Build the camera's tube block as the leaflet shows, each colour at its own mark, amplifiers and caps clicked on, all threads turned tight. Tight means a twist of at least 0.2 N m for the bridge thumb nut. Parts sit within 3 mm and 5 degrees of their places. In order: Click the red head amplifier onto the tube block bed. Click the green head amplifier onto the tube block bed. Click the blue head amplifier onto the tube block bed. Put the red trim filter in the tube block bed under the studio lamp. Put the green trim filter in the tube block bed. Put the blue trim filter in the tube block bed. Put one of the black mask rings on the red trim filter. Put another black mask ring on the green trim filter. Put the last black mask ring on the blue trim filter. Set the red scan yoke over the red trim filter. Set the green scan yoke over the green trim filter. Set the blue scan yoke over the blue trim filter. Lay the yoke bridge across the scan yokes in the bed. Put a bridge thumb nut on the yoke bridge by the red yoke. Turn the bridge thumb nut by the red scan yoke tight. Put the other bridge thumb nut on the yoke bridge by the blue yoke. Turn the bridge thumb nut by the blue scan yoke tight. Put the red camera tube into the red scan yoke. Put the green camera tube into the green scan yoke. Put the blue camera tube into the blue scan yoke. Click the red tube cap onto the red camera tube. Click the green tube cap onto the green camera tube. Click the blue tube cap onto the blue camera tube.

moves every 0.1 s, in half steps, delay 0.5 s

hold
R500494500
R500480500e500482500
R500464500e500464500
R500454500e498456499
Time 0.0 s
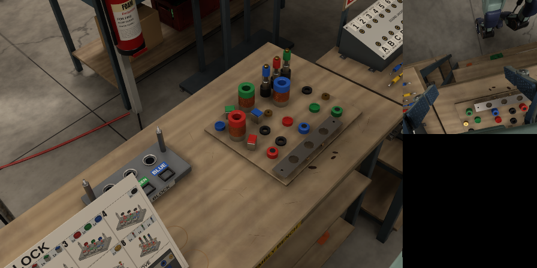C547 R622700434500600499428499431138e610582362

R500454500e499458497
R500458500e500458500
R500472500e503462506
R500488500e503478506
hold
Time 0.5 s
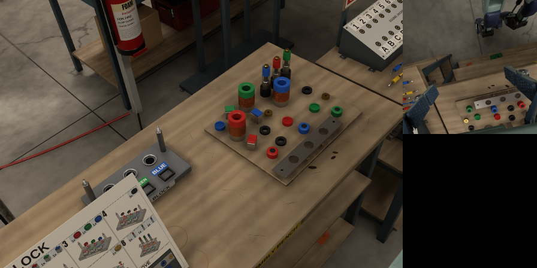C547 R622693434500600499428499431138e609575361

hold
hold
hold
hold
B501504500
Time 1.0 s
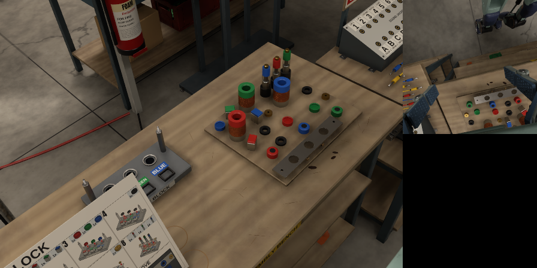C547 R622686434500600499428499431138e610568362

B504510499
B507516499
B509521498
B510526498
B511530498
B513533498
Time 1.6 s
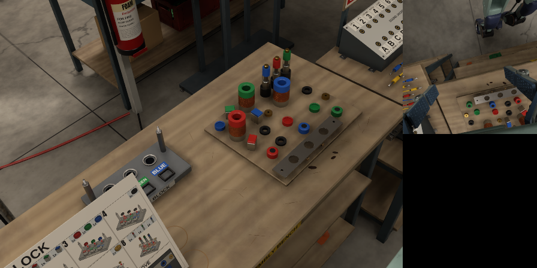C547 R621686434500600499428499431138e608568361

B514534498
B514534497
B513534497
B512532498
B511529498
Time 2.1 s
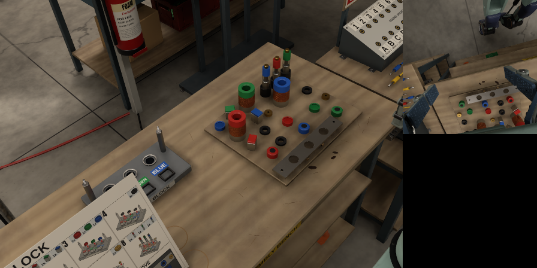C547 R608686428500600499427499432138e593568355

B510525498
B508519498
B506514499
B503508500
hold
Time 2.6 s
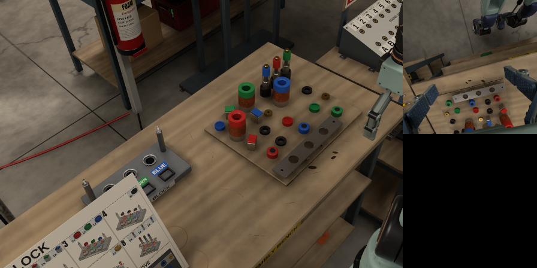C547 R590686420500600499426499432138e576568348

hold
hold
hold
hold
hold
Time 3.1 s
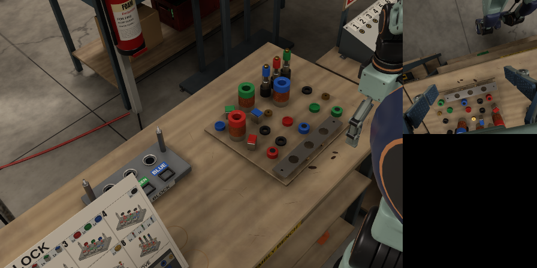C547 R582686417500600499426500433138e569568345

R486506511502506501460
R469512522504516502460
R450518537503524504460
R436524546504530505460
R429526551505532503460
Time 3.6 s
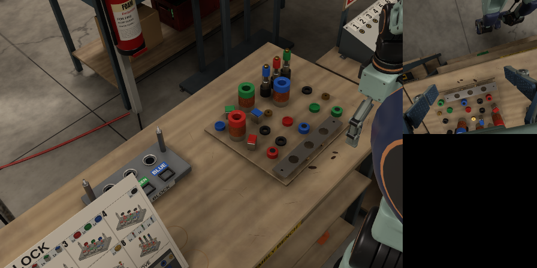C547 R583686417500600499426499433138e569568345

R426526552507534504460
R428526553507534504460
R429526551507534504460
R426526552508534502472
R429526551508534502500
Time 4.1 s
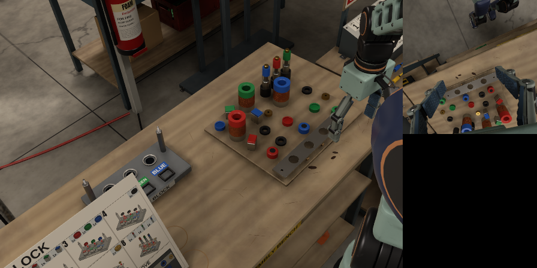C547 R571691426498600502414499449096e569570354

R427526550508534502500
R429528551508534502500
R429528551509534500500
R429530551509536500500
R430536549507534499500
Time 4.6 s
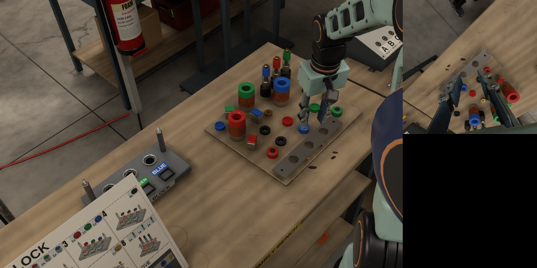C547 R551698440498600509402500479032e564575367

R433542547507532499500
R446546540507526499500e453540539
R458548530506520501500
R475544519504512502500
R489534508502506501500
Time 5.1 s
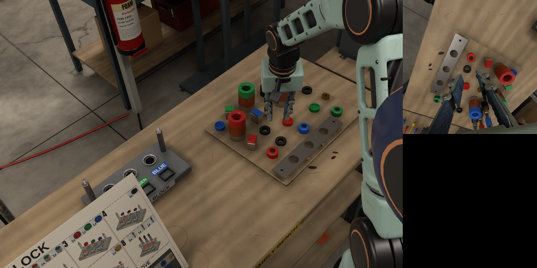C547 R532706454503599515401501512032e550584380

R499520502
hold
R500500500
hold
R498502499
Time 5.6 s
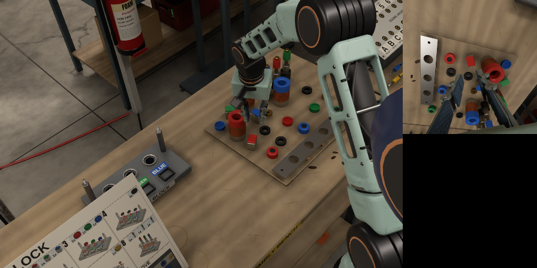C547 R520719463507598518405501530032e541593388

R496522500
R495544502501502498500
R496560503
R499566502
R499560502
R500552500
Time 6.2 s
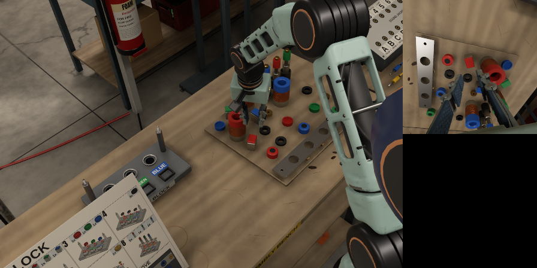C547 R520721463507598519405501531032e540595389

R500538500
R500526500
R500516500
R500510500
hold
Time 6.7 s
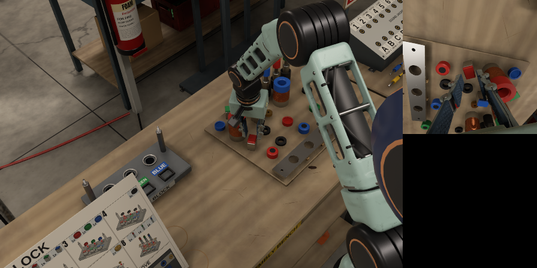C547 R519737463508598519405501531032e535604395

hold
R499502497500500500468
hold
R500500500
hold
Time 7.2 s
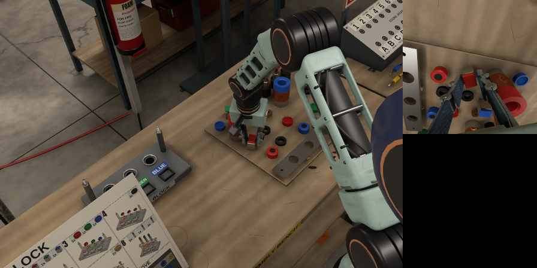C547 R519742463508598519405501531032e534606397

hold
hold
hold
hold
R500478500
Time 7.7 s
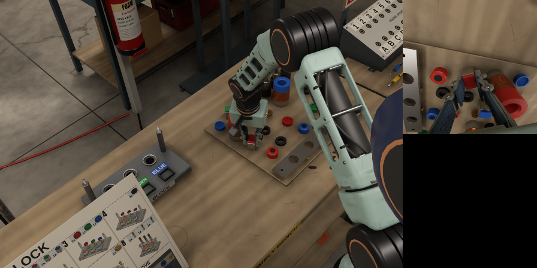C547 R519742463508598519405501531023e534606397

R500454500
R500434500
R501426498
R500422500
R498422499
R489416495500502500500e517460466
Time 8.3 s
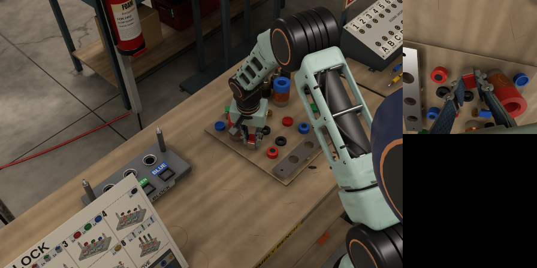C547 R519739463508598519405501531023e535603395

R474414485500504500500
R448430469500508500500
R424450459498512499500
R412468453498512499500
R411480450500512500500
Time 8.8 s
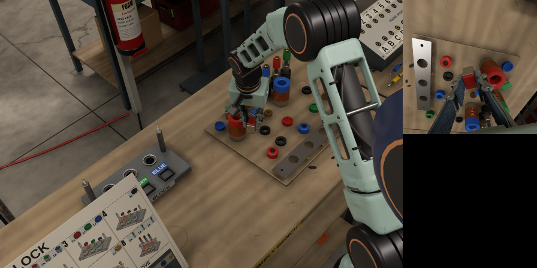C547 R518716463507598519405501532023e539592386

R410490447500514500500
R407494448500514500500
R405498449500514500500
R407502448500514500500
R407504448500514500500e454520488
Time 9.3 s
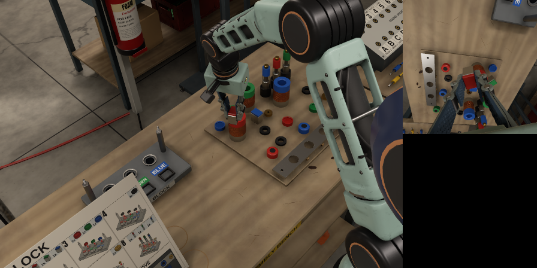C547 R501703453509598518408501540023e531587376

R407506448499514502500
R409508449499514502500
R409512449500514500500
R407518448502514501500
R409524449502512501500
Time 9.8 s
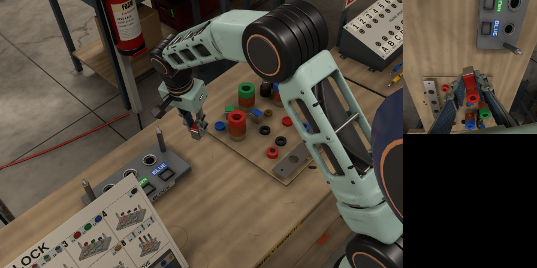C547 R475702439512598517415502552023e518590371

R413534451499512502500
R416544453499514502500
R424556459502512501500
R433568464502510501500
R451574473499506502500
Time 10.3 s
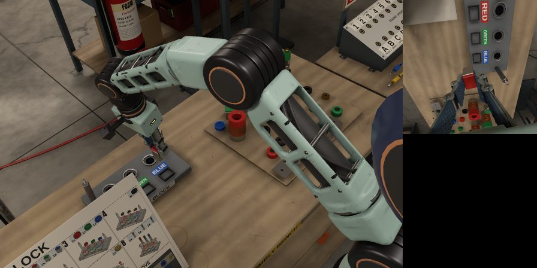C547 R448707424515598516423501564023e502600367

R470572485499504502500
R486558493
R495542497
R498520499
hold
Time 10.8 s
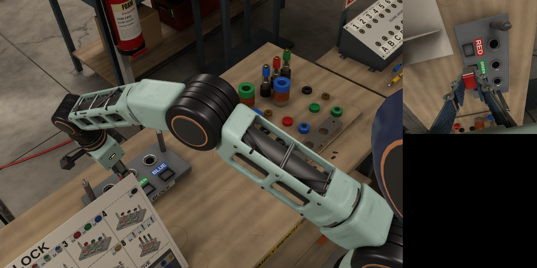C547 R429721414517597515430501572023e488619364

hold
hold
hold
R499508502
R498514504500502500500
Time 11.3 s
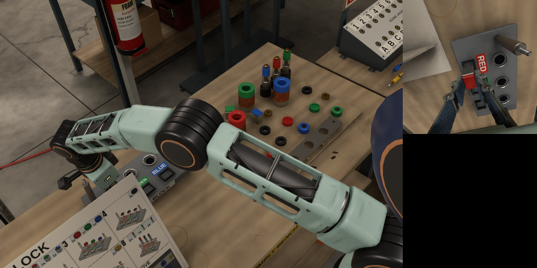C547 R426733412516598514431501572023e485625365

R499518502
R500514500
R500514500
R500516500
R500520500
R500522500
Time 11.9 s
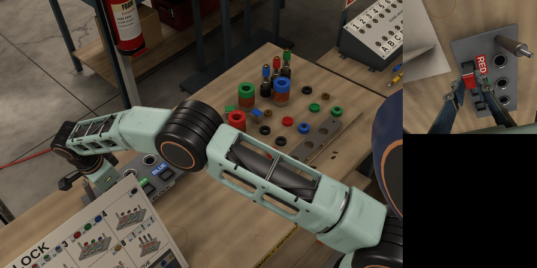C547 R426734412517598514431501573023e484627365

R500530500
R500540500
R500540500
R500536500
R500522500
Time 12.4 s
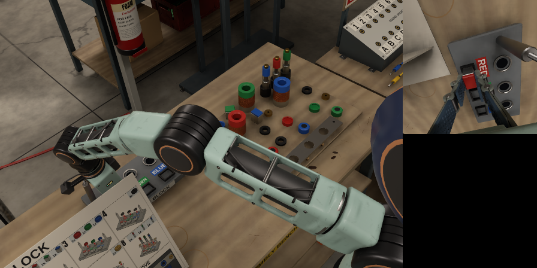C547 R426738412516598514432501573023e483630365

R500508500e504496506
R500504500
hold
hold
R500504500500500500511
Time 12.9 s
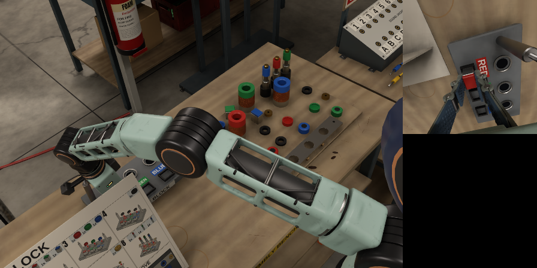C547 R426738412516598514432501573023e483630365

hold
hold
hold
R500488500
R500470500
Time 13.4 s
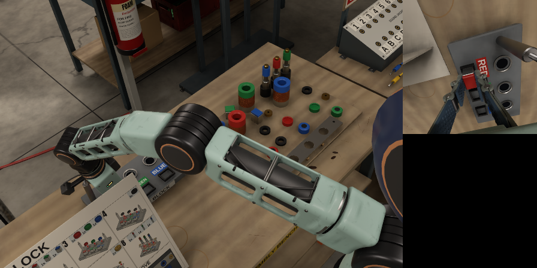C547 R426738412516598515431500573023e484629366

R503446504
R510428512498496499500
R526428529498492499506
R546444550500486500500
R560462567500482500500
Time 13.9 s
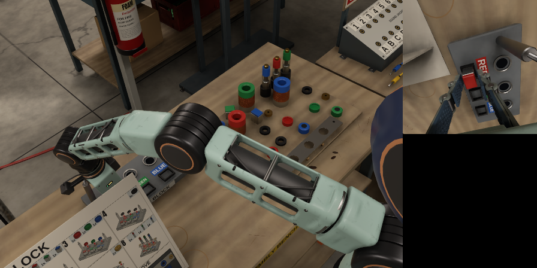C547 R426734412516598514431500573034e484627366

R567474575498478499500
R568484578497478501500
R566492577499478502500
R568494578500478500500e548484542
R569494576500478500500
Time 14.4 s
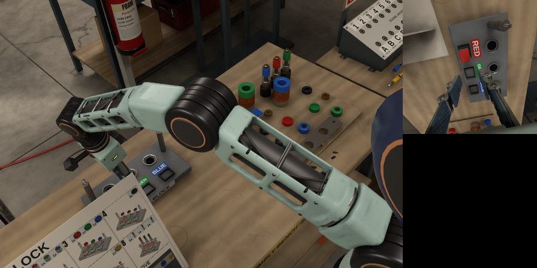C547 R435720422514598516425501566040e493614369

R569494576498480499500
R570494578497478501500
R566494577499478502500
R568494578500478500500
R567494575500478500500
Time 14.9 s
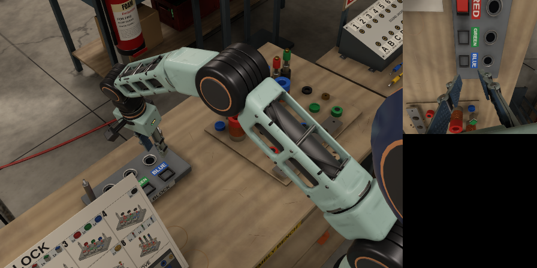C547 R456717445510598516411501546040e506608380

R569496576500480500500
R568494578499480502500
R568494578497478501500
R569498576498478499500
R569502576500478500500
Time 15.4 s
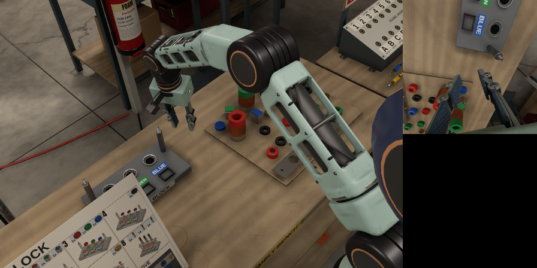C547 R473715464506598516404501529040e518608391

R567510575500478500500
R566520574500480500500
R553538559500484500500
R533554537500490500500
R513558518
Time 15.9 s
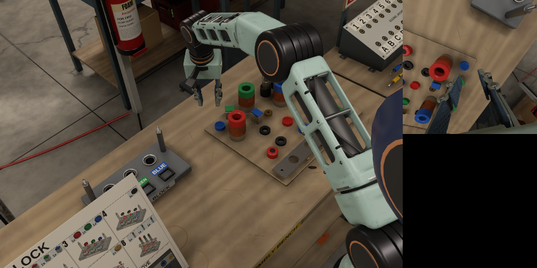C547 R492714485502599515400501509040e530616402

R502546505502498501500
R500528500
R500512500
hold
hold
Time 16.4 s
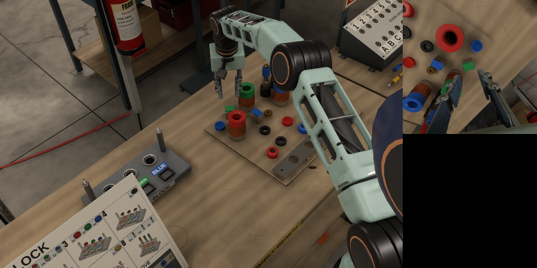C547 R504725498500599514400501496040e536632410

hold
R501520498
R501540498e504520506
R500548500e501528507
R500542500e496526507
R498532499501500498500e497522505
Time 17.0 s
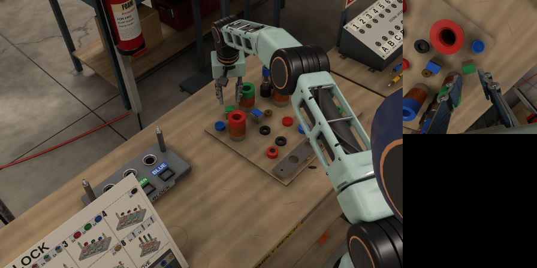C547 R504729498500599515400500496040e536633410

R500524500
R499516502
R502512501
R500506500
hold
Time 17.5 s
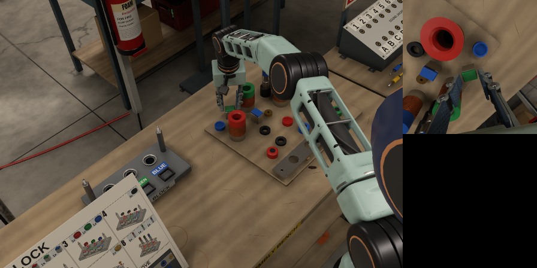C547 R504740498500599515400501496040e536640412

hold
R500500500500500500460
hold
hold
hold
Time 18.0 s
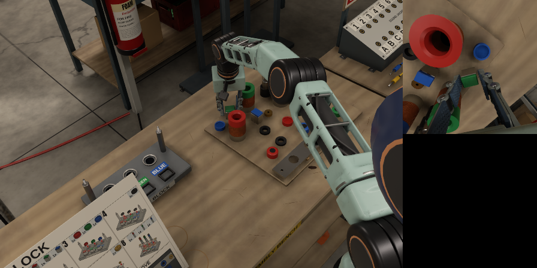C547 R504742498500599515400501496040e536641412

hold
hold
hold
hold
R500478500
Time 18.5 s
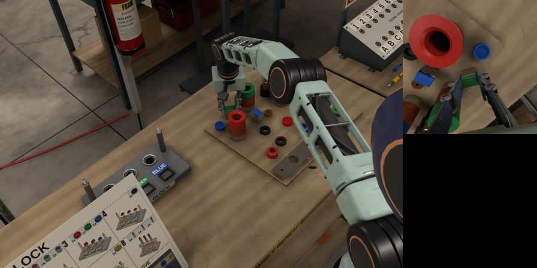C547 R504743498500599515400501496031e536641412

R500456500
R500436500
R501428498
R498422495
R492422489500498500500
R472436468498490499500
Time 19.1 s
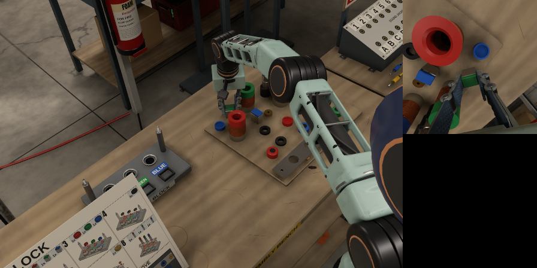C547 R503738498500599515400501496031e536638412

R449456442498484499500
R436476427500480500500
R433492421500478500500
R433502421498478499500
R430508422497478501500
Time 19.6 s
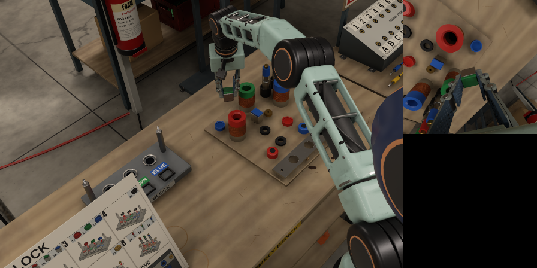C547 R501718495500599515400501493031e537624408

R432510422499478502500
R435510424500478500500
R434510423498478499500e480484478
R432510422498478499500e479488480
R434510423500480500500e475490478
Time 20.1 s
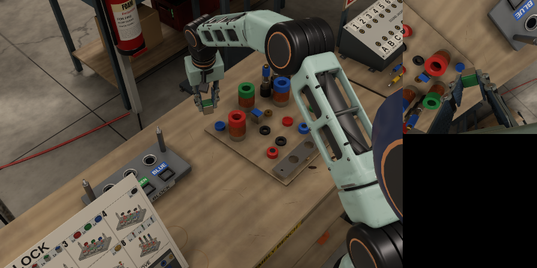C547 R483716474497599515404501473031e531610398

R433512421500478500500e472492476
R434512423500478500500
R434514423499478502500
R435520424499478502500
R438528428498480499500
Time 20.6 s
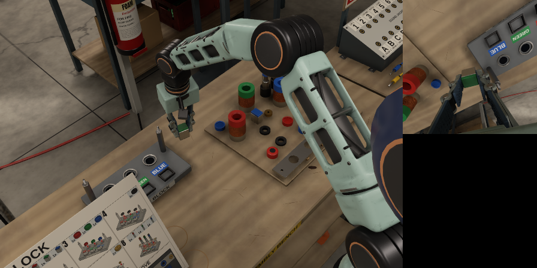C547 R464719453494599514411501454031e525605392

R446536439498484499500
R459538452500488500500
R476538472501492503500
R488532487499496502500
R497518496
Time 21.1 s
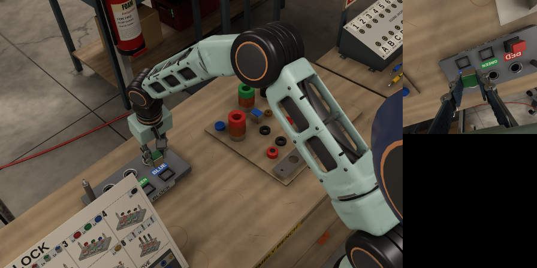C547 R445725430492599512424501435031e515606386

R498504499
hold
hold
R502508501
R502514501502500501500
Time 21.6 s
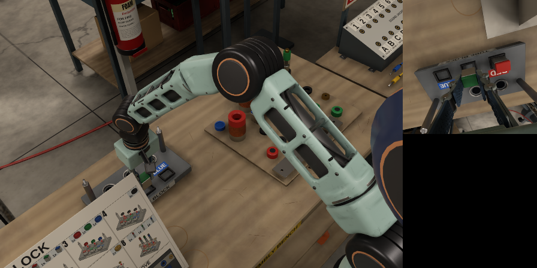C547 R440733425491599511427501431031e510610385

R500516500
R500514500
R500514500
R500516500
R500520500
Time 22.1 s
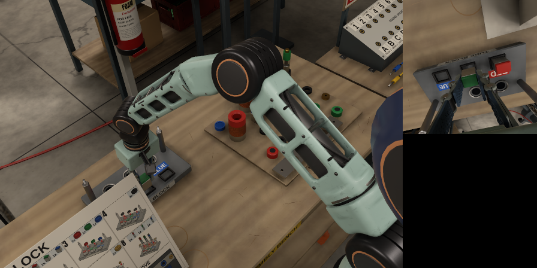C547 R440735425490599512427501432031e509611385

R499528502
R499532502
R499542502
R499544502
R499540502
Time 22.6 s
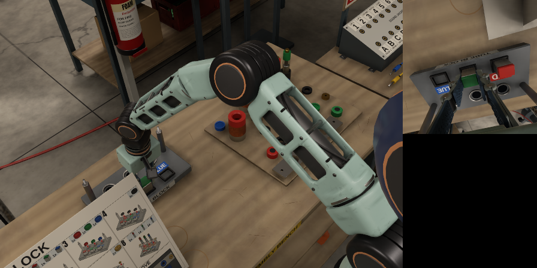C547 R441738425490599512427501432031e508613386

R499526502
R499510502
R499508502
R499506502
hold
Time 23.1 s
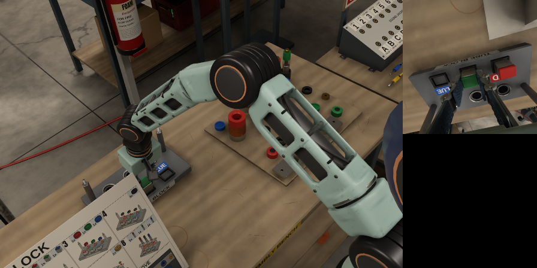C547 R441738425489599513427501432031e507613386

hold
R499504502
R499500502499500497511
hold
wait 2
R500496500
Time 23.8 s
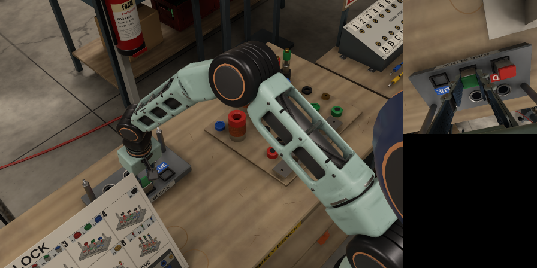C547 R441738425489599512427501432031e508612385

R500478500
R502454501
R507428504e530464498
R515414510498500499500e539458498
R536414527496500498500
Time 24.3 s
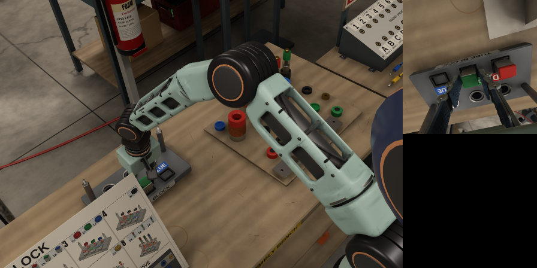C547 R440738425490599512427501432042e508613385

R554426543496498498490
R568444555497498496500
R576460561497500496500
R579472565496500498500
R583482567495500497500
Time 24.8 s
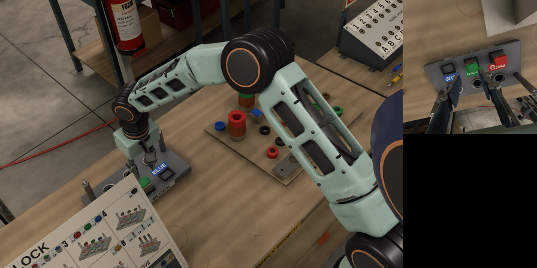C547 R446717429491599511427501431042e516603384

R584488568496502495500
R586492569496502494500
R586496569
R587500567497500496500e543518531
R587502567497500496500
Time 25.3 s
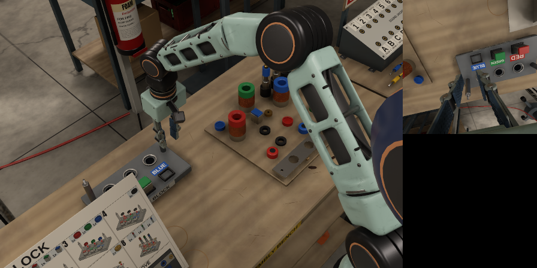C547 R465708444493599508428500431032e530598389

R584504568497500496500
R583508567497500496500
R583512567497500496500
R583518567497500496500
R581526566497500496500
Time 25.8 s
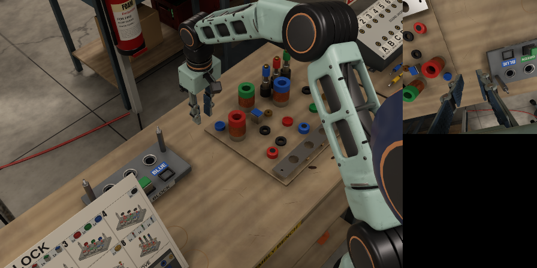C547 R491707465496600504427500431032e541602396

R578540562497500496500
R572552557
R558562545499500497500
R538562531
R518556518
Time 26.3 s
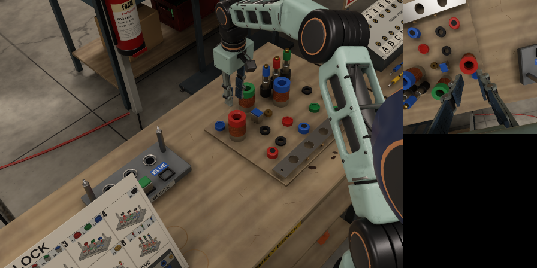C547 R511711481499600501427500431032e549613405

R507542508
R502522501
hold
hold
R500520500500502500500
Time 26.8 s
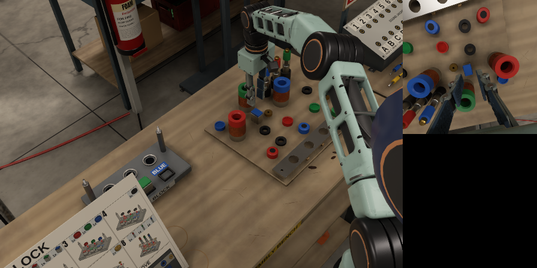C547 R525727492500600499428500431032e551630413

R500540500
R500548500
R499540502
R500532500500500500500
R500522500
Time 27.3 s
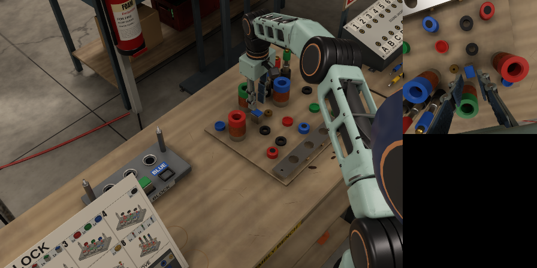C547 R525731492501600500427500431032e551632413

R498516499
R497510501
hold
hold
R500500500500500500468
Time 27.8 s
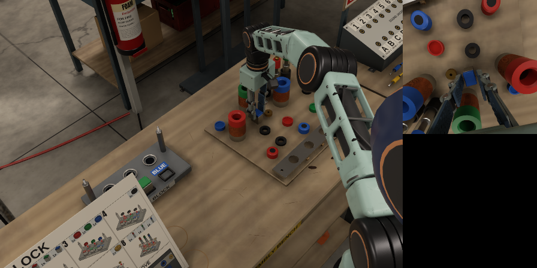C547 R525741492501600499427500432032e550639415

hold
hold
hold
hold
hold
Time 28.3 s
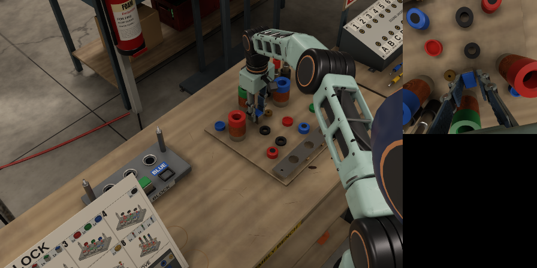C547 R525742492501600499427500432031e550640415

hold
hold
R501476498
R499450497500502500500e509468496
R494422495500504500500e509454491
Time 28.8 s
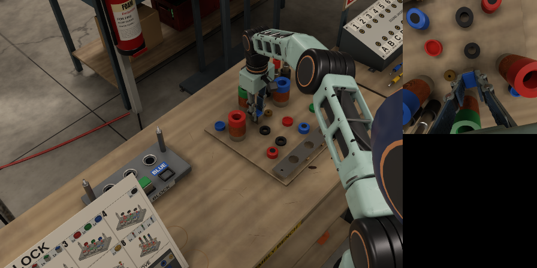C547 R525742492501600499427500432023e550640415

R489410490498508499500
R478408482498514499500
R468416475500520500500
R458432467500526500500
R452448462500530500500
R445466458498534499500
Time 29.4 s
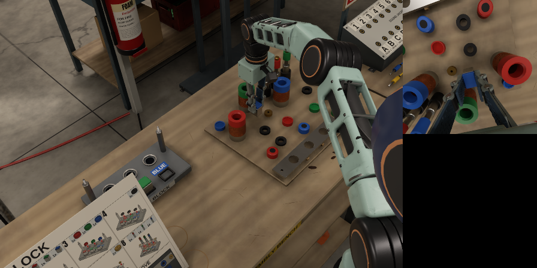C547 R523725490501600499424500435023e551630412

R443478457498536499500
R443490457499536502500
R443496457499536502500
R445502458500534500500
R444508456500534500500
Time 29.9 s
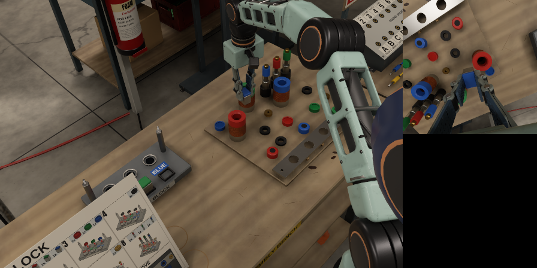C547 R510710481501600500409501459023e546615406

R441510457500536500500
R443514457500536500500
R443518457500536500500
R444518456499536502500
R445516458500536500500e469500486
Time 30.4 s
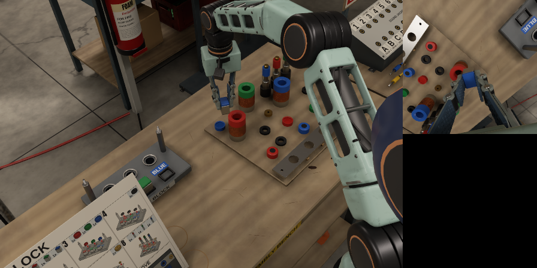C547 R496710470501600500401501488023e538608400

R443518457500536500500
R443518457500534500500
R443518457500536500500
R445518458500536500500
R444522456499536502500
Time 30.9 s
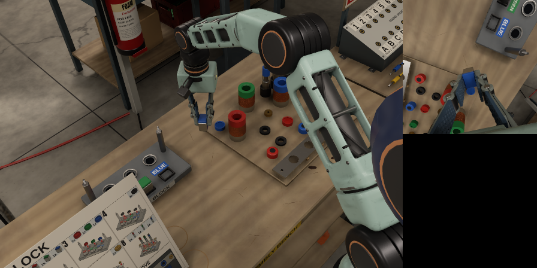C547 R481714458501600500403501523023e528607395

R445526458502534501500
R448532460500532500500
R455540466500528500500
R464546473499524502500
R479542485499514502500
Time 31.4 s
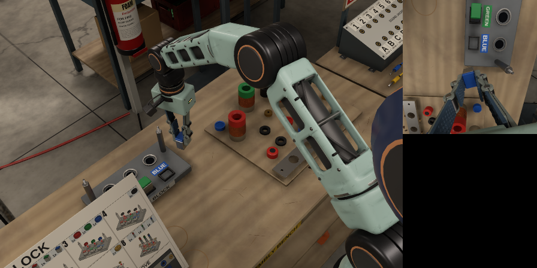C547 R465720447501600499416501554023e517608390

R489532495502506501500
R496518498
R499506497
hold
hold
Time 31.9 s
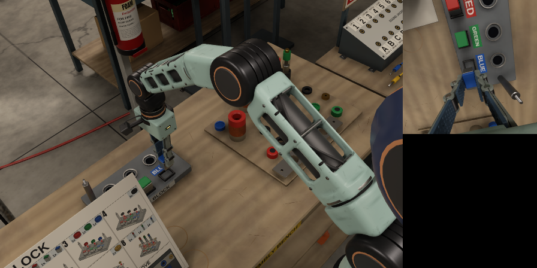C547 R454731439501600499431501572023e508614387

R500506500
R502512501
R502514501
R500514500
R500514500
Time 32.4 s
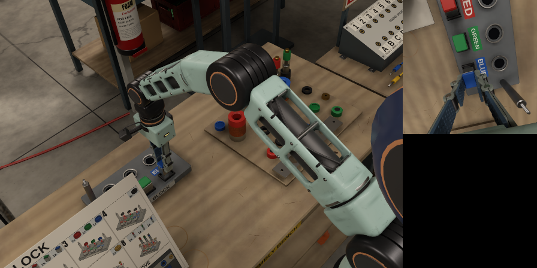C547 R454733438501600500431501573023e507615387

R500516500
R500520500
R500524500
R500534500
R500542500
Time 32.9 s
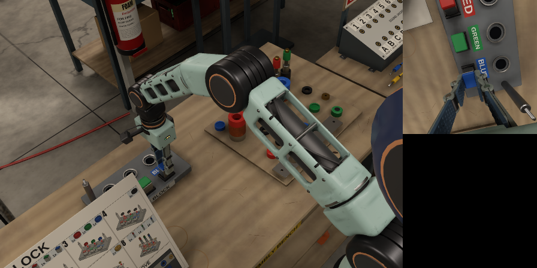C547 R454737438501600500431501573023e506617387

R500544500
R500540500
R500526500
R500512500
R500508500
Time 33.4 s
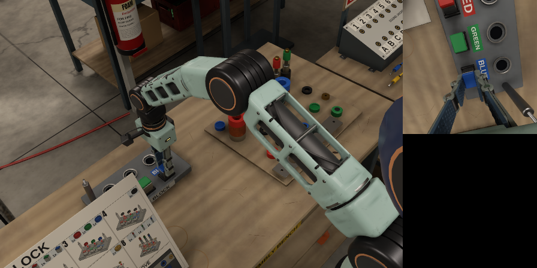C547 R454738438501600500431500573023e506619388

hold
hold
R500504500
R500500500498500499511
hold
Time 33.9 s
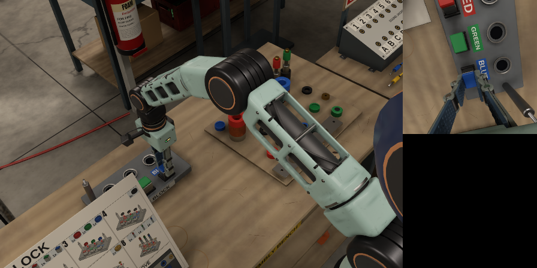C547 R454738438501600500431500573023e506618388

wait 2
R500496500
R500478500e509488500
R502456501e513476496
R509432505500498500500e519460489
R518418509501496498500e525452486
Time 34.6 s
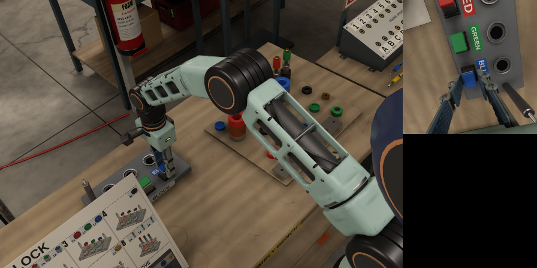C547 R454738438501600499431501573034e506618388

R541420521501490498500
R565436531501482498512
R580458541502478496500
R589474545502478496500
R593488547504476497500
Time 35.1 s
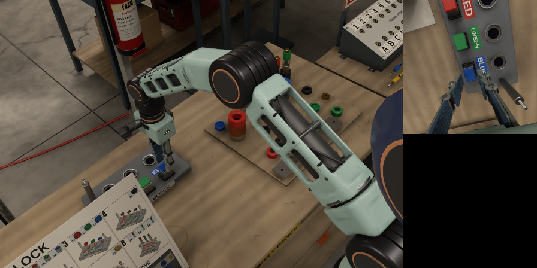C547 R455726439501600500431501572034e510610386

R592496549504476497500
R593504547504476497500
R590508548504476497500
R592510549505476496500e552498522
R593512547504476497500e552502522
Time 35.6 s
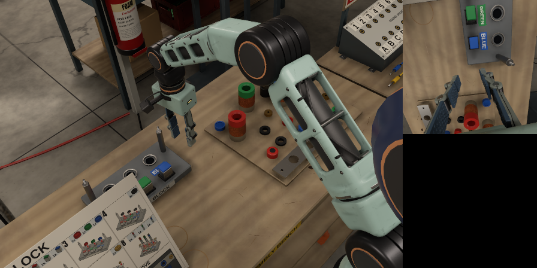C547 R475713449502600502419501559046e523600387

R593516547504476497500e550504521
R591516546505476498500
R591516546505476498500
R593518547505476498500
R590522548504476500500
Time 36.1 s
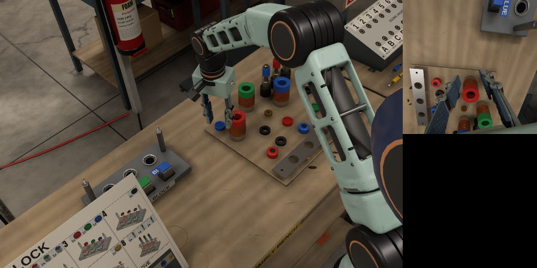C547 R503715463503600506407501536046e537599393

R588526547504476500500
R589534545505478498500
R583538545504478500500
R568546535503482499500
R552550526503488499500
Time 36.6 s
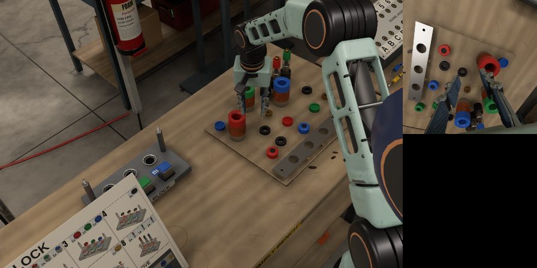C547 R525719475502599511401501516046e551602399

R528546515503492499500
R512536506
R503518504
hold
hold
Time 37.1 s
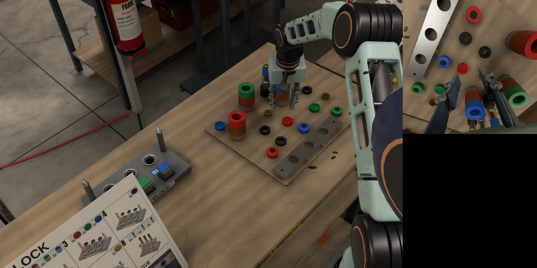C547 R547730486500599514400500496046e564612406

hold
R501516498
R501530498
R500532500
R500526500
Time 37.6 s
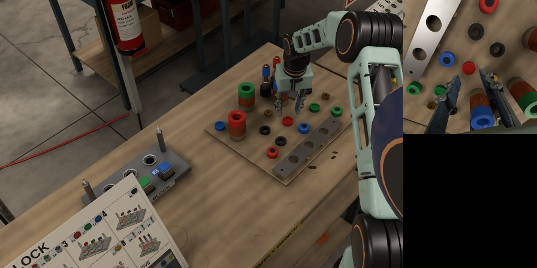C547 R549736487500599514400501494046e564615407

R500520500
R500516500
R500510500
R500506500
R500504500
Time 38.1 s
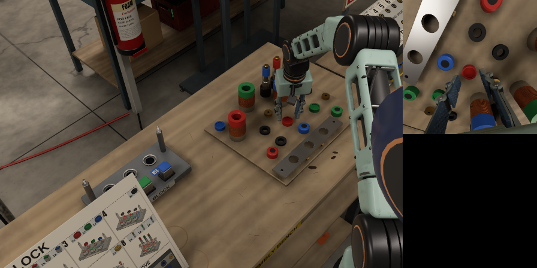C547 R549742487500599514400501494046e564619409

hold
R500500500502500501460
R500500500502500501460
R500500500500500500460
R500500500500500500462
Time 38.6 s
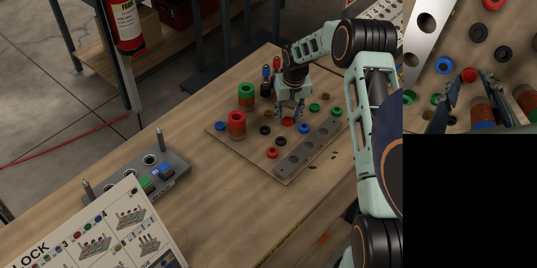C547 R549745487500599514400501494046e564620410

hold
hold
hold
hold
R498478499e507490495
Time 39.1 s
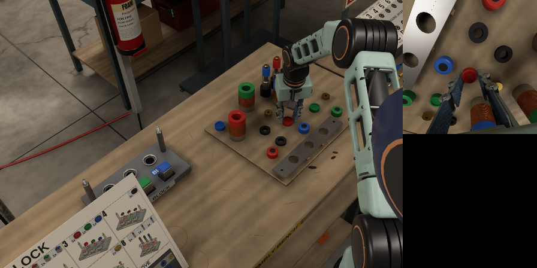C547 R549745487499599515400500494034e564620409

R495452497500498500500
R480430490498492499500
R458422481498484499500
R436428472500478500500
R422440467500474500500
R414456463498470499500
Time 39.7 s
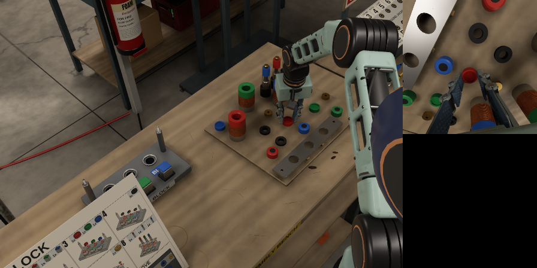C547 R549742487499599515400500494033e565617408

R406466459497468501500
R405476458499468502500
R405482458500466500500
R403488457500466500500e474492494
R401492456500466500500
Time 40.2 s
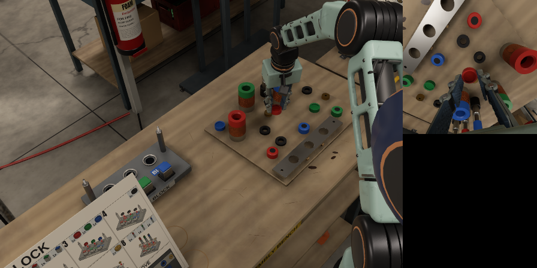C547 R534723480497599515403501475033e560604400

R405494458499466502500
R403496457499466502500
R403498457499466502500
R401500456500466500500
R401502456500466500500
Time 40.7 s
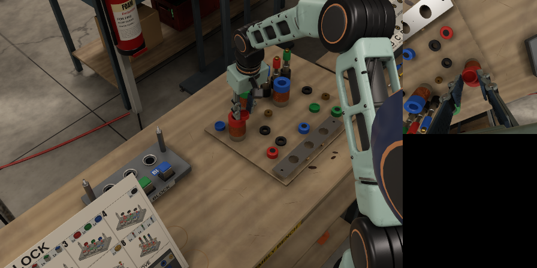C547 R505718467492599513418501443033e552600397

R401504456500466500500
R403502457499466502500e461524505
R403504457501466503500e461528507
R403504457501468503500
R404504455500468500500
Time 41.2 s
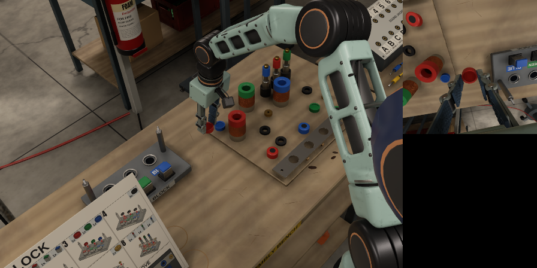C547 R481717457489599509438500422033e541603397

R403508457500466500500
R403512457502466501500
R403516457501466503500
R405520458501466503500
R408528460500468500500
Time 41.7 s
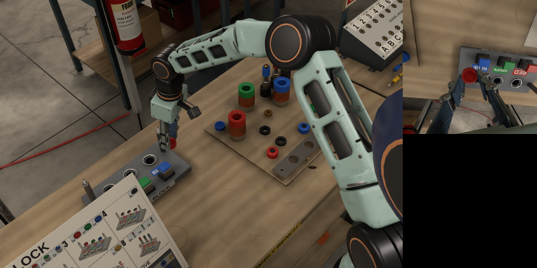C547 R454718445486599505466500406033e528611397

R414538461500470500500
R429548468501476503500
R447552477501482503500
R470546489501490503500
R487538495
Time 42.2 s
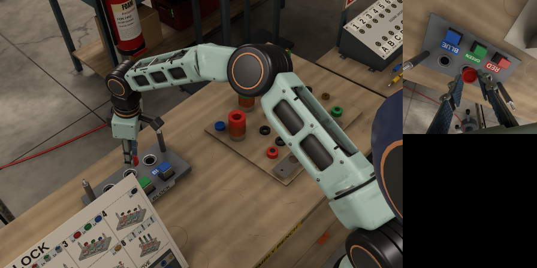C547 R425723432485599499501499400033e510626395

R497520501
R500506500
hold
hold
R500506500501500498500
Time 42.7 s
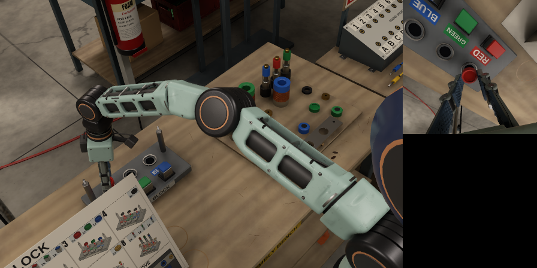C547 R413736427484599497515499401033e499641391

R500512500
R500514500
R501510503500502500500
R500508500500512500500
R498508499500524500500
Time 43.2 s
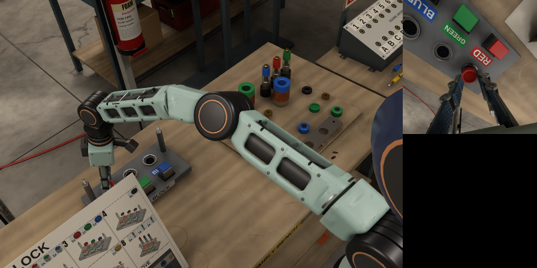C547 R413737427484599497515500401033e499642391

R500508500500532500500
R500510500500532500500
R500512500500530500500e499500502
R500514500500528500500e497502501
R500518500498518499500
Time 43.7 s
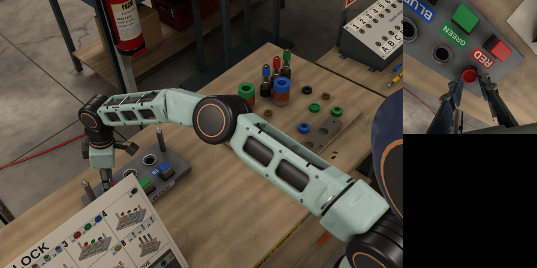C547 R413740427485599499506500400033e498642390

R500522500
R500524500
R500522500
R500514500
R500508500
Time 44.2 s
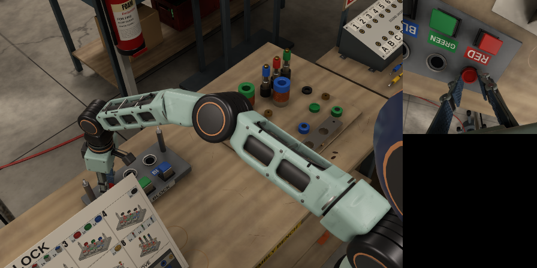C547 R413741427485599503482500402033e498641389

R500506500
hold
hold
R500500500500500500500
hold
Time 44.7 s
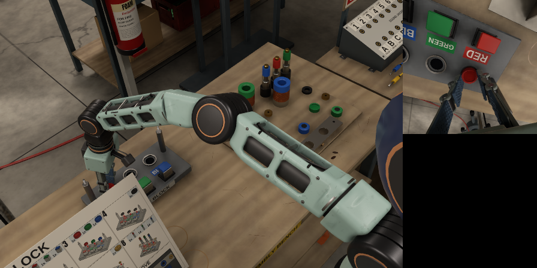C547 R413741427485599502481500402033e498641390

hold
hold
R500502500500500500512
hold
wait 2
R500490500
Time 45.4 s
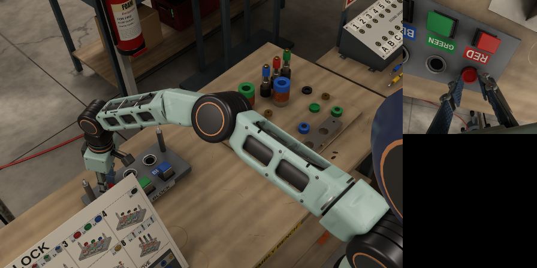C547 R413741427485599502481500402033e498641390

R500472500
R500452500
R503434499501500498500
R502422501
R500420500
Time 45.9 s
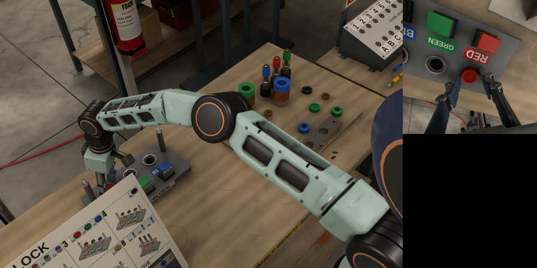C547 R413740427485599502481500402045e498640389

R504420502
R515418505
R537426516500502500500
R566452529500506500500
R589480541498508499500
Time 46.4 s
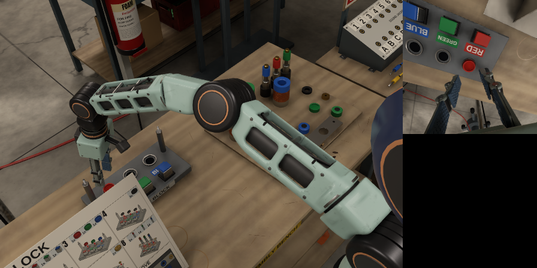C547 R413722427485599503481500402045e500630388

R597496547498508499500e572460530
R595506546498510499500e570470527
R598510546499510497500e563472521
R598512546499508497500e561476518
R596514545499508497500e557482516
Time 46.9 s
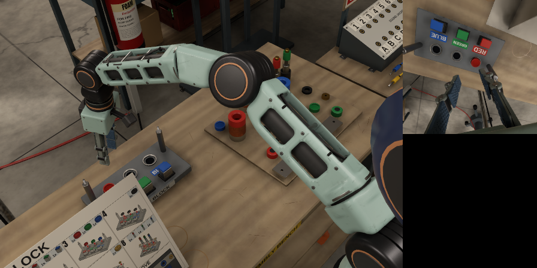C547 R429707434486599504476500403045e512615390

R598516546499510497500
R598514546501510498500
R598514546500510500500
R598514546498510499500
R597514547499508497500
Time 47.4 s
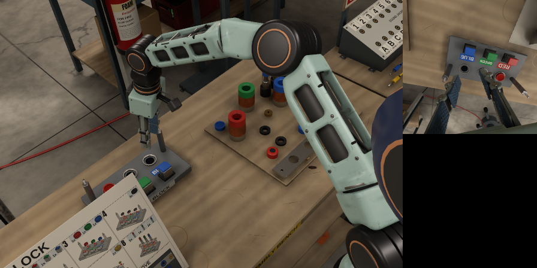C547 R456710446487599504468500405045e530607396

R597514547499508497500
R596514545499510497500e552506513
R598514546499510497500
R600514546500508500500
R598514546500508500500
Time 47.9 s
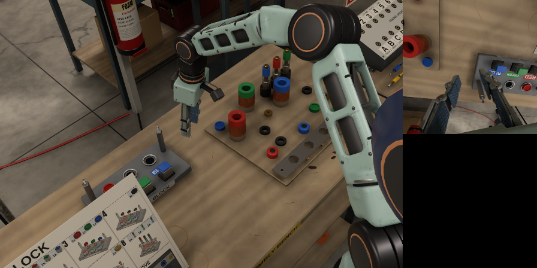C547 R483714459488599505460500409045e545604399

R596514545501510498500
R596514545499510497500
R600514546499510497500
R598514546500510500500
R598512546500508500500
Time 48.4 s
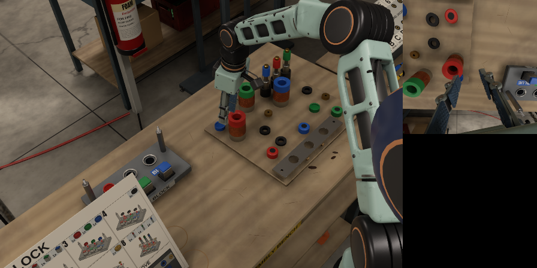C547 R509717471489599506452500412045e559607402

R600514546501508498500
R598514546501510498500e542538515
R596516545499510497500
R596518545499510497500
R596524545501508498500
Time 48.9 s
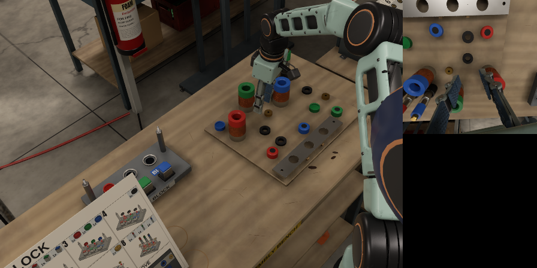C547 R536721484490599506444499417045e570613405

R591532542501508498500
R575540534500508500500
R554542526500506500500
R532540516
R514530507
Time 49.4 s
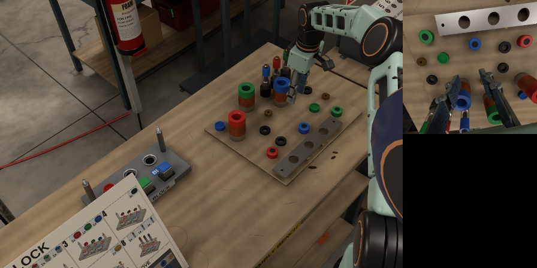C547 R560726495492600506438500422045e579625409

R503516504
hold
hold
R500498500
hold
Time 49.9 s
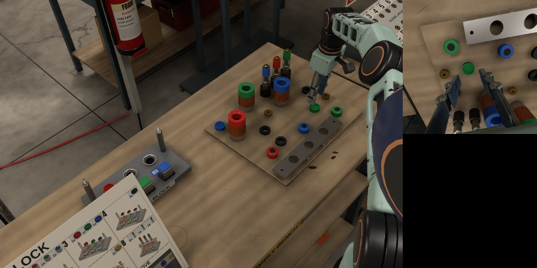C547 R573736501492600505435499424045e581640413

hold
R500512500
R500526500
R500532500500502500500
R500526500
R500522500
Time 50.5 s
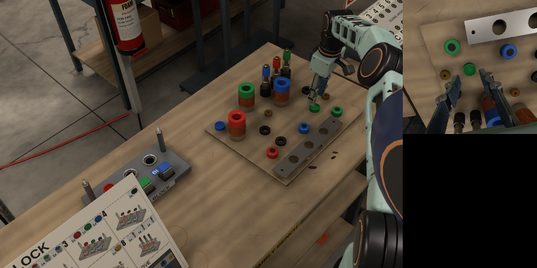C547 R573736501492600506435499424045e581640413

R500516500
R500512500
R500508500
hold
hold
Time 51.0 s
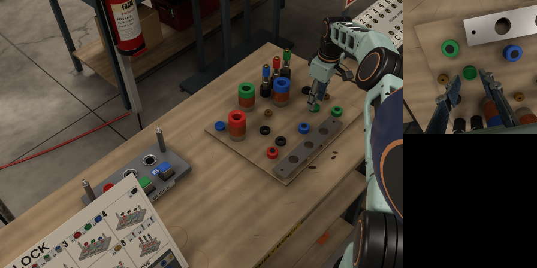C547 R573743501492600506434499425045e581644414

R500500500500500500460
R500500500500500500460
R500500500500500500460
R500500500500500500462
hold
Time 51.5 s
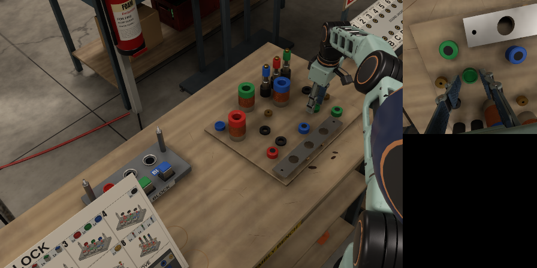C547 R573745501492600506434499425045e581645414

hold
hold
hold
R498478499
R493454496
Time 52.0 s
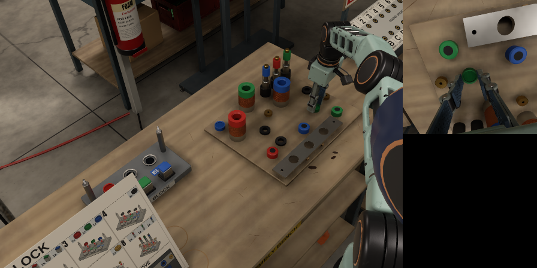C547 R573745501492600506434499425033e581645414

R474432489
R453426478500500500500
R431430472
R419444465e480432481
R411458463e478442482
R407464462
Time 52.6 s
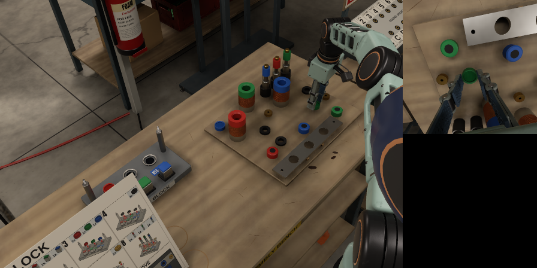C547 R572739500493600506434500425033e581637413

R404472460
R404478460
R404482460
R404484460
R404486460
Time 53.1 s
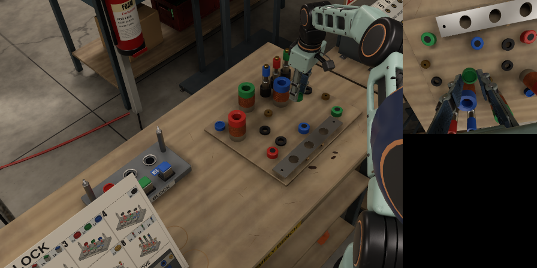C547 R552723492493600507434500425033e575618407

R402488459
R400490458e455488491
R400492458
R402492459
R402492459
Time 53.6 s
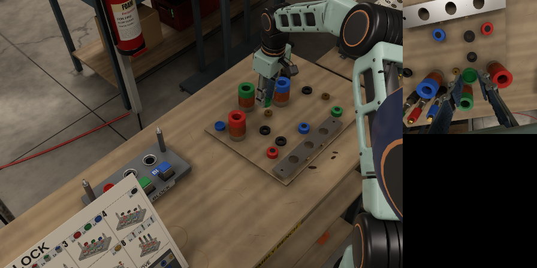C547 R525717481493600507434500425033e562609404

R402494459
R402496459
R402498459
R400498458
R402500459e447516493
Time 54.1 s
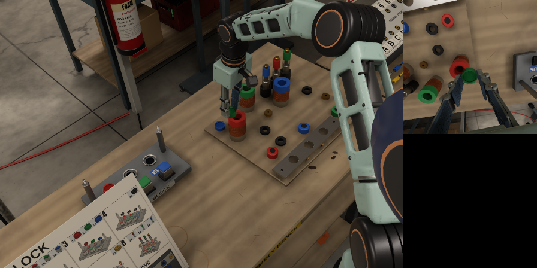C547 R498714470493600506434500425033e548606401

R402504459
R404510460
R404512460
R403520457
R406528461
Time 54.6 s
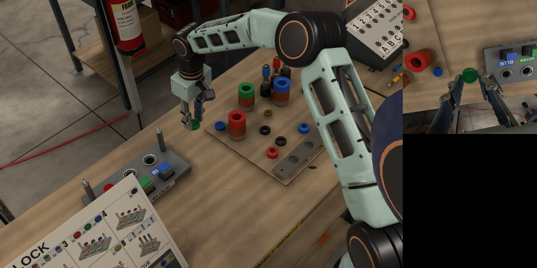C547 R471714458493600506434500425033e532608398

R411540463
R418550467
R437560474
R457564483
R478554491
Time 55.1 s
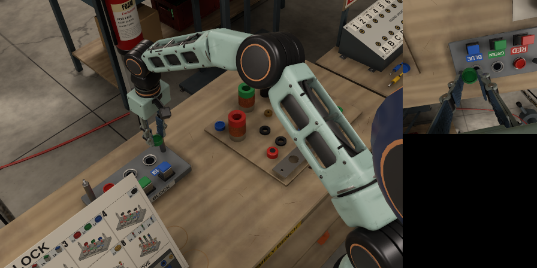C547 R444717447493600506434500425033e514618394

R490540497
R497520501
R500508500
hold
hold
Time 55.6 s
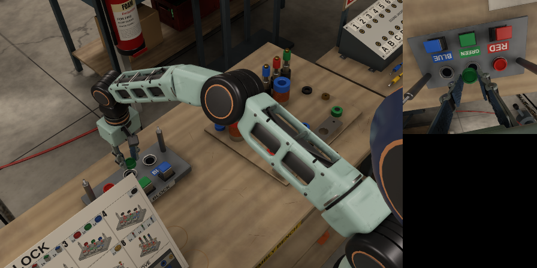C547 R427733440494600506434501425033e502634391

R500506500
R500512500
R500514500
R500510500
R500508500500512500500
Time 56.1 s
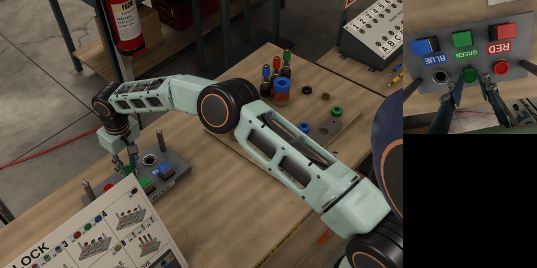C547 R427737440493600507434501425033e501635391

R498508499500526500500
R498508499500532500500
R500508500500532500500
R500510500500530500500
R500512500500528500500
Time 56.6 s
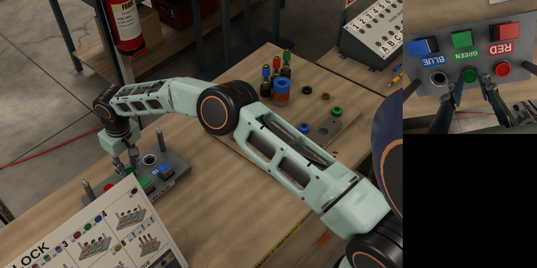C547 R427739440493600507432500427033e500637391

R500518500500516500500
R500522500
hold
hold
R500512500
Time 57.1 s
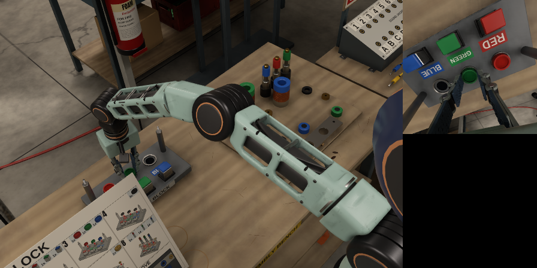C547 R426741440496599509413501451033e498638389

R500506500
R500504500
hold
hold
R500504500500502500511
hold
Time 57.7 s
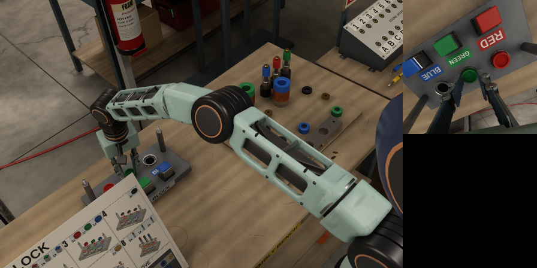C547 R426741440496599509413501451033e498638389

hold
hold
R500486500e508496506
R502464501e511480505
R505436503
R511412505
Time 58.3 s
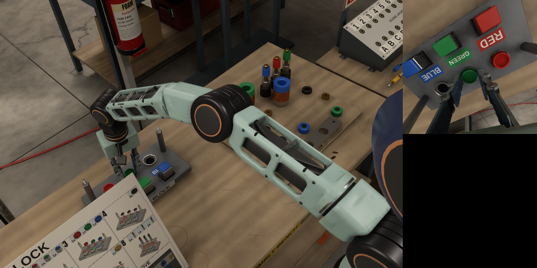C547 R426741439496599509412501452045e498638389

R523404516
R542410528498502499500
R558424541
R573444551498502499500
R581468557
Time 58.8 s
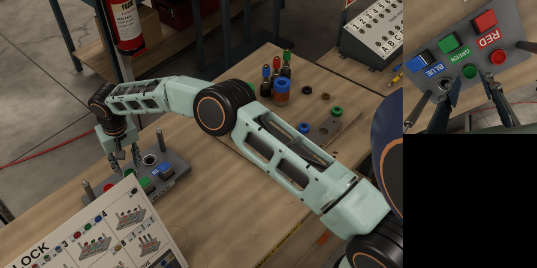C547 R427731440496599509412501452044e501630389

R588486561500504500500
R590502562
R591510564501504498500
R587518562e546510533
R587524562498504499500
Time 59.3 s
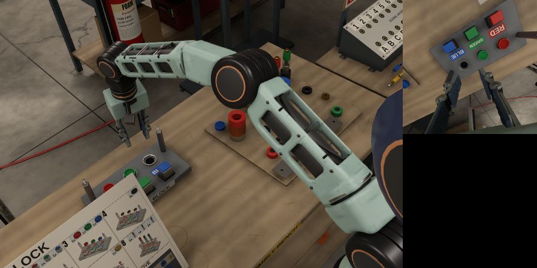C547 R442710450496600509412500453044e513617393

R588528561500504500500
R586532560
R583540558500502500500
R579552556500504500500
R568560551
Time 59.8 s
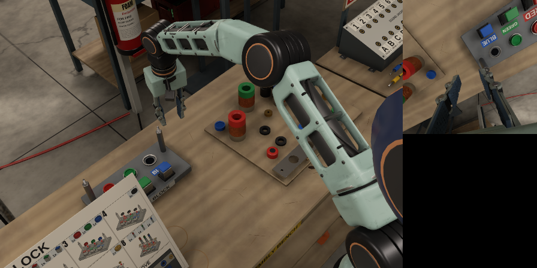C547 R466712467496600509410501456044e527616400

R549564536
R531560523501502498500
R515548510
R504530505
R502514501
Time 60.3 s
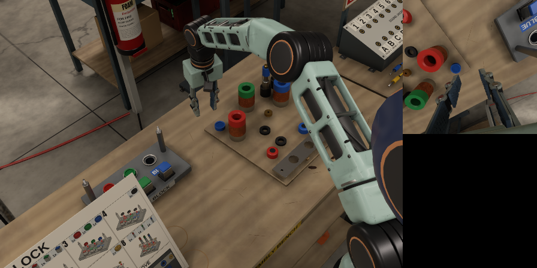C547 R489724483496600508409500458044e537625408

hold
hold
hold
R500514500
R500528500
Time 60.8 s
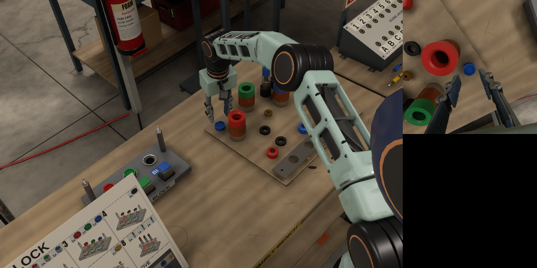C547 R495736487497600509409501459044e537633411

R500532500
R500524500
R500520500
R499514502
R500510500
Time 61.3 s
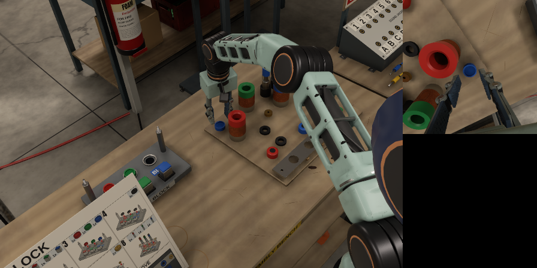C547 R495740487497600509409501459044e537634411

R500508500
hold
hold
R500500500502500501460
R500500500502500501460
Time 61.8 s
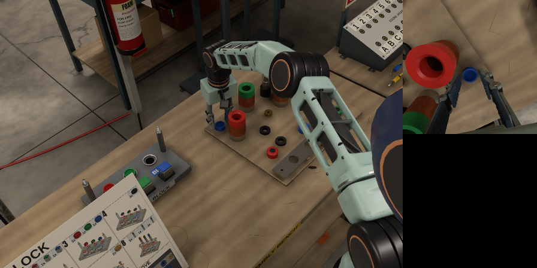C547 R495744487497600509409501459044e536637411

R500500500500500500460
R500500500498500499463
hold
hold
hold
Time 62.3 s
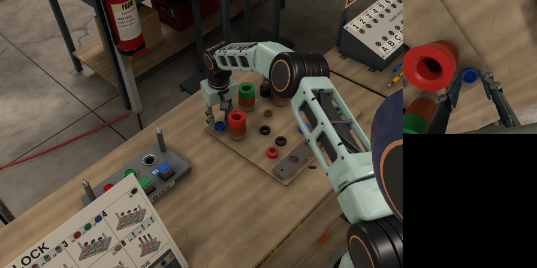C547 R495745487496599510409501459037e537637411

hold
R498478499
R497452496
R490424493500502500500
R477410484499504502500e502444483
R456410471500508500500e489444478
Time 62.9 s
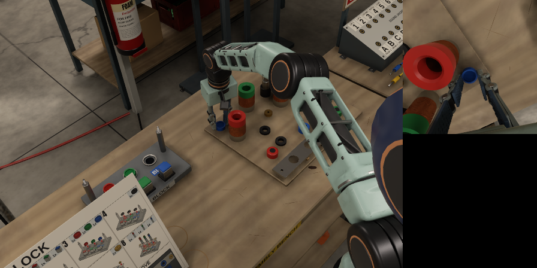C547 R495745487497600509409501459033e536638412

R440424460498512499500
R423440452498514499500
R418452449500516500500
R414460445500516500500
R412466444498516499500
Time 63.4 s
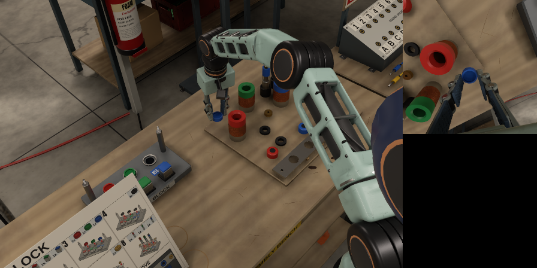C547 R491728485496599510408500461033e536624407

R412472444498516499500
R408474442500516500500
R408482442500516500500
R412494444500516500500
R426526456500512500500
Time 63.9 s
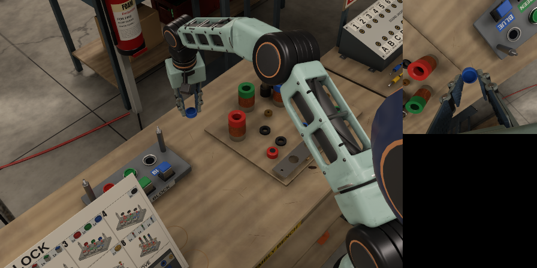C547 R469713471498600510403501475033e523617399

R447554468502508501500
R472572484499506502500
R491578495499502502500
R501580503e501534512
R501572503e501534512
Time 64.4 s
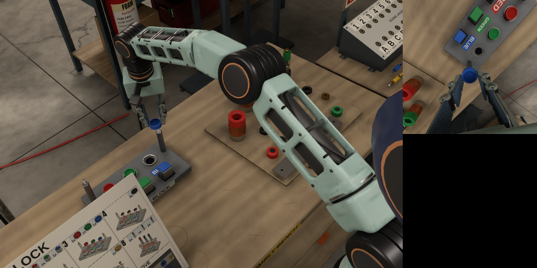C547 R445709456501600510401502490033e507622391

R500558500
R498540499
R500522500
hold
hold
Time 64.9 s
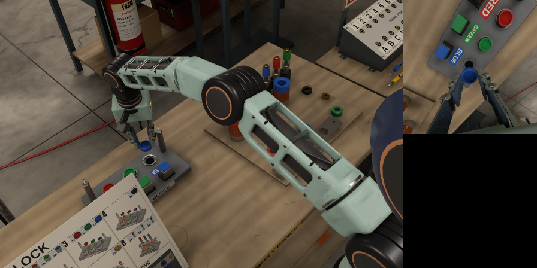C547 R440729453501600510400502493033e504633393

hold
R500506500
R500512500
R500514500
R500510500500502500500
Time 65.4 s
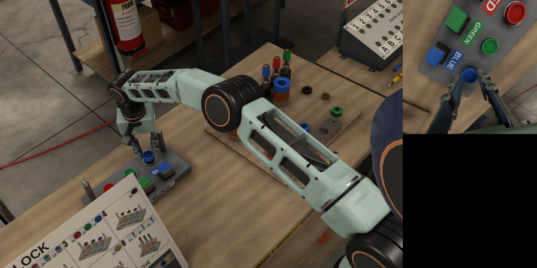C547 R440736453501600510400501493033e503636393

R500508500502514501500
R498508499502526501500
R500508500500532500500
R500508500498532499500
R500512500500530500500
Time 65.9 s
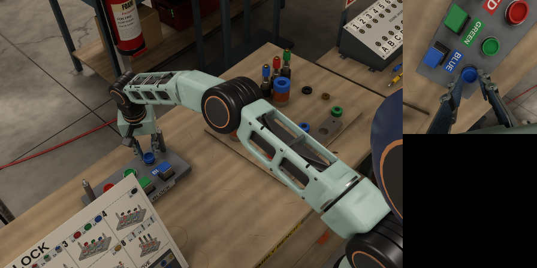C547 R440739453501600510400501493033e503638393

R500514500500526500500
R500518500500516500500
R500522500
R500522500
R500520500
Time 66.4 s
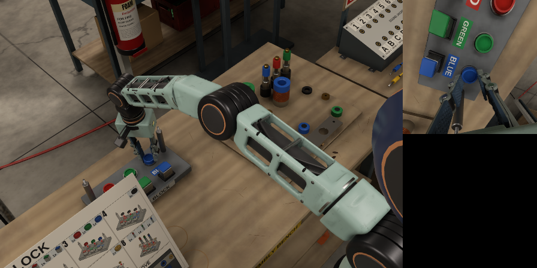C547 R440740453503599510402501520033e500641392

R500512500
R500506500
R500504500
hold
hold
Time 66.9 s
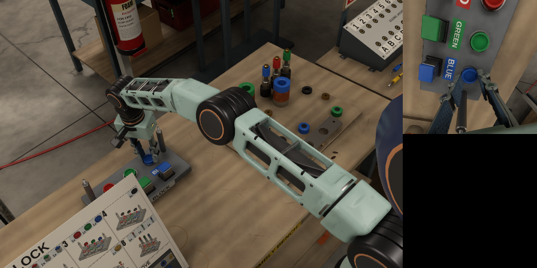C547 R440741453504599510404501527033e500642392

R500504500500500500511
hold
hold
hold
R502486501
R502464501
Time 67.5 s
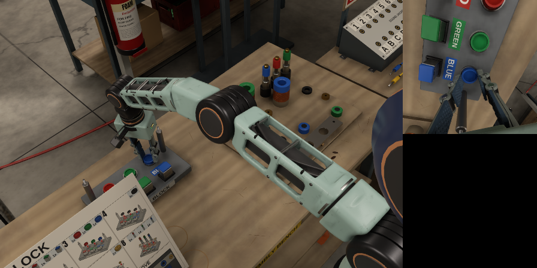C547 R440741453504599510404501527034e500641392

R504436500
R509414500
R521402504498498499500
R536402509498494499500
R553410516501492498500
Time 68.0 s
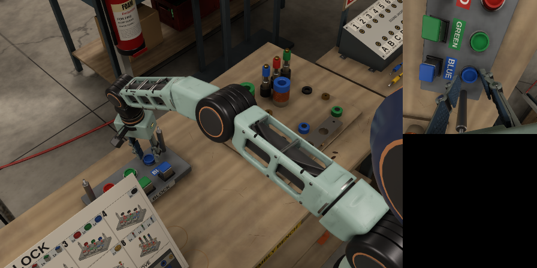C547 R440736453504599510404501527045e500639391

R569424519501492498500e556428504
R582444524500490500500
R595462529500486500500
R602478530501486498500
R602492529501486498500
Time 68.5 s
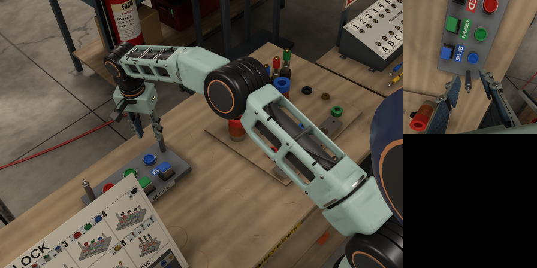C547 R448713455504599511403501524045e508620390

R602504529501486498500
R605510531501486498500
R602514530500486500500
R602520530502486501500
R602524530503486499500e561492513
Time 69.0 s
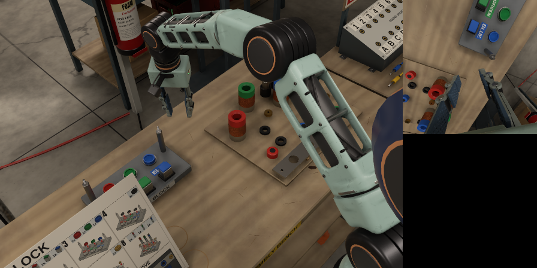C547 R476703463502599512401501510045e526604391

R600526529501486498500
R597532529501488498500
R595540529502488501500
R587552527502488501500
R580568523503490499500
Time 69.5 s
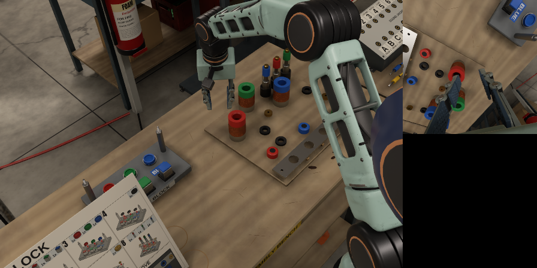C547 R502708470500599514400500498045e543598394

R556576517501492498500
R531576509
R511566505
R502552501502500501500
R500532500
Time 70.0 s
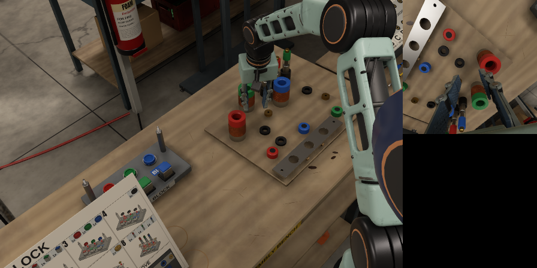C547 R528723478498599515401500486045e556603399

R501512498
hold
hold
hold
R499516502
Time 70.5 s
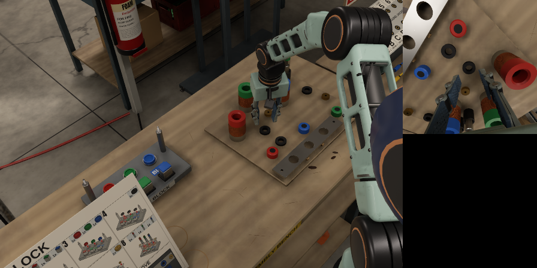C547 R531736479498599515401500485045e558611405

R499530502
R500532500e501520512
R500526500e500518509
R500520500e499514506
R498516499e497510505
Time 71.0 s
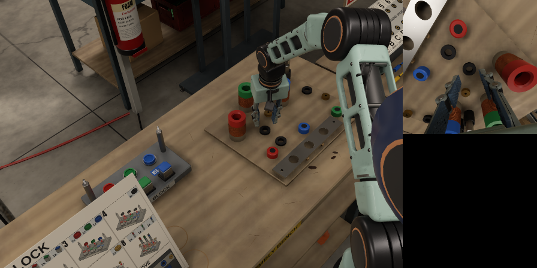C547 R531738479498599515401500485045e557612405

R500512500e497508505
R500508500e498506504
R500504500e499504502
Re500500500
R500500500501500498460
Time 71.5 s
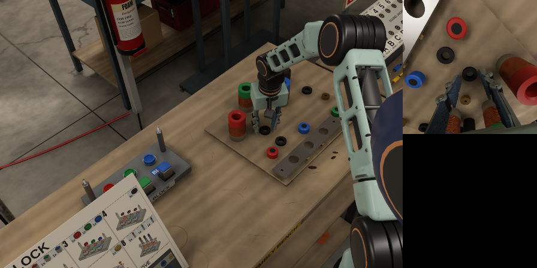C547 R530745479498599515401500485045e557616408

R500500500501500498460
R500500500500500500460
R502500501500500500464
hold
hold
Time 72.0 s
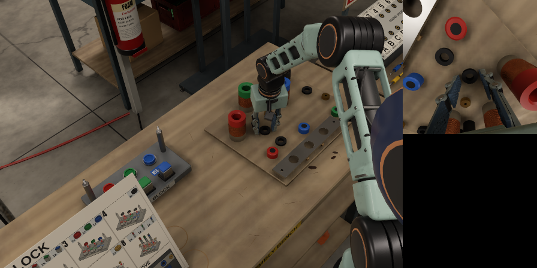C547 R531746479498599515401501485044e556617408

hold
hold
R500478500
R500454500
R501434498
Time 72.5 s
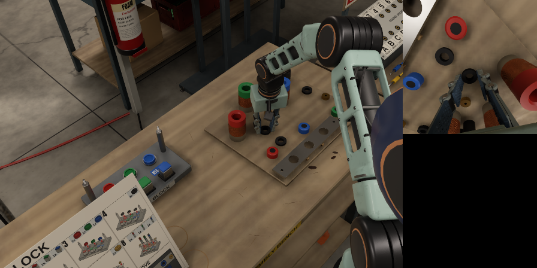C547 R530746479498599515401501485033e556617408

R499426497
R491414495498498499500
R480410490498494499500e510456471
R456422480500486500500e500462473
R432444470500478500500
R412468462500472500500
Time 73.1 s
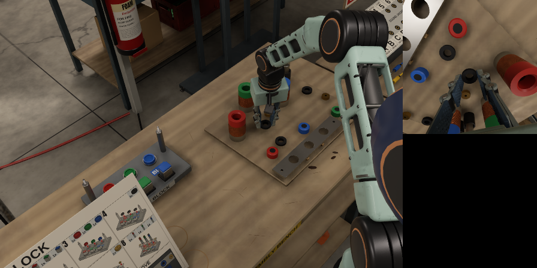C547 R530733479498599516401501485033e557609403

R404484460500470500500
R403494457498468499500
R401494456497468501500
R401494456499470502500
R403494457501470503500
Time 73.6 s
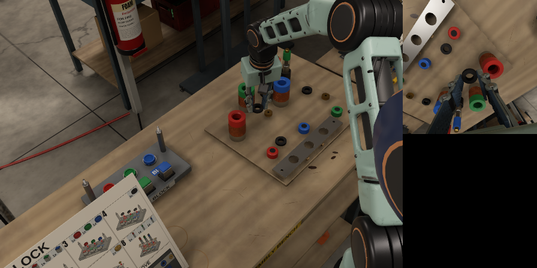C547 R516715472496599515405501469033e555599396

R403496457500468500500
R403496457500468500500
R401494456499468502500e465514502
R405492458499470502500e464518504
R405494458500470500500e459520501
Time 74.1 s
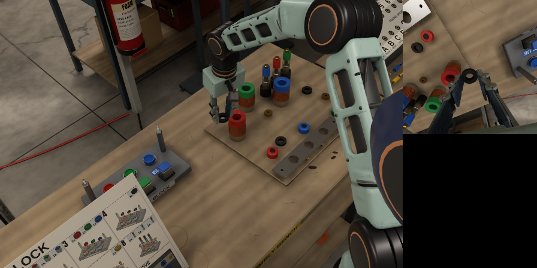C547 R492713462492599513416501445033e545599394

R401496456502470501500e453522499
R402494454502470501500
R401492456499468502500
R405494458499468502500
R403496457500470500500
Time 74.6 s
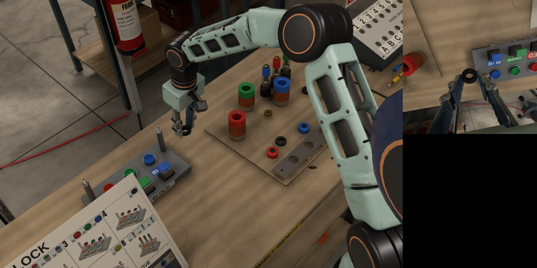C547 R466712450489599509436500423033e534603395

R406500456502470501500
R405506458502468501500
R406520459501470503500
R414536463499474502500
R445558476500482500500
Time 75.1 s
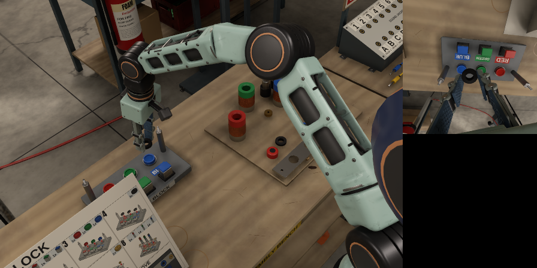C547 R439710438486599506462500408033e519612393

R476574490
R494576499501498503500
R497570501e495536509
R499554502e498530508
R500538500e497522505
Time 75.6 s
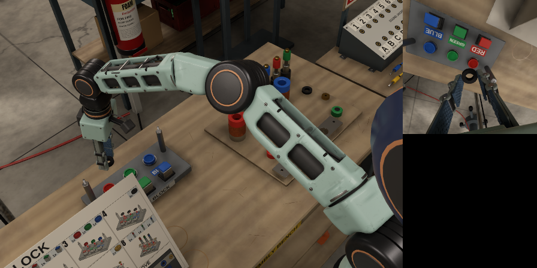C547 R413718427486599501489500401033e501629389

R500520500e499512502
hold
hold
hold
R503506499
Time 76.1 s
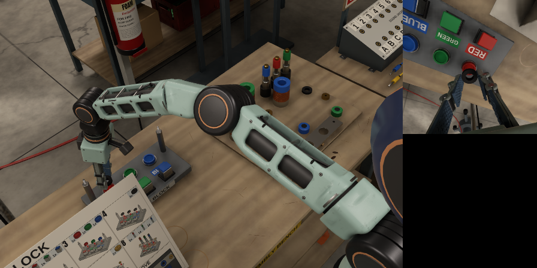C547 R413734427485599501490500400033e499638390

R503512499
R500514500
R500514500
R500512500
R500508500
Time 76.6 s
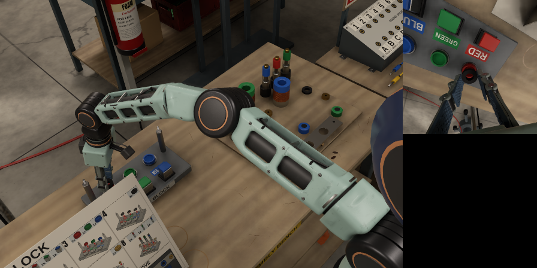C547 R413736427485599502490500401033e499639390

R500506500
hold
hold
R500504500501500498512
hold
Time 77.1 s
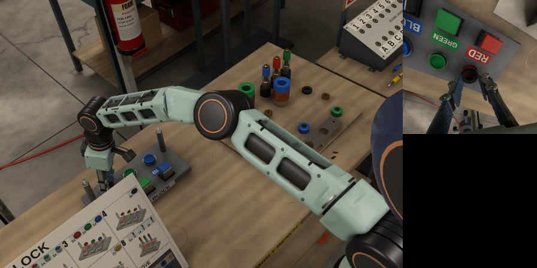C547 R413739427484599502490500401033e499640390

hold
hold
hold
hold
R500486500
R500466500
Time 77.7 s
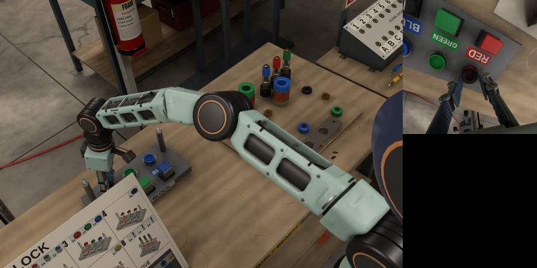C547 R413740426485599502490501401044e498641390

R500444500
R501432498
R501422498
R503418499
R523426507498508499500
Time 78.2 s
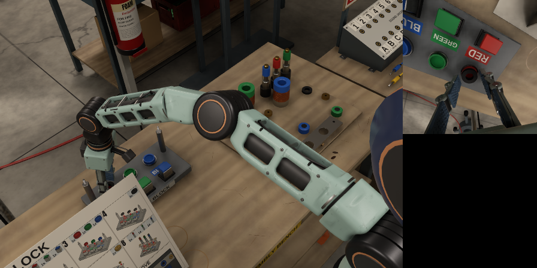C547 R413736427485599502490501401045e499639390

R560444519498518499500
R588468529500524500500e573428524
R599486530498528499500
R601502531499530497500
R598510532499530497500
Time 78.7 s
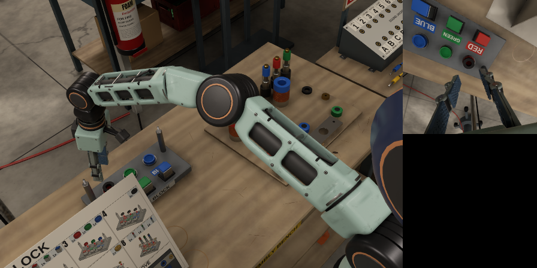C547 R415716427485599502487501401045e503626389

R599512530498530499500
R603514532498530499500
R603514532499528497500
R601516531499528497500
R601514531498530499500e549480505
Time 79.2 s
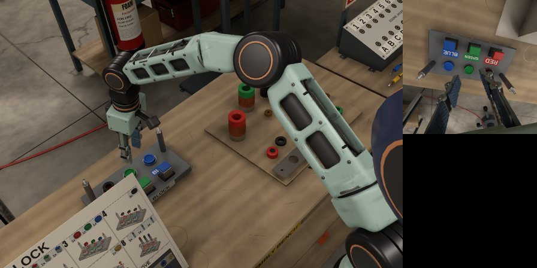C547 R443713436487599506459501409045e521609393

R602514534499530497500e549484505
R600514533499528497500
R601516531499530497500
R601514531498530499500
R599514530498530499500
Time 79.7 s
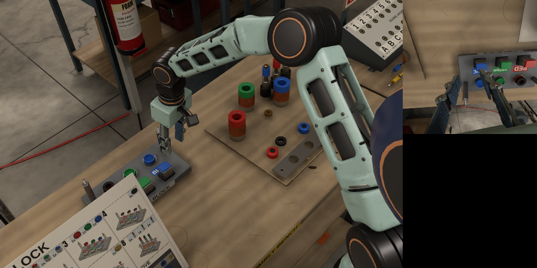C547 R469716444489599509437500422045e536600393

R603514532498530499500
R601516531498528499500
R601516531498528499500
R601516531499530497500
R599520530499530497500
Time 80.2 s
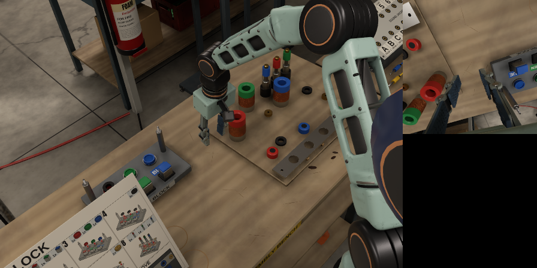C547 R496720452493599510418500443045e548597393

R597526529498528499500e539516516
R591534529498526499500e539522520
R575540525500522500500
R548542516501514498500
R525538508501508498500
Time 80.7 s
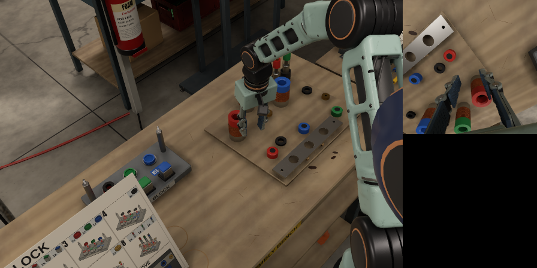C547 R524725461497599510405500467045e558597395

R512526504
R504512502
R500502500500500500500
hold
hold
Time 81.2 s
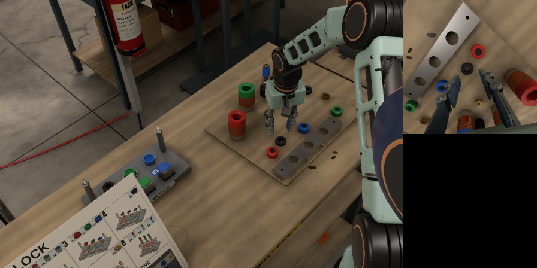C547 R541735466499600510401500484045e564604400

R500514500
R500528500
R500532500
R500526500
R500520500
R500516500
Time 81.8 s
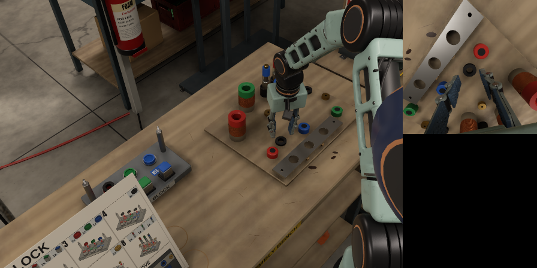C547 R541737466499600510401500485045e564605401

R500512500
R500508500
hold
hold
R500500500500500500460
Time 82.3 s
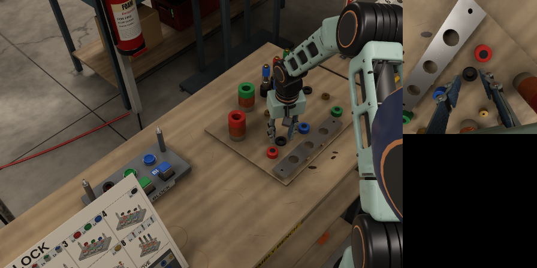C547 R542744466499600509401500485045e563609404

R500500500500500500460
R500500500500500500460
R500500500500500500465
hold
hold
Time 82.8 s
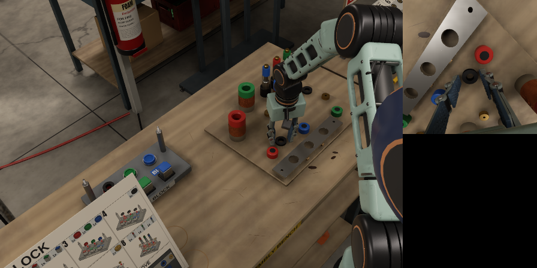C547 R541746466499600510401500485044e563610404

hold
hold
R500478500
R496454498
R479436494500496500500
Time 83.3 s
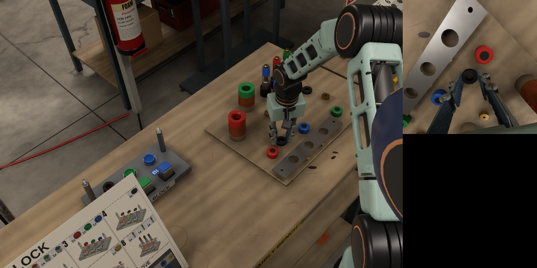C547 R541746466499600509401500485033e563610404

R456432489500492500500
R428446483498488499500
R407466480498484499500
R397482477500482500500
R397488477500482500500e460500495
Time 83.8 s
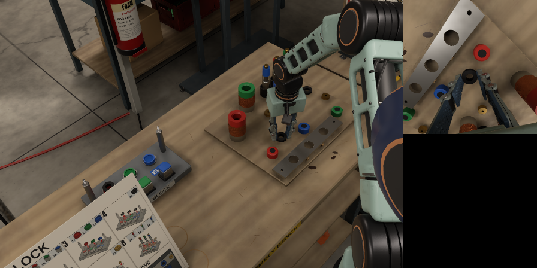C547 R540737466499599510401500484033e563605401

R400494476500482500500
R397496477499482502500
R397498477499482502500
R396498476502482501500
R396498474502482501500
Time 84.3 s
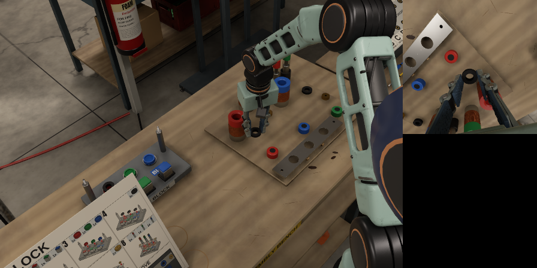C547 R513728459498600509405501468033e552600397

R398496475500482500500
R397496477499482502500
R396496476501482503500
R398496475502482501500e451530500
R397496477500482500500
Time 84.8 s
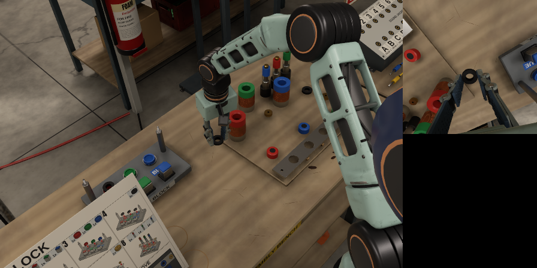C547 R487727454496600509411501453033e538604396

R399500478500482500500
R398502475502482501500
R396506474502482501500
R402512477501482503500
R415524481501486503500
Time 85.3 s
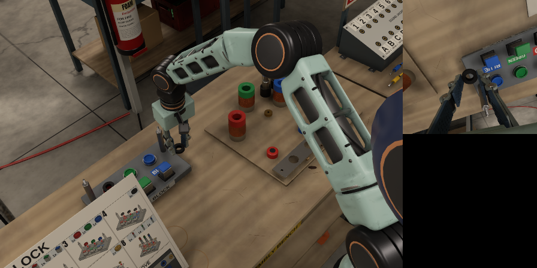C547 R459726447495600508421501439033e524612396

R433530486502490501500
R457534492500492500500
R479532496
R494520499
hold
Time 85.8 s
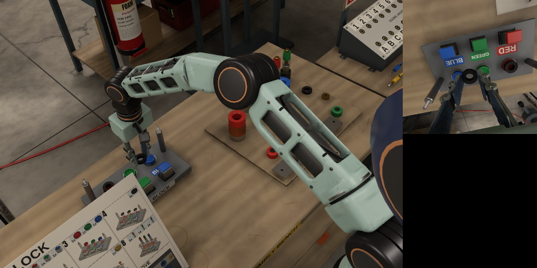C547 R431730440493600507432501426033e507627393

hold
hold
R502506501
R500512500
R500516500
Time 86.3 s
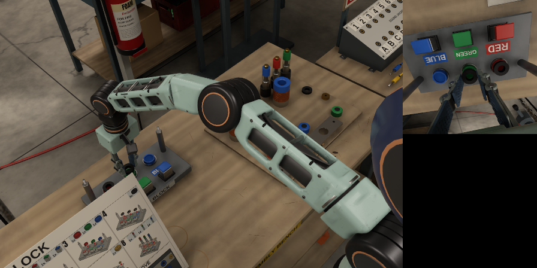C547 R426735439493600507434501425033e501635391

R500512500
R500510500
R500510500
hold
hold
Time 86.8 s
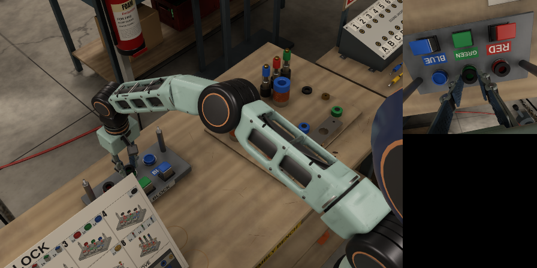C547 R426737440493600507434501425033e501636392

hold
hold
R500502500500500500512
hold
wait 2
R500500500
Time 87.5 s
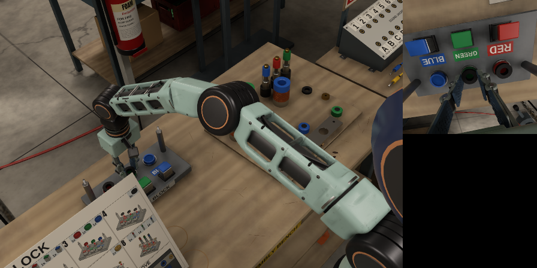C547 R426739440493600507434501425033e501637392

hold
R500488500
R500464500
R507438504
R519416512500502500500
R536410521502506501500
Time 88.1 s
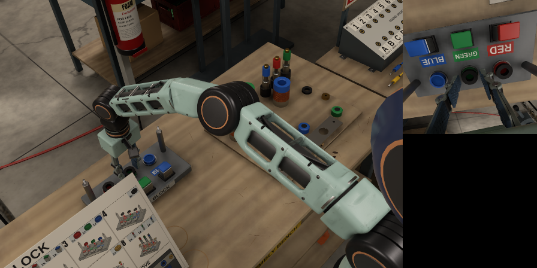C547 R426739439493600507434501425045e501637392

R554418530501510503500e554432512
R571436541501512503500
R583452549503514504500
R587466549504516502500
R591476551502516501500
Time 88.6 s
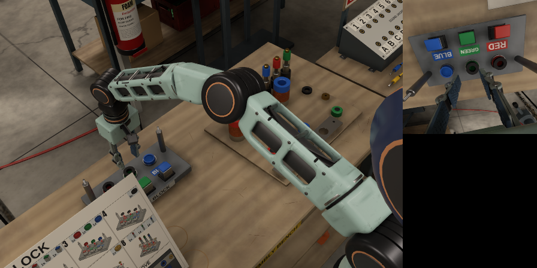C547 R430722442493599508433501426045e506625391

R592484554504516502500
R593490554504516502500
R594494553504516502500
R595498555504516502500e557486511
R595502555504516502500
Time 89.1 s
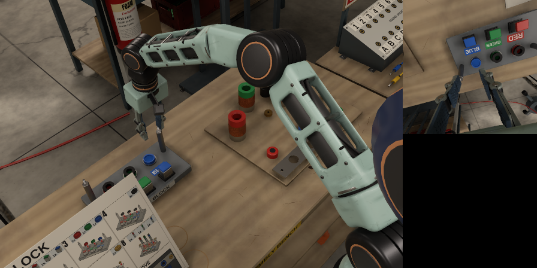C547 R453709455491599512423501436045e523610394

R593504554504516502500
R593508554505518503500
R593510554505516503500
R593510554504516502500
R595512555504516502500
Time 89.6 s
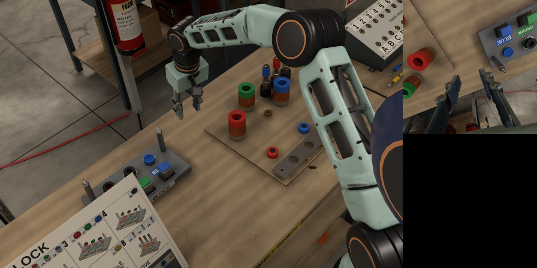C547 R479708469491598517414501448045e538604397

R593512554505516503500
R594512553506516501500
R594510553504516500500e541518516
R593512554504518500500
R593512554506518501500
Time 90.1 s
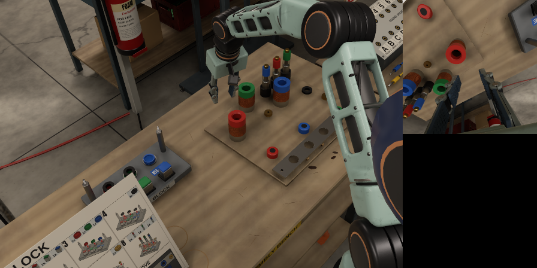C547 R507711486491597522407500464045e550605400

R592512554506516501500
R593510554506516501500
R596512554504516500500
R596512554504516500500
R593512554506516501500
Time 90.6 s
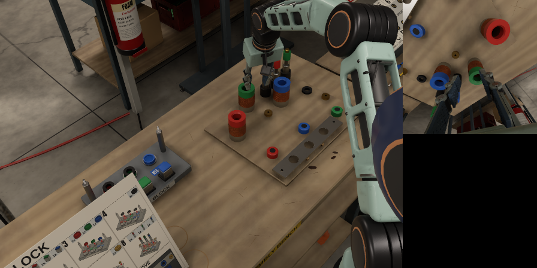C547 R530714499494596527403500478045e560610404

R590522553507516499500
R584540547505516498500
R566558538504512500500
R541570525504506500500
R519566512503504499500
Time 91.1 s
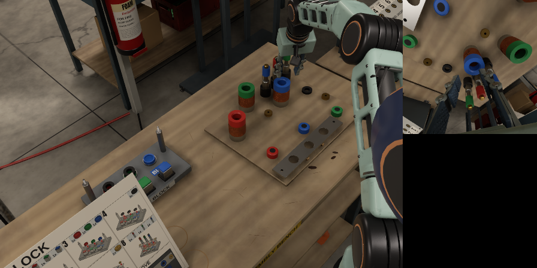C547 R556717514497595532400500492045e569621409

R504552505
R499530502
R500512500
hold
hold
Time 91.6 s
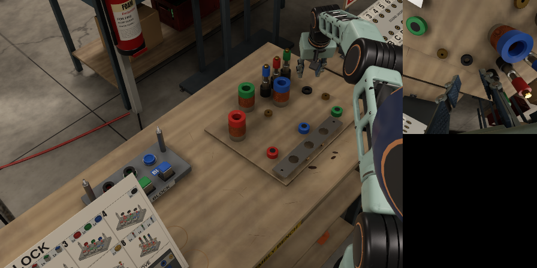C547 R571734522501594535400500502045e573639414

hold
R500516500
R500530500
R500534500
R500528500
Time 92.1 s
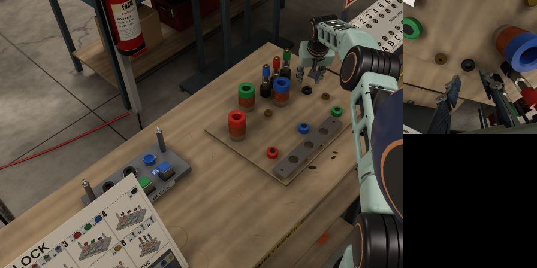C547 R571736522501594535400500502045e572641415

R498522499
R500516500
R500510500
R500508500
hold
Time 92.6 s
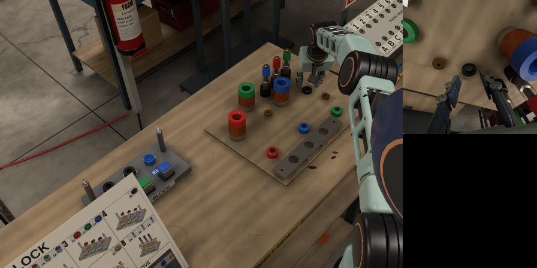C547 R571743522501594535400500502045e572645416

hold
R500500500500500500460
R500500500500500500460
R500500500500500500460
R500500500500500500465
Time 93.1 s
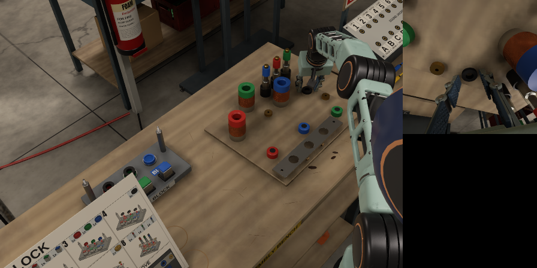C547 R571746522501594535400500502045e572648416

hold
hold
hold
hold
R500478500
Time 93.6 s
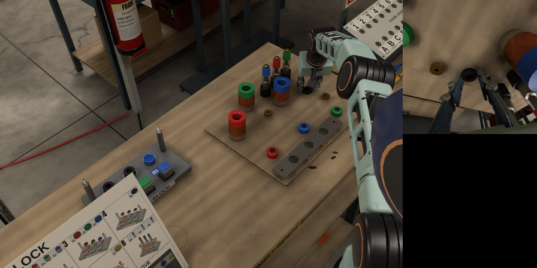C547 R571746522501594535400500502033e572648416

R500454500
R500434500e512458490
R497426496e512452490
R490412493e502438487
R475406487
R450422475
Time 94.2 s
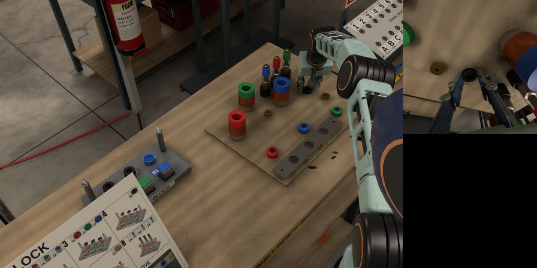C547 R571741522501594535400500502033e572644415

R428446461
R414470454
R408484451
R407492450
R405492449
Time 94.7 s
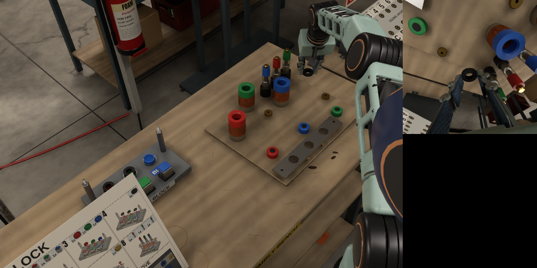C547 R567720520501593536400500502033e571626411

R405492449
R407492450
R408492451
R407492450
R408492451e455480477
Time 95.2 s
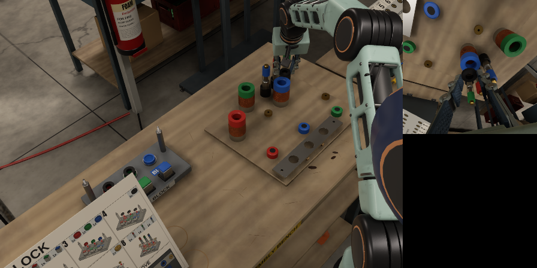C547 R541713506501593536400501502033e559610404

R407492450
R405492449
R406492447
R407492450
R407492450
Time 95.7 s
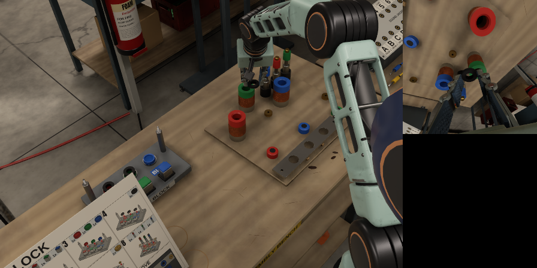C547 R515711492501593536400501502033e545602397

R407492450
R409492449
R407492450
R407492450e456508480
R407494450e458512481
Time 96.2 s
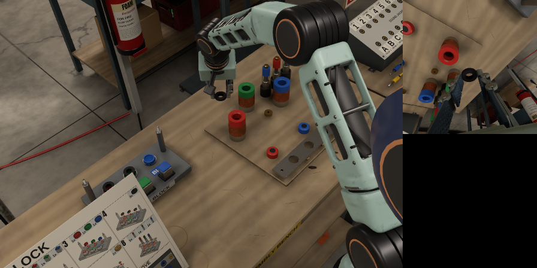C547 R492709480502593535400501502033e531599390

R407496450e455516479
R407502448e452522480
R409512449
R421534457
R438556468
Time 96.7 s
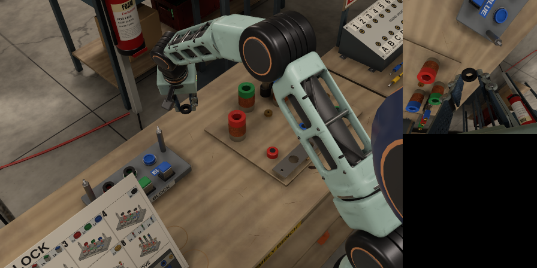C547 R466707466502593535400501502033e517601384

R466570483
R489574495
R499574502
R501570503
R500556500
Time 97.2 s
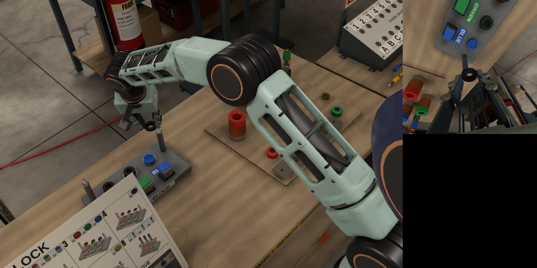C547 R443712453502594535400501502033e504611380

R501538498
R500520500
hold
hold
hold
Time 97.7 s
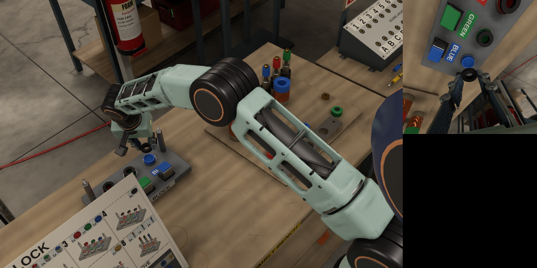C547 R440731452502593535400501502033e499621382

R501506498
R501512498
R499516497
R498512499
R499510502
R500510500
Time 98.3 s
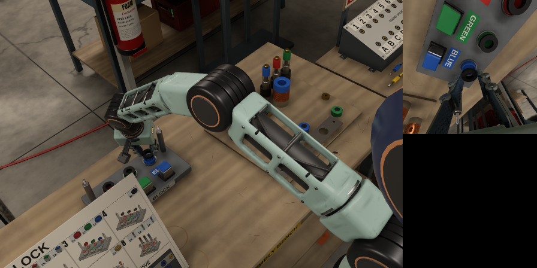C547 R440735452502593536400501502033e498622382

hold
hold
R500502500500500500512
hold
hold
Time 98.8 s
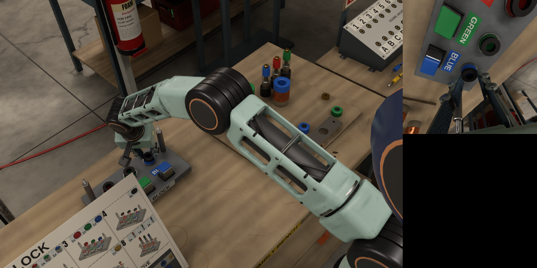C547 R440739452502593536400501502033e497624382

hold
R500496500
R500480500
R500458500
R500438500
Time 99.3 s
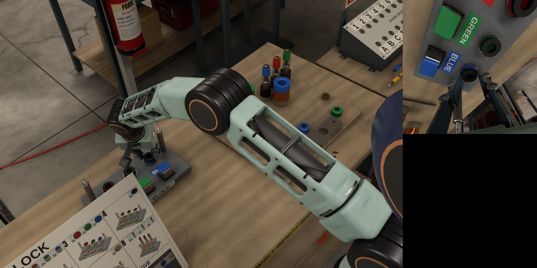C547 R440739452502593536400501502045e497624382

R502426501
R502420501e524458497
R508418502
R532424512498496499500
R559434521494490499521
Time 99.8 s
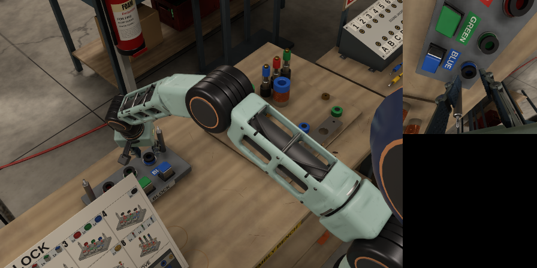C547 R440733452501593536400501502045e499619381

R579454529491488500500
R592472536491486500500
R596488536491486500500
R599494535492486498500
R597498534490486497500
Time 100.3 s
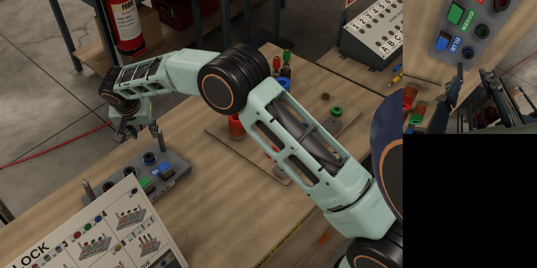C547 R445712453501594535400501500045e509606381

R596502536490486497500
R598506537490486497500
R599510535490486497500e568504530
R597514534492486498500e567510532
R595520535492488498500
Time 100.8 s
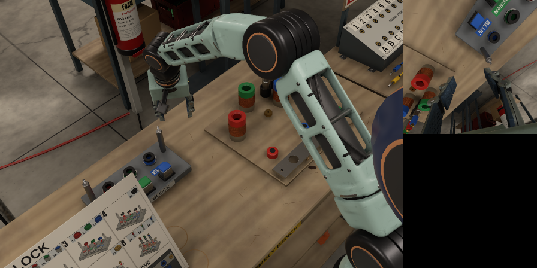C547 R470706462497596527401501486066e528598387

R579528529492490498500
R561536522495492497500
R537536515498494499500
R517532506
R505518503
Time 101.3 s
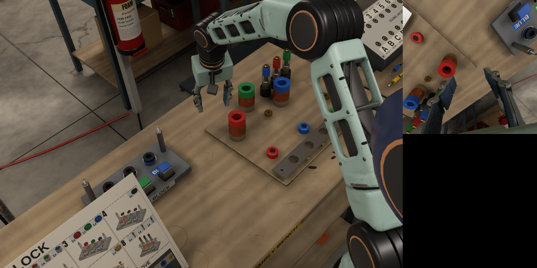C547 R497708472495598518404500473066e545599395

R500506500499500497500
hold
R500500500500500500500
hold
R500504500
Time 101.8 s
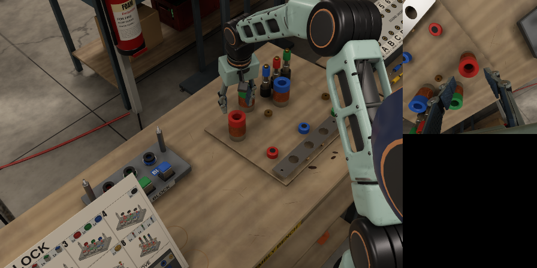C547 R509717476495599514405500468066e550604400

R498522499
R500542500
R500548500
R500546500
R500536500
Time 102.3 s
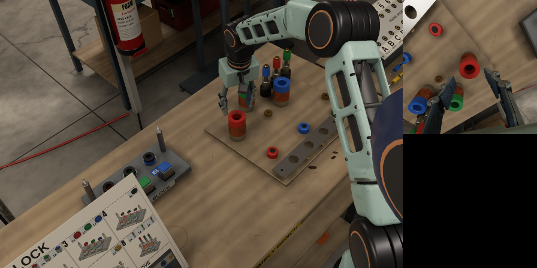C547 R509717476495599514405500468066e549604400

R500526500
R500514500
R500510500
hold
hold
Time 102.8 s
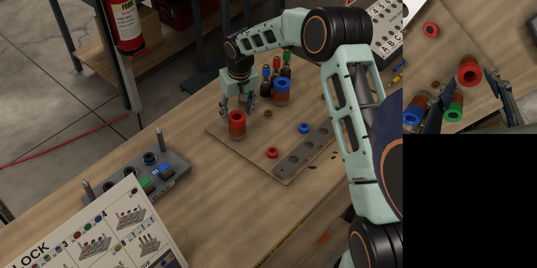C547 R508729476495599514405500467066e548610403

R500500500500500500460
R500500500500500500460
R500500500500500500460
R500500500500500500460
R500500500500500500490
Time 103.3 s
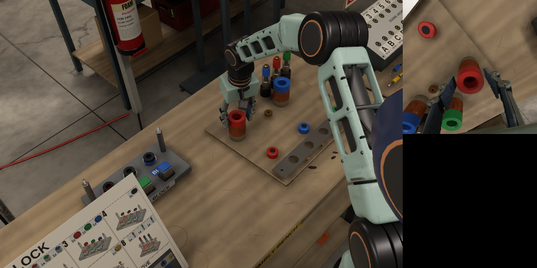C547 R508732476495599514405500468066e547611404

R500500500500500500490
R500500500500500500490
hold
hold
hold
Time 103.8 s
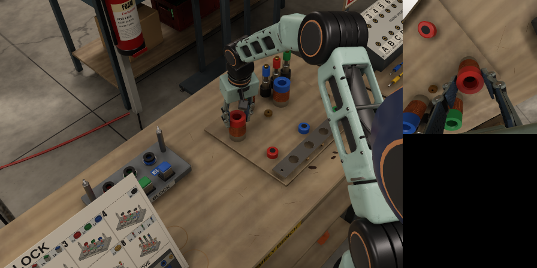C547 R508732476495599514405500468053e547611404

hold
R498478499
R491456495500498500500
R468438484500488500500
R444436469500480500500
R423446461500474500500
R415462455500472500500e479486485
R411474454500470500500
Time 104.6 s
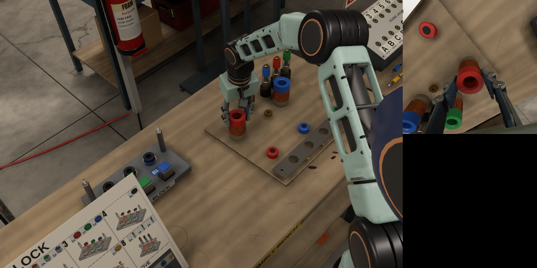C547 R507726475495599514406500466053e548609402

R410480452500468500500
R406482452500468500500
R407486450500468500500
R407490453501468503500
R409492454501470503500
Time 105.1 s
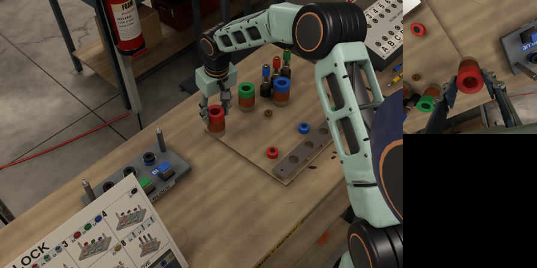C547 R488715465493599512416500446053e542603397

R408492451499470502500
R407490450500468500500
R408490451500468500500e456526498
R409490454501470503500
R407492453501468503500
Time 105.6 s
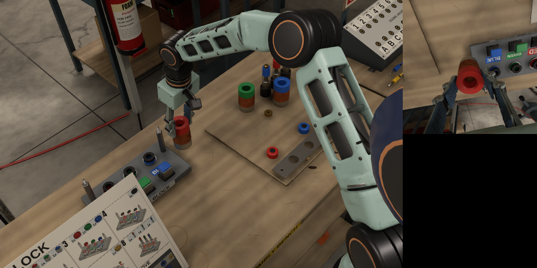C547 R463712452489599510436500423053e531605395

R408494451500468500500
R408500451500470500500
R409508454501470503500
R423520461501474503500
R442530468499480502500
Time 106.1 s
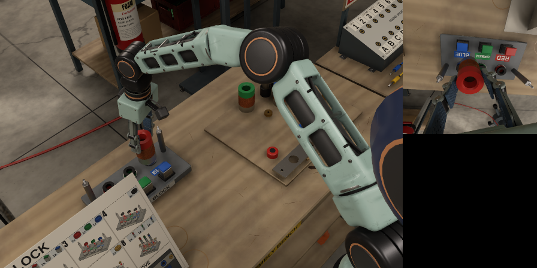C547 R437710439486599506462500407053e518612393

R466532483500488500500
R484528492502494501500
R495516497
hold
R502496501
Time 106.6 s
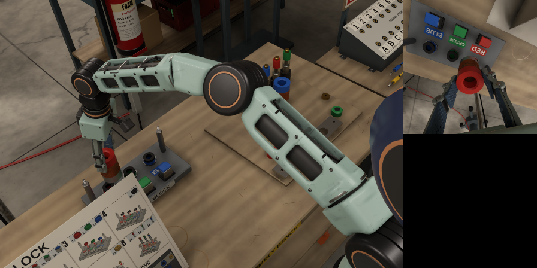C547 R415715428485599501487500401053e503626389

hold
hold
hold
R500504500
R500512500
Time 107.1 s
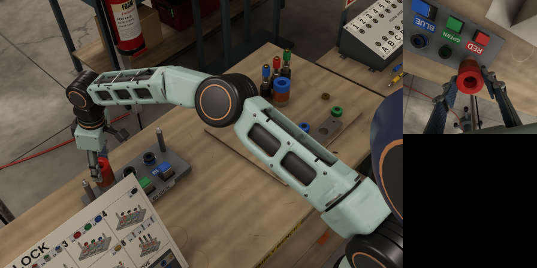C547 R413719427485599502490500401053e501629388

R500518500
R500516500
R500518500
R500522500
R501520498
R501514498
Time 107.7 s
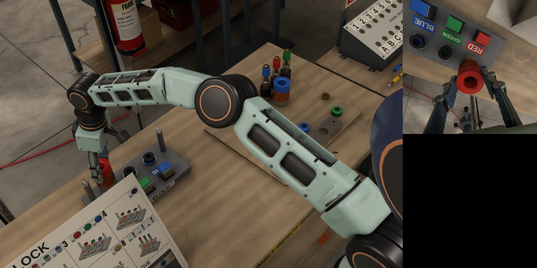C547 R413722427485599502490500401053e500630388

R502506501
R502502501498500499500
hold
hold
R500498500500500500500
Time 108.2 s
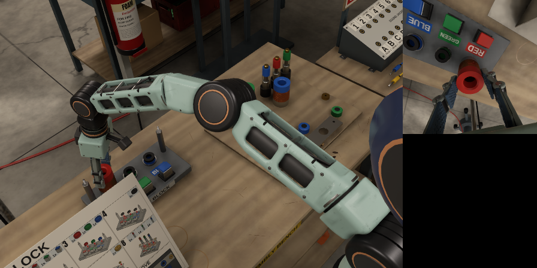C547 R413727427485599502490500401053e500633389

hold
hold
hold
R500500500500500500511
hold
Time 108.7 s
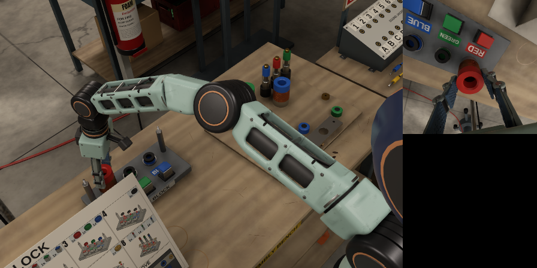C547 R413727427485599501490500401053e500633389

hold
hold
hold
R500484500
R500464500
R504438502
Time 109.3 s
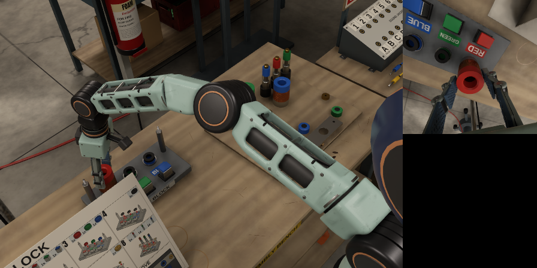C547 R413727427485599501490500401064e500633389

R509422505500502500500
R528420519500510500500
R549428536500516500500
R567446554500522500500
R576464561500526500500
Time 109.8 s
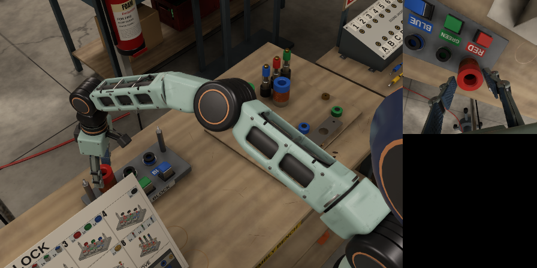C547 R413722427485599501490500401064e501629388

R579480561500526500500
R582488564500526500500
R582494564499528502500e554480521
R584500565500528500500
R582502564500528500500
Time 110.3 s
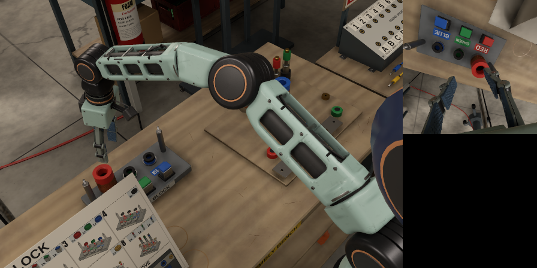C547 R427703438485599504473500404064e512615391

R580506563500528500500
R584510565502528501500
R582510564502526501500
R584510565500526500500
R582512564500528500500
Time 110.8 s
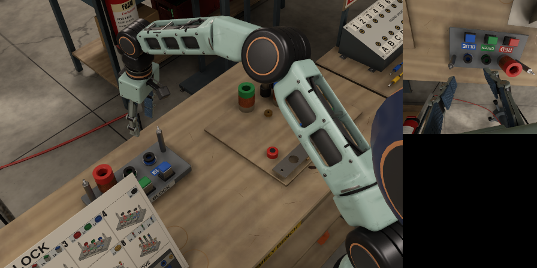C547 R447701454485599508452500412064e525610395

R582514564502528501500
R582512564502528501500e533514519
R582512564503528499500e532518521
R582514564501526498500e526524520
R582512564502526501500
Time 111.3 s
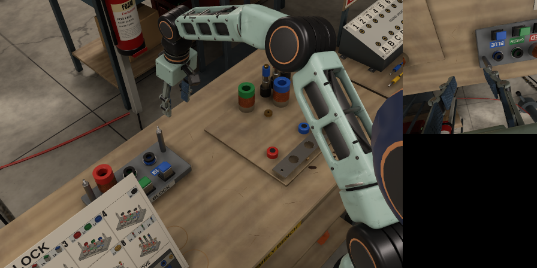C547 R472704473488598512429500430064e535610400

R582512564502528501500
R583512562503528499500
R581518562503526499500
R572522557502524501500
R558528545500520500500
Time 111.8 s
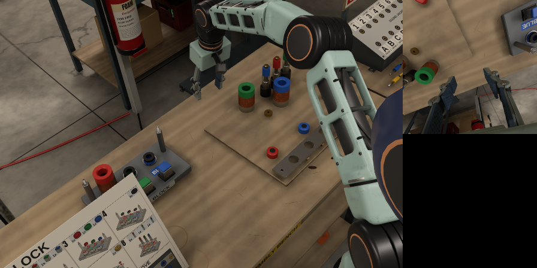C547 R495708490491598516413500451064e543615405

R540530532501514498500
R520530517503508499500
R507520508
hold
R500500500
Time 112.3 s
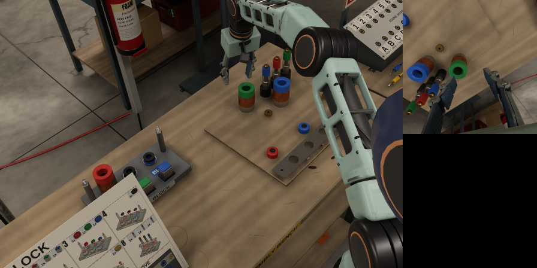C547 R514712505494598519404500471064e547628411

hold
R500500500
R500518500
R500538500
R498550499
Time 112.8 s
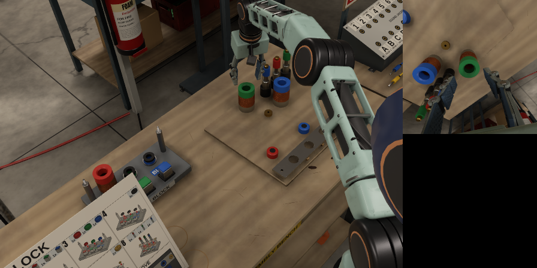C547 R518717508495598520403500476064e547631412

R500550500
R500538500
R500528500
R500518500
R500512500
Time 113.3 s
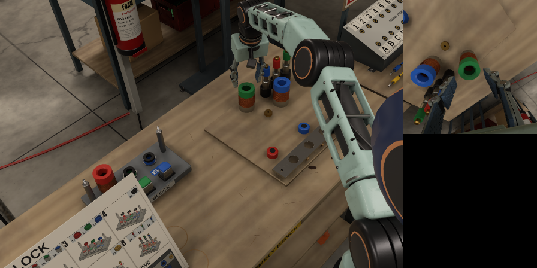C547 R518724508496598520403500476064e547634413

R500506500
hold
R500500500500500500460
R500500500500500500460
R500500500500500500460
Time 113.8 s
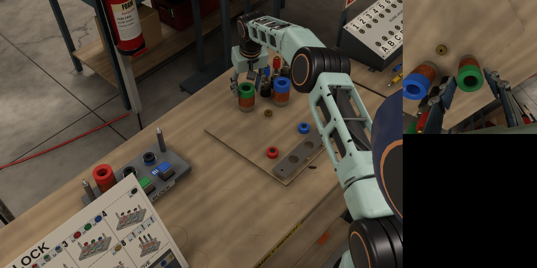C547 R518731508496598520403501476064e547638414

R500500500500500500460
R500500500500500500490
R500500500500500500490
R500500500500500500490
hold
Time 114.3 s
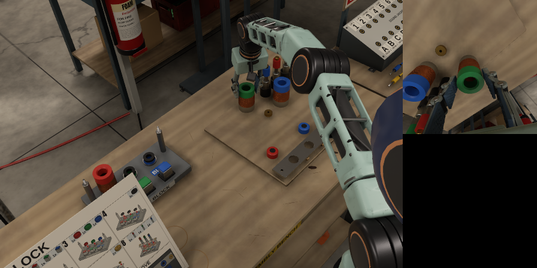C547 R518732508496598520403501476052e547638414

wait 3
R498478499
R494456495
R479430485500502500500
R460420468500504500500
R443426457500506500500
R432436449500508500500e479438471
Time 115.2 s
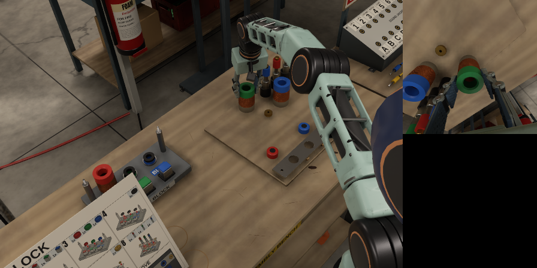C547 R518732508496598520403501476052e547637414

R427450445498508499500e474450471
R424456443500508500500
R424462441500508500500
R423464440499508502500
R421468439499508502500
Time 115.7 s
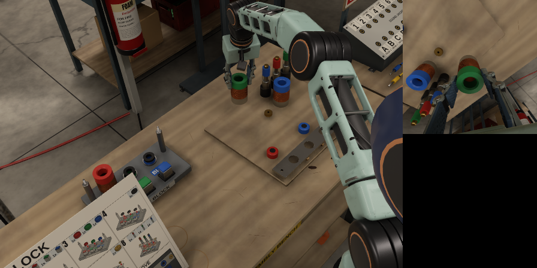C547 R508714501497598520402501480052e543620408

R421470439500508500500
R419472438500508500500
R419474438500510500500
R419476438500510500500
R419478438500508500500
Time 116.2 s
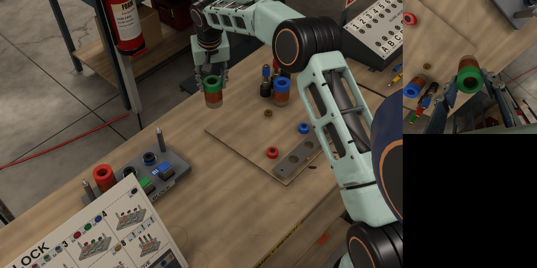C547 R487703485498598521401501487052e533609398

R417482438499508502500
R417486438499508502500
R419494438500508500500
R417500438500508500500
R421514439500508500500e451530482
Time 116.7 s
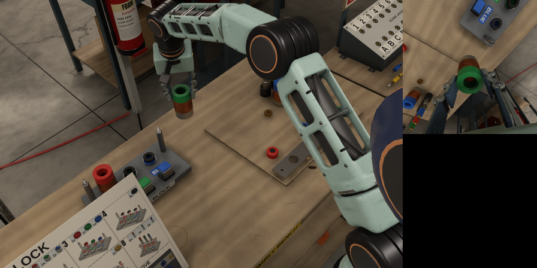C547 R465697469500598521400501496052e520605389

R424528441500508500500e452536484
R431550447499508502500
R441564457499506502500
R463570472500504500500
R477568484
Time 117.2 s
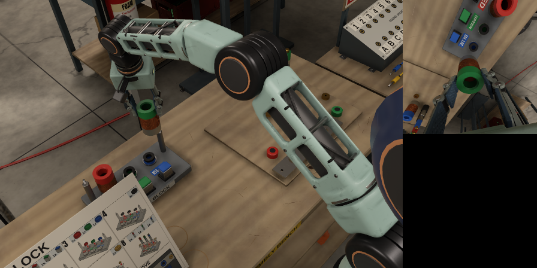C547 R442695452502598521400501504052e507610382

R488556492501502503500
R497538496
R501516498
R501504498
R500498500
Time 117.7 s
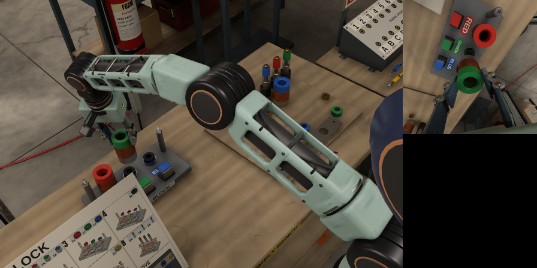C547 R427711440504598520401502510052e496622380

hold
R500498500
R501506498501500498500
R501512498
R500516500
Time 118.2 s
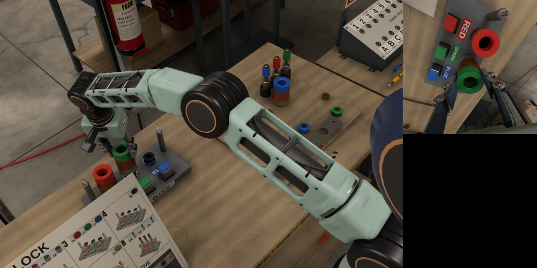C547 R426719439503598521401501511052e495624380

R500516500
R500520500
R500522500
R500520500
R500512500
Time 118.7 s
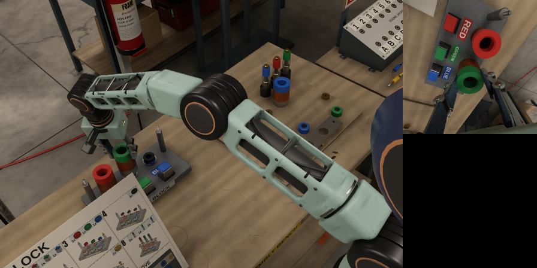C547 R426722439504598521401502511052e495626380

R501504498
hold
hold
R502504501498500499512
hold
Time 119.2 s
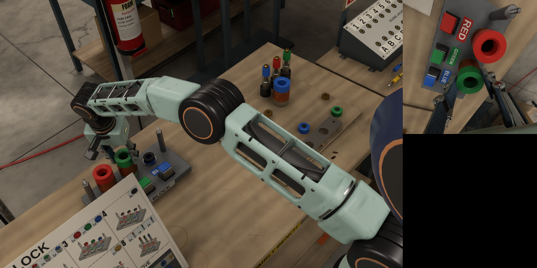C547 R426727439504598521401501511052e494628380

R500502500500500500500
hold
R500488500
R500468500
R504444502
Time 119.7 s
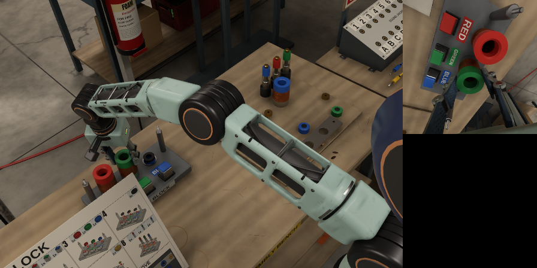C547 R426728440504598521401502511064e494629381

R507422504
R523418512
R545424525
R567438541
R580452550e557450520
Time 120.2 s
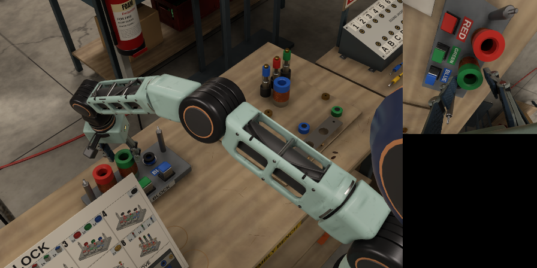C547 R426721440504598521401501511064e495625380

R584468552e558458523
R587478554e554466521
R587486554e553472520
R590490553
R590494553
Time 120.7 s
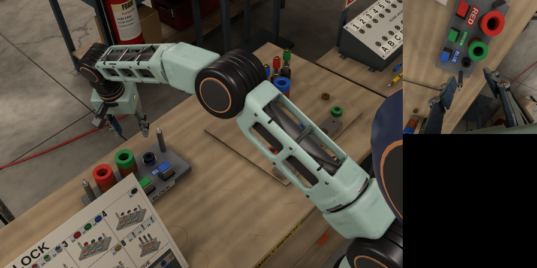C547 R440702448503598521401501511064e506611382

R589498554
R591502555
R589502554
R591504555
R589504554
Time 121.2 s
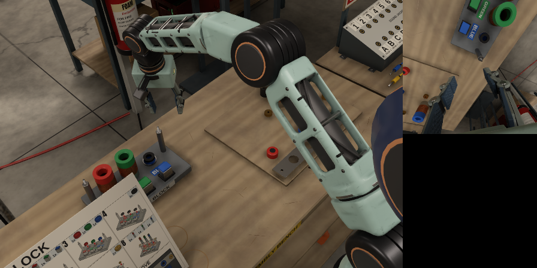C547 R464698462503598521401501511064e520603387

R589506554
R590506553
R590506553e547516526
R591504555
R589506554
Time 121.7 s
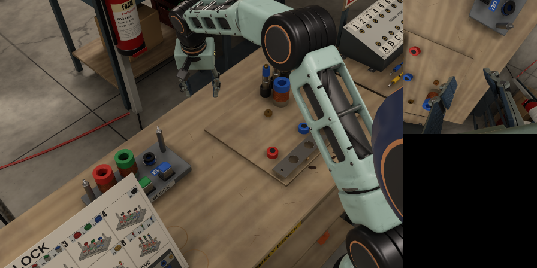C547 R489699477503598520401501511064e532602393

R591508555
R589512554
R589514554
R588522552
R586530551
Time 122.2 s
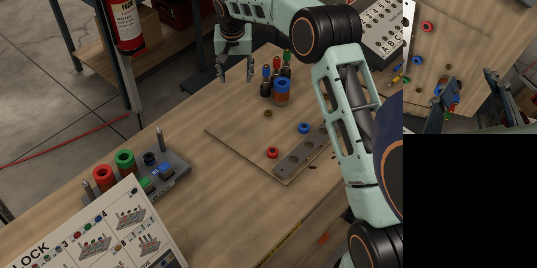C547 R514700492503598520401501511064e545606400

R576540545500500500500
R560548537
R537548524
R516540513
R504528505
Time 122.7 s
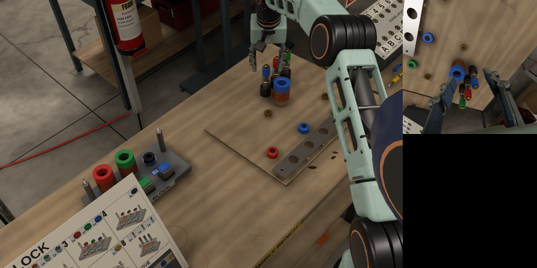C547 R538706506503598520401501511064e555618408

hold
hold
hold
hold
R500522500
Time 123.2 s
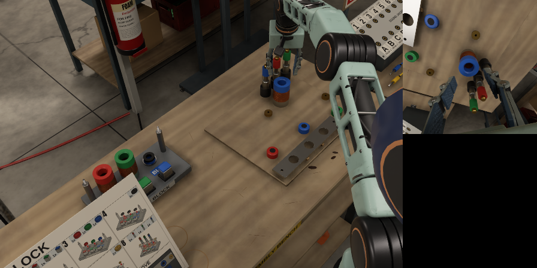C547 R547717512503598519401501510064e558630413

R500544500
R498554499
R497546501
R500536500
R500526500
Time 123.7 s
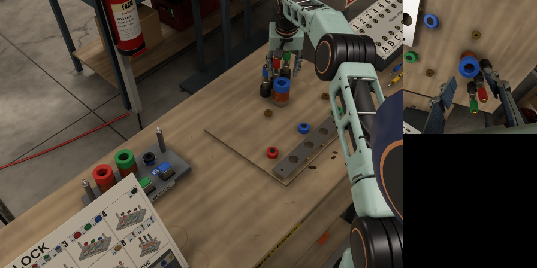C547 R547720512503598520401501511064e558631413

R500516500
R500510500
hold
R500502500
R500500500500500500460
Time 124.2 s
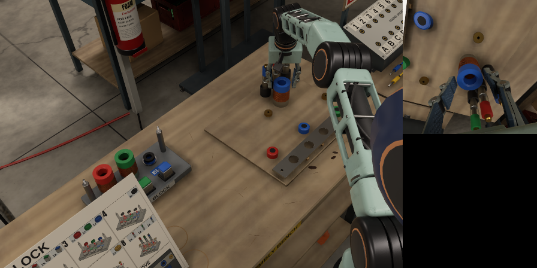C547 R547730512503598520401501511064e557636415

R500500500500500500460
R500500500500500500460
R500500500500500500460
R500500500500500500490
R500500500500500500490
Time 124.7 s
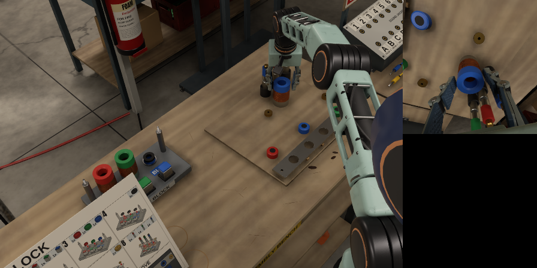C547 R547732512503598520401501511061e557637415

R500500500500500500490
hold
hold
hold
hold
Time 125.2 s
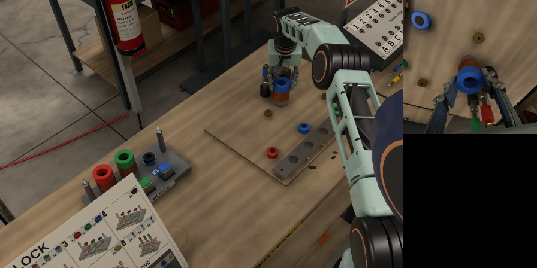C547 R547732512503598520401501511052e557637415

hold
R498476499
R495450497
R480420490
R464408477e497434480
R446410470e489428474
R432424461e475432469
R418440454
R413448451
R411458450
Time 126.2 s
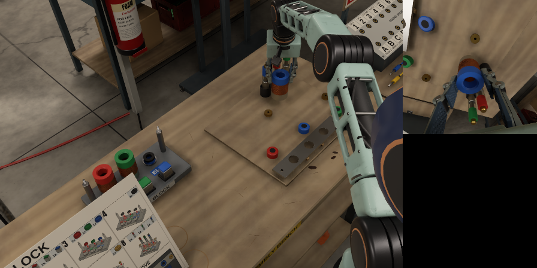C547 R543717510503598520401501511052e557626412

R409466449
R406474447
R406478447
R408480446
R407482446
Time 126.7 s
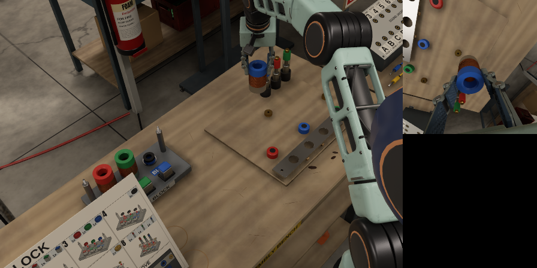C547 R521701498503598520401501511052e548610403

R404484446
R404486446
R406486447
R404486446e460502482
R404488446
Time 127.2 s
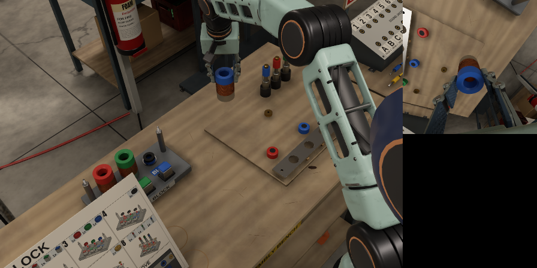C547 R495696483504598520401501511052e535603395

R405492445
R405498445
R404504446
R409518449
R416536453
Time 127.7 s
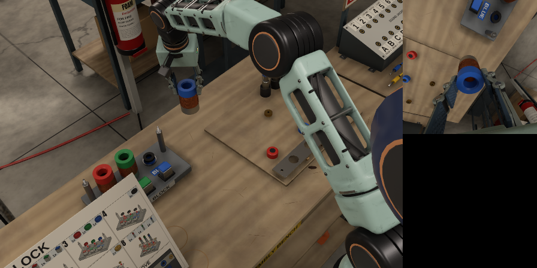C547 R469693469504598520401502511052e523604390

R442558468
R468574484
R491578495
R500572500
R502556501
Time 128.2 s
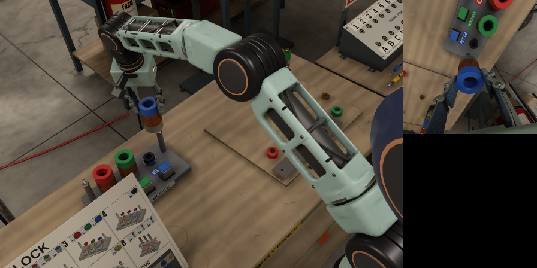C547 R442698453504598520401502511052e508612385

R503540499
R501518498
hold
R500496500
hold
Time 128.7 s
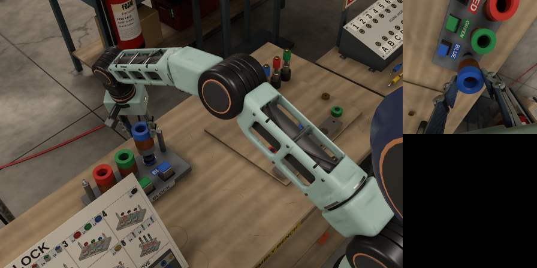C547 R440718452504598520401501511052e503620386

hold
R500504500
R500512500
R500516500
R500516500
R502520501
R502522501
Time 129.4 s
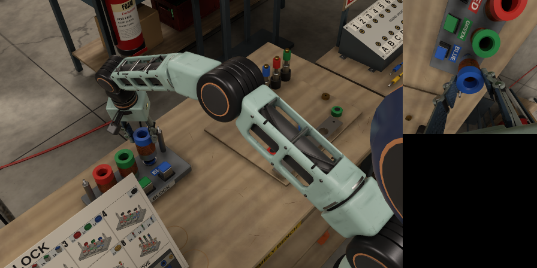C547 R440719452504598520401501511052e502621386

R501520498
R498514499
R500506500
hold
hold
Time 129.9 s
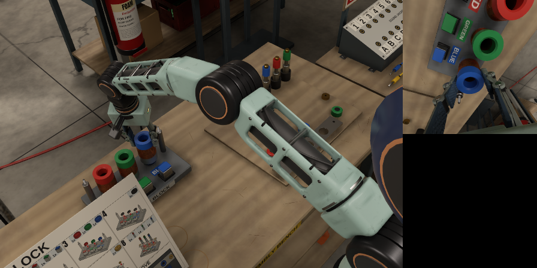C547 R440725452504598520401501511052e501624387

R500504500500500500512
hold
hold
hold
R501488498e509494505
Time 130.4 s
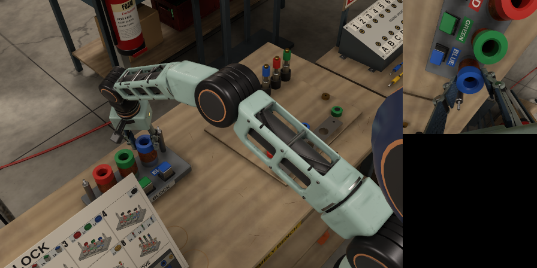C547 R440727452504598520401501511052e501625387

R500466500
R504440502
R504420500
R525420499498504499500
R557434502497510501500
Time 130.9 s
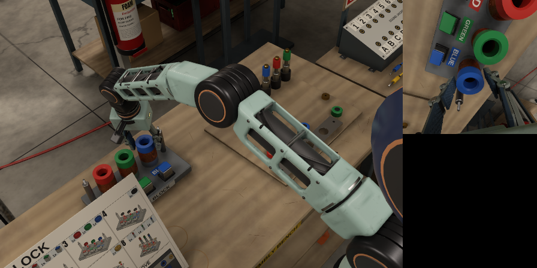C547 R440726452504598520401501511064e502625387

R585462505495514502496
R600490506495516502500
R605512506494518499500
R606520504494518499500
R603520505493518501500
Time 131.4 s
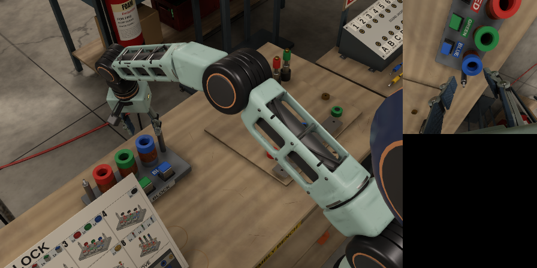C547 R446708453504598520401501514064e508612386

R605518506495518502500
R606518507496518500500
R606518504495516502500
R606518504495516502500e555484510
R605518506495518502500
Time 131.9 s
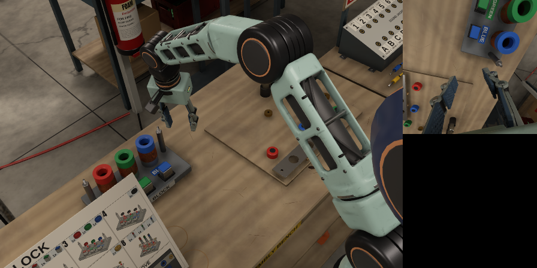C547 R474710454505599514405501530060e523600386

R605520506495518502500
R603518505495516502500
R606518507495518502500
R605518506495518502500
R605520506495516502500
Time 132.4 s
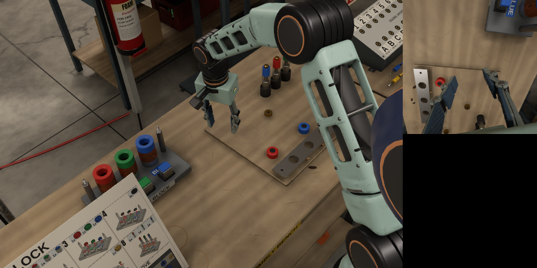C547 R503715455505600509411500545060e538594388

R605522506496516503500
R605526506496518503500
R601530504496518503500e556514517
R589536505496514503500
R576544505496512503500
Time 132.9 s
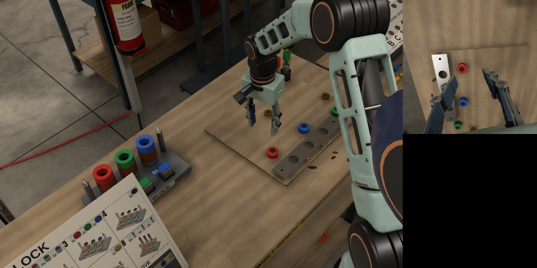C547 R532720457503600503419501559060e551593391

R553544502497508501500
R529538501500504500500
R511526501
R502512501
hold
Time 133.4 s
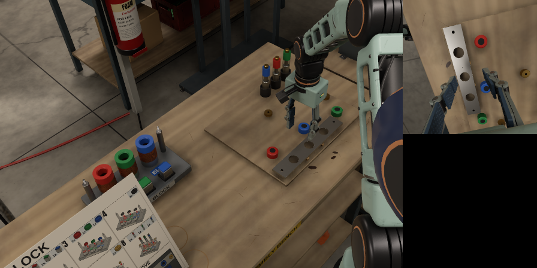C547 R558729458500600499429501570060e565598396

hold
hold
R500514500500502500500
R500526500
R500530500
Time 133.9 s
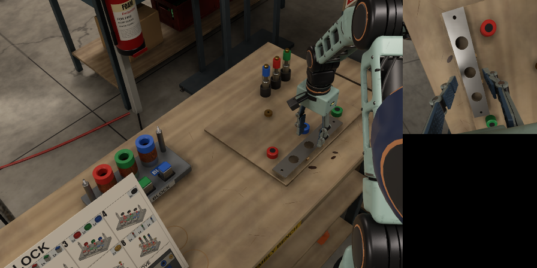C547 R561735458500600499430501572060e567601398

R502524501
R501520498
R500514500
R500510500
R500508500
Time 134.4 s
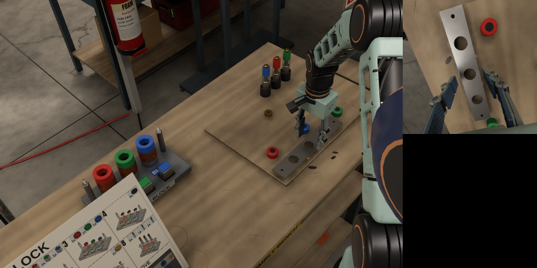C547 R561740458500600499431501572060e566604400

hold
hold
R500500500500500500460
R500500500500500500460
R500500500500500500460
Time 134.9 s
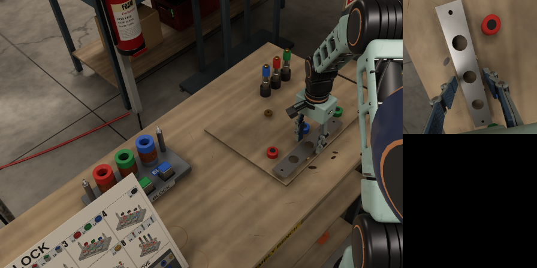C547 R561744458500600499431501572060e566606402

R500500500500500500460
R500500500500500500490
R500500500500500500490
R500500500500500500490
hold
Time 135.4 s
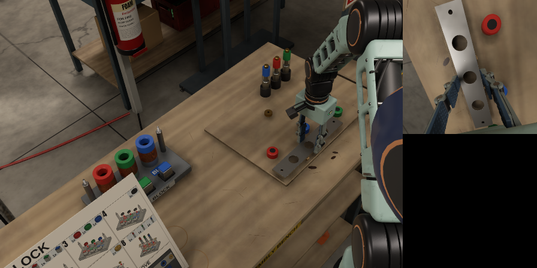C547 R561744458500600499431501572047e566606402

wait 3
R500476500
R495452497
R469434495
R439430491
R413440489
R402454486e453476478
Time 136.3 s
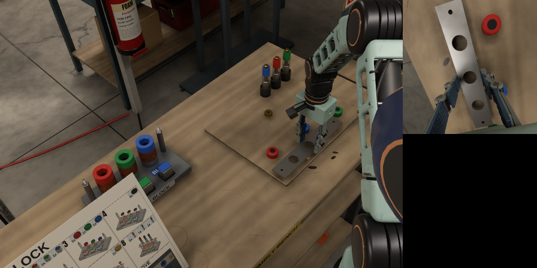C547 R561742458500600499431501572047e566605401

R395466485e455486484
R393472486
R393476486
R394476484
R393476486
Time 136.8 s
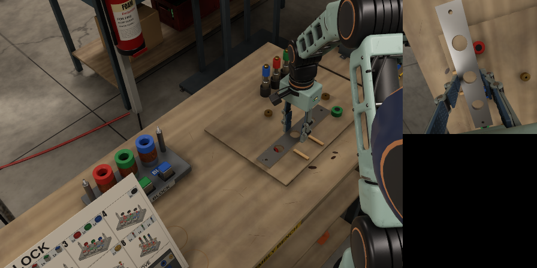C547 R544726456501600499431501572047e557596394

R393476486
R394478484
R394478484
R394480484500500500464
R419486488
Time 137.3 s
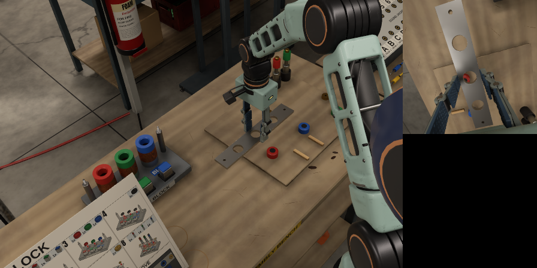C547 R512719452501600499431501572047e543594390

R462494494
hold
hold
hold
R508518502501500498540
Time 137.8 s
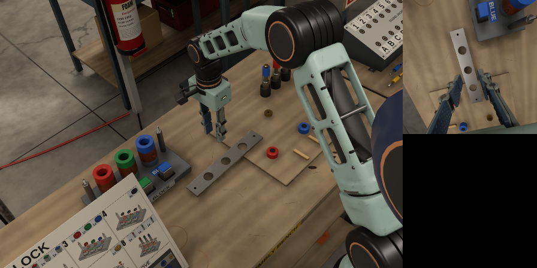C547 R486714448502600500431501572024e529597387

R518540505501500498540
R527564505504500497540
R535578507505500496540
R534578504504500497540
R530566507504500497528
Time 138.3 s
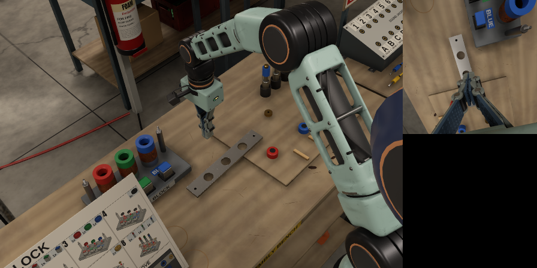C547 R487715448502600500431501572000e529598387

R524550506
R514534503503498499500
R508516502
R503504499
hold
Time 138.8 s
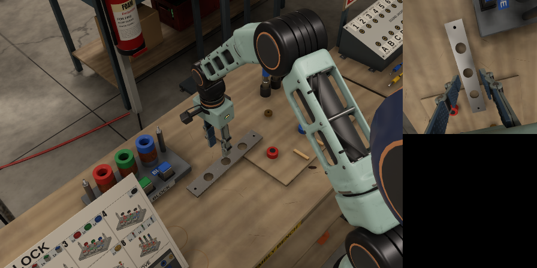C547 R496734450505600503431501572059e527605392

hold
R500514500
R500528500500502500500
R500530500
R500524500
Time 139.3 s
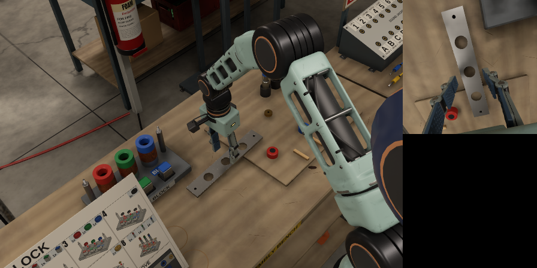C547 R498739450505600504430501572060e526606394

R500520500
R500516500
R500510500
R500506500
R500504500
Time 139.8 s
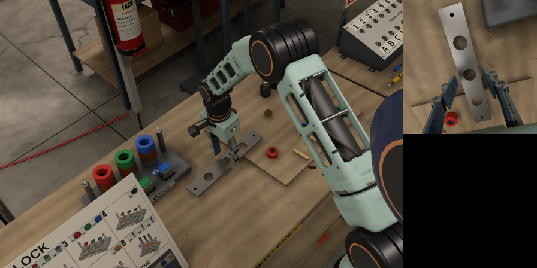C547 R498744450505600504431501572060e525610395

hold
R500500500500500500460
R500500500500500500460
R500500500500500500460
R500500500500500500460
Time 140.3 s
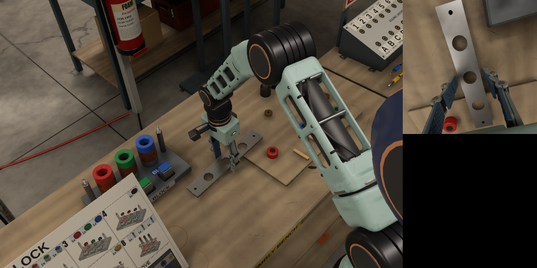C547 R498747450505600504431501572060e524612396

R500500500500500500490
R500500500500500500490
R500500500500500500490
hold
hold
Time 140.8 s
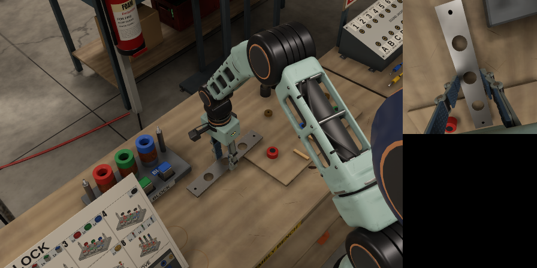C547 R498747450505600504431501572047e524612396

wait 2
R500476500
R496452500
R475428496e506464479
R451420491498500499500
R427422490497500501500
R412434487
R406446486499500502500
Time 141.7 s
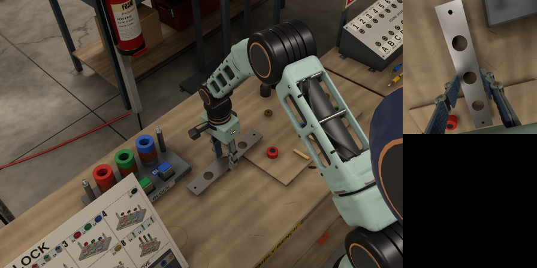C547 R498742450505600504431500572047e525609395

R400450485499500502500
R400456485499500502500
R399458487498500504500
R402458486
R400458485498500504500
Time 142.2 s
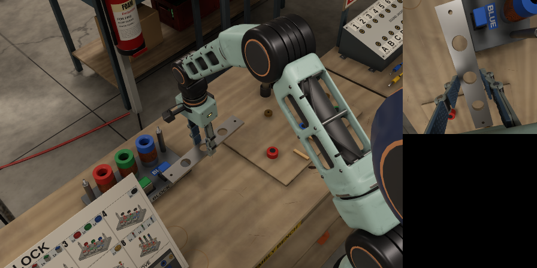C547 R478723447504600502431501573047e520604388

R398462484
R397468486
R405482488499500502500
R420498490500500504500
R446516495500500504500
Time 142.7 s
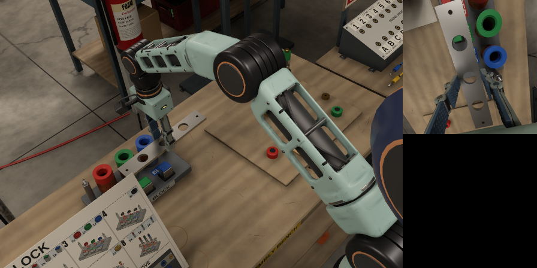C547 R447711443503600500431502573047e508612385

R471522499
R490516502
hold
hold
R500498500
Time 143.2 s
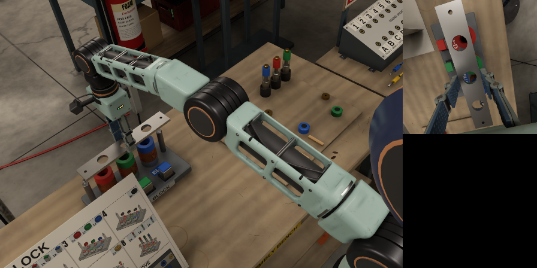C547 R427710440502600500431501573047e494635384

R500500500
R500506500
R500512500
R500516500
R500516500
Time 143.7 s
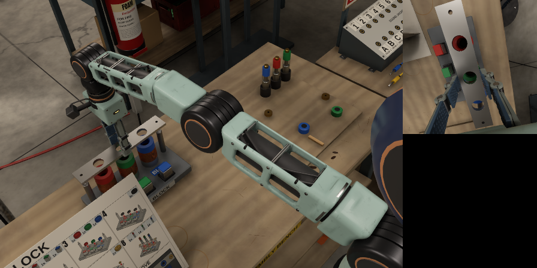C547 R426712440501600500431501573047e493638384

R500518500
R500520500
R500518500
R500514500
hold
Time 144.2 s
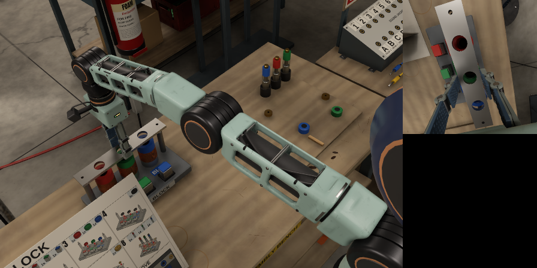C547 R426715440501600500431501573047e493639384

R500502500
hold
hold
R500498500
hold
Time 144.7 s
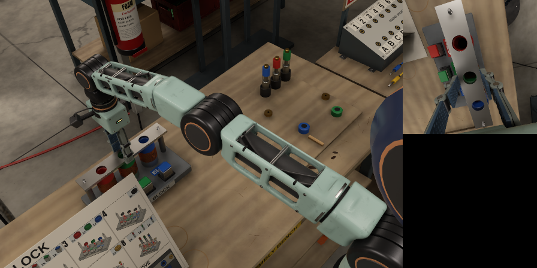C547 R426720440501600500431501573047e493640384

hold
hold
R500500500500500500511
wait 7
R500492500
R502474501
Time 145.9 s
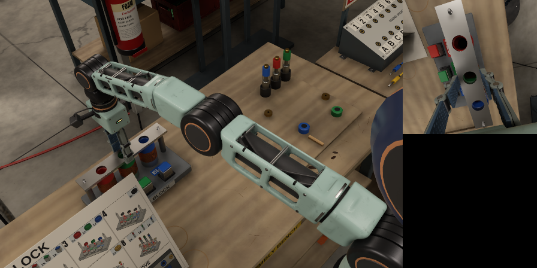C547 R426720440501600500431501573050e493640384

R512456506500496500500
R538450522500484500500
R565458535500474500480
R579476543500468500500
R585494544500464500500
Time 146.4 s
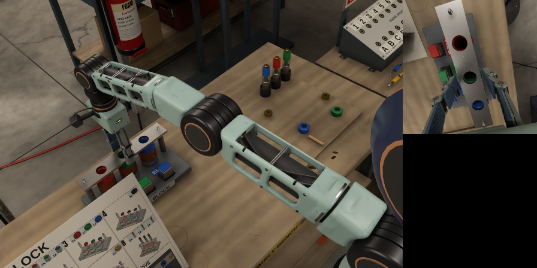C547 R426718440501600500431501573058e493639384

R586506546500462500500
R588510547500462500500
R588512547500464500500
R588514547498464499500
R585514545498464499500
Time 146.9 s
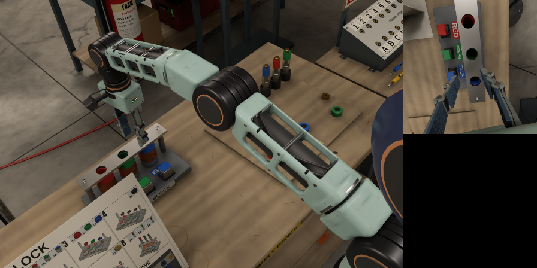C547 R441709448501600500418501557039e504622388

R588514547501464498500
R588512547501464498500
R586512546500464500500
R588516547500464500500
R588514547500464500500e555512528
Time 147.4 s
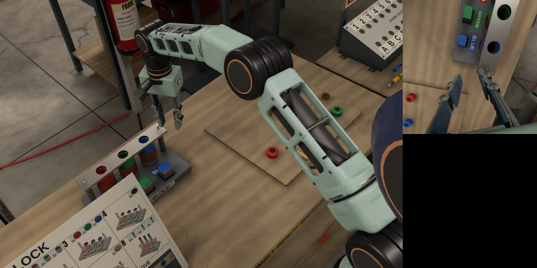C547 R465712460500600499403501525038e518616396

R586512546500464500500e553516529
R588514547501464498500e550518525
R586516546501464498500e546522524
R586518546500464500500
R586520546500462500500
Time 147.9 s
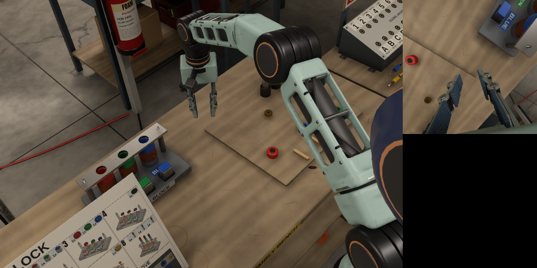C547 R491716474500600499401500487038e532617403

R585526545500464500500
R585534545500466500500
R577542542500468500500
R561550534503474499500
R542550524503482499500
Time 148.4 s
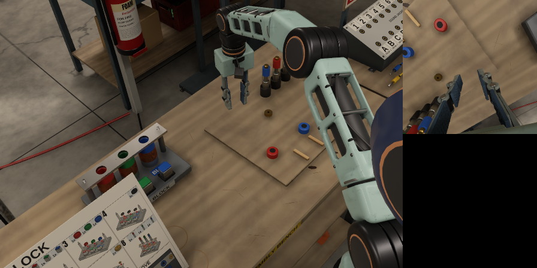C547 R513720486500600499410500457038e545624409

R524542515501490498500
R510532507500496500500
R502516501
R500504500
hold
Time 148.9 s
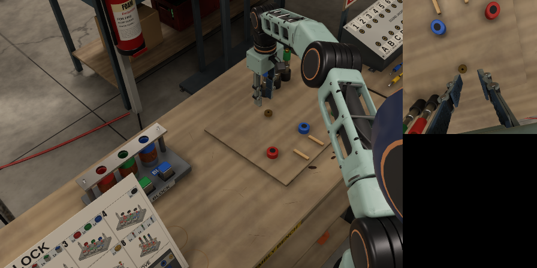C547 R533731496500600499426500433038e553639415

hold
R500516500
R500530500501500498500
R498536499
R497528501
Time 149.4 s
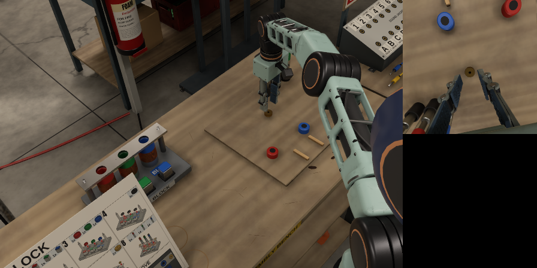C547 R535736498500600499428499431038e553643416

R500522500
R502518501
R500512500
R500508500
hold
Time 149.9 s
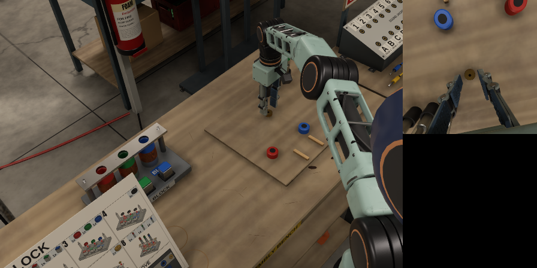C547 R535742497501600499428500431038e553647416

hold
R500500500500500500462
hold
hold
hold
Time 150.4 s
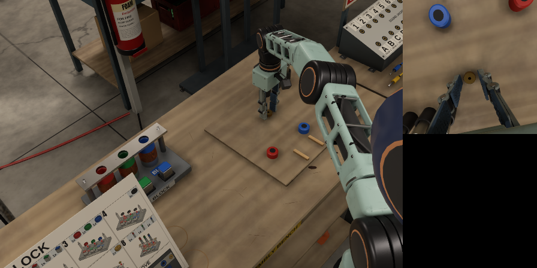C547 R535746497501600499428500431038e552649416

hold
hold
hold
hold
R500484500
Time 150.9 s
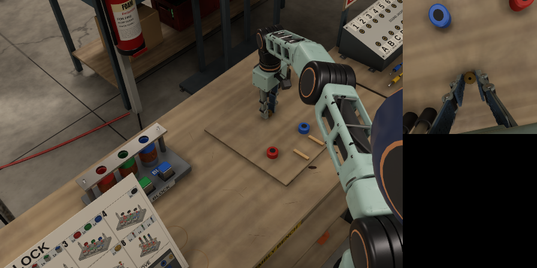C547 R535746497501600499428500431026e552649416

R500468500
R500462500
R500470500
R500482500
hold
hold
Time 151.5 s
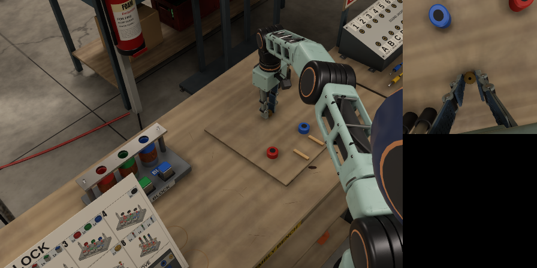C547 R535744498501600499428500431026e553646416

hold
B500501500
B500506500
B500512500
B500518501
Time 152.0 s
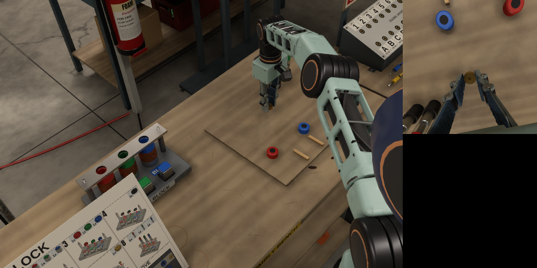C547 R535738498501600499428500431026e553644416

B500523501
B500527501
B500531500
B500533500
B500535501
B501534501
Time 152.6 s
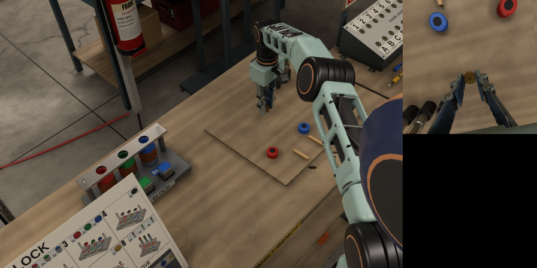C547 R530739494501600499428500431026e547644411

B501534501
B500532501
B500529501
B500525501
B500520500
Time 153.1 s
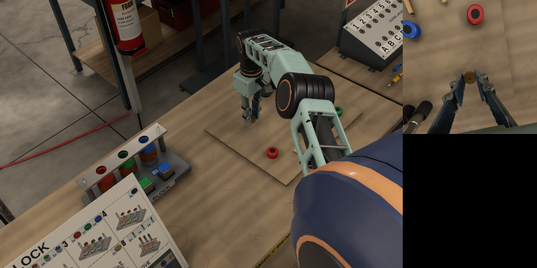C547 R517738482501600499428500430026e534644398

B500515500
B500509500
hold
hold
hold
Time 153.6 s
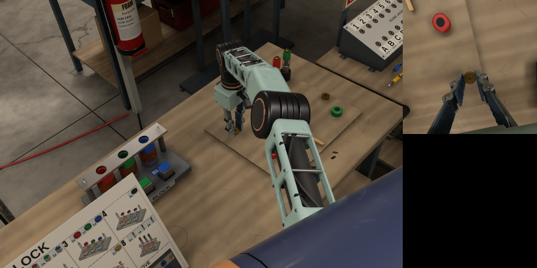C547 R504738470501600499428500430026e522643388

hold
R498496499
R495478497500498500500
R488456494500494500500
R468438483500486500500
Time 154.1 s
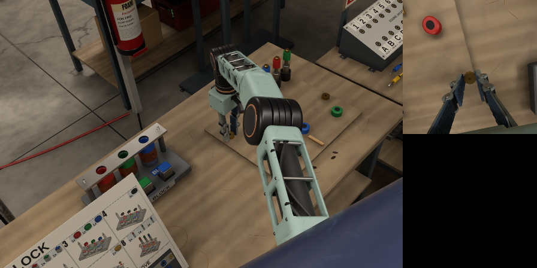C547 R502738469501600499428500430026e521644387

R447432472500478500500
R432440462498470499500
R422450459498466499500
R418462458498466499500
R417466457499466502500
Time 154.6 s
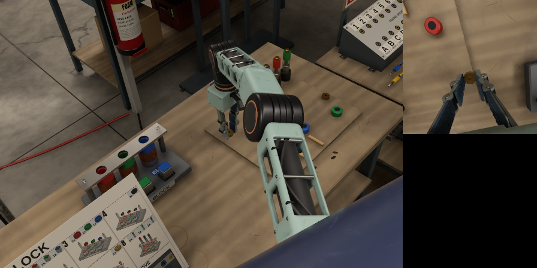C547 R500732468501600500431500428026e520636385

R417472457499464502500
R415476456500464500500
R413480455500464500500
R413480455500464500500
R415482456497464501500
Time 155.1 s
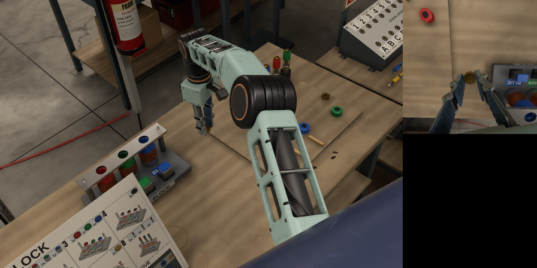C547 R478717456501600500458500409026e513622380

R415484456499464502500
R415484456500464500500
R415482456500464500500
R413482455500462500500e459512488
R417484457500464500500e459516488
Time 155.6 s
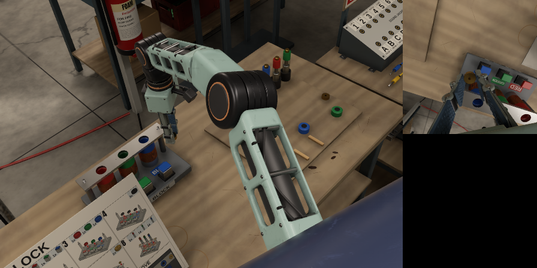C547 R457712445501600500488500401026e503618375

R415484456499464502500
R411486454499464502500
R413492455500464500500
R416498458500464500500
R425510461500468500500
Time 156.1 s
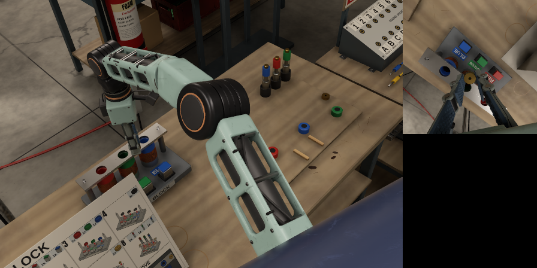C547 R433707433501600500522500403026e491620371

R440522469502474501500
R460530481501484503500
R480530492499492502500
R494518499
R500506500
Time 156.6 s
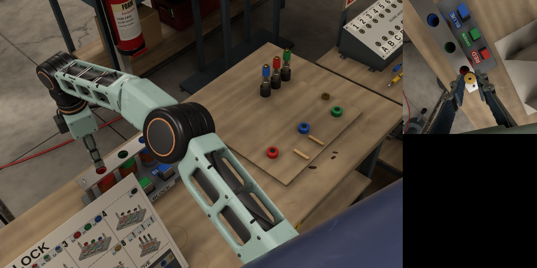C547 R410705421501600499554499416026e475630365

hold
hold
R500508500
R501516498
R501518498503500499500
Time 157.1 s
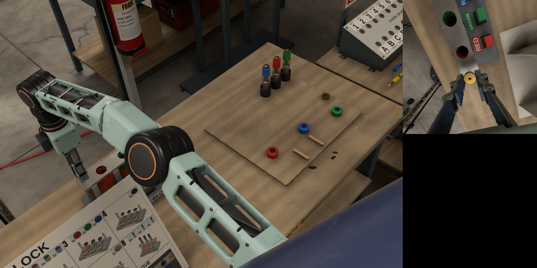C547 R402711417501600500563499422026e471635363

R500512500
R500512500
R500516500
hold
hold
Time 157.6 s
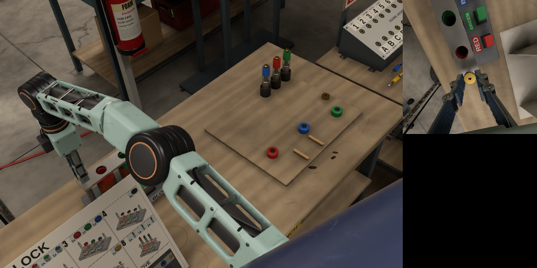C547 R402714417501600500563499422026e471635364

R500504500500512500500
R500504500500532500500
R500504500497564501500
R498504499497594501500
R498504499500608500500
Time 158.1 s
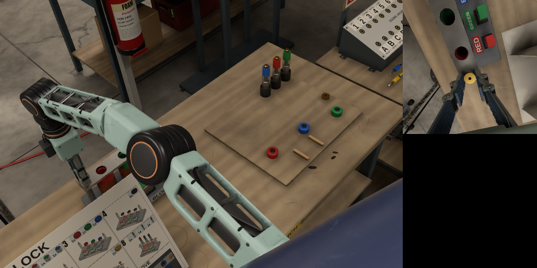C547 R403716417501600501563500422026e471635364

R498504499498610499500
R498504499498608499500
R498504499498608499500
R498504499499608502500
R498504499499610502500
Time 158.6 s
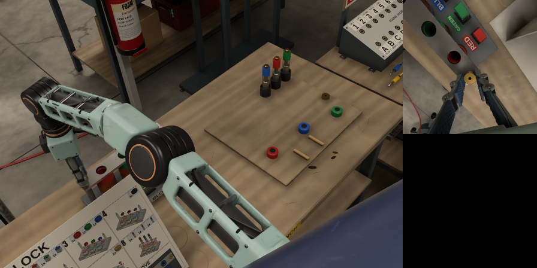C547 R403716417500600500512500401026e470635363

R498504499497610501500
R498504499497610501500
R498504499499608502500e504492502
R498504499499608502500
R498504499499610502500
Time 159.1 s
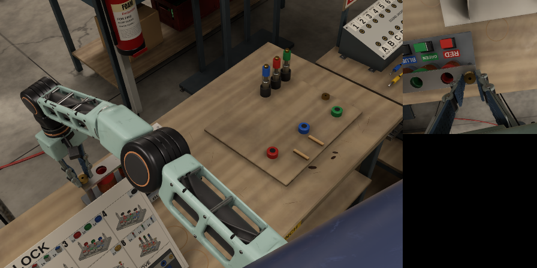C547 R403716417500600500422500437026e469634361

R498504499499610502500
R496504498499610502500
R496504498499610502500
R496504498499610502500
R496504498499610502500
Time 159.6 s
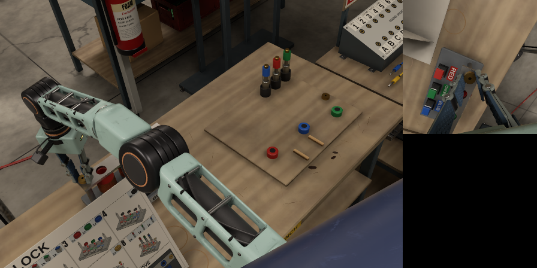C547 R403716417500600500406500534026e468634360

R496504498499608502500
R496504498499602502500
R496504498500562500500
hold
hold
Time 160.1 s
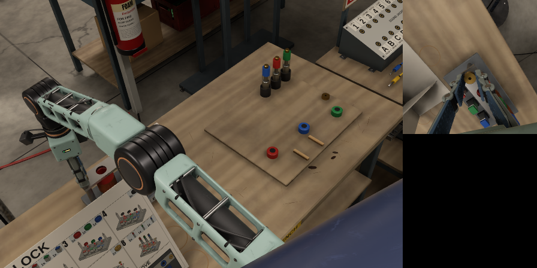C547 R403716417499600500491500600026e467632358

R496504498499500502500
hold
hold
R500500500500500500500
hold
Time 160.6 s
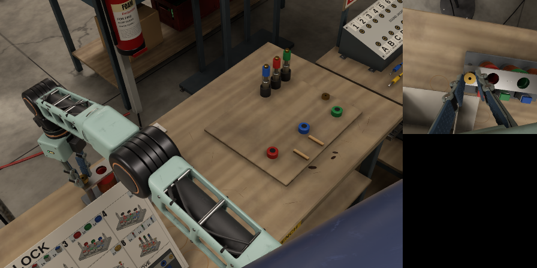C547 R403716417500600501539499592025e466631357

hold
hold
R498502499500486500510
R496504498498466499509
R498502499500436500500
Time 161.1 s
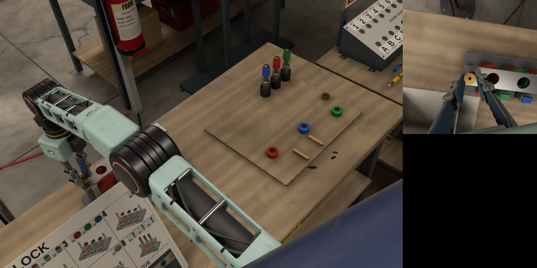C547 R403716417499600501539499592025e466630357

R500500500500410500500
R502498501500398500500
R499502502502394501500
R500502500502394501500
R501498498501396498500
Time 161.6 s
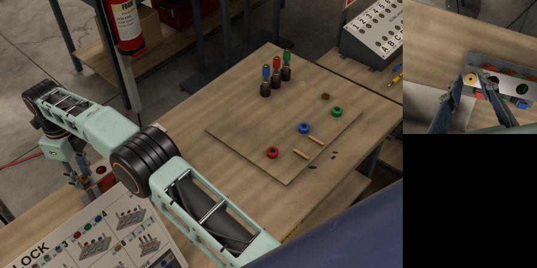C547 R402717417499600500504500600035e466632358

R500500500501396498500
R500502500500394500500
R502500501500396500500
R502498501502394501500
R500500500502394501500
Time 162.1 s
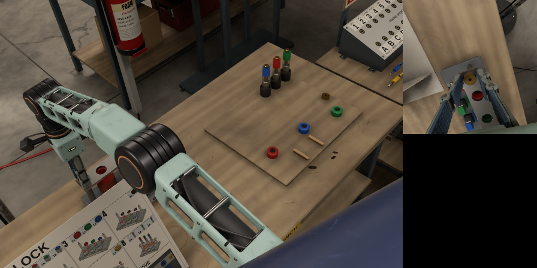C547 R402716417500600500418500558035e468633359

R500500500501394498500
R500500500501394498500
R500500500500394500500
R502500501500392500500
R500502500500394500500
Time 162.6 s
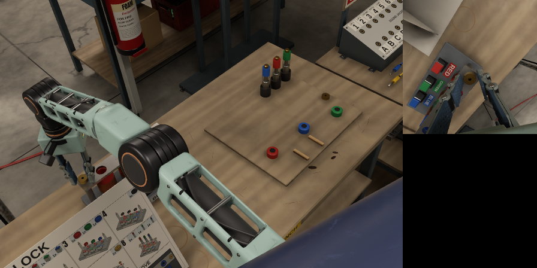C547 R403716417500600499404499472035e469634361

R498502499502396501500
R500500500503394499500e509500509
R500498500503394499500
R499500502500394500500
R500498500500394500500
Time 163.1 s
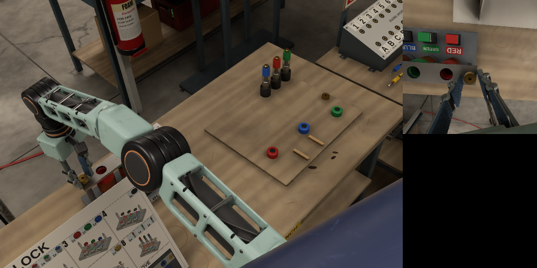C547 R403717417501600499472499404035e469636362

R502500501501394498500
R500500500500394500500
R500502500500396500500
R502502501502394501500
R500500500502394501500
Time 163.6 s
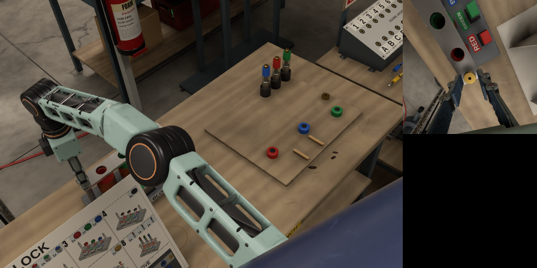C547 R402717417501600500566500425035e471636364

R500498500502394501500
R498500499500400500500
R500500500501438498500
hold
R500500500500498500500
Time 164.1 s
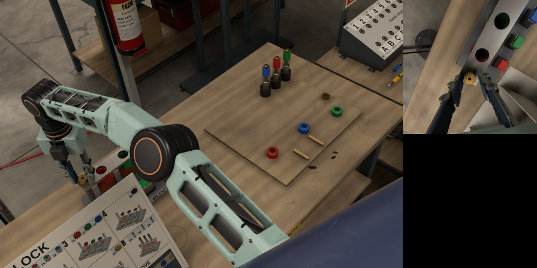C547 R403717417500600501599500515035e473635365

hold
R500500500500502500465
R500500500500514500500
R500500500500530500500
R500500500500562500500
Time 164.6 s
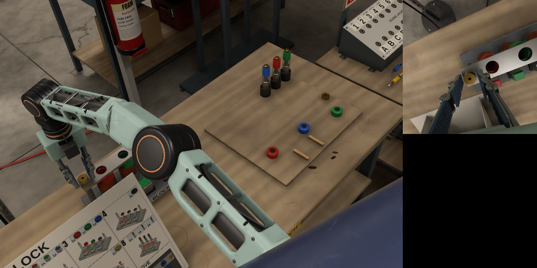C547 R403716417500600501581500559035e474636366

R500500500499592502500
R500500500499604502500
R500500500500606500500
R500500500500606500500e496504498
R500500500499606502500
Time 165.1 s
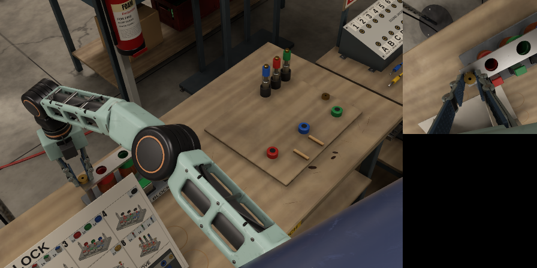C547 R403717417500600501593500536026e473635365

R500500500497606501500
R500500500497608501500
R500500500500606500500
R500500500500606500500
R500500500498606499500
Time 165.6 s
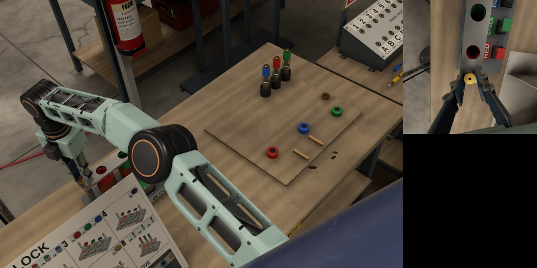C547 R403717417501600501581500442025e472635364

R498500499497608501500
R498500499499606502500
R498498499499606502500
R498498499497608501500
R498498499497606501500
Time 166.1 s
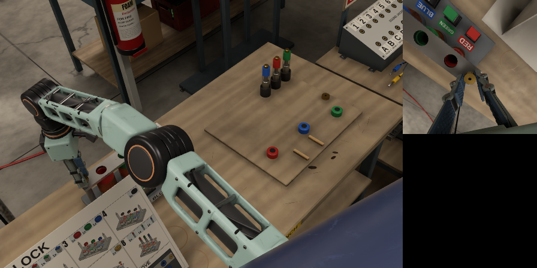C547 R403717417501600500494500400025e470636363

R498498499499606502500
R498498499499608502500
R498498499499606502500
R498498499499606502500
R498498499499606502500
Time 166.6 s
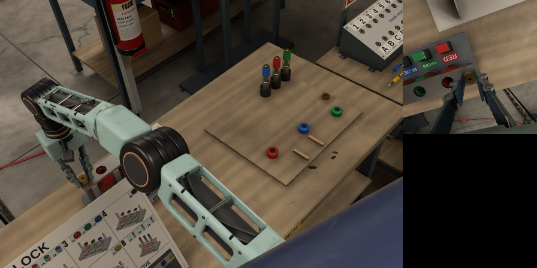C547 R403717417501600499412500452025e468636361

R498498499499606502500
R498498499499606502500
R498498499499608502500e502488496
R498498499500608500500
R496498498500606500500
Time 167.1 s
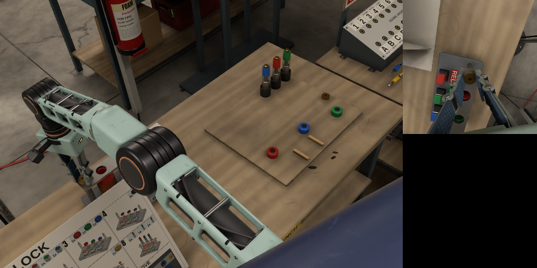C547 R403717417500600499413500549025e467634360

R496498498499606502500
R498498499499600502500
R498498499500562500500
R496498498500522500500
hold
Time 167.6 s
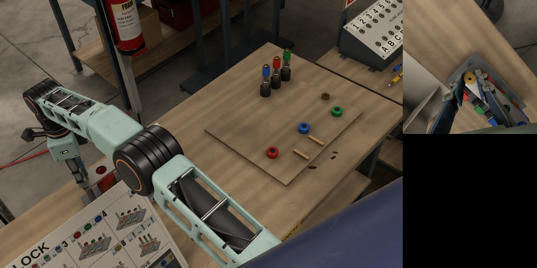C547 R403717417500600500495500600025e466632358

hold
R500500500500500500500
hold
hold
hold
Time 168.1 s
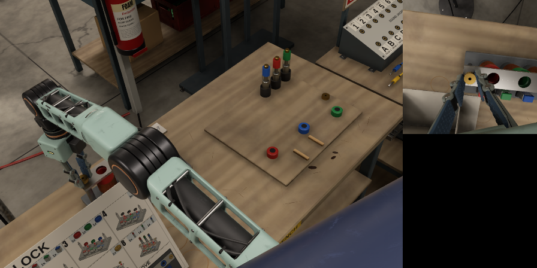C547 R403717417500600501542499591025e465632357

R500500500500500500500
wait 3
R500500500500498500510
R498500499500484500500
R498498499500466500500
R500498500500438500500
R502500501500410500500
R500500500500396500500
R500500500502394501500
R500500500502394501500
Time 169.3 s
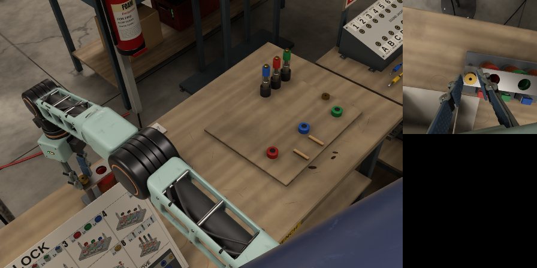C547 R402717417500600500524500597035e466632357

R500500500500394500500
R500500500501394498500
R503502499501392498500
R502500501502394501500
R500500500500394500500
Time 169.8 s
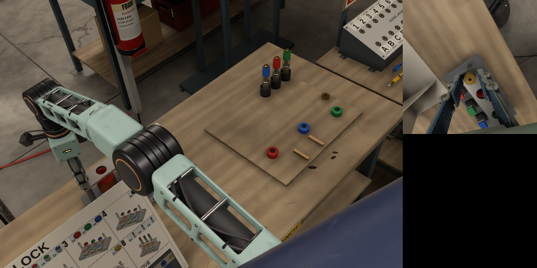C547 R402716417499600500441499581035e467632359

R500498500500394500500
R500500500500394500500
R502500501503394499500
R500502500503394499500
R500500500500394500500
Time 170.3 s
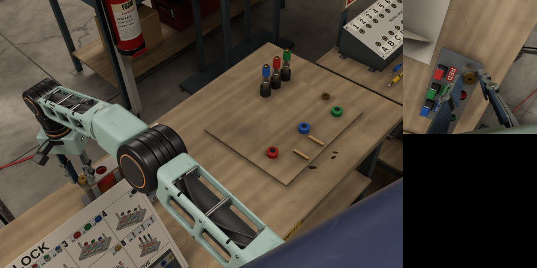C547 R403717417500600499401500483035e468634360

R500500500500394500500
R500500500500394500500
R498500499501394498500
R500502500503394499500e508502511
R500500500502394501500
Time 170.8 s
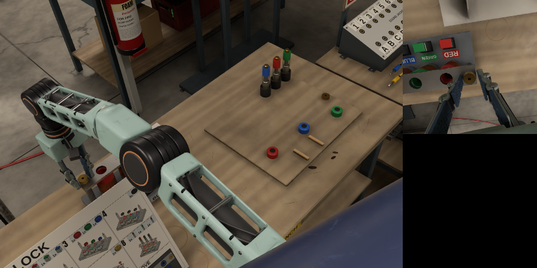C547 R403716417500600499462500408035e469635362

R502498501500394500500
R500498500500394500500
R500500500502394501500
R502500501502392501500
R500500500501394498500
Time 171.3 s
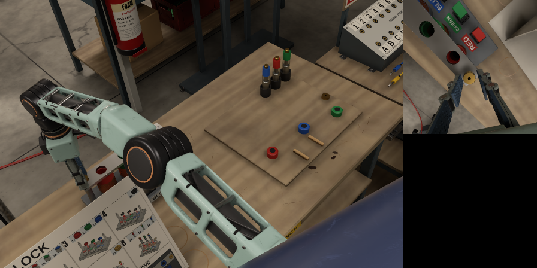C547 R403717417501600500549500413035e471635363

R499502502501394498500
R498500499500394500500
R502500501500402500500
R502500501502440501500
R500500500500478500500
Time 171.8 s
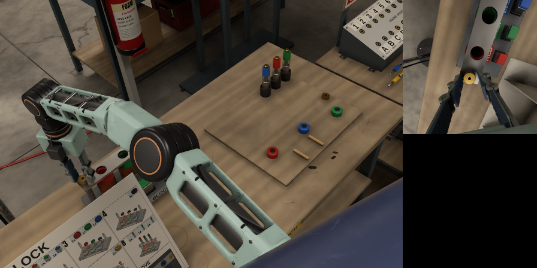C547 R403717417500600501600500495035e473635365

R498500499500496500500
R498502499
R500500500
hold
hold
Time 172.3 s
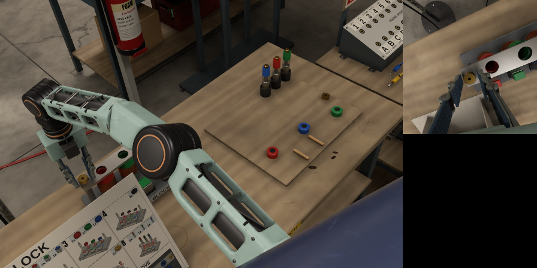C547 R403716417500600501581500559036e474636366

R500500500500514500464
R500500500500532500500
R500500500500564500500
R500500500500592500500
R500500500499604502500
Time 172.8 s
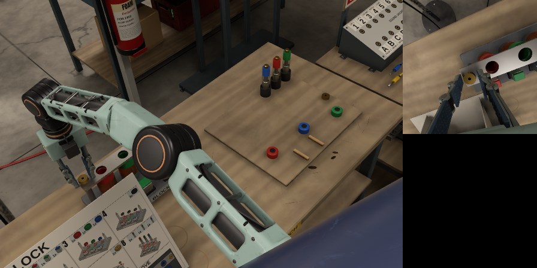C547 R403717417500600501581500558035e474636366

R500500500499606502500
R500500500498606499500
R500500500497608501500
R500498500499606502500
R500498500500606500500e498502499
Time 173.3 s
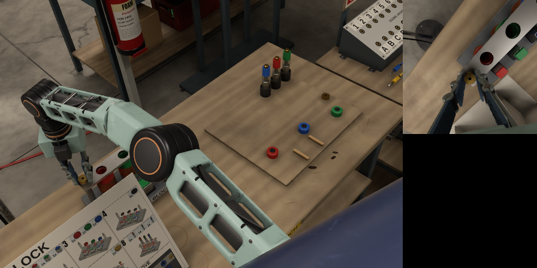C547 R403717417500600501600500498024e473635365

R500498500500606500500
R500498500499606502500
R500498500499606502500
R498498499497606501500
R498498499497606501500
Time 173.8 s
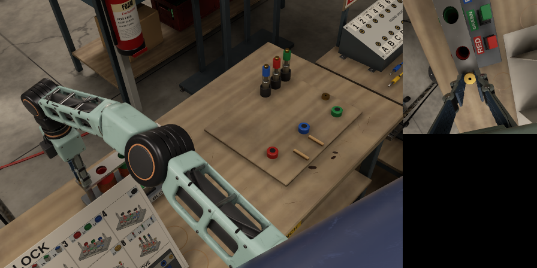C547 R403717417501600501551500414024e471635363

R498498499499608502500
R498498499499606502500
R498498499499606502500
R498498499499608502500
R498498499499606502500
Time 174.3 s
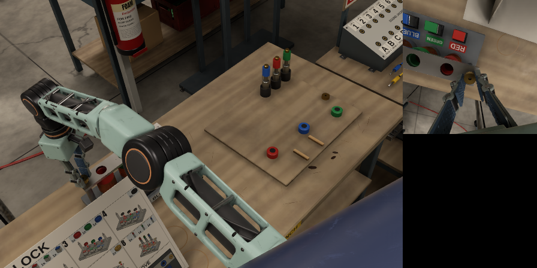C547 R403717417501600500446500416024e469635362

R498498499499606502500
R498498499498606504500
R498498499498606504500
R498498499499608502500
R498498499499606502500
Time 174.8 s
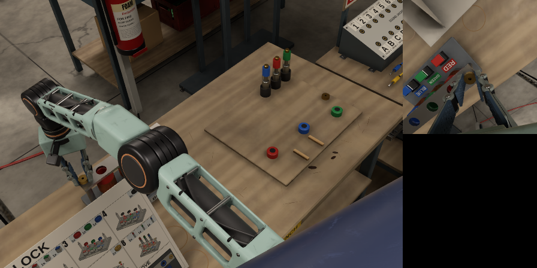C547 R403717417501600500400501490024e468634360

R498498499499608502500
R498498499499606502500
R498498499499606502500
R498498499499606502500e497494496
R498498499499598502500
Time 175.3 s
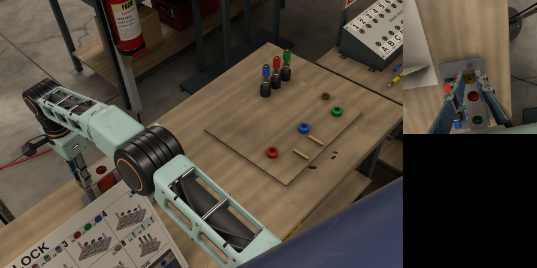C547 R403717417500600500447500585024e467633359

R498498499499564502500
hold
hold
hold
R498498499500486500511
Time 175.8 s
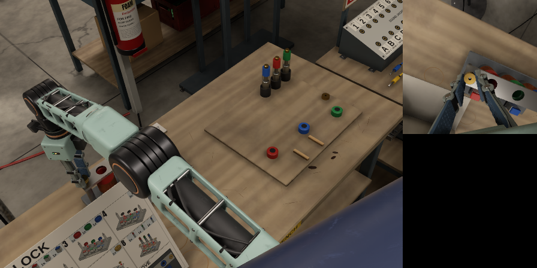C547 R403717417499600501532499595024e466631357

R498498499500466500500
R498498499500436500500
R502500501500408500500
R502502501500396500500
R502500501500394500500
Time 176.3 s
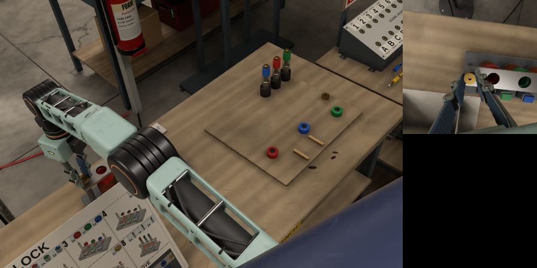C547 R403717417500600501538499592024e465631356

R502500501500394500500
R502500501501394498500
R500502500503396499500
R498502499502394501500
R500498500500394500500
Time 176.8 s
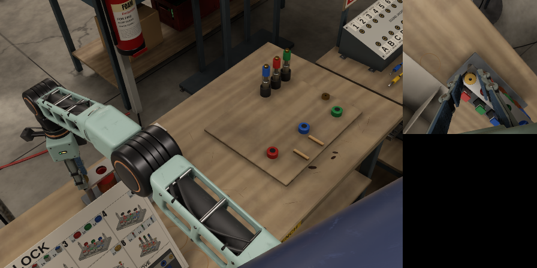C547 R402716417499600500459500591035e467632358

R502500501501394498500
R502500501501394498500
R501500498500394500500
R500500500500394500500
R500500500500394500500e510506507
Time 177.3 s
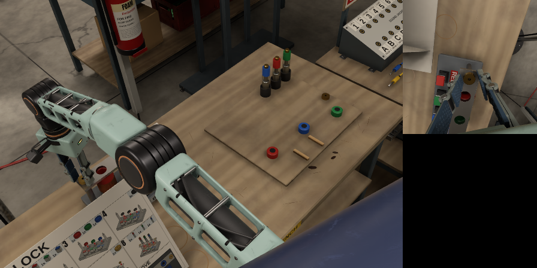C547 R402716417500600499401500514035e468633360

R500500500501394498500
R502500501503394499500
R500500500502394501500
R500500500500396500500
R500502500501394498500
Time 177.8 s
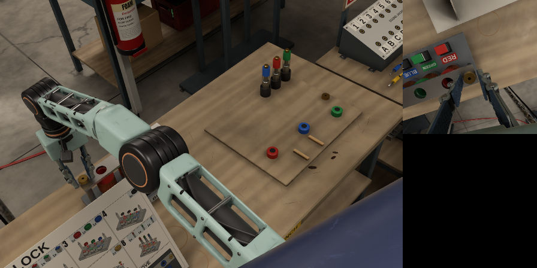C547 R402716417500600499435500424035e469635362

R500500500501394498500
R500498500500394500500
R500500500500396500500
R500502500502394501500
R500500500502394501500
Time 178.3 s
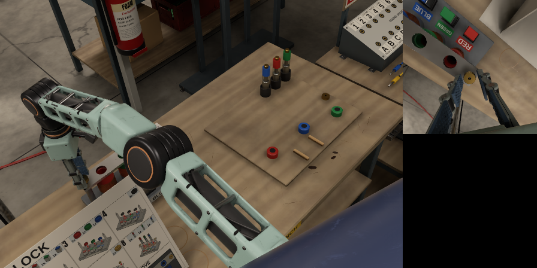C547 R403717417501600500529500404035e470635363

R501498503500394500500
R500500500501394498500
R498502499502394501500e510502512
R500498500502402501500
R502500501500440500500
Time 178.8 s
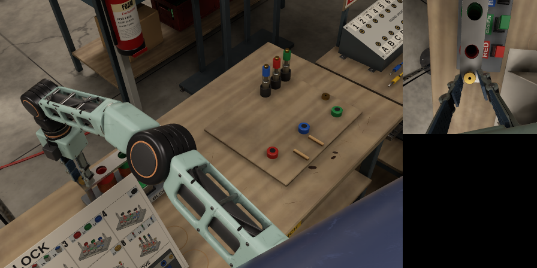C547 R403717417500600501596500473035e472634364

R498500499500478500500
hold
hold
R500500500500514500465
R500500500500532500500
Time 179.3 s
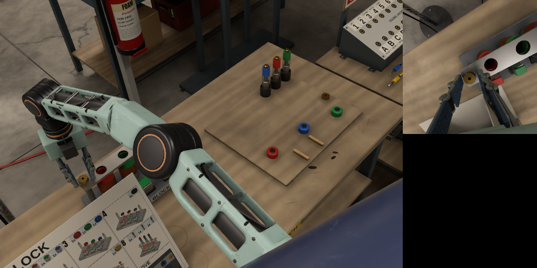C547 R403716417500600501583500556035e474635366

R500500500500564500500
R500500500498592499500
R500500500498604499500
R500500500499606502500
R500500500500606500500
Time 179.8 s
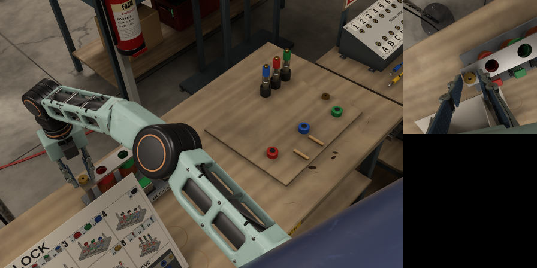C547 R402716417500600501588500547029e474635366

R500500500500606500500
R500500500499608502500
R500500500499606502500
R500500500498606499500
R498500499498606499500
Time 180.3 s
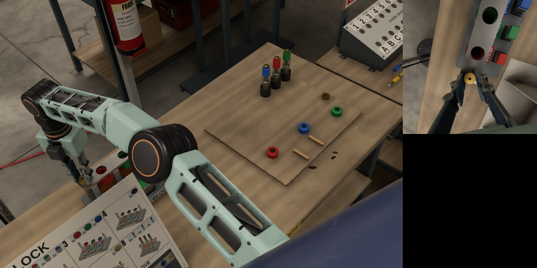C547 R403717417501600501590500457024e472635364

R498500499499606502500
R500500500499608502500e501496503
R500500500499606502500
R498500499497606501500
R498500499497606501500
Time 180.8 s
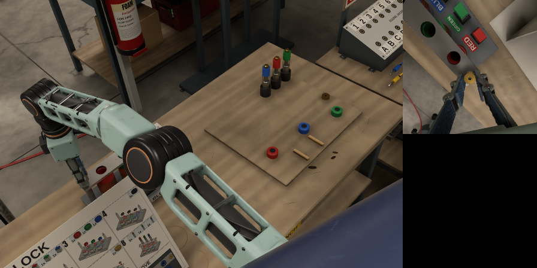C547 R403717417501600500513500401024e469636362

R498500499499606502500
R498500499499608502500
R498500499499606502500
R498498499499606502500
R498498499499606502500
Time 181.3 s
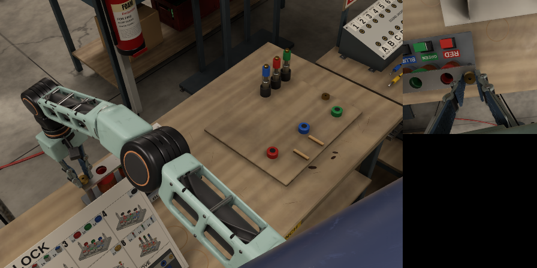C547 R403717417501600499417500444024e469635361

R498498499499606502500
R498498499499606502500
R498498499499606502500
R498498499499606502500
R498498499499606502500
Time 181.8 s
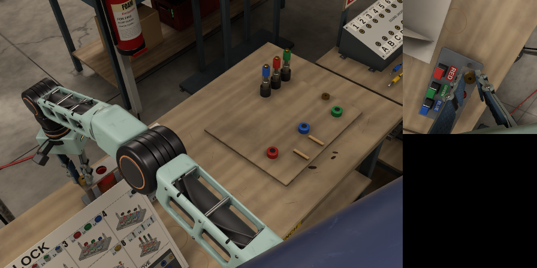C547 R403717417500600500409500541024e468634360

R498498499499606502500
R498498499499606502500
R498498499499598502500e499494497
R498498499499562502500
R498498499499522502500
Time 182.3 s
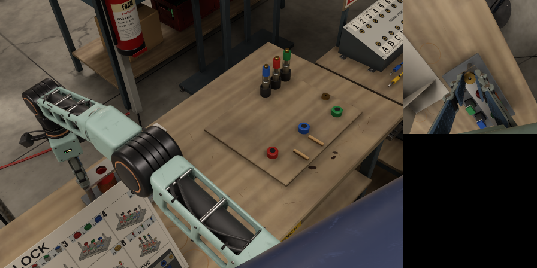C547 R403717417500600500475500597024e466632358

hold
hold
R498498499500486500511
R498498499500466500500
R498498499499436502500
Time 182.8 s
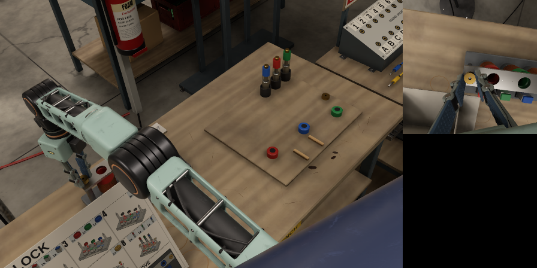C547 R403717417500600501542500591024e465632357

R502502501500408500500
R504502502502394501500
R500500500502394501500
R500498500500396500500
R502500501501396498500
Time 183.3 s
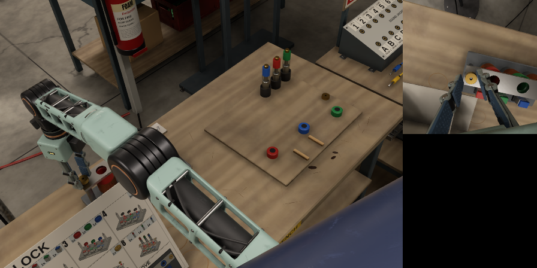C547 R402716417499600500517500599035e466632357

R502502501501394498500
R500500500500392500500
R500500500500394500500
R502500501502396501500
R500500500502396501500
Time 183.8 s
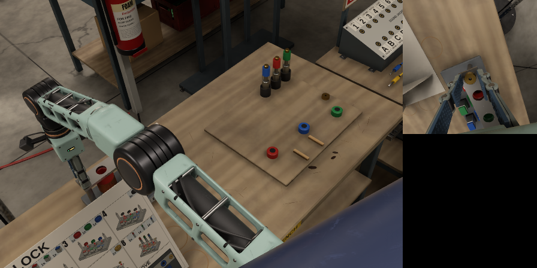C547 R402716417499600500427500568035e467632359

R500500500501394498500
R500500500501392498500
R500500500500394500500
R502500501502394501500e508502511
R502502501502394501500
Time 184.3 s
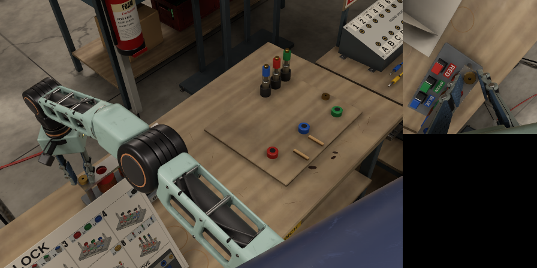C547 R402716417500600499406499465035e469634361

R500500500500394500500
R500498500501394498500
R500500500503394499500
R500500500502394501500
R500500500500394500500
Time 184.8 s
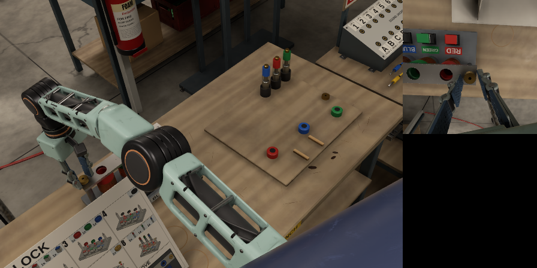C547 R403717417500600500470500405035e470635362

R498502499501394498500
R500500500503394499500
R502498501500394500500
R500498500500396500500
R500502500500394500500
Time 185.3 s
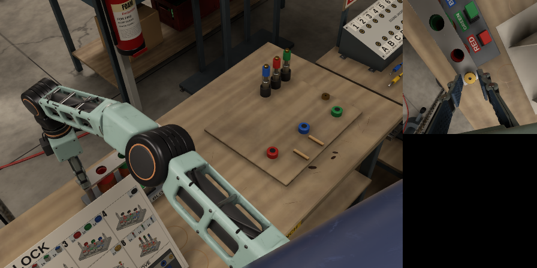C547 R403717417501600500572500430035e471635363

R500500500502394501500
R500500500502402501500
R499500502500440500500
R498500499500480500500
hold
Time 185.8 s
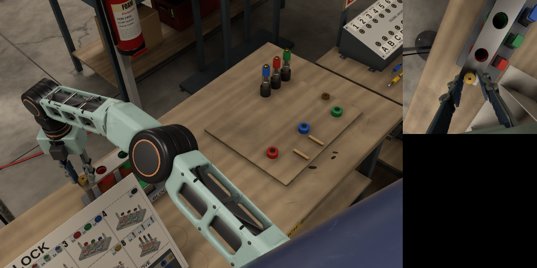C547 R403717417500600500597500523035e473635365

hold
R502500501500514500465
R500502500500532500500
R500500500498562499500e498508499
R500500500498592499500
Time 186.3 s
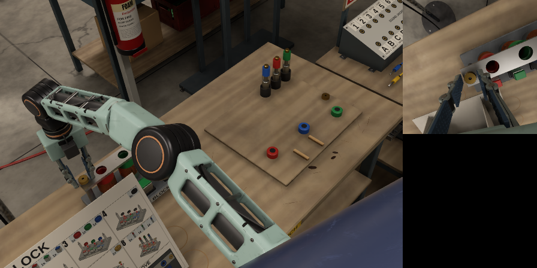C547 R402716417499600501582500557035e474635366

R500500500500604500500
R500500500500606500500
R500500500499606502500
R500500500499608502500
R500500500497608501500
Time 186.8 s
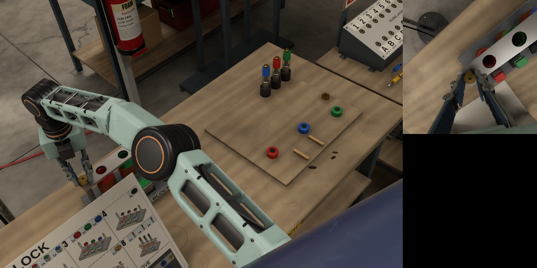C547 R403717417500600501599500516024e473636365

R500500500498606499500
R500500500500604500500
R500500500500604500500
R500500500497606501500
R500500500497608501500
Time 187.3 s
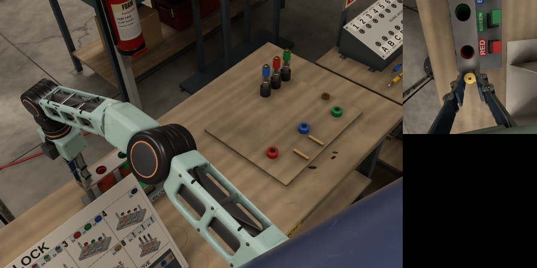C547 R403717417501600500566500425024e471635363

R500500500499606502500
R498500499500606500500
R498500499497606501500
R498500499497606501500
R498500499499604502500
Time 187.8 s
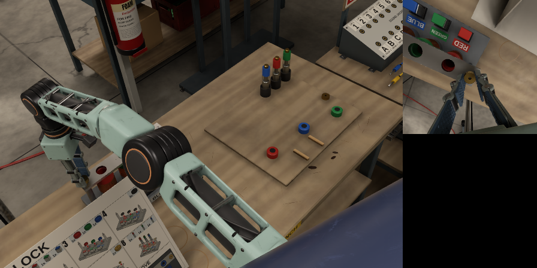C547 R403717417501600500472500404024e469635362

R498500499499606502500
R498500499499606502500e504494502
R498500499499606502500
R498500499499606502500
R498500499499608502500
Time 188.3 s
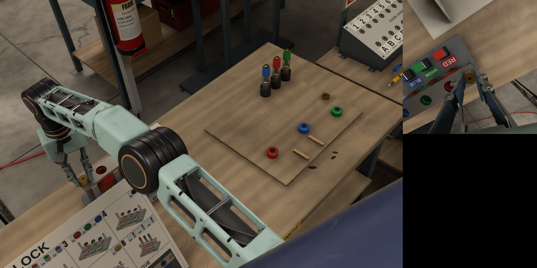C547 R403717417500600500402500481024e468635360

R498500499499606502500
R498500499499602502500
R500500500500460500500
hold
hold
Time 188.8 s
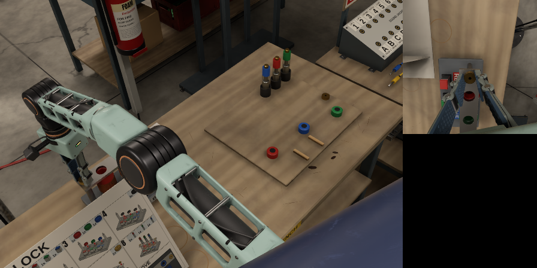C547 R403717417500600500431500572024e468633360

hold
hold
R501500503501510498500
R501500503501518498500
R502500501500514500500
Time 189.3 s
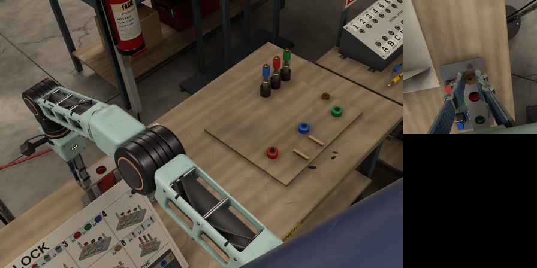C547 R402717417500600499425500567024e468633359

hold
hold
R502500501500504500513
hold
hold
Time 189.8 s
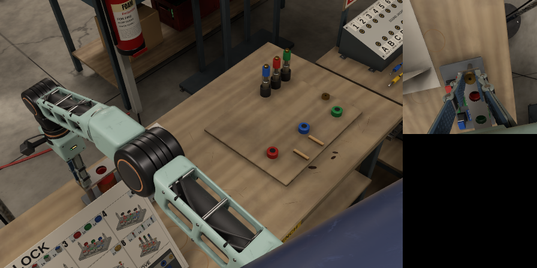C547 R402717417500600499430500571024e467634359

hold
R498496499
R498478499
R500460500
R500454500
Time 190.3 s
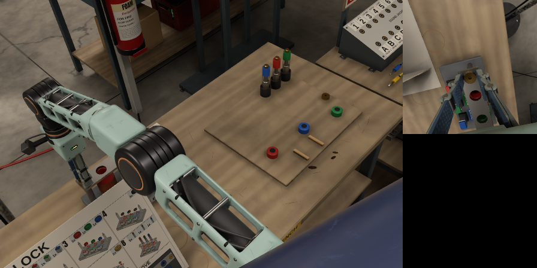C547 R403717417500600499431500572037e468633359

R500462500
R498478499
R501492498
hold
R500500500
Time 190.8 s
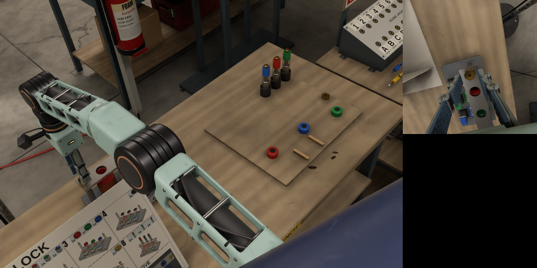C547 R403710417500600500431500573037e468631359

hold
hold
hold
B500498500
B500494500
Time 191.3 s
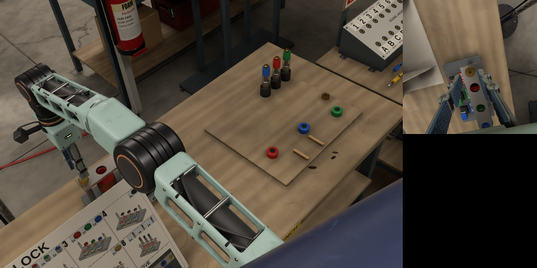C547 R403707417500600499431500573037e468631359

B500489500
B500485500
B500482501
B500478501
B500474501
B500471501
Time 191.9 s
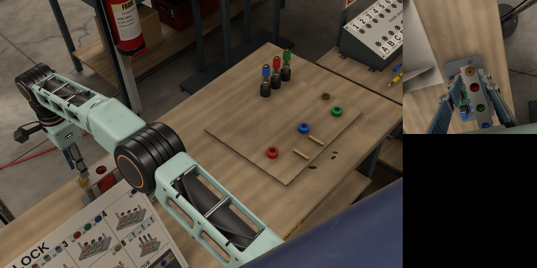C547 R404707418500600499431500573037e469631360

B500469501
B500467501
B500465501
B501463501
B501462501
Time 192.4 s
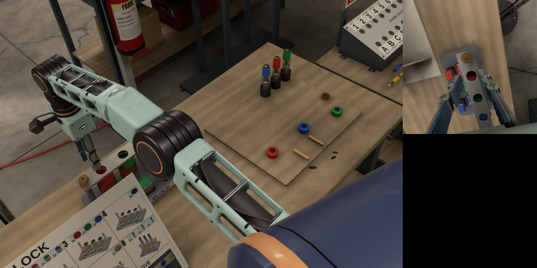C547 R412707426500600499431500572037e478631369

B500463501
B500463501
B500463501
B500464501
B500466501
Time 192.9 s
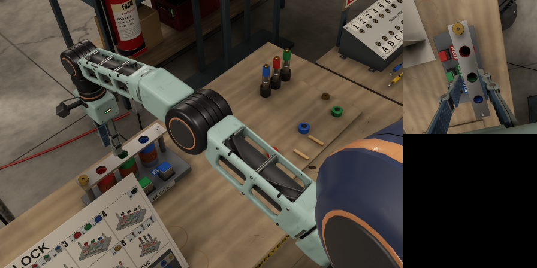C547 R425707439500600499431500572037e492631382

B500468501
B500471501
B500474500
B500477500
B500481501
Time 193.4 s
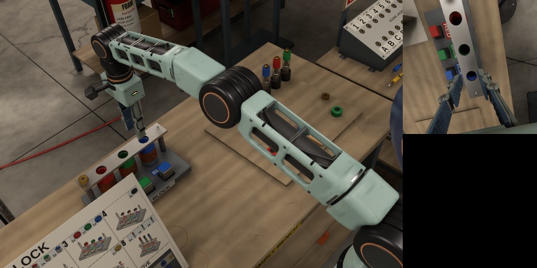C547 R439707452500600499430500572037e506631395

B500485501
B500488500
B500492500
hold
hold
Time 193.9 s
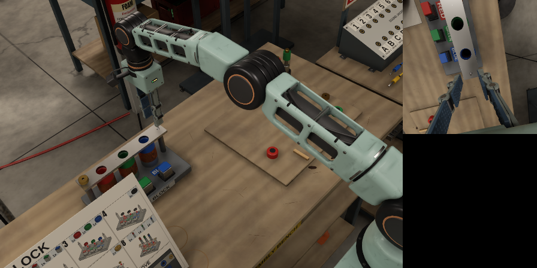C547 R450707462500600499430500572037e516631405

hold
hold
hold
R520504509500492500500
R543506517500482500500
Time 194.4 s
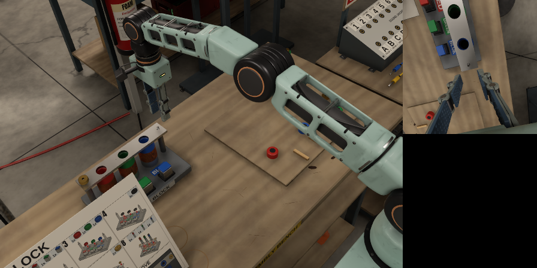C547 R453707465500600499430500572037e519631407

R572508527500474500500
R588512531500468500500
R596514536500464500500
R598514537500462500500
R598514537500462500500
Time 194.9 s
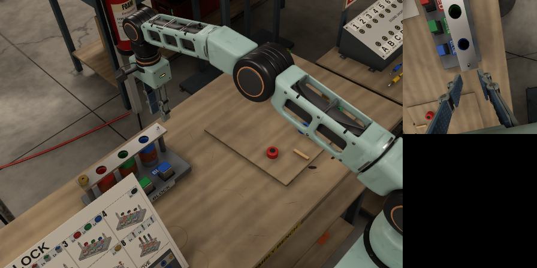C547 R456708466500600499427500569037e522626408

R598514537501462498500
R599514535499462497500
R599514535498464499500
R600514538500464500500
R600512538500462500500e565494523
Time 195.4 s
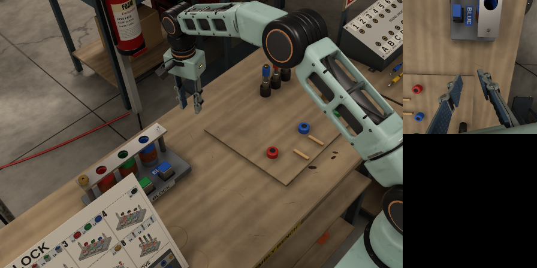C547 R483711476500600499408500539037e538613413

R598514537501462498500
R600516538501462498500
R596514536500464500500
R599514535500464500500
R601516536500462500500
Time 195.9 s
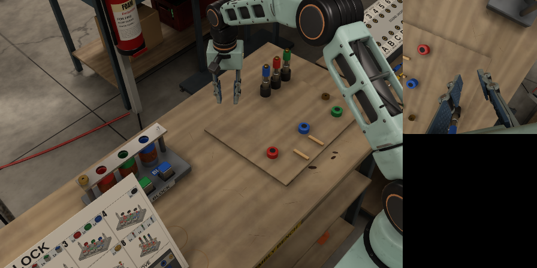C547 R510715486500600499400500504037e554609419

R600514538501462498500
R596514536501464498500
R599516535500464500500
R600516538500462500500
R596516536500462500500e558534515
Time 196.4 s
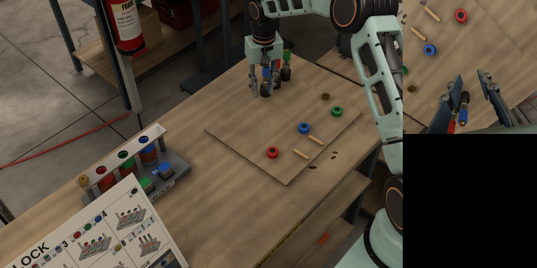C547 R535719495500600499404500472037e570611424

R597522534501462498500e558540515
R595528535501464498500e549544515
R581538530500470500500
R566544524500476500500
R540542515500486500500
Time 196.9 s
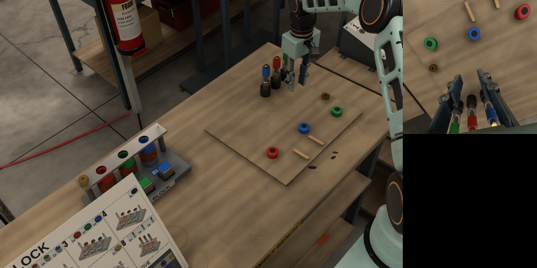C547 R562723505500600499420499440037e585618429

R519534508503492499500
R505520503
hold
hold
hold
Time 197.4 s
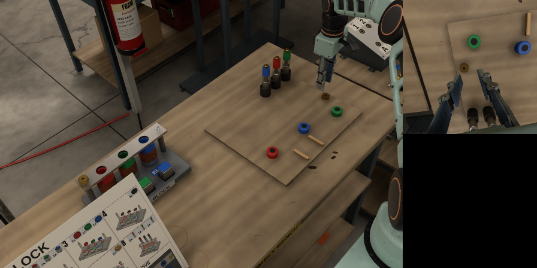C547 R584732512500600498440499420037e595631433

hold
R498516499
R498532499
R499538502
R501530503
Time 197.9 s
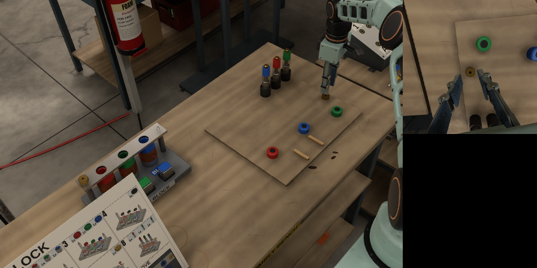C547 R585736513500600499442500419037e595632433

R500522500
R500516500
R500512500
R500510500
hold
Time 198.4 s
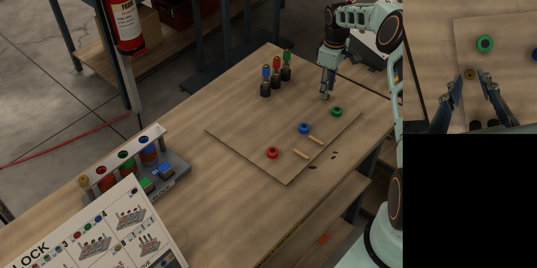C547 R585743513500600499442500419037e595636434

hold
R500500500500500500463
hold
R500500500
hold
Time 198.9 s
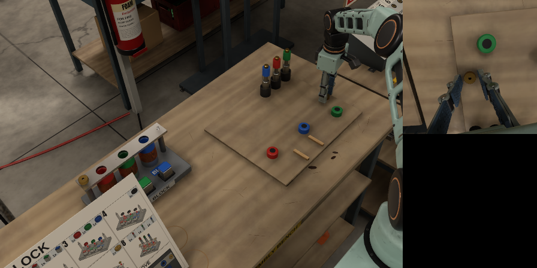C547 R585746513500600499441500419037e595638434

hold
hold
hold
hold
R496478498
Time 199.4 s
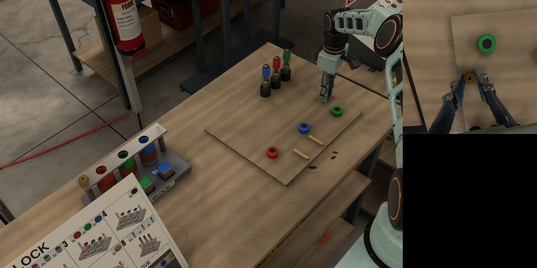C547 R585746513500600499441500419026e595638434

R488456496500496500500
R466442486500486500500
R440444477498476499500
R423450470498470499500
R415460468497468501500
R413470467499466502500
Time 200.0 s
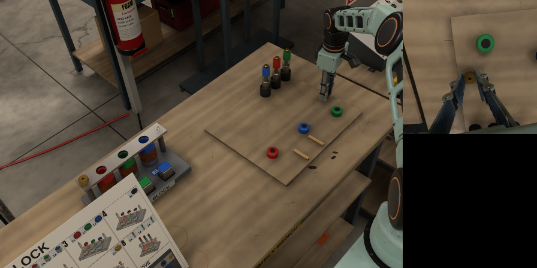C547 R584741513500600500442500418025e595634434

R412474466500466500500
R410476465500466500500e472476489
R407478466499464502500e471482491
R412480466497466501500e467486494
R409476467500466500500e464486494
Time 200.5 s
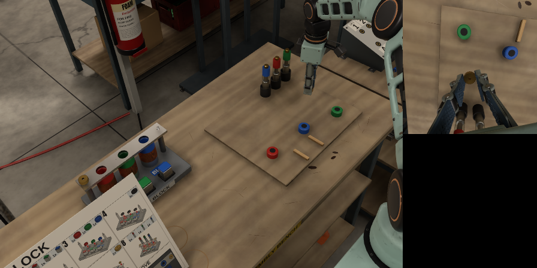C547 R563729505500600499467499406025e588621430

R410478465500466500500
R410478465500464500500
R412478466499464502500
R409478467499464502500
R410478465500466500500
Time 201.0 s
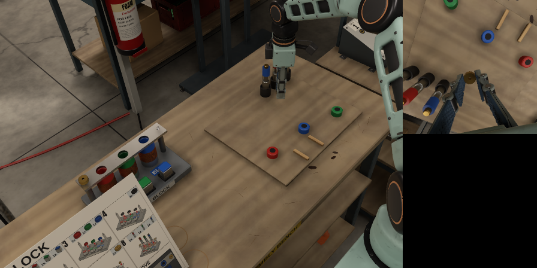C547 R539723496501600499499499400025e579615427

R408478464500466500500
R407478466500466500500
R410478465500464500500
R412478466500464500500
R410478465501464503500
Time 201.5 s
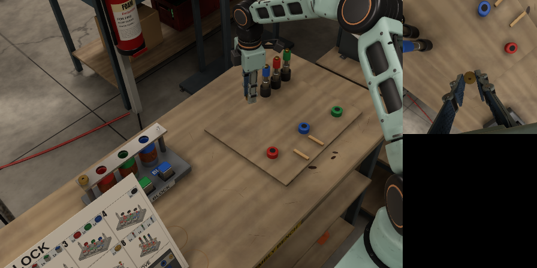C547 R514717486501600499533499405025e567614425

R412480466499466502500e451522494
R412478466500466500500e446526491
R411480468500466500500
R408482464502466501500
R408486464502464501500
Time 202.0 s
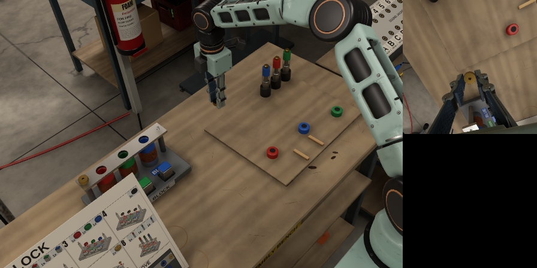C547 R489711477501600500562499422025e553616423

R412492466500466500500
R420506471500470500500
R435520477502474501500
R460528485501484503500
R480528494499492502500
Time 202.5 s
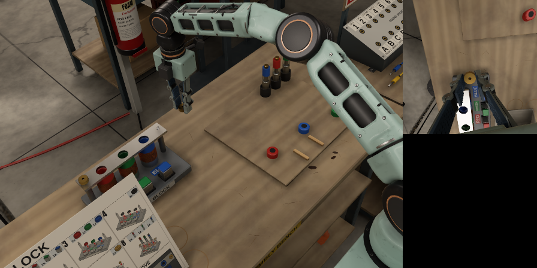C547 R464706467501600500584499447025e536625418

R493518501
hold
hold
hold
R500508500
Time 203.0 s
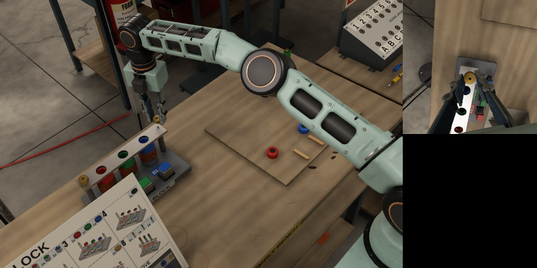C547 R450711462501600500593499464025e521637412

R500514500
R500516500
R500514500
R500514500503500499500
R500514500
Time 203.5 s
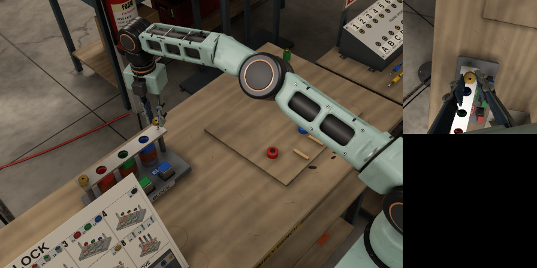C547 R449712462501600499594499465025e521638412

R500508500500500500500
R500504500
hold
hold
R500504500500514500500
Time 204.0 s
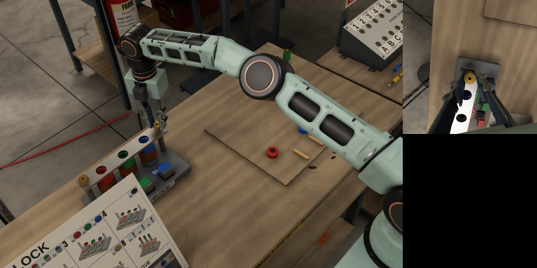C547 R449716462501600500594499465025e521639413

R500504500500532500500
R500504500500564500500
R500504500499596502500
R500504500497610501500
R500504500497612501500
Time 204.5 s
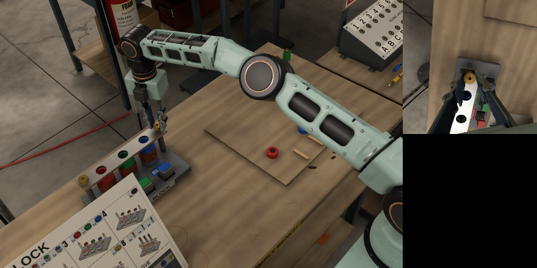C547 R449716462501600500592499461025e521639413

R500504500500610500500
R500504500498610499500e500502500
R500504500498612499500
R498504499498612499500
R498504499497614501500
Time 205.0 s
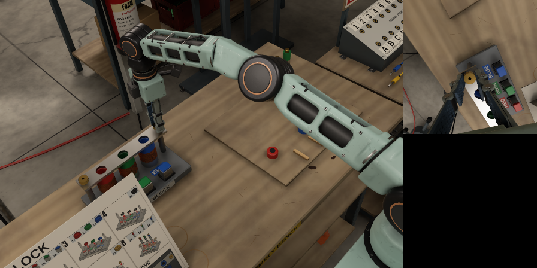C547 R450716462500600499532499405025e521638412

R498504499499614502500
R498504499499612502500
R498504499497610501500
R498504499497610501500
R498504499499610502500
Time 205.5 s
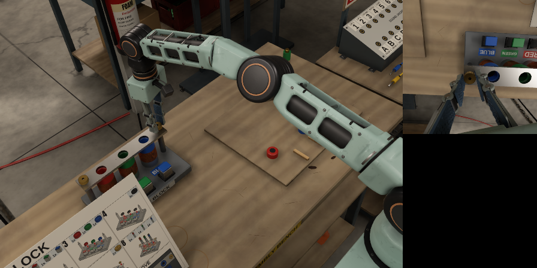C547 R450716462500600500427500432025e520637411

R498502499499610502500
R498502499499612502500e503494499
R498502499499610502500
R498502499499610502500
R498502499499610502500
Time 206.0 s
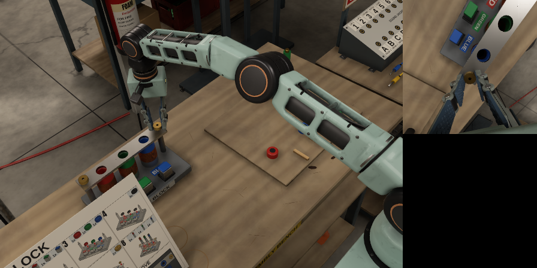C547 R450716462500600500404500528025e519635410

R498502499499612502500
R496502498499610502500
R496502498500602500500
R498502499500564500500
R498502499500524500500
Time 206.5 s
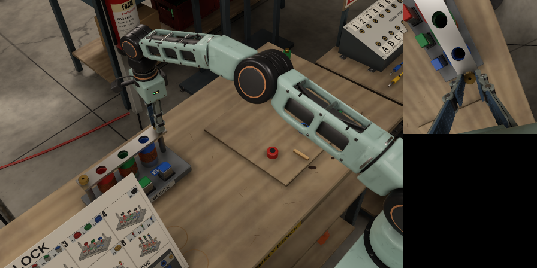C547 R450716462500600500466499594025e519634408

hold
hold
R498502499500486500510
R498502499500466500500
R498502499500436500500
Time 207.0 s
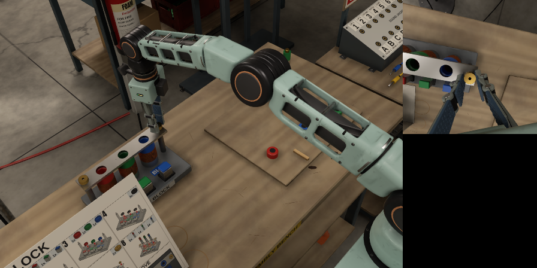C547 R450716462500600501536499593025e517633407

R499500502500410500500
R501500503500396500500
R502500501502394501500
R500498500502394501500e511498513
R500498500501392498500
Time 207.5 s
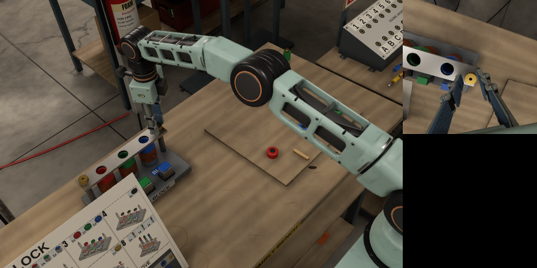C547 R449717462500600501510499599035e518633407

R501502503501394498500
R500502500500396500500
R503500499500394500500
R500500500500392500500
R500500500502394501500
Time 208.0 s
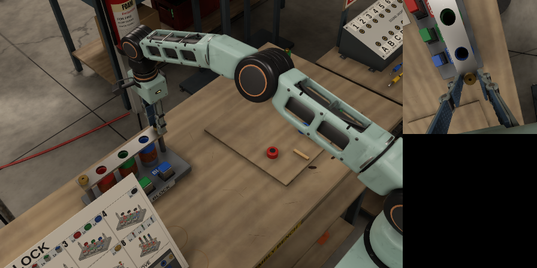C547 R449716462499600500422499563035e519634409

R500500500502394501500
R500498500501394498500
R500500500501394498500
R500502500500394500500
R502500501500394500500
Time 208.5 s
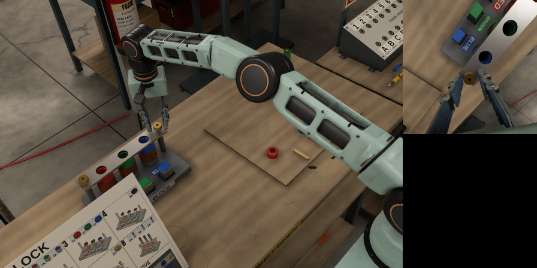C547 R449717462499600499405499468035e520636411

R500500500500394500500
R498500499502394501500e506506510
R502500501503394499500
R502500501503392499500
R498502499500394500500
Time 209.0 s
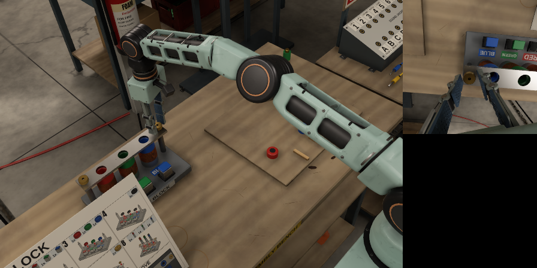C547 R450717462500600499476499403035e520638411

R500500500500396500500
R500500500500394500500
R500500500502394501500
R500502500503392499500
R500498500503394499500
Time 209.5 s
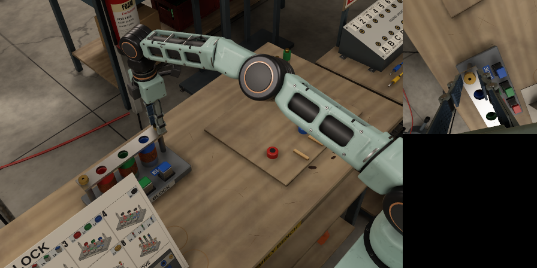C547 R449717462501600500569499427035e521639412

R500500500500394500500
R500500500500402500500
R502502501500438500500
R500500500
hold
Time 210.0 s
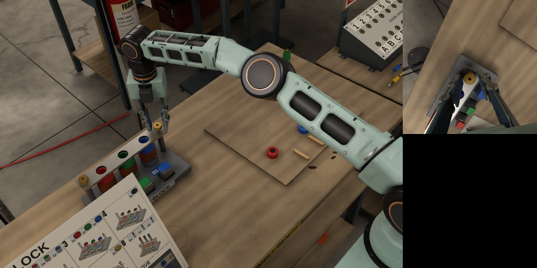C547 R449717462501600501596499529035e522639413

R498500499500500500500
hold
hold
R500500500500514500464
R500500500500534500500
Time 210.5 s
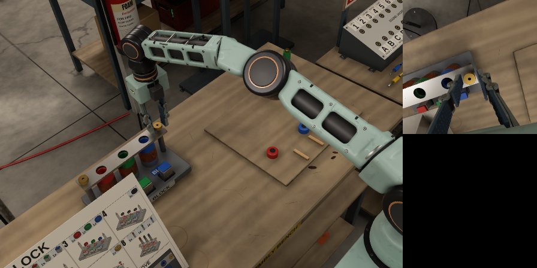C547 R450717462500600501579499562035e523639414

R500500500500566500500
R500500500500594500500e496506500
R500500500500608500500
R500498500499612502500
R500498500497612501500
R500498500497610501500
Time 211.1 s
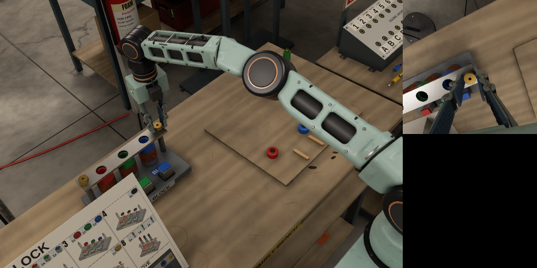C547 R450717462500600501588499547026e522639413

R500498500500608500500
R500498500500610500500
R500498500500610500500
R500498500500610500500
R500498500499612502500
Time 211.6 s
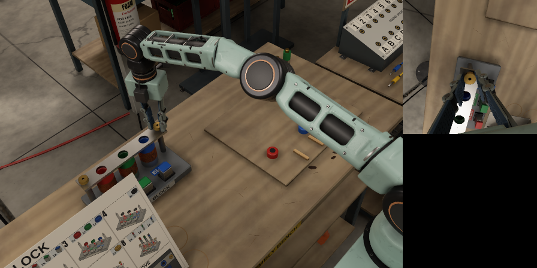C547 R449717462501600500586499449025e521639412

R500498500497612501500
R498498499497610501500
R498498499497610501500e503496499
R498498499499612502500
R498498499499610502500
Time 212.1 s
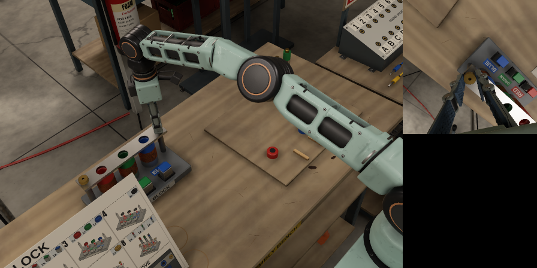C547 R450717462500600500489500401025e521638412

R498498499499610502500
R498498499499610502500
R498498499499612502500
R498498499499610502500e503494499
R498498499498610504500
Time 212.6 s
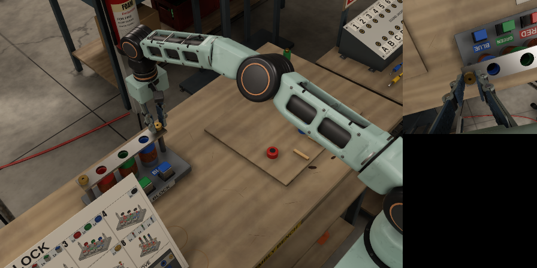C547 R450717462500600500408500460025e520636411

R498498499498612504500
R498498499499612502500
R498496499500612500500
R498496499500608500500
R496496498499604502500
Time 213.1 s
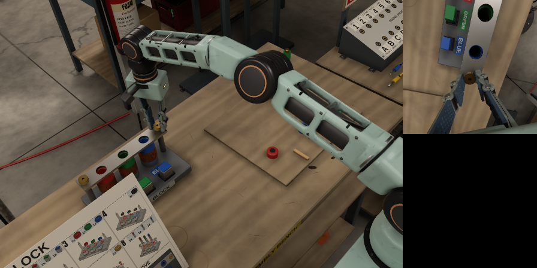C547 R450717462500600500413500550025e520635410

R498496499499564502500
R498496499500524500500
hold
hold
R498496499499484502510
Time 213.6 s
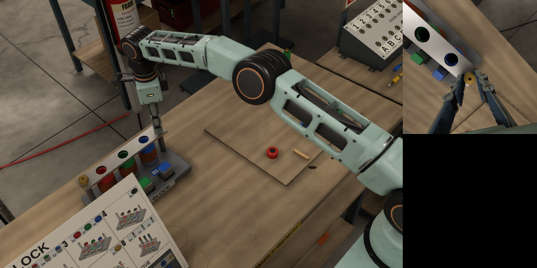C547 R450717462500600501499499600025e518633407

R498496499500466500500
R498496499502436501500
R500502500500410500500
R504502502500400500500
R502502501500398500500
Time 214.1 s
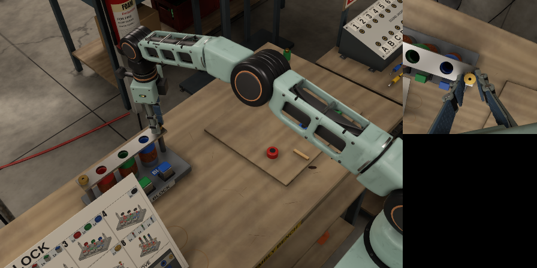C547 R450717462500600501516499599027e518633407

R500498500502396501500e509504514
R500500500503396499500
R502502501501396498500
R501502498501398498500
R500502500500398500500
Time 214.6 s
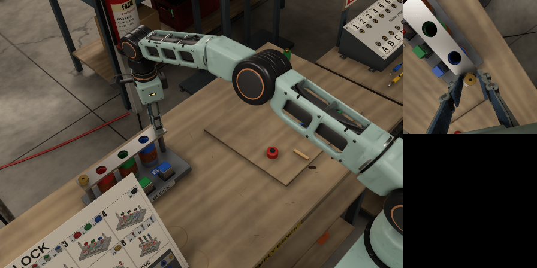C547 R449717462499600500441499580036e519633409

R500498500500398500500
R502500501500398500500
R500500500500398500500
R502500501502398501500
R500500500503396499500
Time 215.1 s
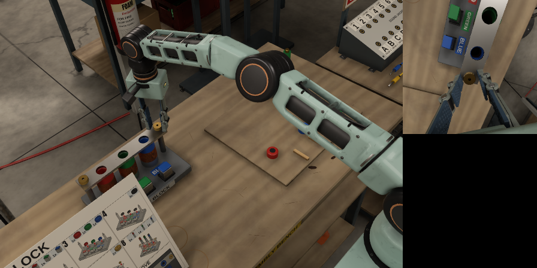C547 R449717462499600500400499495036e520635410

R500500500501398498500
R499502497500398500500
R500500500500398500500
R502498501502396501500e502506508
R498500499503396499500
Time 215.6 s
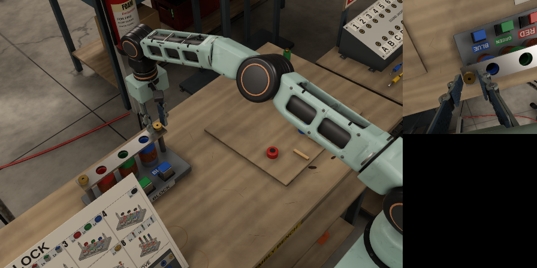C547 R450717462499600499439499421036e521637411

R502500501503398499500
R500500500500398500500
R501500503500396500500
R500502500500398500500
R500500500503398499500
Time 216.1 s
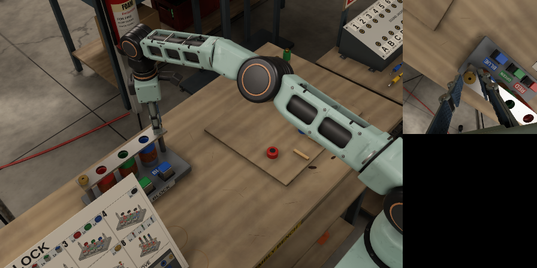C547 R449717462500600499532499405036e521639412

R500500500503398499500
R500500500500396500500
R500500500500398500500e508508511
R500500500500406500500
R500500500500440500500
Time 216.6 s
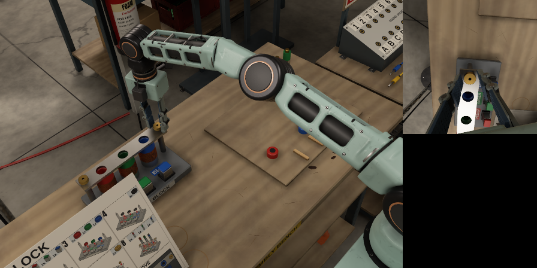C547 R450717462501600500596499473036e522639413

hold
hold
hold
R500500500500514500464
R500500500500532500500
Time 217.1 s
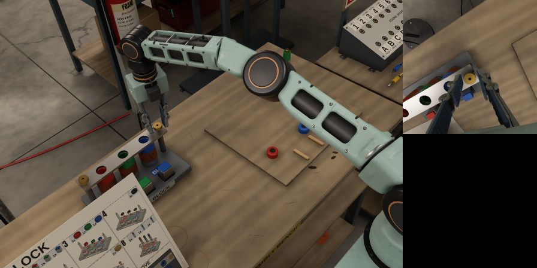C547 R450717462500600500581499559036e523640414

R500500500500564500500
R500500500500594500500
R500498500500608500500
R500498500500612500500
R500498500499612502500
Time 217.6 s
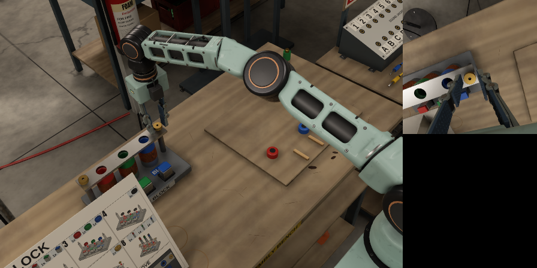C547 R450717462500600501583499556028e523640414

R500498500499612502500
R500498500500610500500
R500498500500610500500
R500498500499610502500
R500498500499610502500
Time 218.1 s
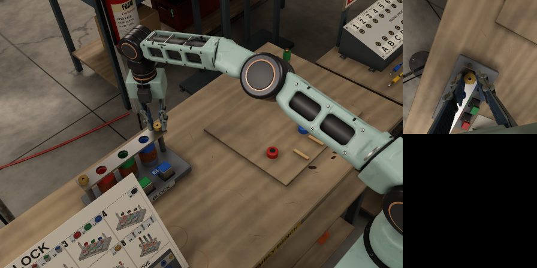C547 R449717462501600500595499469026e522639413

R500498500497612501500e500502500
R500498500498612499500
R500498500497612501500
R498498499499610502500
R498498499499610502500
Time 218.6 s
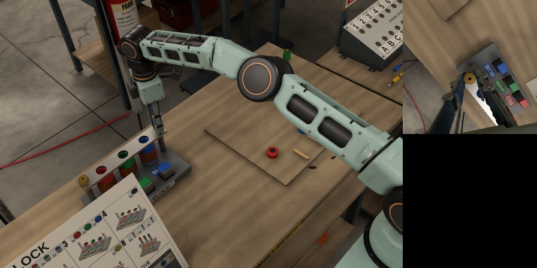C547 R450717462500600500521500402026e521638412

R498498499497610501500
R498498499499610502500
R498498499499610502500
R498498499499610502500e506492501
R498498499499612502500
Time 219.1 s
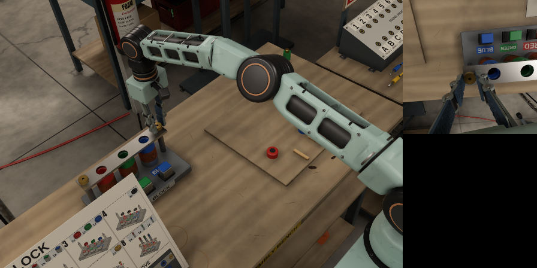C547 R450717462500600500425500434026e520637411

R498498499499610502500
R498498499499610502500
R498498499501610503500
R498498499501610503500
R498498499499610502500
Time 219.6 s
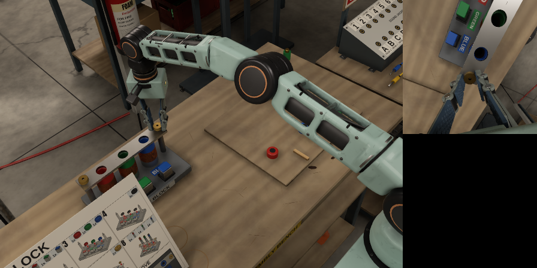C547 R450717462500600500409500541026e520636410

R496498498499604502500
R496498498500566500500
hold
hold
hold
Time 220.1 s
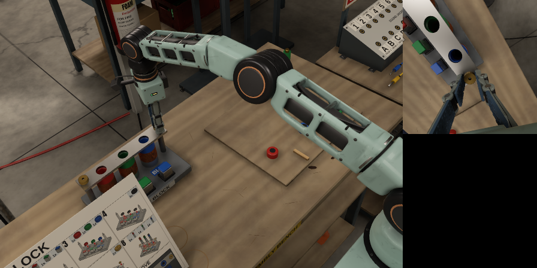C547 R450717462500600500479500598026e518634408

R500500500500500500500
hold
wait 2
R498498499500484500510
R496498498501466503509
R498498499502438501500
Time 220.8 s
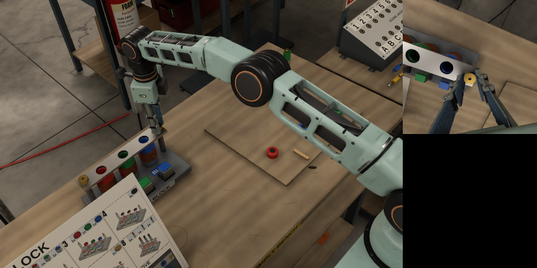C547 R450717462500600501519499598026e517634407

R502498501501412498500
R502502501500400500500
R502502501500398500500
R502498501500398500500
R500500500501396498500
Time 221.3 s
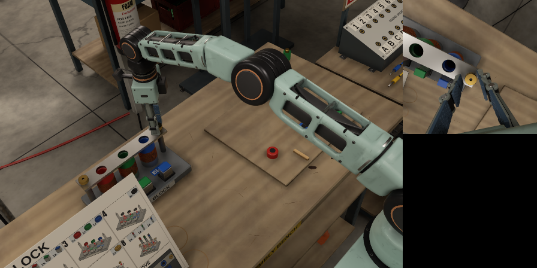C547 R449716462499600501492499600035e518633407

R500502500503396499500
R500500500502398501500
R502498501500398500500
R500500500500396500500
R500502500501396498500
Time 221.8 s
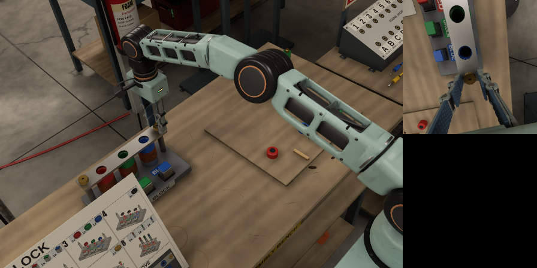C547 R449717462499600500414499551035e519634409

R500500500501398498500
R500500500500398500500e505512507
R500500500500396500500
R502502501500396500500
R498502499502396501500
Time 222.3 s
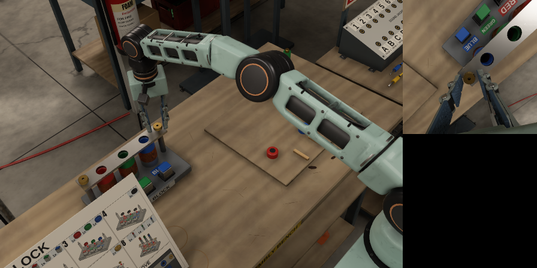C547 R449717462500600499414499449035e520636410

R500500500503398499500
R500498500503398499500
R501500498500398500500
R502500501500398500500
R500500500500396500500
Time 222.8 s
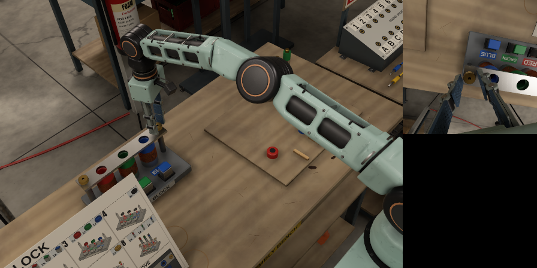C547 R449717462500600499484499401035e520638412

R500500500501396498500
R500500500503398499500
R500500500502398501500e509500512
R500500500500398500500
R500502500500396500500
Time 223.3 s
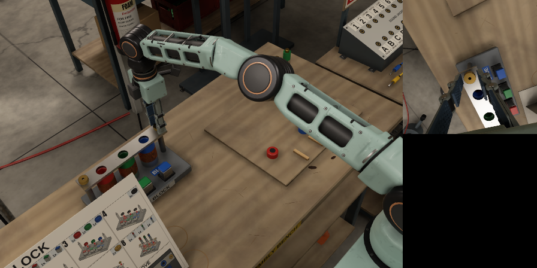C547 R449717462501600499573499431035e521639412

R500500500500396500500
R501498503502404501500
R499500502502440501500
hold
hold
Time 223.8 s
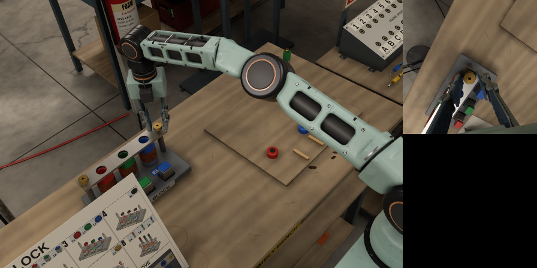C547 R449717462501600500598499521035e522639413

hold
R500500500500514500465
R500500500498532499500
R500500500498566499500
R501502498500596500500
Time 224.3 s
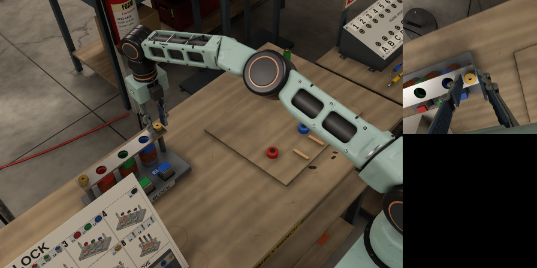C547 R449717462500600501578499563035e523639414

R501500498500606500500
R501500498500610500500
R499500497497610501500
R498500499497612501500
R498500499500612500500
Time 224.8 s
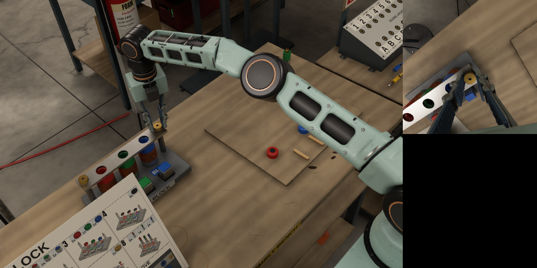C547 R449717462501600501599499510026e522639413

R498500499500612500500e500500500
R498500499499610502500
R498500499499610502500
R498500499497610501500
R498500499497612501500
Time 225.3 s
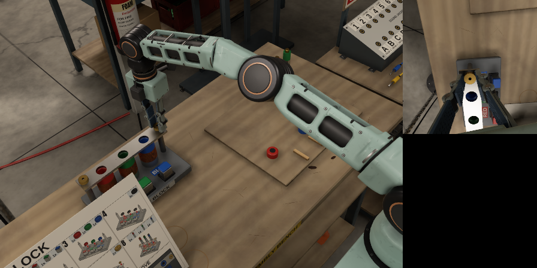C547 R450717462501600500559499419025e520639412

R496500498499610502500
R496500498499610502500
R498500499497610501500
R498500499497612501500
R498500499499610502500
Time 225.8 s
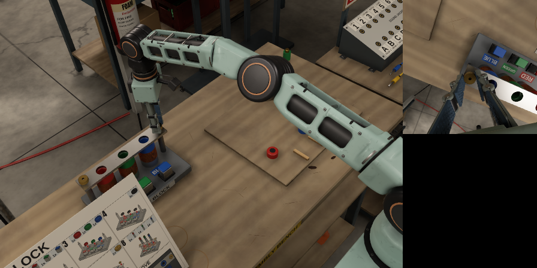C547 R450717462500600499469500405025e520637411

R498500499499610502500e504492500
R497500501499612502500
R497500501499612502500
R498500499499610502500
R498500499499610502500
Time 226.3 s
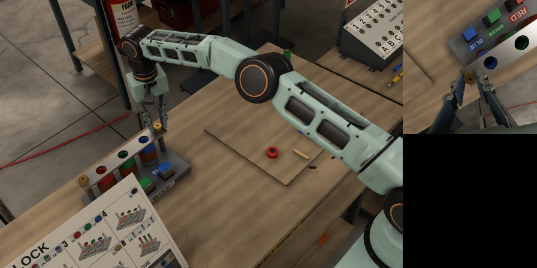C547 R450717462500600500402500479025e519635410

R498500499499610502500
R498500499499610502500
R498500499500610500500
R498498499500604500500
R498498499500566500500
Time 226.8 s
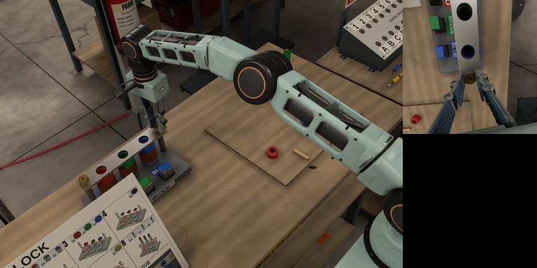C547 R450717462500600500433500574025e519635409

hold
hold
hold
R498498499500486500510
R498498499500468500500
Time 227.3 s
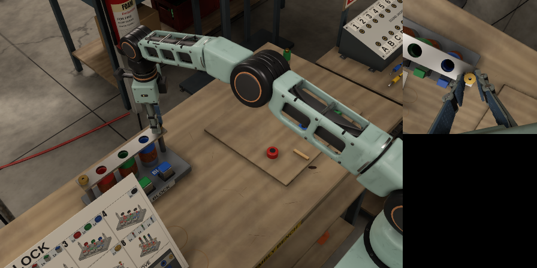C547 R450717462500600501517499599025e517634407

R498500499502438501500
R502500501502410501500e513494514
R502498501500400500500
R502500501500398500500
R500502500501396498500
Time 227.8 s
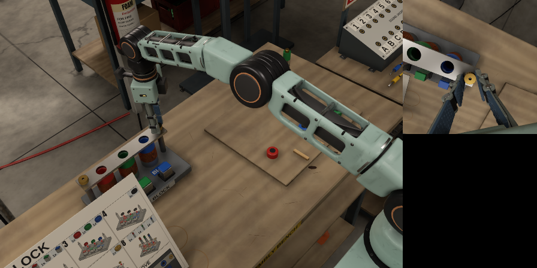C547 R449717462500600501501499600036e517634407

R502500501503396499500
R500500500500398500500
R502500501500398500500
R500502500500398500500
R500500500500396500500
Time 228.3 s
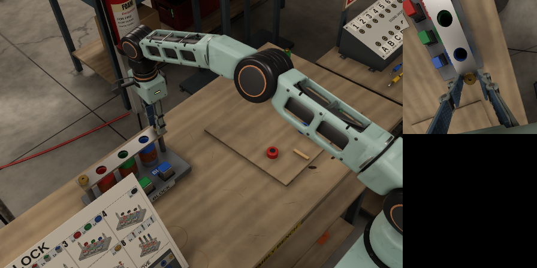C547 R449717462499600500419499559036e519634409

R500500500501396498500
R500500500503398499500
R500500500502398501500
R502500501500398500500
R502500501500396500500
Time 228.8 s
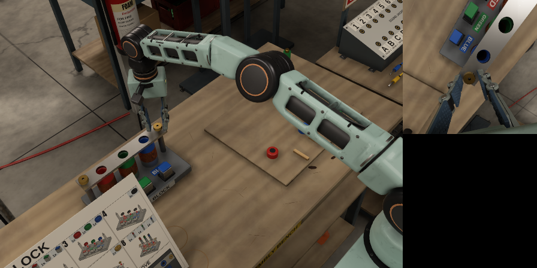C547 R449717462499600499403499475036e520636410

R500502500501398498500
R500500500503398499500e504510509
R499500497500396500500
R502500501500398500500
R500502500502398501500
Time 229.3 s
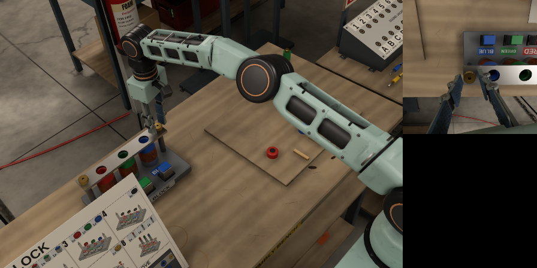C547 R449717462500600499474499403036e520637411

R500500500502398501500
R500498500501398498500
R500500500501398498500
R498502499500398500500
R501500503502398501500
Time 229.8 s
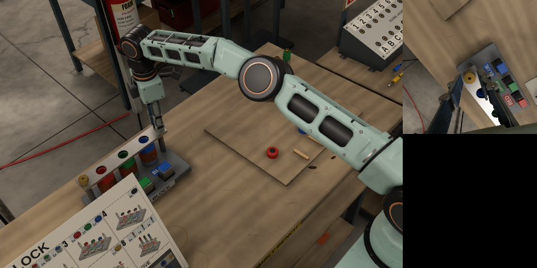C547 R449717462500600500566500425036e521639413

R500500500502398501500
R500498500500396500500
R500500500500404500500
R500502500500440500500
R500500500500480500500
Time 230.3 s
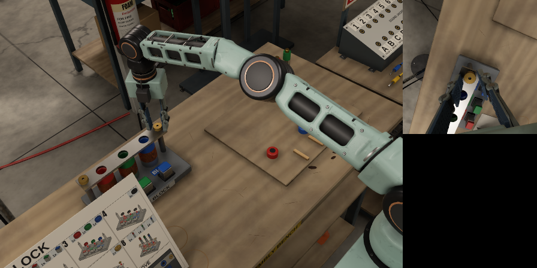C547 R449717462501600500600499502036e522639413

hold
hold
R500500500500514500464
R500500500500532500500
R500498500500562500500
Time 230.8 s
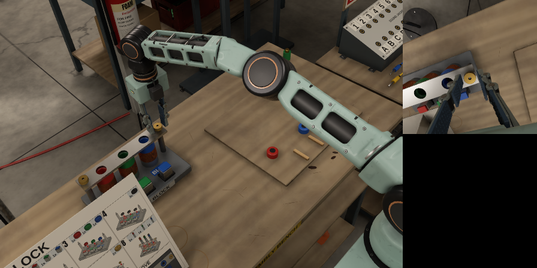C547 R450717462500600500578500563036e523639414

R500500500500590500500
R500498500500604500500
R500498500500606500500
R500498500500604500500e497506501
R500498500500604500500
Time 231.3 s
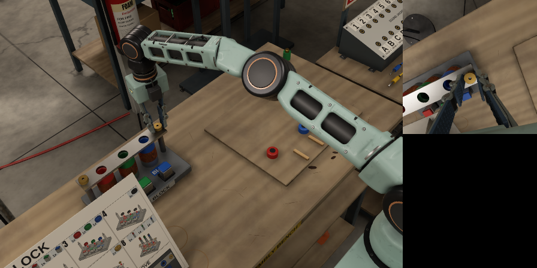C547 R450717462501600500595499532026e522639413

R500498500497606501500
R500498500497608501500
R498498499500604500500
R498498499500606500500
R498498499500606500500
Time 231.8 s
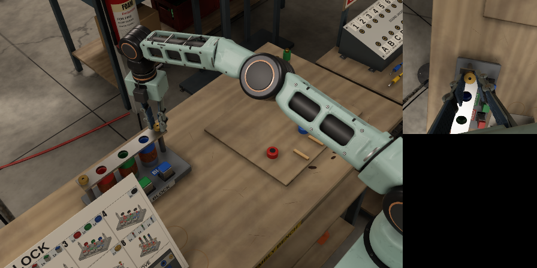C547 R449717462501600500585499447025e521639413

R498498499499606502500
R498498499499606502500
R498498499497606501500
R498498499497606501500
R498498499499606502500
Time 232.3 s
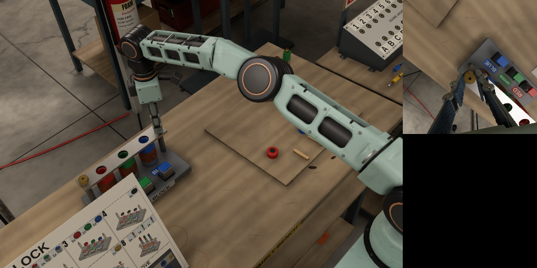C547 R450717462501600500491500400025e520639412

R498498499499604502500
R498498499499604502500
R498498499499606502500
R496498498499606502500e500496500
R496498498499606502500
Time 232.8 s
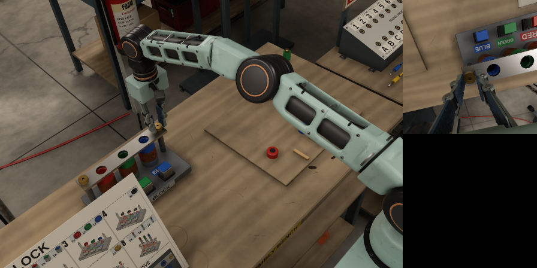C547 R450717462500600500411500454025e520636411

R496498498499606502500
R496498498499606502500
R497498501499604502500
R500498500499606502500
R500500500500474500500
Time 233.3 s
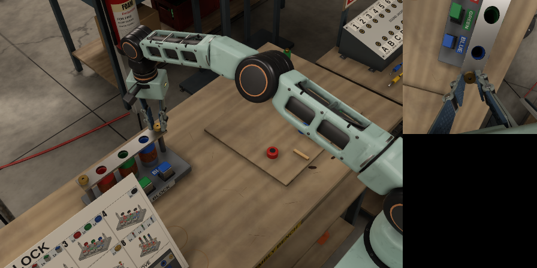C547 R450717462500600500409500541025e520635410

hold
hold
hold
hold
R502500501500508500500
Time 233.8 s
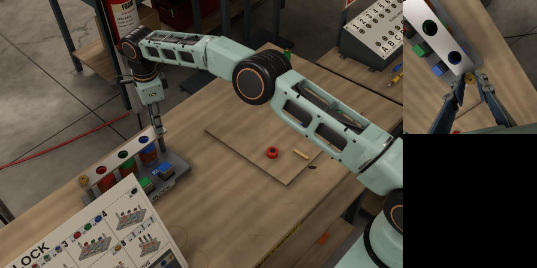C547 R449717462500600500451500587024e518634408

R502500501500516500500
R502500501500514500500
hold
hold
R500500500501504498513
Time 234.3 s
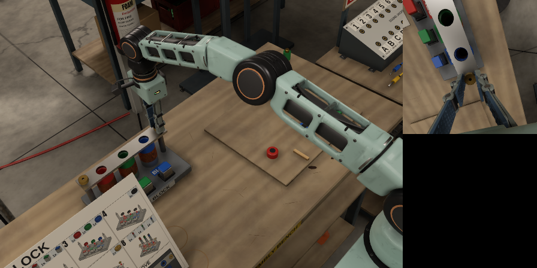C547 R449717462500600500440500580024e518634408

hold
hold
hold
R500496500
R500478500
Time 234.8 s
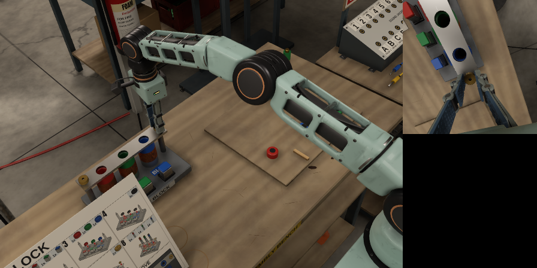C547 R449717462500600500444500583024e518635408

R505458503
R525444518501494498500
R549442535502488496500
R567456549503484495500
R579470556504482493500
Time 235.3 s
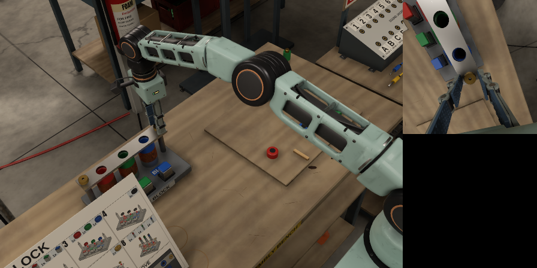C547 R449714462500600500445500583037e518634408

R583482561506480494500
R583490561506480494500
R583494561506480494500e545480526
R584496563506480494500
R584496563506480494500
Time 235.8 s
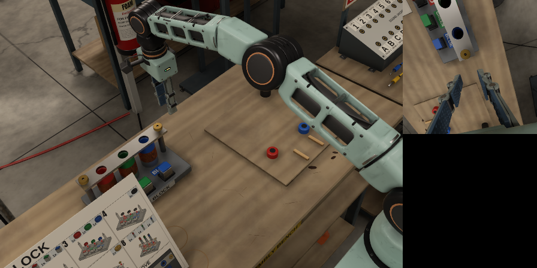C547 R463702472504600503436500577037e526625411

R584496563506480494500
R584496563507480495500
R585494562507480495500
R584494563507480495500
R582496562507480495500
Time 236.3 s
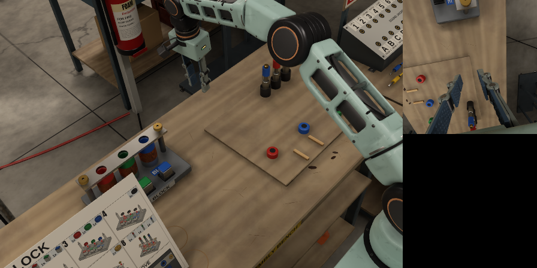C547 R486700489508599509422500563037e538618417

R584496563507480495500
R582496562508480498500
R584496563508480498500e551504519
R584498563509480496500e549508519
R584504563509480496500
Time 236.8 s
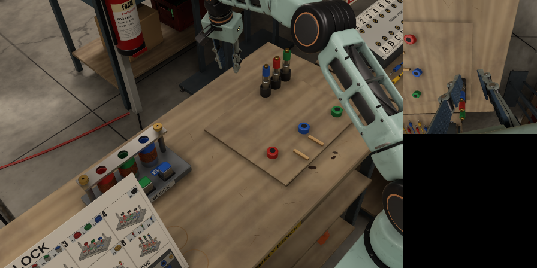C547 R510699506510598517411501547037e550616421

R580512559508480498500
R569522553505484498500
R556530544505488498500
R531534526505492498500
R515530510503496499500
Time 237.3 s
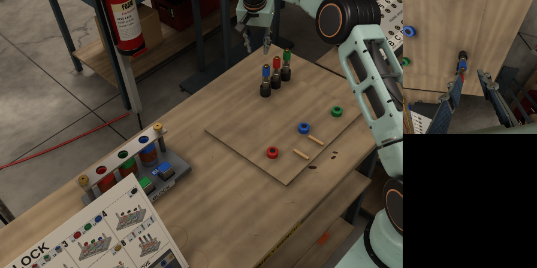C547 R532699523508596525404501529037e562618426

R505518503
hold
R500500500
hold
R500504500
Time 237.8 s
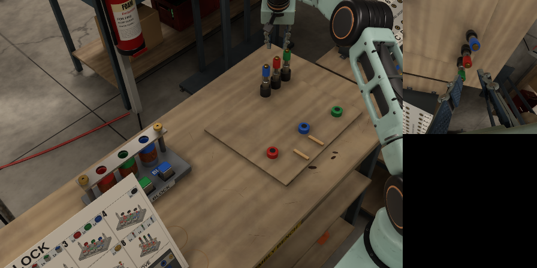C547 R545707533506595529402501518037e569623430

R500524500
R500544500
R500554500
R500550500
R500540500
R500528500
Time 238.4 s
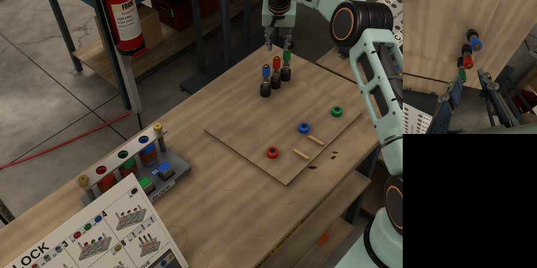C547 R545708533506595530402501518037e569625431

R500516500
R500512500
hold
R500502500
R500498500500500500483
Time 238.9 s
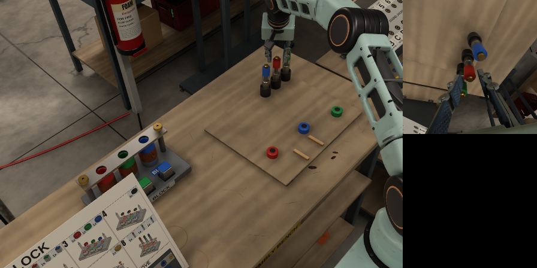C547 R545721533506595530402501518037e568629432

hold
R500500500
hold
hold
hold
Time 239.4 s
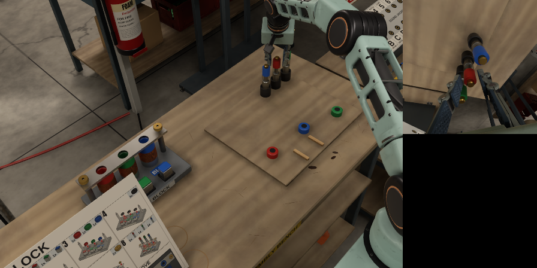C547 R545723533506595530402501518037e568630432

R500502500500500500494
hold
hold
hold
hold
R500484500
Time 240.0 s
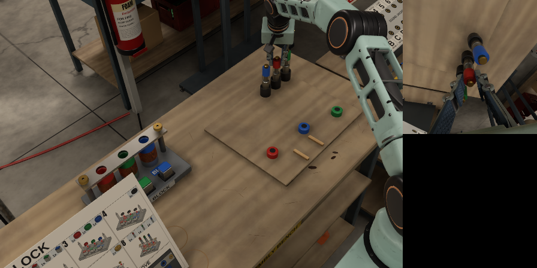C547 R545723533506595530402501518025e568630432

R500466500
R500452500
R500446500
R500436500
R500426500
R499416497e506474489
R494412494500498500500
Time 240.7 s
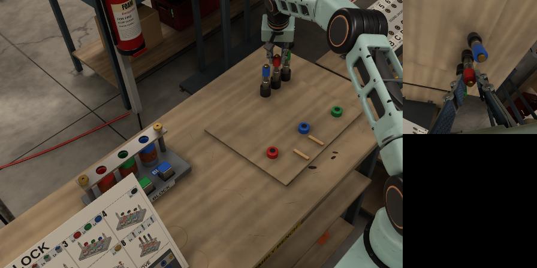C547 R545718533506595530402501518024e568627431

R477412479500492500500
R455422465500486500500
R433446448500480500500
R422476438498476499500
R416492432498474499500
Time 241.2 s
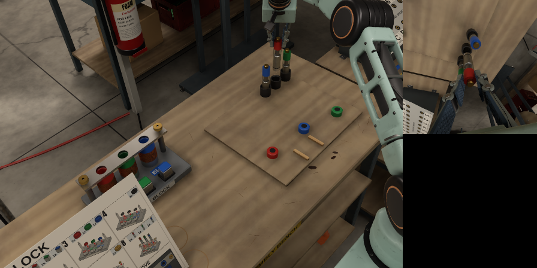C547 R545696532506595530402501518024e569620429

R416496432500472500500
R416496432500472500500e495464472
R418496433499474502500
R417498435499474502500
R414498431499472502500
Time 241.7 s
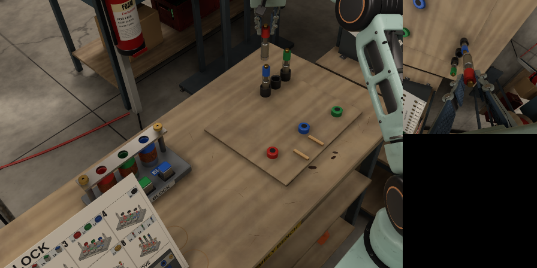C547 R527684518501595531400501499024e566604419

R415496434500472500500
R416498432498472499500
R416498432498474499500
R418498433500474500500e481496490
R416498432499472502500
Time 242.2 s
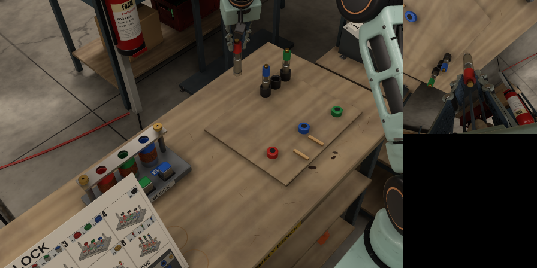C547 R507683502493595530403501476024e563596412

R416496432499472502500
R416498432500472500500
R416498432500474500500
R418498433499474502500
R417496435499474502500
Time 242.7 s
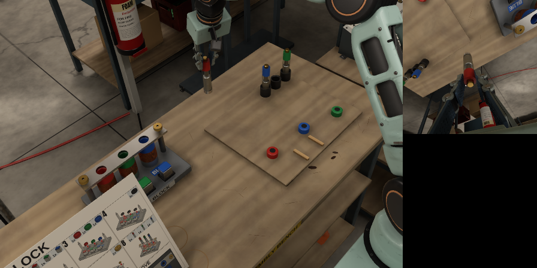C547 R484683483486595528412501452024e557594408

R416496432500472500500e463518496
R418498433500472500500e461520497
R418498433499472502500e458522493
R416496432499474502500e455524491
R416498432502474501500e451528490
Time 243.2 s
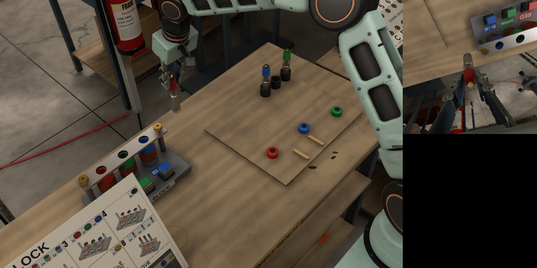C547 R461682465479595522428501431024e547596405

R416500432502472501500
R418506433500474500500
R420512434499474502500
R430524444499478502500
R444532456501482503500
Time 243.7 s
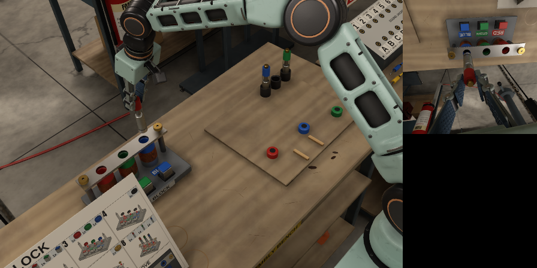C547 R437681446474595516448500415024e535602403

R466534475502488501500
R484530487
R495518497
hold
hold
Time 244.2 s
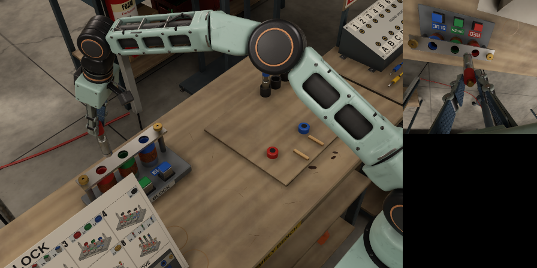C547 R416685429471595509469500405024e520614398

hold
R501506498
R503514499
R502520501
R500524500
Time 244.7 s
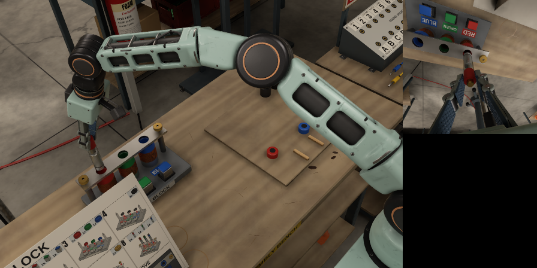C547 R413691427471595509473501404024e518616398

R500534500
R500546500
R500554500
R500558500
R500550500e495524513
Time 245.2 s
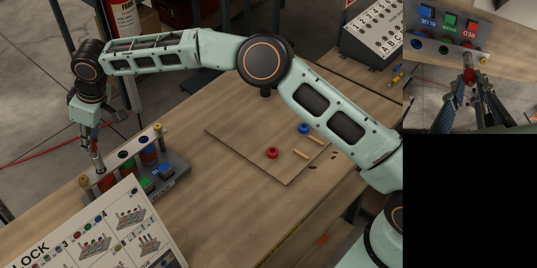C547 R413695427471595509473501404024e518617398

R500542500
R499530502
R500518500
R500508500
hold
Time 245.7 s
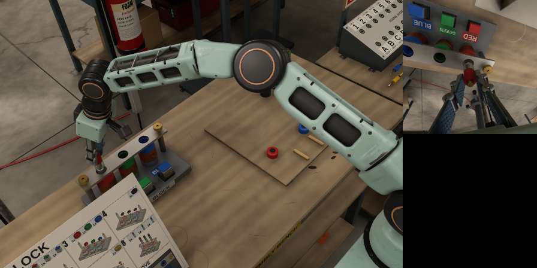C547 R413709426471595509473501404024e517622400

hold
R502504501498500499511
hold
R500502500
hold
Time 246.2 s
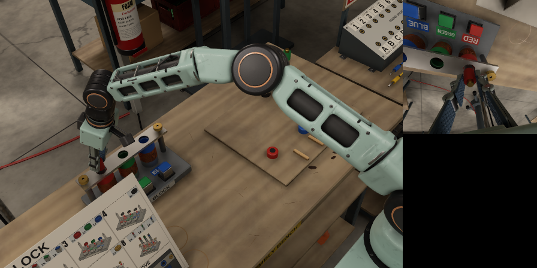C547 R413713427470595509473501404024e517624401

R501486498
R500468500
R504444502
R508428506
R525426520500504500500
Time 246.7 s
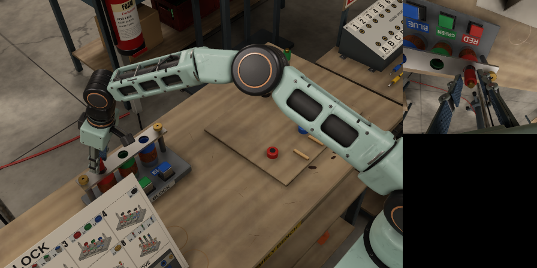C547 R413713427471595508473500404036e517624401

R552444542502508501500
R573464559502510501500
R580482566499510502500
R580494566499510502500e565468531
R582498567500512500500e564474530
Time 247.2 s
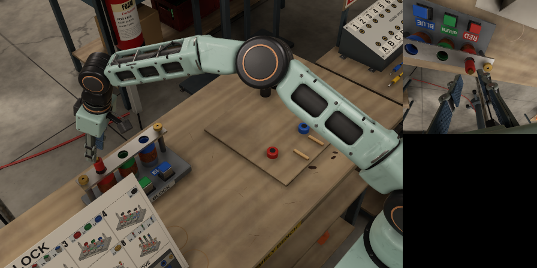C547 R416699429471595509472500404036e520617401

R582500567500512500500
R581502569500512500500
R580504566500512500500
R582504567502512501500
R584504568502510501500
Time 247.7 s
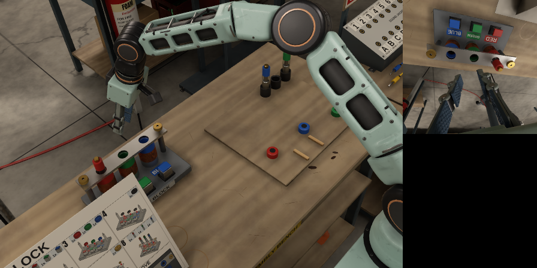C547 R437693446470595513462500407036e538605408

R582502567500510500500
R582504567500512500500e552498517
R580504566502512501500
R584502568502512501500
R582502567499512502500
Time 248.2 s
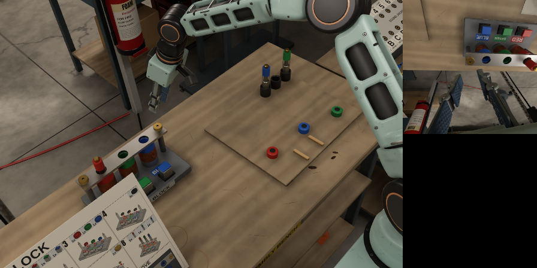C547 R460694464470594517452501412036e553600412

R581502569500512500500
R581504569502512501500
R580504566502512501500
R582502567502512501500e542516516
R582502567502510501500
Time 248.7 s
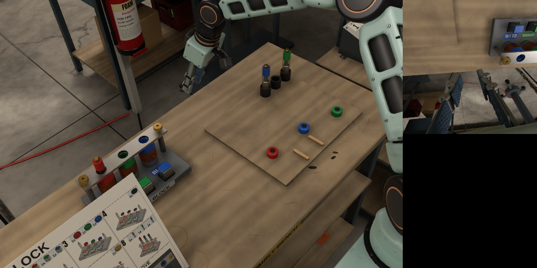C547 R482695483471594520443500418036e567600416

R584502568502512501500
R582504567502512501500
R580504566502512501500
R584504568502512501500
R582502567502512501500
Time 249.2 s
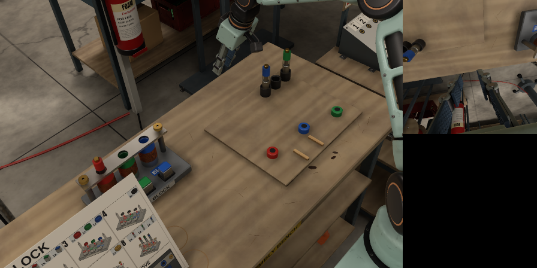C547 R505695501472593524434500425036e578603420

R582502567502512501500
R582504567502512501500e524542522
R582510567502512501500
R582516567502512501500
R574524560503510499500
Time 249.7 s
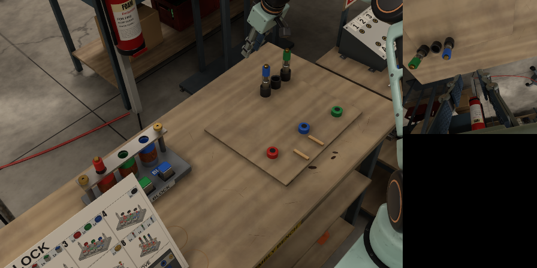C547 R527696519474592528426500433036e586610424

R560532548503508499500
R543536534503508499500
R524536519
R509524509
R501512503
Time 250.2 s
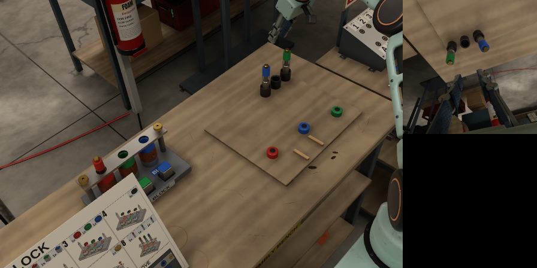C547 R549700537476592531420500440036e589624431

hold
hold
hold
R500522500
R499544502
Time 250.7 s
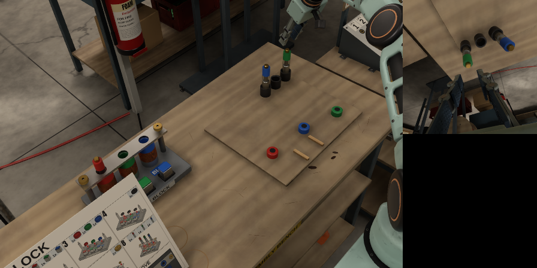C547 R556707542478592533418500443036e589632434

R499556502
R500552500
R501540498
R502528501
R500518500
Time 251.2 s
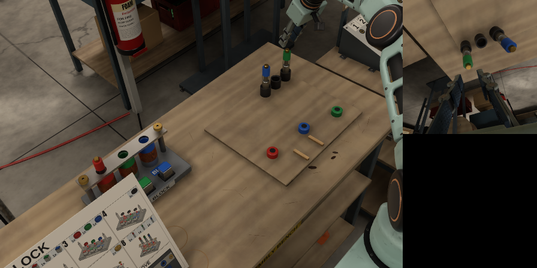C547 R555712542478592533418501443036e589634434

R500512500
R500506500
hold
R500500500500500500484
hold
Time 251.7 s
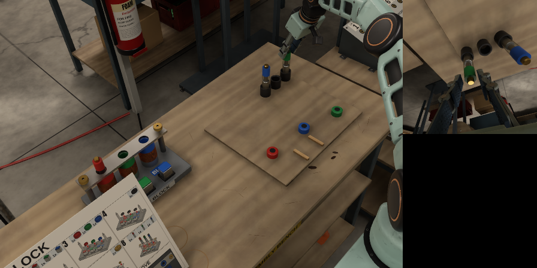C547 R556722542478592533418501443036e589638435

hold
hold
hold
R498500499499500502494
hold
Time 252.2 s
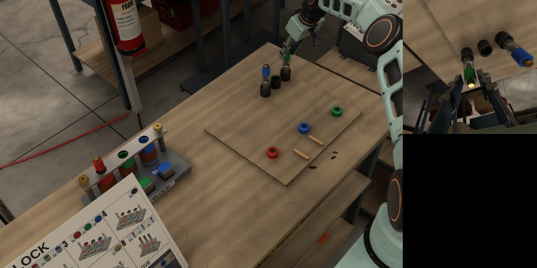C547 R556723542478592533418501443026e589639435

R500500500
hold
hold
R500482500
R500462500
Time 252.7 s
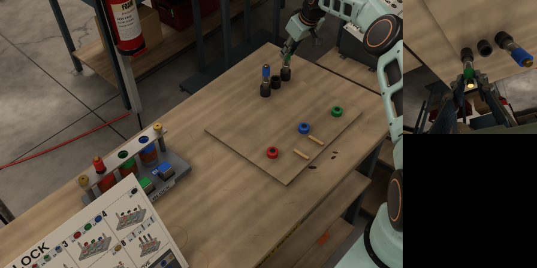C547 R556723542477592533418500443025e590639435

R498448499
R496442498
R490424493
R482406483500498500500e503446481
R464404469500496500500e503436477
R449416459500494500500e499430472
R435434447500494500500e494430469
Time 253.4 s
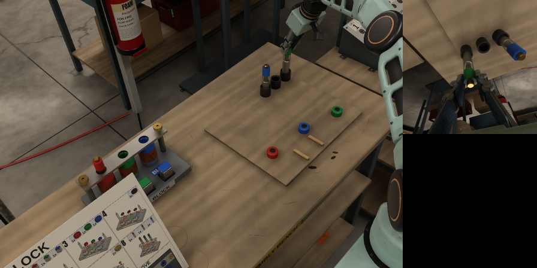C547 R556714542477592533418500443025e589634434

R426444440500492500500e490434467
R420456437500492500500e487442470
R416466432497492501500
R416478432497492501500
R414482431500490500500
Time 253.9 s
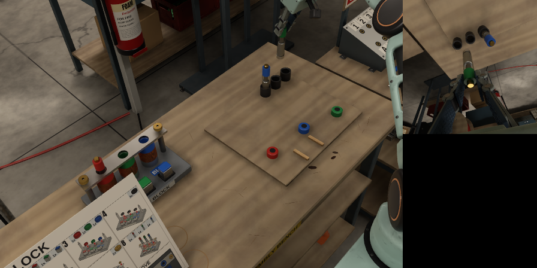C547 R546691535476591533419500441025e589616427

R414486431500490500500
R414488431497492501500
R413492430497492501500e472476480
R413496430500490500500e474480481
R413498430500490500500
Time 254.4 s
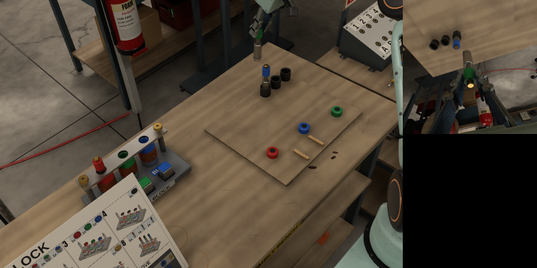C547 R524682517474592531424500435025e584602419

R414500431500492500500
R414500431499492502500
R414500429499492502500
R413500430500490500500
R413502430500490500500e458498489
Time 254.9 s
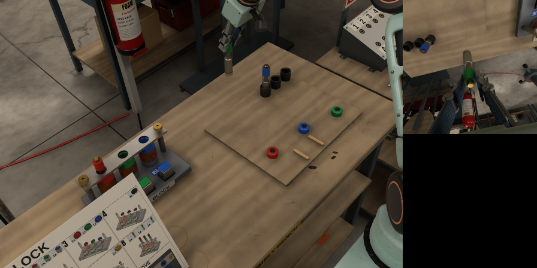C547 R498679496472592528430501428025e575595413

R414502431499492502500e460502490
R415502429499492502500e455502487
R414500429500490500500e450506487
R414502431500490500500e449508489
R416502432499492502500e448512488
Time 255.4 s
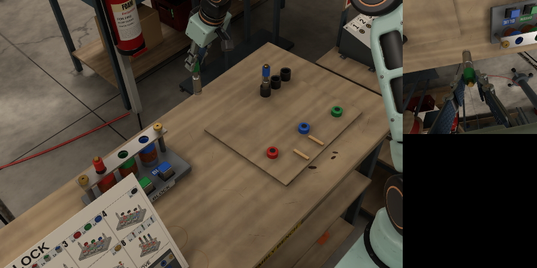C547 R476679479470592526436501423025e564592408

R413502430499492502500e446514487
R414508429502492501500e446518487
R416516432502492501500
R427526441499492502500
R441534453499494502500
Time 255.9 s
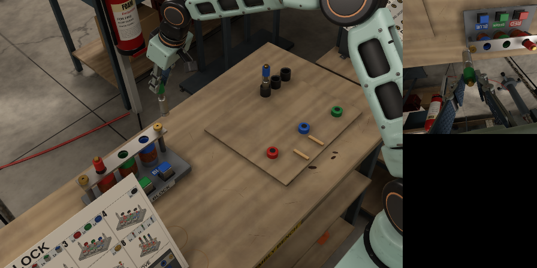C547 R453680460468592523442500419024e550594405

R463538471
R481532485
R496520495500498500500
hold
hold
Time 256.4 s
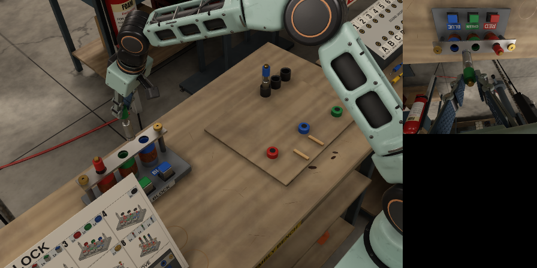C547 R431685442466592521448500415024e535600401

R500498500
hold
R501504498
R501510498
R501516498
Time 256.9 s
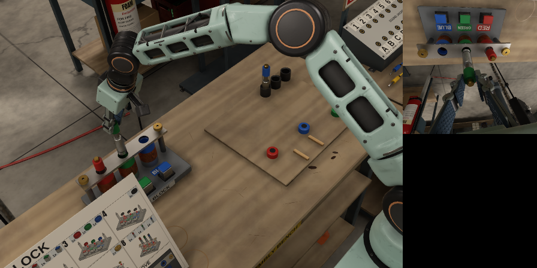C547 R427691439465592521449500414024e533602401

R501522498
R500534500
R500546500
R500554500
R500554500
R500550500
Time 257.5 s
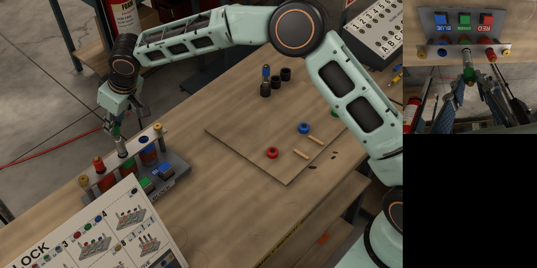C547 R427693439465592521449500414024e532603401

R500544500
R500530500
R500518500
hold
hold
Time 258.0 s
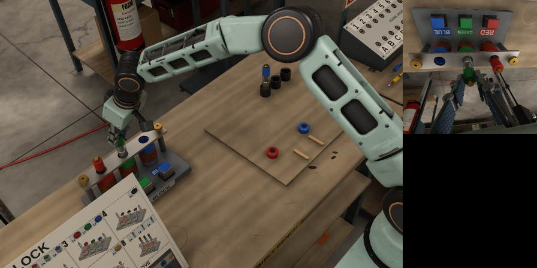C547 R427707439466592521449500414024e529608403

R500502500500500500511
hold
hold
hold
R500496500
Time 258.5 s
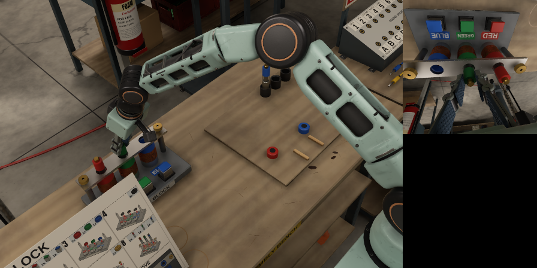C547 R427712439465591521449500414024e528610403

R501478498e508494502
R502454501e513484500
R508430506e520474497
R516420513499502497500e527470496
R540432531
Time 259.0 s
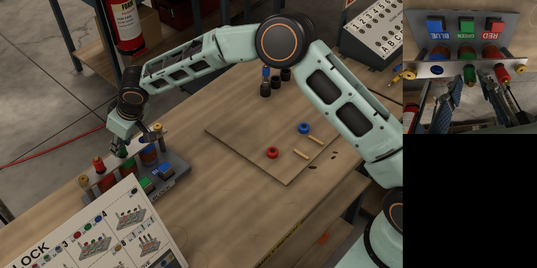C547 R427712439465592521449500414036e528610403

R564452550497502496500
R579470561497504496500
R583482565497504496500
R583494565497504496500
R582500567496504495500
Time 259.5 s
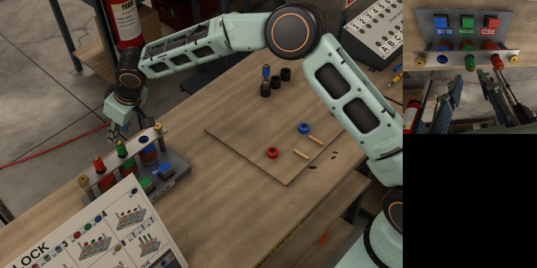C547 R432695442467592521448501414036e535603403

R585506566497504494500e549504527
R584506568498504495500
R583506565497504496500
R583508565497504496500
R585508566497504496500
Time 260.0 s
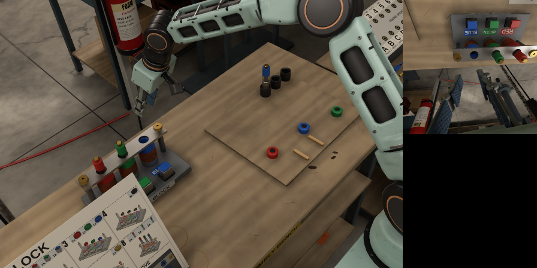C547 R452691458470593520446500416036e550598408

R584508568497504494500
R582506567497504494500e537518524
R583508565497504496500e539520525
R587506567497504496500e536520522
R585506566497504496500e532524522
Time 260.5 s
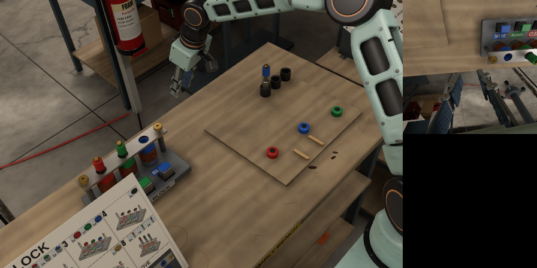C547 R475693476474595518443500418036e562600415

R582506567497504496500e527528521
R583508565498504495500e524532522
R583508565498506495500
R585510566497506496500
R585516566497504496500
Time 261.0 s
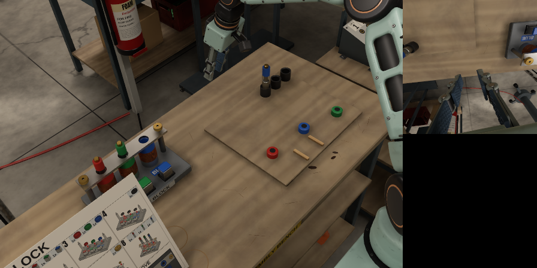C547 R498694494478596516440500420036e572605421

R580524563497504496500
R566532554
R552538542499502497500
R534538525
R516534513501502498500
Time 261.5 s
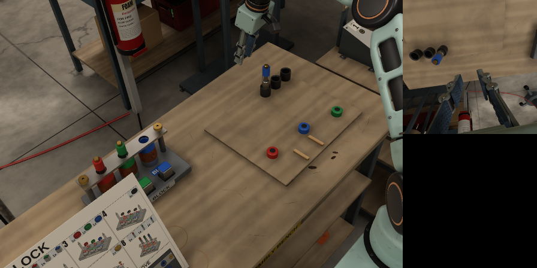C547 R523697514482597514436499423036e577616428

R504518505
hold
R499500502
hold
hold
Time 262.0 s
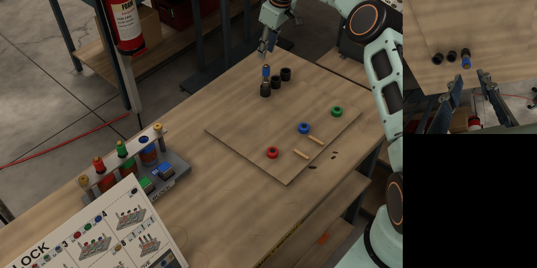C547 R536707524484598512435499424036e578628433

R500522500
R500544500
R500556500
R500550500
R501540498501500498500
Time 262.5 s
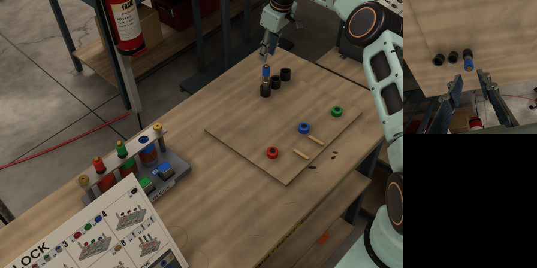C547 R536708524484598513435499424036e577629433

R500528500
R498518499
R500512500
hold
hold
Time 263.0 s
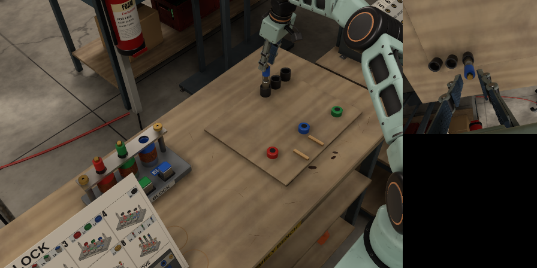C547 R536719524484598513435500424036e578633434

R500498500500500500484
hold
hold
hold
R498500499
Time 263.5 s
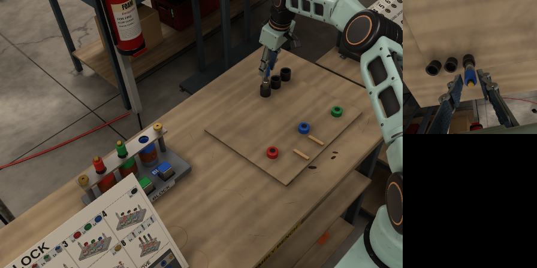C547 R536723524485598513435500424036e578635435

R498500499500500500494
hold
hold
R500482500
R500464500
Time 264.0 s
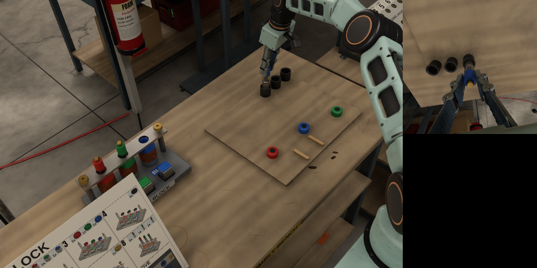C547 R536723524485598513435500424025e578634435

R500452500e505486496
R496446498
R486428488
R469416474500498500500
R447422460
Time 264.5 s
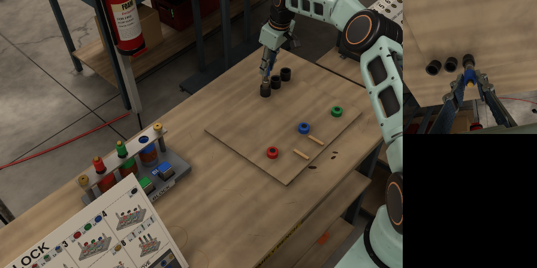C547 R536719524485598513435500424025e578633434

R432442450
R420456441499498502500
R418464438
R416470437500496500500
R416476437e472472480
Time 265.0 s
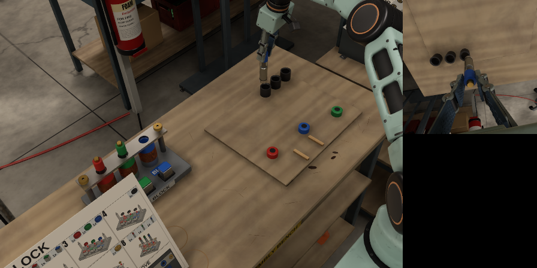C547 R531702520485598514435501424025e577621430

R414482436
R414484436499498502500
R414484436499496502500
R412486435
R412488435
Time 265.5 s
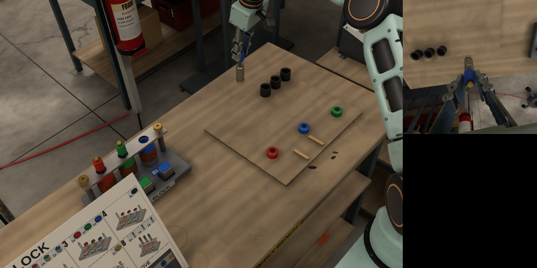C547 R509691504485598513437501422025e570609423

R413488433500498500500
R415486434500496500500e455498483
R416486437e452504483
R412490435e446506482
R412490435500498500500e445510480
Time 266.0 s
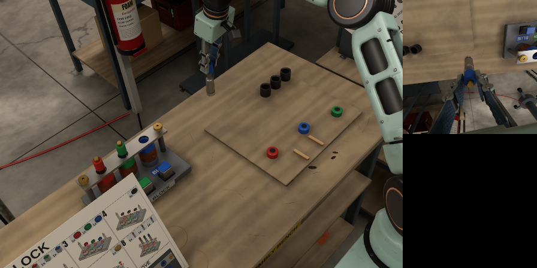C547 R483687484484598513438500421025e558604417

R414494436500496500500
R416502437
R426514444
R440524456502498501500
R462532473
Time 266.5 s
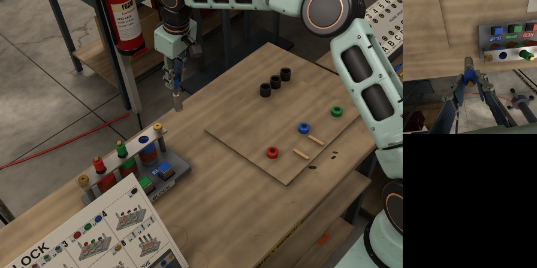C547 R461684468485598513440501420025e544605411

R481530485
R494520494
hold
hold
hold
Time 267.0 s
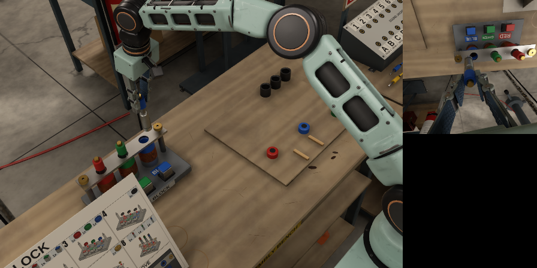C547 R442687453485598513442502419025e531610406

R502506501
R502514501
R500520500
R500524500498500499500
R500534500
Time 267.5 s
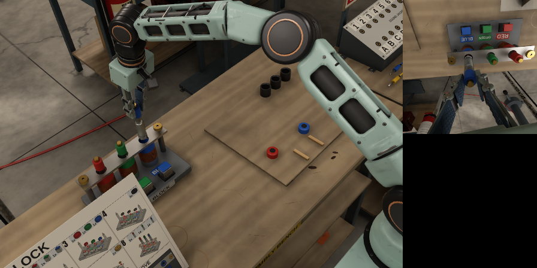C547 R440691452484598513442501419025e531611407

R500544500
R500554500
R500556500
R500550500e498520512
R500544500
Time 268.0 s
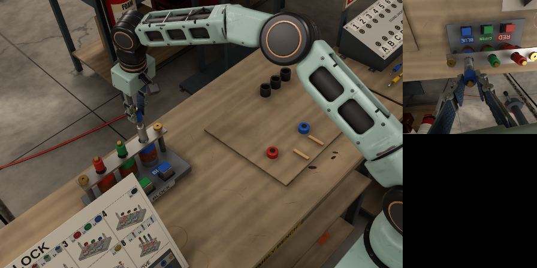C547 R440697452485598512442501419025e530613408

R500528500
R500518500
hold
R500502500
hold
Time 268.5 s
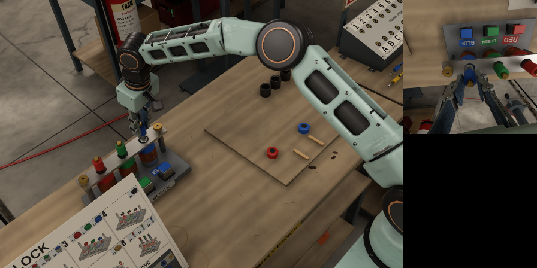C547 R440711452485598512442501419025e529618410

hold
R500502500500500500511
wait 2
R500500500
R500488500
R500470500
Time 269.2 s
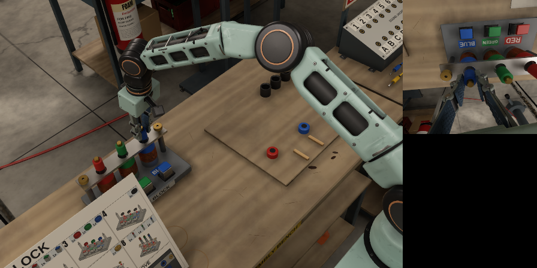C547 R440713452485598512442501419028e529619410

R504446500
R512430499
R534436500
R570464501499500502500
R594492503501500503510
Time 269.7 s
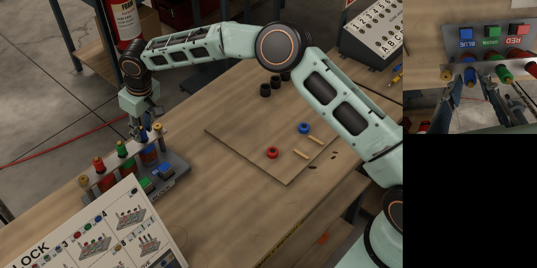C547 R440712452485598512442501419036e529618410

R601512502e583448506
R599524501
R598530503500500500500
R598532503
R597532502500500500500
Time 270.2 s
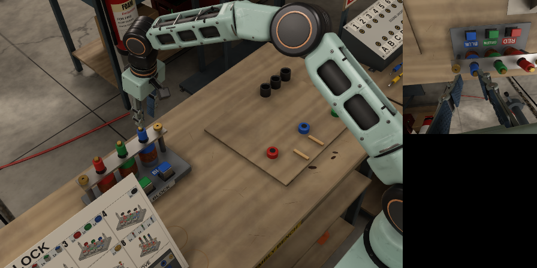C547 R451698453483598513442501419036e542603409

R597534505
R600534504500500500500
R598534503
R598532503500500500500
R598534503e559494500
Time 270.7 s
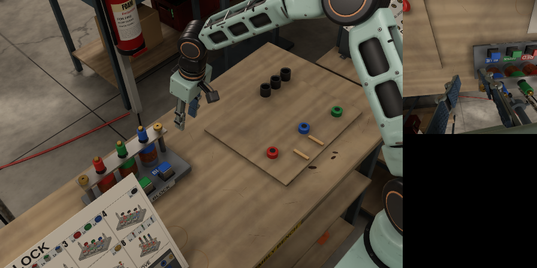C547 R478705453482597514442501419046e561593408

R597536502499500502500e557498503
R594542503499500502500e550500504
R591546504e545506506
R583550502500500500500e537512511
R567550502e524516515
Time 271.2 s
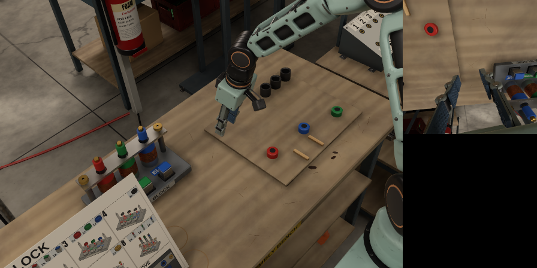C547 R508715454481597514442500419046e576589406

R544548503e508518518
R522542501e495518518
R509526500
hold
hold
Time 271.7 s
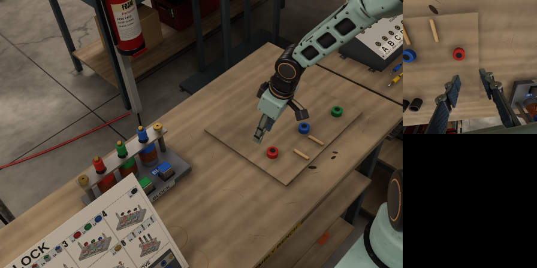C547 R531728454479597514442499419046e588591409

hold
R500500500
R500510500
R500528500
R499538502
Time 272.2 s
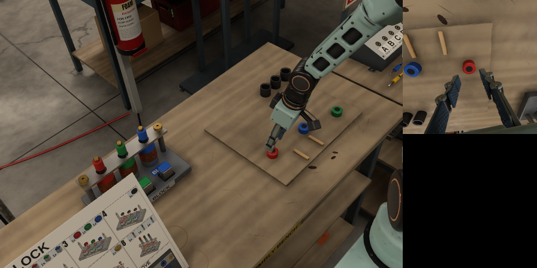C547 R534734454479597514442499419046e587594412

R499538502502500501500
R500532500
R501524498
R500516500
R500510500
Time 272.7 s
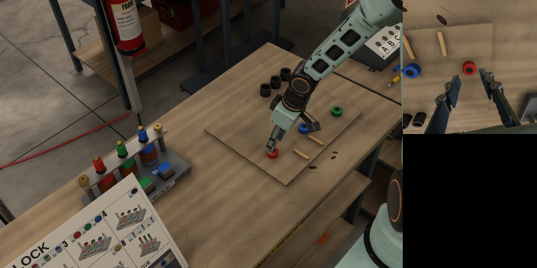C547 R534739454480597514442499419046e584596414

R500506500
R500504500
hold
hold
R500500500500500500460
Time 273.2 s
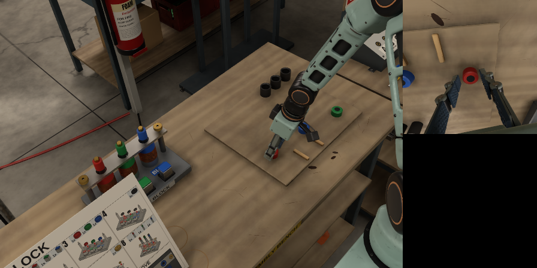C547 R534745454479597515442500419046e580599417

R500500500500500500460
R500500500500500500460
R500500500500500500462
hold
hold
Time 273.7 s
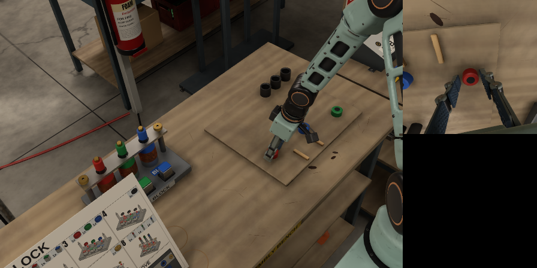C547 R534745454479597515442500419045e579599417

hold
hold
R496476498
R487452495
R462438491500498500500
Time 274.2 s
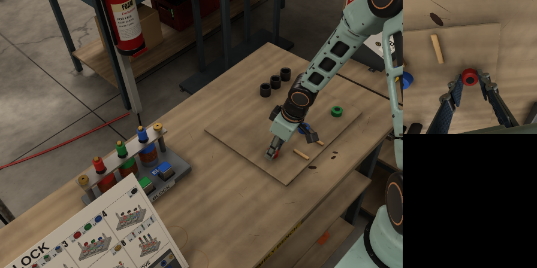C547 R534745454479597515441500419033e579599417

R433436485498496499500
R413440480498496499500
R403448477500496500500
R400456476502496501500e457490486
R397462476500496500500e457496491
R399466477499496502500
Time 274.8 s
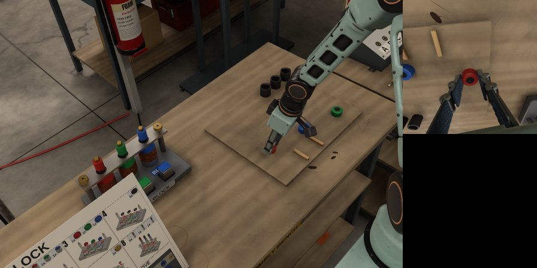C547 R529735453479597515442500418033e580593411

R397464476499496502500
R398464475502496501500
R398464475502494501500
R399464477
R397464476499496502500
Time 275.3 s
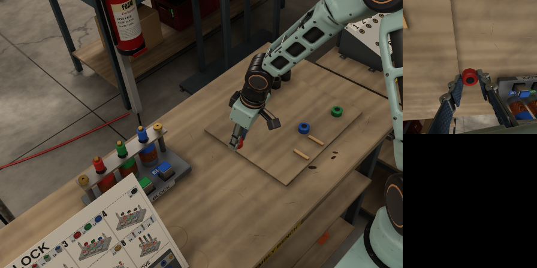C547 R502722447479597514445500416033e568590407

R399464477499496502500
R399464477501496503500e448524499
R397464476502494501500e446528498
R400466476
R397464476501496503500
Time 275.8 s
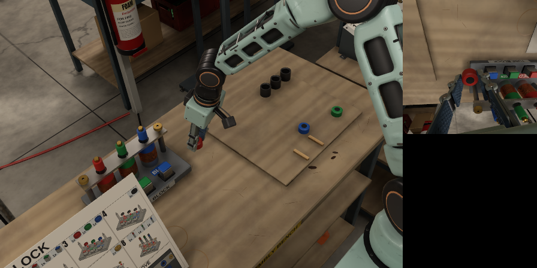C547 R474712440479597513449501414033e553593405

R399466477501496503500
R397470476501496503500
R397476476502496501500
R404490480502496501500
R420506484501496503500
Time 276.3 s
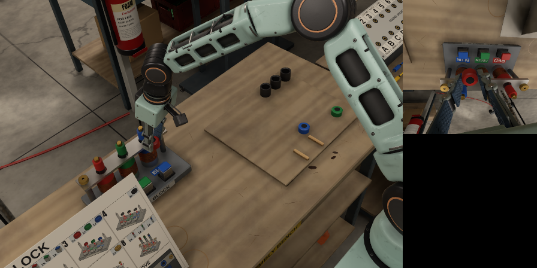C547 R446703434478597512452501412033e537601403

R448520490
R473526495
R489516499
R497506501500500500500
hold
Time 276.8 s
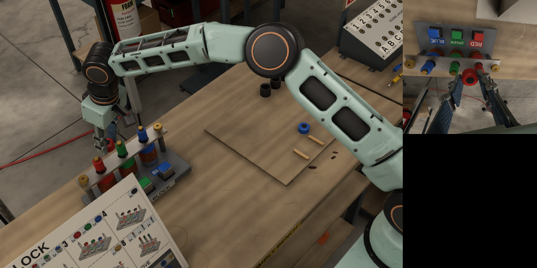C547 R419697428478597512456501410033e517617397

hold
R500504500
R500512500
R500516500
R500516500
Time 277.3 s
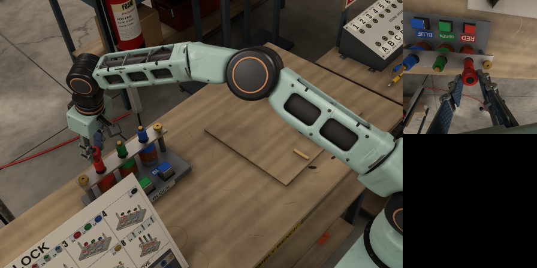C547 R413702427477597512457501410033e514621396

R500516500
R500518500
R500520500
R500522500
R502530501
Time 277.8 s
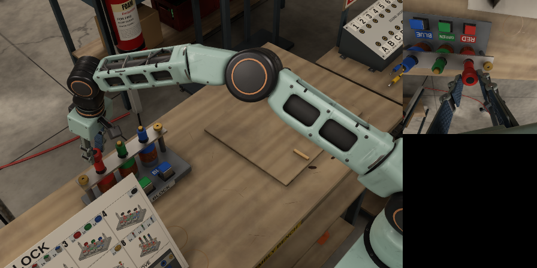C547 R413704427477597512457501410033e513622396

R502538501
R503540499
R503536499
R502522501
R502510501
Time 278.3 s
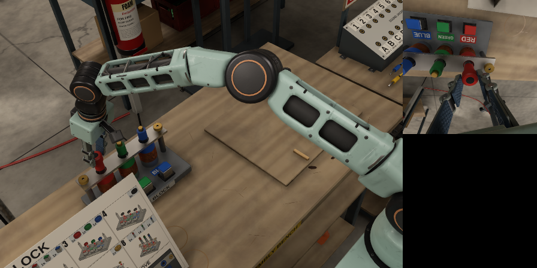C547 R413707427476596512457500410033e513623396

R503508499
Re496510503
hold
R500508500
hold
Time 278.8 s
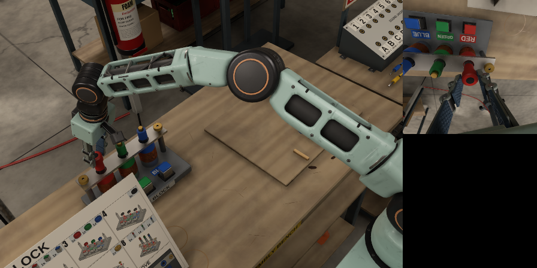C547 R413707427475596512457500410033e514622397

R500504500
R502500501499500497511
hold
hold
hold
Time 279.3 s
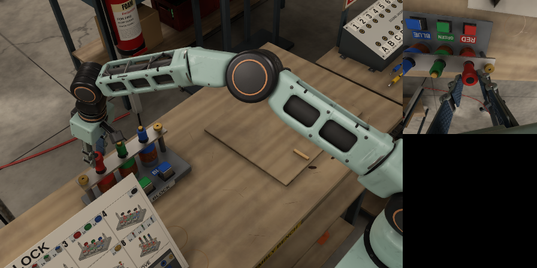C547 R413707427476596512457500410033e513623397

R498496499
R500476500
R504454500
R525436509
R547432518
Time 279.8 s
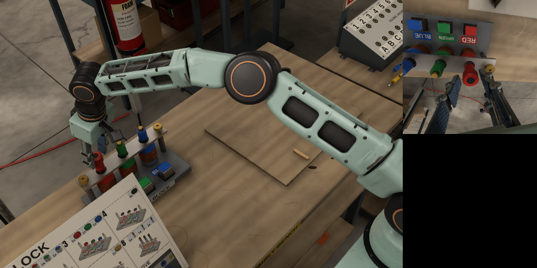C547 R414707427478597511457501410045e513624396

R575450529
R592476536e582432533
R602498539498502499500e584444534
R600508538e579452527
R600512538499502497500e574460519
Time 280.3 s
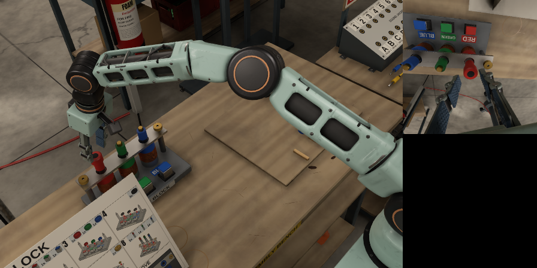C547 R418694429477597512456501410045e519615397

R600514538
R602520539
R601520541499502497500
R601520541
R598520537
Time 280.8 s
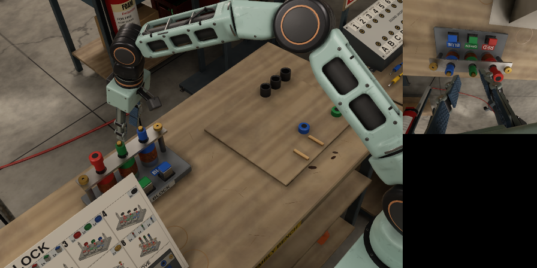C547 R445693439477597512455501411045e541599404

R598520537
R602520539499502497500e565492510
R601518541
R599520540
R600520538498502499500
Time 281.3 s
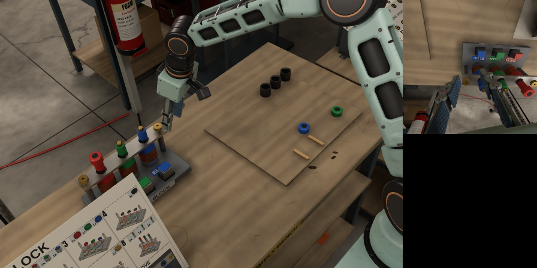C547 R470697448478597512454501411045e559592406

R602520539
R602520539499502497500
R600520538499502497500
R598520537
R600520538499502497500e558514506
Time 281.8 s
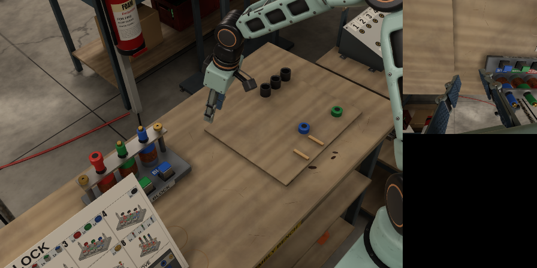C547 R500703460479597511453500412045e577590408

R602518539
R601518541
R599518540
R600520538499502497500
R600520538
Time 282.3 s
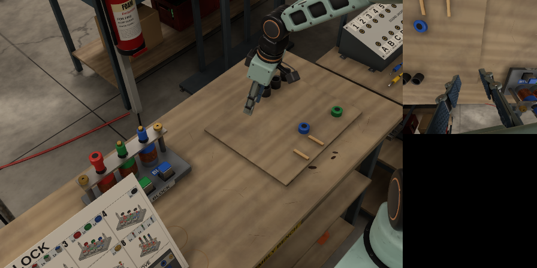C547 R525708469480597511452500412045e592592409

R600522538
R600526538500502500500e553534508
R600530538e552540510
R596536538501502498500e546542511
R590544535501502498500
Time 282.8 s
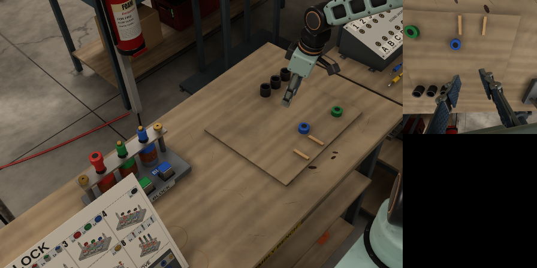C547 R555714480481598510451500413045e607597410

R575552529
R558556522501502498500
R534548514
R515536506
R504520502
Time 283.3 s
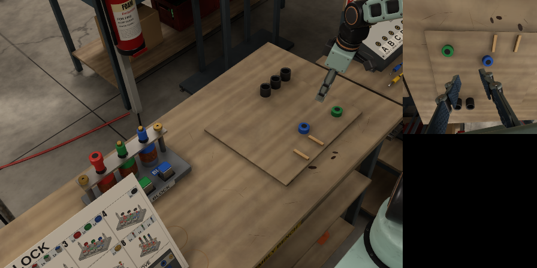C547 R582723490481598510450499413045e620608413

R501506503
R500500500
hold
R500502500498500499500
R500518500
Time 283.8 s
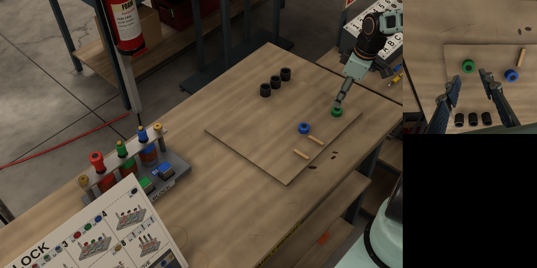C547 R590734493482598510449499414045e624617416

R498534499
R498540499
R500536500
R500528500
R500520500
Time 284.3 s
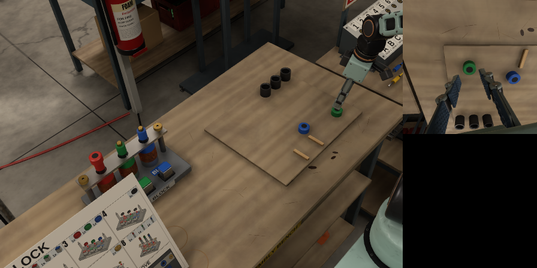C547 R591736494482598510449499414045e623618417

R500512500
R500510500
hold
hold
R500498500500502500460
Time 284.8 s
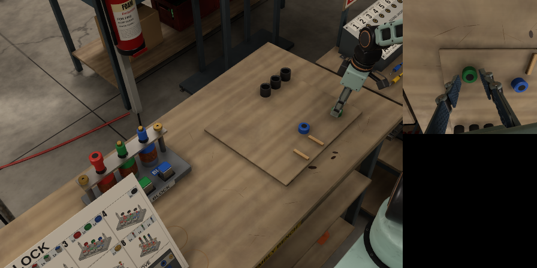C547 R590744493482598510449499414045e623623420

R500500500500502500460
R500500500500500500460
R500500500500498500461
hold
hold
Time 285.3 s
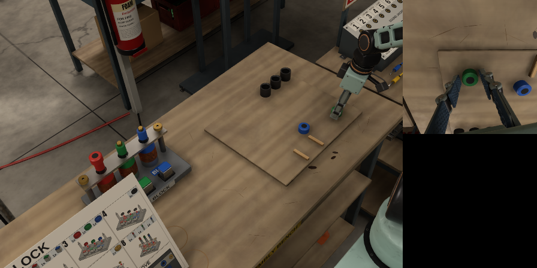C547 R590746493482598510449499414045e623623420

hold
hold
R496478498
R487454495
R462440486e488458484
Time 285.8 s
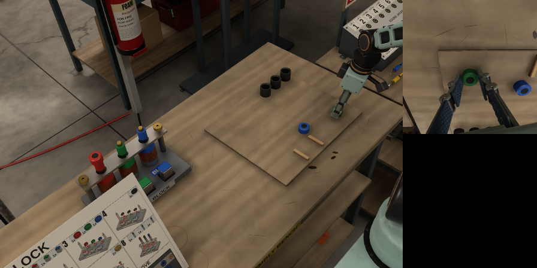C547 R590746493482598510449499414034e623623420

R433440477
R413448471
R403456468
R400466467
R398470466
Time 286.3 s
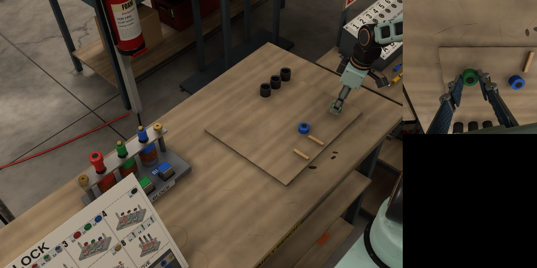C547 R586737492482598510449500414033e622617418

R398474466
R397474467
R399474468e451478499
R398474466
R398474466
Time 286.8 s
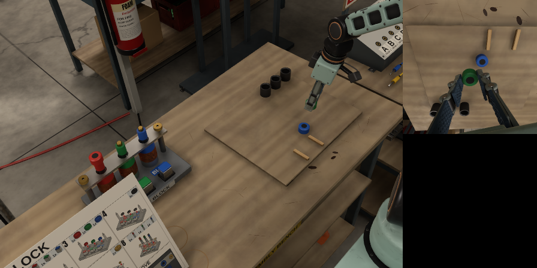C547 R561726484483598510449500414033e608604416

R400474467
R400474467
R400474467
R398474466
R398474466e446498494
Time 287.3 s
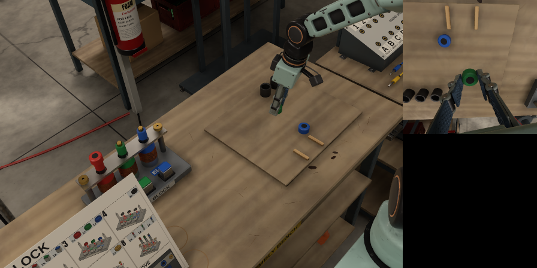C547 R533719475483598510449500414033e592597415

R400474467501500503500e448502495
R402474468e445502493
R398472466e440504493
R399474464e438508494
R400474467e438512494
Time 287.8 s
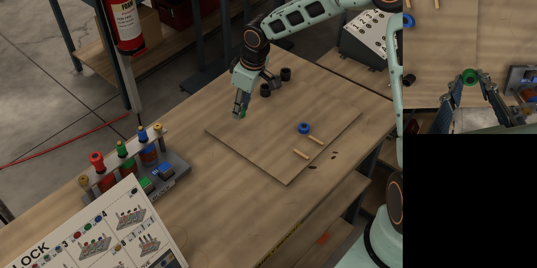C547 R505712465483598510449500414033e575595413

R400474467e436516493
R398474466e434520492
R400474467e433522489
R400474467e431528488
R398474466e428534486
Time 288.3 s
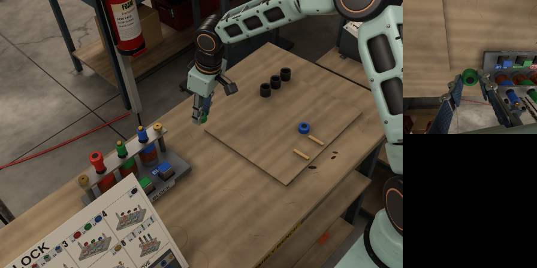C547 R475704455483598510449500414033e559596411

R398480466e425538483
R401488465e419546481
R410502470
R425516475
R451524485
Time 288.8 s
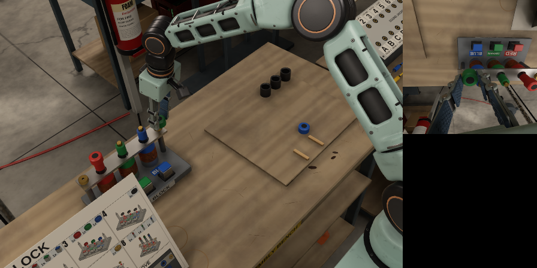C547 R450697447483598510449500414033e540604408

R476528494
R492518498
hold
hold
R500500500498500499500
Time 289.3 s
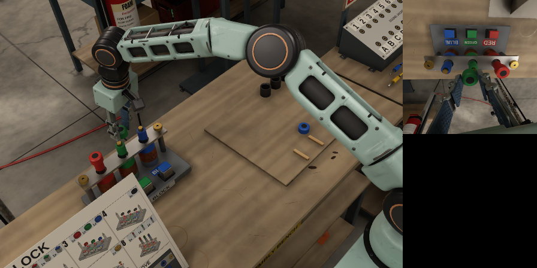C547 R428700439483598511449501414033e522617402

hold
hold
R500506500
R500512500
R500516500
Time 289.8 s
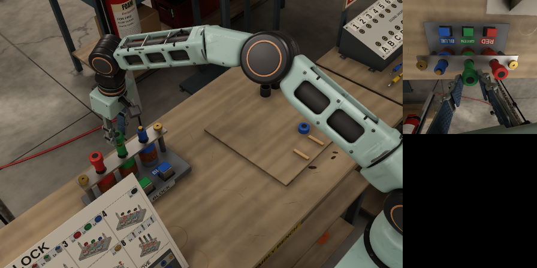C547 R427701439483598510449500414033e521618402

R500516500
R500516500
R500518500
R500520500
R500522500
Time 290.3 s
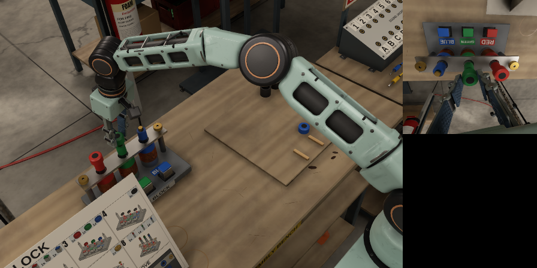C547 R427704439483598510449500414033e520619403

R500530500501500498500
R500538500
R503540499
R503536499
R503524499
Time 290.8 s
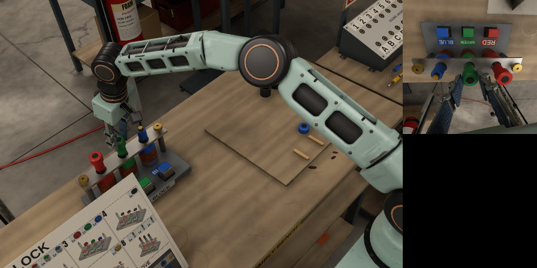C547 R427706439482598511449500414033e520620403

R503510499
R503508499
hold
hold
R500504500
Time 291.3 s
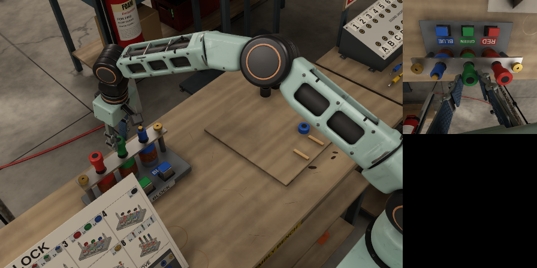C547 R427707439482598511449500414033e520620403

R502500501499500497511
hold
hold
hold
R498496499
R500478500
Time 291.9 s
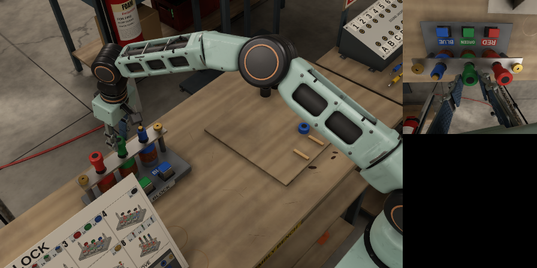C547 R427707439483598511449501414034e520620403

R504456500
R526438507
R551436514
R576458523500502500500e569440519
R594486528498502499500
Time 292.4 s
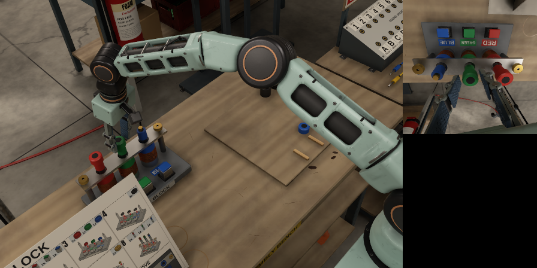C547 R427706439484598510449501414045e520620402

R602508530498502499500
R602516530498502499500
R601522527499502497500
R600526529499502497500
R600528529
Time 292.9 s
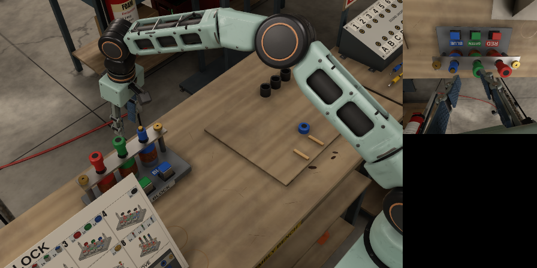C547 R440693443483598511448501414045e534605405

R600528529498502499500e564484512
R600528529497502496500e561488513
R599528531
R598528530499502497500
R600528529
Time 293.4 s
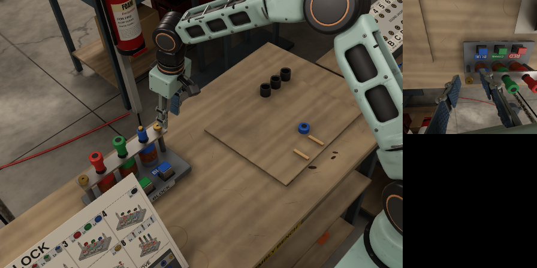C547 R471699452484598511447500415045e554595407

R600528529498502499500
R600528529498502499500
R600528529499502497500
R600528529e555506507
R600528529499502497500e559510509
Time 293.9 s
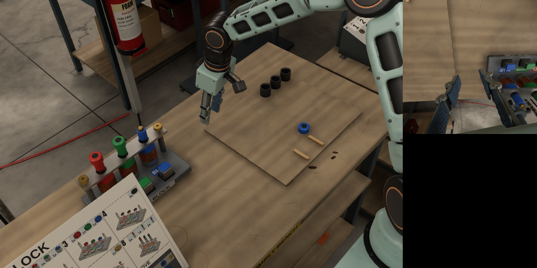C547 R495706459485598510445500416045e570592409

R599528531
R600530529498502499500
R598532528
R596538529501504498500
R591542529
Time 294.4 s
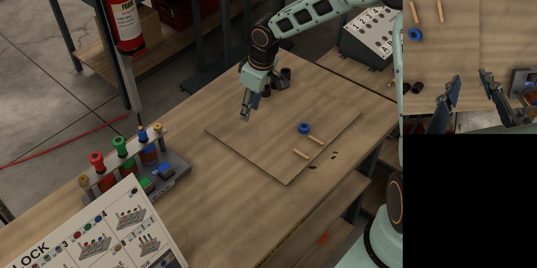C547 R523713466486599509444500417045e585593411

R579546522
R561550517
R535546510498502499500
R517536507
R505518503501500498500
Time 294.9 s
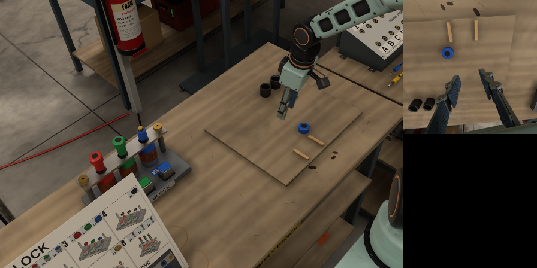C547 R550723474487599509442500418045e599598413

hold
hold
hold
R500518500
R500536500
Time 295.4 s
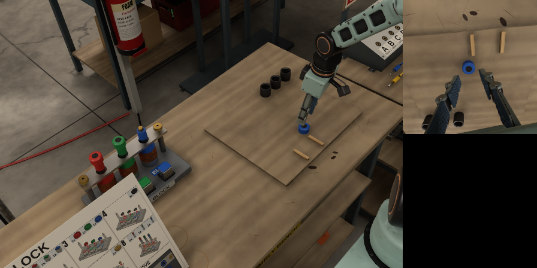C547 R561734478487599508442499419045e603604417

R498542499
R500536500e501522514
R500528500
R500520500
R500512500
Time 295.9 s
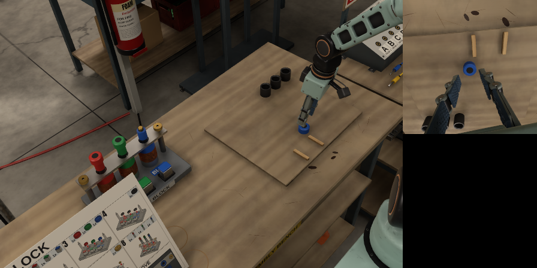C547 R561737477488599508442499419045e602606419

R500508500
hold
R500502500
R500500500500500500460
R500500500500500500460
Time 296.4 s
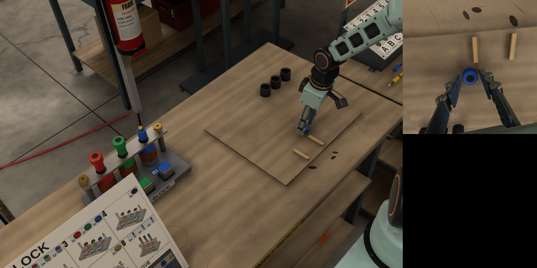C547 R561745477488599508442500419045e602610422

R500500500500500500460
R500500500500500500466
hold
hold
hold
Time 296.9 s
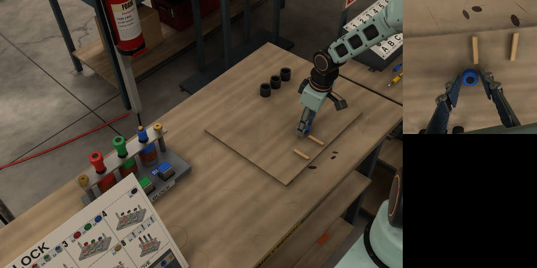C547 R561746477488599508442500419039e602611422

hold
R500480500
R496456500
R476436494
R451430490
R429436484
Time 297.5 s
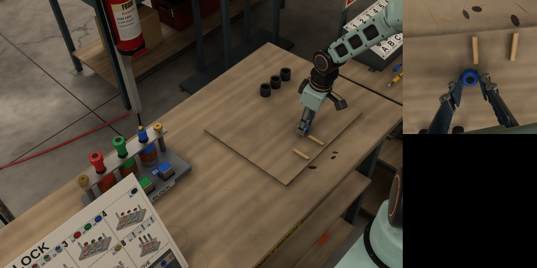C547 R561746477488599508442500419033e602611422

R415446481
R408458480
R404462480e453484495
R402466479e453488495
R404468480e448490495
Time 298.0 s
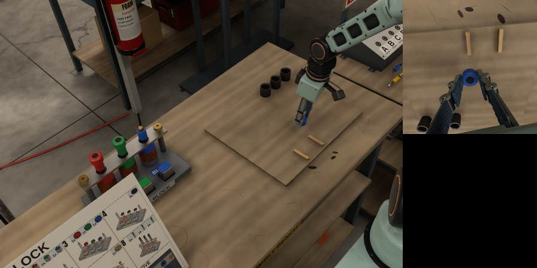C547 R554731476488599509442500419033e597601416

R402468479e448494495
R404468480
R404468480
R402468479
R402468479
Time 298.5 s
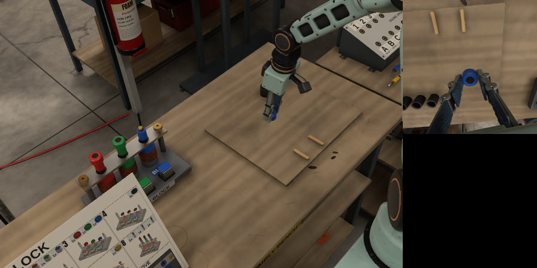C547 R529720471488599509442500419033e583596414

R402468479
R404468480501500503500
R406470481
R407470479e446520498
R404468480e442524498
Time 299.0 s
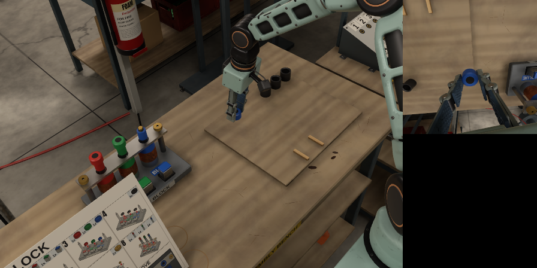C547 R502712465488599508442500419033e567596413

R404470480e437526495
R400470478e434530492
R403476477e432536491
R402482479
R412496482
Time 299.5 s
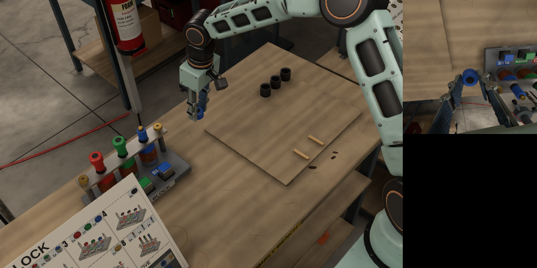C547 R476703460488599509442500419033e552600411

R431512485
R456522492
R479526498
R493518501
hold
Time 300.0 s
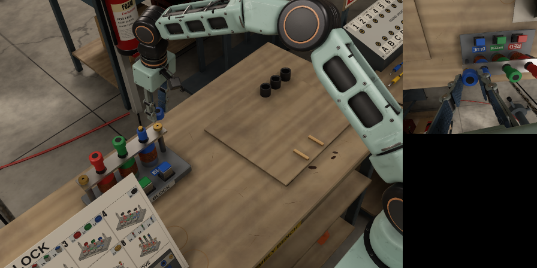C547 R449696454488599509442500419033e532612409

hold
R501506498
R501512498
R500516500499500497500
R500516500
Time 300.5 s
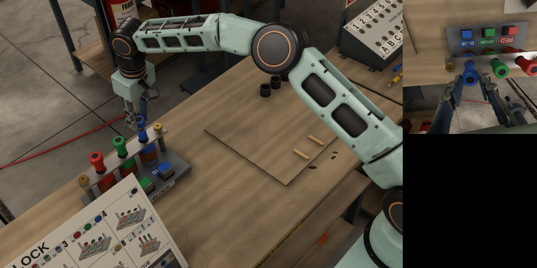C547 R440701453488599509442500419033e527617408

R498518499500500500500
R500518500
R502520501
R500522500
R500532500
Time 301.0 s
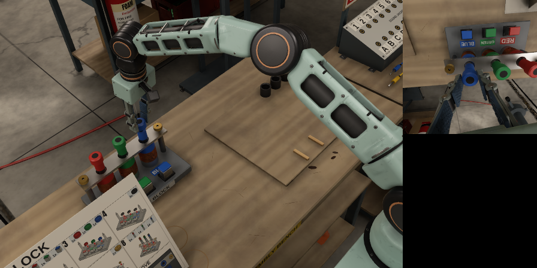C547 R440704452489599509442501419033e526619408

R500538500
R503538499
R503536499
R503524499
R501512498
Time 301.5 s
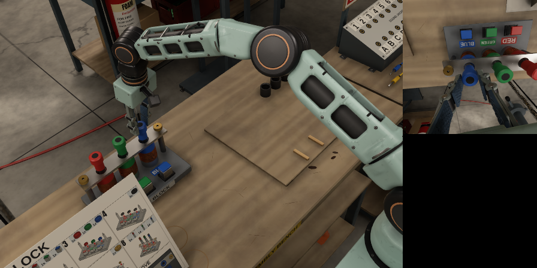C547 R440707452487599510442500419033e526619408

R501508498
hold
hold
R502504501
R500500500499500497511
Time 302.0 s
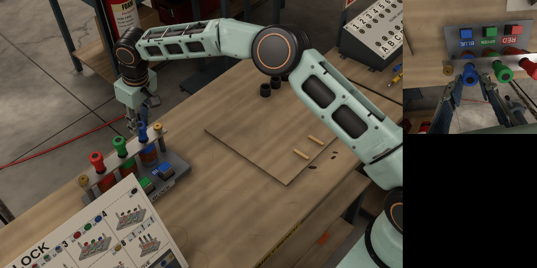C547 R440707452487599510442500419033e526619408

hold
hold
hold
R502496501
R500478500
R504454497
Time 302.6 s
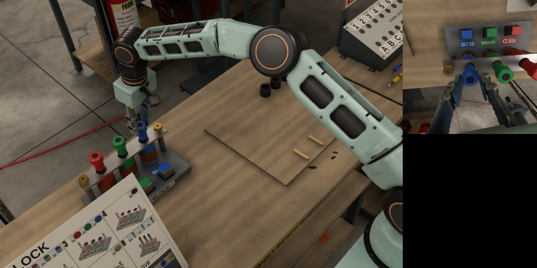C547 R440707452488599509442501419040e526619408

R519430485496500495500
R538422472493500492540
R549432463491500488540e526460494
R556454460490500485540
R548472467490500485537
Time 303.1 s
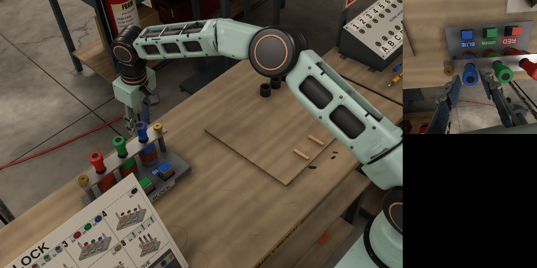C547 R440704452489599509442501419045e526617407

R531480476491502491500
R517490486496502495500
R506498497499500497500
hold
hold
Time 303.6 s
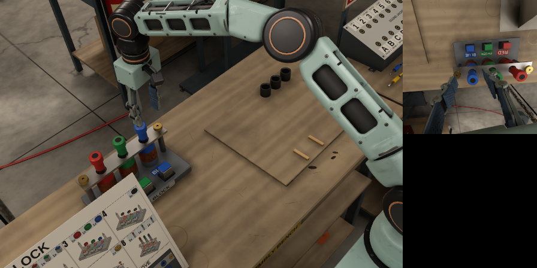C547 R453686444499600502442501419080e533607405

hold
hold
hold
hold
hold
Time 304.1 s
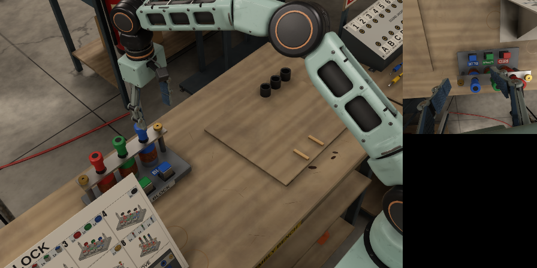C547 R455685442501600500441500419090e533606404

hold
hold
hold
hold
hold
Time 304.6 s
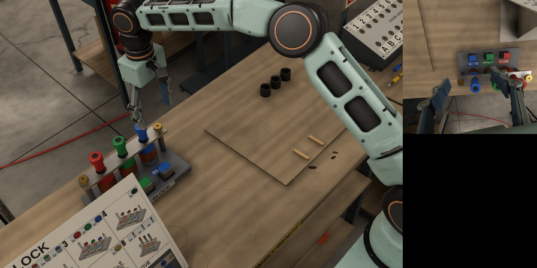C547 R455685442501600500441500419090e533606404

hold
hold
hold
hold
hold
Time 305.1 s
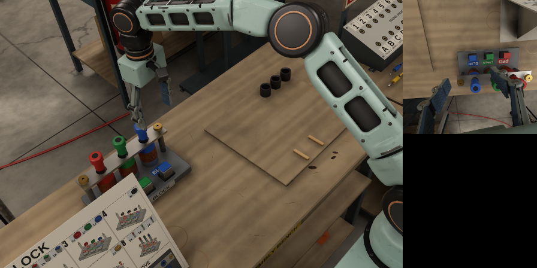C547 R455685442501600500441500419090e533606404

done
